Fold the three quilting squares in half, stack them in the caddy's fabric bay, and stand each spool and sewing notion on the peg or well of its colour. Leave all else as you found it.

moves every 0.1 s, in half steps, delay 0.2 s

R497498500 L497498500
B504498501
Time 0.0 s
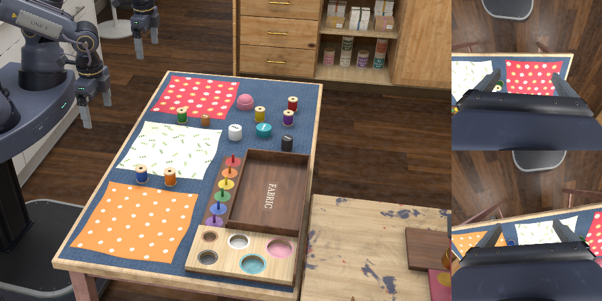C536 R409703575500600500528500596110e343605559 L435693657500600500528500596110e375604698

B513494502
B525488505
B537483507
B547478509
R503502497 B552476510
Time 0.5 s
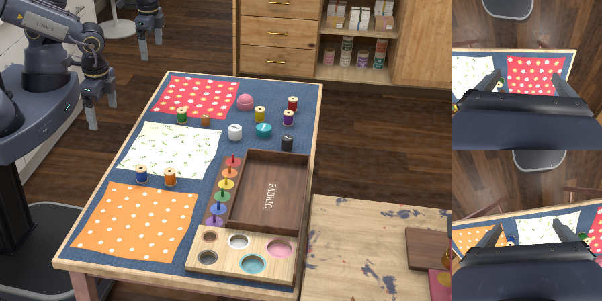C536 R415703571500600500527500596110e348605556 L441693653500600500527500596110e380604694

B554475511
B555474511
B552476510
B545479508
B536483507
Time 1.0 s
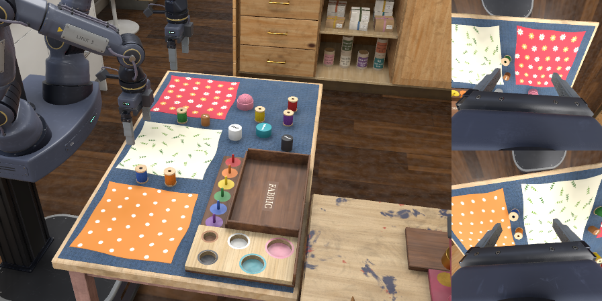C536 R443704553500600500523500597110e375605537 L465693637500600500523500597110e401604677

B524489505
B512495502
hold
hold
hold
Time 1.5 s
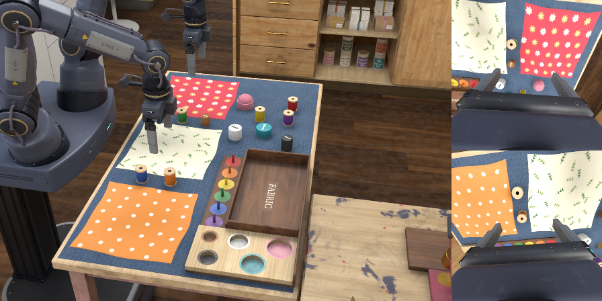C536 R456703546500600500522500598110e390605526 L476693629500600500521500598110e413604667

hold
hold
hold
hold
R496500513500496500500 L495500509500504500500
R496500523500490500495 L492502517500510500495
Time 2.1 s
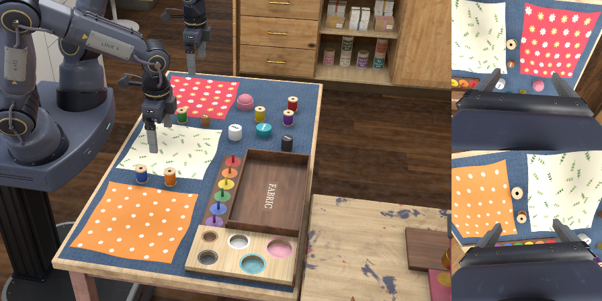C536 R455703546500600500522500598110e391605526 L476693630500600500521500598110e414604667

R495500533500486500500 L490504523500514500500
R494498540500484500491 L489504525500516500491
R493500544500480500500 L489506530500520500500
R493500547500478500495 L488506535500522500495
R492500554500478500500 L484506539500522500500
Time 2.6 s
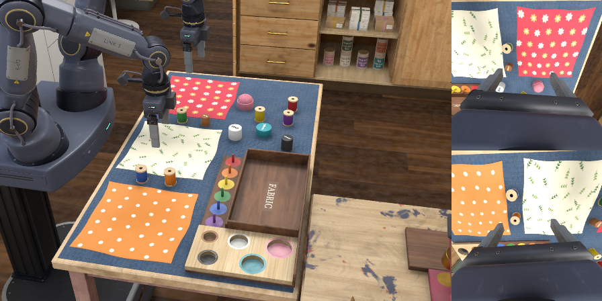C536 R455704553500600500512500599101e392605528 L474694634500600500531500595101e411604669

R490500559500476500494 L482508541500524500494
R489500566501472499500 L483508543501528499500
R491502567501472499494 L483508546501530499494
R490502571500470500500 L482510551500530500500
R489502576500468500494 L480512552500532500494
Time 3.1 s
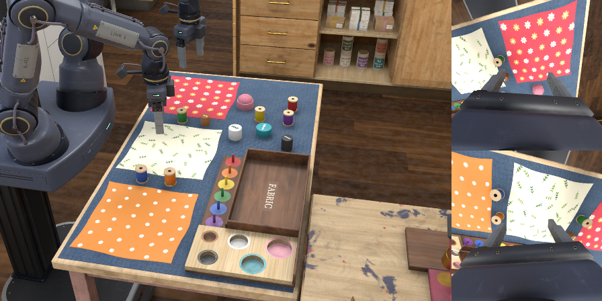C536 R453704568500600500490500599090e395606532 L471697645500600500552500586090e406603673

R489500579500466500500 L480512555500534500500
R489500579500466500493 L479512554500534500493
R490502580500466500500 L479512554500534500500
R487504580501466499494 L479512556501536499494
R487504580503466500500 L479514556501536499500
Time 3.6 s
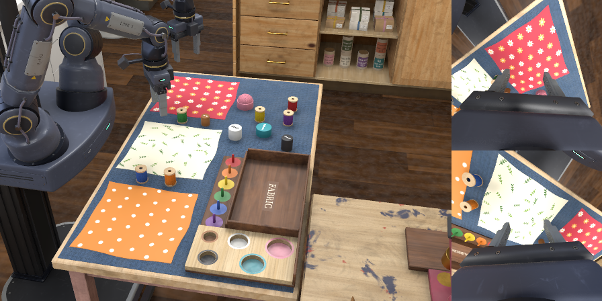C536 R450705588500600499460501592071e402607541 L466700659500600500575500566071e399603676

R487504580501466501493 L478516555500534500493
R489506579500466500500 L480518552500534500500
R489508579501466499494 L480520549501534501494
R489508576501466499500 L481524548503534500500
R490512574500468500496 L481528545501534499496
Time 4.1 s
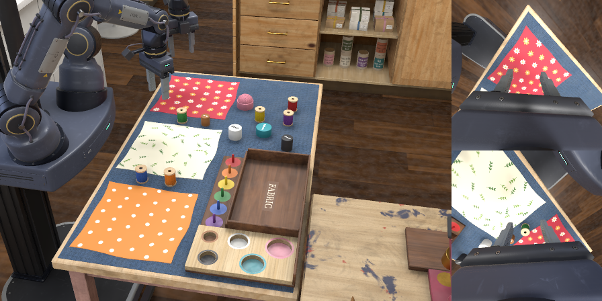C536 R448706611500600500433500574058e410611553 L461705674500600499593500538058e395603677

R491516567500470500500 L485532535500532500500
R491524561501472499500 L489538528500530500500
R492532551501472499500 L492540517501528499500
R492538539500474500500 L493540510501526499500
R494544524501476501500 L495538503500524500500
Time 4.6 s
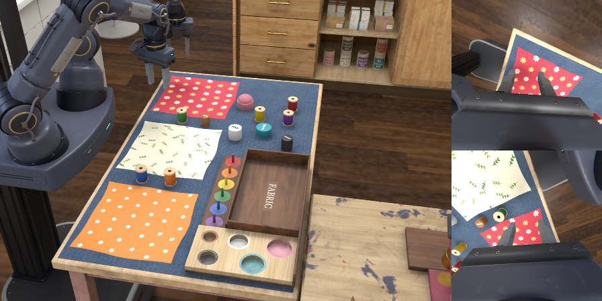C536 R445711630500600500414500551048e416618566 L457714685500600500600500508048e398603678

R496548513503478500500 L497536500500522500500
R497544503501482499500 L499532499501518499500
R497538500500484500500 L499528499501516499500
R499532499500486500500 L499522499500514500500
R499526499501488499500 L499518499500512500500
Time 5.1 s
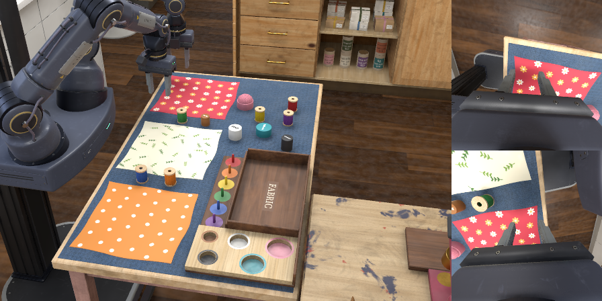C536 R445723637500600500405500531048e421625573 L456724687500600500599500486048e406606679

R497514497 L497510497500508500500
R497502497500498500500
hold
hold
hold
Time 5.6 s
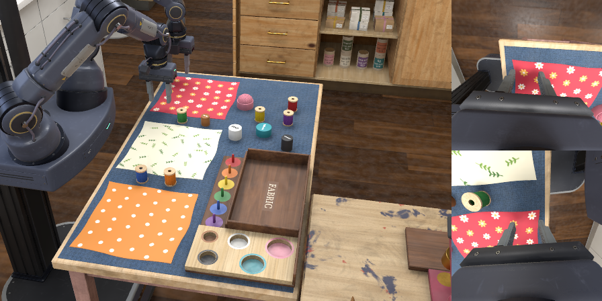C536 R445728637500600500403500523048e423627574 L456728687500600500597500477048e409607680

hold
hold
L497496500
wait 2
R497498497 L497498497
hold
R499502499 L497504497
R497512500 L499512499
R497520500 L499518499
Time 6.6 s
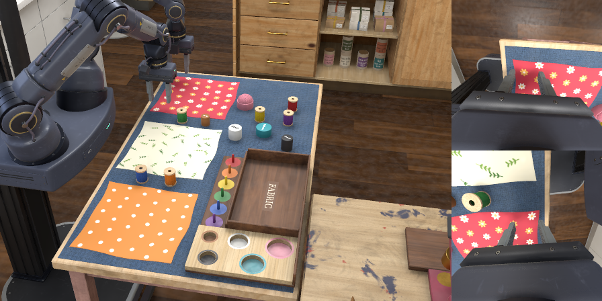C536 R444728637500600500403500523048e423627574 L456728687500600500597500477048e409607680

R497522497 L499520499
R497520497 L499520499
R499518499 L499518499
R499514499 L497514497
R499510499 L497510497
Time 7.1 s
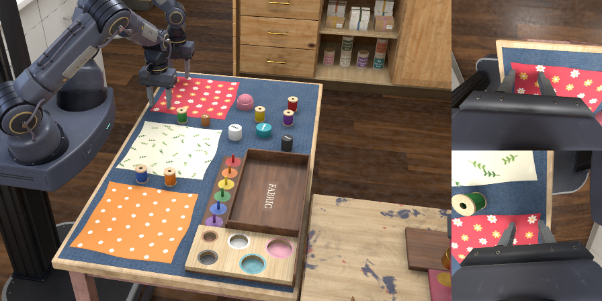C536 R444734637500600500403500523048e425629576 L456734687500600500597500477048e413609681

R497506497 L499506499
R497504497 L499504499
R499506499
hold
hold
R499504499500500500496 L500504497500500500496
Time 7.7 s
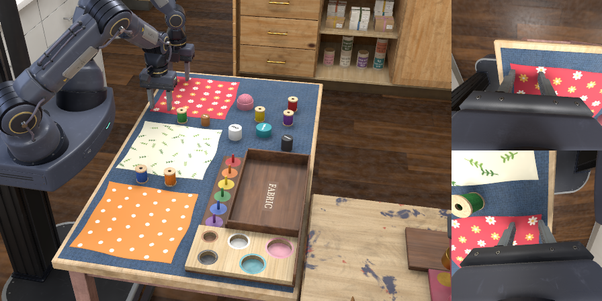C536 R445735637500600500403500523048e425631577 L456736687500600500597500477048e416610681

R499502499500500500492 L501502499500500500492
R500502497 L503502497
R503502497500500500490 L503502497500500500495
R503502497 L503502497
R503502497500500500494 L503502497500500500496
R505502497 L505502497
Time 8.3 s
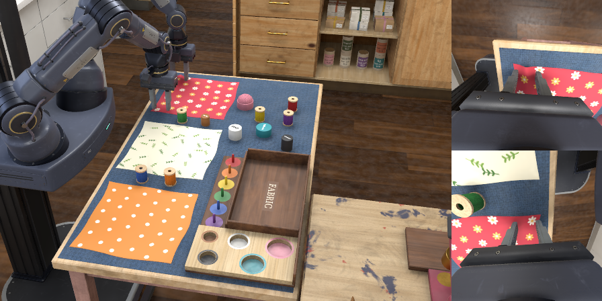C536 R445735637500600500403500523038e425631577 L457736687500600500597500477036e416610681

R505502497500500500496 L505502497500500500496
R505502497 L507502495
R505502497501500499496 L505502497500500497496
R507502495 L505502497
R505502497500500500496 L504502496500500500496
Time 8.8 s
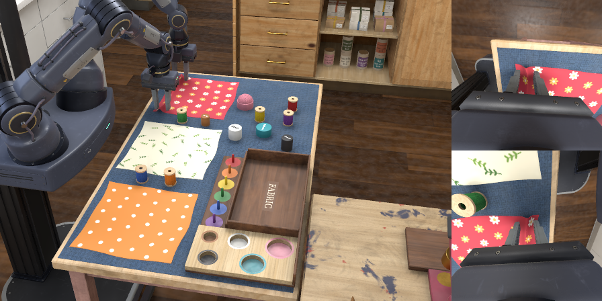C536 R446735637500600500403500523024e426631576 L458736686500600500597500477024e417610681

R507502495 L505502497
R505502497500500500496 L505502497500500500496
R505502497 L507502495
R505502497501500499492 L505502497500500497492
R510502495500500497492 L510502495500500497492
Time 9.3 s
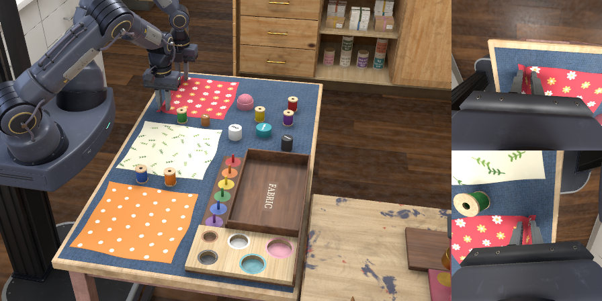C536 R447735636499600500403499522016e426632576 L459736686499600500597501477016e417611681

R508502494500500500495 L508502497500500500500
R508502494 L510502495500500500495
R508502494 L508502497
Re505506497
hold
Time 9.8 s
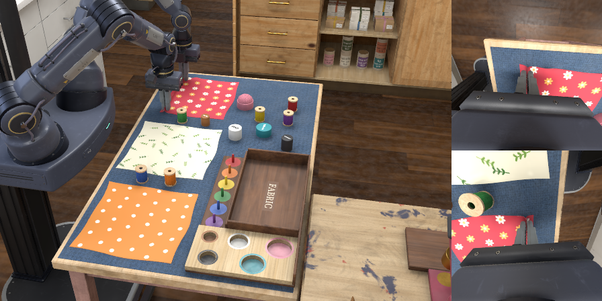C536 R449735636499600500403499522002e427632575 L461736686499600500597501478002e419611681

hold
R503498497 L503496497
R503490497 L503490497
R503484497 L503484497
R503478497 L503478497
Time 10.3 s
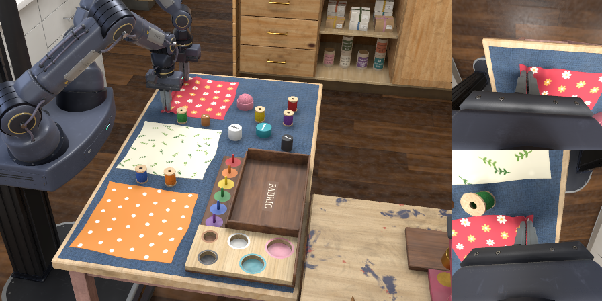C536 R450735636500600500403500522002e428633575 L462735685500600500597500477002e418611681

R504476496 L504476498
R507476495 L508474497
R512474495 L514472494
R519472493 L517472493
R525470493 L524472494
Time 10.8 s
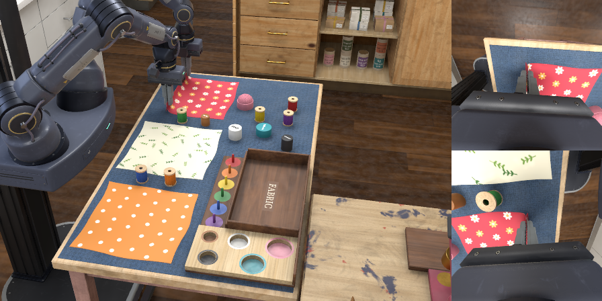C536 R452729635500600500403500522002e427630573 L464729685500600500597500477002e415609680

R529472491 L529472491
R533476490 L533474490
R538480488 L539478489
R543484488 L543482488
R546488488 L543488488
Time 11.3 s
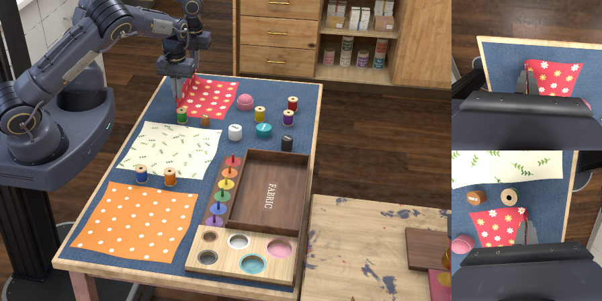C536 R460722633500600500403500522002e427630570 L472722683500600500597500478002e415609679

R546494488 L546494488
R546498488 L546498488
R545504486 L543504488
R542510486 L540508488
R536516489 L536514489
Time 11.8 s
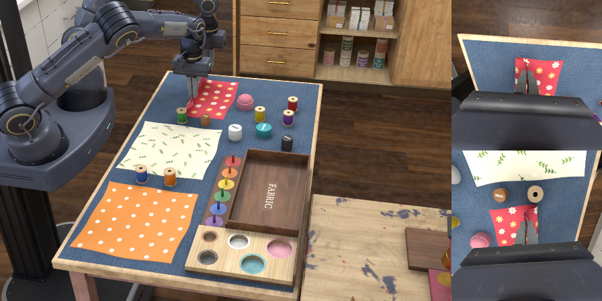C536 R473720630499600500403499522002e431634569 L485721680500600500597500478002e423612678

R532518491 L532518491
R526520491 L525520493
R519522493 L519520493
R514522494 L514520496
R510520495 L511520497
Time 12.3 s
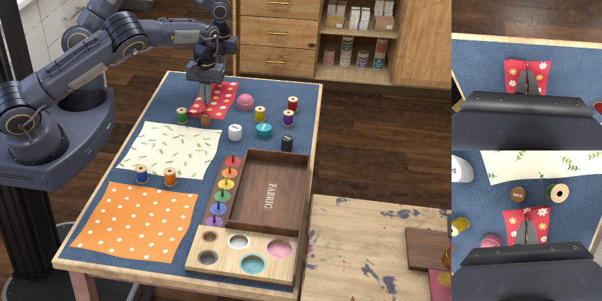C536 R483726628499600500403499522002e435641571 L494726678500600500597500478002e432617676

R505518497 L505520497
R503518497 L503518497
R501516499 L501514499
R500512497 L500510500
hold
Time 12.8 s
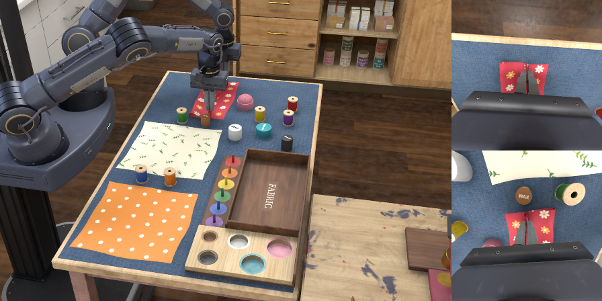C536 R485731627500600500403500522002e437645572 L496731677500600500597500478002e437621676

hold
L496502499
R499502499
hold
R496502499500500500540 L497500500500500500540
R496502499500500500540 L499500499500500500540
R497500497500500500540 L497502497500500500540
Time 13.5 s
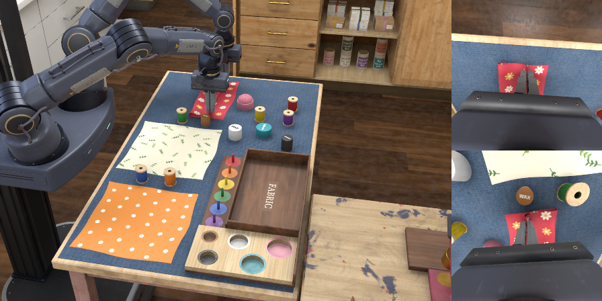C536 R486732627500600500403500523002e437646572 L497732677500600500597500478002e437622676

R499500499500500500540 L496500499500500500540
R499498499500500500540 L497498500500500500540
R497498500500500500531 L499496499500500500540
L497498497500500500528
hold
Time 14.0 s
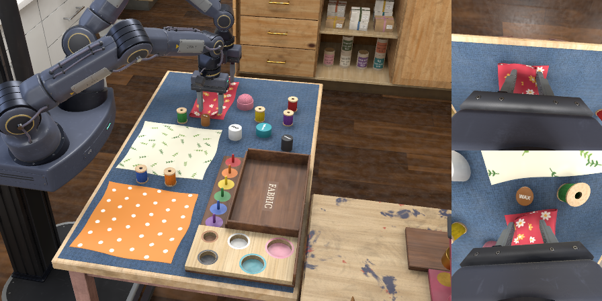C536 R486733627500600500403500523060e437647572 L497733678500600500597500478042e437622676

R497498497
hold
hold
hold
L499498499
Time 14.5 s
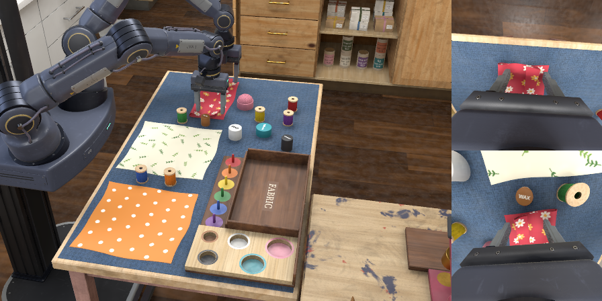C536 R485733627500600500403500523070e437646572 L497733677500600500597500478070e437622676

R501498499 L501500499
R505502497 L507502495
R510504495500500500496 L510504495500500500496
R512506495 L512504495
R512504495499500499492 L512504495500500500492
R512502495 L515502495
R512500495501500499489 L514500494500500500488
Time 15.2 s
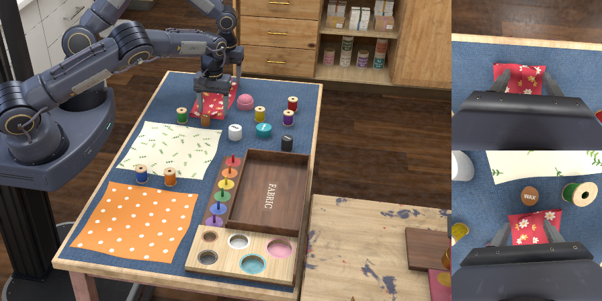C536 R488734627499600500403499523070e438649572 L499734677500600500597500478070e439623676

R514500494 L514498494
R514498494500500500496 L512498495501500499496
R512498495 L512498495
R514498496500500500496 L512498495500500500497
R514500496 L514498494
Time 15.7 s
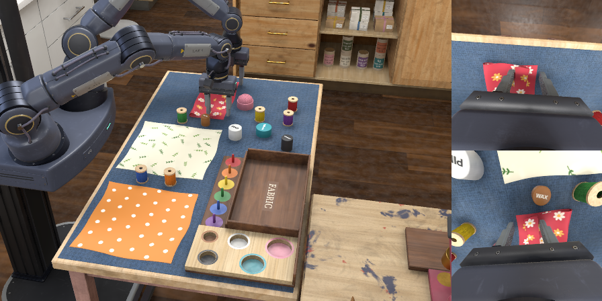C536 R492734625500600500403500523054e439651573 L503734676500600500597500478054e442626675

R512500495 L515498495
R514498494 L515498495
R514498494 L515498495
R515498495 L515496495
R515496495 L515496495
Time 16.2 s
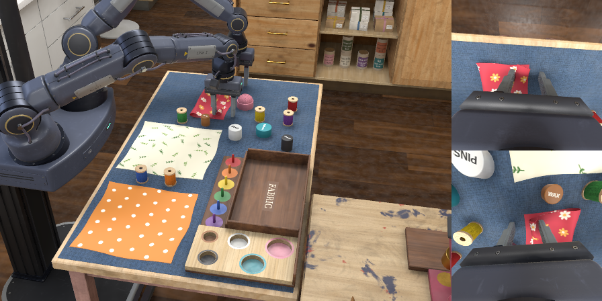C536 R497734625500600500403500523050e440655574 L508734675500600500597500478051e445628674

R512496495 L514496494
R511496494 L512496495
R510494495 L511494497
R505494497 L505494497
R501496499
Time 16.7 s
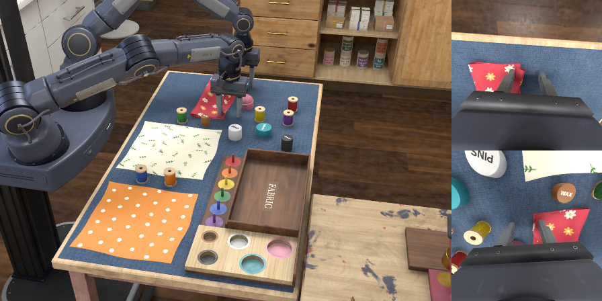C536 R501734623500600500403500523050e441659576 L512734674500600500597500478051e447631673

hold
hold
hold
hold
R489496501 L489496501
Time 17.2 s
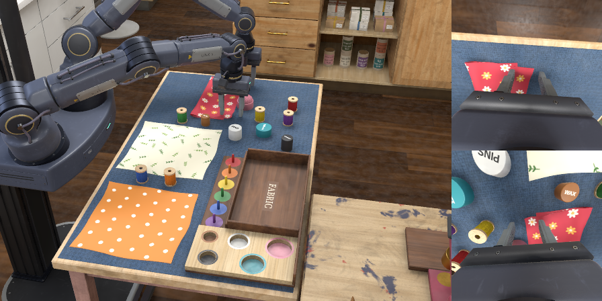C536 R502733623500600500403500523050e441660577 L513734674500600500597500478051e448631673

R478494504 L478494504
R465494506 L466494508
R455496508 L461494508
R451498507e495468479 L458498508
R454502507 L459502507
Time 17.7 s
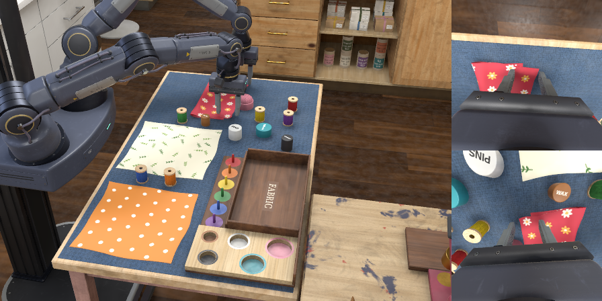C536 R498733624500600500403500523050e440656575 L510733675500600500597500478051e445628674

R462506506 L465504506
R469506507 L471506506
R478504504 L478504504
R483502501 L482502502
R486500501 L483500501
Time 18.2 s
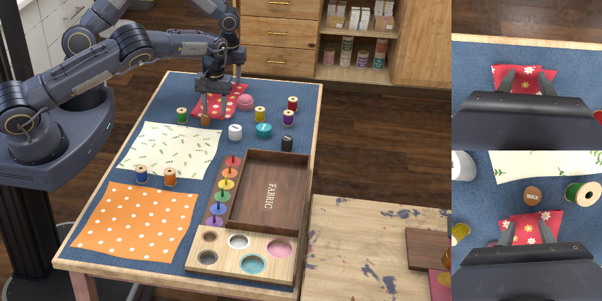C536 R488734627500600500403500523050e438649572 L500734677500600500597500478051e440624676

R486500501 L482500502
R487498502 L483498504
R487498502 L483498504
R487498502 L482498502
R489498501 L483498501
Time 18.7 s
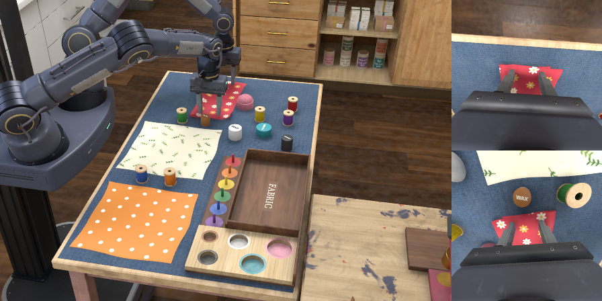C536 R484735627500600500403500523050e437647572 L496735678500600500597500478051e438622677

R489498501 L486498501
R489498501 L487498502
R493498499
L496498499
hold
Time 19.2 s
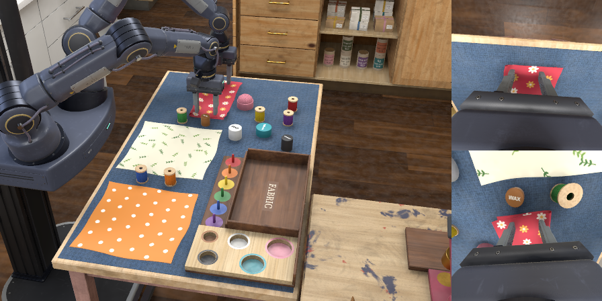C536 R482735628500600500403500523050e437646572 L492735678500600500597500478051e436621678

hold
R497488497 L497486497
R496476499 L497474497
R497464500 L499464499
R499460499 L499460499
R496456496 L496456496
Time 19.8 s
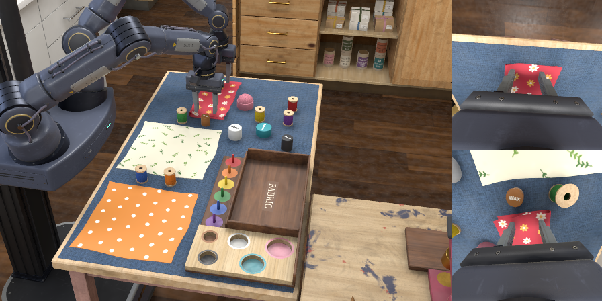C536 R482732628500600500403500523050e436644571 L492732678500600500597500478051e434620677

R491452492 L491450492
R485450484 L485448481
R479454473 L479452470
R470462462 L469462459
R462470453 L462472450
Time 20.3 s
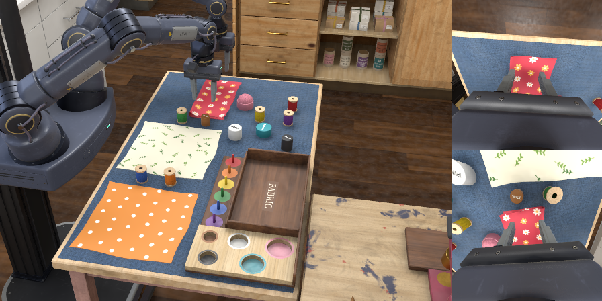C536 R480720627500600500403500523050e433638568 L491720677500600500597500478051e427614677

R456478444 L456480442
R454484443 L454484440
R451488440500500500500 L453488439
R450490439 L451490435
R448494435 L448492432
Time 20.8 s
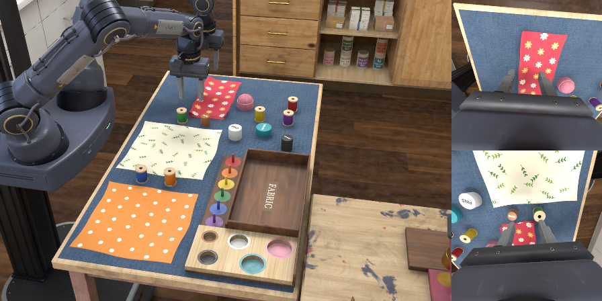C536 R470713614500600500403500523050e426626555 L481713663500600500597500478051e418608674

R448496432 L448496429
R448496435e461476444 L448496432
R447498434 L447498431500500500497
R447500434 L449500431500500500497
R447500436 L451500432
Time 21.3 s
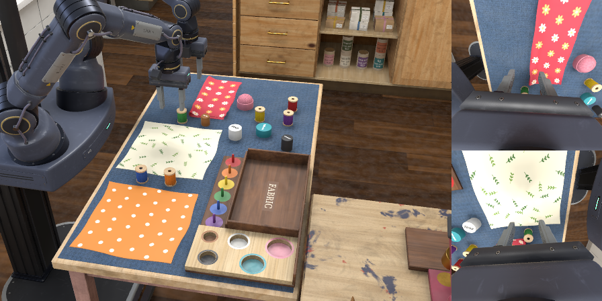C536 R457712596500600500403500523050e416616541 L468712645500600500597500478051e411605671

R450502436 L450502433
R451504438 L448504435
R450506439 L450506436
R453508442 L453508439e510496471
R456514444 L457514440e514496467
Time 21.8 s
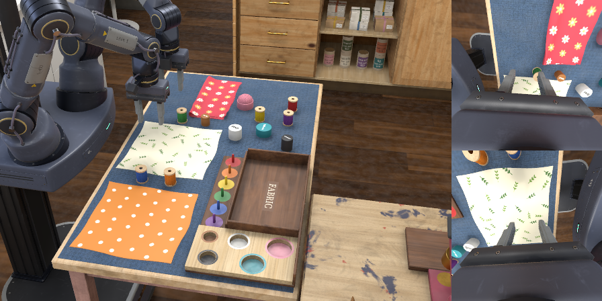C536 R443713579500600500403500523050e402610528 L454713626500600501597500478048e410604668

R459518450 L460518446e518500465
R465526458 L465524455
R470534465 L470532462
R480540477 L480540474
R489542488 L488544487
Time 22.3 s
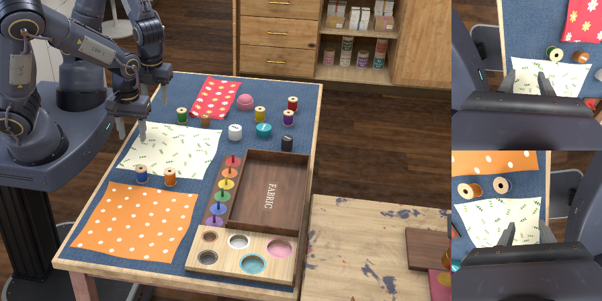C536 R432718564500600500403500523050e392607522 L443717611500600501597500478048e415603659

R496542496 L494544495
R496538499 L496540499
R497532500 L497534500
R499526501 L499526501
R499522501 L499520501
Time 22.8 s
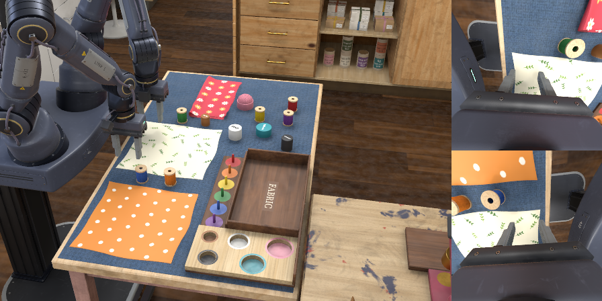C536 R429729561500600500403500523050e398610522 L440729607500600501597500478048e423606649

R499516501 L499516501
R497512500 L497514500
R497510500 L499510499
R499508499 L499506501
R500506500 L499504501
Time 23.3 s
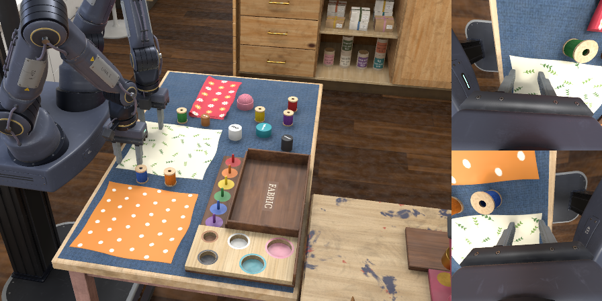C536 R429735561500600500403500523050e403612524 L440735607500600500597500478048e426608644

R500504500500500500497
L499502501
hold
R499504501500500500496
R499504501500500500508
hold
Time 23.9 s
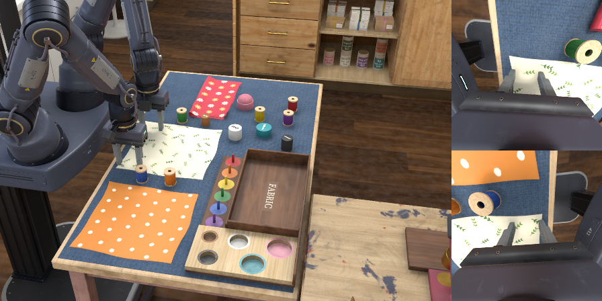C536 R429735561500600500403500523050e404613524 L440736607500600500597500478048e427609643

hold
R500504500500500500497 L500502500500500500497
R500504500500500500493 L500502500500500500493
R501504499 L503502500
R503504500500500500490 L504502498499500499492
R503504500 L506502500
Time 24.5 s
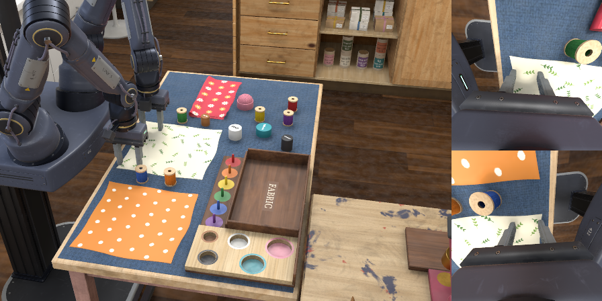C536 R430735561500600500403500522045e405613524 L440736607500600500597500478041e427609644

R504504498500500500494 L506502500500498500496
R506504500 L507502498
R506504500501500499496 L507502498499500499495
R507504498 L507502498
R505504497500500500495 L506502500500500500496
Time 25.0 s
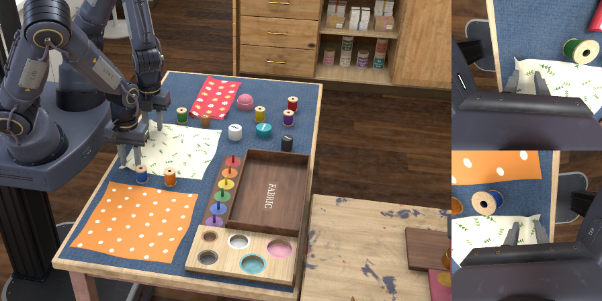C536 R431735561500600500403500522029e405613524 L441736607499600500598501478028e428609644

R507504498 L506502500
R506504500500500500496 L506502500500500497496
R507504498 L506502500500500497500
R505504497501500499496 L506502500500500500496
R507504498 L507502498
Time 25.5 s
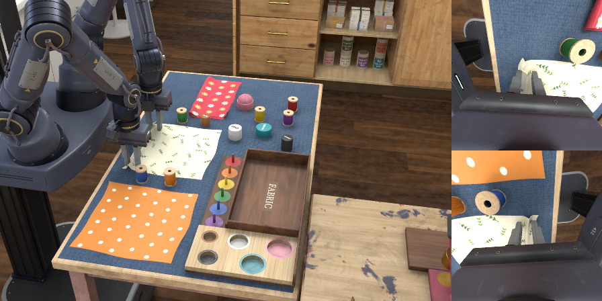C536 R432735560499600500403500522020e405613523 L443736607500600500598500478020e428609644

R507504498499500499492 L508502500499500499492
R510504498499500499492 L510502498500500497492
R508504497 L510502498501500499495
R511504497500500500495 L510502498
L507502501
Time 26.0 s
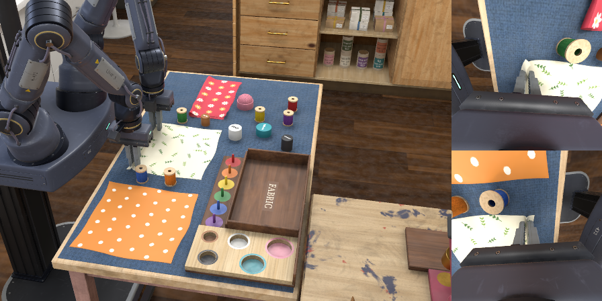C536 R433735560500600500402500522006e406614523 L444735606500600500598500478003e429610644

R507504498 L504502501
hold
hold
hold
hold
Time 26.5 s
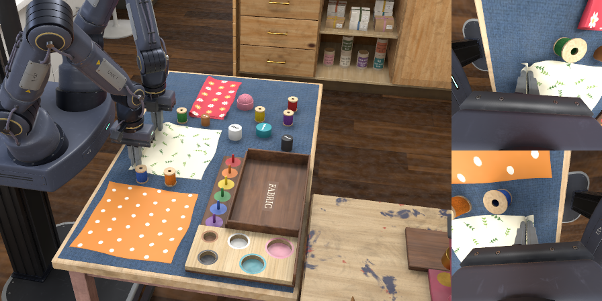C536 R434735560499600500402499522002e406614523 L445736606500600500598500478003e430610644

hold
R501498499 L501496501
R503492500 L503490500
R503484500 L501484501
R503478497 L501480501
R505476497 L506476500
R510476498 L510474498
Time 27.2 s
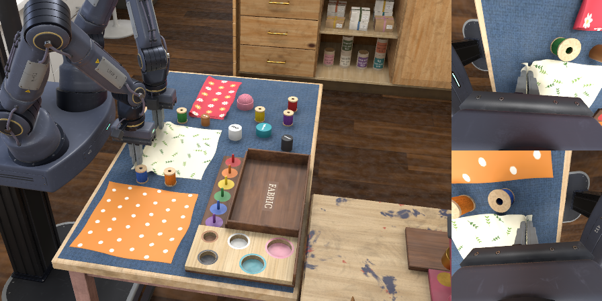C536 R435733560500600500402500522002e405614523 L446733606500600500598500478003e428610645

R515474498 L515474498
R520474496 L520474496
R525474493 L525474496
R532476491 L532476494
R536478489 L536480492
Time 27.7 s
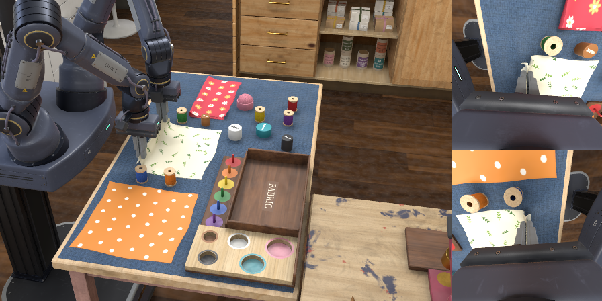C536 R440727559500600500402500522002e401612521 L450726605500600500598500478003e426608649

R539484489 L539484492
R543488491 L543488491
R543494491 L543494491500500500500
R543500488 L543500491
R542506489 L542504492
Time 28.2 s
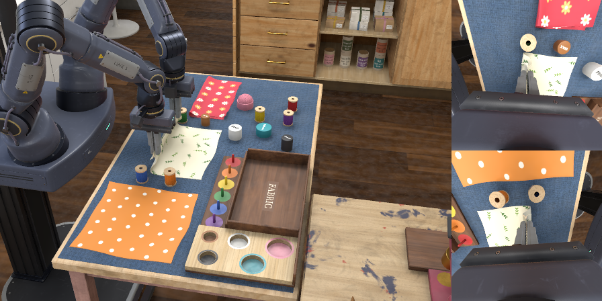C536 R451722556500600500402500522002e402613519 L461722602500600500598500478003e428609650

R538510491 L536510492
R534514492 L534514492
R528518493 L529518494
R524520494 L522520496
R517522496 L515522498
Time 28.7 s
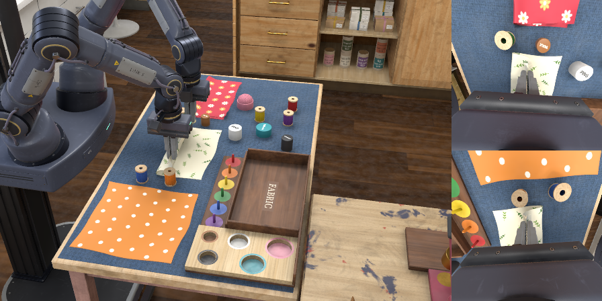C536 R462725554500600500402500522002e409618519 L472725600499600500598501478003e435614647

R511522497 L513522498
R507520498 L507520498
R504516498 L503516500
R500514500 L501514501
R500512500 L501512501
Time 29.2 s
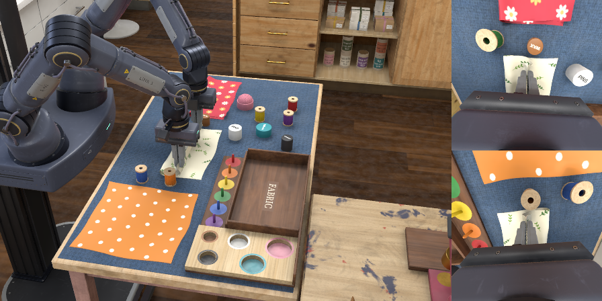C536 R466731553500600500402500522002e415622519 L476731599500600500598500478003e440618644

hold
hold
hold
R500500500500500500540 L499502501500500500540
R501500499500500500540 L501502501500500500540
R501500499500500500540 L503500500500500500540
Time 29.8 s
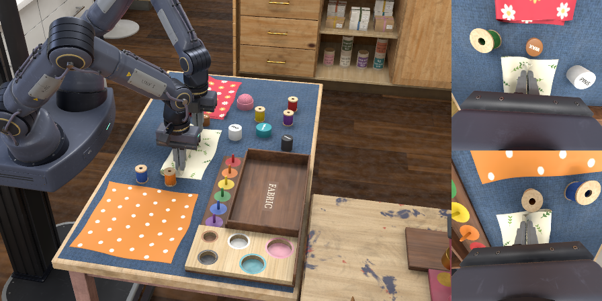C536 R466733553500600500402500522002e416623520 L477732599500600500598500478003e441619643

R503498500500500500540 L503500500500500500540
R503498500500500500540 L503502500500500500540
R501498501500500500530 L500500500500500500540
L497498500500500500527
hold
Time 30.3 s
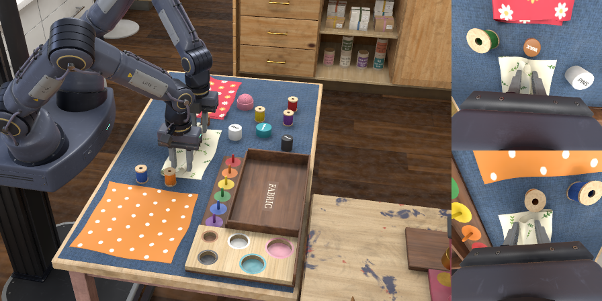C536 R467733552500600500403500522040e417624519 L478733599500600500598500478029e442620643

hold
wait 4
R497500503 L499500501
hold
hold
hold
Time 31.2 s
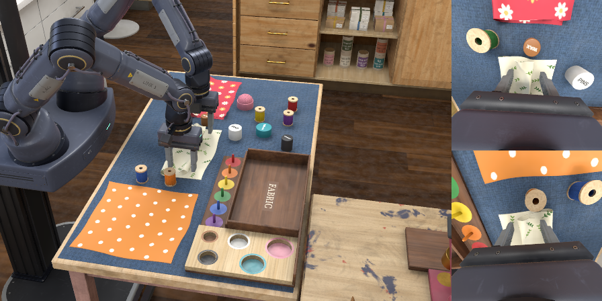C536 R467733552500600500403500522056e417624519 L478733599499600500598501478056e442620643

R501502499 L503502500
R507504498 L506504500
R510506498 L510506498
R511504497499500499496 L511504497500500497496
R511502497 L511502497
R513500498500500500492 L511500497500502500492
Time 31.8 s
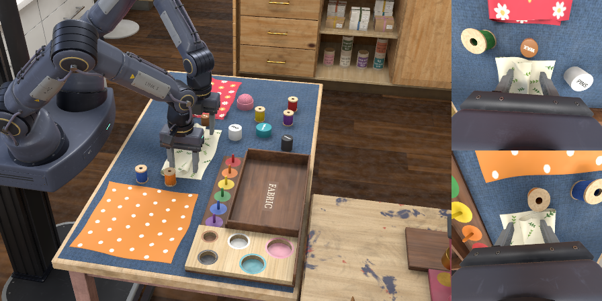C536 R469734552500600500403500522056e418625520 L479734599499600500598501478056e443621643

R513500498 L513500498
R513500498500500500496 L514500499500500500488
R514498496 L514498496
R514498496500500500496 L514498496500500500496
R514498496 L514498496
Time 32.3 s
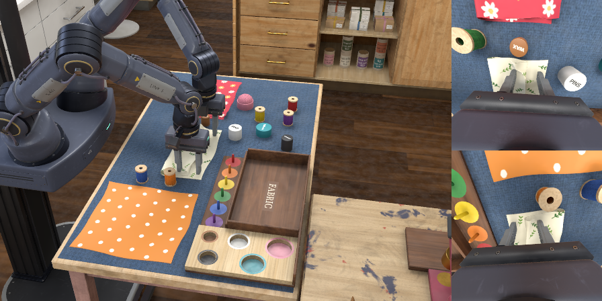C536 R472735551500600500403500522044e420627520 L483735598500600500597500478044e445623642

R513498498501500499496 L513498498500500500496
R513498498 L513498498
R513498498 L513498498
R511496499 L510498498
R507496498 L507496498
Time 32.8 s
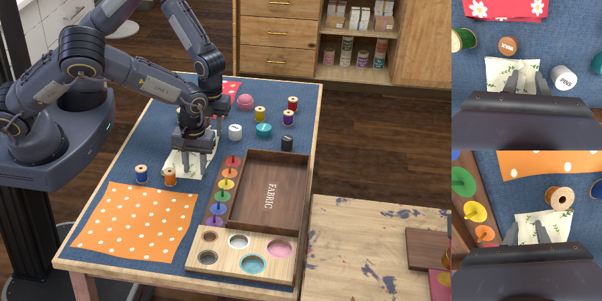C536 R477734550500600501403500522036e422629519 L487734597500600500597500478036e447625641

R504494498 L506494500
R503494500 L503494500
hold
hold
hold
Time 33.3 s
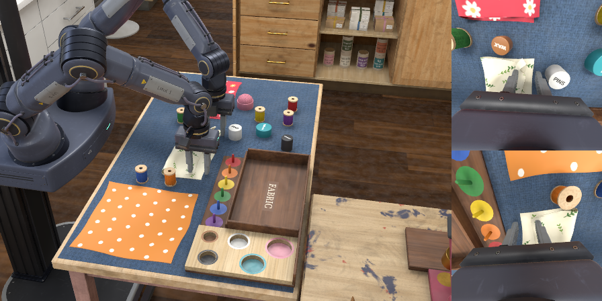C536 R479733550500600500403500522036e422629519 L489734596500600500597501478036e447626641

R500494500499500499500 L500492500499500499500
R499486501499500499497 L500486500500500497497
R496480502 L496482502500500497500
R493478502500500497492 L493478502500500497492
R485480502498500496500 L486480504498500496500
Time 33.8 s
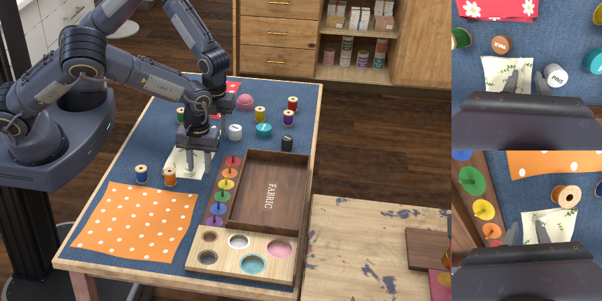C536 R479732550501600500403501522036e422629520 L490732596500600500597500478036e447625641

R476486506498500496495 L476486506498500496495
R471492506 L471492509
R468498506500500497497e484488494 L469498507500500497500
R469500507498500496500e486490495 L471502506498500496500
R471504506498500496500e489490498 L472504507498500496500
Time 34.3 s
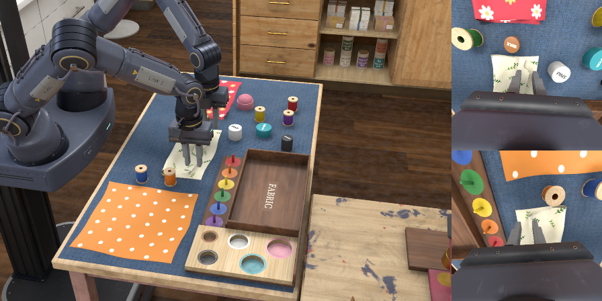C536 R475728551503600499403503522023e417624520 L485728597503600499597497478023e442620643

R479510505500500497500e496494502 L479510505500500497500
R486516504500500497500 L487516502500500497497
R493518502 L494518500
R496514502 L497514503
R499512501 L499512501
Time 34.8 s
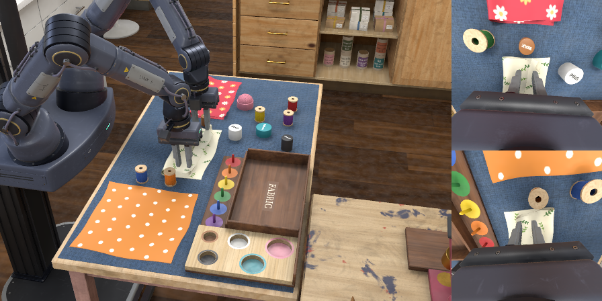C536 R469731552507600498403507522020e415622520 L480731598507600498597493478023e440618643

R500512500 L497512500
R500510500 L497510500
R497506500 L499506501
R497504500
L497502500
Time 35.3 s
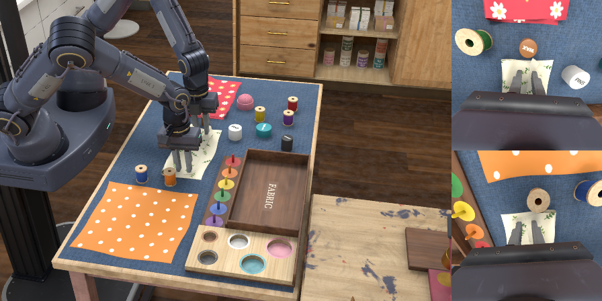C536 R469734552507600498403507522020e417623520 L479734599507600498597493478020e441619642

hold
L500500500
hold
hold
R499502501499500499506 L497502500500500497506
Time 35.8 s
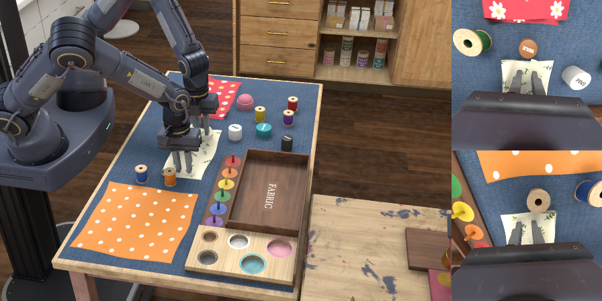C536 R469735552507600498403507522020e417623520 L480735599507600498597493478020e442619642

R499502501500500500512 L500502500500500497512
R500502500 L501502499500500500500
R503502500501500501518 L504502498500500503518
R503504500500500503500 L506502500500500503500
R503504500500500503507 L501502501502500504507
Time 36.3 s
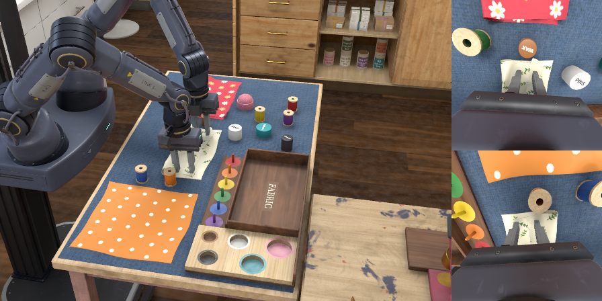C536 R469735552507600498403507522037e417624520 L480735598507600499597493478030e442619641

R506502500501500501500 L504502501
R504502498501500501506 L506502500500500503506
R507502498 L506502500
R507502498500500500506 L506502500500498500506
R507502498500500500500 L507502498
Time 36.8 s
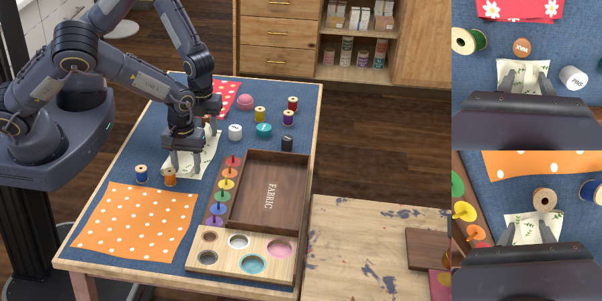C536 R471735552504600499403504522051e418625520 L482735598504600499597496477050e443621642

R504502498500500500505 L506502500500500500506
R507502498500500500500 L508502500
R507502498500500500506 L507502501500500500506
R508502497 L508502500
R505502497 L506502500
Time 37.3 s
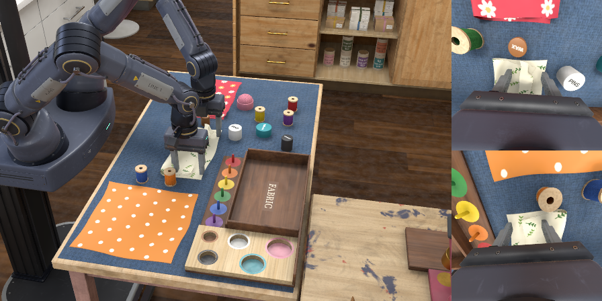C536 R473735551503600499402503522067e420626519 L484735598503600500597497478068e445622641

R507502498500500500500 L507502498499500499500
R507502498 L507502498
hold
hold
hold
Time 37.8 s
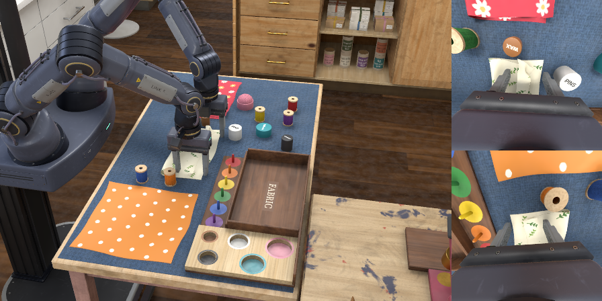C536 R474735551502600500402502522068e421628519 L485735597502600500598498478069e446623641

R501490501 L501490501
R501478501 L501478501
R500466500 L499468501
R497460500 L497462500
R496454499 L496456499
R496452496 L496452496
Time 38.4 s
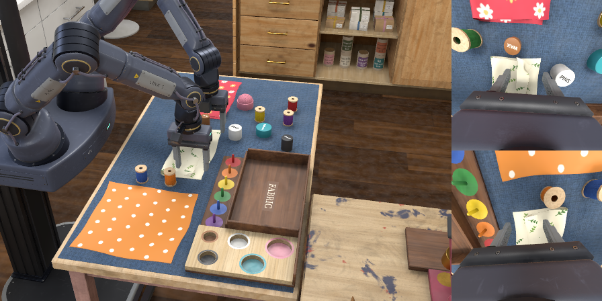C536 R475730551502600499402502522068e419626519 L485730597503600499598497478068e444622643

R492450488 L492450491
R487450478500500500497 L488450481500500500497
R480458466 L481456467
R473464452 L475462456
R467474444 L469472448501500501500
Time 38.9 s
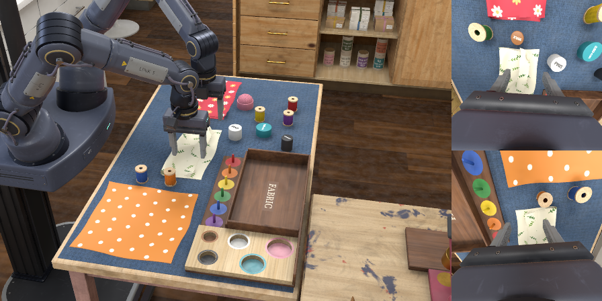C536 R473717547503600500402503522068e411620518 L484718594503600499598497478068e439617645

R465482440500500500497 L466480442500500503496
R464486433 L463486437
R462490431500500503497 L461490436
R459492429 L459492431
R461494430 L461494433500500500495
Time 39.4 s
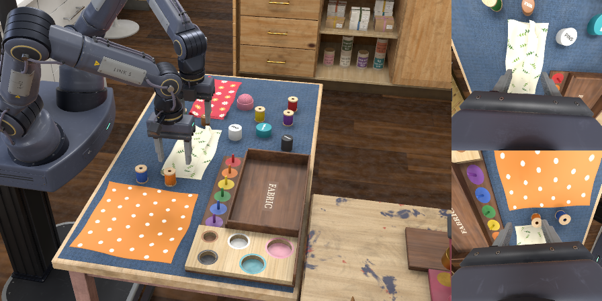C536 R464711531503600500402503522059e398615512 L475711579502600499598498478061e436615638

R459496429 L459496429
R459498429500500500496 L459498431
R459500426 L458500430500500503500
R461502430499502501500 L459502431500500503496
R462504431 L461504433
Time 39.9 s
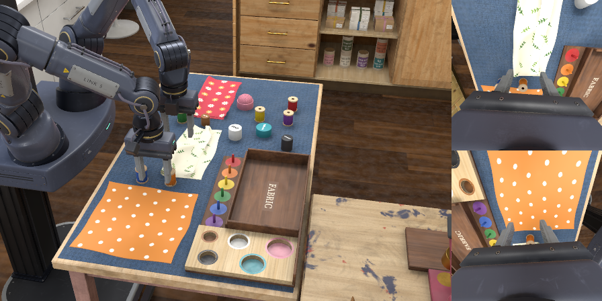C536 R453711510502600500402502522055e386612508 L465711559502600500598498478056e434617625

R462504431499500501495 L463504437
R461506433 L463508437
R464508438 L464512441500500500496
R468514442500500500500 L466516445
R470520446 L470520449
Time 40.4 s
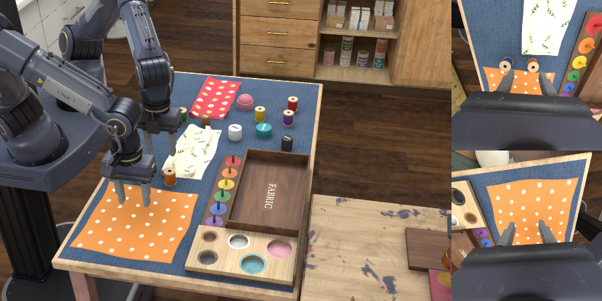C536 R443713491501600500403501522050e379611506 L454713541500600500598500478048e432622611

R475530456 L477530460
R478538467499500501497 L481540470
R486544480499500501497 L486544482
R492544491500500500500 L494544492
R496542499500500500497 L497542500
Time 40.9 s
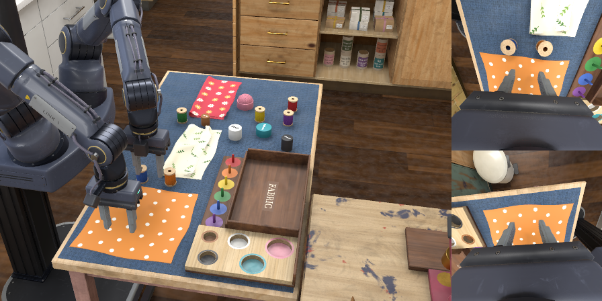C536 R437721479500600500402500522050e378614502 L448721529500600501598500478048e429630599

R499538501 L499538501
R500530503 L499530501
R497526503e506516484 L500526503
R497520503 L497520503
R499514501 L497516503
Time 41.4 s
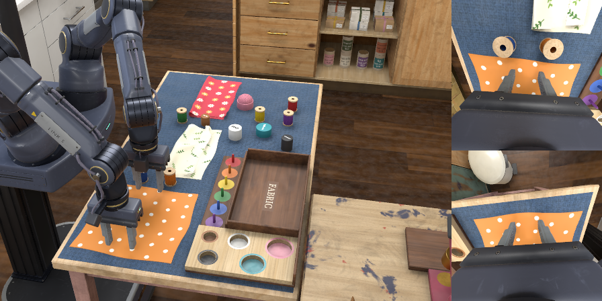C536 R436732478500600500402500522047e382619497 L448731528500600500598500478048e431635595

R500510503 L499510501
R500508503 L499508501
R499506501 L499506501
R499504501 L497506503
hold
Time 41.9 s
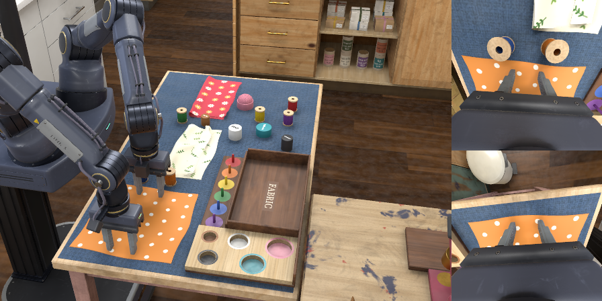C536 R436735478500600500402500522047e384621495 L448735528500600500598500478048e431637594

R499504501
hold
hold
R499504501500500500497 L499502501499500501496
hold
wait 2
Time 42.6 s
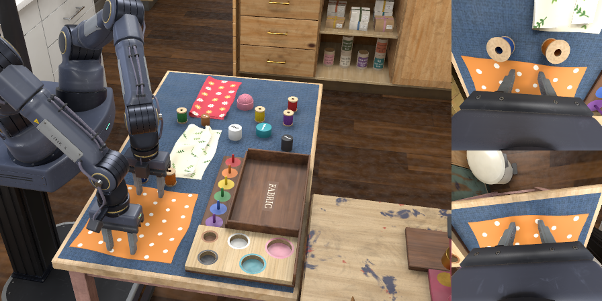C536 R436735478500600500402500522047e384621495 L448736528500600500598500478048e431637594

L497502503500500500497
hold
R499504501500500500496 L497502503500500500497
hold
R496504502500500500497
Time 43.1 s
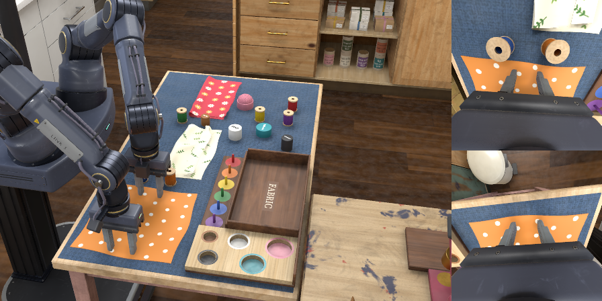C536 R437735478500600500402500522041e384621495 L448736528500600500598500478039e431637594

hold
R496504502500500500497 L497502503500502500497
hold
L499502504500500500497
hold
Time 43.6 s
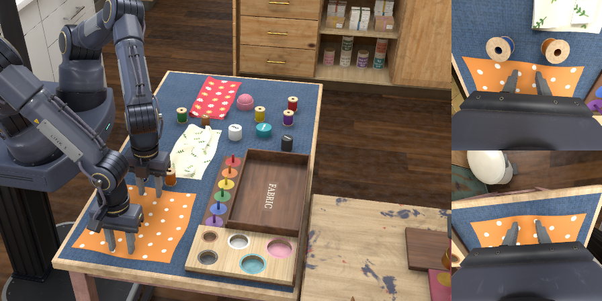C536 R436735478500600500402500522036e384621495 L448736528500600500597500477037e431637594

R499504501500500500496 L499502504500500500497
hold
hold
hold
R499504501500500500495 L497502503501500501497
hold
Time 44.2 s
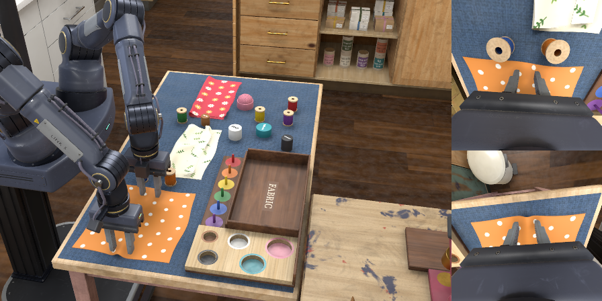C536 R436735478500600500402500522033e384621495 L448736528500600499597500478031e431637594

L499502501500500500497
hold
R497504503500500500496 L497502503500500500497
hold
R497504503500500500497
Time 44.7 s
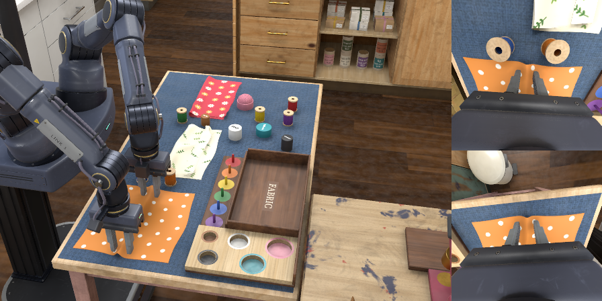C536 R437735478500600500402500522025e384621495 L448736528500600500597500478023e431637594

hold
R497504503501502499497 L497502503500500500497
hold
R499504501500500500500 L497502503500500500497
hold
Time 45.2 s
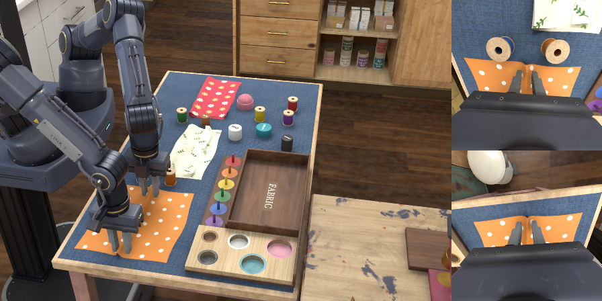C536 R436735478500600500403501523020e384621495 L448736528500600500598500478021e431637594

R497504503500500500496 L497502503500500500497
hold
R499504501500500500497
hold
R499504501500500500493 L497502503501500501492
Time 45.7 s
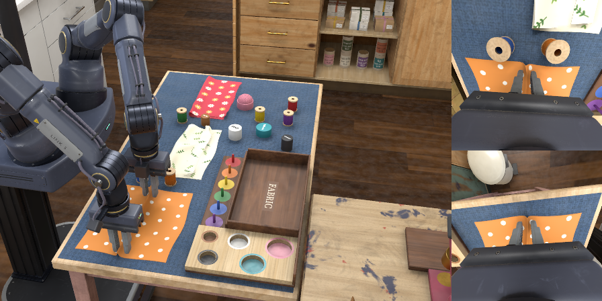C536 R436735478500600500403500522015e384621495 L448736528501600500598499478015e431637594

R499504501500500500493 L497502503501500501492
R496504502500500500495 L497502503500500500495
hold
hold
hold
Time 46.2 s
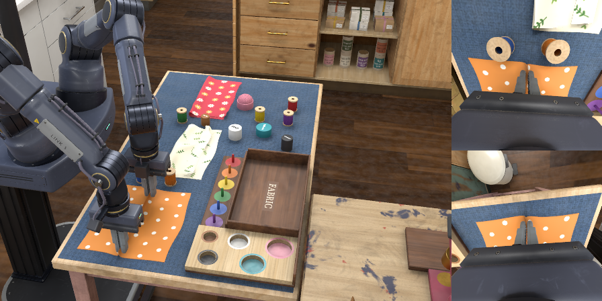C536 R437735478500600499402500522002e384621495 L448736528500600500598500478005e431637594

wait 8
R497496503 L500496503
R497488503 L499488501
R499478501 L497478503
R499470501 L497470503
R499466501 L497466503
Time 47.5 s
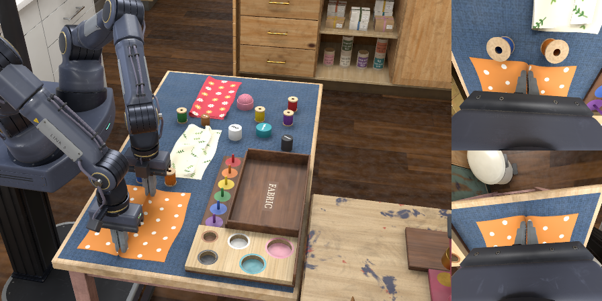C536 R436735478500600500402500522002e383621495 L448735528500600500598500478002e431637594

R499462501 L499462501
R499460501 L499460501
R499456501 L500456503
R499452501 L499452501
R497452500 L499450501
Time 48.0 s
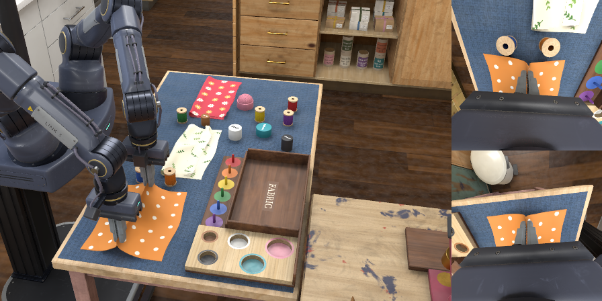C536 R436726478500600500403500522002e379617499 L448726528500600500598500478002e430633597

R497452500 L499450501
R499450501 L497450503
R497450503 L497452503
R497452503 L497454503
R499454501 L499454501
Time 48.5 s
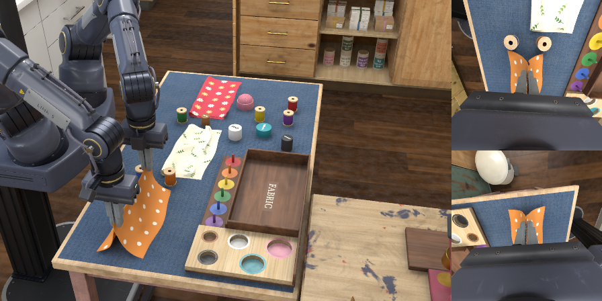C536 R436713478500600500402500522002e375612503 L448713528500600500598500478002e428628600

R499456501 L499454501
R499458501 L499460501
R499462501 L499462501
R499466501 L500466503
R499470501 L500470503
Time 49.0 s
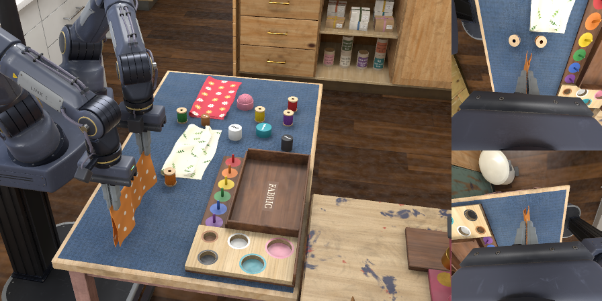C536 R436701478500600500402500522002e371609507 L447701528500600500598500478002e426625602

R499476501 L497476503
R499480501 L497480503
R499488501
hold
hold
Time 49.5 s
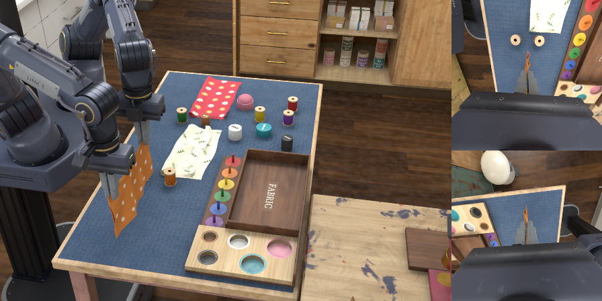C536 R436694477500600500402500522002e369608509 L448693528500600500598500478002e425623602

hold
hold
L499498504
hold
hold
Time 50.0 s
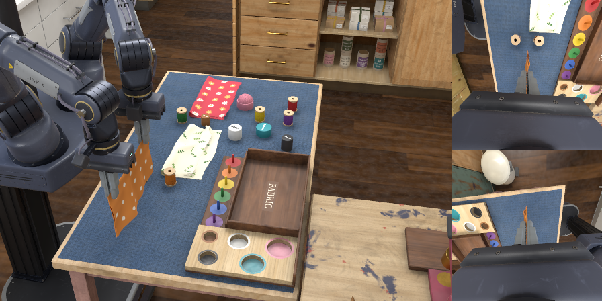C536 R436693477500600500402500522002e369608509 L448693528500600500598500478002e425623602

hold
hold
hold
hold
hold
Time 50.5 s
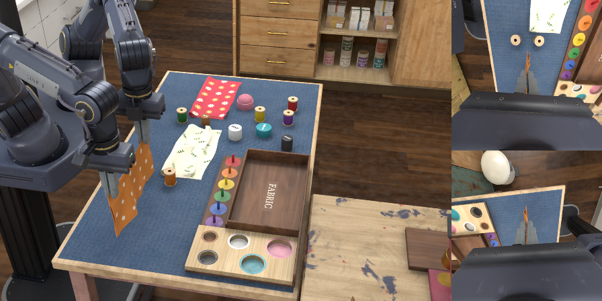C536 R436693477500600500402500522002e369608509 L448693528500600500598500478002e425623603

hold
hold
hold
B502499500
B503498500
B504498501
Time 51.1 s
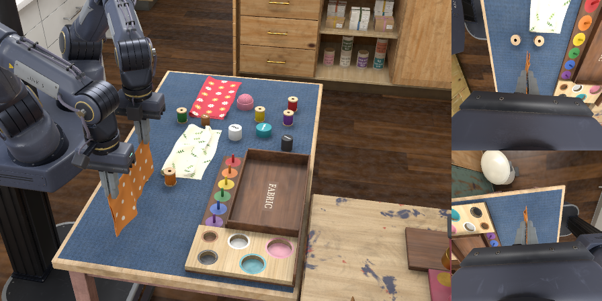C536 R436693477500600500402500522002e369608509 L448693528500600500598500478002e425623603

B505498501
R497498503500500500500 B506497500
B507496500
B508496501
B509496501
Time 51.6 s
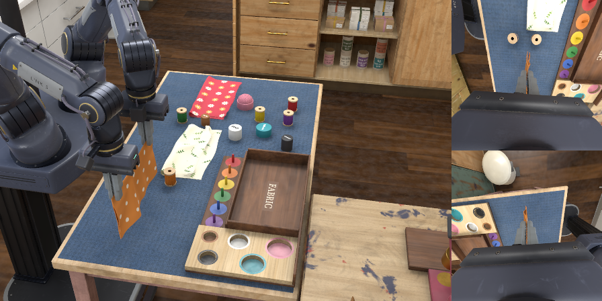C536 R439693476500600500402500522002e372608508 L450693526500600500598500478002e427623601

B509495501
B509495501
B509495501
B509495501
B509495501
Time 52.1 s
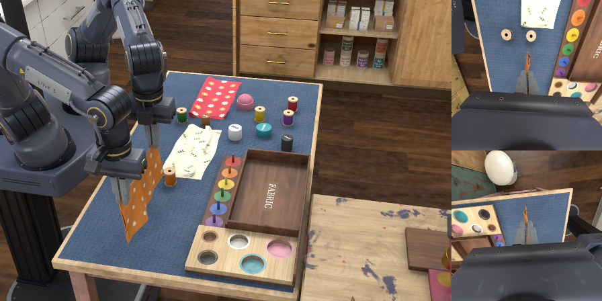C536 R443693472500600500402500522002e376608504 L454693523500600500598500478002e431623598

B509496501
B509496501
B508496501
B507496501
B506497501
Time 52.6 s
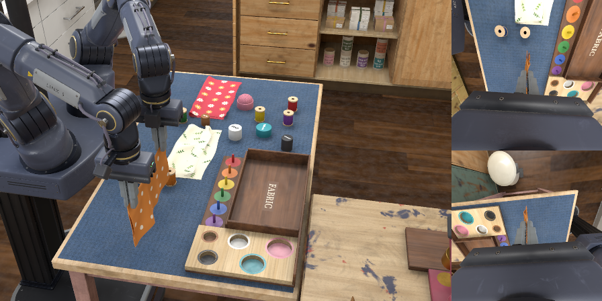C536 R448693469500600500402500521002e381608501 L459693520500600500598500479002e435623595

B505498501
B504498500
L499498504 B503498500
hold
hold
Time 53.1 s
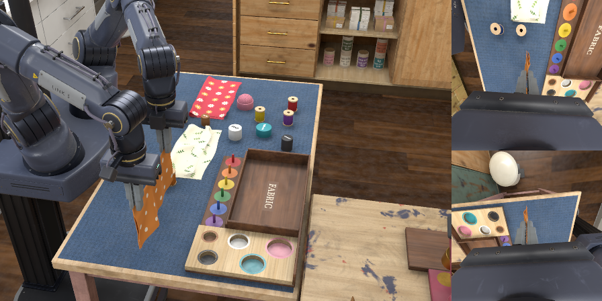C536 R451693468500600500402500521002e384608499 L462693518500600500598500479002e438623593

hold
hold
hold
hold
hold
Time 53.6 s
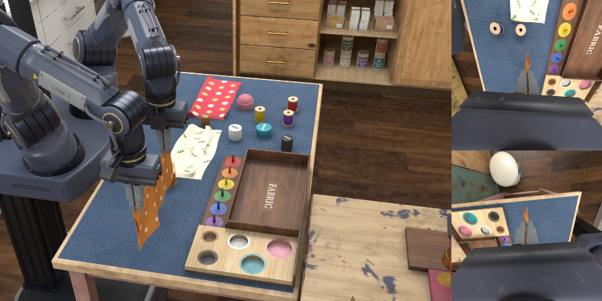C536 R451693467500600500402500521002e384608498 L462693518500600500598500479002e438623592

hold
hold
hold
hold
hold
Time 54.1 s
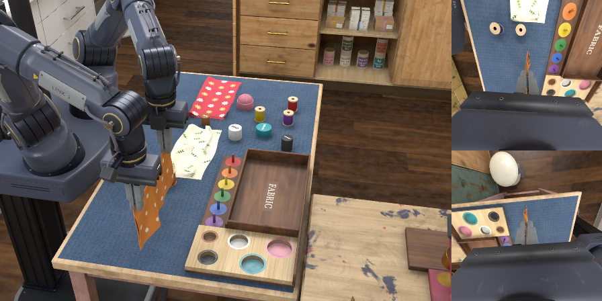C536 R451693467500600500402500521002e384608498 L462693518500600500598500479002e438623592

hold
hold
hold
hold
hold
hold
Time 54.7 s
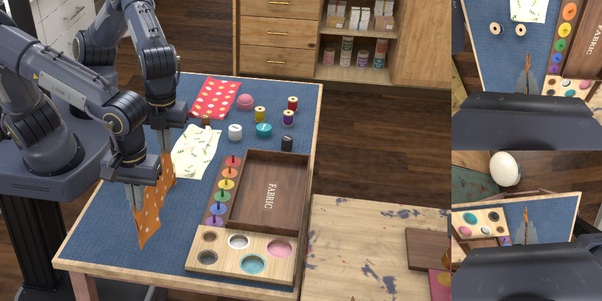C536 R451693467500600500402500521002e384608498 L462693518500600500598500479002e438623592

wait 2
R509498505499500499500 L509498505500500497500
R520498510498500496500 L520498510
R529498513500500494500 L529498513498500496500
R533498514500500494500 L533498514498500493500
R540498515498500493500 L539498516498500493500
R545498516497500492500 L543498517498500493500
R548498519497498492500 L548498519498500490500
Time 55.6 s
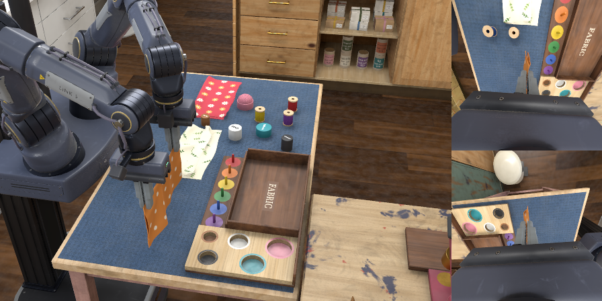C536 R457693469503600500402503521002e386609497 L468693520504600499598496479002e440623594

R552498520498500490500 L554498521498500490500
R559496521497500489500 L558498522498500490500
R562498521497500489500 L561498522497498489500
R564498522498500487500 L565498523498498487500
R567498525498500487500 L567498525498500487500
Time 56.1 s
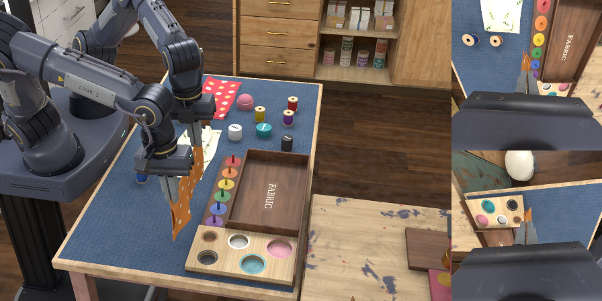C536 R471693474511599498403511521002e392611495 L482693524511599498597489479002e443623597

R569498524498500487500 L569500524498500487500
R572498524496498486500 L571498526498500487500
R572498524495498488500 L571500526498500487500
R574498526496500486500 L572500527496500486500
R572500524496500486500 L574502526496500486500
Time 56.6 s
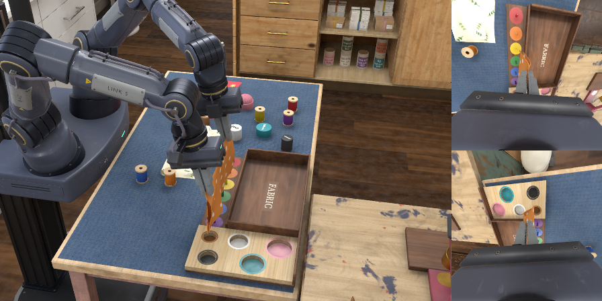C536 R490694480522597496405522520002e402615494 L501693530522598496595478480002e447625600

R571502526496500486500 L571502526496500486500
R568504523498500487500 L568504526498498487500
R565506523498500487500 L567504525498498487500
R564508522497500489500 L565508523498500487500
R562512521497500489500 L562512523498500487500
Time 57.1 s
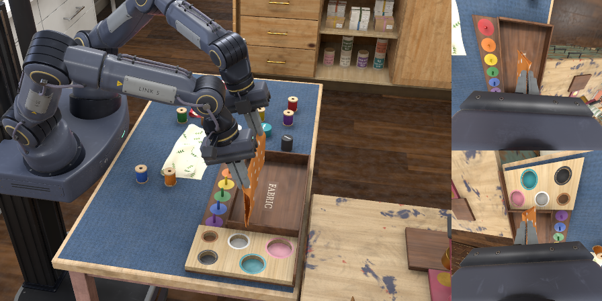C536 R510694486533594494408534519002e414620494 L520694537533594493592467481002e453628602

R556514521497500489500 L556514521497500489500
R552516520497500489500 L551516518497500489500
R546516517497500489500 L545518519498500490500
R540516515498500490500 L541518518500500492500
R535514512498500493500 L536516514498500493500
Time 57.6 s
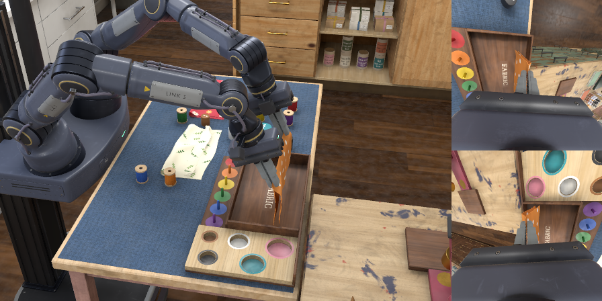C536 R527698491542590491411543518002e426627497 L537698542542590491588457482002e458634603

R532514512498500493500 L532514512498498493500
R525510511498500493500 L525512511498500493500
R519508509 L520510510
R512504505500500497500 L510504507500500497500
hold
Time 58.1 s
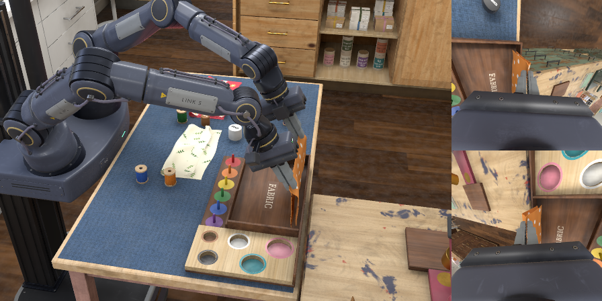C536 R537703495548587490414549517002e432631499 L547703545548587490586451483002e461638604

hold
L497496503499500499500
hold
hold
hold
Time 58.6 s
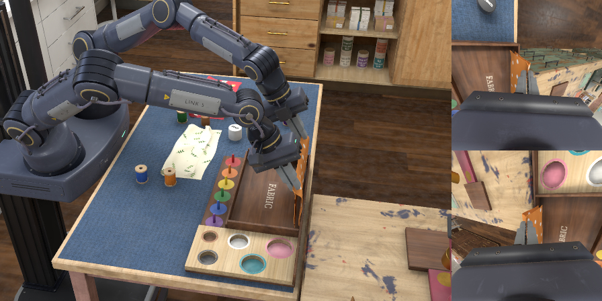C536 R538704495549587490415550517002e433632500 L548704546549587490585450483002e462639604

hold
hold
hold
hold
hold
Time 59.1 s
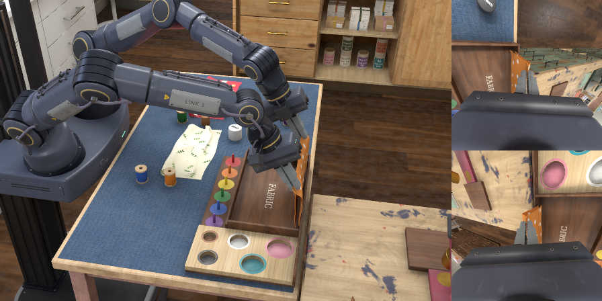C536 R538704495549587490415550517002e433632500 L548704546549587490585450483002e462639604

R497498503499500499500
hold
hold
R496504502 L496504502
R493510502 L492510503
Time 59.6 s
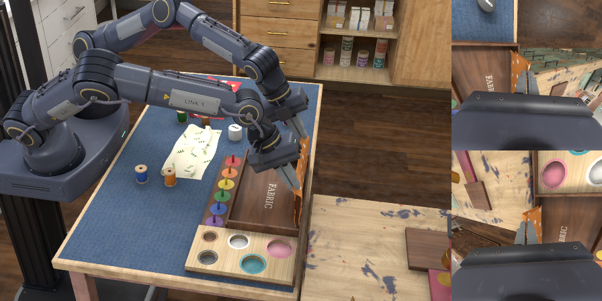C536 R538704495549587490415550517002e433632500 L548704546549587490585450483002e462639604

R489514503500500500500 L488514505
R485514505500500503500 L485516505501500501500
R482516505 L482518505500500503500
R480520504 L479522505500500503500
R476522506500500503500 L476522508500500503500
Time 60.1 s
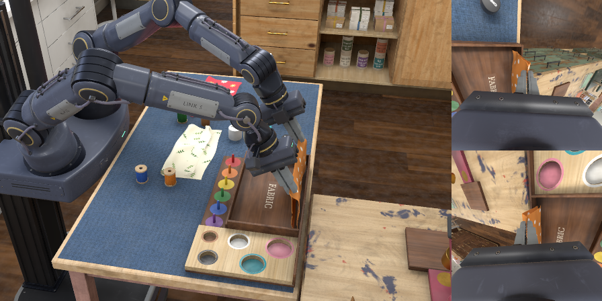C536 R536707496548587490415549517002e433632499 L546707546549587490585450483002e462638604

R473522506502500504500 L474522509502500504500
R472524507502500504500 L472524507502500504500
R471526506500500506500 L472526507502500504500
R472526507 L472526507502500504500
R472524507502500504500 L471526509500500506500
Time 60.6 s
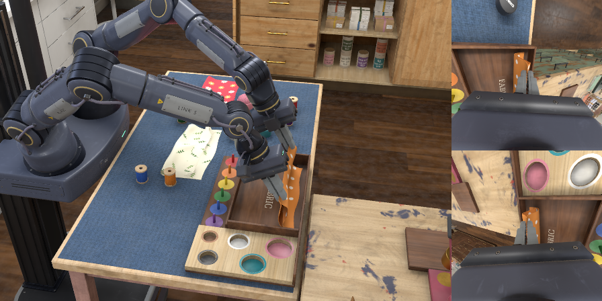C536 R530713497546588491413547517002e431630499 L540713547546589491587453483002e460636605

R471524509500500506500 L471526509
R472524507 L472524507500500503500
R472526507500500503500 L472524507502500504500
R472526507502500504500e498506490 L472524507500500506500
R472524507500500506500 L474524509500500506500
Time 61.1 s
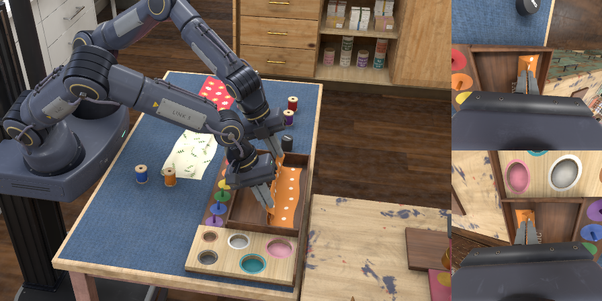C536 R523721498542590491411543518002e430629498 L533721549542590491588457482002e459634606

R475522507500500506500 L476522508502500504500
R478520507500500506500 L478520507502500504500
R479518505502500504500 L479520505502500504500
R482516505 L482518505
R486514504 L485516505
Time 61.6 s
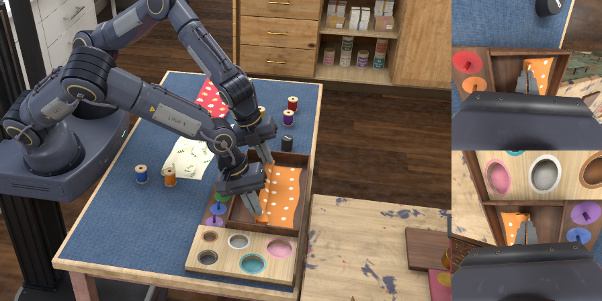C536 R516728499538592492409539518002e429630497 L526728550538592492590461482002e459633606

R486510504 L488510505
R489508503 L489508503
hold
hold
hold
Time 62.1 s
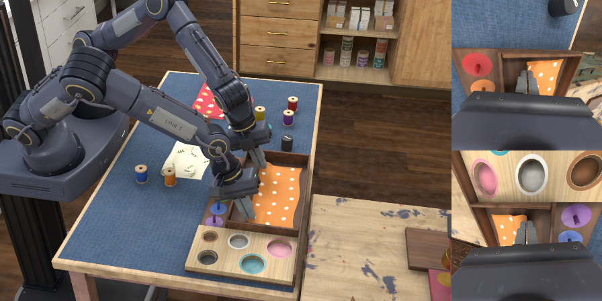C536 R513732500537593493409538518002e429630497 L523732551537593493591462481002e458633605

hold
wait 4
R497496503500500500518 L497498503500500500518
hold
L499496501
hold
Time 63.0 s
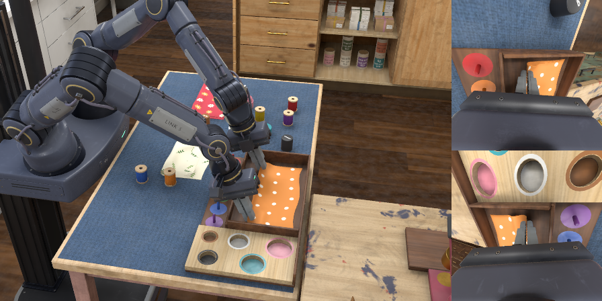C536 R512732500537593493409538518002e429630497 L523732551537593493591462481002e458633605

L499498501
hold
R499496501
L499496501
R499494501 L497494503
R497492503 L497494503
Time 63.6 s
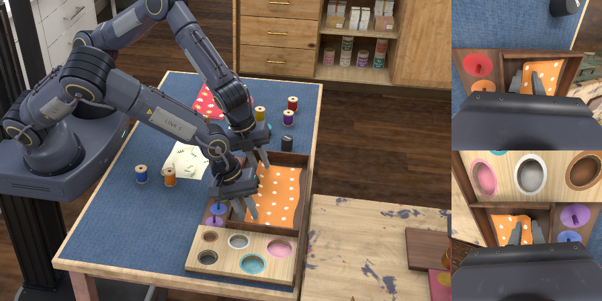C536 R512731500537593493409538518020e429629497 L523732551537593493591462481020e458633605

R495488503 L495490503
R492484503 L492484503
R490478505 L489478503
R489474503 L489472503
R483460507 L485460505
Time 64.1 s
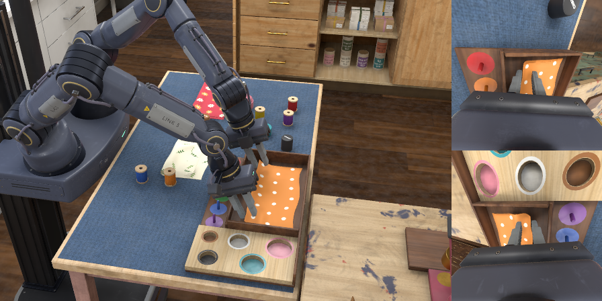C536 R511729500537593493409538518020e427628497 L522729551537593493591462481020e457632605

R474442509 L475446507
R466436517500500503500 L465438515499500501500
R455446529500502506500 L456444528500500506500
R451462542500502508500 L453462541502500510500
R448474550502502510500 L452476548502502510500
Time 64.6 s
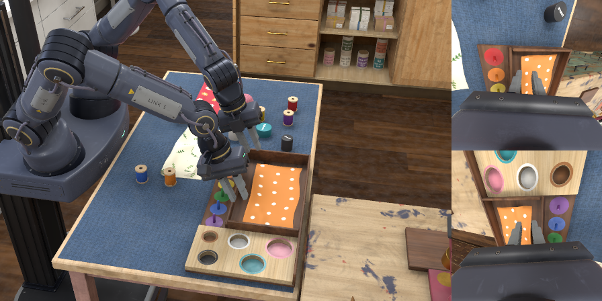C536 R505716503536593493409537518020e419621498 L515716553536593492591463482020e452623610

R446484554503502511503 L450484552503502511503
R445490558503502511500 L448490555503502511500
R446494557502502513504 L451494555503502511504
R446496557502502513500 L451496555502502513500
R449498554503502511500 L452496554502502513500
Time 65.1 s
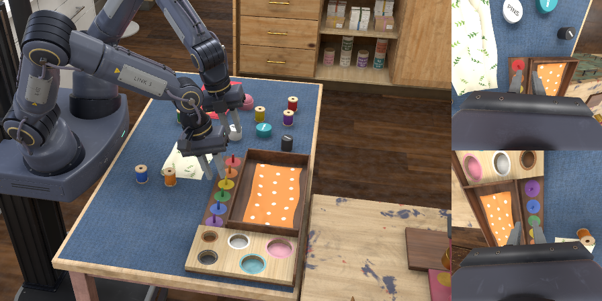C536 R491711517527596494406528521024e411613503 L502711566527596494594472479025e446614622

R449498554503502511500 L452498554503502511500
R449498554503500511503 L453500552503502511503
R452500554503500511500 L453502552503502511500
R452502554503502511500 L455502551503502511500
R455504551502502510500 L457502548502500510500
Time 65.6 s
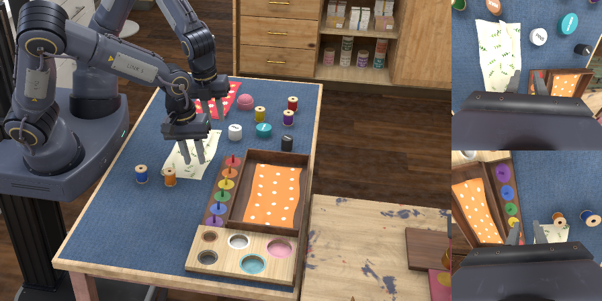C536 R477711531517599496404517523027e408610507 L489711581517599496596483477027e441609634

R454504548502502510503 L457506548502500510503
R454506548502502510500 L459508546502502510500
R457510545502502510500 L460510545502502510500
R460514542502502510500 L463514542502502510500
R462518539502502510503 L465520539505502510503
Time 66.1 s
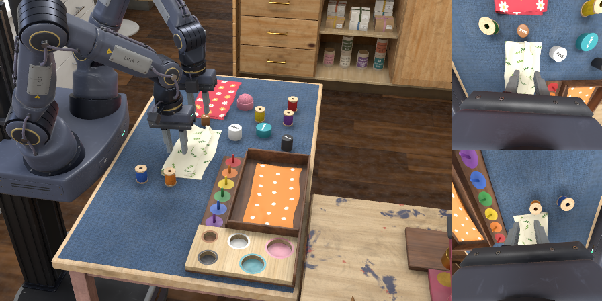C536 R465712544508600498403508525030e407608510 L478713593508600498597492475030e436606643

R465526536503500508500 L469528531503502508500
R472534528502500507500 L475534525502500507500
R480540520 L484540518
R489542512 L492542509
R496542504 L495542503
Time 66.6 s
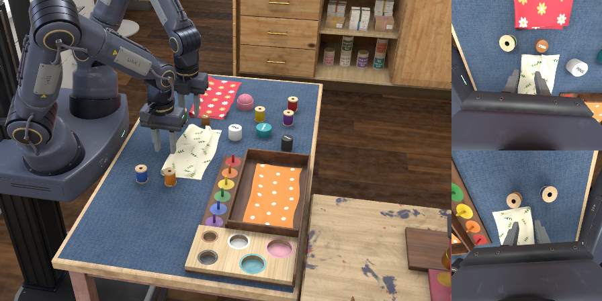C536 R456719554500600499403500526033e412609513 L470720602500600500597500474033e435606647

R497542500 L496540502
R497540500 L499538501
R497534500 L499532501
R497524500 L497524500
R497516500 L499516499
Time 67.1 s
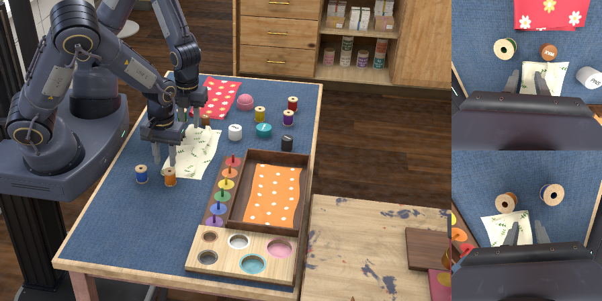C536 R456731554500600499403500526033e421613516 L470731603500600500597500474033e442610642

R499512501 L499512499
R500510500 L500508500
R500508500 L499508501
hold
R500504500 L497504500
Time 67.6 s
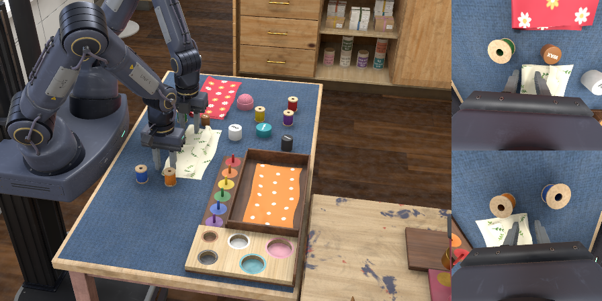C536 R456735555500600499403500526033e425615518 L470735603500600500597500474033e445612640

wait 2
R500504500501500501496 L499504501500500500496
R501504499501500501492 L500506500500500500492
hold
R504504498500500500488 L503504500500502503488
R504504498 L503506500
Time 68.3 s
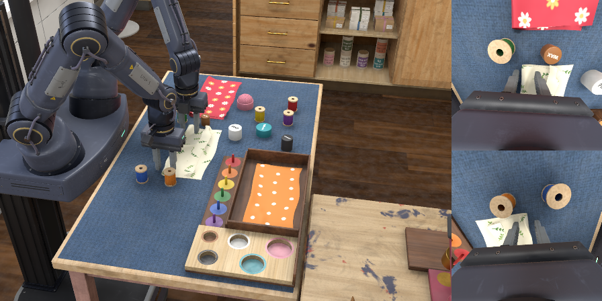C536 R456735554500600500403500526033e425615518 L470735603501600500597499474033e445612639

R500504500500500500497 L501506501500500503496
R501504499 L503506500
R501504499501500501495 L503506500500500500495
R504504498 L506506500
R504504498500500500493 L507506498500500500492
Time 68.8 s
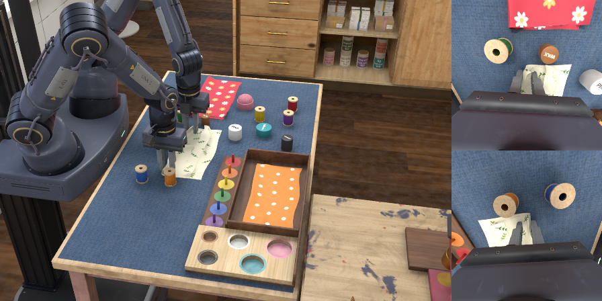C536 R457735554501600499403501526018e425615518 L471735602500600500597500474018e446612639

R505504497500500500494 L510506498500500500492
R508504497500500500495 L511506499
R511504497 L511506499
L510506501
L506506503500500500495
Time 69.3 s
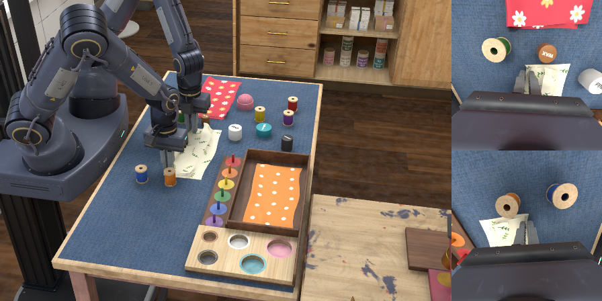C536 R458735554500600500403500526005e426616517 L472735602499600500596501474008e447613639

hold
hold
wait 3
R504496498 L502496504
R503486500 L502488504
R497476500 L500476503
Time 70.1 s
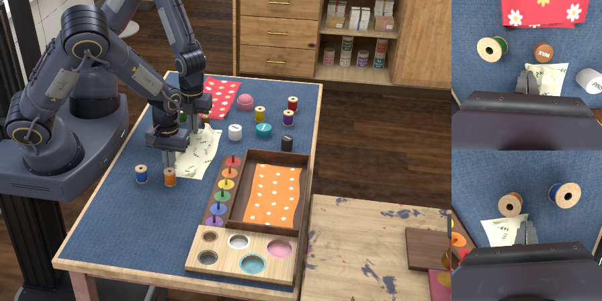C536 R459735554500600500403500526002e426616517 L473735601500600500596500474003e447613639

R496466499 L497466500
R497460500 L497460500
R500458500 L497458500
R501454499 L500454500
R501450499 L503450500
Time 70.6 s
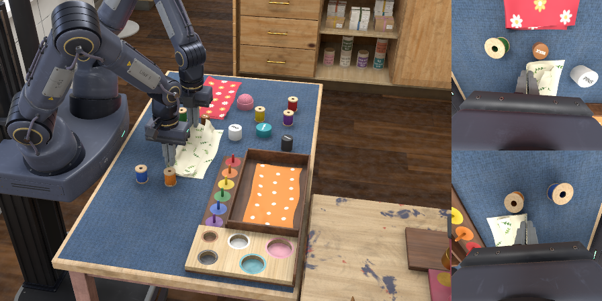C536 R459728554500600500403500526002e421613515 L473729602500600500597500474002e443610643

R504446498 L506448500
R507446498 L507446498
R508448497 L508446497
R510446498 L511446497
R511448497 L511450497
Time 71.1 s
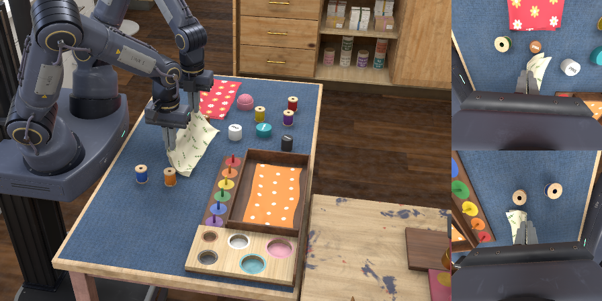C536 R460715553500600500403500526002e412609513 L474715602500600500596500474002e435607648

R511452497 L511452497
R511454497 L511454497
R511456497 L510456498
R508464497 L508462497
R507468498 L508468497
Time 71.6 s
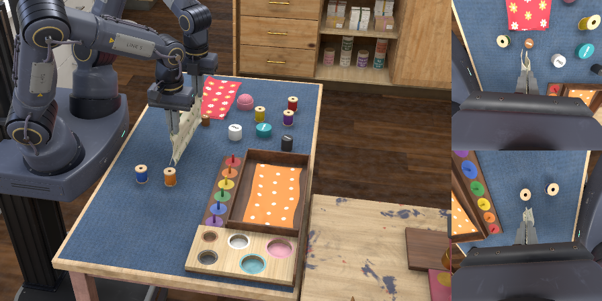C536 R464701552500600500403500526002e407607512 L478702601500600500597500474002e431605651

R505474497 L505474497
R504478498 L503478500
L501488501
R499496501
hold
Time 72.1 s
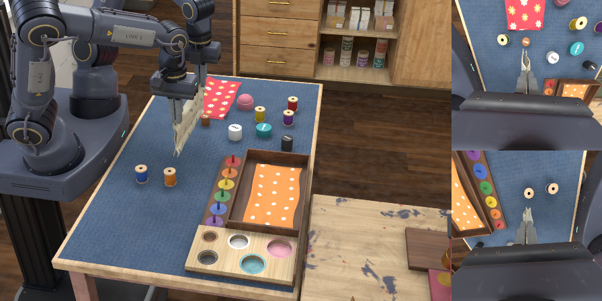C536 R466693552500600500403500526002e405606512 L480694600499600500596500474002e429604651

hold
hold
hold
R497500497 L496498499
hold
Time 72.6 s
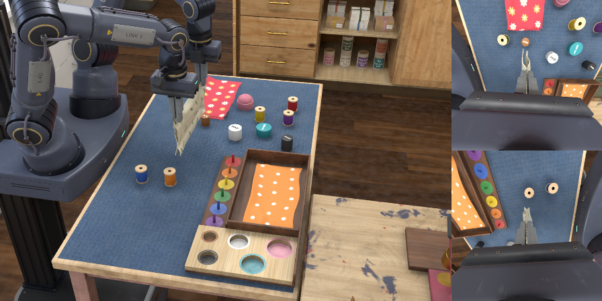C536 R466693552500600500403500526002e405606512 L480693600500600500596500474002e429604651

hold
L500500500
hold
hold
hold
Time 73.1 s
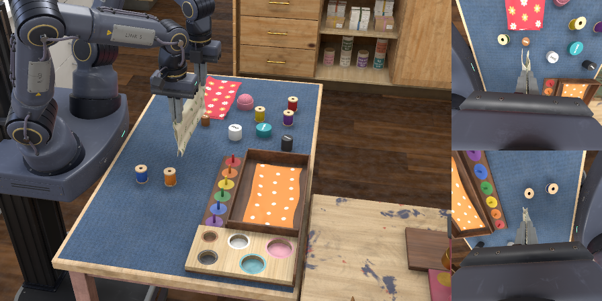C536 R466693551500600500403500526002e404606512 L480693600500600500596500474002e429604651

hold
hold
hold
hold
hold
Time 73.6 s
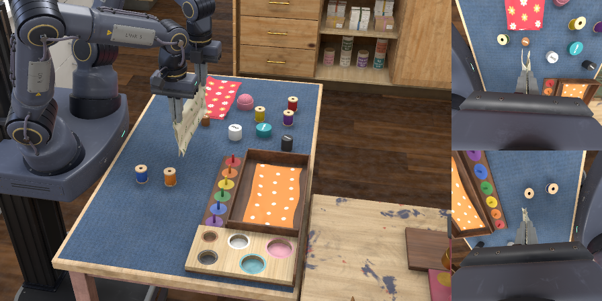C536 R466693551500600500403500526002e404606512 L480693600500600500596500474002e429604651

hold
hold
R507500493499500499500 L505498494500500497500
R517500483498500496500 L516498485500498494500
R526500477500500494500 L524500479500498494500
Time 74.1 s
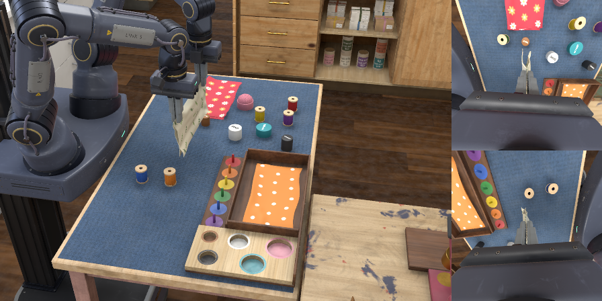C536 R466693551500600500403500526002e404606512 L480693600500600500596500474002e429604651

R530498476498498493500 L527500476498500493500
R535498473497498492500 L532498473497500492500
R539498468498500490500 L536498468498500490500
R545498462498500490500 L542498465498498490500
R549498460498498490500 L545498462497498489500
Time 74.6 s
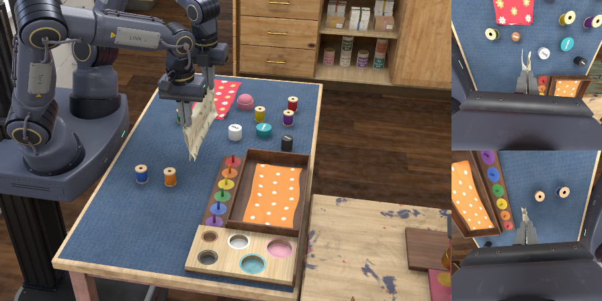C536 R474693546505600498403505525002e406607511 L487693594505600498597495475002e433606647

R553498459497498489500 L549498460497498489500
R554498457496498486500 L551498457498498487500
R558498453496498486500 L555498453496500486500
R560498451496498486500e523518483 L557498452496500486500
R562500451496500486500 L558500453496498486500
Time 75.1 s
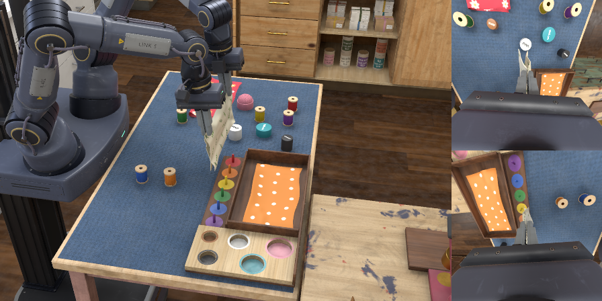C536 R488693535515599497404515524002e410610509 L501693583514599497596485477002e441609639

R561500450496500486500 L558500453496498486500
R564500450496498486500 L560500451496498486500
R562500451496498486500 L558500453498498485500
R562502451496498486500 L558502453498498485500
R558504453496498486500 L555504453496498486500
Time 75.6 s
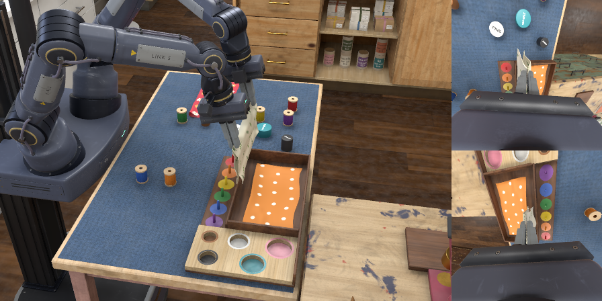C536 R505693521526596494406527522002e417615506 L517693570526596494594473478002e449615628

R558506453496498486500 L556506456496498486500
R556508456496500486500 L554510457496498486500
R552512460496500486500 L549512460495500488500
R548514465497498489500 L542514465497500489500
R542516468498498490500 L538516470497498489500
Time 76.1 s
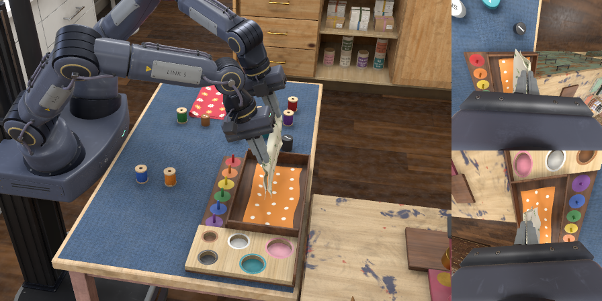C536 R522695508538592492410538520002e424621503 L533695557538592492590462481002e456625616

R538516470498500490500 L535518470498498490500
R533516476497500492500 L531516474498500490500
R528514477497500492500 L529514480498500490500
R524512482498498493500 L523512483
R518508486500498494500 L516508488498500496500
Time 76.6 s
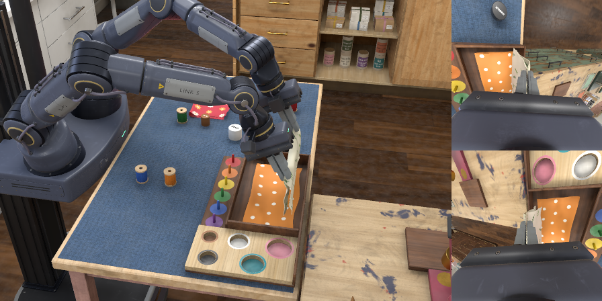C536 R534700499545589491413546518002e431629501 L544700548546588491587453482002e460634607

R509504492498500496500 L508504494
hold
R497496503
hold
hold
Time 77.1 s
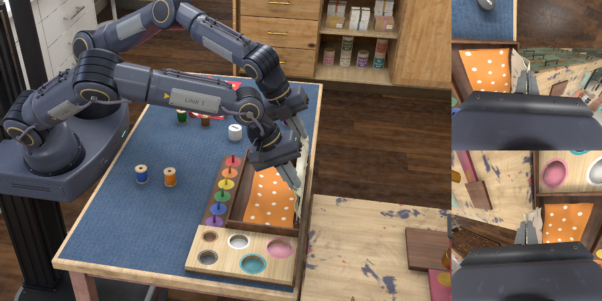C536 R538703495549587490415550517002e433632500 L548702545549587490585450483002e462639604

hold
L499498504
R499496504
hold
hold
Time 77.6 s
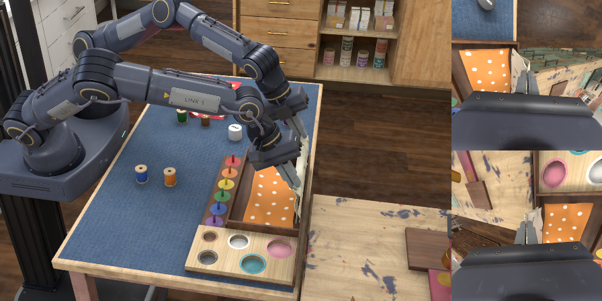C536 R538702495549587490415550517002e433632500 L548702545549587490585450483002e462639604

hold
hold
hold
hold
hold
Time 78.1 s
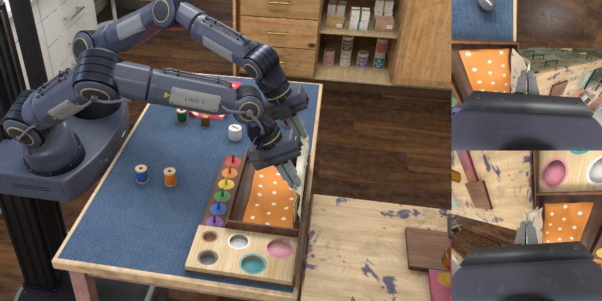C536 R538702496549587490415550517002e433632500 L548702545549587490585450483002e462639604

R495504503 L495504503
R492510503 L492510503
R489512503500500500500 L488512505
R486514504 L485514505500498500500
R482518505500500503500 L482518505
R479522505 L479522505500500503500
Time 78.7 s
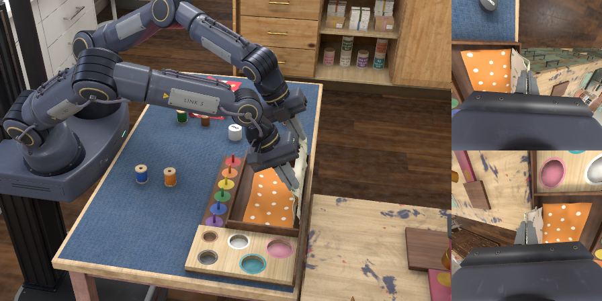C536 R537704496549587490415550517002e433631500 L547704545549587490585450483002e462638604

R476522506500500503500 L478522507502500504500
R473522506502500504500 L474524509502500504500
R472522507502500504500 L472524507500500503500
R471526509502500504500 L472524507500500506500
R472526507500500506500 L472524507
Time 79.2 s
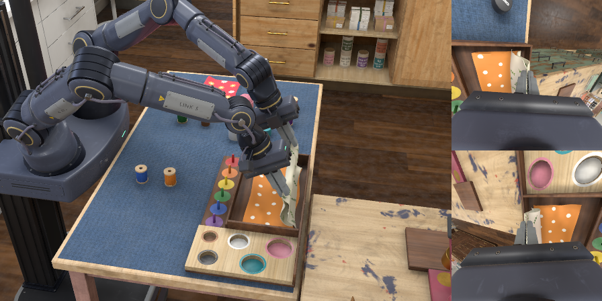C536 R532710497546588491414547517002e431630499 L542711546546588491586453483002e461636605

R472526507 L471526509502500504500
R472526507499500504500 L471526509502500504500
R469526507500500506500 L472526507500500506500
R471524509502500504500 L472526507
R472524507502500504500 L471526509502500504500
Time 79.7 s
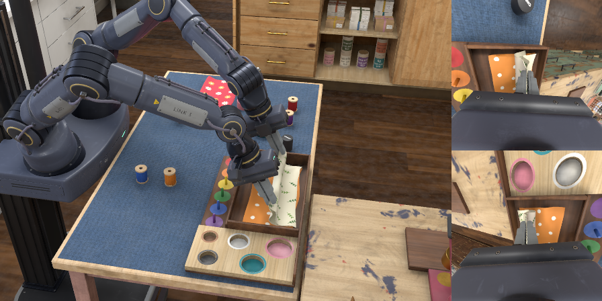C536 R524718498543590491412543518002e430629499 L534718548543590492588457482002e459634606

R473522506500500506500 L472522507502500504500
R476522506 L475522507500500506500
R478520507502500504500 L478522507500500506500
R479518505502500504500 L481520507
R480518504 L482518505500500503500
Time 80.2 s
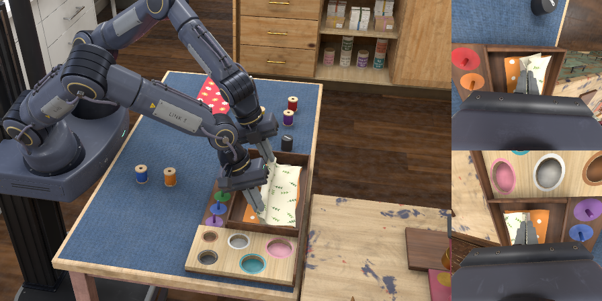C536 R518725500539592492410539518002e429629498 L527725549539592492590461482002e459633606

R483516504 L485514505
R488510505 L488512505
R489506503 L489508503
R493502502 L492504503
hold
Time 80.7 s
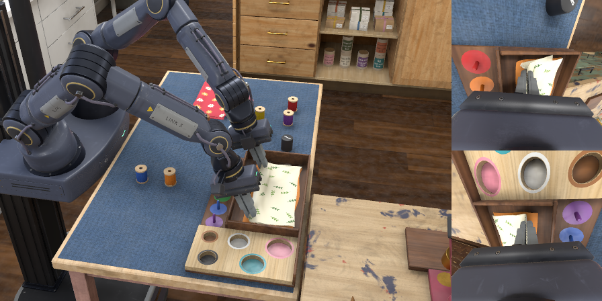C536 R513730501537593493409538518002e429629498 L523730550537593492591463482002e459633605

R499500501
hold
hold
hold
R499496501500500500518 L499500501500500500518
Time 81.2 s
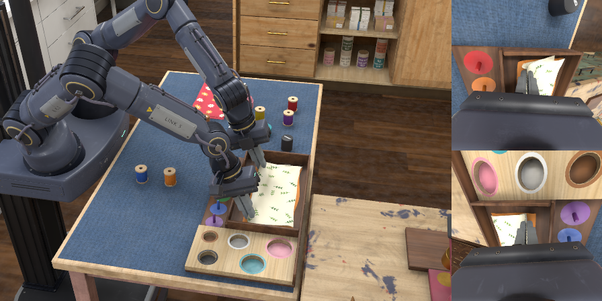C536 R513731501537593493409538518002e429629498 L522730550537593492591463482002e458633605

hold
hold
hold
hold
L497496500
R497496503
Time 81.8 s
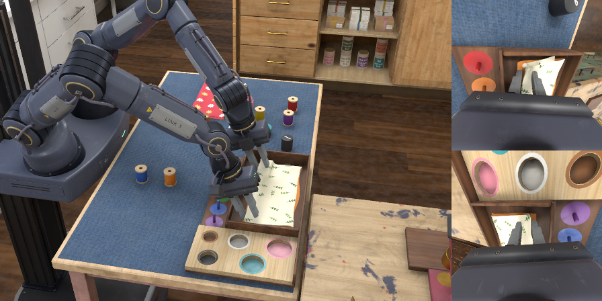C536 R513730501537593493409538518020e428629498 L522731550537593493591463482020e458633605

L499496501
R497494503 L499494501
R497494503 L497492503
R496490504 L495490503
R493484505 L492484503
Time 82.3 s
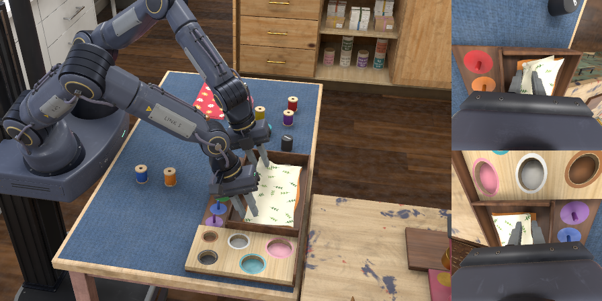C536 R512730501537593493409538518020e428628498 L522730550537593493591463482020e458633605

R492476503 L489478503
R489472503 L489472503
R489476503 L490476505
R493488502 L495488503
hold
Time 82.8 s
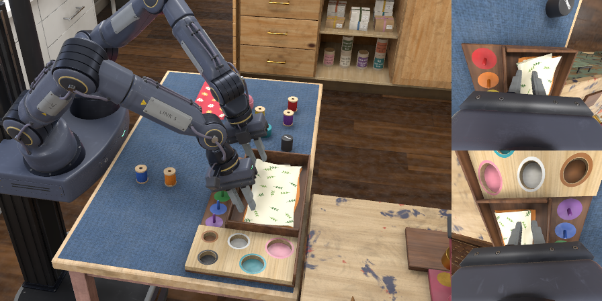C536 R510725501537593493409538518020e425625498 L520725551537593492591462482020e456629607

hold
hold
L504500501
L513502501
L521508497
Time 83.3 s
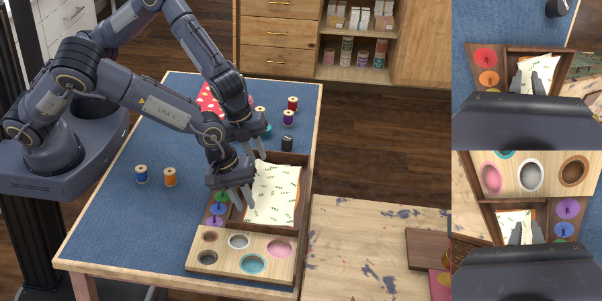C536 R510724501537593493409538518020e424625498 L520724551537593493591463482020e456629607

L525510496
L525514496
L524514497
L517516499
L508514500
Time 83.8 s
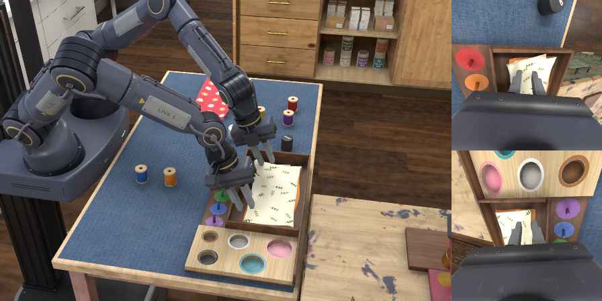C536 R510724501537593493409538518020e424625498 L527727549536593493591463482020e459634606

L500510500
L497504503
L492502503
L486500504
L485498505
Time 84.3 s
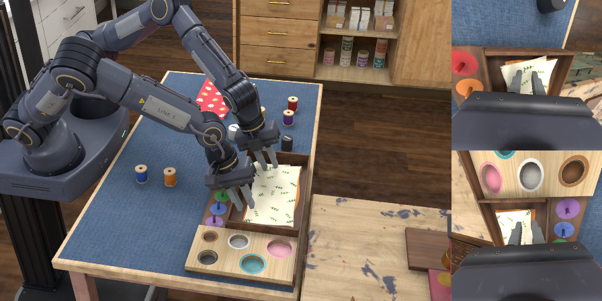C536 R510724501537593493409538518020e424625498 L528730549537593493591463482020e461637605

L485498505
L486500504
L488500505
L490498505
L492498503
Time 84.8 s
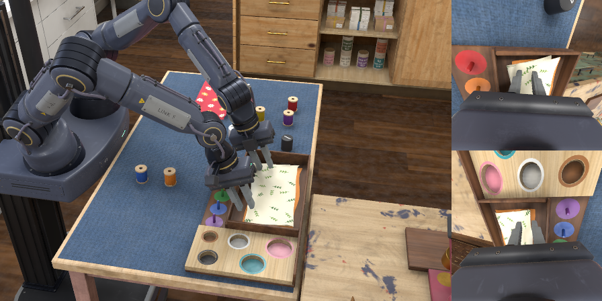C536 R510724501537593493409538518020e424625498 L525731550537593493591463482020e459635605

hold
hold
hold
L495498503
L492498503
L489498503
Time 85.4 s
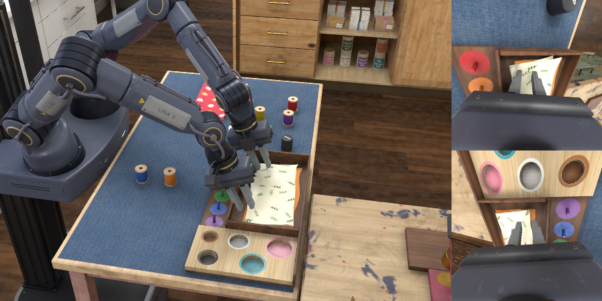C536 R510724501537593493409538518020e424625498 L524731550537593493591463482020e459634605

L489500503
L492500503
L493498502
L495494503
L497490503
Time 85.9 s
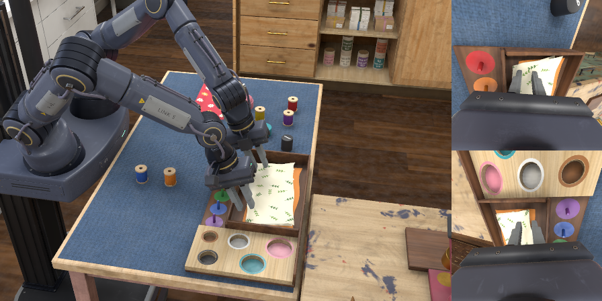C536 R510724501537593493409538518020e424625498 L522731550537593493591463482020e458632605

L497484503
L495476503
L490472502
L490472502
L495484503
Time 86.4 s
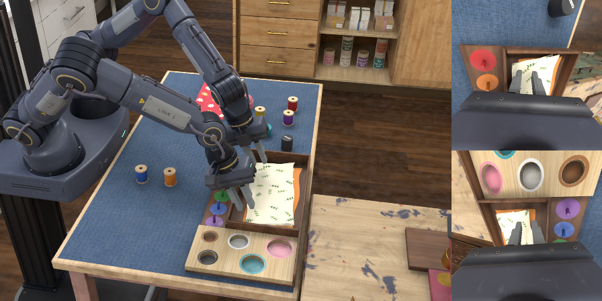C536 R510724501537593493409538518020e424625498 L521727551537593492591463482020e457630606

L497494503
hold
hold
R485466508 L486468509
R471438520 L473438519
R465438542 L467438540
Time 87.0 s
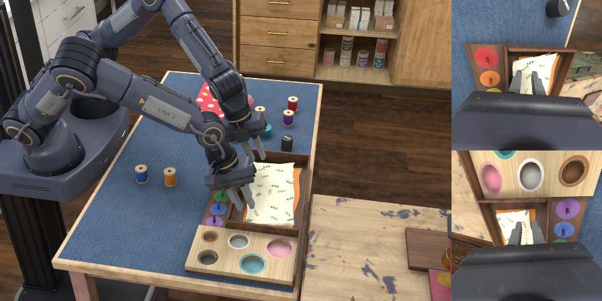C536 R510724501537593493409538518020e424625498 L520724551537593493591463482020e456628607

R469458561499500501500 L469458561
R474474574499500504500 L474474576500500503500
R476484578500500506500 L474484576502500507500
R473488581502500507500 L475490579503500508500
R475490579503500508500 L476492581503500508500
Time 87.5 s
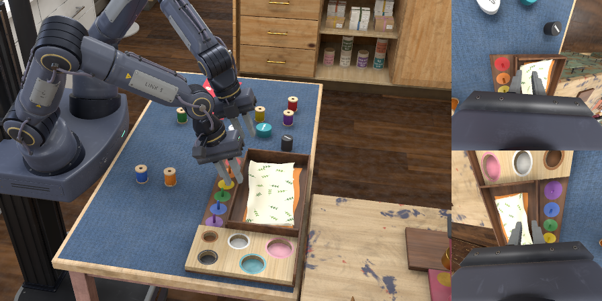C536 R503712513536593492409537518020e416616504 L512712563536593492591463482020e448617619

R475494579502500510500 L476494581500500508500
R478496582500500508503 L476496581500500508503
R477496579502500507500 L479496578502500507500
R476496578503500508500e517502520 L479496578503500508500
R477498576502500507500 L477496576503500508500
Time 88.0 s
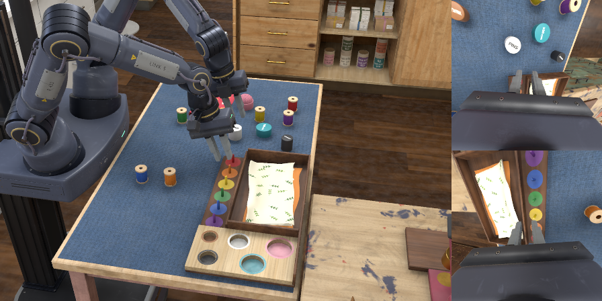C536 R496710535529595493406530519020e418613512 L506710584529595493593470481020e443611635

R480498576502500507500 L480498576502500507500
R477498576502500507500 L480498576502500507500
R479500575502500507503 L480498576502500507503
R480500573502500507500 L480500573502500507500
R478498572502500507500 L480500571503500508500
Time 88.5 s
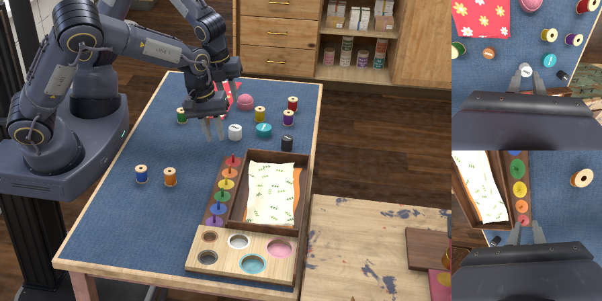C536 R491709556522597495405523520023e422613519 L501709605523597495595477480023e437608649

R480498571502502507500 L480498571503500508500
R481500569502502507500 L480500571502500507500
R481500569502500507500 L481500569502500507500
R480500568502500507503 L482500568502500507503
R480502568502500507500 L482502568502500507500
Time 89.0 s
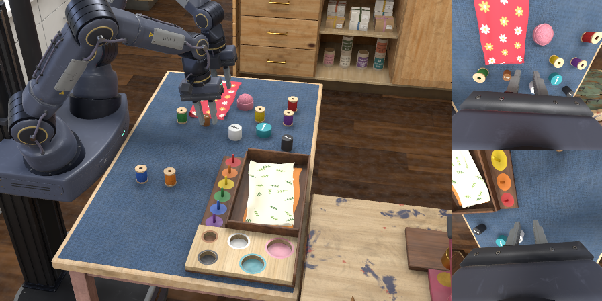C536 R485709576516599496404516521026e427614529 L495710625516599497597484480026e430606658

R481502563502500507504 L481502566502500507500
R481502563503500505500 L482502565502502507500
R481504563503500505500 L482502562502502507500
R481504563502500507500 L482502562503500505500
R482504562502500507500 L482504562502500504500
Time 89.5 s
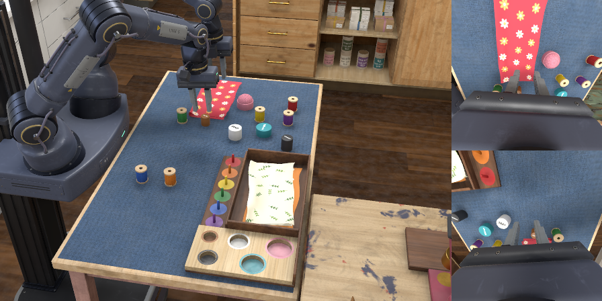C536 R481710594509600498403510521030e432617539 L491710643509600498597491479029e425606663

R483504558502500504500 L483506558500500506503
R483506555502500504503 L483506555502500507500
R483508555502500504500 L483506555503500505500
R483510555502500504500 L483506555502500504500
R484512550502500504500 L486510552502500504500
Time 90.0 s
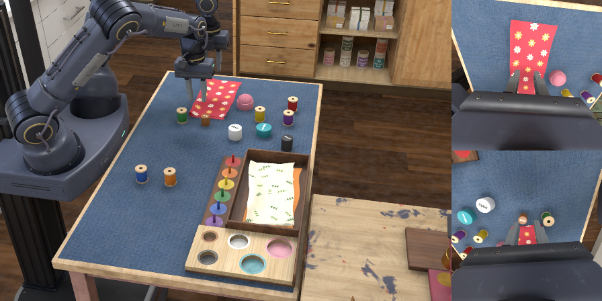C536 R476712611504600499402504521030e436622551 L487712660503600499598497479029e422606666

R486514549502500504500 L486514549
R486520546 L487520545501500501500
R487524542 L488524540
R490532532 L490532532
R494538522 L493538523
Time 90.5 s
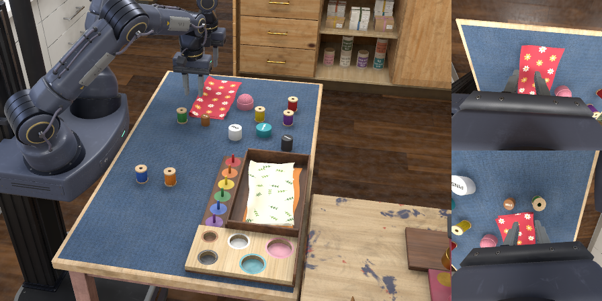C536 R473716625500600500402500521033e438627561 L483716674500600499598500479032e423607669

R495542509 L495542512
R495544503 L496542504
R497542500 L497542500
R499540499 L499540499
R499530499 L499528499
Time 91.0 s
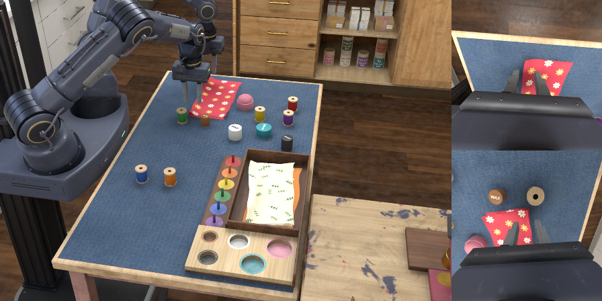C536 R471727630500600500402500521033e440633568 L482727680500600500598500478032e429610671

R497522497 L497520497
R497512497 L499512499
R499508499 L499510499
R499508499 L499508499
R499506499 L497506500
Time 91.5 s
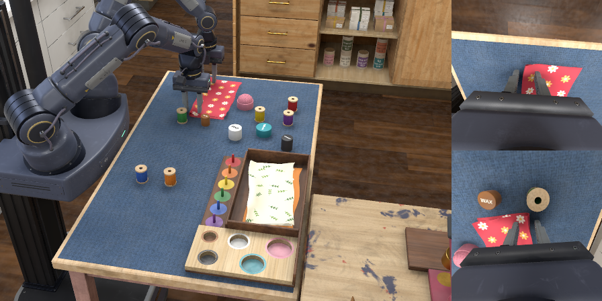C536 R471734630500600500402500521033e442636569 L482735680500600500598500479032e434614672

R499506499e507510498
hold
hold
hold
R499506499500500500496 L499504499500500503497
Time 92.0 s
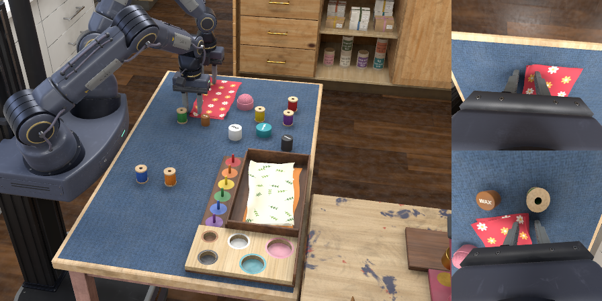C536 R471735630500600500402500521033e442637569 L482735680501600500598499478032e435614672

R501504499500500500492 L499506499500500503493
L501506499500500500500
R503504497501500501488 L500506497500500500494
R503504497 L500506497
R500504497501498501496 L499506499500500503496
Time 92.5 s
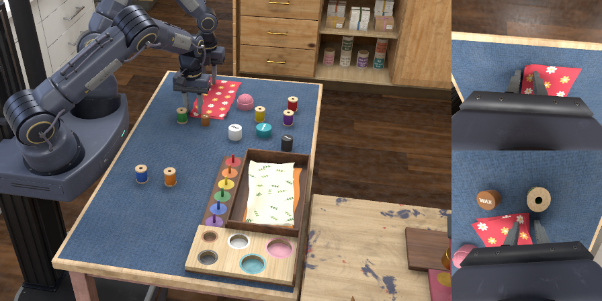C536 R472735630501600499402501522025e442637570 L483735680501600500598499478021e435614672

R501504499 L500506497
R501504499500500500496 L500506497500500503496
R503504497 L503506497
R504504496500500500493 L500506497499500501493
R507504495500500500493 L504506496500500500494
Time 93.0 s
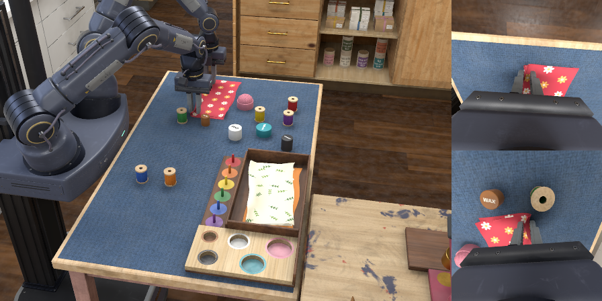C536 R473735630501600500402501521014e443638569 L484735679500600500598500478013e436615672

R510504495 L510506495500500500500
R510504495500500500500
R508504494 L508506497
hold
hold
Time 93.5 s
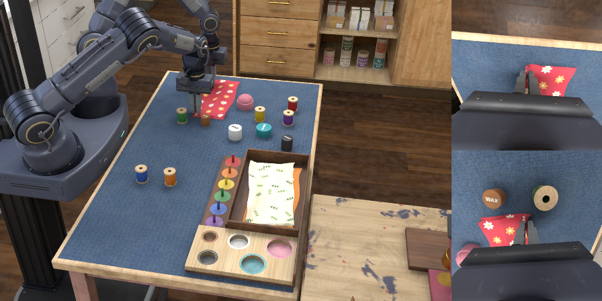C536 R474735630500600500402500521005e443638569 L484735679499600500598501479005e437615672

hold
R504496496 L507496495
R504486496 L507486495
R500474497500500500495 L500476497500500500495
R496464499 L496464499
R496458499 L496458499
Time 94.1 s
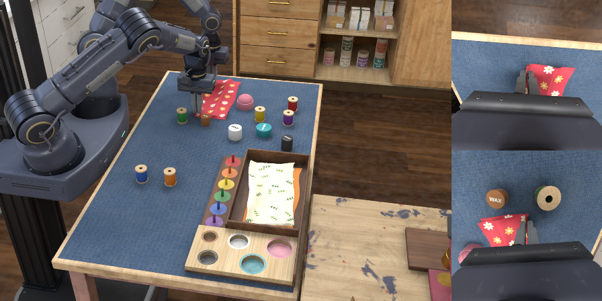C536 R475734630500600500402500522003e443638568 L486735679500600500598500478004e437615672

R499454499 L499454499
R500452497 L501450496
R501446499 L504446496
R503444497 L505446497
R507444495 L505444497
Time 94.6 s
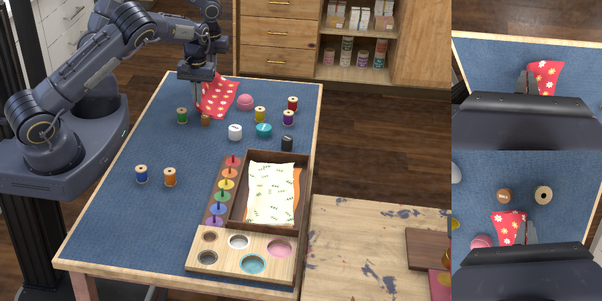C536 R475723629500600500402500522002e441633566 L486723679500600500598500479002e429610670

R510446495 L508444497
R510446495 L510444495
R510446495 L511446494
R510448495 L511448494
R510452495 L510452495
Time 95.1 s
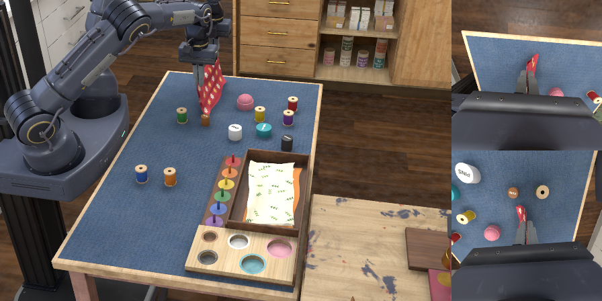C536 R478708629500600500402500521002e438629564 L488708678500600500598500479002e423607669

R510456495 L508456497
R508460497 L508460497
R507464495 L507464495
R505472497 L504470496
R503478497 L503476497
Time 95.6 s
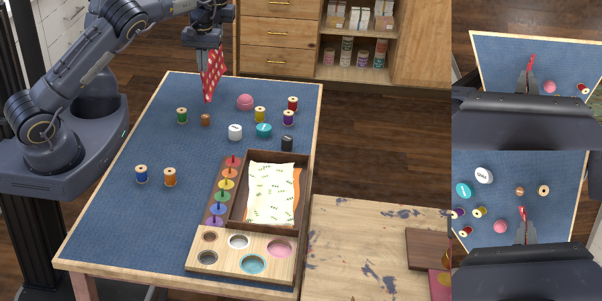C536 R481696628500600500402500521002e437627564 L492696677500600500598500479002e420606668

R500488497 L500486497
R499494499
L499498499
hold
hold
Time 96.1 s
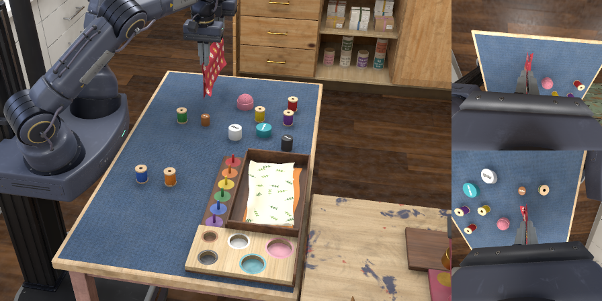C536 R482691628500600500402500521002e436627564 L493691677499600500598500479002e419606668

hold
R497500495 L497498497
L497500495
hold
L497498497
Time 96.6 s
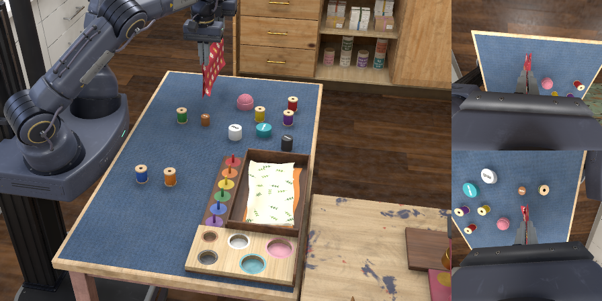C536 R482691627500600500402500521002e436626564 L493691677499600500598500479002e420606668

hold
hold
hold
hold
hold
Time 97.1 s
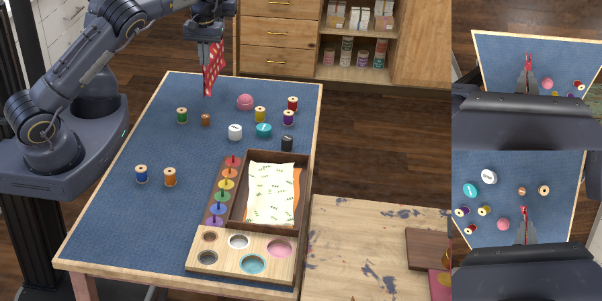C536 R482691627500600500402500521002e436626564 L493691676499600500598500479002e419606668

R497498497
hold
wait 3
R502500486 L502498489500500497500
R507500474500500497500 L506498476
R511498467500500494500 L509498465498500496500
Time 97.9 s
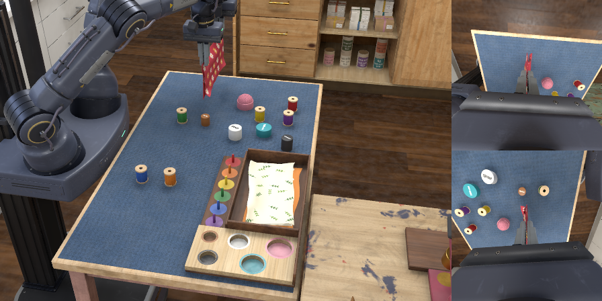C536 R482691627500600500402500521002e436626564 L493691676500600500598500479002e419606668

R514496464 L512498463498500496500
R513498461498500496500 L515498460500500494500
R516498455498500496500 L517498454500500494500
R518498449500500494500 L518498449498500493500
R520498445498500493500 L518498447498500493500
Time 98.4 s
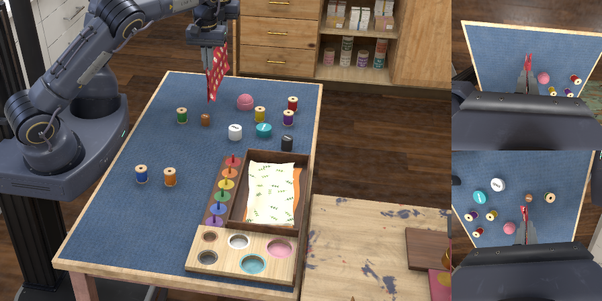C536 R485691619503600499402503521002e436624558 L496691668503600499598497479002e420606667

R521498441498500493500 L519498442498500493500
R522498439498500493500 L522496439498500493500
R526498435498500493500 L526496435498500493500
R527498431498500493500e497494455 L527498431498500493500
R527498428500500492500 L527498428498500490500
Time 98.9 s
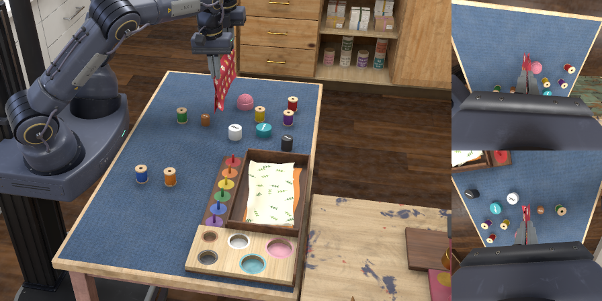C536 R492691604509600498403509521002e435620548 L502691654509600498597491479002e424606665

R530498425498500490500 L528498423498500490500
R530496425498500490500 L528498423498500490500
R531498420498498490500 L531498420498500490500
R531498418497498492500 L531496420498500490500
R531498418497500492500 L531498420498500490500
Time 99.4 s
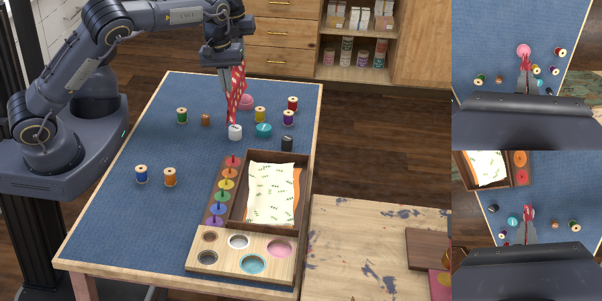C536 R500691585516599497404517521002e433618536 L511691634516599496596483479002e431607660

R534498417498500490500 L532498416497498489500
R534498415498500490500 L532498416498500490500
R532500416498500490500 L531498418498500490500
R532500419497500489500 L532500419497500489500
R534500417497500489500 L532500416497500489500
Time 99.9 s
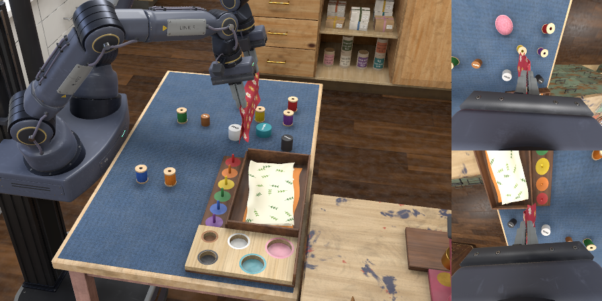C536 R510691563524597495405525520002e430617525 L520691612524597495595475480002e440610651

R532500419498500490500 L532500419498500490500
R531502420498500490500 L531502420498500490500e528520442
R531502420498500490500 L530504422498500490500
R531504423498500490500 L528504423498500490500
R528506426498500490500 L530504428498498490500
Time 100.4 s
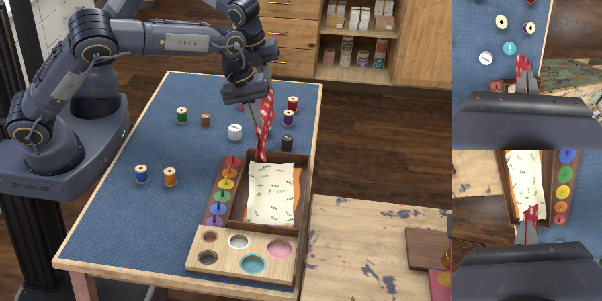C536 R519692540533594493408533519002e429619517 L530692590533594493592467481002e449614638

R526508432498500490500 L527506433497498492500
R527508433498500490500 L525508433497500492500
R526510438498500493500 L525510436498500490500
R524512441498500493500 L524512441498500490500
R521512446498500493500 L521512446498500493500
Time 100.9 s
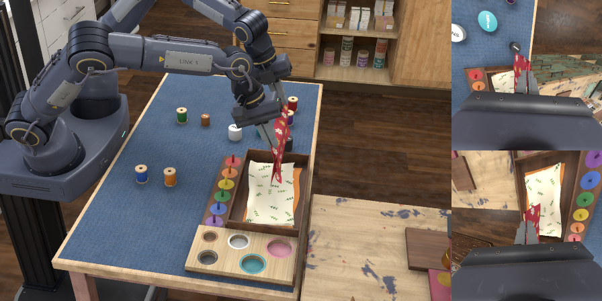C536 R528694521540591492411541518002e429622509 L538694570540591492590460482002e455622624

R520512448498500493500 L520512448498500493500
R519512452498500493500 L519512452498500493500
R516510458498500493500 L516512458498500493500
R515510462497500495500 L514510464
R512508468498500496500 L512508468498500496500
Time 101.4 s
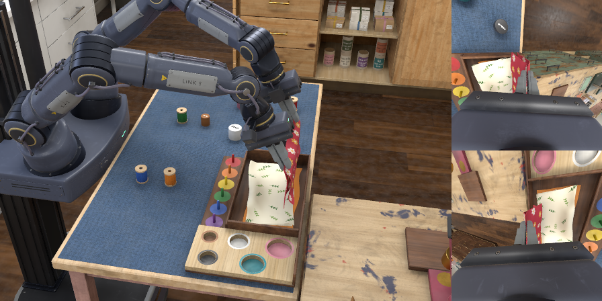C536 R534698505545589491413546518002e431627504 L544698555545589491587454483002e459630611

R511508472498500496500 L511506472498500496500
R509504478 L509504478498500496500
R504502487500500497500 L504502487
L500500497
hold
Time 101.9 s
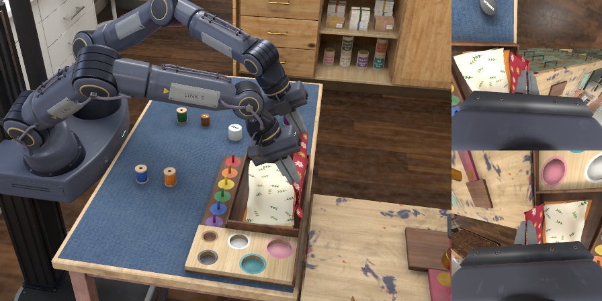C536 R538700497549587490415550517002e433631501 L548700546548587490585451483002e461638604

hold
hold
hold
R499498504 L499498504
R499496507
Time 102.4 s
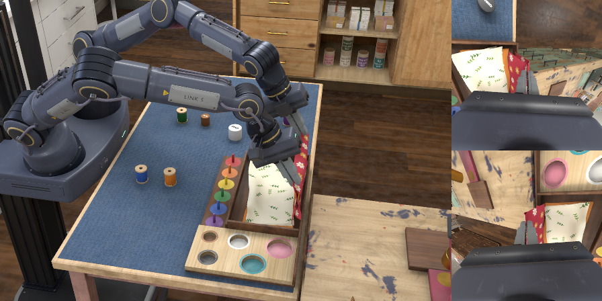C536 R538701496549586490415550517002e433631501 L548701546549587490585450483002e461638603

L499498504
hold
R499498501
hold
hold
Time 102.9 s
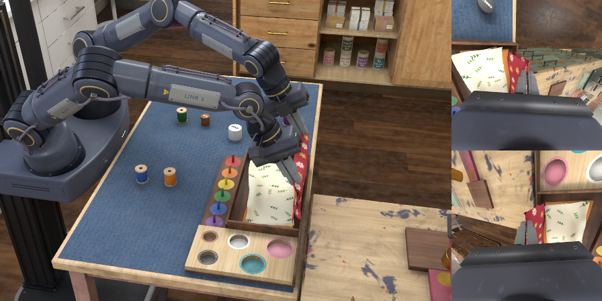C536 R538700496549586490415550517002e433631501 L548701546549587490585450483002e461638604

hold
hold
R495502503 L495502503
R492508503 L492508503
R489512503500500500500 L489512503
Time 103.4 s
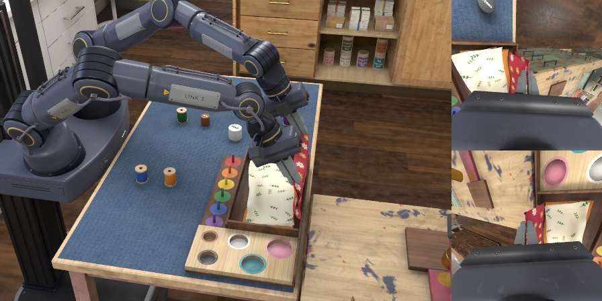C536 R538701497549586490415550517002e433631501 L548701546549587490585450483002e461638604

R486516504500500503500 L485516505
R482518505 L482518505501500501500
R478520507500500503500 L479520505500500503500
R475520507500500503500 L475522507500500503500
R472522507500500503500 L472522510502500504500
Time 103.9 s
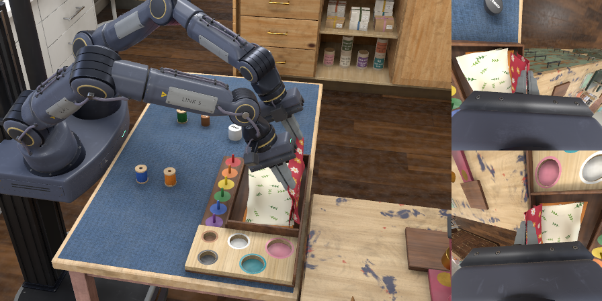C536 R535705497548587490415549517002e432630500 L545705546548587491585451483002e460636604

R471524509502500504500 L471524509500500506500
R469526507502500504500 L471526509500500506500
R469524507502500504500e494502489 L471526509502500504500
R469524507500500506500 L469524507502500504500
R469526507500500506500 L468526506
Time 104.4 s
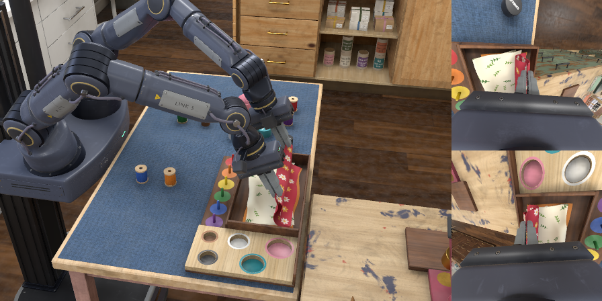C536 R528712499545589491413546518002e430629499 L538712548544589491588455483002e459634606

R471526509 L469526507499500504500
R469524507502500504500 L469524507500500506500
R469524507500500506500 L471524509500500506500
R472524507500500506500 L471524509502500504500
R474524509 L474524509502500504500
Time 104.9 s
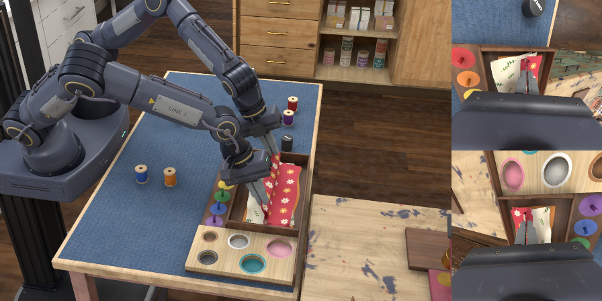C536 R520720500540591492411541518002e428628498 L530720550540591492589459482002e458631606

R475522507502500504500 L476522506502500504500
R476520506 L478522507502500504500
R480518504500500503500 L479520505500500503500
R483516504 L483516504
R488512505 L488512505
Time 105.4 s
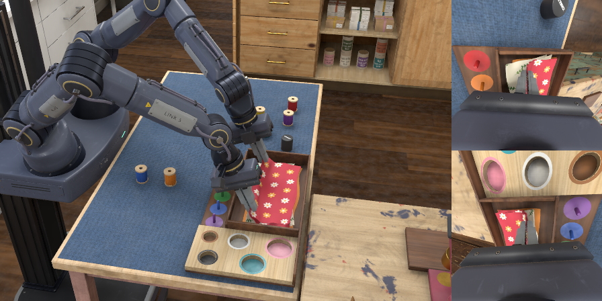C536 R513726501537593493409538518002e427628498 L523726551537593493591462482002e457631606

R490508505 L490510505
R495504503 L493504502
hold
hold
hold
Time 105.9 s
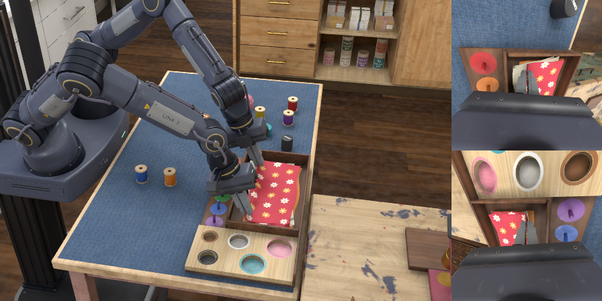C536 R511729502537593493409538518002e427627498 L521729551537593493591463482002e456631605

R499498501500500500518 L499498501500500500518
R499496501 L499496501
hold
hold
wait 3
R497496503
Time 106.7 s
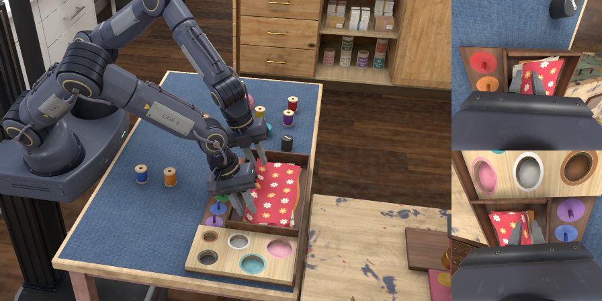C536 R511729502537593493409538519020e427627498 L521729551537593493591463482020e456631605

R497494503 L497496503
R496492502 L497492503
R495490503 L495488503
R493484502 L492484503
R492478503 L489478503
R489472503 L489472503
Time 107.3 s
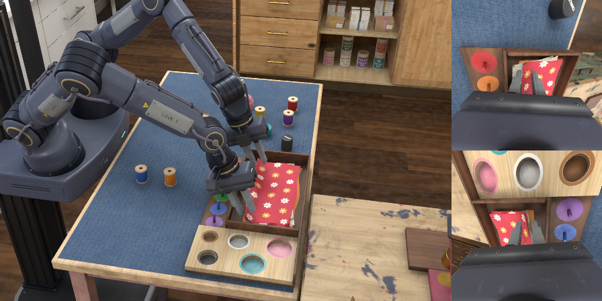C536 R511728502537593493409538519020e426627498 L521728551537593493591463482020e456630605

R488472505 L486468504
R488476505 L485464505
R490478505 L485460508
R490476505 L485458511
R488472505 L490458520
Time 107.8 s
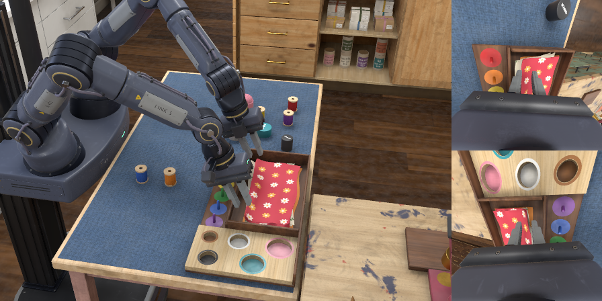C536 R508722503537593493409538518020e422623498 L518720552537593493591463482020e453625608

R485468502 L502460534499500501500
R480468504 L511470548497500506500
R473468506500500503500 L520480556495502509500
R468472506 L526486558495502512506
R459476507500500506500 L530490562494502513500
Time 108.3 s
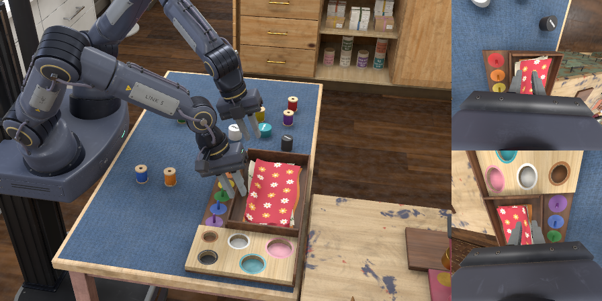C536 R505714503537593493409538519020e417619499 L517710559535593492592464482020e450619616

R452482505502500510500 L529494561494502513510
R446484506502500510500 L533494565494502513500
R446488506502500510503 L535496563494502513504
R444492506502500510500 L535498566492502515500
R438496506503500511507 L536502567492502515504
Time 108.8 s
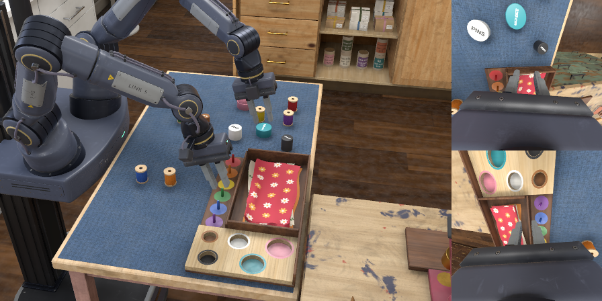C536 R493709504531595493407532519020e408614499 L525708575524596486595474482030e456621631

R437496505503500511500 L536502567494502513500
R437496505502500513504 L535502566495500514504
R437498505501498511500 L533506565494500516500
R437500505502500510504 L533510562494502513504
R437498505503500511500 L533514559494502513500
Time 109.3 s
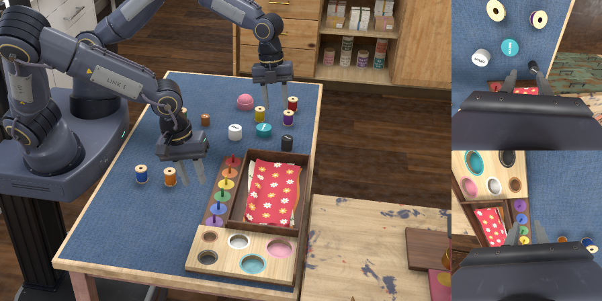C536 R478707505522598496404522519031e398610500 L535708593510597480597486482042e463629641

R438498506503500511504 L530520554494502513500
R439500505501500511500 L525530550495502512500
R439500505501500511503 L519540539495500509500
R441500503502500510500 L513548525497500506500
R445500504502500510503 L505550512500500503503
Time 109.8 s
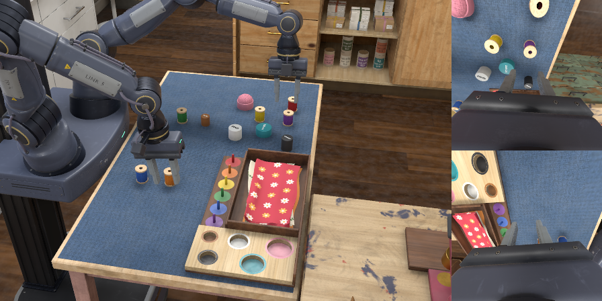C536 R461708507512599497403513519039e388606503 L544714608497597474598498480046e472642646

R446500503502500510500 L500550506500500500500
R449500503503500508500 L500546503
R453500504503500508500 L499542501
R455500503502500507500 L497534500500500500503
R459500504 L497522500
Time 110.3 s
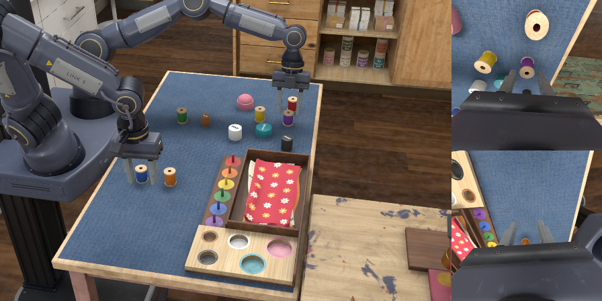C536 R447708507504600499402504520045e380604506 L546727611494596473598500480046e476651648

R465500503500500503503 L499514501
R469498502 L499510501
R472500502 L500508500
R475500501 L499506499
R482500502
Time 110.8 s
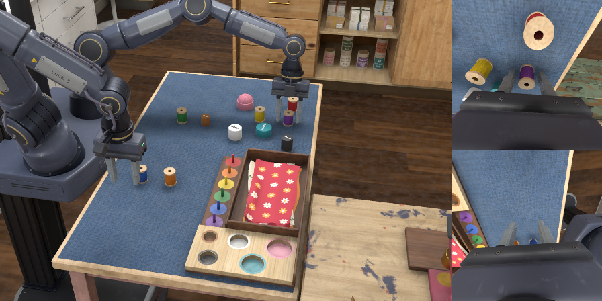C536 R437708508500600500402500520045e374603510 L546734612494596473598500480049e477654648

L497500500
hold
hold
hold
hold
hold
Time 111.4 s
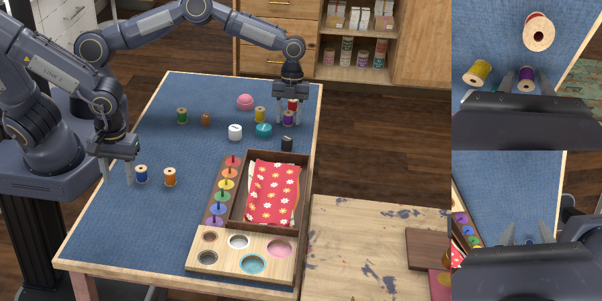C536 R433708508500600500402500520048e371602511 L546735611494596473598500480049e477654647

hold
R497500497 L497498500
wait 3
L499498499500500500496
hold
hold
L497500500500500500496
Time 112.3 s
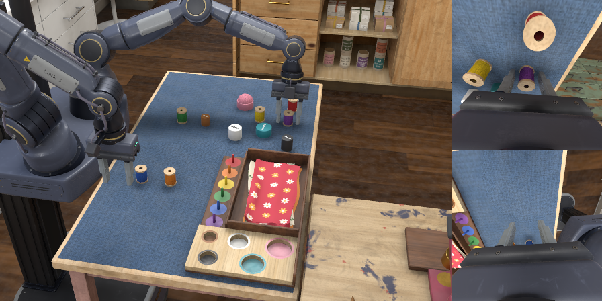C536 R433708508500600500402500520048e371602511 L546735611494596473598500480049e477654647

hold
L499498501500500500496
L499498501
L497498500501500499496
hold
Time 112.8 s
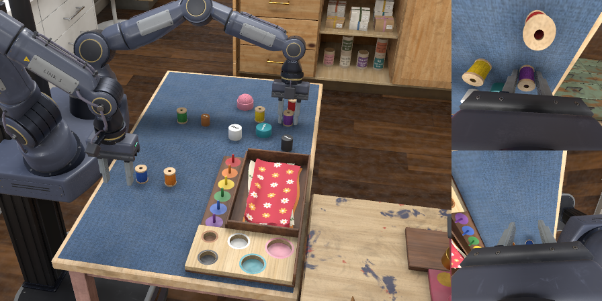C536 R433708508500600500402500520048e371602511 L546735611494596473598500480037e477655647

L497498500500500500496
L499498501
L499498501499500499496
hold
L497498500500500500500
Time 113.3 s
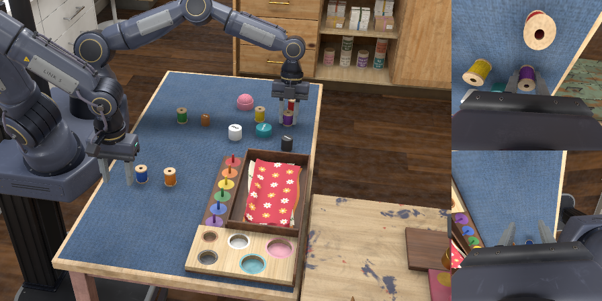C536 R433708508500600500402500520048e371602511 L546735611494596473598500480031e477654647

hold
hold
hold
L499482501
L499464501
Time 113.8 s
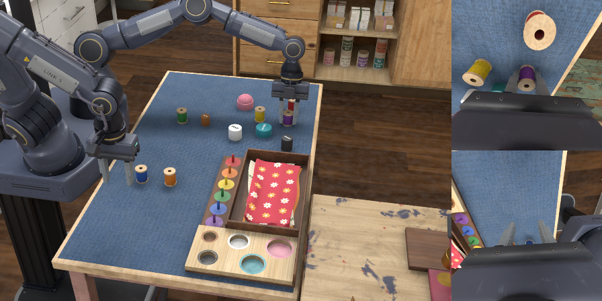C536 R433708508500600500402500520048e371602511 L546735611495596473598500480030e477654647

L497454500
L496450496
L492450491
L489452482
L481460467
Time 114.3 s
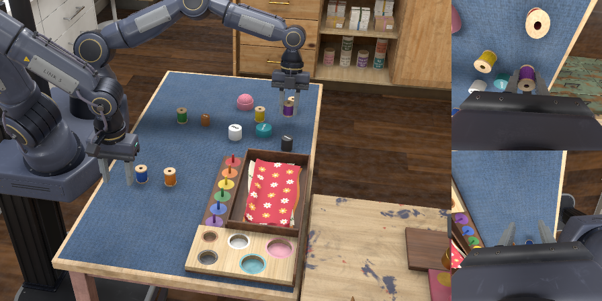C536 R433708508500600500402500520048e371602511 L545725611495596473598500480030e475650647

L476466457
L472472448
L470478444
L467484438
L467488438
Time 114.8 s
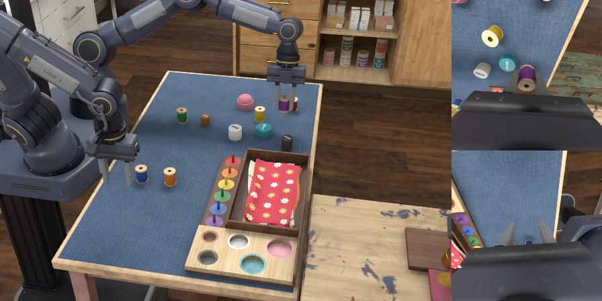C536 R433708508500600500402500520048e371602511 L540715600495596473598500480030e472642644

L465490437
L465490434
L464492433
L464492430
L462494428
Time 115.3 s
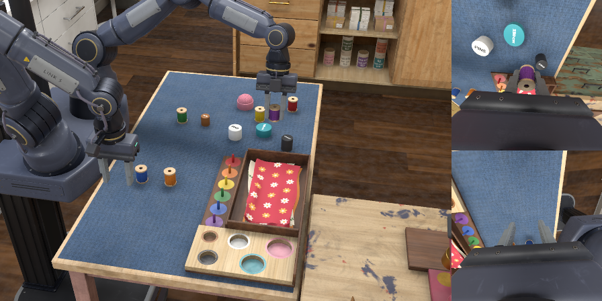C536 R433708508500600500402500520048e371602511 L531713582495596473598500480030e469637637

L461496427
L461496427
L461496427
L461498427
L461498427
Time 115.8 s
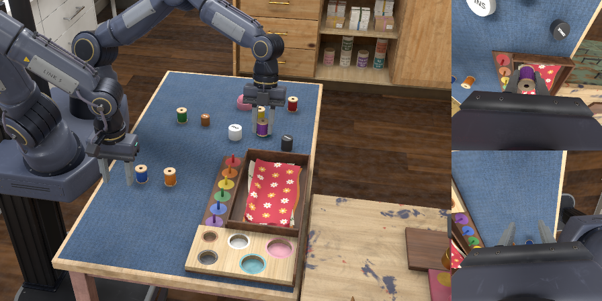C536 R433708508500600500402500520048e371602511 L522712562495596473598500480030e467634628

L462498428
L461498427
L462498428
L462500428
L464500433
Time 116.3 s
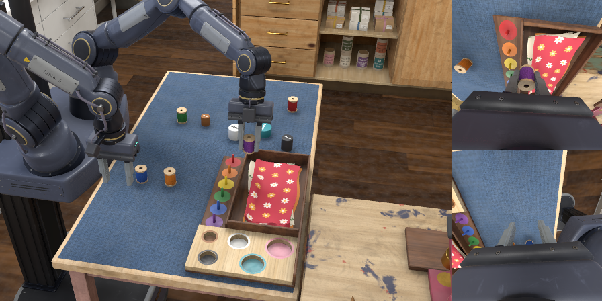C536 R433708508500600500402500520048e371602511 L511712542495596473598500480030e464635616

L464500433
L465500434
L467500438
L467500441
L467500441
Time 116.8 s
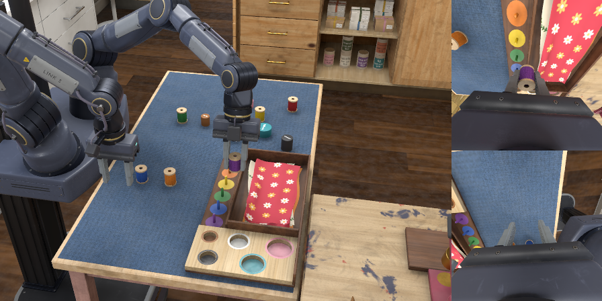C536 R433708508500600500402500520048e371602511 L502712523495596473598500480030e461639602

L470502446
L473504449
L473504452
L473506452
L476510457
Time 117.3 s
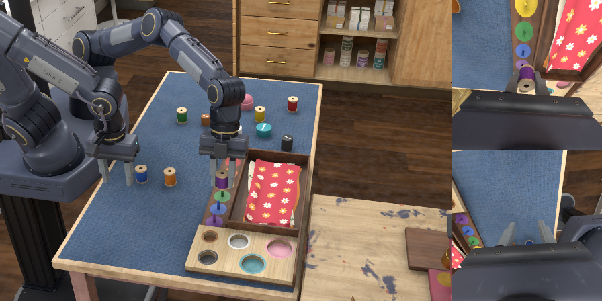C536 R433708508500600500402500520048e371602511 L495713507495596473598500480030e456645590

L480518466
L487526478
L492532491
L497526500
L499518504
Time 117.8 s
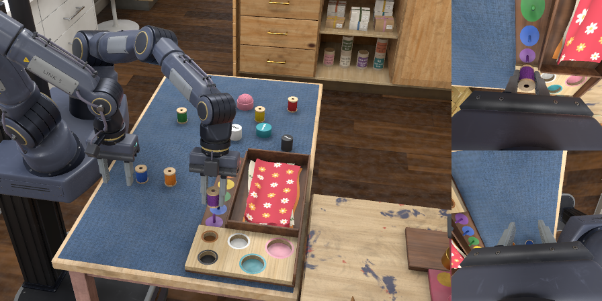C536 R433708508500600500402500520048e371602511 L490719497495596473598500480030e453653581

L500512503
L499510501
L499508501
L497508503
hold
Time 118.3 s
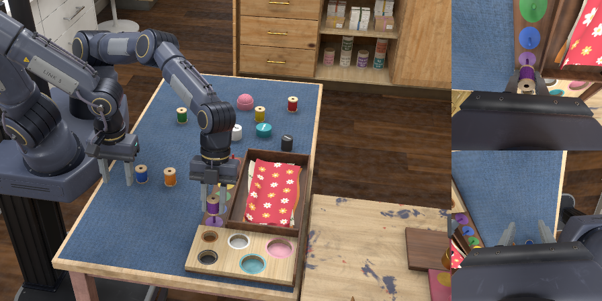C536 R433708508500600500402500520048e371602511 L490723497495596473598500480030e453655580

hold
hold
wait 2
L499496504
hold
L499498504
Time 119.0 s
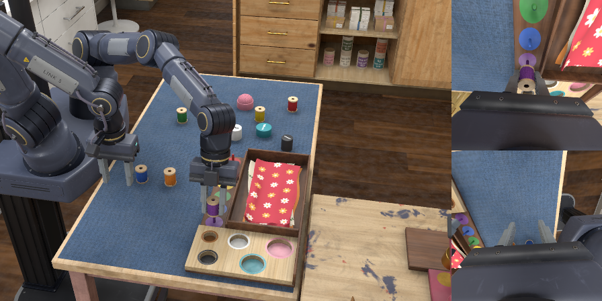C536 R433708508500600500402500520048e371602511 L490724497495596473598500480030e453656580

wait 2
L499500504
hold
L499502504
L499504504
L499506501
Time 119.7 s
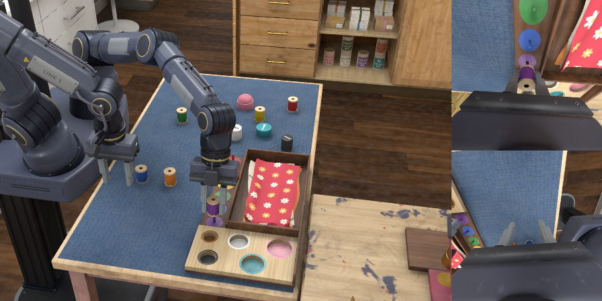C536 R433708508500600500402500520048e371602511 L490725498495596473598500480030e454655581

L499506501
L497508503
L497510503
L497512503
L499514501
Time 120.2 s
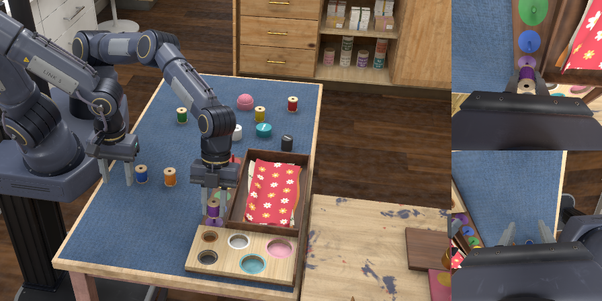C536 R433708508500600500402500520048e371602511 L490727498495596473598500480030e454656581

L500514503
L500512503
L499510501
L497510503
L497506503
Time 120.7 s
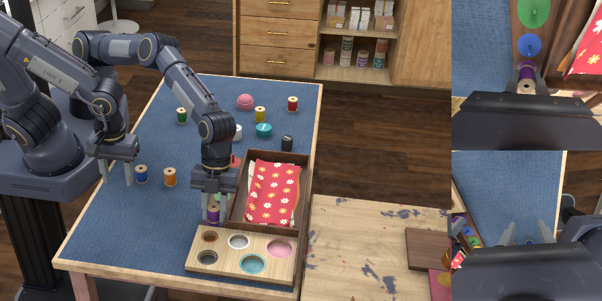C536 R433708508500600500402500520048e371602511 L490731498495596473598500480030e454658580

L500504503
hold
hold
hold
hold
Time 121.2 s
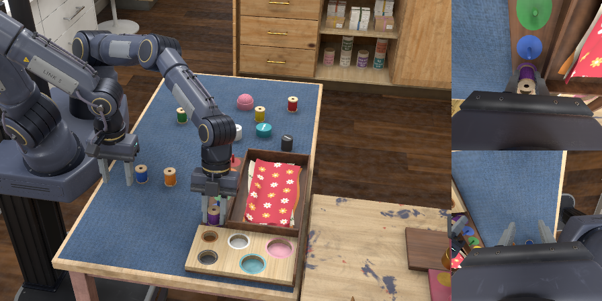C536 R433708508500600500402500520048e371602511 L490733498495596473598500480030e455659580

L497498503500500500510
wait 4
L499498501
L499490501
L499474501
L497460503
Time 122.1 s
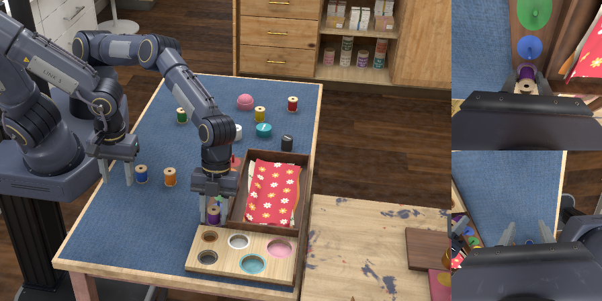C536 R433708508500600500402500520048e371602511 L490733498495596473598500480040e455658580

L497454506
L496454510
L495454517
L492458530
L490464542
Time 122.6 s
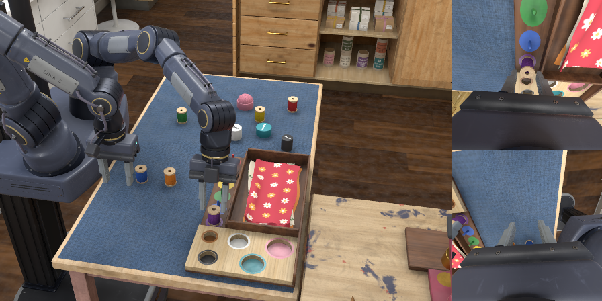C536 R433708508500600500402500520048e371602511 L490722499495596473598500480040e454653582

L487472553
L486480560503500500500
L487484566504500498500
L484486566506500500500
L484490569506500500500
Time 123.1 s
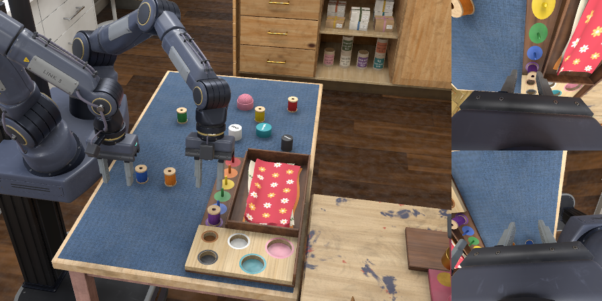C536 R433708508500600500402500520048e371602511 L487715512495596474598500480040e454639593

L483492573506500500500
L483492573506500500500
L483492576506500500500
L483494579507500498503
L480496579507500498500
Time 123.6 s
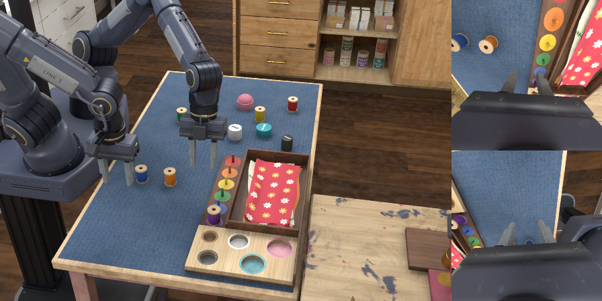C536 R433708508500600500402500520048e371602511 L483713530496598479598500481040e452626606

L482498580506500500500
L482498580507500501500
L482498580508500500500
L482498580507500498500
L482498580507500498500
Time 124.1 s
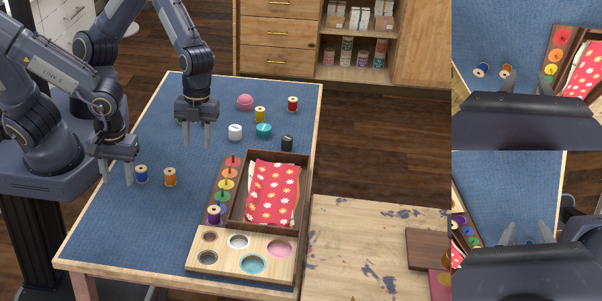C536 R433708508500600500402500520048e371602511 L478712552497599484598500481043e448616620

L480500582506500500500
L480500579506500500503
L482500580507500498500
L483502579507500498500
L482502578507500501500
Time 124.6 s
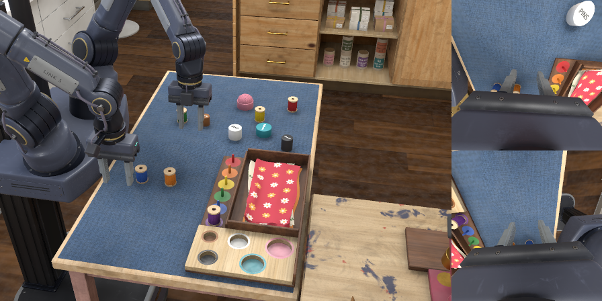C536 R433708508500600500402500520048e371602511 L473712573498599490598500481043e441610633

R499498501 L481504575507500501500
L483504573507502498500
L484506572507500498500
L484506569506500500500
L484508569506500500500
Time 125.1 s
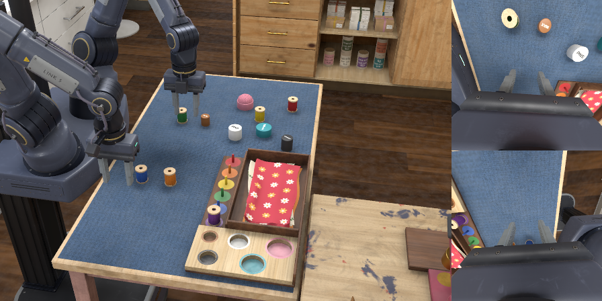C536 R433708508500600500402500520048e371602511 L469713593499600496598500480046e434606645

L484510563504500498500
L485514559504500498500
L488518556
L487526547
L489534539
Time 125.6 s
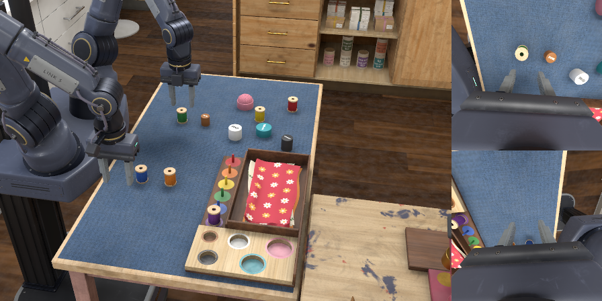C536 R433708508500600500402500520048e371602511 L465717611500600500598500480046e427604653

L492540527
L496542513
L499542504
L499540501
L497532500
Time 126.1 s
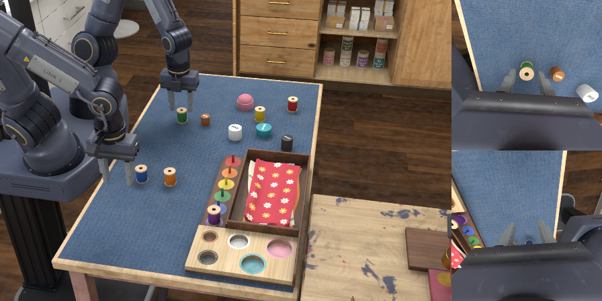C536 R433708508500600500402500520048e371602511 L463727618500600500598500480046e430605653

L497522500
L499514501
L499510501
L499508501
L497506500
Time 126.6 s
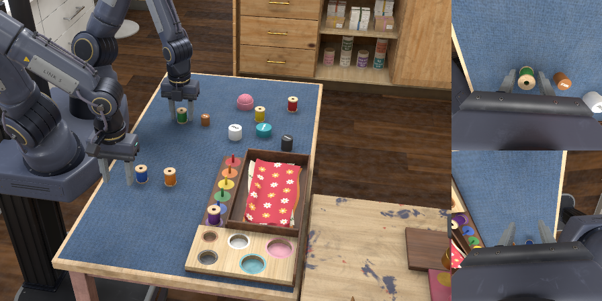C536 R433708508500600500402500520048e371602511 L463734618500600500598500480046e437608649

L499504501
hold
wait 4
L499500499
hold
hold
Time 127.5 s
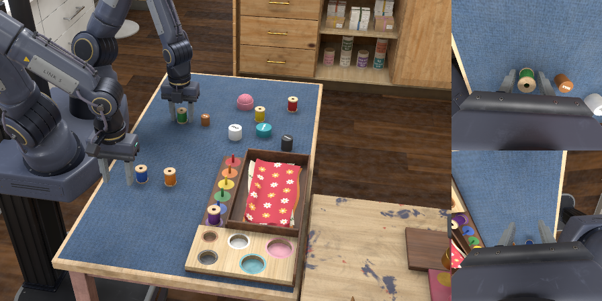C536 R433708508500600500402500520048e371602511 L463735618500600500598500480046e438609648

hold
L497500500500500500496
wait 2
L499498501500500500496
hold
L500498500500500500496
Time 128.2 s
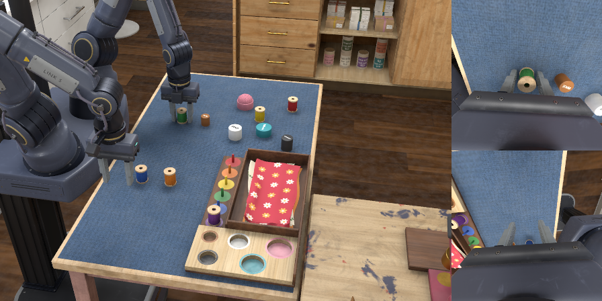C536 R433708508500600500402500520048e371602511 L463736618500600500598500480042e439609648

hold
L499500501500500500496
hold
L497500500500500500496
hold
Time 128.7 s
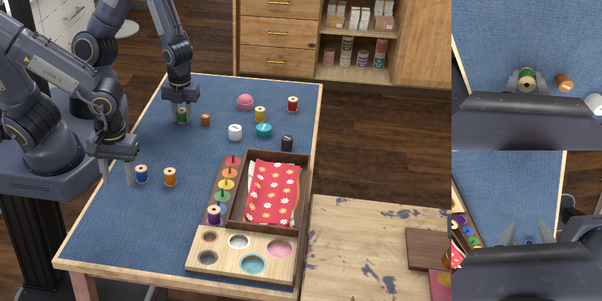C536 R433708508500600500402500520048e371602511 L463735618500600500598500480031e439609648

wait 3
L499482501
L499464501
L497454500
L499454499
L502450491
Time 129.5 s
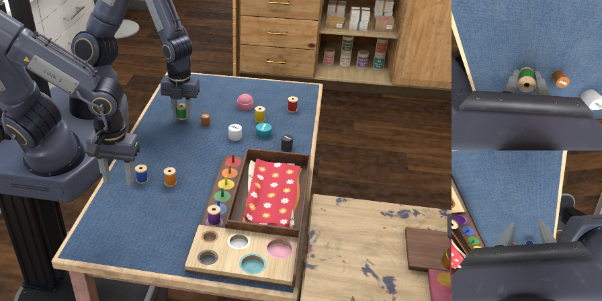C536 R433708508500600500402500520048e371602511 L463731618500600500598500480031e435607650

L505450483
L508454470
L512462457
L517472445
L521478438
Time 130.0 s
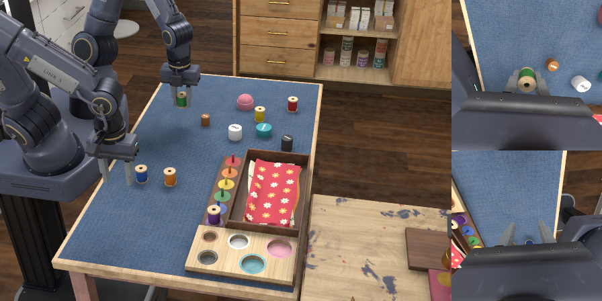C536 R433708508500600500402500520048e371602511 L465718613500600500598500480031e427604654

L520486435
L520488432
L522490431
L523492429
L523494426
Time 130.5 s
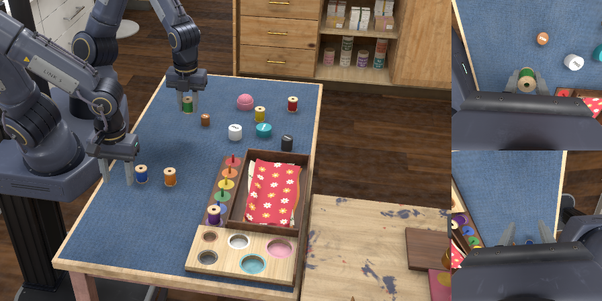C536 R433708508500600500402500520048e371602511 L471713595500600500598500480031e433606646

L523494426
L523496426
L523498426
L523498424e522522439
L524498425
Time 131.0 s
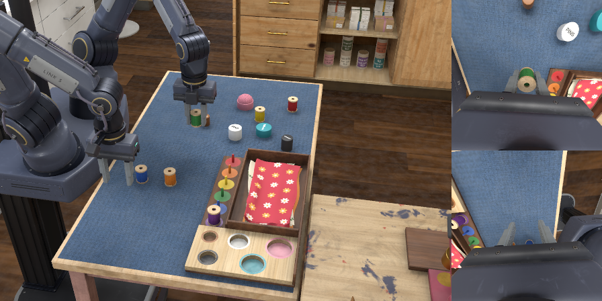C536 R433708508500600500402500520048e371602511 L478712575500600501598500480031e442610632

L524500428
L524500428
L523500429
L520500432
L520502435
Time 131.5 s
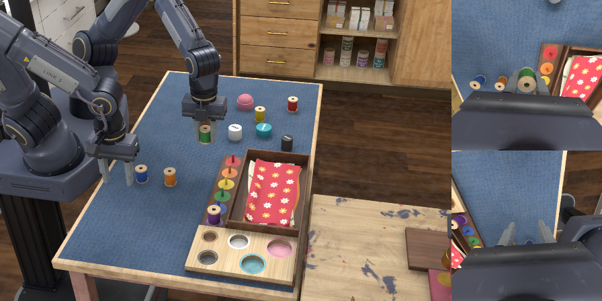C536 R433708508500600500402500520048e371602511 L485712554500600501598500480031e448618616

L521502438
L519502439
L519504439
L518506444
L517508451
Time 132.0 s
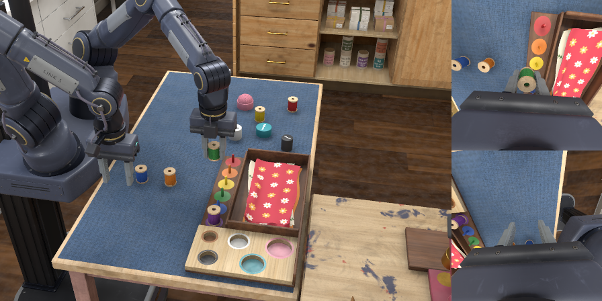C536 R433708508500600500402500520048e371602511 L491713536500600501598500480031e452628602

L515514457
L511520464
L506528478
L501532493
L500528500
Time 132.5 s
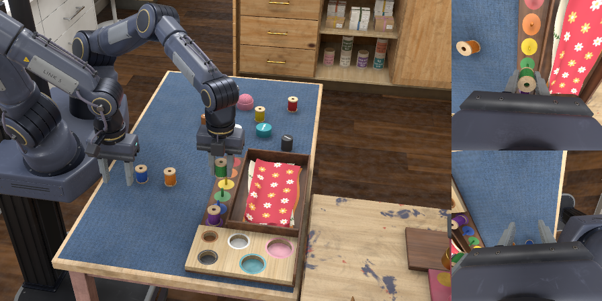C536 R433708508500600500402500520048e371602511 L495717524500600501598500480031e454641590

L500520503
L500514503
L497510503
L497508503
L497506503
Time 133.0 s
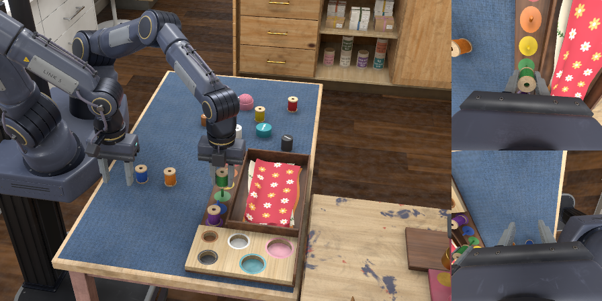C536 R433708508500600500402500520048e371602511 L495724523500600500598500480031e455645588

hold
L499500501
hold
hold
hold
hold
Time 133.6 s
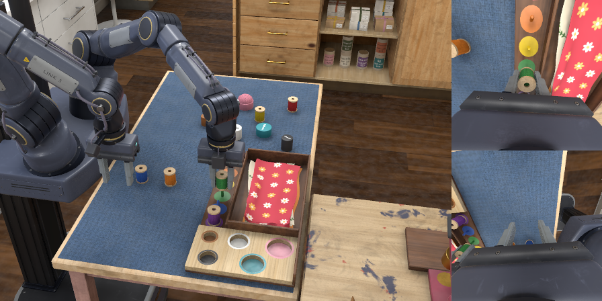C536 R433708508500600500402500520048e371602511 L495725523500600500598500480031e455645588

L499496504
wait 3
L497500503
L497502503
L497504503
L497504503
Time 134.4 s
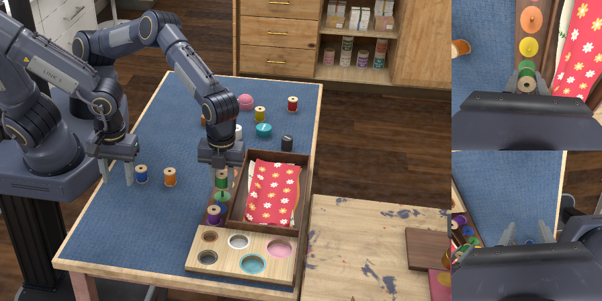C536 R433708508500600500402500520048e371602511 L495725524500600500598500480031e455645588

L500504503
L500506503
L497510503
L497510503
L499512501
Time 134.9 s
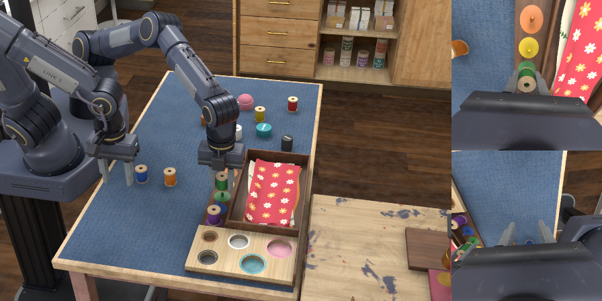C536 R433708508500600500402500520048e371602511 L495727524500600500598500480031e455646588

L499512501
L499514501
L497514503
L499512504
L500510503
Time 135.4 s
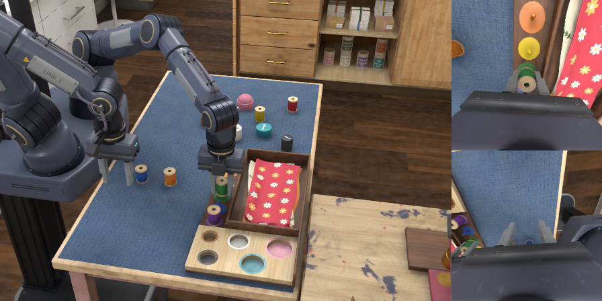C536 R433708508500600500402500520048e371602511 L495731524500600500598500480031e456647587

L499506501
L499504501
hold
hold
hold
hold
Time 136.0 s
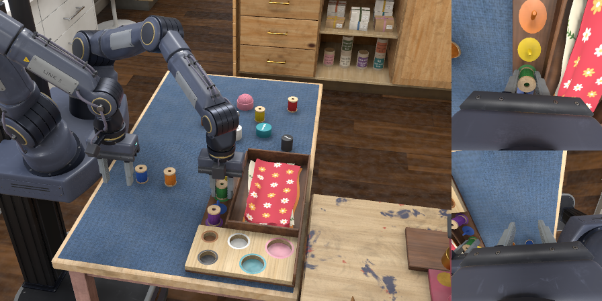C536 R433708508500600500402500520048e371602511 L495733524500600500598500480031e456648587

L497500503500500500510
L497500503500500500508
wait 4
L499488501
L499472501
L500460503
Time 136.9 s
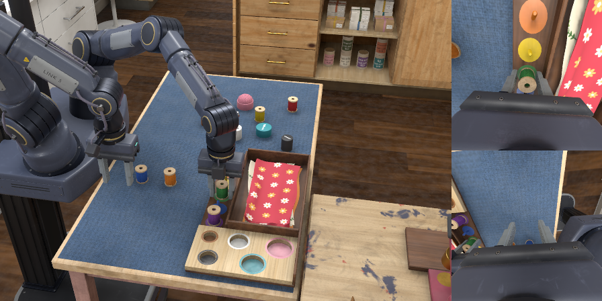C536 R433708508500600500402500520048e371602511 L495734524500600500598500480039e456649587

L499454504
L500452508
L502450515
L507454528
L511462542
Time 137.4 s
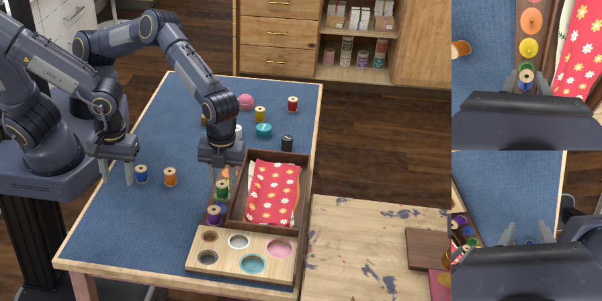C536 R433708508500600500402500520048e371602511 L495724525500600500598500480039e455644589

L514472553
L516478560
L519482566
L521486570
L518490570
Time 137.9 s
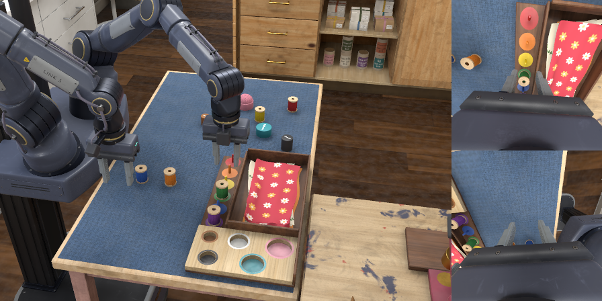C536 R433708508500600500402500520048e371602511 L498715536500600500598500480039e456635598

L521492572
L523494574500500500503
L523494577
L521494575500500500504
L521496578
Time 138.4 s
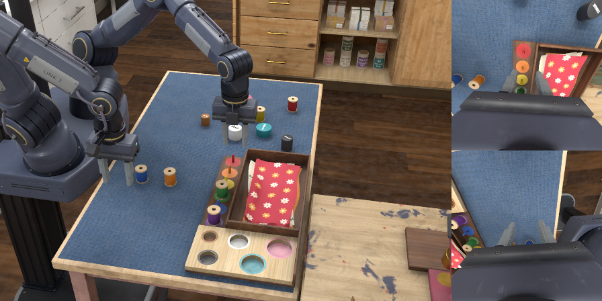C536 R433708508500600500402500520048e371602511 L505713555500600500598500480039e457628612

L523498579
L523500579
L523500577
L523500577
L521500575500500500503
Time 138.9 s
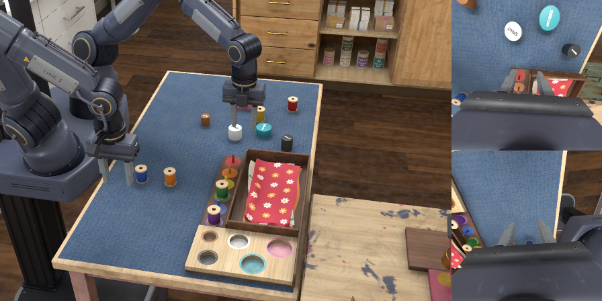C536 R433708508500600500402500520048e371602511 L511712575500600500598500480043e458624626

L521502572
L521504572500500500504
L521506572
L519508568
L519510566
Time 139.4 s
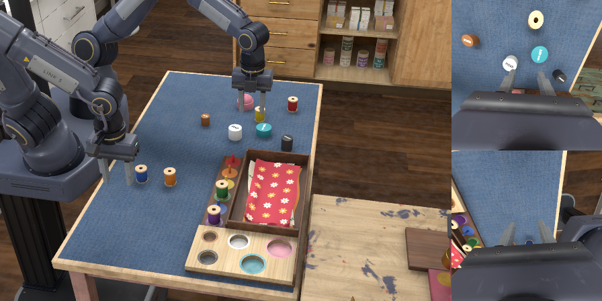C536 R433708508500600500402500520048e371602511 L517713595500600500598500480047e458623637

L516514560
L516518557
L513526549
L511536539
L507542525
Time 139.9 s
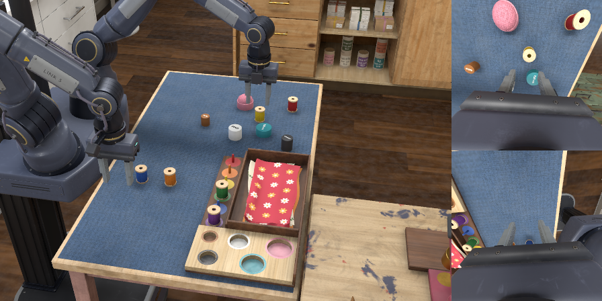C536 R433708508500600500402500520048e371602511 L522717612500600500598500480047e459624645

L502542513
L499542504
L499540501
L499532501
L497522500
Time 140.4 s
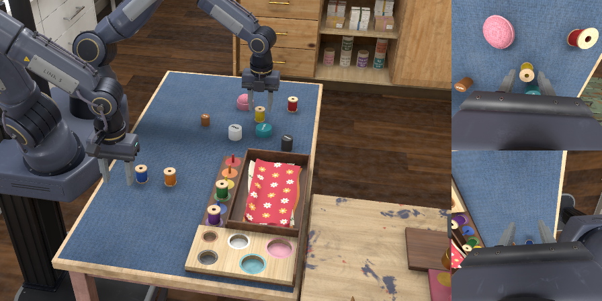C536 R433708508500600500402500520048e371602511 L524728619500600500598500480047e463629647

L497514500
L499510501
L499508501
L499506501
L497504500
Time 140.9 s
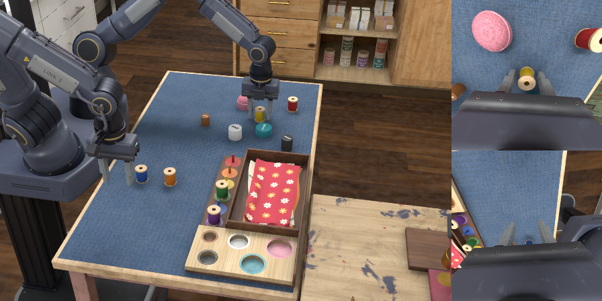C536 R433708508500600500402500520048e371602511 L524734619500600500598500480047e465632646

hold
hold
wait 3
L499498499
hold
hold
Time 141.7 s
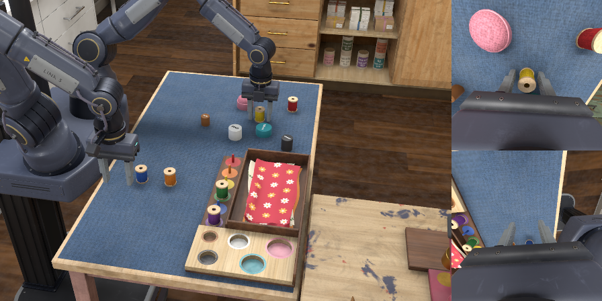C536 R433708508500600500402500520048e371602511 L524735619500600500598500480047e466632646

hold
L499500501500500500496
hold
hold
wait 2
L497498500500500500496
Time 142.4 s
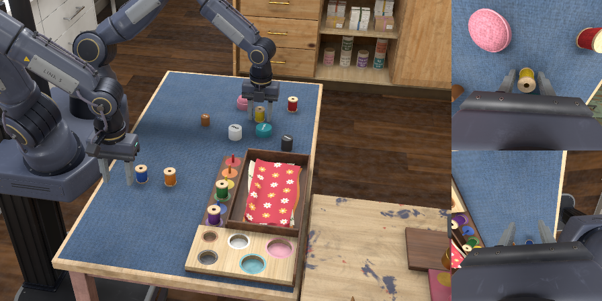C536 R433708508500600500402500520048e371602511 L524735618500600500598500480043e466632646

hold
L499498501500500500496
hold
L499498499499500499496
L499498499
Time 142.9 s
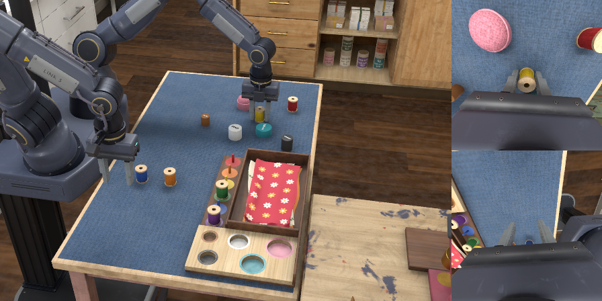C536 R433708508500600500402500520048e371602511 L524735618500600500598500480035e466632646

L499498501500500500496
hold
hold
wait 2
L497482500
L497464500
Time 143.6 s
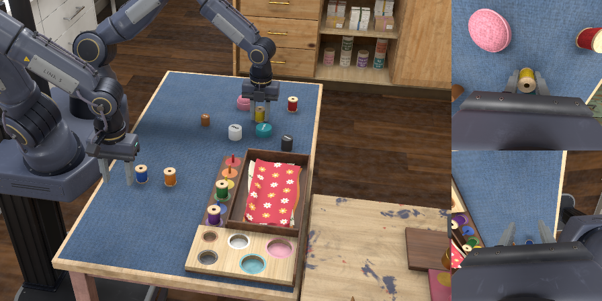C536 R433708508500600500402500520048e371602511 L524735618500600500598500480032e466632646

L499452499
L497448497
L495446490
L492448482
L487454467
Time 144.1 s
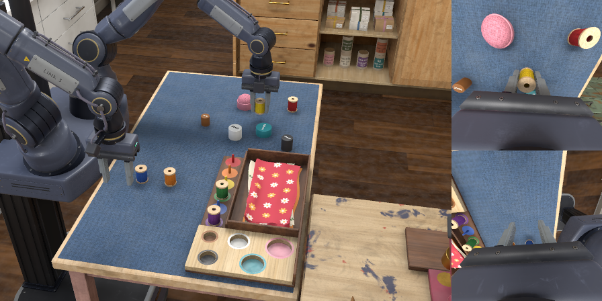C536 R433708508500600500402500520048e371602511 L524726618500600500598500480032e462628647

L483460453
L480470442
L476478433
L475484429
L475490429
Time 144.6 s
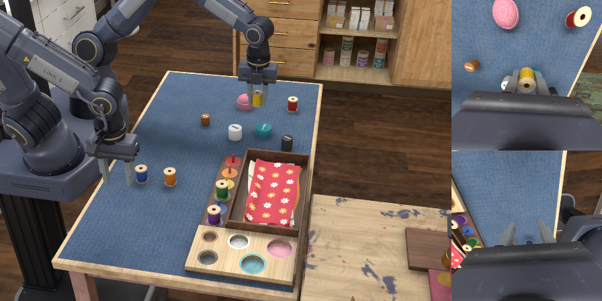C536 R433708508500600500402500520048e371602511 L521715608500600500598500480032e459624643

L472492426
L472492424
L472494424
L473498425
L473498425
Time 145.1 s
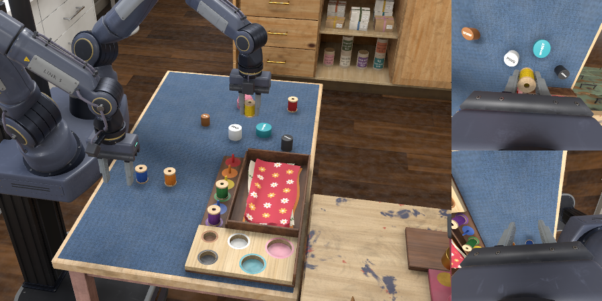C536 R433708508500600500402500520048e371602511 L514712588500600500598500480032e458623633

L473498425
L475500426
L475500426
L473500431
L474500433
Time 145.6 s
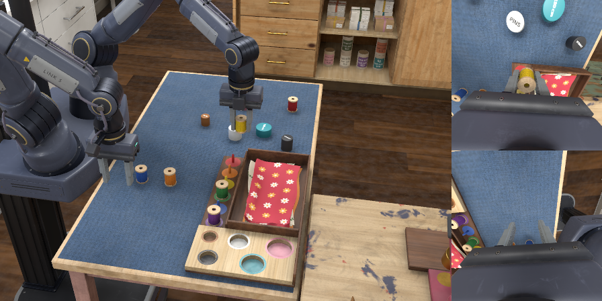C536 R433708508500600500402500520048e371602511 L508712567500600500598500480032e458625621

L475502435
L480504439
L480506442
L480508447
L480514453
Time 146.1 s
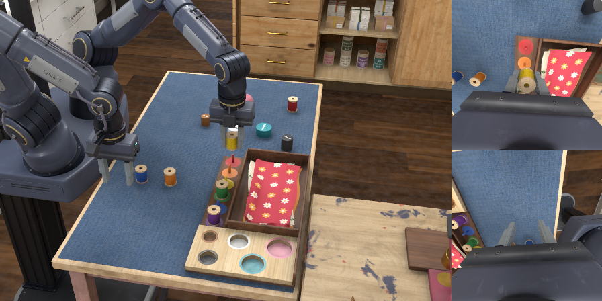C536 R433708508500600500402500520048e371602511 L501713548500600500598500480032e457630608

L485520463
L492530476
L497534492
L497528500
L497520503
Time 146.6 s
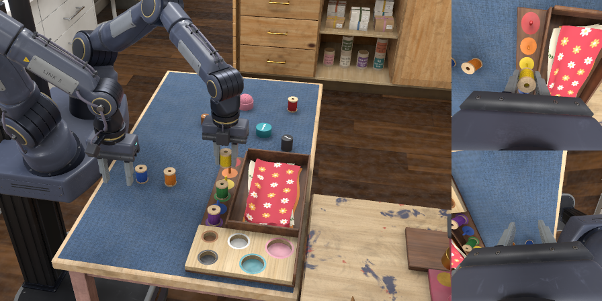C536 R433708508500600500402500520048e371602511 L498718536500600500598500480032e456635599

L499512504
L499510504
L499508501
L499506501
hold
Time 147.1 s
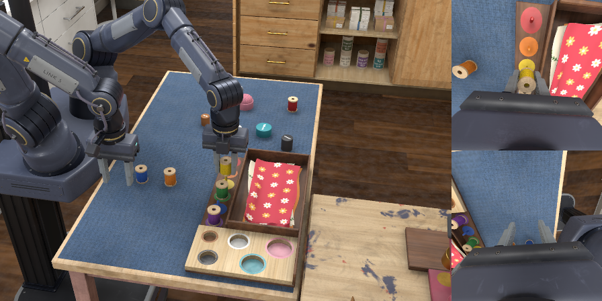C536 R433708508500600500402500520048e371602511 L497724536500600500598500480032e457637598

hold
L499500501
hold
hold
L499498504
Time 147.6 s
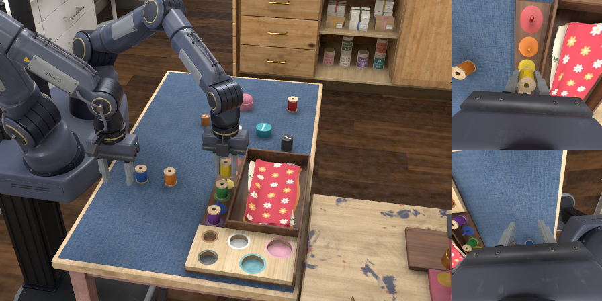C536 R433708508500600500402500520048e371602511 L498725536500600500598500480032e458638598

L499500504
L499504504
L497506503
L497506503
L500506503
L500508503
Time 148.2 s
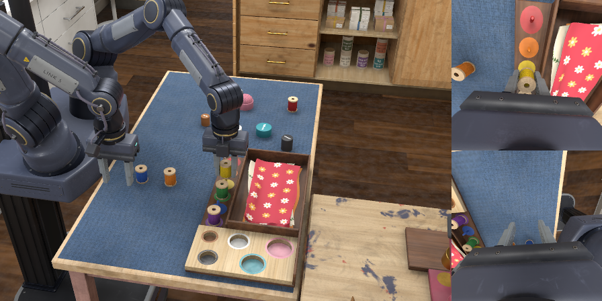C536 R433708508500600500402500520048e371602511 L497726536500600500598500480032e458638598

L499510501
L499512501
L499512501
L497512503
L497514503
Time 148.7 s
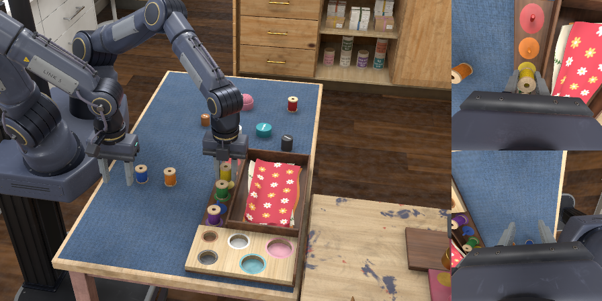C536 R433708508500600500402500520048e371602511 L498729536500600500598500480032e458640597

L500514503
L500510503
L499506501
hold
L497500503
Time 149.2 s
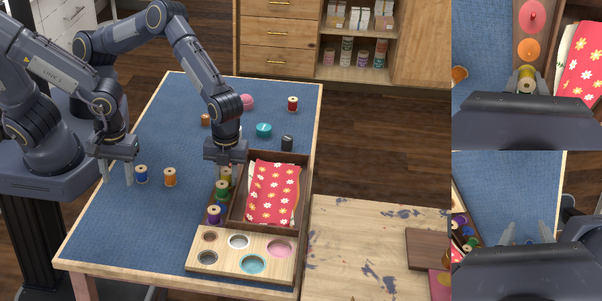C536 R433708508500600500402500520048e371602511 L498733536500600500598500480032e459641596

hold
hold
L499500501500500500510
L499500501500500500509
hold
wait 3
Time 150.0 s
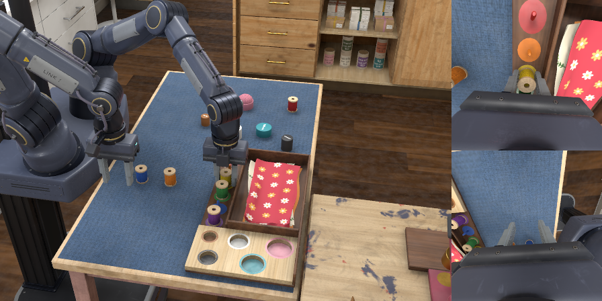C536 R433708508500600500402500520048e371602511 L497734536500600500598500480040e459641596

L497488503
L497472503
L500460503
L500454503
L502452510
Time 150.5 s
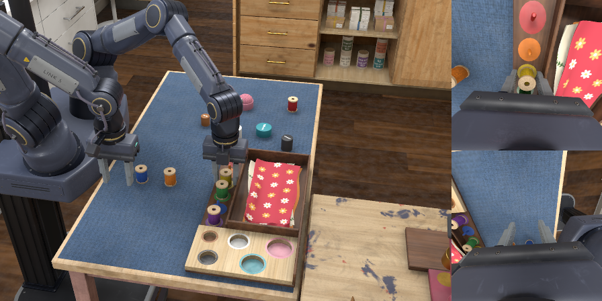C536 R433708508500600500402500520048e371602511 L497731536500600500598500480041e459640597

L507450517
L514456529
L521464540
L527472551
L527478557
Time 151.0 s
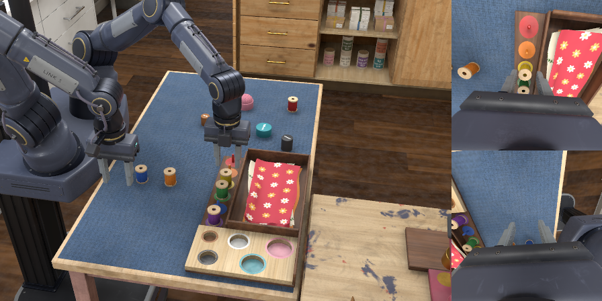C536 R433708508500600500402500520048e371602511 L499719539500600500598500480041e457635601

L530484562
L533488562
L535490566
L535490569
L535494569
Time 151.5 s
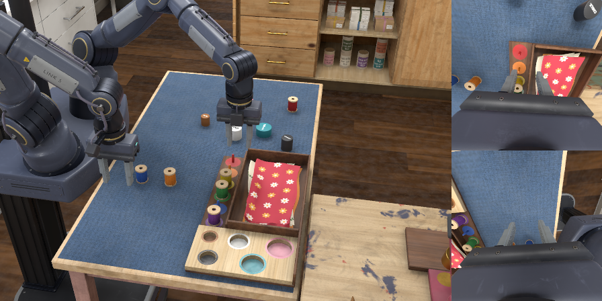C536 R433708508500600500402500520048e371602511 L508714554500600500598500480041e459630611

L536496570
L539494573500500500503
L539494573
L539498573
L541498574
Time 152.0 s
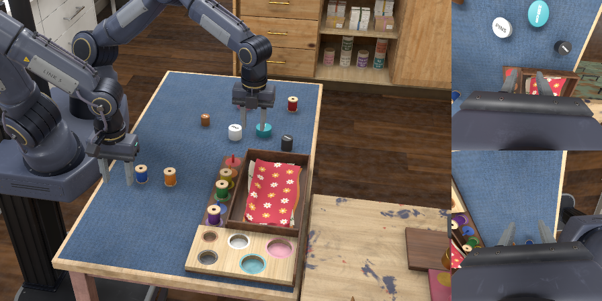C536 R433708508500600500402500520048e371602511 L518712573500600499598500480041e462629623

L540498576
L538500574
L538502572
L538502569
L538502572501500499503
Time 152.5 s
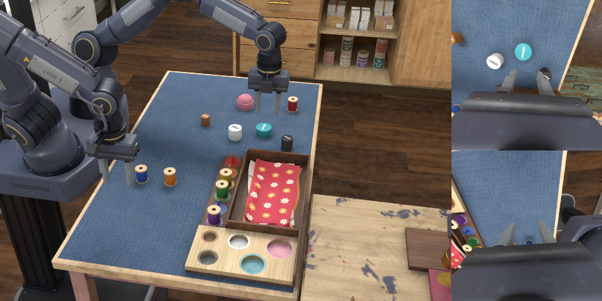C536 R433708508500600500402500520048e371602511 L529712593500600499598500480044e465631632

L536502567
L535504566500500500504
L535506566
L533508565
L532510561
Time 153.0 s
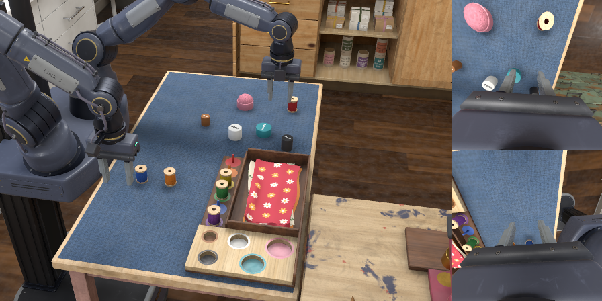C536 R433708508500600500402500520048e371602511 L539713611500600500598500480048e468636639

L529512555
L527518554
L524524545
L520534537
L513540525
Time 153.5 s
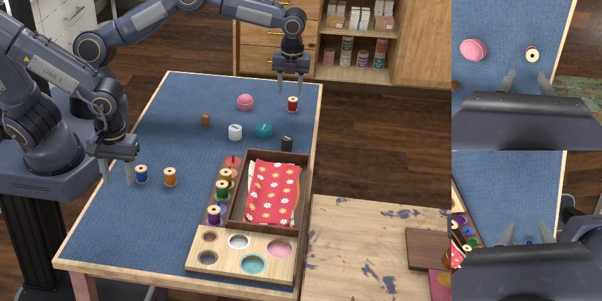C536 R433708508500600500402500520048e371602511 L548717627499600499598500480048e473644644

L506544514
L500542506
L497542503
L497534500
L499524499
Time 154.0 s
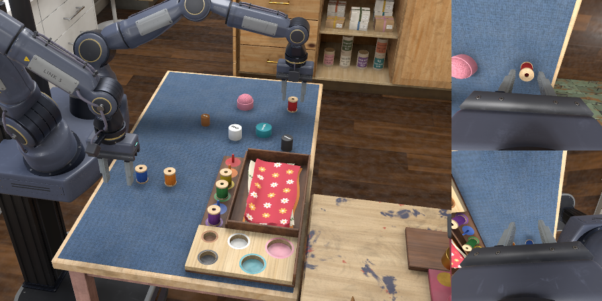C536 R433708508500600500402500520048e371602511 L552728633499600500598500480048e476652646

L499512499
L497510500
L499508501
L499506501
hold
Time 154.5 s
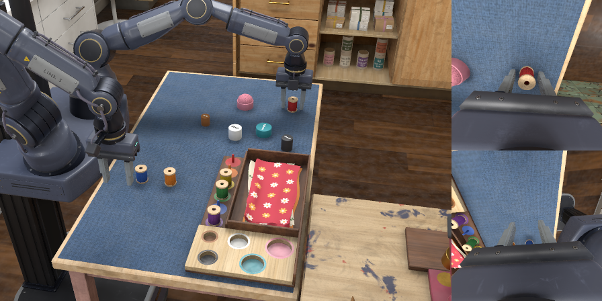C536 R433708508500600500402500520048e371602511 L551734633500600500598500480048e477654646

L497500500
hold
hold
hold
L497498500500500500496
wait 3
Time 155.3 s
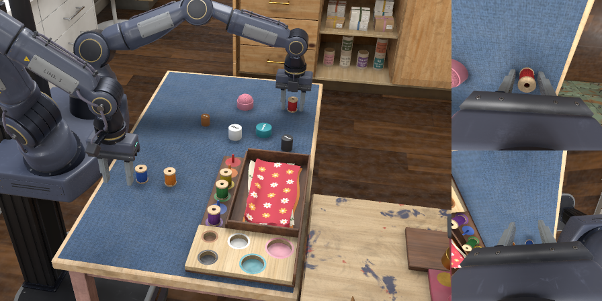C536 R433708508500600500402500520048e371602511 L551735633500600500598500480048e477655646

L500498500501500499496
hold
L497498500500500500496
hold
L497498500500500500496
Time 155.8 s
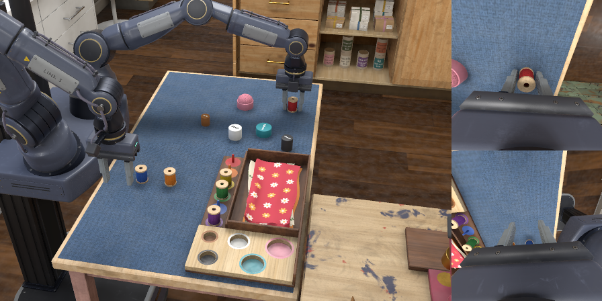C536 R433708508500600500402500520048e371602511 L552735633500600500598500480035e477655646

hold
L497498500500500500496
hold
hold
hold
hold
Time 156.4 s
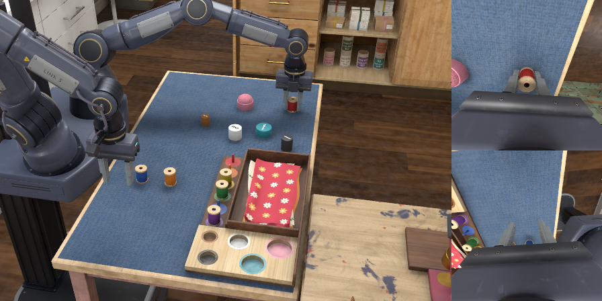C536 R433708508500600500402500520048e371602511 L551735633500600500598500480031e477654646

hold
L499482501
L499464501
L499452499
L496448496
L492444491
L485446484
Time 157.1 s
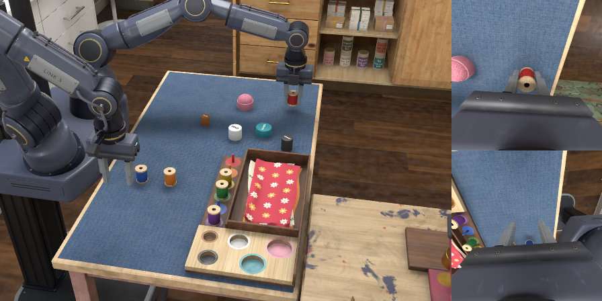C536 R433708508500600500402500520048e371602511 L551728633500600500598500480031e476652646

L477454472
L468460458
L462472450
L459478441
L457484437
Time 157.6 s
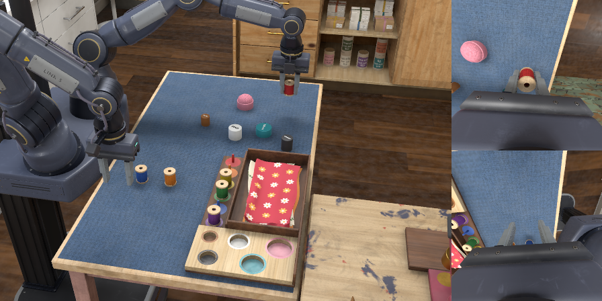C536 R433708508500600500402500520048e371602511 L546716625500600500598500480031e472642644

L456488439
L451492435
L451492435
L452494433
L452496433
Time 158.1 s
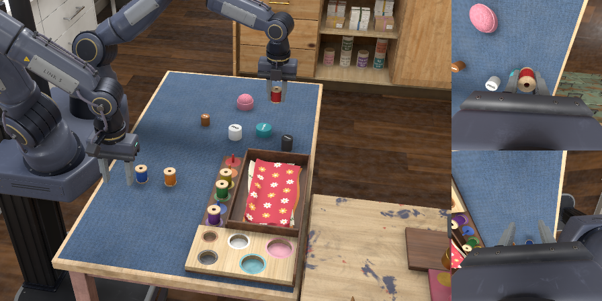C536 R433708508500600500402500520048e371602511 L534713608500600500598500480031e466632640

L451498432
L451498432
L454498435
L454500435
L456502439
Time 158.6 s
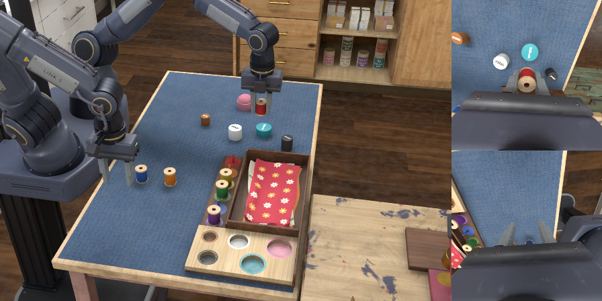C536 R433708508500600500402500520048e371602511 L522712589500600500598500480031e462627633

L456502439
L457502443
L460502446
L463504448
L465508452
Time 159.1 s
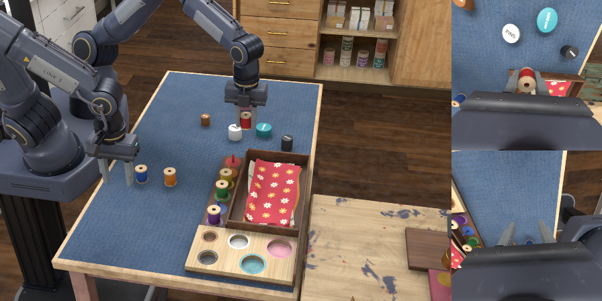C536 R433708508500600500402500520048e371602511 L511713573500600500598500480031e459625624

L468514461
L474522466
L483530480
L491534492
L497528500
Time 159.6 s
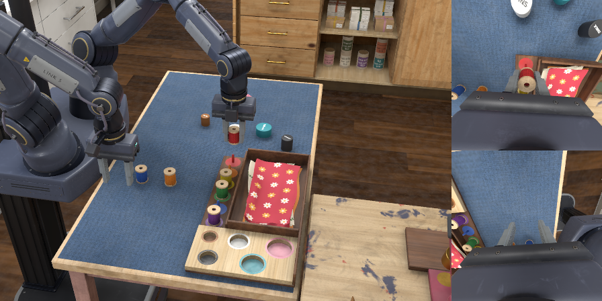C536 R433708508500600500402500520048e371602511 L503717561500600500598500480031e457626617

L500520503
L500512503
L499512501
L499510501
L499506501
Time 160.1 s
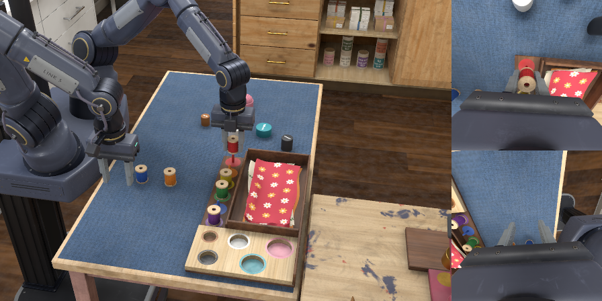C536 R433708508500600500402500520048e371602511 L503724560500600500598500480031e459628615

hold
L496500502
hold
L499498501
hold
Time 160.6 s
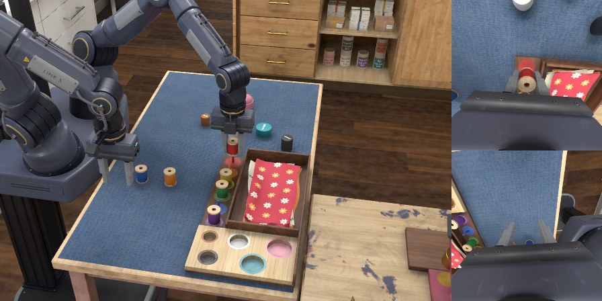C536 R433708508500600500402500520048e371602511 L502725560500600500598500480031e459629615

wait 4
L499500504
L499502504
L499504504
L499506501
L499506501
L499506501
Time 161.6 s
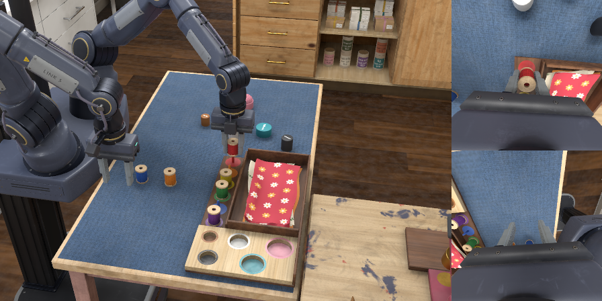C536 R433708508500600500402500520048e371602511 L502726561500600500598500480031e460629615

L499508501
L499510501
L499512501
L499514501
L499514501
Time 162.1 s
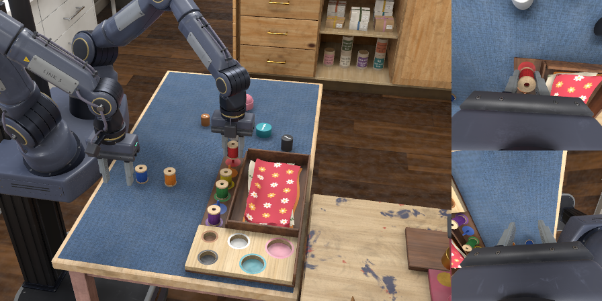C536 R433708508500600500402500520048e371602511 L503728561500600500598500480031e460630614

L497514503
L497512503
L499508501
L499506501
L500504503
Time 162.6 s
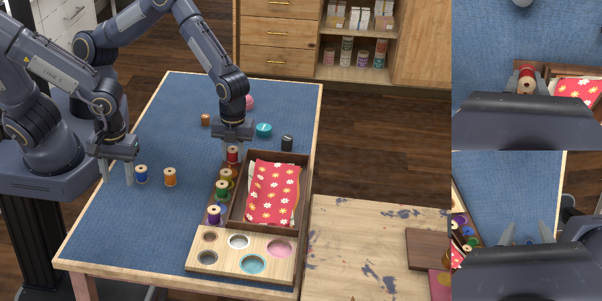C536 R433708508500600500402500520048e371602511 L502732561500600500598500480031e461632613

hold
hold
L499500501500500500510
hold
hold
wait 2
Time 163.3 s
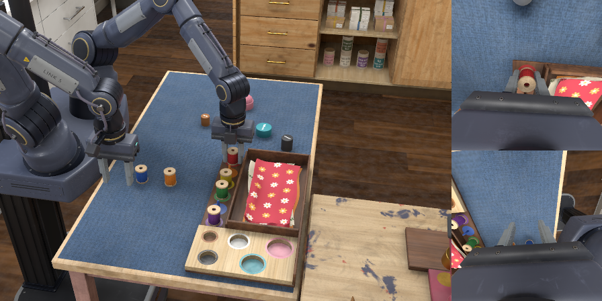C536 R433708508500600500402500520048e371602511 L502733561500600500598500480031e462633613

hold
L499492501
L499480501
L499468501
L499460501
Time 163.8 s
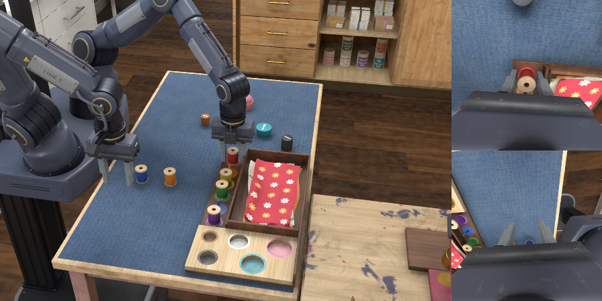C536 R433708508500600500402500520048e371602511 L502733561500600500598500480041e462633613

L497456503
L497452506
L496448513
L494448522
L492452536
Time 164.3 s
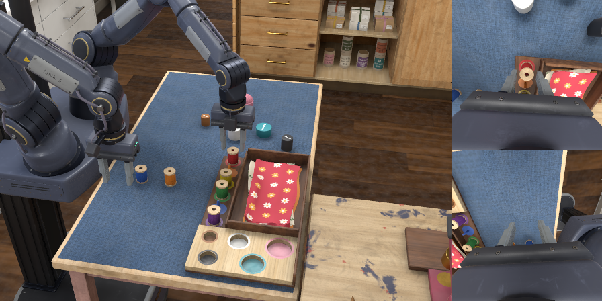C536 R433708508500600500402500520048e371602511 L502721561500600500598500480041e459628616

L490458550
L488466562
L485472570
L484478575
L485482580
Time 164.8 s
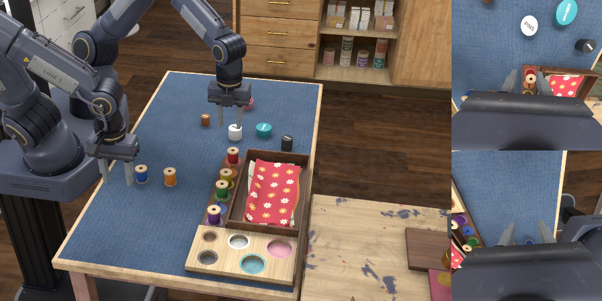C536 R433708508500600500402500520048e371602511 L500710573500600500598500480041e453620626

L483484584
L484486587
R499498507 L482490589
R501500517 L481490590
R503500527 L482490592
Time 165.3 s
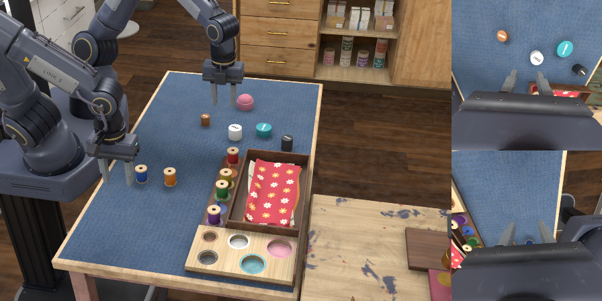C536 R433708508500600500402500520048e371602511 L496706595500600500598500480041e445612641

R506500535 L482492592
R508500542 L480494595
R508500548 L480494597
R509500553 L481494596
R510502558 L481494593
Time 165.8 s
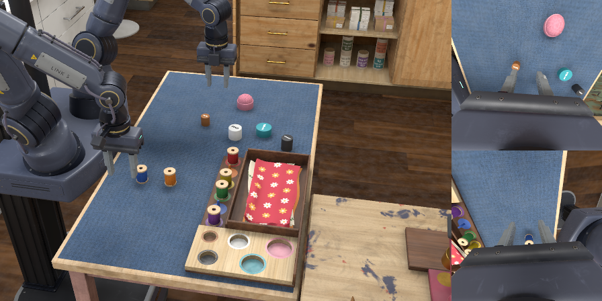C536 R435709517500600500402500520048e373603510 L491704620500600500598500480041e434607655

R511504563 L481494596
R511508563 L482496592
R511512563 L481496590
R512520562 L481496590
R509530553 L481494587
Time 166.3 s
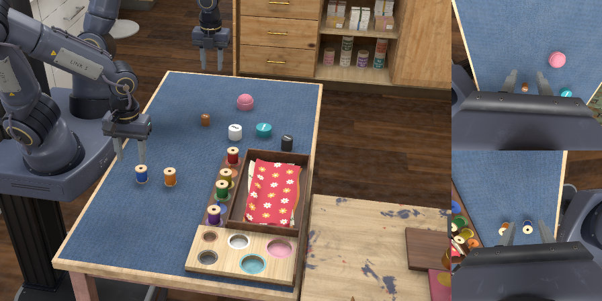C536 R438710533500600500402500520048e380603508 L486703646500600500598500480041e422605664

R506544538 L483494584
R503552524e567518491 L483496582
R499550513 L483496576
R499548504 L484496575
R499544501 L484496572
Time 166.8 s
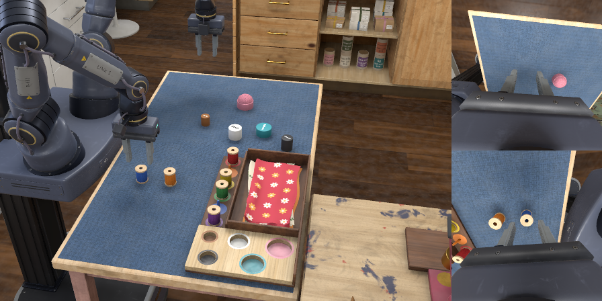C536 R440721544499600500402499520048e398607506 L482702669500600500598500480041e415604667

R499536499 L485496567
R497528497 L486496560
R497524500 L488496559
R497518500 L489498552
R499512499 L490498547
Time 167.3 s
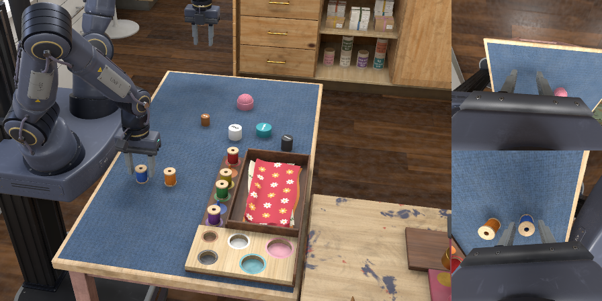C536 R440731544499600500402499520048e410611506 L478702687500600500598500480041e413604668

R499510499 L488496543
R499508499 L491496537
R499506499 L492498533
R499504499 L494498522
R499502499 L495498509
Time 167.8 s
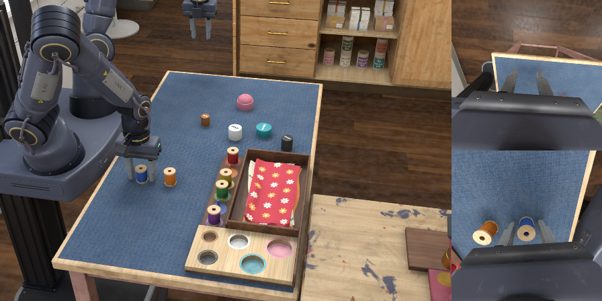C536 R440735544500600500402500520048e414613507 L476701699500600500598500480041e414605669

hold
hold
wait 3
L498498496
hold
hold
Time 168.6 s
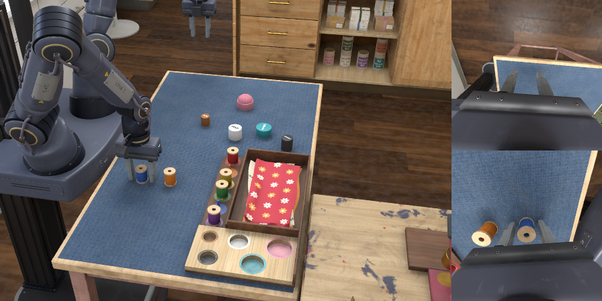C536 R440735544500600500402500520048e414613507 L476701701500600500598500480041e415605670

hold
R497500500499500499496
hold
hold
R499498499
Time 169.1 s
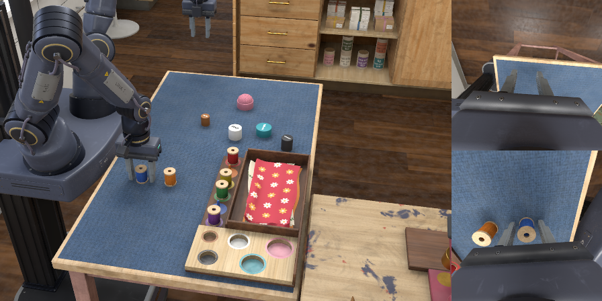C536 R440735544500600500402500520048e414613507 L476701701500600500598500480041e414605669

R499498499500500500496
hold
R499500499500500500496
hold
R499500499500500500496
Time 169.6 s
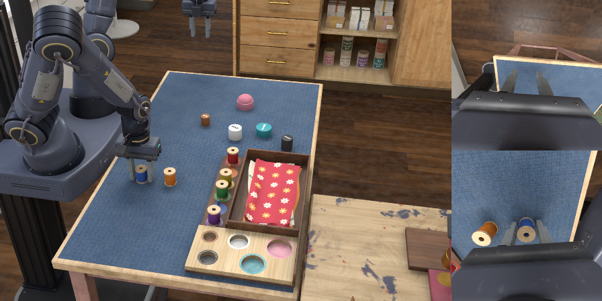C536 R440735544500600499402500520040e414613507 L476701701500600500598500480041e414605669

hold
R497498500501500499496
hold
R499498499500500500500
hold
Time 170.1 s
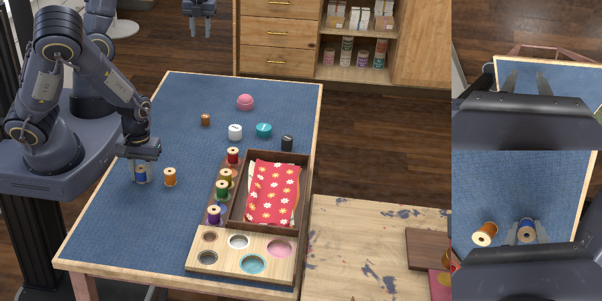C536 R440735544500600500402500520032e414613507 L476701701500600500598500480041e414605669

hold
R497500500
hold
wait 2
R499482499
R499464499
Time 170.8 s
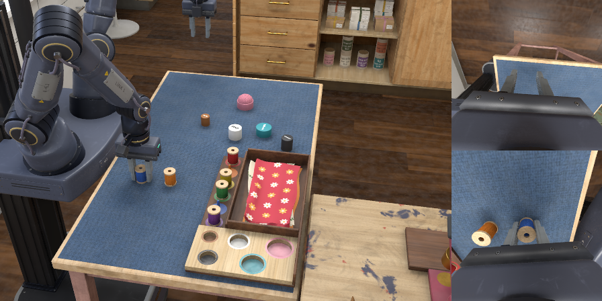C536 R440735544500600500402500520031e414613507 L476701701500600500598500480041e414605669

R499452499
R501448499
R507444495
R512446489
R527452481
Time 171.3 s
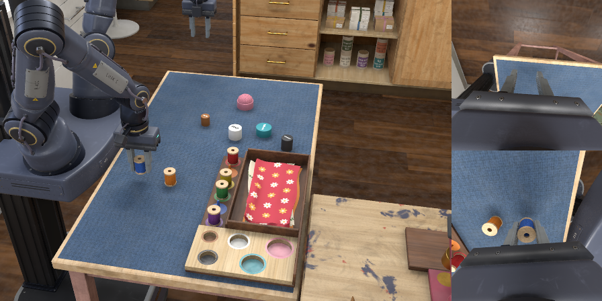C536 R441726544500600499402501520031e405609506 L476701701500600500598500480041e414605669

R541458472
R553470464
R559480461
R563488460
R566490457
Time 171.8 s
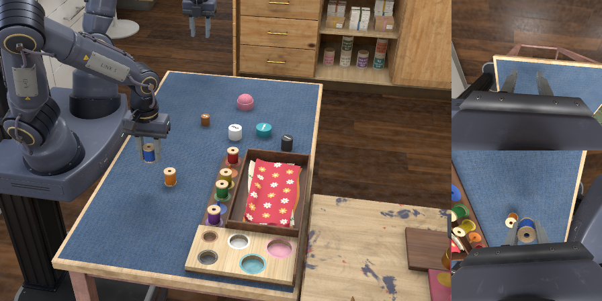C536 R450714538500600500402500520031e398607505 L476701701500600500598500480041e414605669

R566496457
R564498458
R564500458
R563500460
R562502461
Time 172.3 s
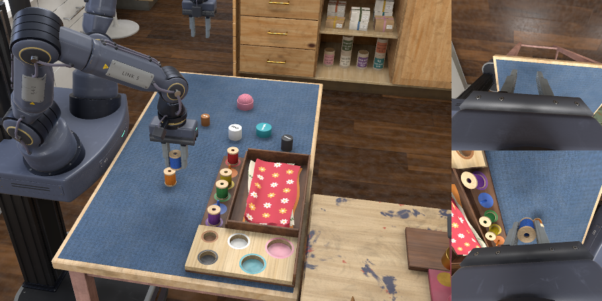C536 R468712527500600500402500520031e407612501 L476701701500600500598500480041e414605669

R557502463
R555506463
R549508466
R544516472e533534487
R534524477e533534487
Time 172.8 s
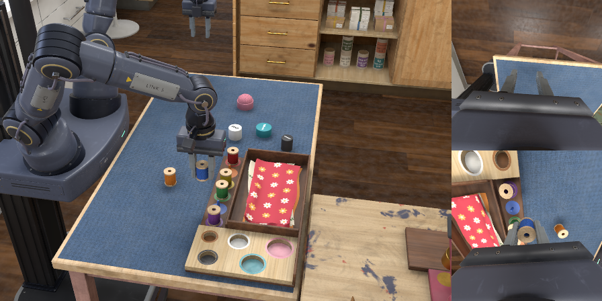C536 R485713517500600500402500520031e417619498 L476701701500600500598500480041e414605669

R520532486
R507534495
R499530499
R497518500
R497514500
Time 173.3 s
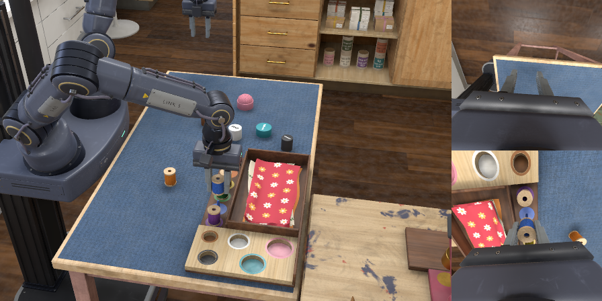C536 R493720512500600500402500520031e425627496 L476701701500600500598500480041e414605669

R499512499
R499510499
R499506499
hold
hold
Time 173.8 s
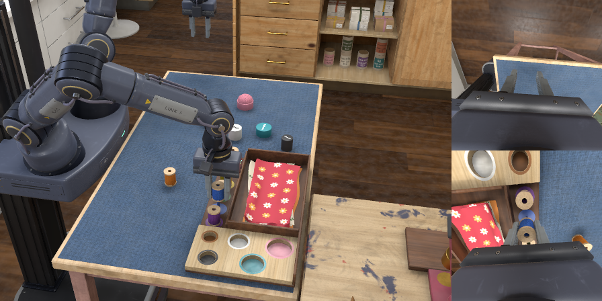C536 R493725512500600500402500520031e426628496 L476701701500600500598500480041e414605669

hold
R497500500
R496502499
R497504497
R499504499
R499506499
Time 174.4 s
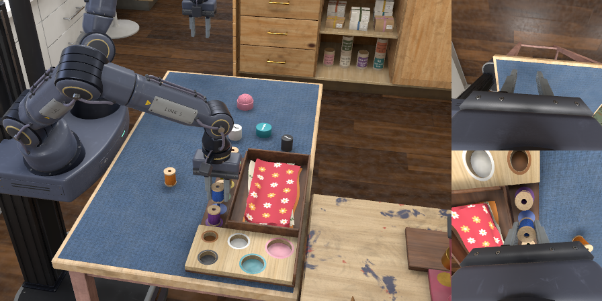C536 R493726512500600499402500520031e426628496 L476701701500600500598500480041e414605669

R497506500
R497508500
R497510500
R499514499
R499514499
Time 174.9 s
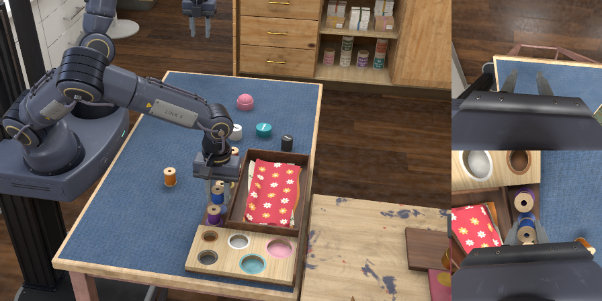C536 R493728512500600499402500520031e427629495 L476701701500600500598500480041e414605669

R497514500
R497512500
R497512500
R499510499
R499506499
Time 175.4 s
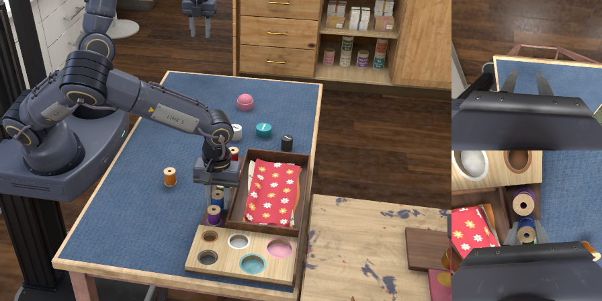C536 R493732511500600500402500520031e428631495 L476701701500600500598500480041e414605669

R499504499
hold
hold
R499500501500500500510
R499500501500500500508
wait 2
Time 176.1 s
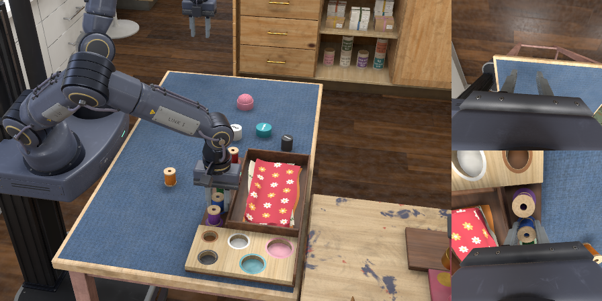C536 R493733511500600499402500520031e429632495 L476701701500600500598500480041e414605669

hold
hold
R499494499
R499480499
R497464500
R496452502
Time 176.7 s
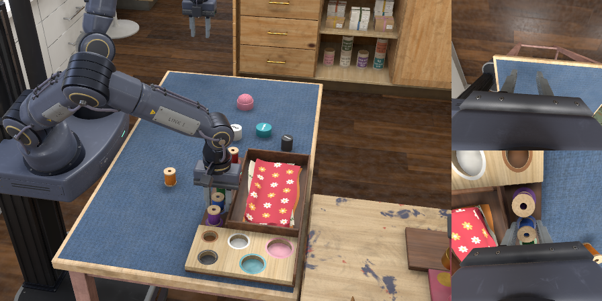C536 R493733512500600499402500520039e429632495 L476701701500600500598500480041e414605669

R495446503
R484444512
R472448523
R459460533
R449474543500500500503
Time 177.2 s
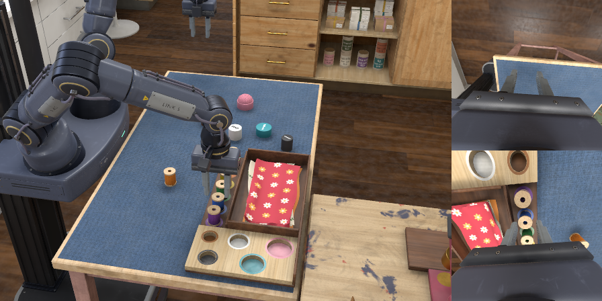C536 R491721513500600499402500520039e424626496 L476701701500600500598500480041e414605669

R442486550
R441492551501500501505
R441498551
R441502551500500500503
R441508551
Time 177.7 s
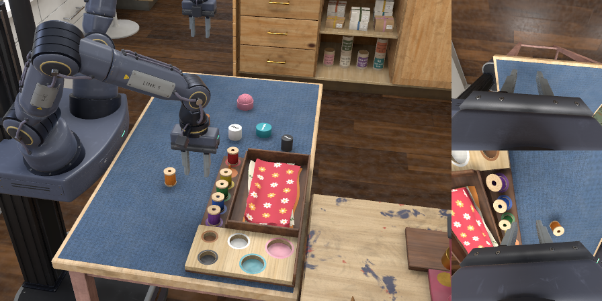C536 R478715525500600499402500520043e415617500 L476701701500600500598500480041e414605669

R443512548
R450524541
R461538532
R476548518
R488550508
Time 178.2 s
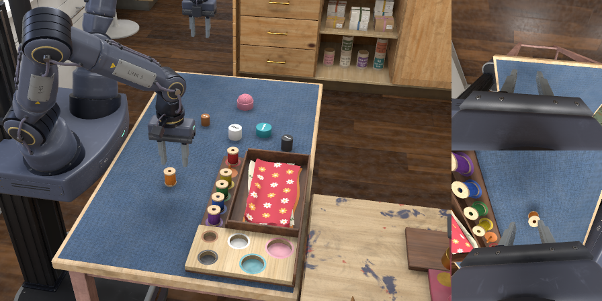C536 R463718538500600499402501520046e410612504 L476701701500600500598500480041e414605669

R495548503
R497542500
R499530499
R499518499
R499512499
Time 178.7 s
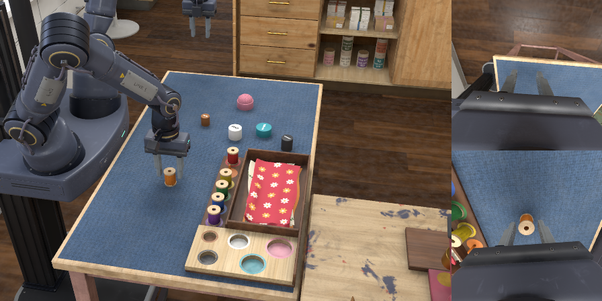C536 R460731541500600499402500520046e419616505 L476701701500600500598500480041e414605669

R497510500
R499508499
R499504499
R499502499
hold
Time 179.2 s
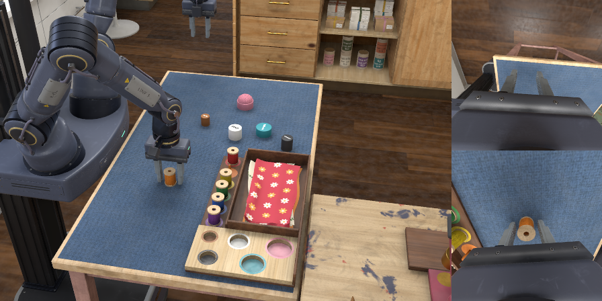C536 R460735541500600499402500520046e421618506 L476701701500600500598500480041e414605669

hold
hold
R497498500500500500496
hold
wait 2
R499500499500500500496
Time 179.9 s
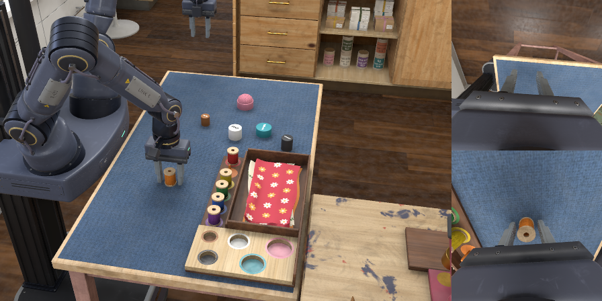C536 R460735541500600499402500520045e422618506 L476701701500600500598500480041e414605669

hold
R499500499500500500496
hold
R497498500501500499496
hold
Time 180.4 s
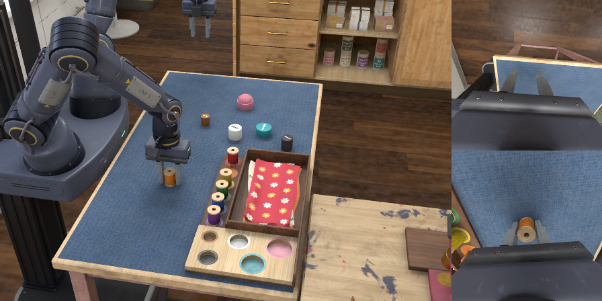C536 R460735541500600499402500520034e422618506 L476701701500600500598500480041e414605669

R499498499500500500496
hold
hold
hold
R497482500
R497464500
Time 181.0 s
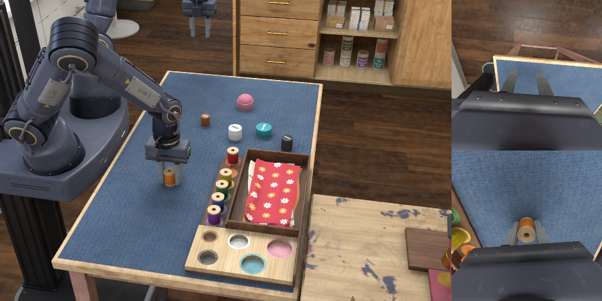C536 R460735541500600500402500520031e422618506 L476701701500600500598500480041e414605669

R499452499
R501446499
R511442502
R523444504
R541454508e507504498
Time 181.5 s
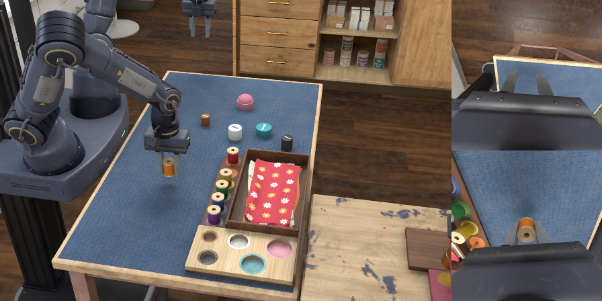C536 R460726541500600500402500520031e415614505 L476701701500600500598500480041e414605669

R557468511
R567482512
R573488514
R573494514
R570500515
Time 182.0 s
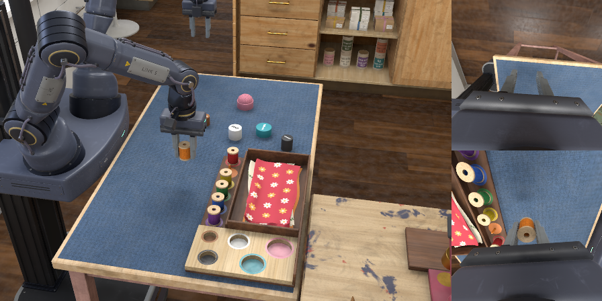C536 R473715543500600500402500520031e418615506 L476701701500600500598500480041e414605669

R567502512
R564504512
R556508510
R549514509
R531524504
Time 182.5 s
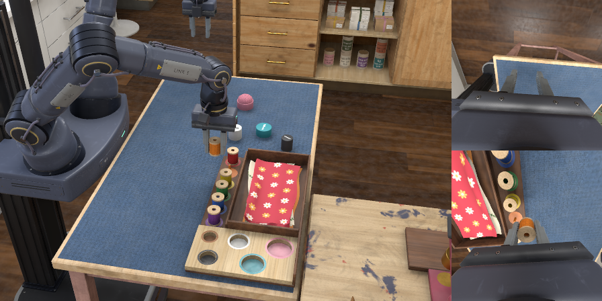C536 R492715547499600500402499520031e432624510 L476701701500600500598500480041e414605669

R514532502 L497498497
R503528500
R499518499
R499512499
R497512497
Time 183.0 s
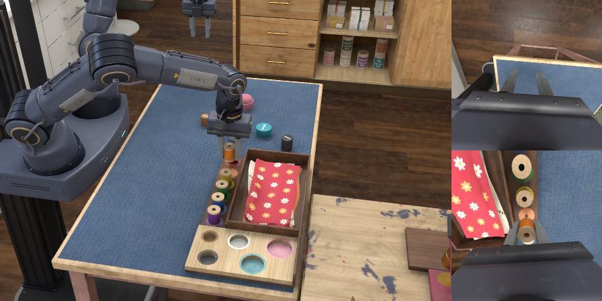C536 R500722549500600500402500520031e439630513 L476701701500600500598500480041e414605669

R497510497
R497506500
R497504500
hold
hold
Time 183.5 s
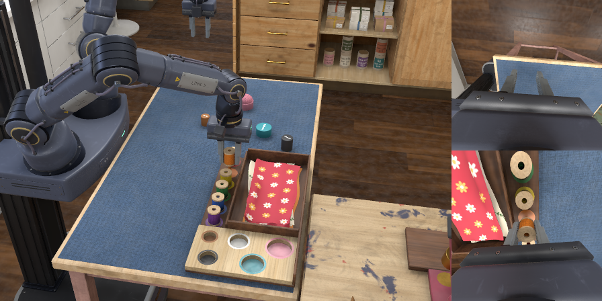C536 R500725549500600500402500520031e440631513 L476701701500600500598500480041e414605669

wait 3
R498496496
hold
R499498499
hold
hold
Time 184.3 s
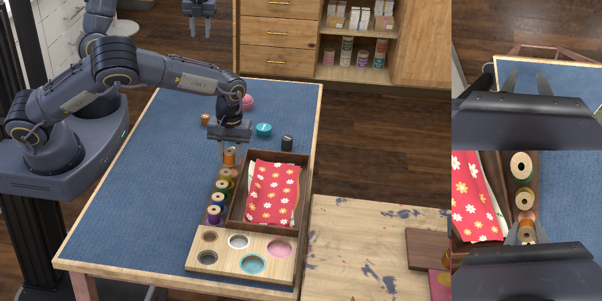C536 R500725548500600500402500520031e440631513 L476701701500600500598500480041e414605669

R499500499
R497502497
R497504497
R497504500
R497506500
R499508499
R497508497
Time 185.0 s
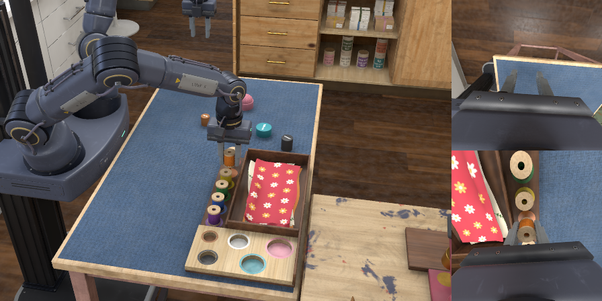C536 R500726548500600500402500520031e440631513 L476701701500600500598500480041e414605669

R499510499
R497512500
R497514500
R497514500
R499514499
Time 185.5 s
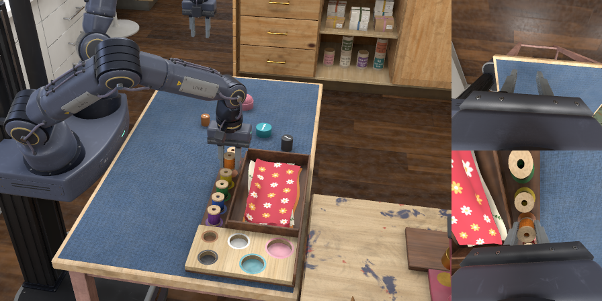C536 R500729548500600500402500520031e441633513 L476701701500600500598500480041e414605669

R499512499
R497510497
R497506497
R499504499
hold
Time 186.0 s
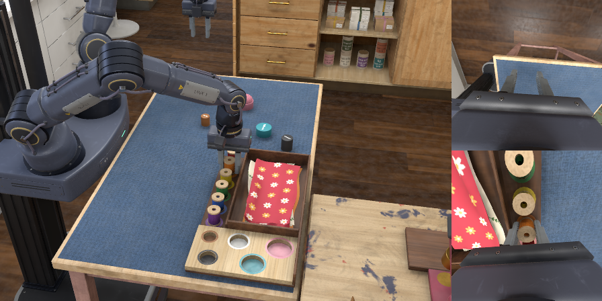C536 R500733548500600500402500520031e442634513 L476701701500600500598500480041e414605669

hold
R499500499500500500510
R499500499500500500508
hold
hold
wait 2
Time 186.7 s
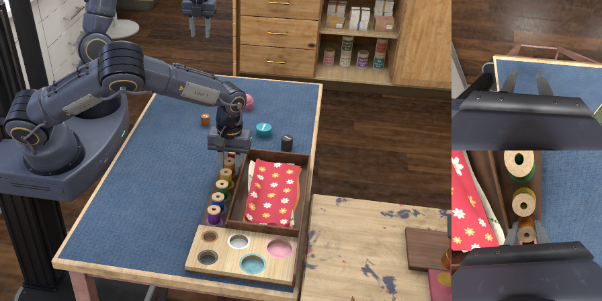C536 R500733548500600499402500520031e443635514 L476701701500600500598500480041e414605669

R496494499
R496482499
R497466500
R500456500
R499452501
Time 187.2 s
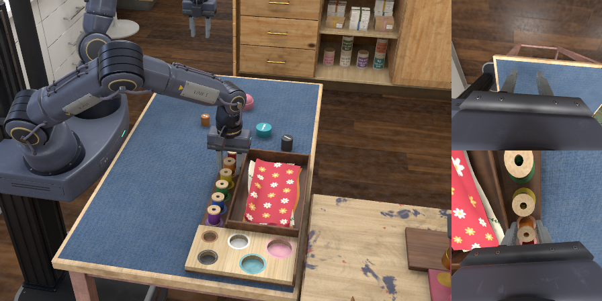C536 R500732548500600499402500520039e442634513 L476701701500600500598500480041e414605669

R495450509
R492448517
R488454532
R485464543e495490514
R482474556
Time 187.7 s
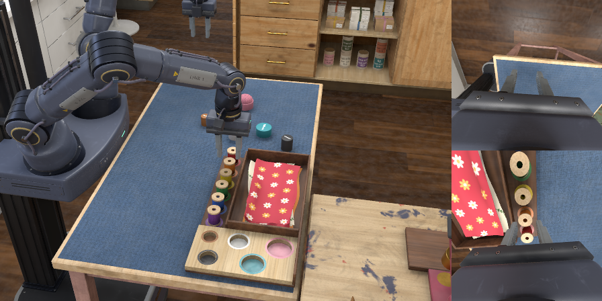C536 R499720550500600500402500520039e438628514 L476701701500600500598500480041e414605669

R481482561
R478486566
R477490571
R478494572
R478496572
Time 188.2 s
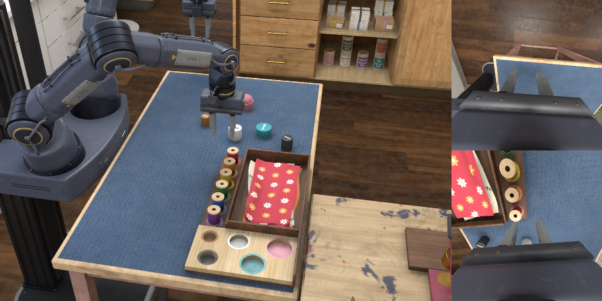C536 R495713566500600499402500520039e438626521 L476701701500600500598500480041e414605669

R477498571
R477500571
R477500571
R477502568501500499503
R478506566
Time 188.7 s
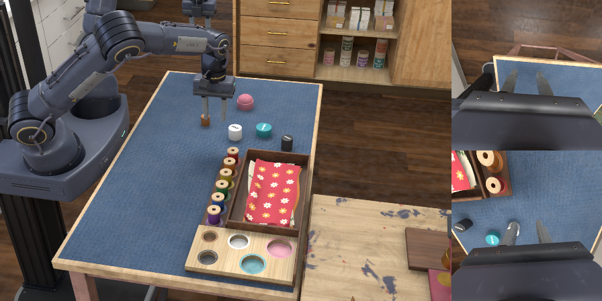C536 R489712586500600499402500520039e440625532 L476701701500600500598500480041e414605669

R480508565
R481510561
R482516556
R484524548
R487534539
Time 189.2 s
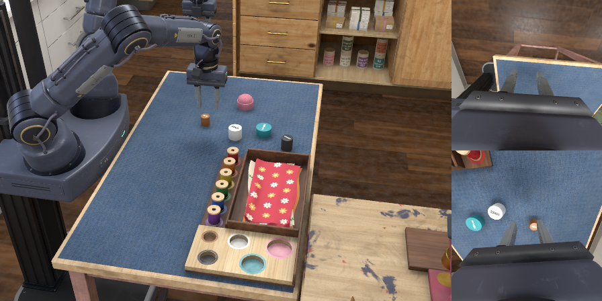C536 R484714604500600500402500520042e442627545 L476701701500600500598500480041e414605669

R490540523
R495544509
R497542500
R497538497e516522503
R497528497
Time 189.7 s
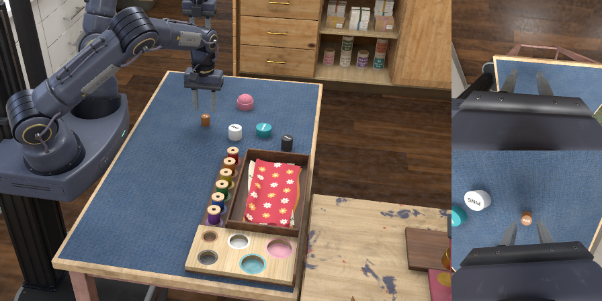C536 R482724613500600500402500520042e444632553 L476701701500600500598500480041e414605669

R499518499
R499510499
R499508499
R499506499
R499506499
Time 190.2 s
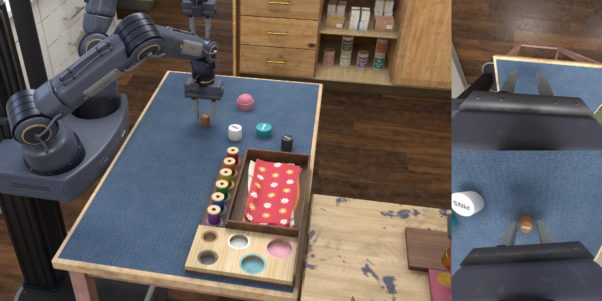C536 R482731613500600500402500520042e447636553 L476701701500600500598500480041e414605669

hold
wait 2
R497498497500500500497
hold
hold
R497498500500500500497
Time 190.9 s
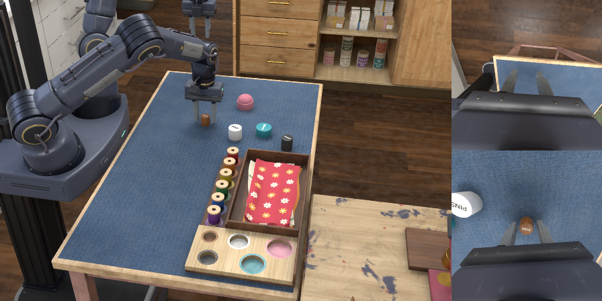C536 R482733613500600500402500520042e447636554 L476701701500600500598500480041e414605669

R497498500500500500497
hold
R499498499500500500497
hold
R499498499500500500497
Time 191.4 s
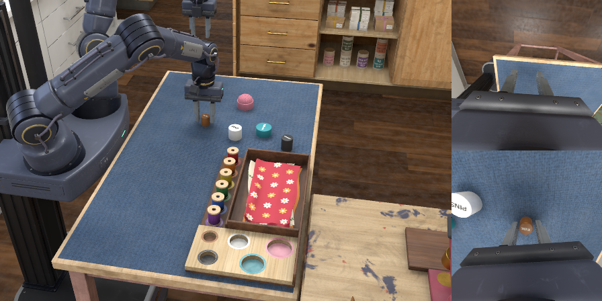C536 R481733613500600500402500520036e447636554 L476701701500600500598500480041e414605669

hold
R499498499500500500497
hold
R497500497501500499497
hold
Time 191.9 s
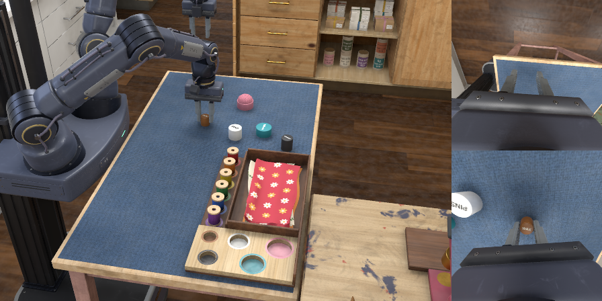C536 R482732613500600499402500520028e447636554 L476701701500600500598500480041e414605669

R497500497500500500500
hold
R499500499500500500497
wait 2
R499482499
R499464499
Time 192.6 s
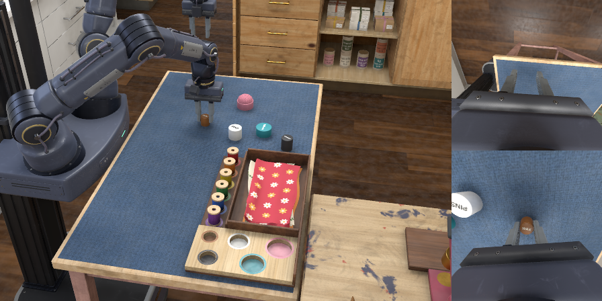C536 R482733613500600500402500520027e447636553 L476701701500600500598500480041e414605669

R497452497
R495452493
R498452482
R500456467
R500466455
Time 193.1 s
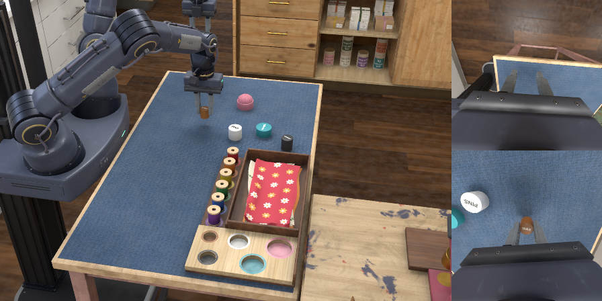C536 R481724612500600500402500520027e445632552 L476701701500600500598500480041e414605669

R500472446
R501480439
R501484433
R500488428
R500490428
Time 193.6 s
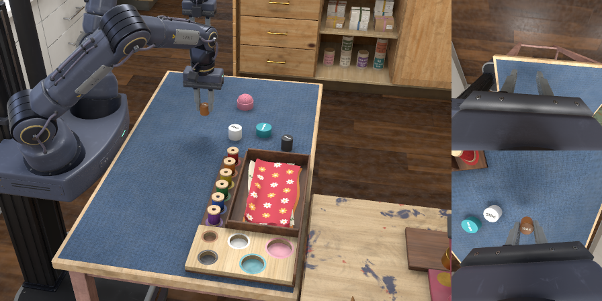C536 R482715600500600500402500520027e441626541 L476701701500600500598500480041e414605669

R501490423
R503492422
R501494421
R501494421
R501494418e482496449
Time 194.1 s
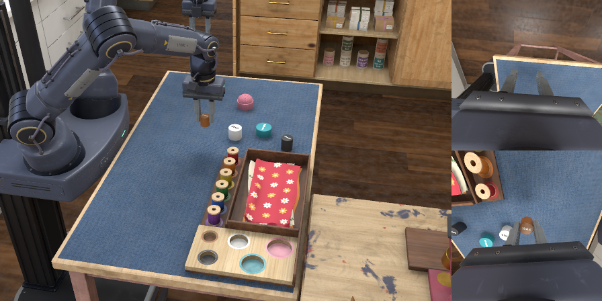C536 R483713580500600500402500520027e435621527 L476701701500600500598500480041e414605669

R502496416
R502498413
R502498413
R501498415
R501498415
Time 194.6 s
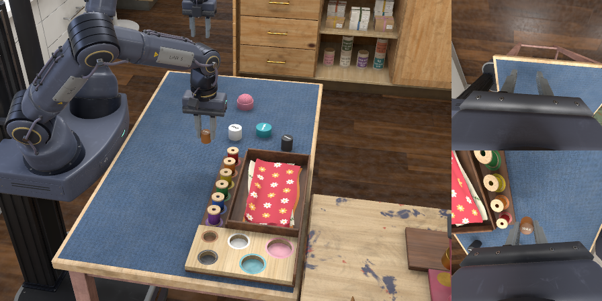C536 R484712558500600500402500520027e429619514 L476701701500600500598500480041e414605669

R501498415
R501500415
R502500416
R501500421
R501500421
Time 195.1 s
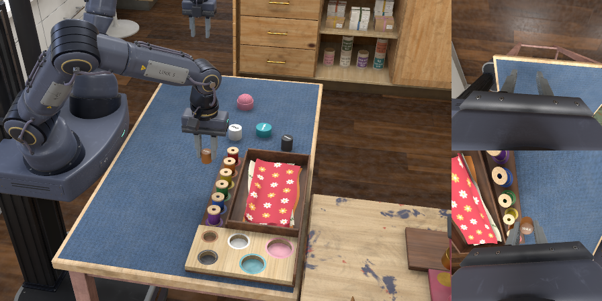C536 R485712535500600500402500520027e422619504 L476701701500600500598500480041e414605669

R503500419
R501502423
R502502426
R502502429
R500502431
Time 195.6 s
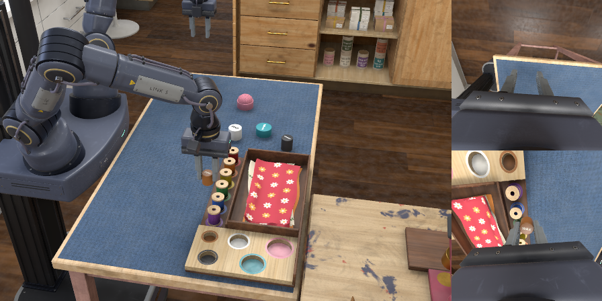C536 R486713514500600500402500520027e417620497 L476701701500600500598500480041e414605669

R501504436
R501506439
R501508442
R501510445
R500518455
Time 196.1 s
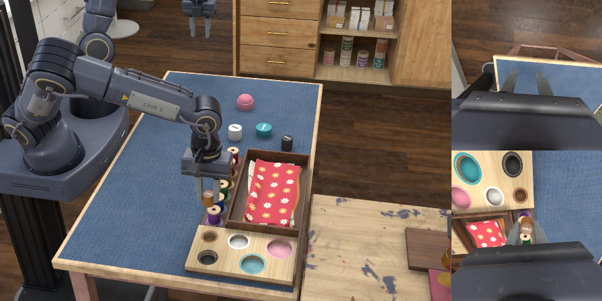C536 R487714496500600500402500520027e416623492 L476701701500600500598500480041e414605669

R499524465
R499530477
R498534490
R499530499
R499520501
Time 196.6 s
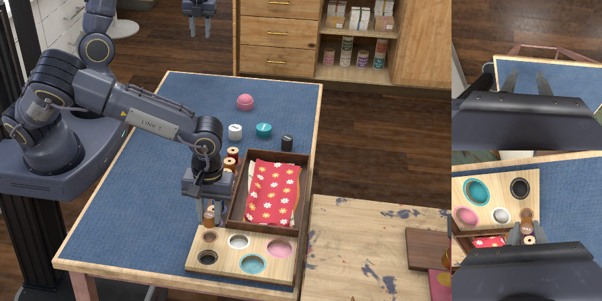C536 R488720484500600500402500520027e417627488 L476701701500600500598500480041e414605669

R497514500
R497510500
R499508499
R499506499
hold
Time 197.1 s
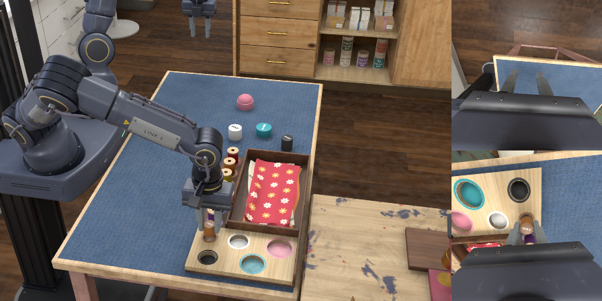C536 R488726484500600500402500520027e419630487 L476701701500600500598500480041e414605669

R499500501
Re500506494
hold
hold
R497500500
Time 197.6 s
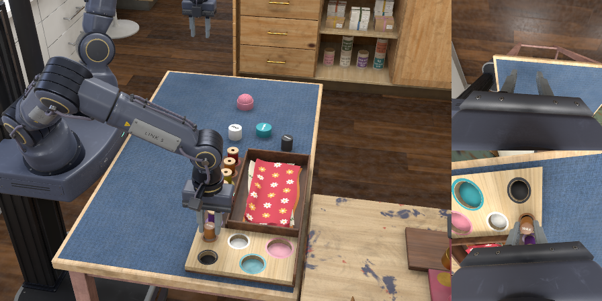C536 R488727484500600500402500520027e419630486 L476701701500600500598500480041e414605669

R499502501
R497502500
R497504500
R497504500
R499506501
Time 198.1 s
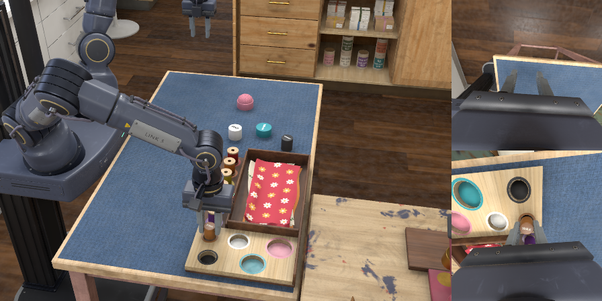C536 R488727484500600500402500520027e419631486 L476701701500600500598500480041e414605669

R499506501
R497508500
R499508499
R499506499
R499504499
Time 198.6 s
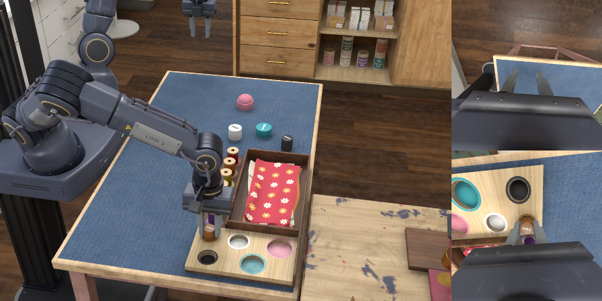C536 R488729484500600500402500520027e420632486 L476701701500600500598500480041e414605669

R497504500
hold
hold
R499500501500500500507
hold
hold
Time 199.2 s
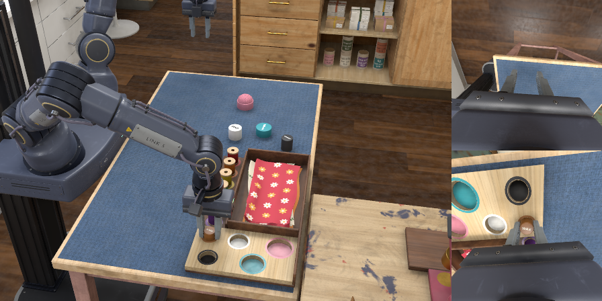C536 R488731484500600500402500520027e420632486 L476701701500600500598500480041e414605669

hold
R497490500
R497474500
R499460501
R500454503
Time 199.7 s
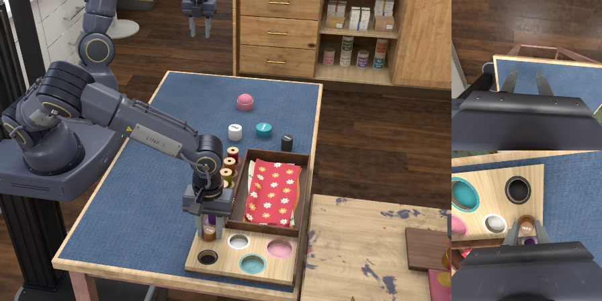C536 R488730484500600500402500520034e420632486 L476701701500600500598500480041e414605669

R501454511
R501458523
R505464537
R505472548
R506478556
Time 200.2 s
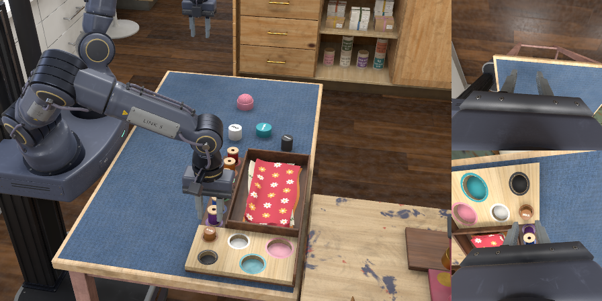C536 R489718488501600500402501520034e417627488 L476701701500600500598500480041e414605669

R508484560
R508488566
R508490569
R508492572500500500503
R510494570
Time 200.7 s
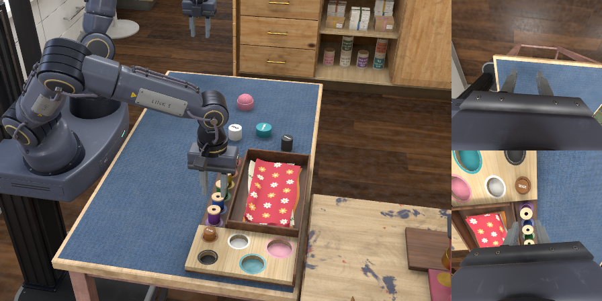C536 R491714504500600500402500520034e419624494 L476701701500600500598500480041e414605669

R510494573501500501506
R510496576
R510496576
R510496579
R510498579500500500505
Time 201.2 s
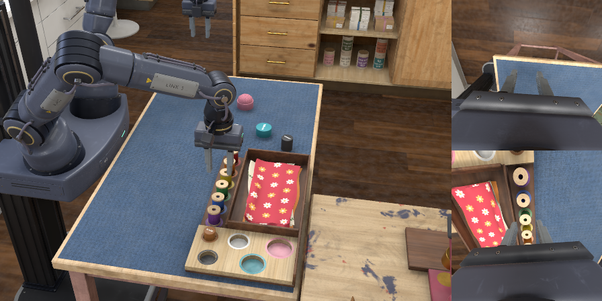C536 R494712524500600500402500520040e425623501 L476701701500600500598500480041e414605669

R510498576
R510500579e530512532
R510500579e530514532
R510500576501500499505
R510500576
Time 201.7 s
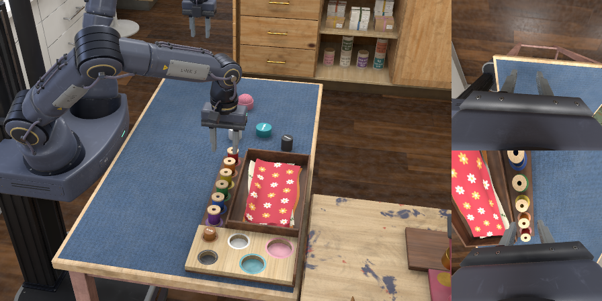C536 R497712546499600500402499520045e433624510 L476701701500600500598500480041e414605669

R510502576
R508504575
R508504569500500500504
R508504569
R508504566
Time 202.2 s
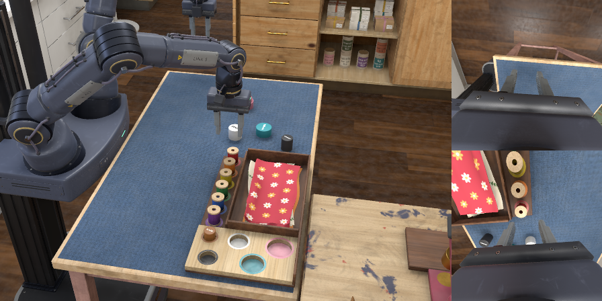C536 R500713567500600500402500520054e440628522 L476701701500600500598500480041e414605669

R508506563
R509510562
R507512558
R504518552
R504524544
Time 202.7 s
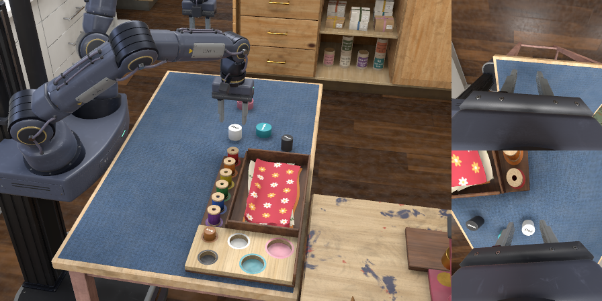C536 R503715585499600500402499520054e446633535 L476701701500600500598500480041e414605669

R503532532
R501538520
R500540508
R499540501
R499532499
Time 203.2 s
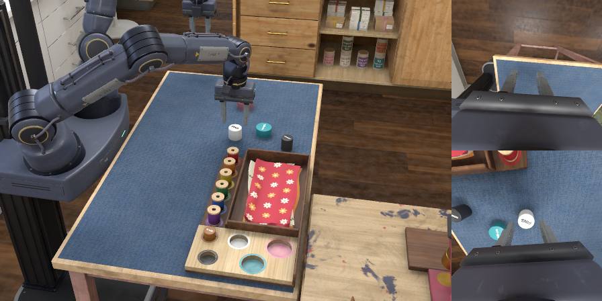C536 R504724595499600500402499520054e450639544 L476701701500600500598500480041e414605669

R497522497
R499514499
R499510499
R499508499
R497506497
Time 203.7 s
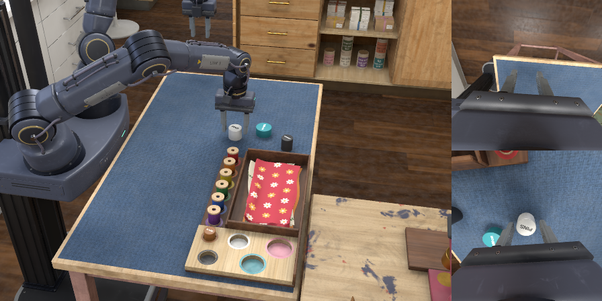C536 R505731595500600500402500520054e452642545 L476701701500600500598500480041e414605669

R497504497
hold
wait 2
R497498500500500500496
hold
hold
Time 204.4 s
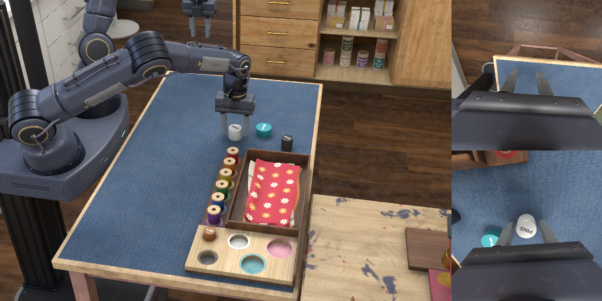C536 R505733595500600500402500520054e452643545 L476701701500600500598500480041e414605669

hold
R499498499501500499496
hold
R497498497500500500496
hold
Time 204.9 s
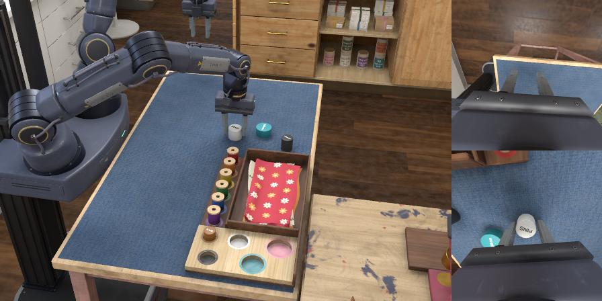C536 R505733595500600500402500520046e452643545 L476701701500600500598500480041e414605669

R499498499500500500496
hold
R497498500500500500496
hold
hold
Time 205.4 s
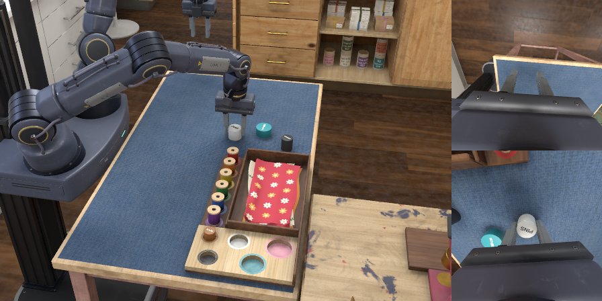C536 R505732595500600500402500520039e452643545 L476701701500600500598500480041e414605669

hold
R499482499
R497464497
R498456496
R498454493e492486491
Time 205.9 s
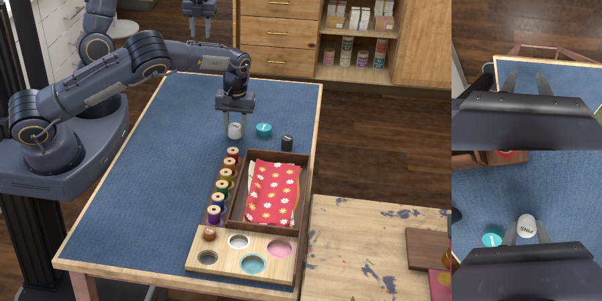C536 R505730595500600500402500520038e452642545 L476701701500600500598500480041e414605669

R498454485e491484484
R498456472e489480479
R498462458e488480471
R497470449
R497478441
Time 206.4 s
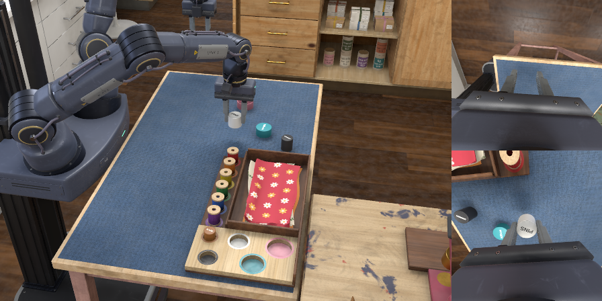C536 R505718591500600500402500520038e449637541 L476701701500600500598500480041e414605669

R498484436
R499488432
R497488428
R497490425
R497492425
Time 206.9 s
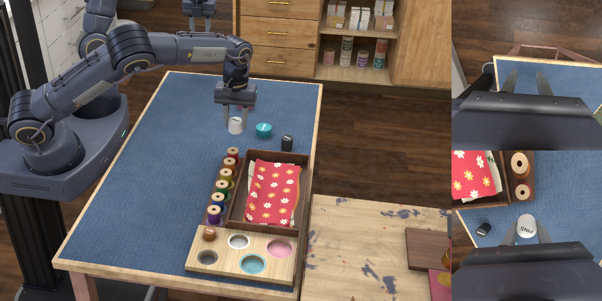C536 R505714574500600500402500520038e445632530 L476701701500600500598500480041e414605669

R499494424
R499496424
R498496421
R497496419
R497496417
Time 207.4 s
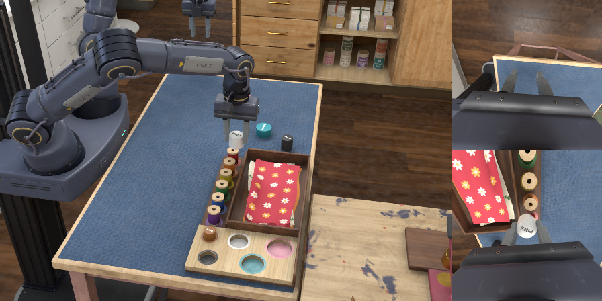C536 R505712553500600500402500520038e440629518 L476701701500600500598500480041e414605669

R498496418
R498498421
R498500418e485508460
R497500419
R497500422
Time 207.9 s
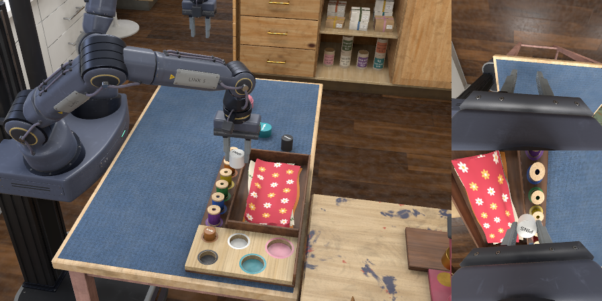C536 R505712531500600500402500520038e435628508 L476701701500600500598500480041e414605669

R498500421499500499500
R499500424
R499500426
R499500429
R498502431
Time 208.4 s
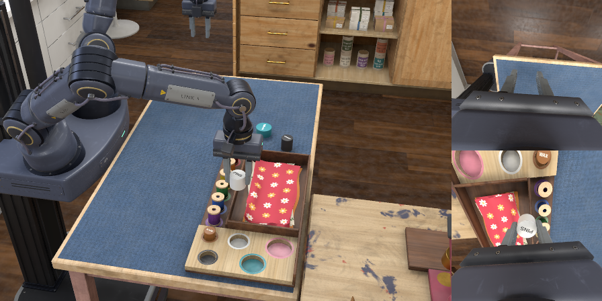C536 R505712510500600500402500520038e431630499 L476701701500600500598500480041e414605669

R496504432
R498504436
R500504441
R498508445
R497512449
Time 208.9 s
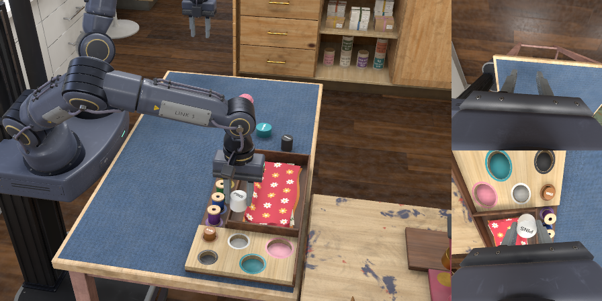C536 R505713492500600500402500520038e429633493 L476701701500600500598500480041e414605669

R497518455
R498524466
R499532480
R498534493
R497528497
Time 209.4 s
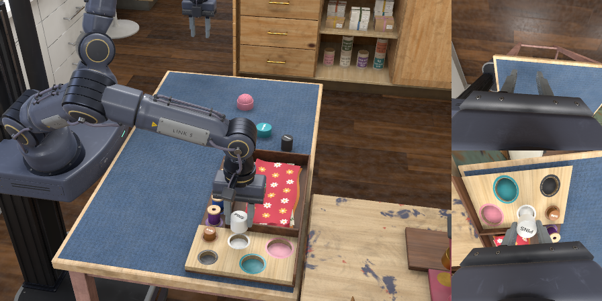C536 R505719481500600500402500520038e430638489 L476701701500600500598500480041e414605669

R497518500
R499512501
R499510501
R497510500
R497508500
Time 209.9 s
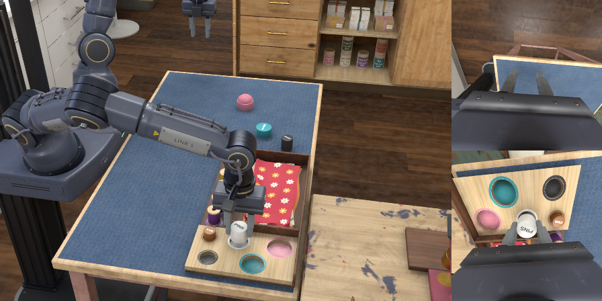C536 R505725480500600499402500520038e431641488 L476701701500600500598500480041e414605669

hold
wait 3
R499500499
hold
R497502500
R497504500
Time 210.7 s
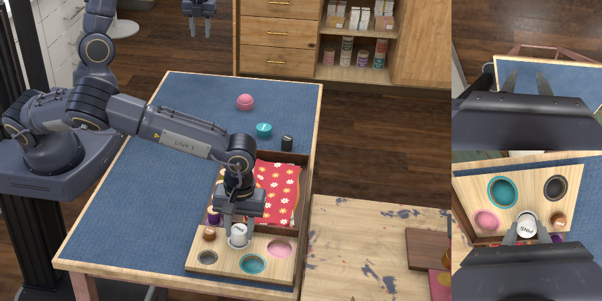C536 R505727480500600499402500520038e432642488 L476701701500600500598500480041e414605669

R497506500
R497506500
R497506500
R499506499
R500506500
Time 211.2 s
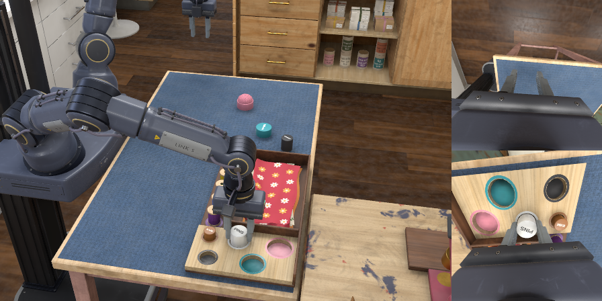C536 R505728480500600499402500520038e432642488 L476701701500600500598500480041e414605669

R500506500
R497504500
R497502500
hold
hold
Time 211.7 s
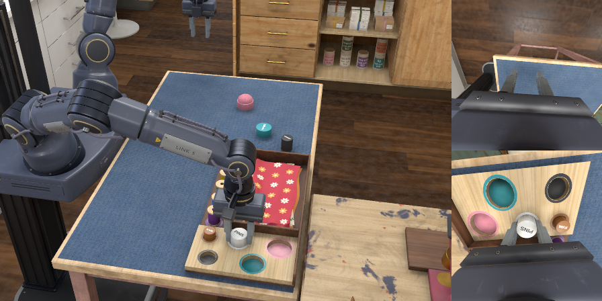C536 R505730480500600499402500520038e432643488 L476701701500600500598500480041e414605669

R497500500500500500510
R497500500500500500509
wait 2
R499490499
R500474500
R500460503
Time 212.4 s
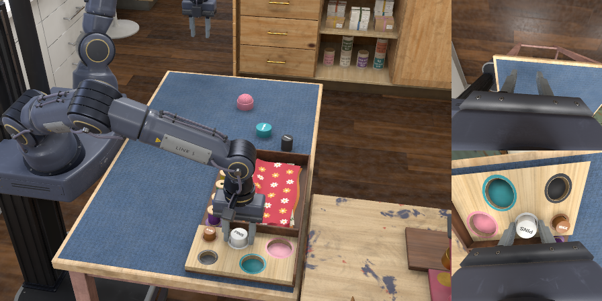C536 R505731480500600499402500520047e432643488 L476701701500600500598500480041e414605669

R500454506
R502456513
R507460525
R513468539501502499500
R517474550501506499500
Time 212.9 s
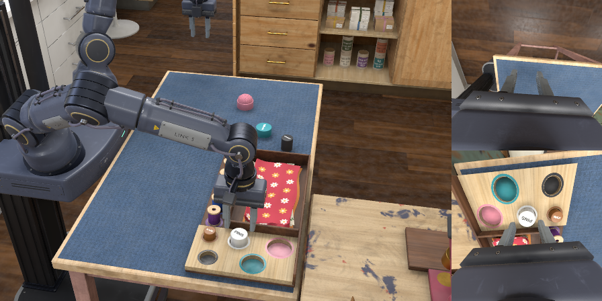C536 R506720482500600499402500520047e431639490 L476701701500600500598500480041e414605669

R517480556504510498500e512498516
R519486560505516497500e514500515
R522490563504520496500
R524492567504522496500
R524492570505522497500
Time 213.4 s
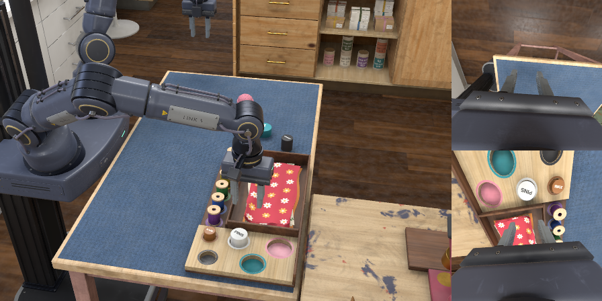C536 R511715496502600502404501529047e433637494 L476701701500600500598500480041e414605669

R525494571507524495500
R527496572505524494500
R527496572505524494500
R525496574507524495500
R525496574507524495500
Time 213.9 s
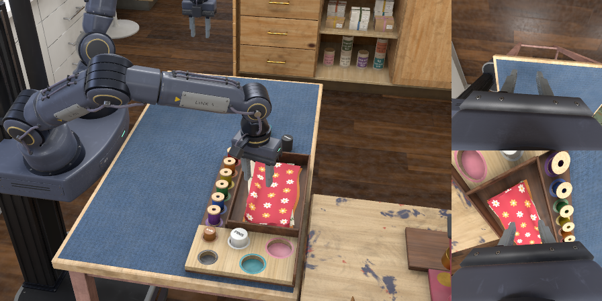C536 R518714516507600506413503549047e438636502 L476701701500600500598500480041e414605669

R527498575505524494500
R527500575505524494500
R527498572507524495500
R527498572507524495500
R527500572505524494500
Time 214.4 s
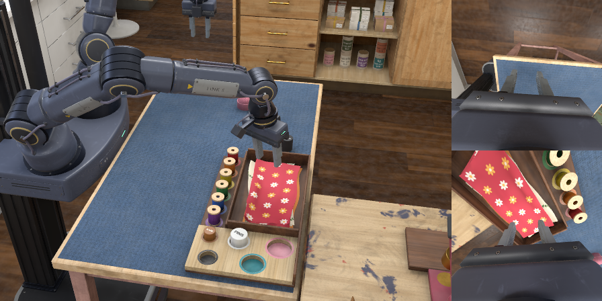C536 R526713536513599509427504568047e444637512 L476701701500600500598500480041e414605669

R527500572507524493500
R525502571507524495500
R525504568507524495500
R523504564505522494500
R522504563505520494500
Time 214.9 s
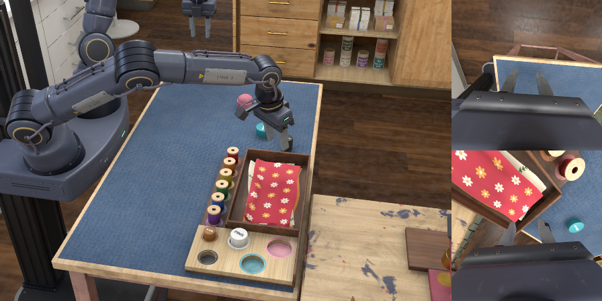C536 R534714556519597511445502583047e449639524 L476701701500600500598500480041e414605669

R522506560504518496500
R521508554503514497500
R518514551503508497500
R514520545
R510528533
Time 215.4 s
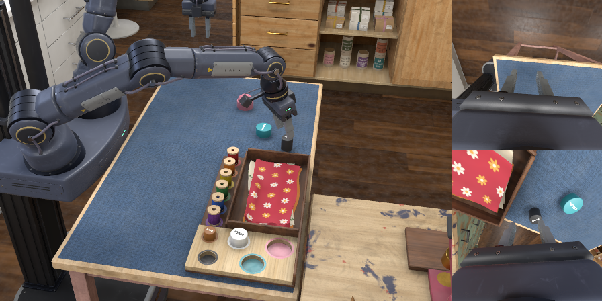C536 R540716572525596511459500591047e453644537 L476701701500600500598500480041e414605669

R507536522
R502540510
R497538503
R497530497e508520494
R499524499
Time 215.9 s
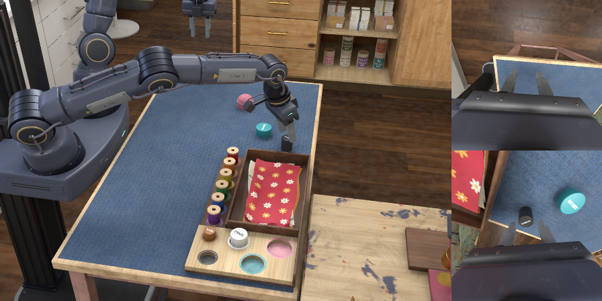C536 R543726579525596511459500591047e456652544 L476701701500600500598500480041e414605669

R499516499
R497508500
R497506497
R497506497
hold
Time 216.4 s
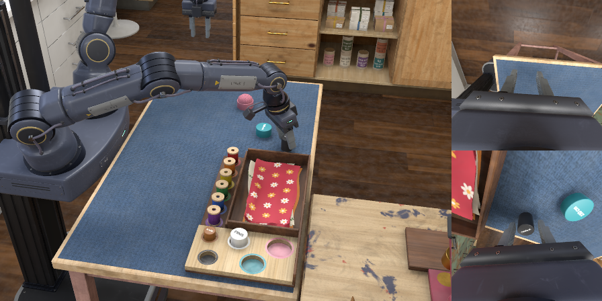C536 R543731580525596511459500591047e458655543 L476701701500600500598500480041e414605669

R497500500
hold
hold
hold
R497498497500500500496
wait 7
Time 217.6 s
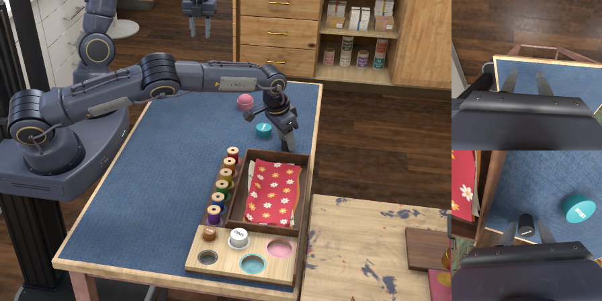C536 R543732579525596511459500591047e458656543 L476701701500600500598500480041e414605669

R497498500500500500496
hold
R499498499500500500496
hold
R499498499500500500496
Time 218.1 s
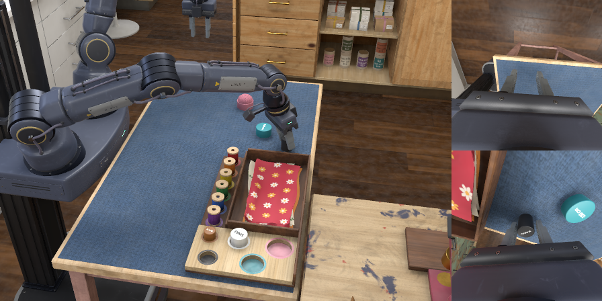C536 R543732579525596511459500591035e458656543 L476701701500600500598500480041e414605669

hold
R496498499500500500496
hold
hold
hold
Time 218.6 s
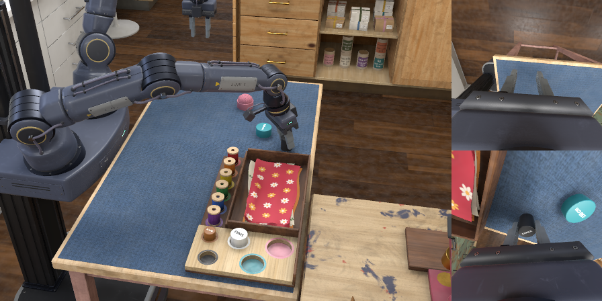C536 R543732579525596511459500591033e458656544 L476701701500600500598500480041e414605669

R499482499
R499464499
R497454497
R495452493
R489454482
R483458474
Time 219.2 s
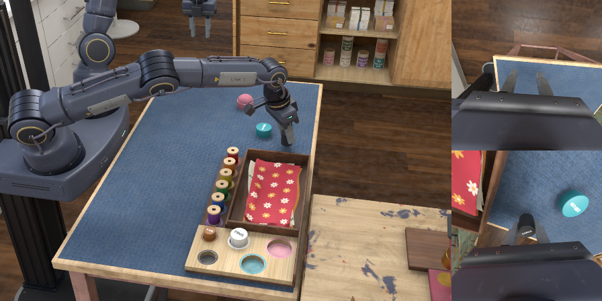C536 R543726579525596511459500591033e457654544 L476701701500600500598500480041e414605669

R479464460
R475472450
R471480445
R468484442
R467488441
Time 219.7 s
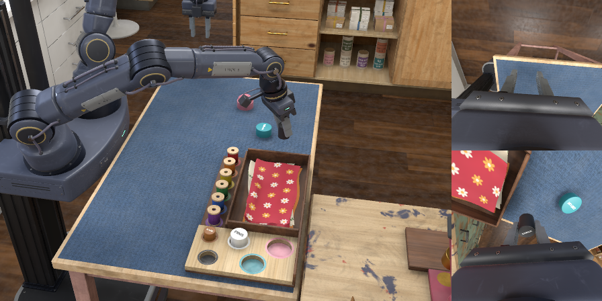C536 R539716571525596511459500591033e453644536 L476701701500600500598500480041e414605669

R465490437
R465490434
R465492434
R464494433
R464494430
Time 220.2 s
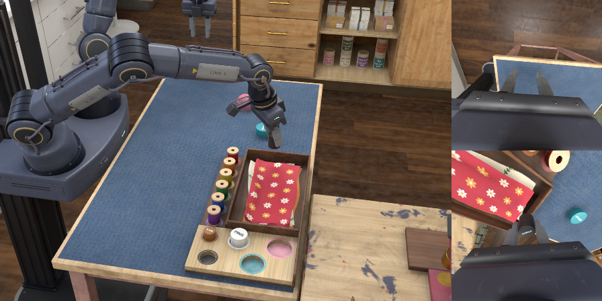C536 R531713555525596511459501591033e445634523 L476701701500600500598500480041e414605669

R462494428
R461496427
R460496424
R462496426e463490451
R463498427e463494454
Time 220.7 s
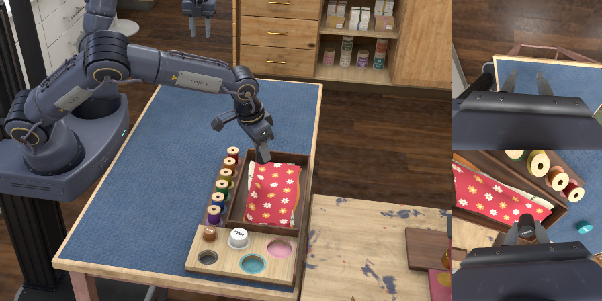C536 R521712536525596511459500591033e435627511 L476701701500600500598500480041e414605669

R463498427e464492462
R461498427
R461498427
R462500428
R462500428
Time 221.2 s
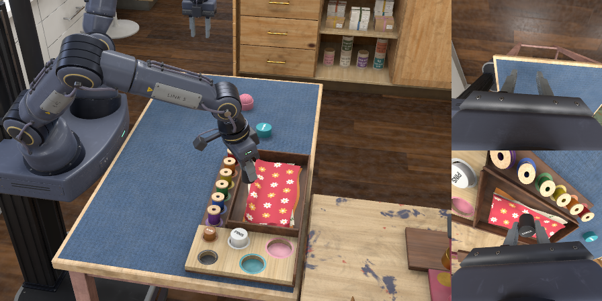C536 R511712516525596511459500591033e425624499 L476701701500600500598500480041e414605669

R465500431
R465500434
R465502434
R465502437
R467502438
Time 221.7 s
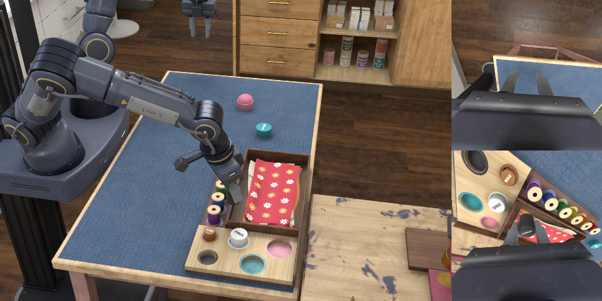C536 R502712497525596511459500591033e416623492 L476701701500600500598500480041e414605669

R468502439
R470504444
R470504446
R473506449
R475510453
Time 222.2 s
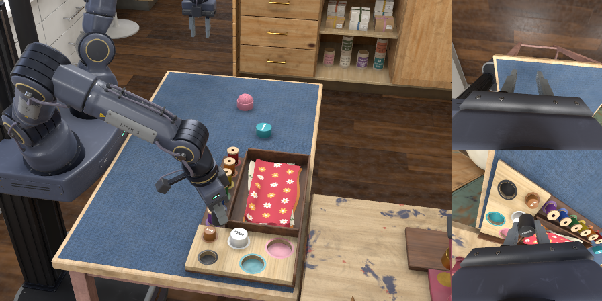C536 R494713480525596511459500591033e409623487 L476701701500600500598500480041e414605669

R478518459
R483522468
R488530481
R494534492
R499528499
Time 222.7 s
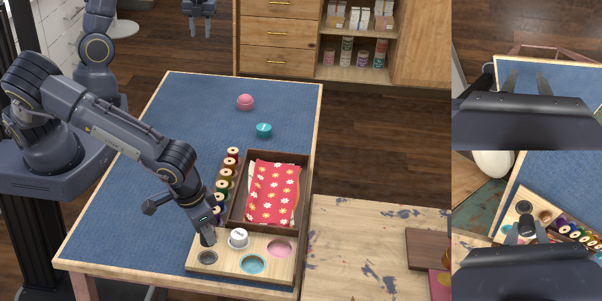C536 R488717468525596511459500591033e406626483 L476701701500600500598500480041e414605669

R499518501
R499514501
R497512500
R497508500
R499506501
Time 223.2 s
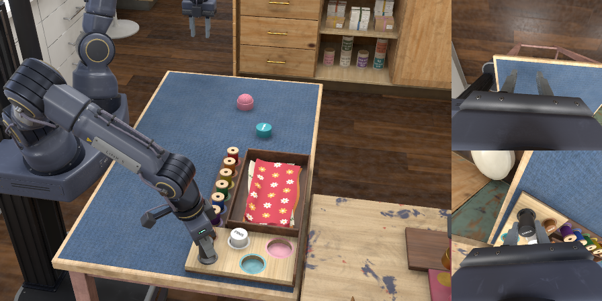C536 R487724467525596511459500591033e408629481 L476701701500600500598500480041e414605669

hold
hold
hold
R497498500
hold
R500498500
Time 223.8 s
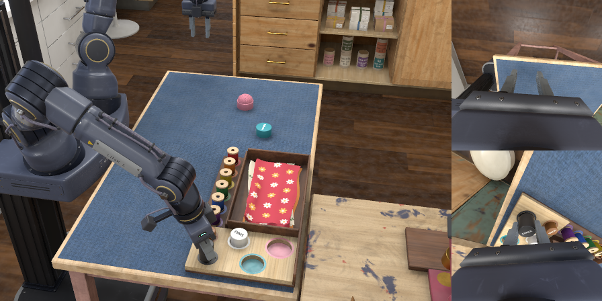C536 R487726467525596511459500591033e408629480 L476701701500600500598500480041e414605669

R503500503
hold
R499502501
R497502500
R497504500
R499504499
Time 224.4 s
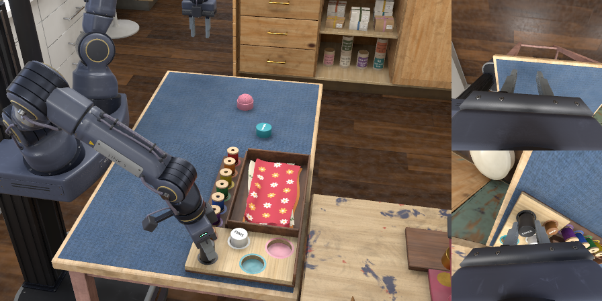C536 R488726468525596511459500591033e408630480 L476701701500600500598500480041e414605669

R499506499
R499506501
R499508501
R497506500
R497506500
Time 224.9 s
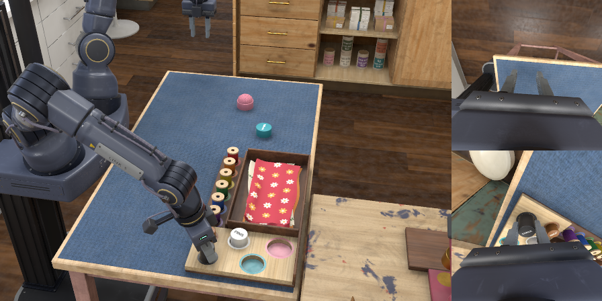C536 R488728468525596511459500591033e409630480 L476701701500600500598500480041e414605669

R497504500
R499504501
hold
hold
R499500501501500499510
R499500501501500499508
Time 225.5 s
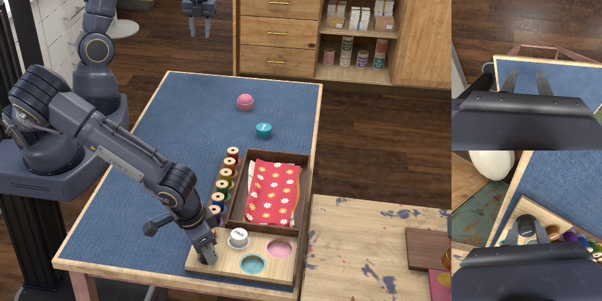C536 R488730468525596511459500591033e409631479 L476701701500600500598500480041e414605669

hold
hold
hold
R499498499
R499490499
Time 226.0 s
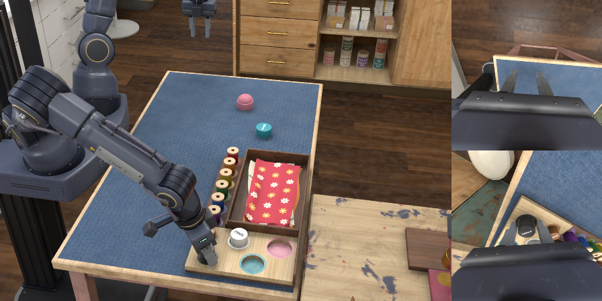C536 R488730468525596511459500591043e409631479 L476701701500600500598500480041e414605669

R497474500
R499460504
R500456508
R505458515
R507464528
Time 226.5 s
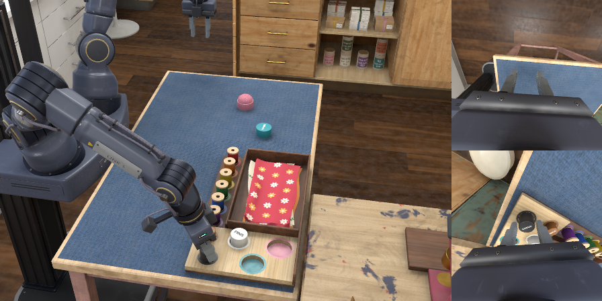C536 R488725468525596511460500591041e408629480 L476701701500600500598500480041e414605669

R509470541
R511478548
R514482553
R516486557
R518490561499498501500
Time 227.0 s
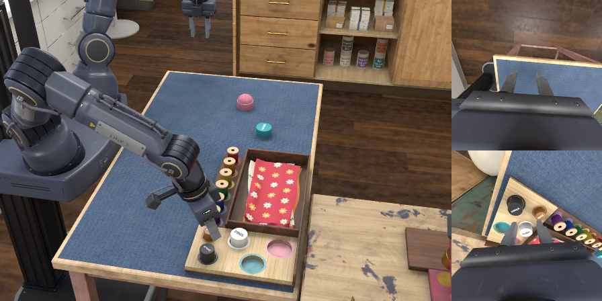C536 R490717476526596511459500591041e407624485 L476701701500600500598500480041e414605669

R516492563
R516494566e516498515
R518494567500498500500
R519496568500498503503
R520494571
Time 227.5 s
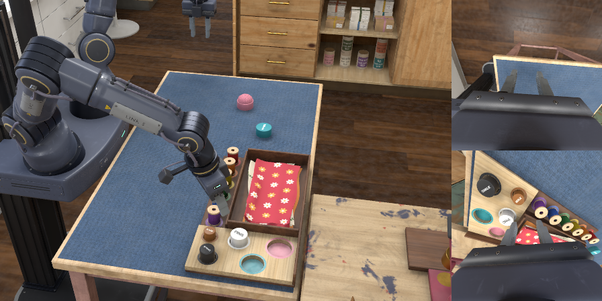C536 R495714493525596510459501591041e411622490 L476701701500600500598500480041e414605669

R520494574500498500505
R518496573500498500500
R520498574499498501503
R523498577
R523496577500498500500
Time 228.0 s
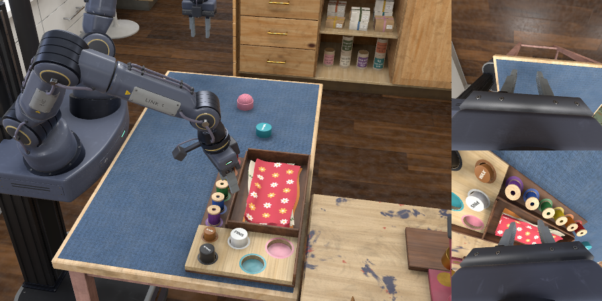C536 R501713512523597511457500590046e418621497 L476701701500600500598500480041e414605669

R521498578
R521498578499498501504
R520498577499498501500
R520500577
R521500575500498500500
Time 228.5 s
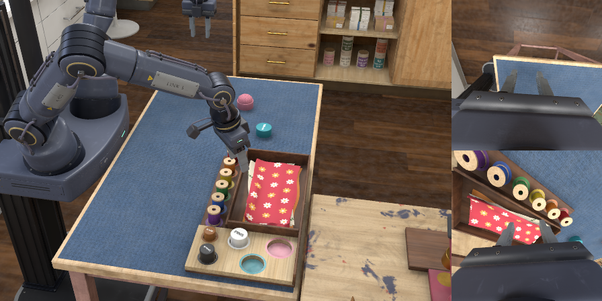C536 R507713533522597510456501590053e427622507 L476701701500600500598500480041e414605669

R520500577501496501504
R520500574
R521500572500498500500
R521502572499498501500
R518502570499498501504
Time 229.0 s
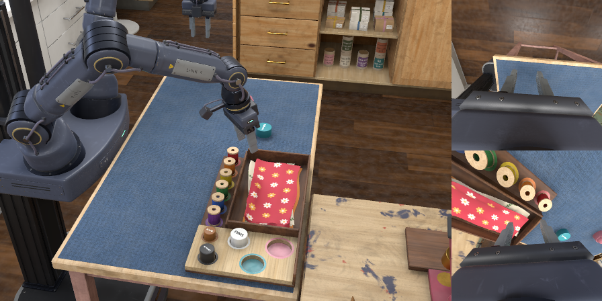C536 R513713554520597511454500589057e436625518 L476701701500600500598500480041e414605669

R518502570
R518502567500498500500
R518504564
R518506564
R516506557500498500500
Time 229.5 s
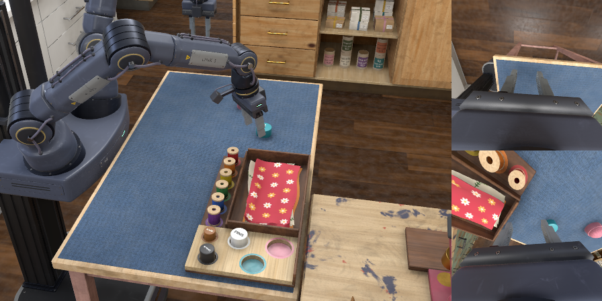C536 R519714574519598510452500588061e444630531 L476701701500600500598500480041e414605669

R516508557
R514510556
R514514550
R511518545
R509526535
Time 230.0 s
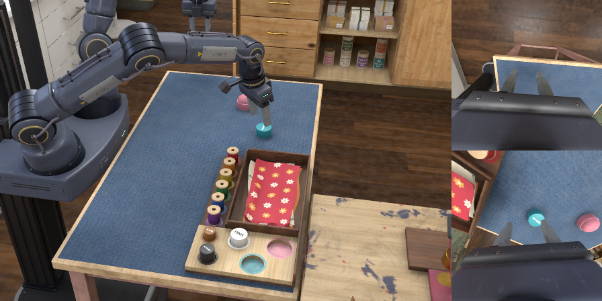C536 R524717591518598510451500587061e449638544 L476701701500600500598500480041e414605669

R504534522
R502540510e513528506
R500538503e513526501
R499532499
R499522499
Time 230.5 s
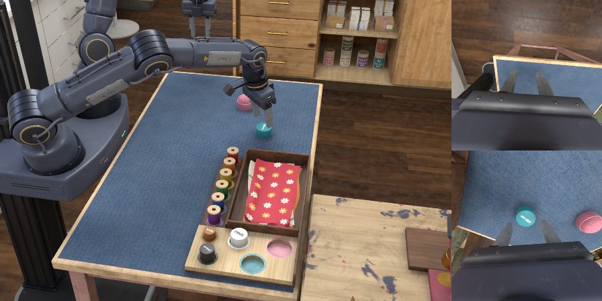C536 R526725599518598510451500587061e453646551 L476701701500600500598500480041e414605669

R497514497
R497510497
R499508499
R497506500
R497502500
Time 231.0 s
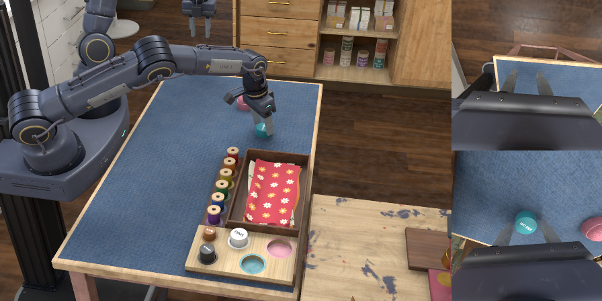C536 R527731599518598510451500587061e454649551 L476701701500600500598500480041e414605669

hold
hold
R497498497500500500496
hold
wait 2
R499498499500500500496
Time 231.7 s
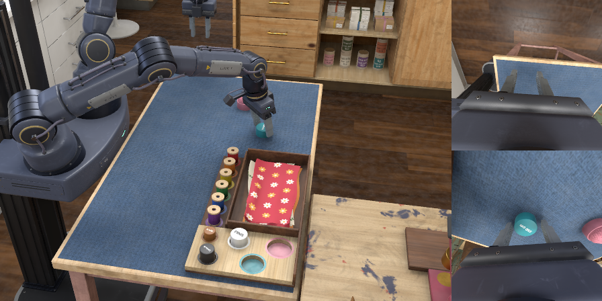C536 R526732599518598510451500587061e454649551 L476701701500600500598500480041e414605669

hold
R497498500500500500496
hold
R499498499500500500496
hold
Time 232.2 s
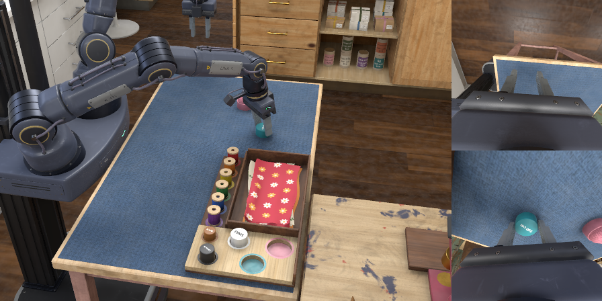C536 R527732599518598510451500587049e454650551 L476701701500600500598500480041e414605669

R499498499501500499496
hold
R497498497500500500496
hold
hold
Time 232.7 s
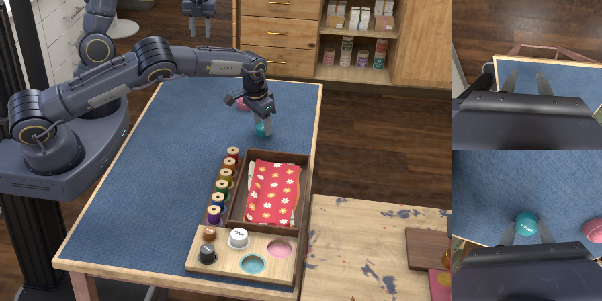C536 R527732599518598510451500587046e454649551 L476701701500600500598500480041e414605669

R497482500
R499464499
R497452497
R497452492
R496454480
R494458468
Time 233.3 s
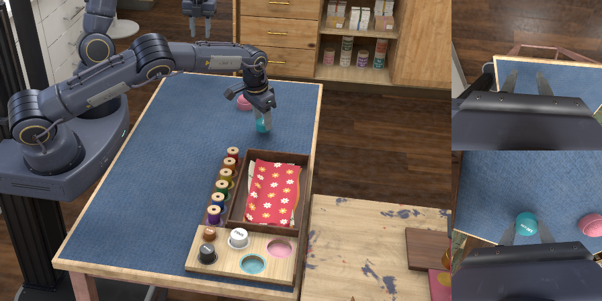C536 R526726599518598510451500587046e453647551 L476701701500600500598500480041e414605669

R492464455
R491474447
R492480440
R491484435
R489486431
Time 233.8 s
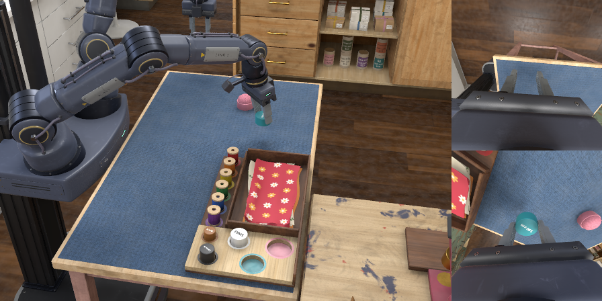C536 R526716590518598510451500587046e450639544 L476701701500600500598500480041e414605669

R490488427
R490490427
R490492424
R490492421
R488494417
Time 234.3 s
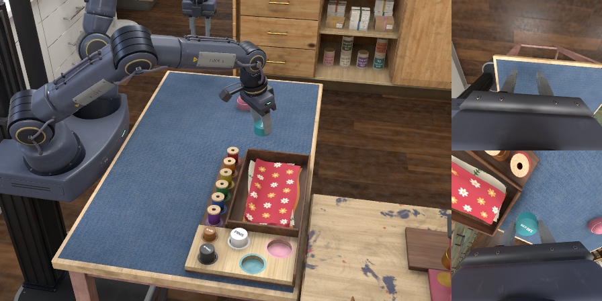C536 R524713571518598510451500587046e446633531 L476701701500600500598500480041e414605669

R488496420
R488496417e482496449
R488496417
R488496414
R490496416
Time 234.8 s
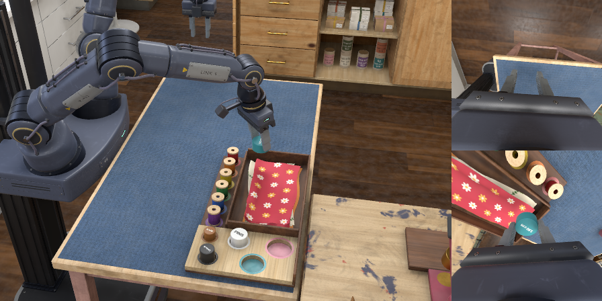C536 R521712549518598510451500587046e441630518 L476701701500600500598500480041e414605669

R490498416
R490498416
R490498416
R488498414
R490500416
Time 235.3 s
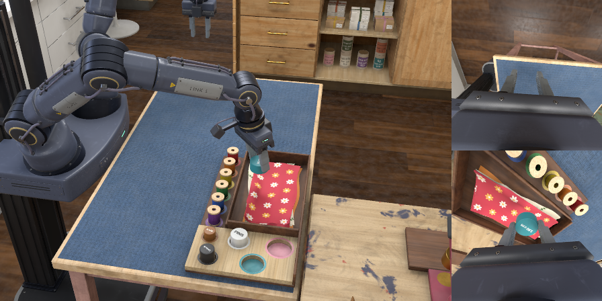C536 R519712527518598510451500587046e435630506 L476701701500600500598500480041e414605669

R488500417
R488500420
R490500421
R490502424
R490502427
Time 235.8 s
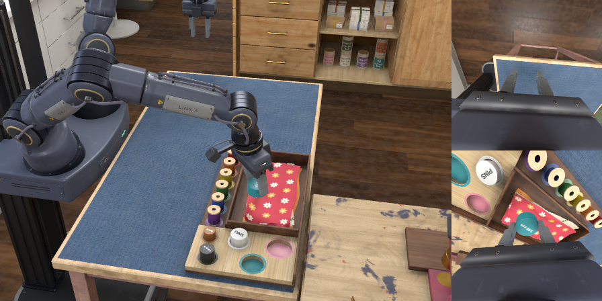C536 R517712504518598510451500587046e431632497 L476701701500600500598500480041e414605669

R489502428
R490502430
R492502431
R491504435
R491506441
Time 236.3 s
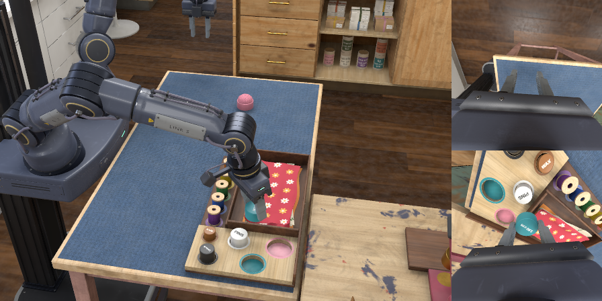C536 R515713484518598510451500587046e429636490 L476701701500600500598500480041e414605669

R491508441
R491508447
R493516456
R495524463
R496532478
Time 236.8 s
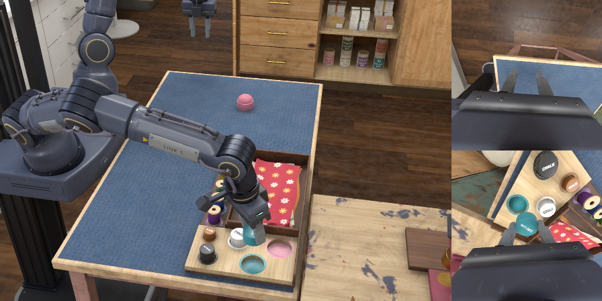C536 R513715468518598510451500587046e429642485 L476701701500600500598500480041e414605669

R497534492
R499528499
R497518500
R497512500e500512492
R499510501
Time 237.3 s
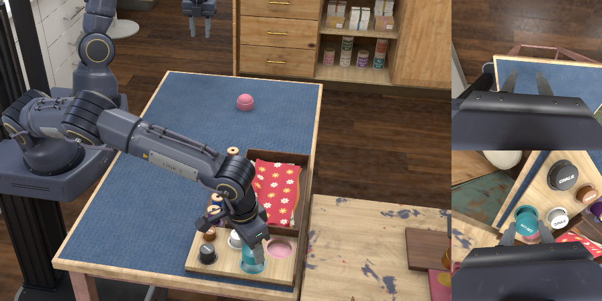C536 R512723462518598510451500587046e430647483 L476701701500600500598500480041e414605669

R499510501
R497508500
hold
hold
hold
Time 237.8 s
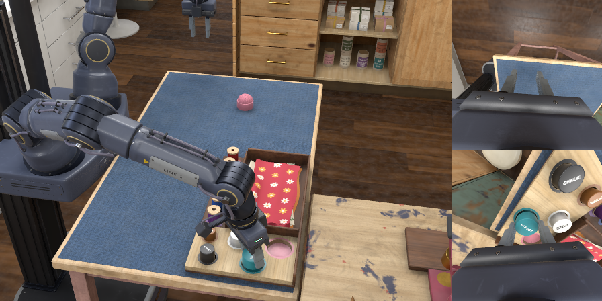C536 R512726462518598510451500587046e430649482 L476701701500600500598500480041e414605669

hold
R499498501
hold
R499498501
R499498501
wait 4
R499500501
hold
R500502500
R499504499
R497504500
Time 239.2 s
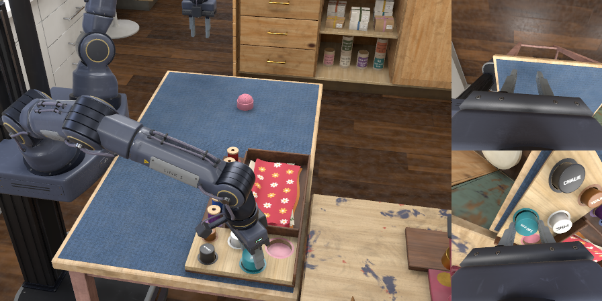C536 R513727463518598510451500587046e430649482 L476701701500600500598500480041e414605669

R497504500
R497504500
R497506500
R497506500
R499506501
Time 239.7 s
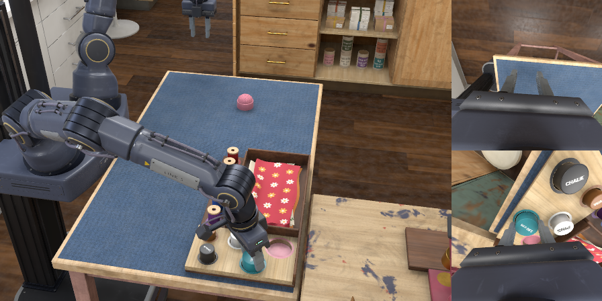C536 R513728462518598510451500587046e431650482 L476701701500600500598500480041e414605669

R499504501
R499502501
hold
R497500500
hold
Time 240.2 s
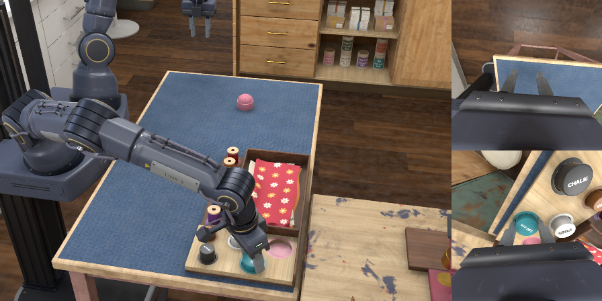C536 R513730463518598510451500587046e431651482 L476701701500600500598500480041e414605669

hold
R497498500500500500510
R497498500500500500508
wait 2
R500498500
hold
R499496501
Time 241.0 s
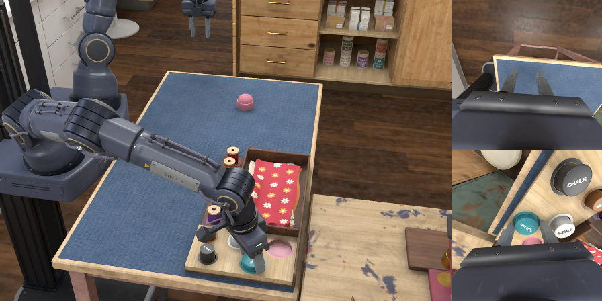C536 R513730463518598510452500587054e431651482 L476701701500600500598500480041e414605669

R499482501
R499464501
R497454506
R497454516
R497462530
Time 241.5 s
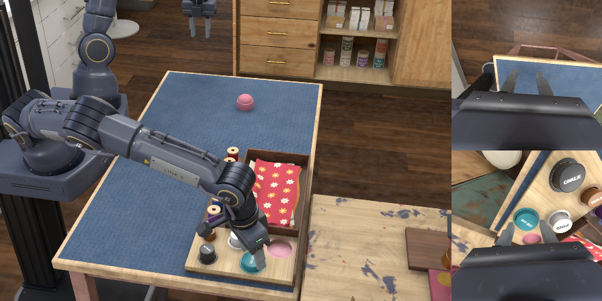C536 R513725463518598510452500587054e431649482 L476701701500600500598500480041e414605669

R500468543
R499476552
R497482557
R499486561
R499490564
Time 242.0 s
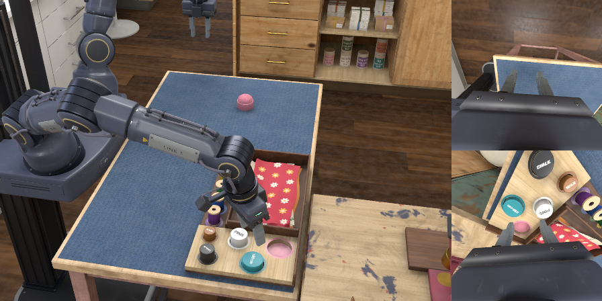C536 R513717473518598510452500587054e428641486 L476701701500600500598500480041e414605669

R498492568
R498492571501500499500
R498492574
R498492574
R499494577500498500500
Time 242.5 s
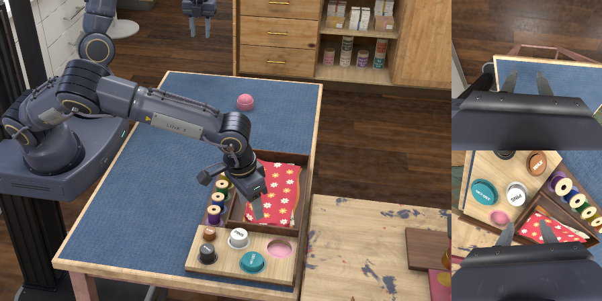C536 R513715492519598510452500587054e427634491 L476701701500600500598500480041e414605669

R499496579501498499503
R499496579
R498494584
R499496585500498500500
R499496585501498499505
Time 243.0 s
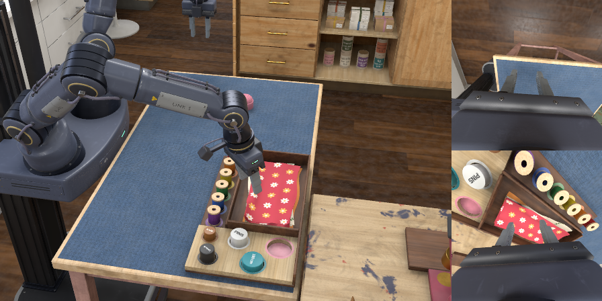C536 R513714513519598510451500587054e429628498 L476701701500600500598500480041e414605669

R499498588
R498498589e517498532
R498498589
R498498589501498499503
R499498591
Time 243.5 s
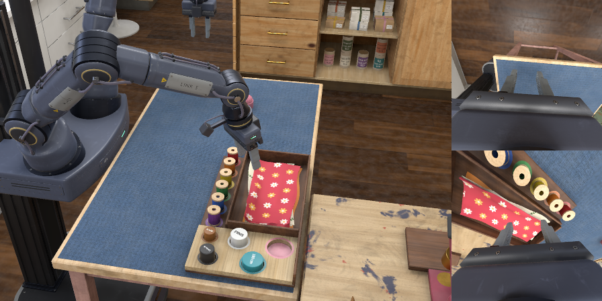C536 R513713537520597511450500587059e432626507 L476701701500600500598500480041e414605669

R498498589
R499498588
R499500588501498499503
R499500588
R499500585
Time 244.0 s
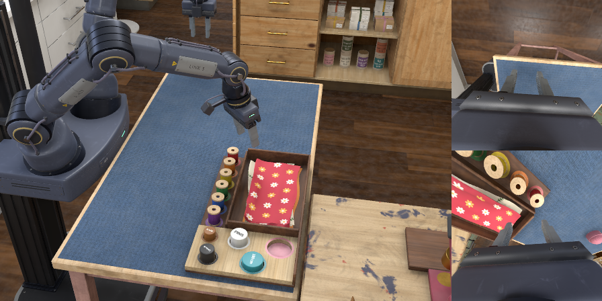C536 R513713561520597512449500586065e437625519 L476701701500600500598500480041e414605669

R499498585
R496500585
R496500585501498499500
R499500582503498497504
R500500581
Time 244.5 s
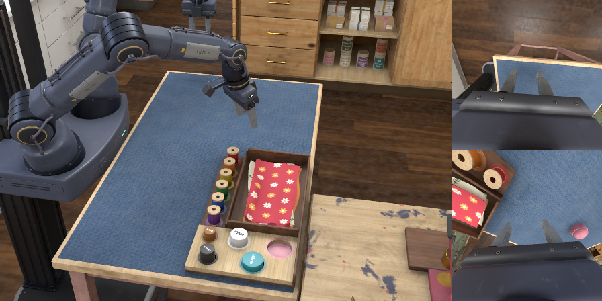C536 R513714585520597512449500586065e442627534 L476701701500600500598500480041e414605669

R499502579501500499505
R497504575
R497504575
R498502571501498499500
R498504571
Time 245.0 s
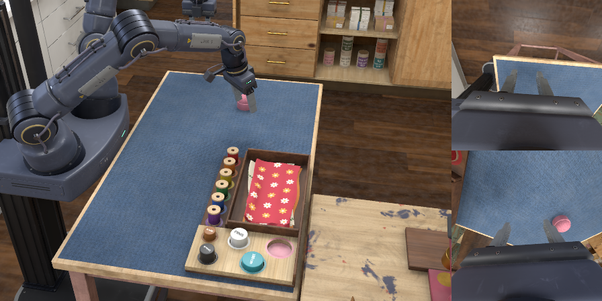C536 R513715607521597513448500586070e445632549 L476701701500600500598500480041e414605669

R499504567e510534549
R499506564e507536549
R499508561e504536552
R497510557e503536551
R497514554e501540549
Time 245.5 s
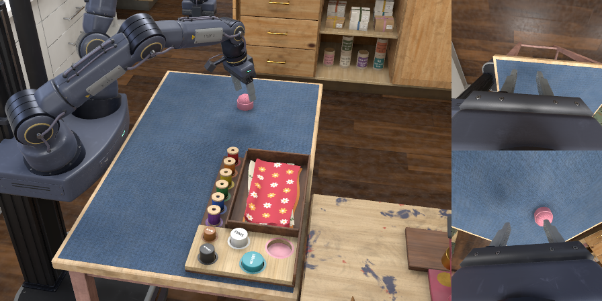C536 R513716626521597513448500585070e447640563 L476701701500600500598500480041e414605669

R499520550e501542547
R498530536e502538534
R498536523e503534524
R498540511e504528514
R497538503e505520507
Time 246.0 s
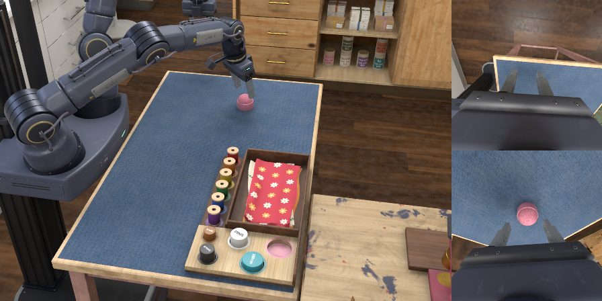C536 R513723639521597513448500585070e447650575 L476701701500600500598500480041e414605669

R497530497e506516503
R497518497
R499510499
R499508499
R497506497
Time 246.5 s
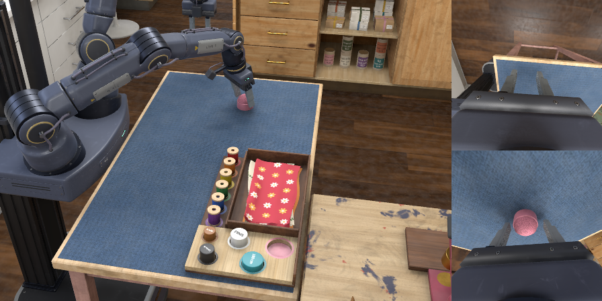C536 R513731640522597514448500585070e448655577 L476701701500600500598500480041e414605669

R497506497
hold
hold
hold
hold
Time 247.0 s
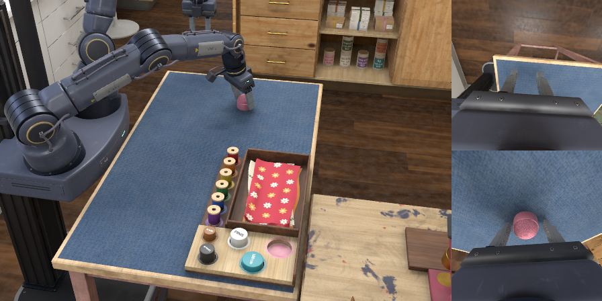C536 R513733640522597514447500585070e448655577 L476701701500600500598500480041e414605669

hold
R497498497
hold
R497498497
hold
hold
R497498497499500499496
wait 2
R497496500500500500496
hold
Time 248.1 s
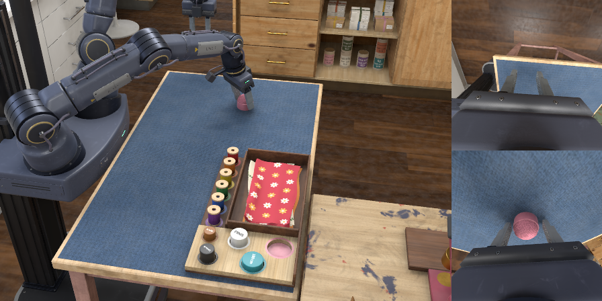C536 R513733639522597513448501585066e448655577 L476701701500600500598500480041e414605669

R497498500500500500496
hold
R497498497501500499496
hold
R499498499500500500496
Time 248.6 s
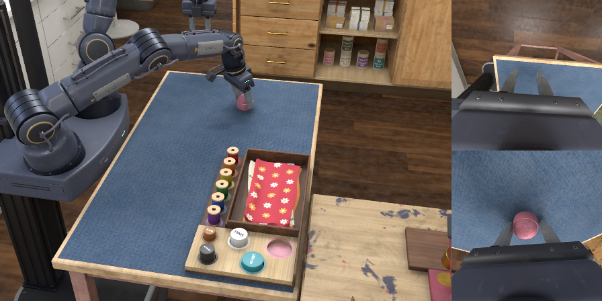C536 R513733640522597513448501585054e448655577 L476701701500600500598500480041e414605669

R499498499
R499498499500500500496
hold
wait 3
R496480499
R497462497
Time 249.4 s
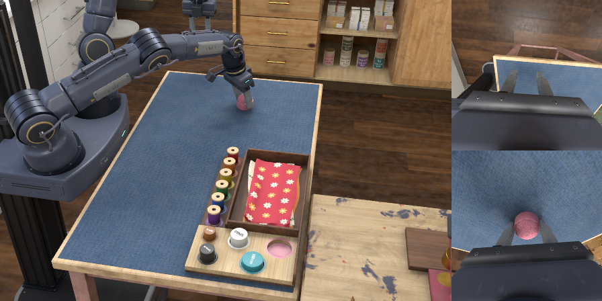C536 R513733640522597513448501585052e448655577 L476701701500600500598500480041e414605669

R497448495
R498450490
R499452477
R501460463
R503466449
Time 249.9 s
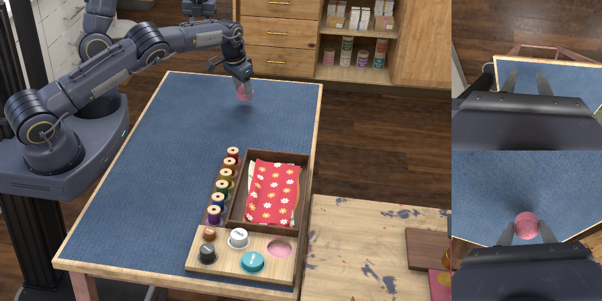C536 R513722638522597513447501585052e447650576 L476701701500600500598500480041e414605669

R502474440
R503480433
R503486430
R503488428
R503488425
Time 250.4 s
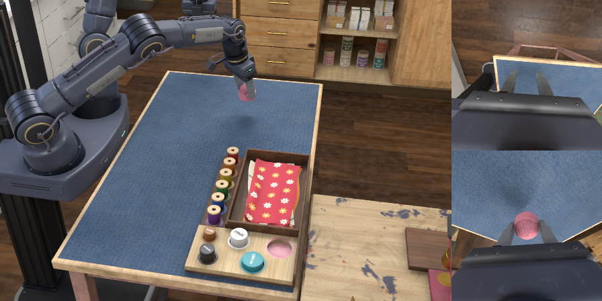C536 R515715623522597513447501585052e447640564 L476701701500600500598500480041e414605669

R504490420
R504492418
R505492416e499486438
R505492416
R505494413
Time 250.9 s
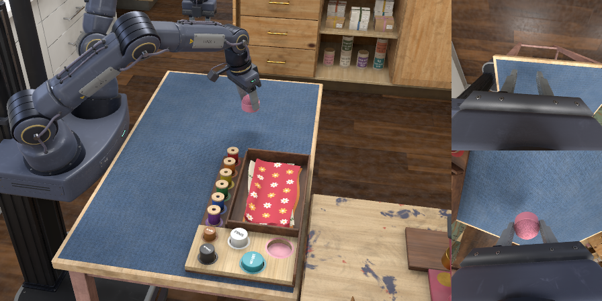C536 R516713603522597513448501585052e446633549 L476701701500600500598500480041e414605669

R505496413
R505496410
R503496409
R505496408
R506496406
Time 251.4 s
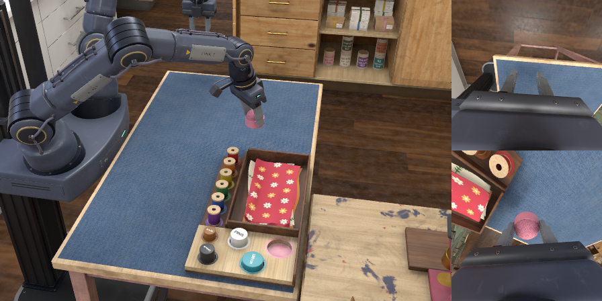C536 R519712579522597513448501585052e444630533 L476701701500600500598500480041e414605669

R506496409
R505498408
R503500409
R505498410
R506498409
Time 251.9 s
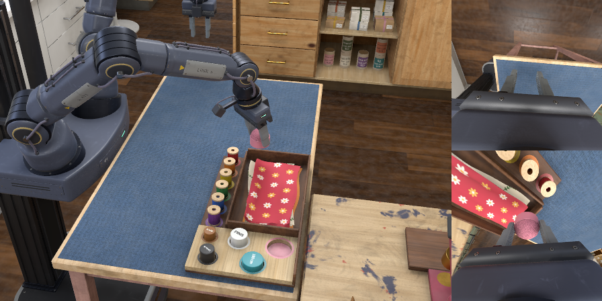C536 R521712554522597513448500585052e440629519 L476701701500600500598500480041e414605669

R506498406
R505498408
R505500413
R505500413
R505500413
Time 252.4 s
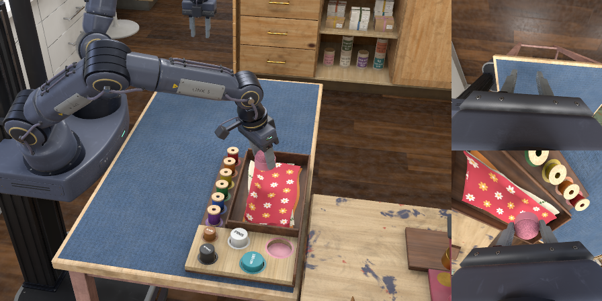C536 R523712530522597513448500585052e437631507 L476701701500600500598500480041e414605669

R505500419
R504500420
R504502423e501530469
R504502423
R504504423
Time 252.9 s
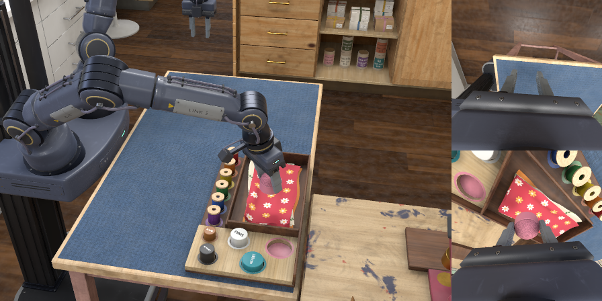C536 R525712507522597513448500585052e436636499 L476701701500600500598500480041e414605669

R503502430
R503504433
R504506436
R504508439
R501510445
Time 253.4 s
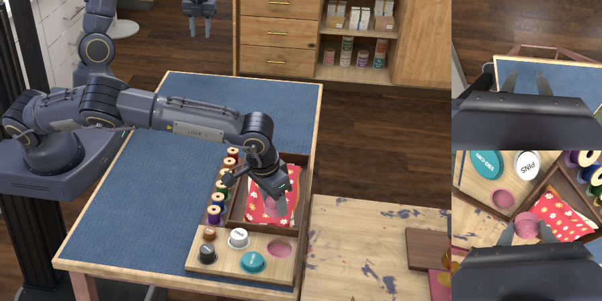C536 R527714488522597513447500585052e437643493 L476701701500600500598500480041e414605669

R501514450
R502522459
R500532476
R499536489
R498528496
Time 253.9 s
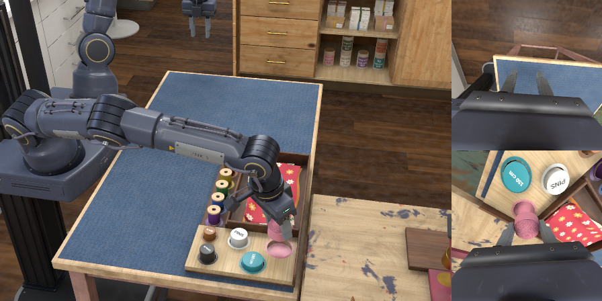C536 R528719475522597513448500585052e440653490 L476701701500600500598500480041e414605669

R497520500
R497512500
R497510500
R497508500
R499506501
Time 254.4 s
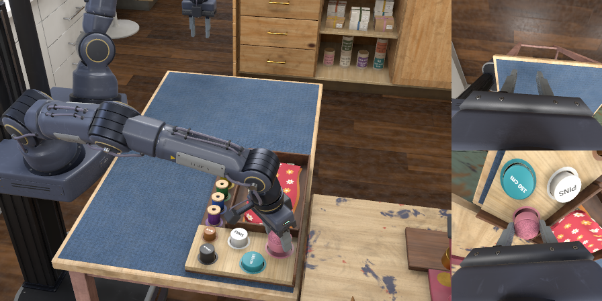C536 R528725474522597513448501585052e441656489 L476701701500600500598500480041e414605669

hold
R497500500
R497498500
hold
hold
hold
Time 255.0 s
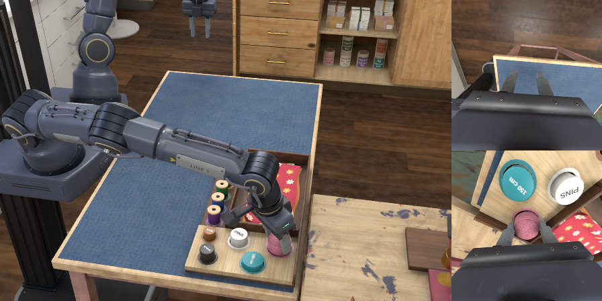C536 R528727474522597513448501585052e441657489 L476701701500600500598500480041e414605669

R499498501
hold
R499498501
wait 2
R499500501
R500500500
R500500500
hold
R497502500
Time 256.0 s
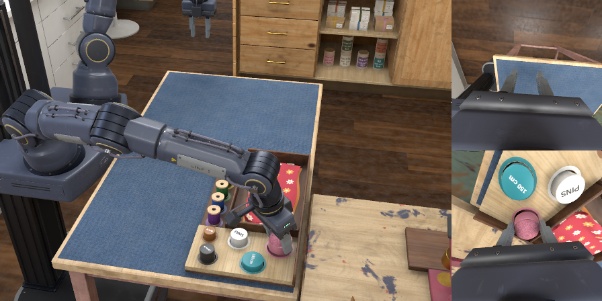C536 R528727474522597513448501585052e441657489 L476701701500600500598500480041e414605669

R497504500
R497504500
R497504500
R497506500
R497506500
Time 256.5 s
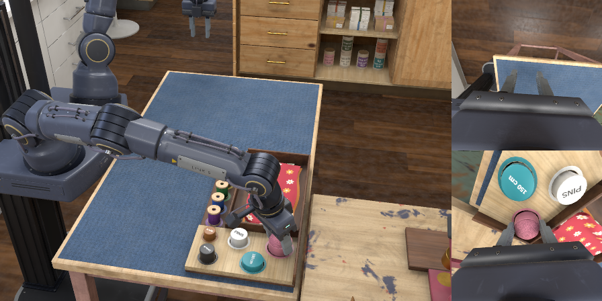C536 R528728474522597513448501585052e441658489 L476701701500600500598500480041e414605669

R499506501
R499506501
R497504500
R497502500
hold
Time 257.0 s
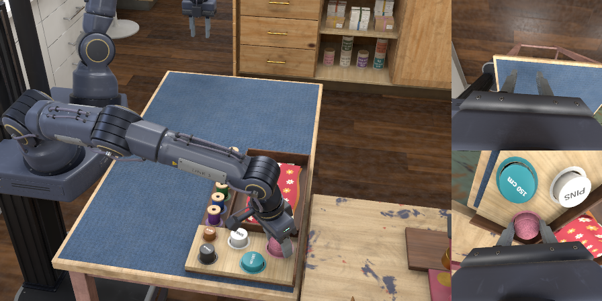C536 R528730474522597513448501585052e442659489 L476701701500600500598500480041e414605669

hold
R497500500500500500510
R497500500500500500507
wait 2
R497498500
R499494499
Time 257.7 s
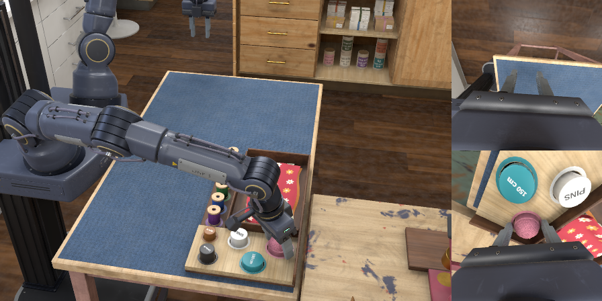C536 R528730474522597513448500585062e442659489 L476701701500600500598500480041e414605669

R499484499
R499476501
R499466501
R497460500
R493446502
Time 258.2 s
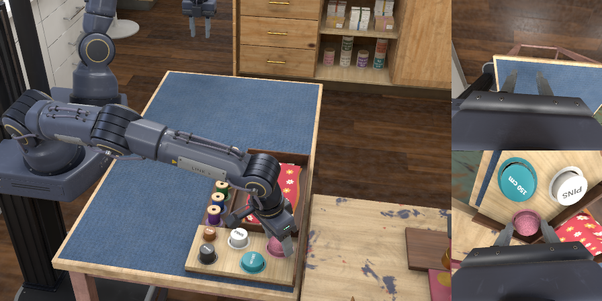C536 R528727474522597513448500585059e441658489 L476701701500600500598500480041e414605669

R487430502
R468430509
R443444519
R425462521
R416474522
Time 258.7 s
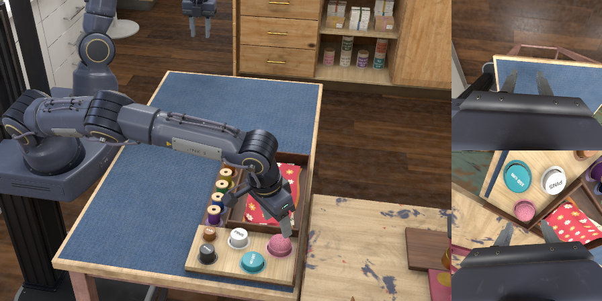C536 R525713475522597513448500585059e437648490 L476701701500600500598500480041e414605669

R418482523501500501505
R419486524e429448493
R421490523500500500509
R419488521
R421488523501498501503
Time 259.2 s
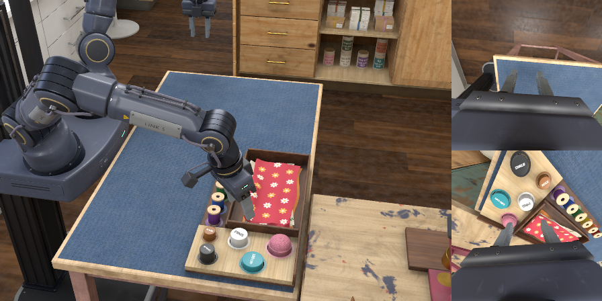C536 R505706481522597513448500585060e417629486 L476701701500600500598500480041e414605669

R426490523
R430492521501500501503
R432492519
R434492519500500500503
R439492518
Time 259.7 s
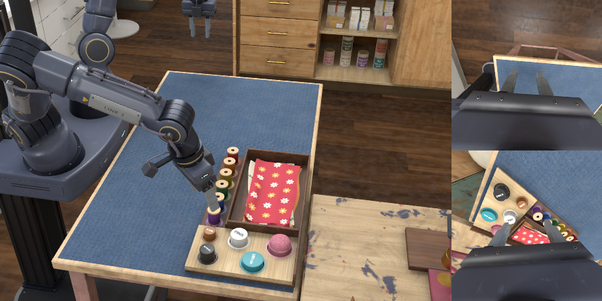C536 R484703487522597513448500585074e400617490 L476701701500600500598500480041e414605669

R440492516
R443492516
R448494516
R453494514
R454494512501500501503
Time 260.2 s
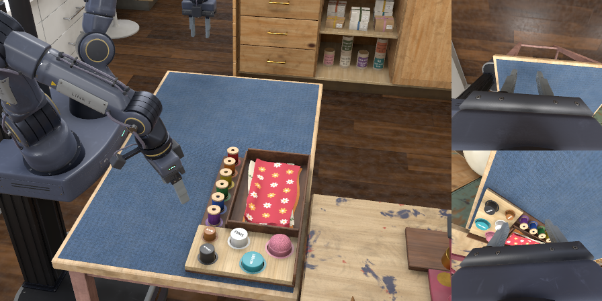C536 R468702492522597513448501585077e386609497 L476701701500600500598500480041e414605669

R458494511
R469496507
R486498504
hold
hold
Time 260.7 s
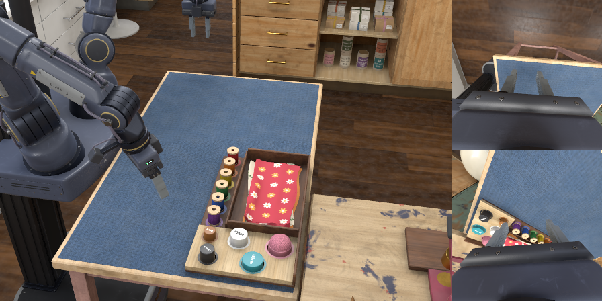C536 R457700495522597513448500585080e378605503 L476701701500600500598500480041e414605669

hold
hold
hold
hold
hold
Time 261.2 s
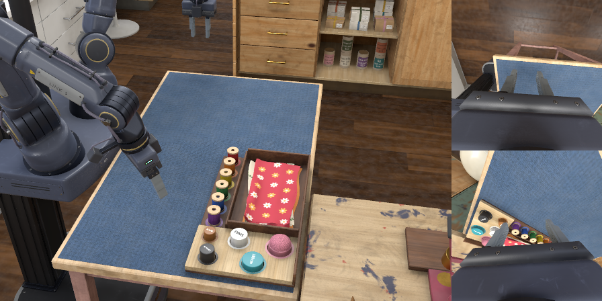C536 R457700495522597514448500585080e378605503 L476701701500600500598500480041e414605669

hold
hold
hold
hold
hold
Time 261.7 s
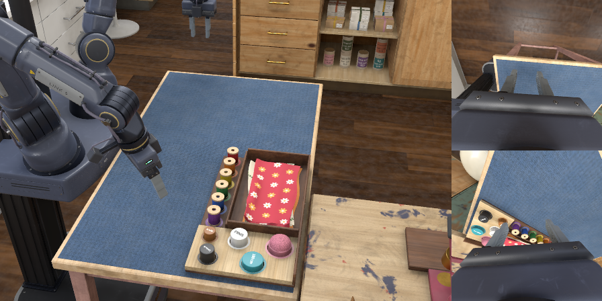C536 R457700495522597514448500585080e378605503 L476701701500600500598500480041e414605669

done
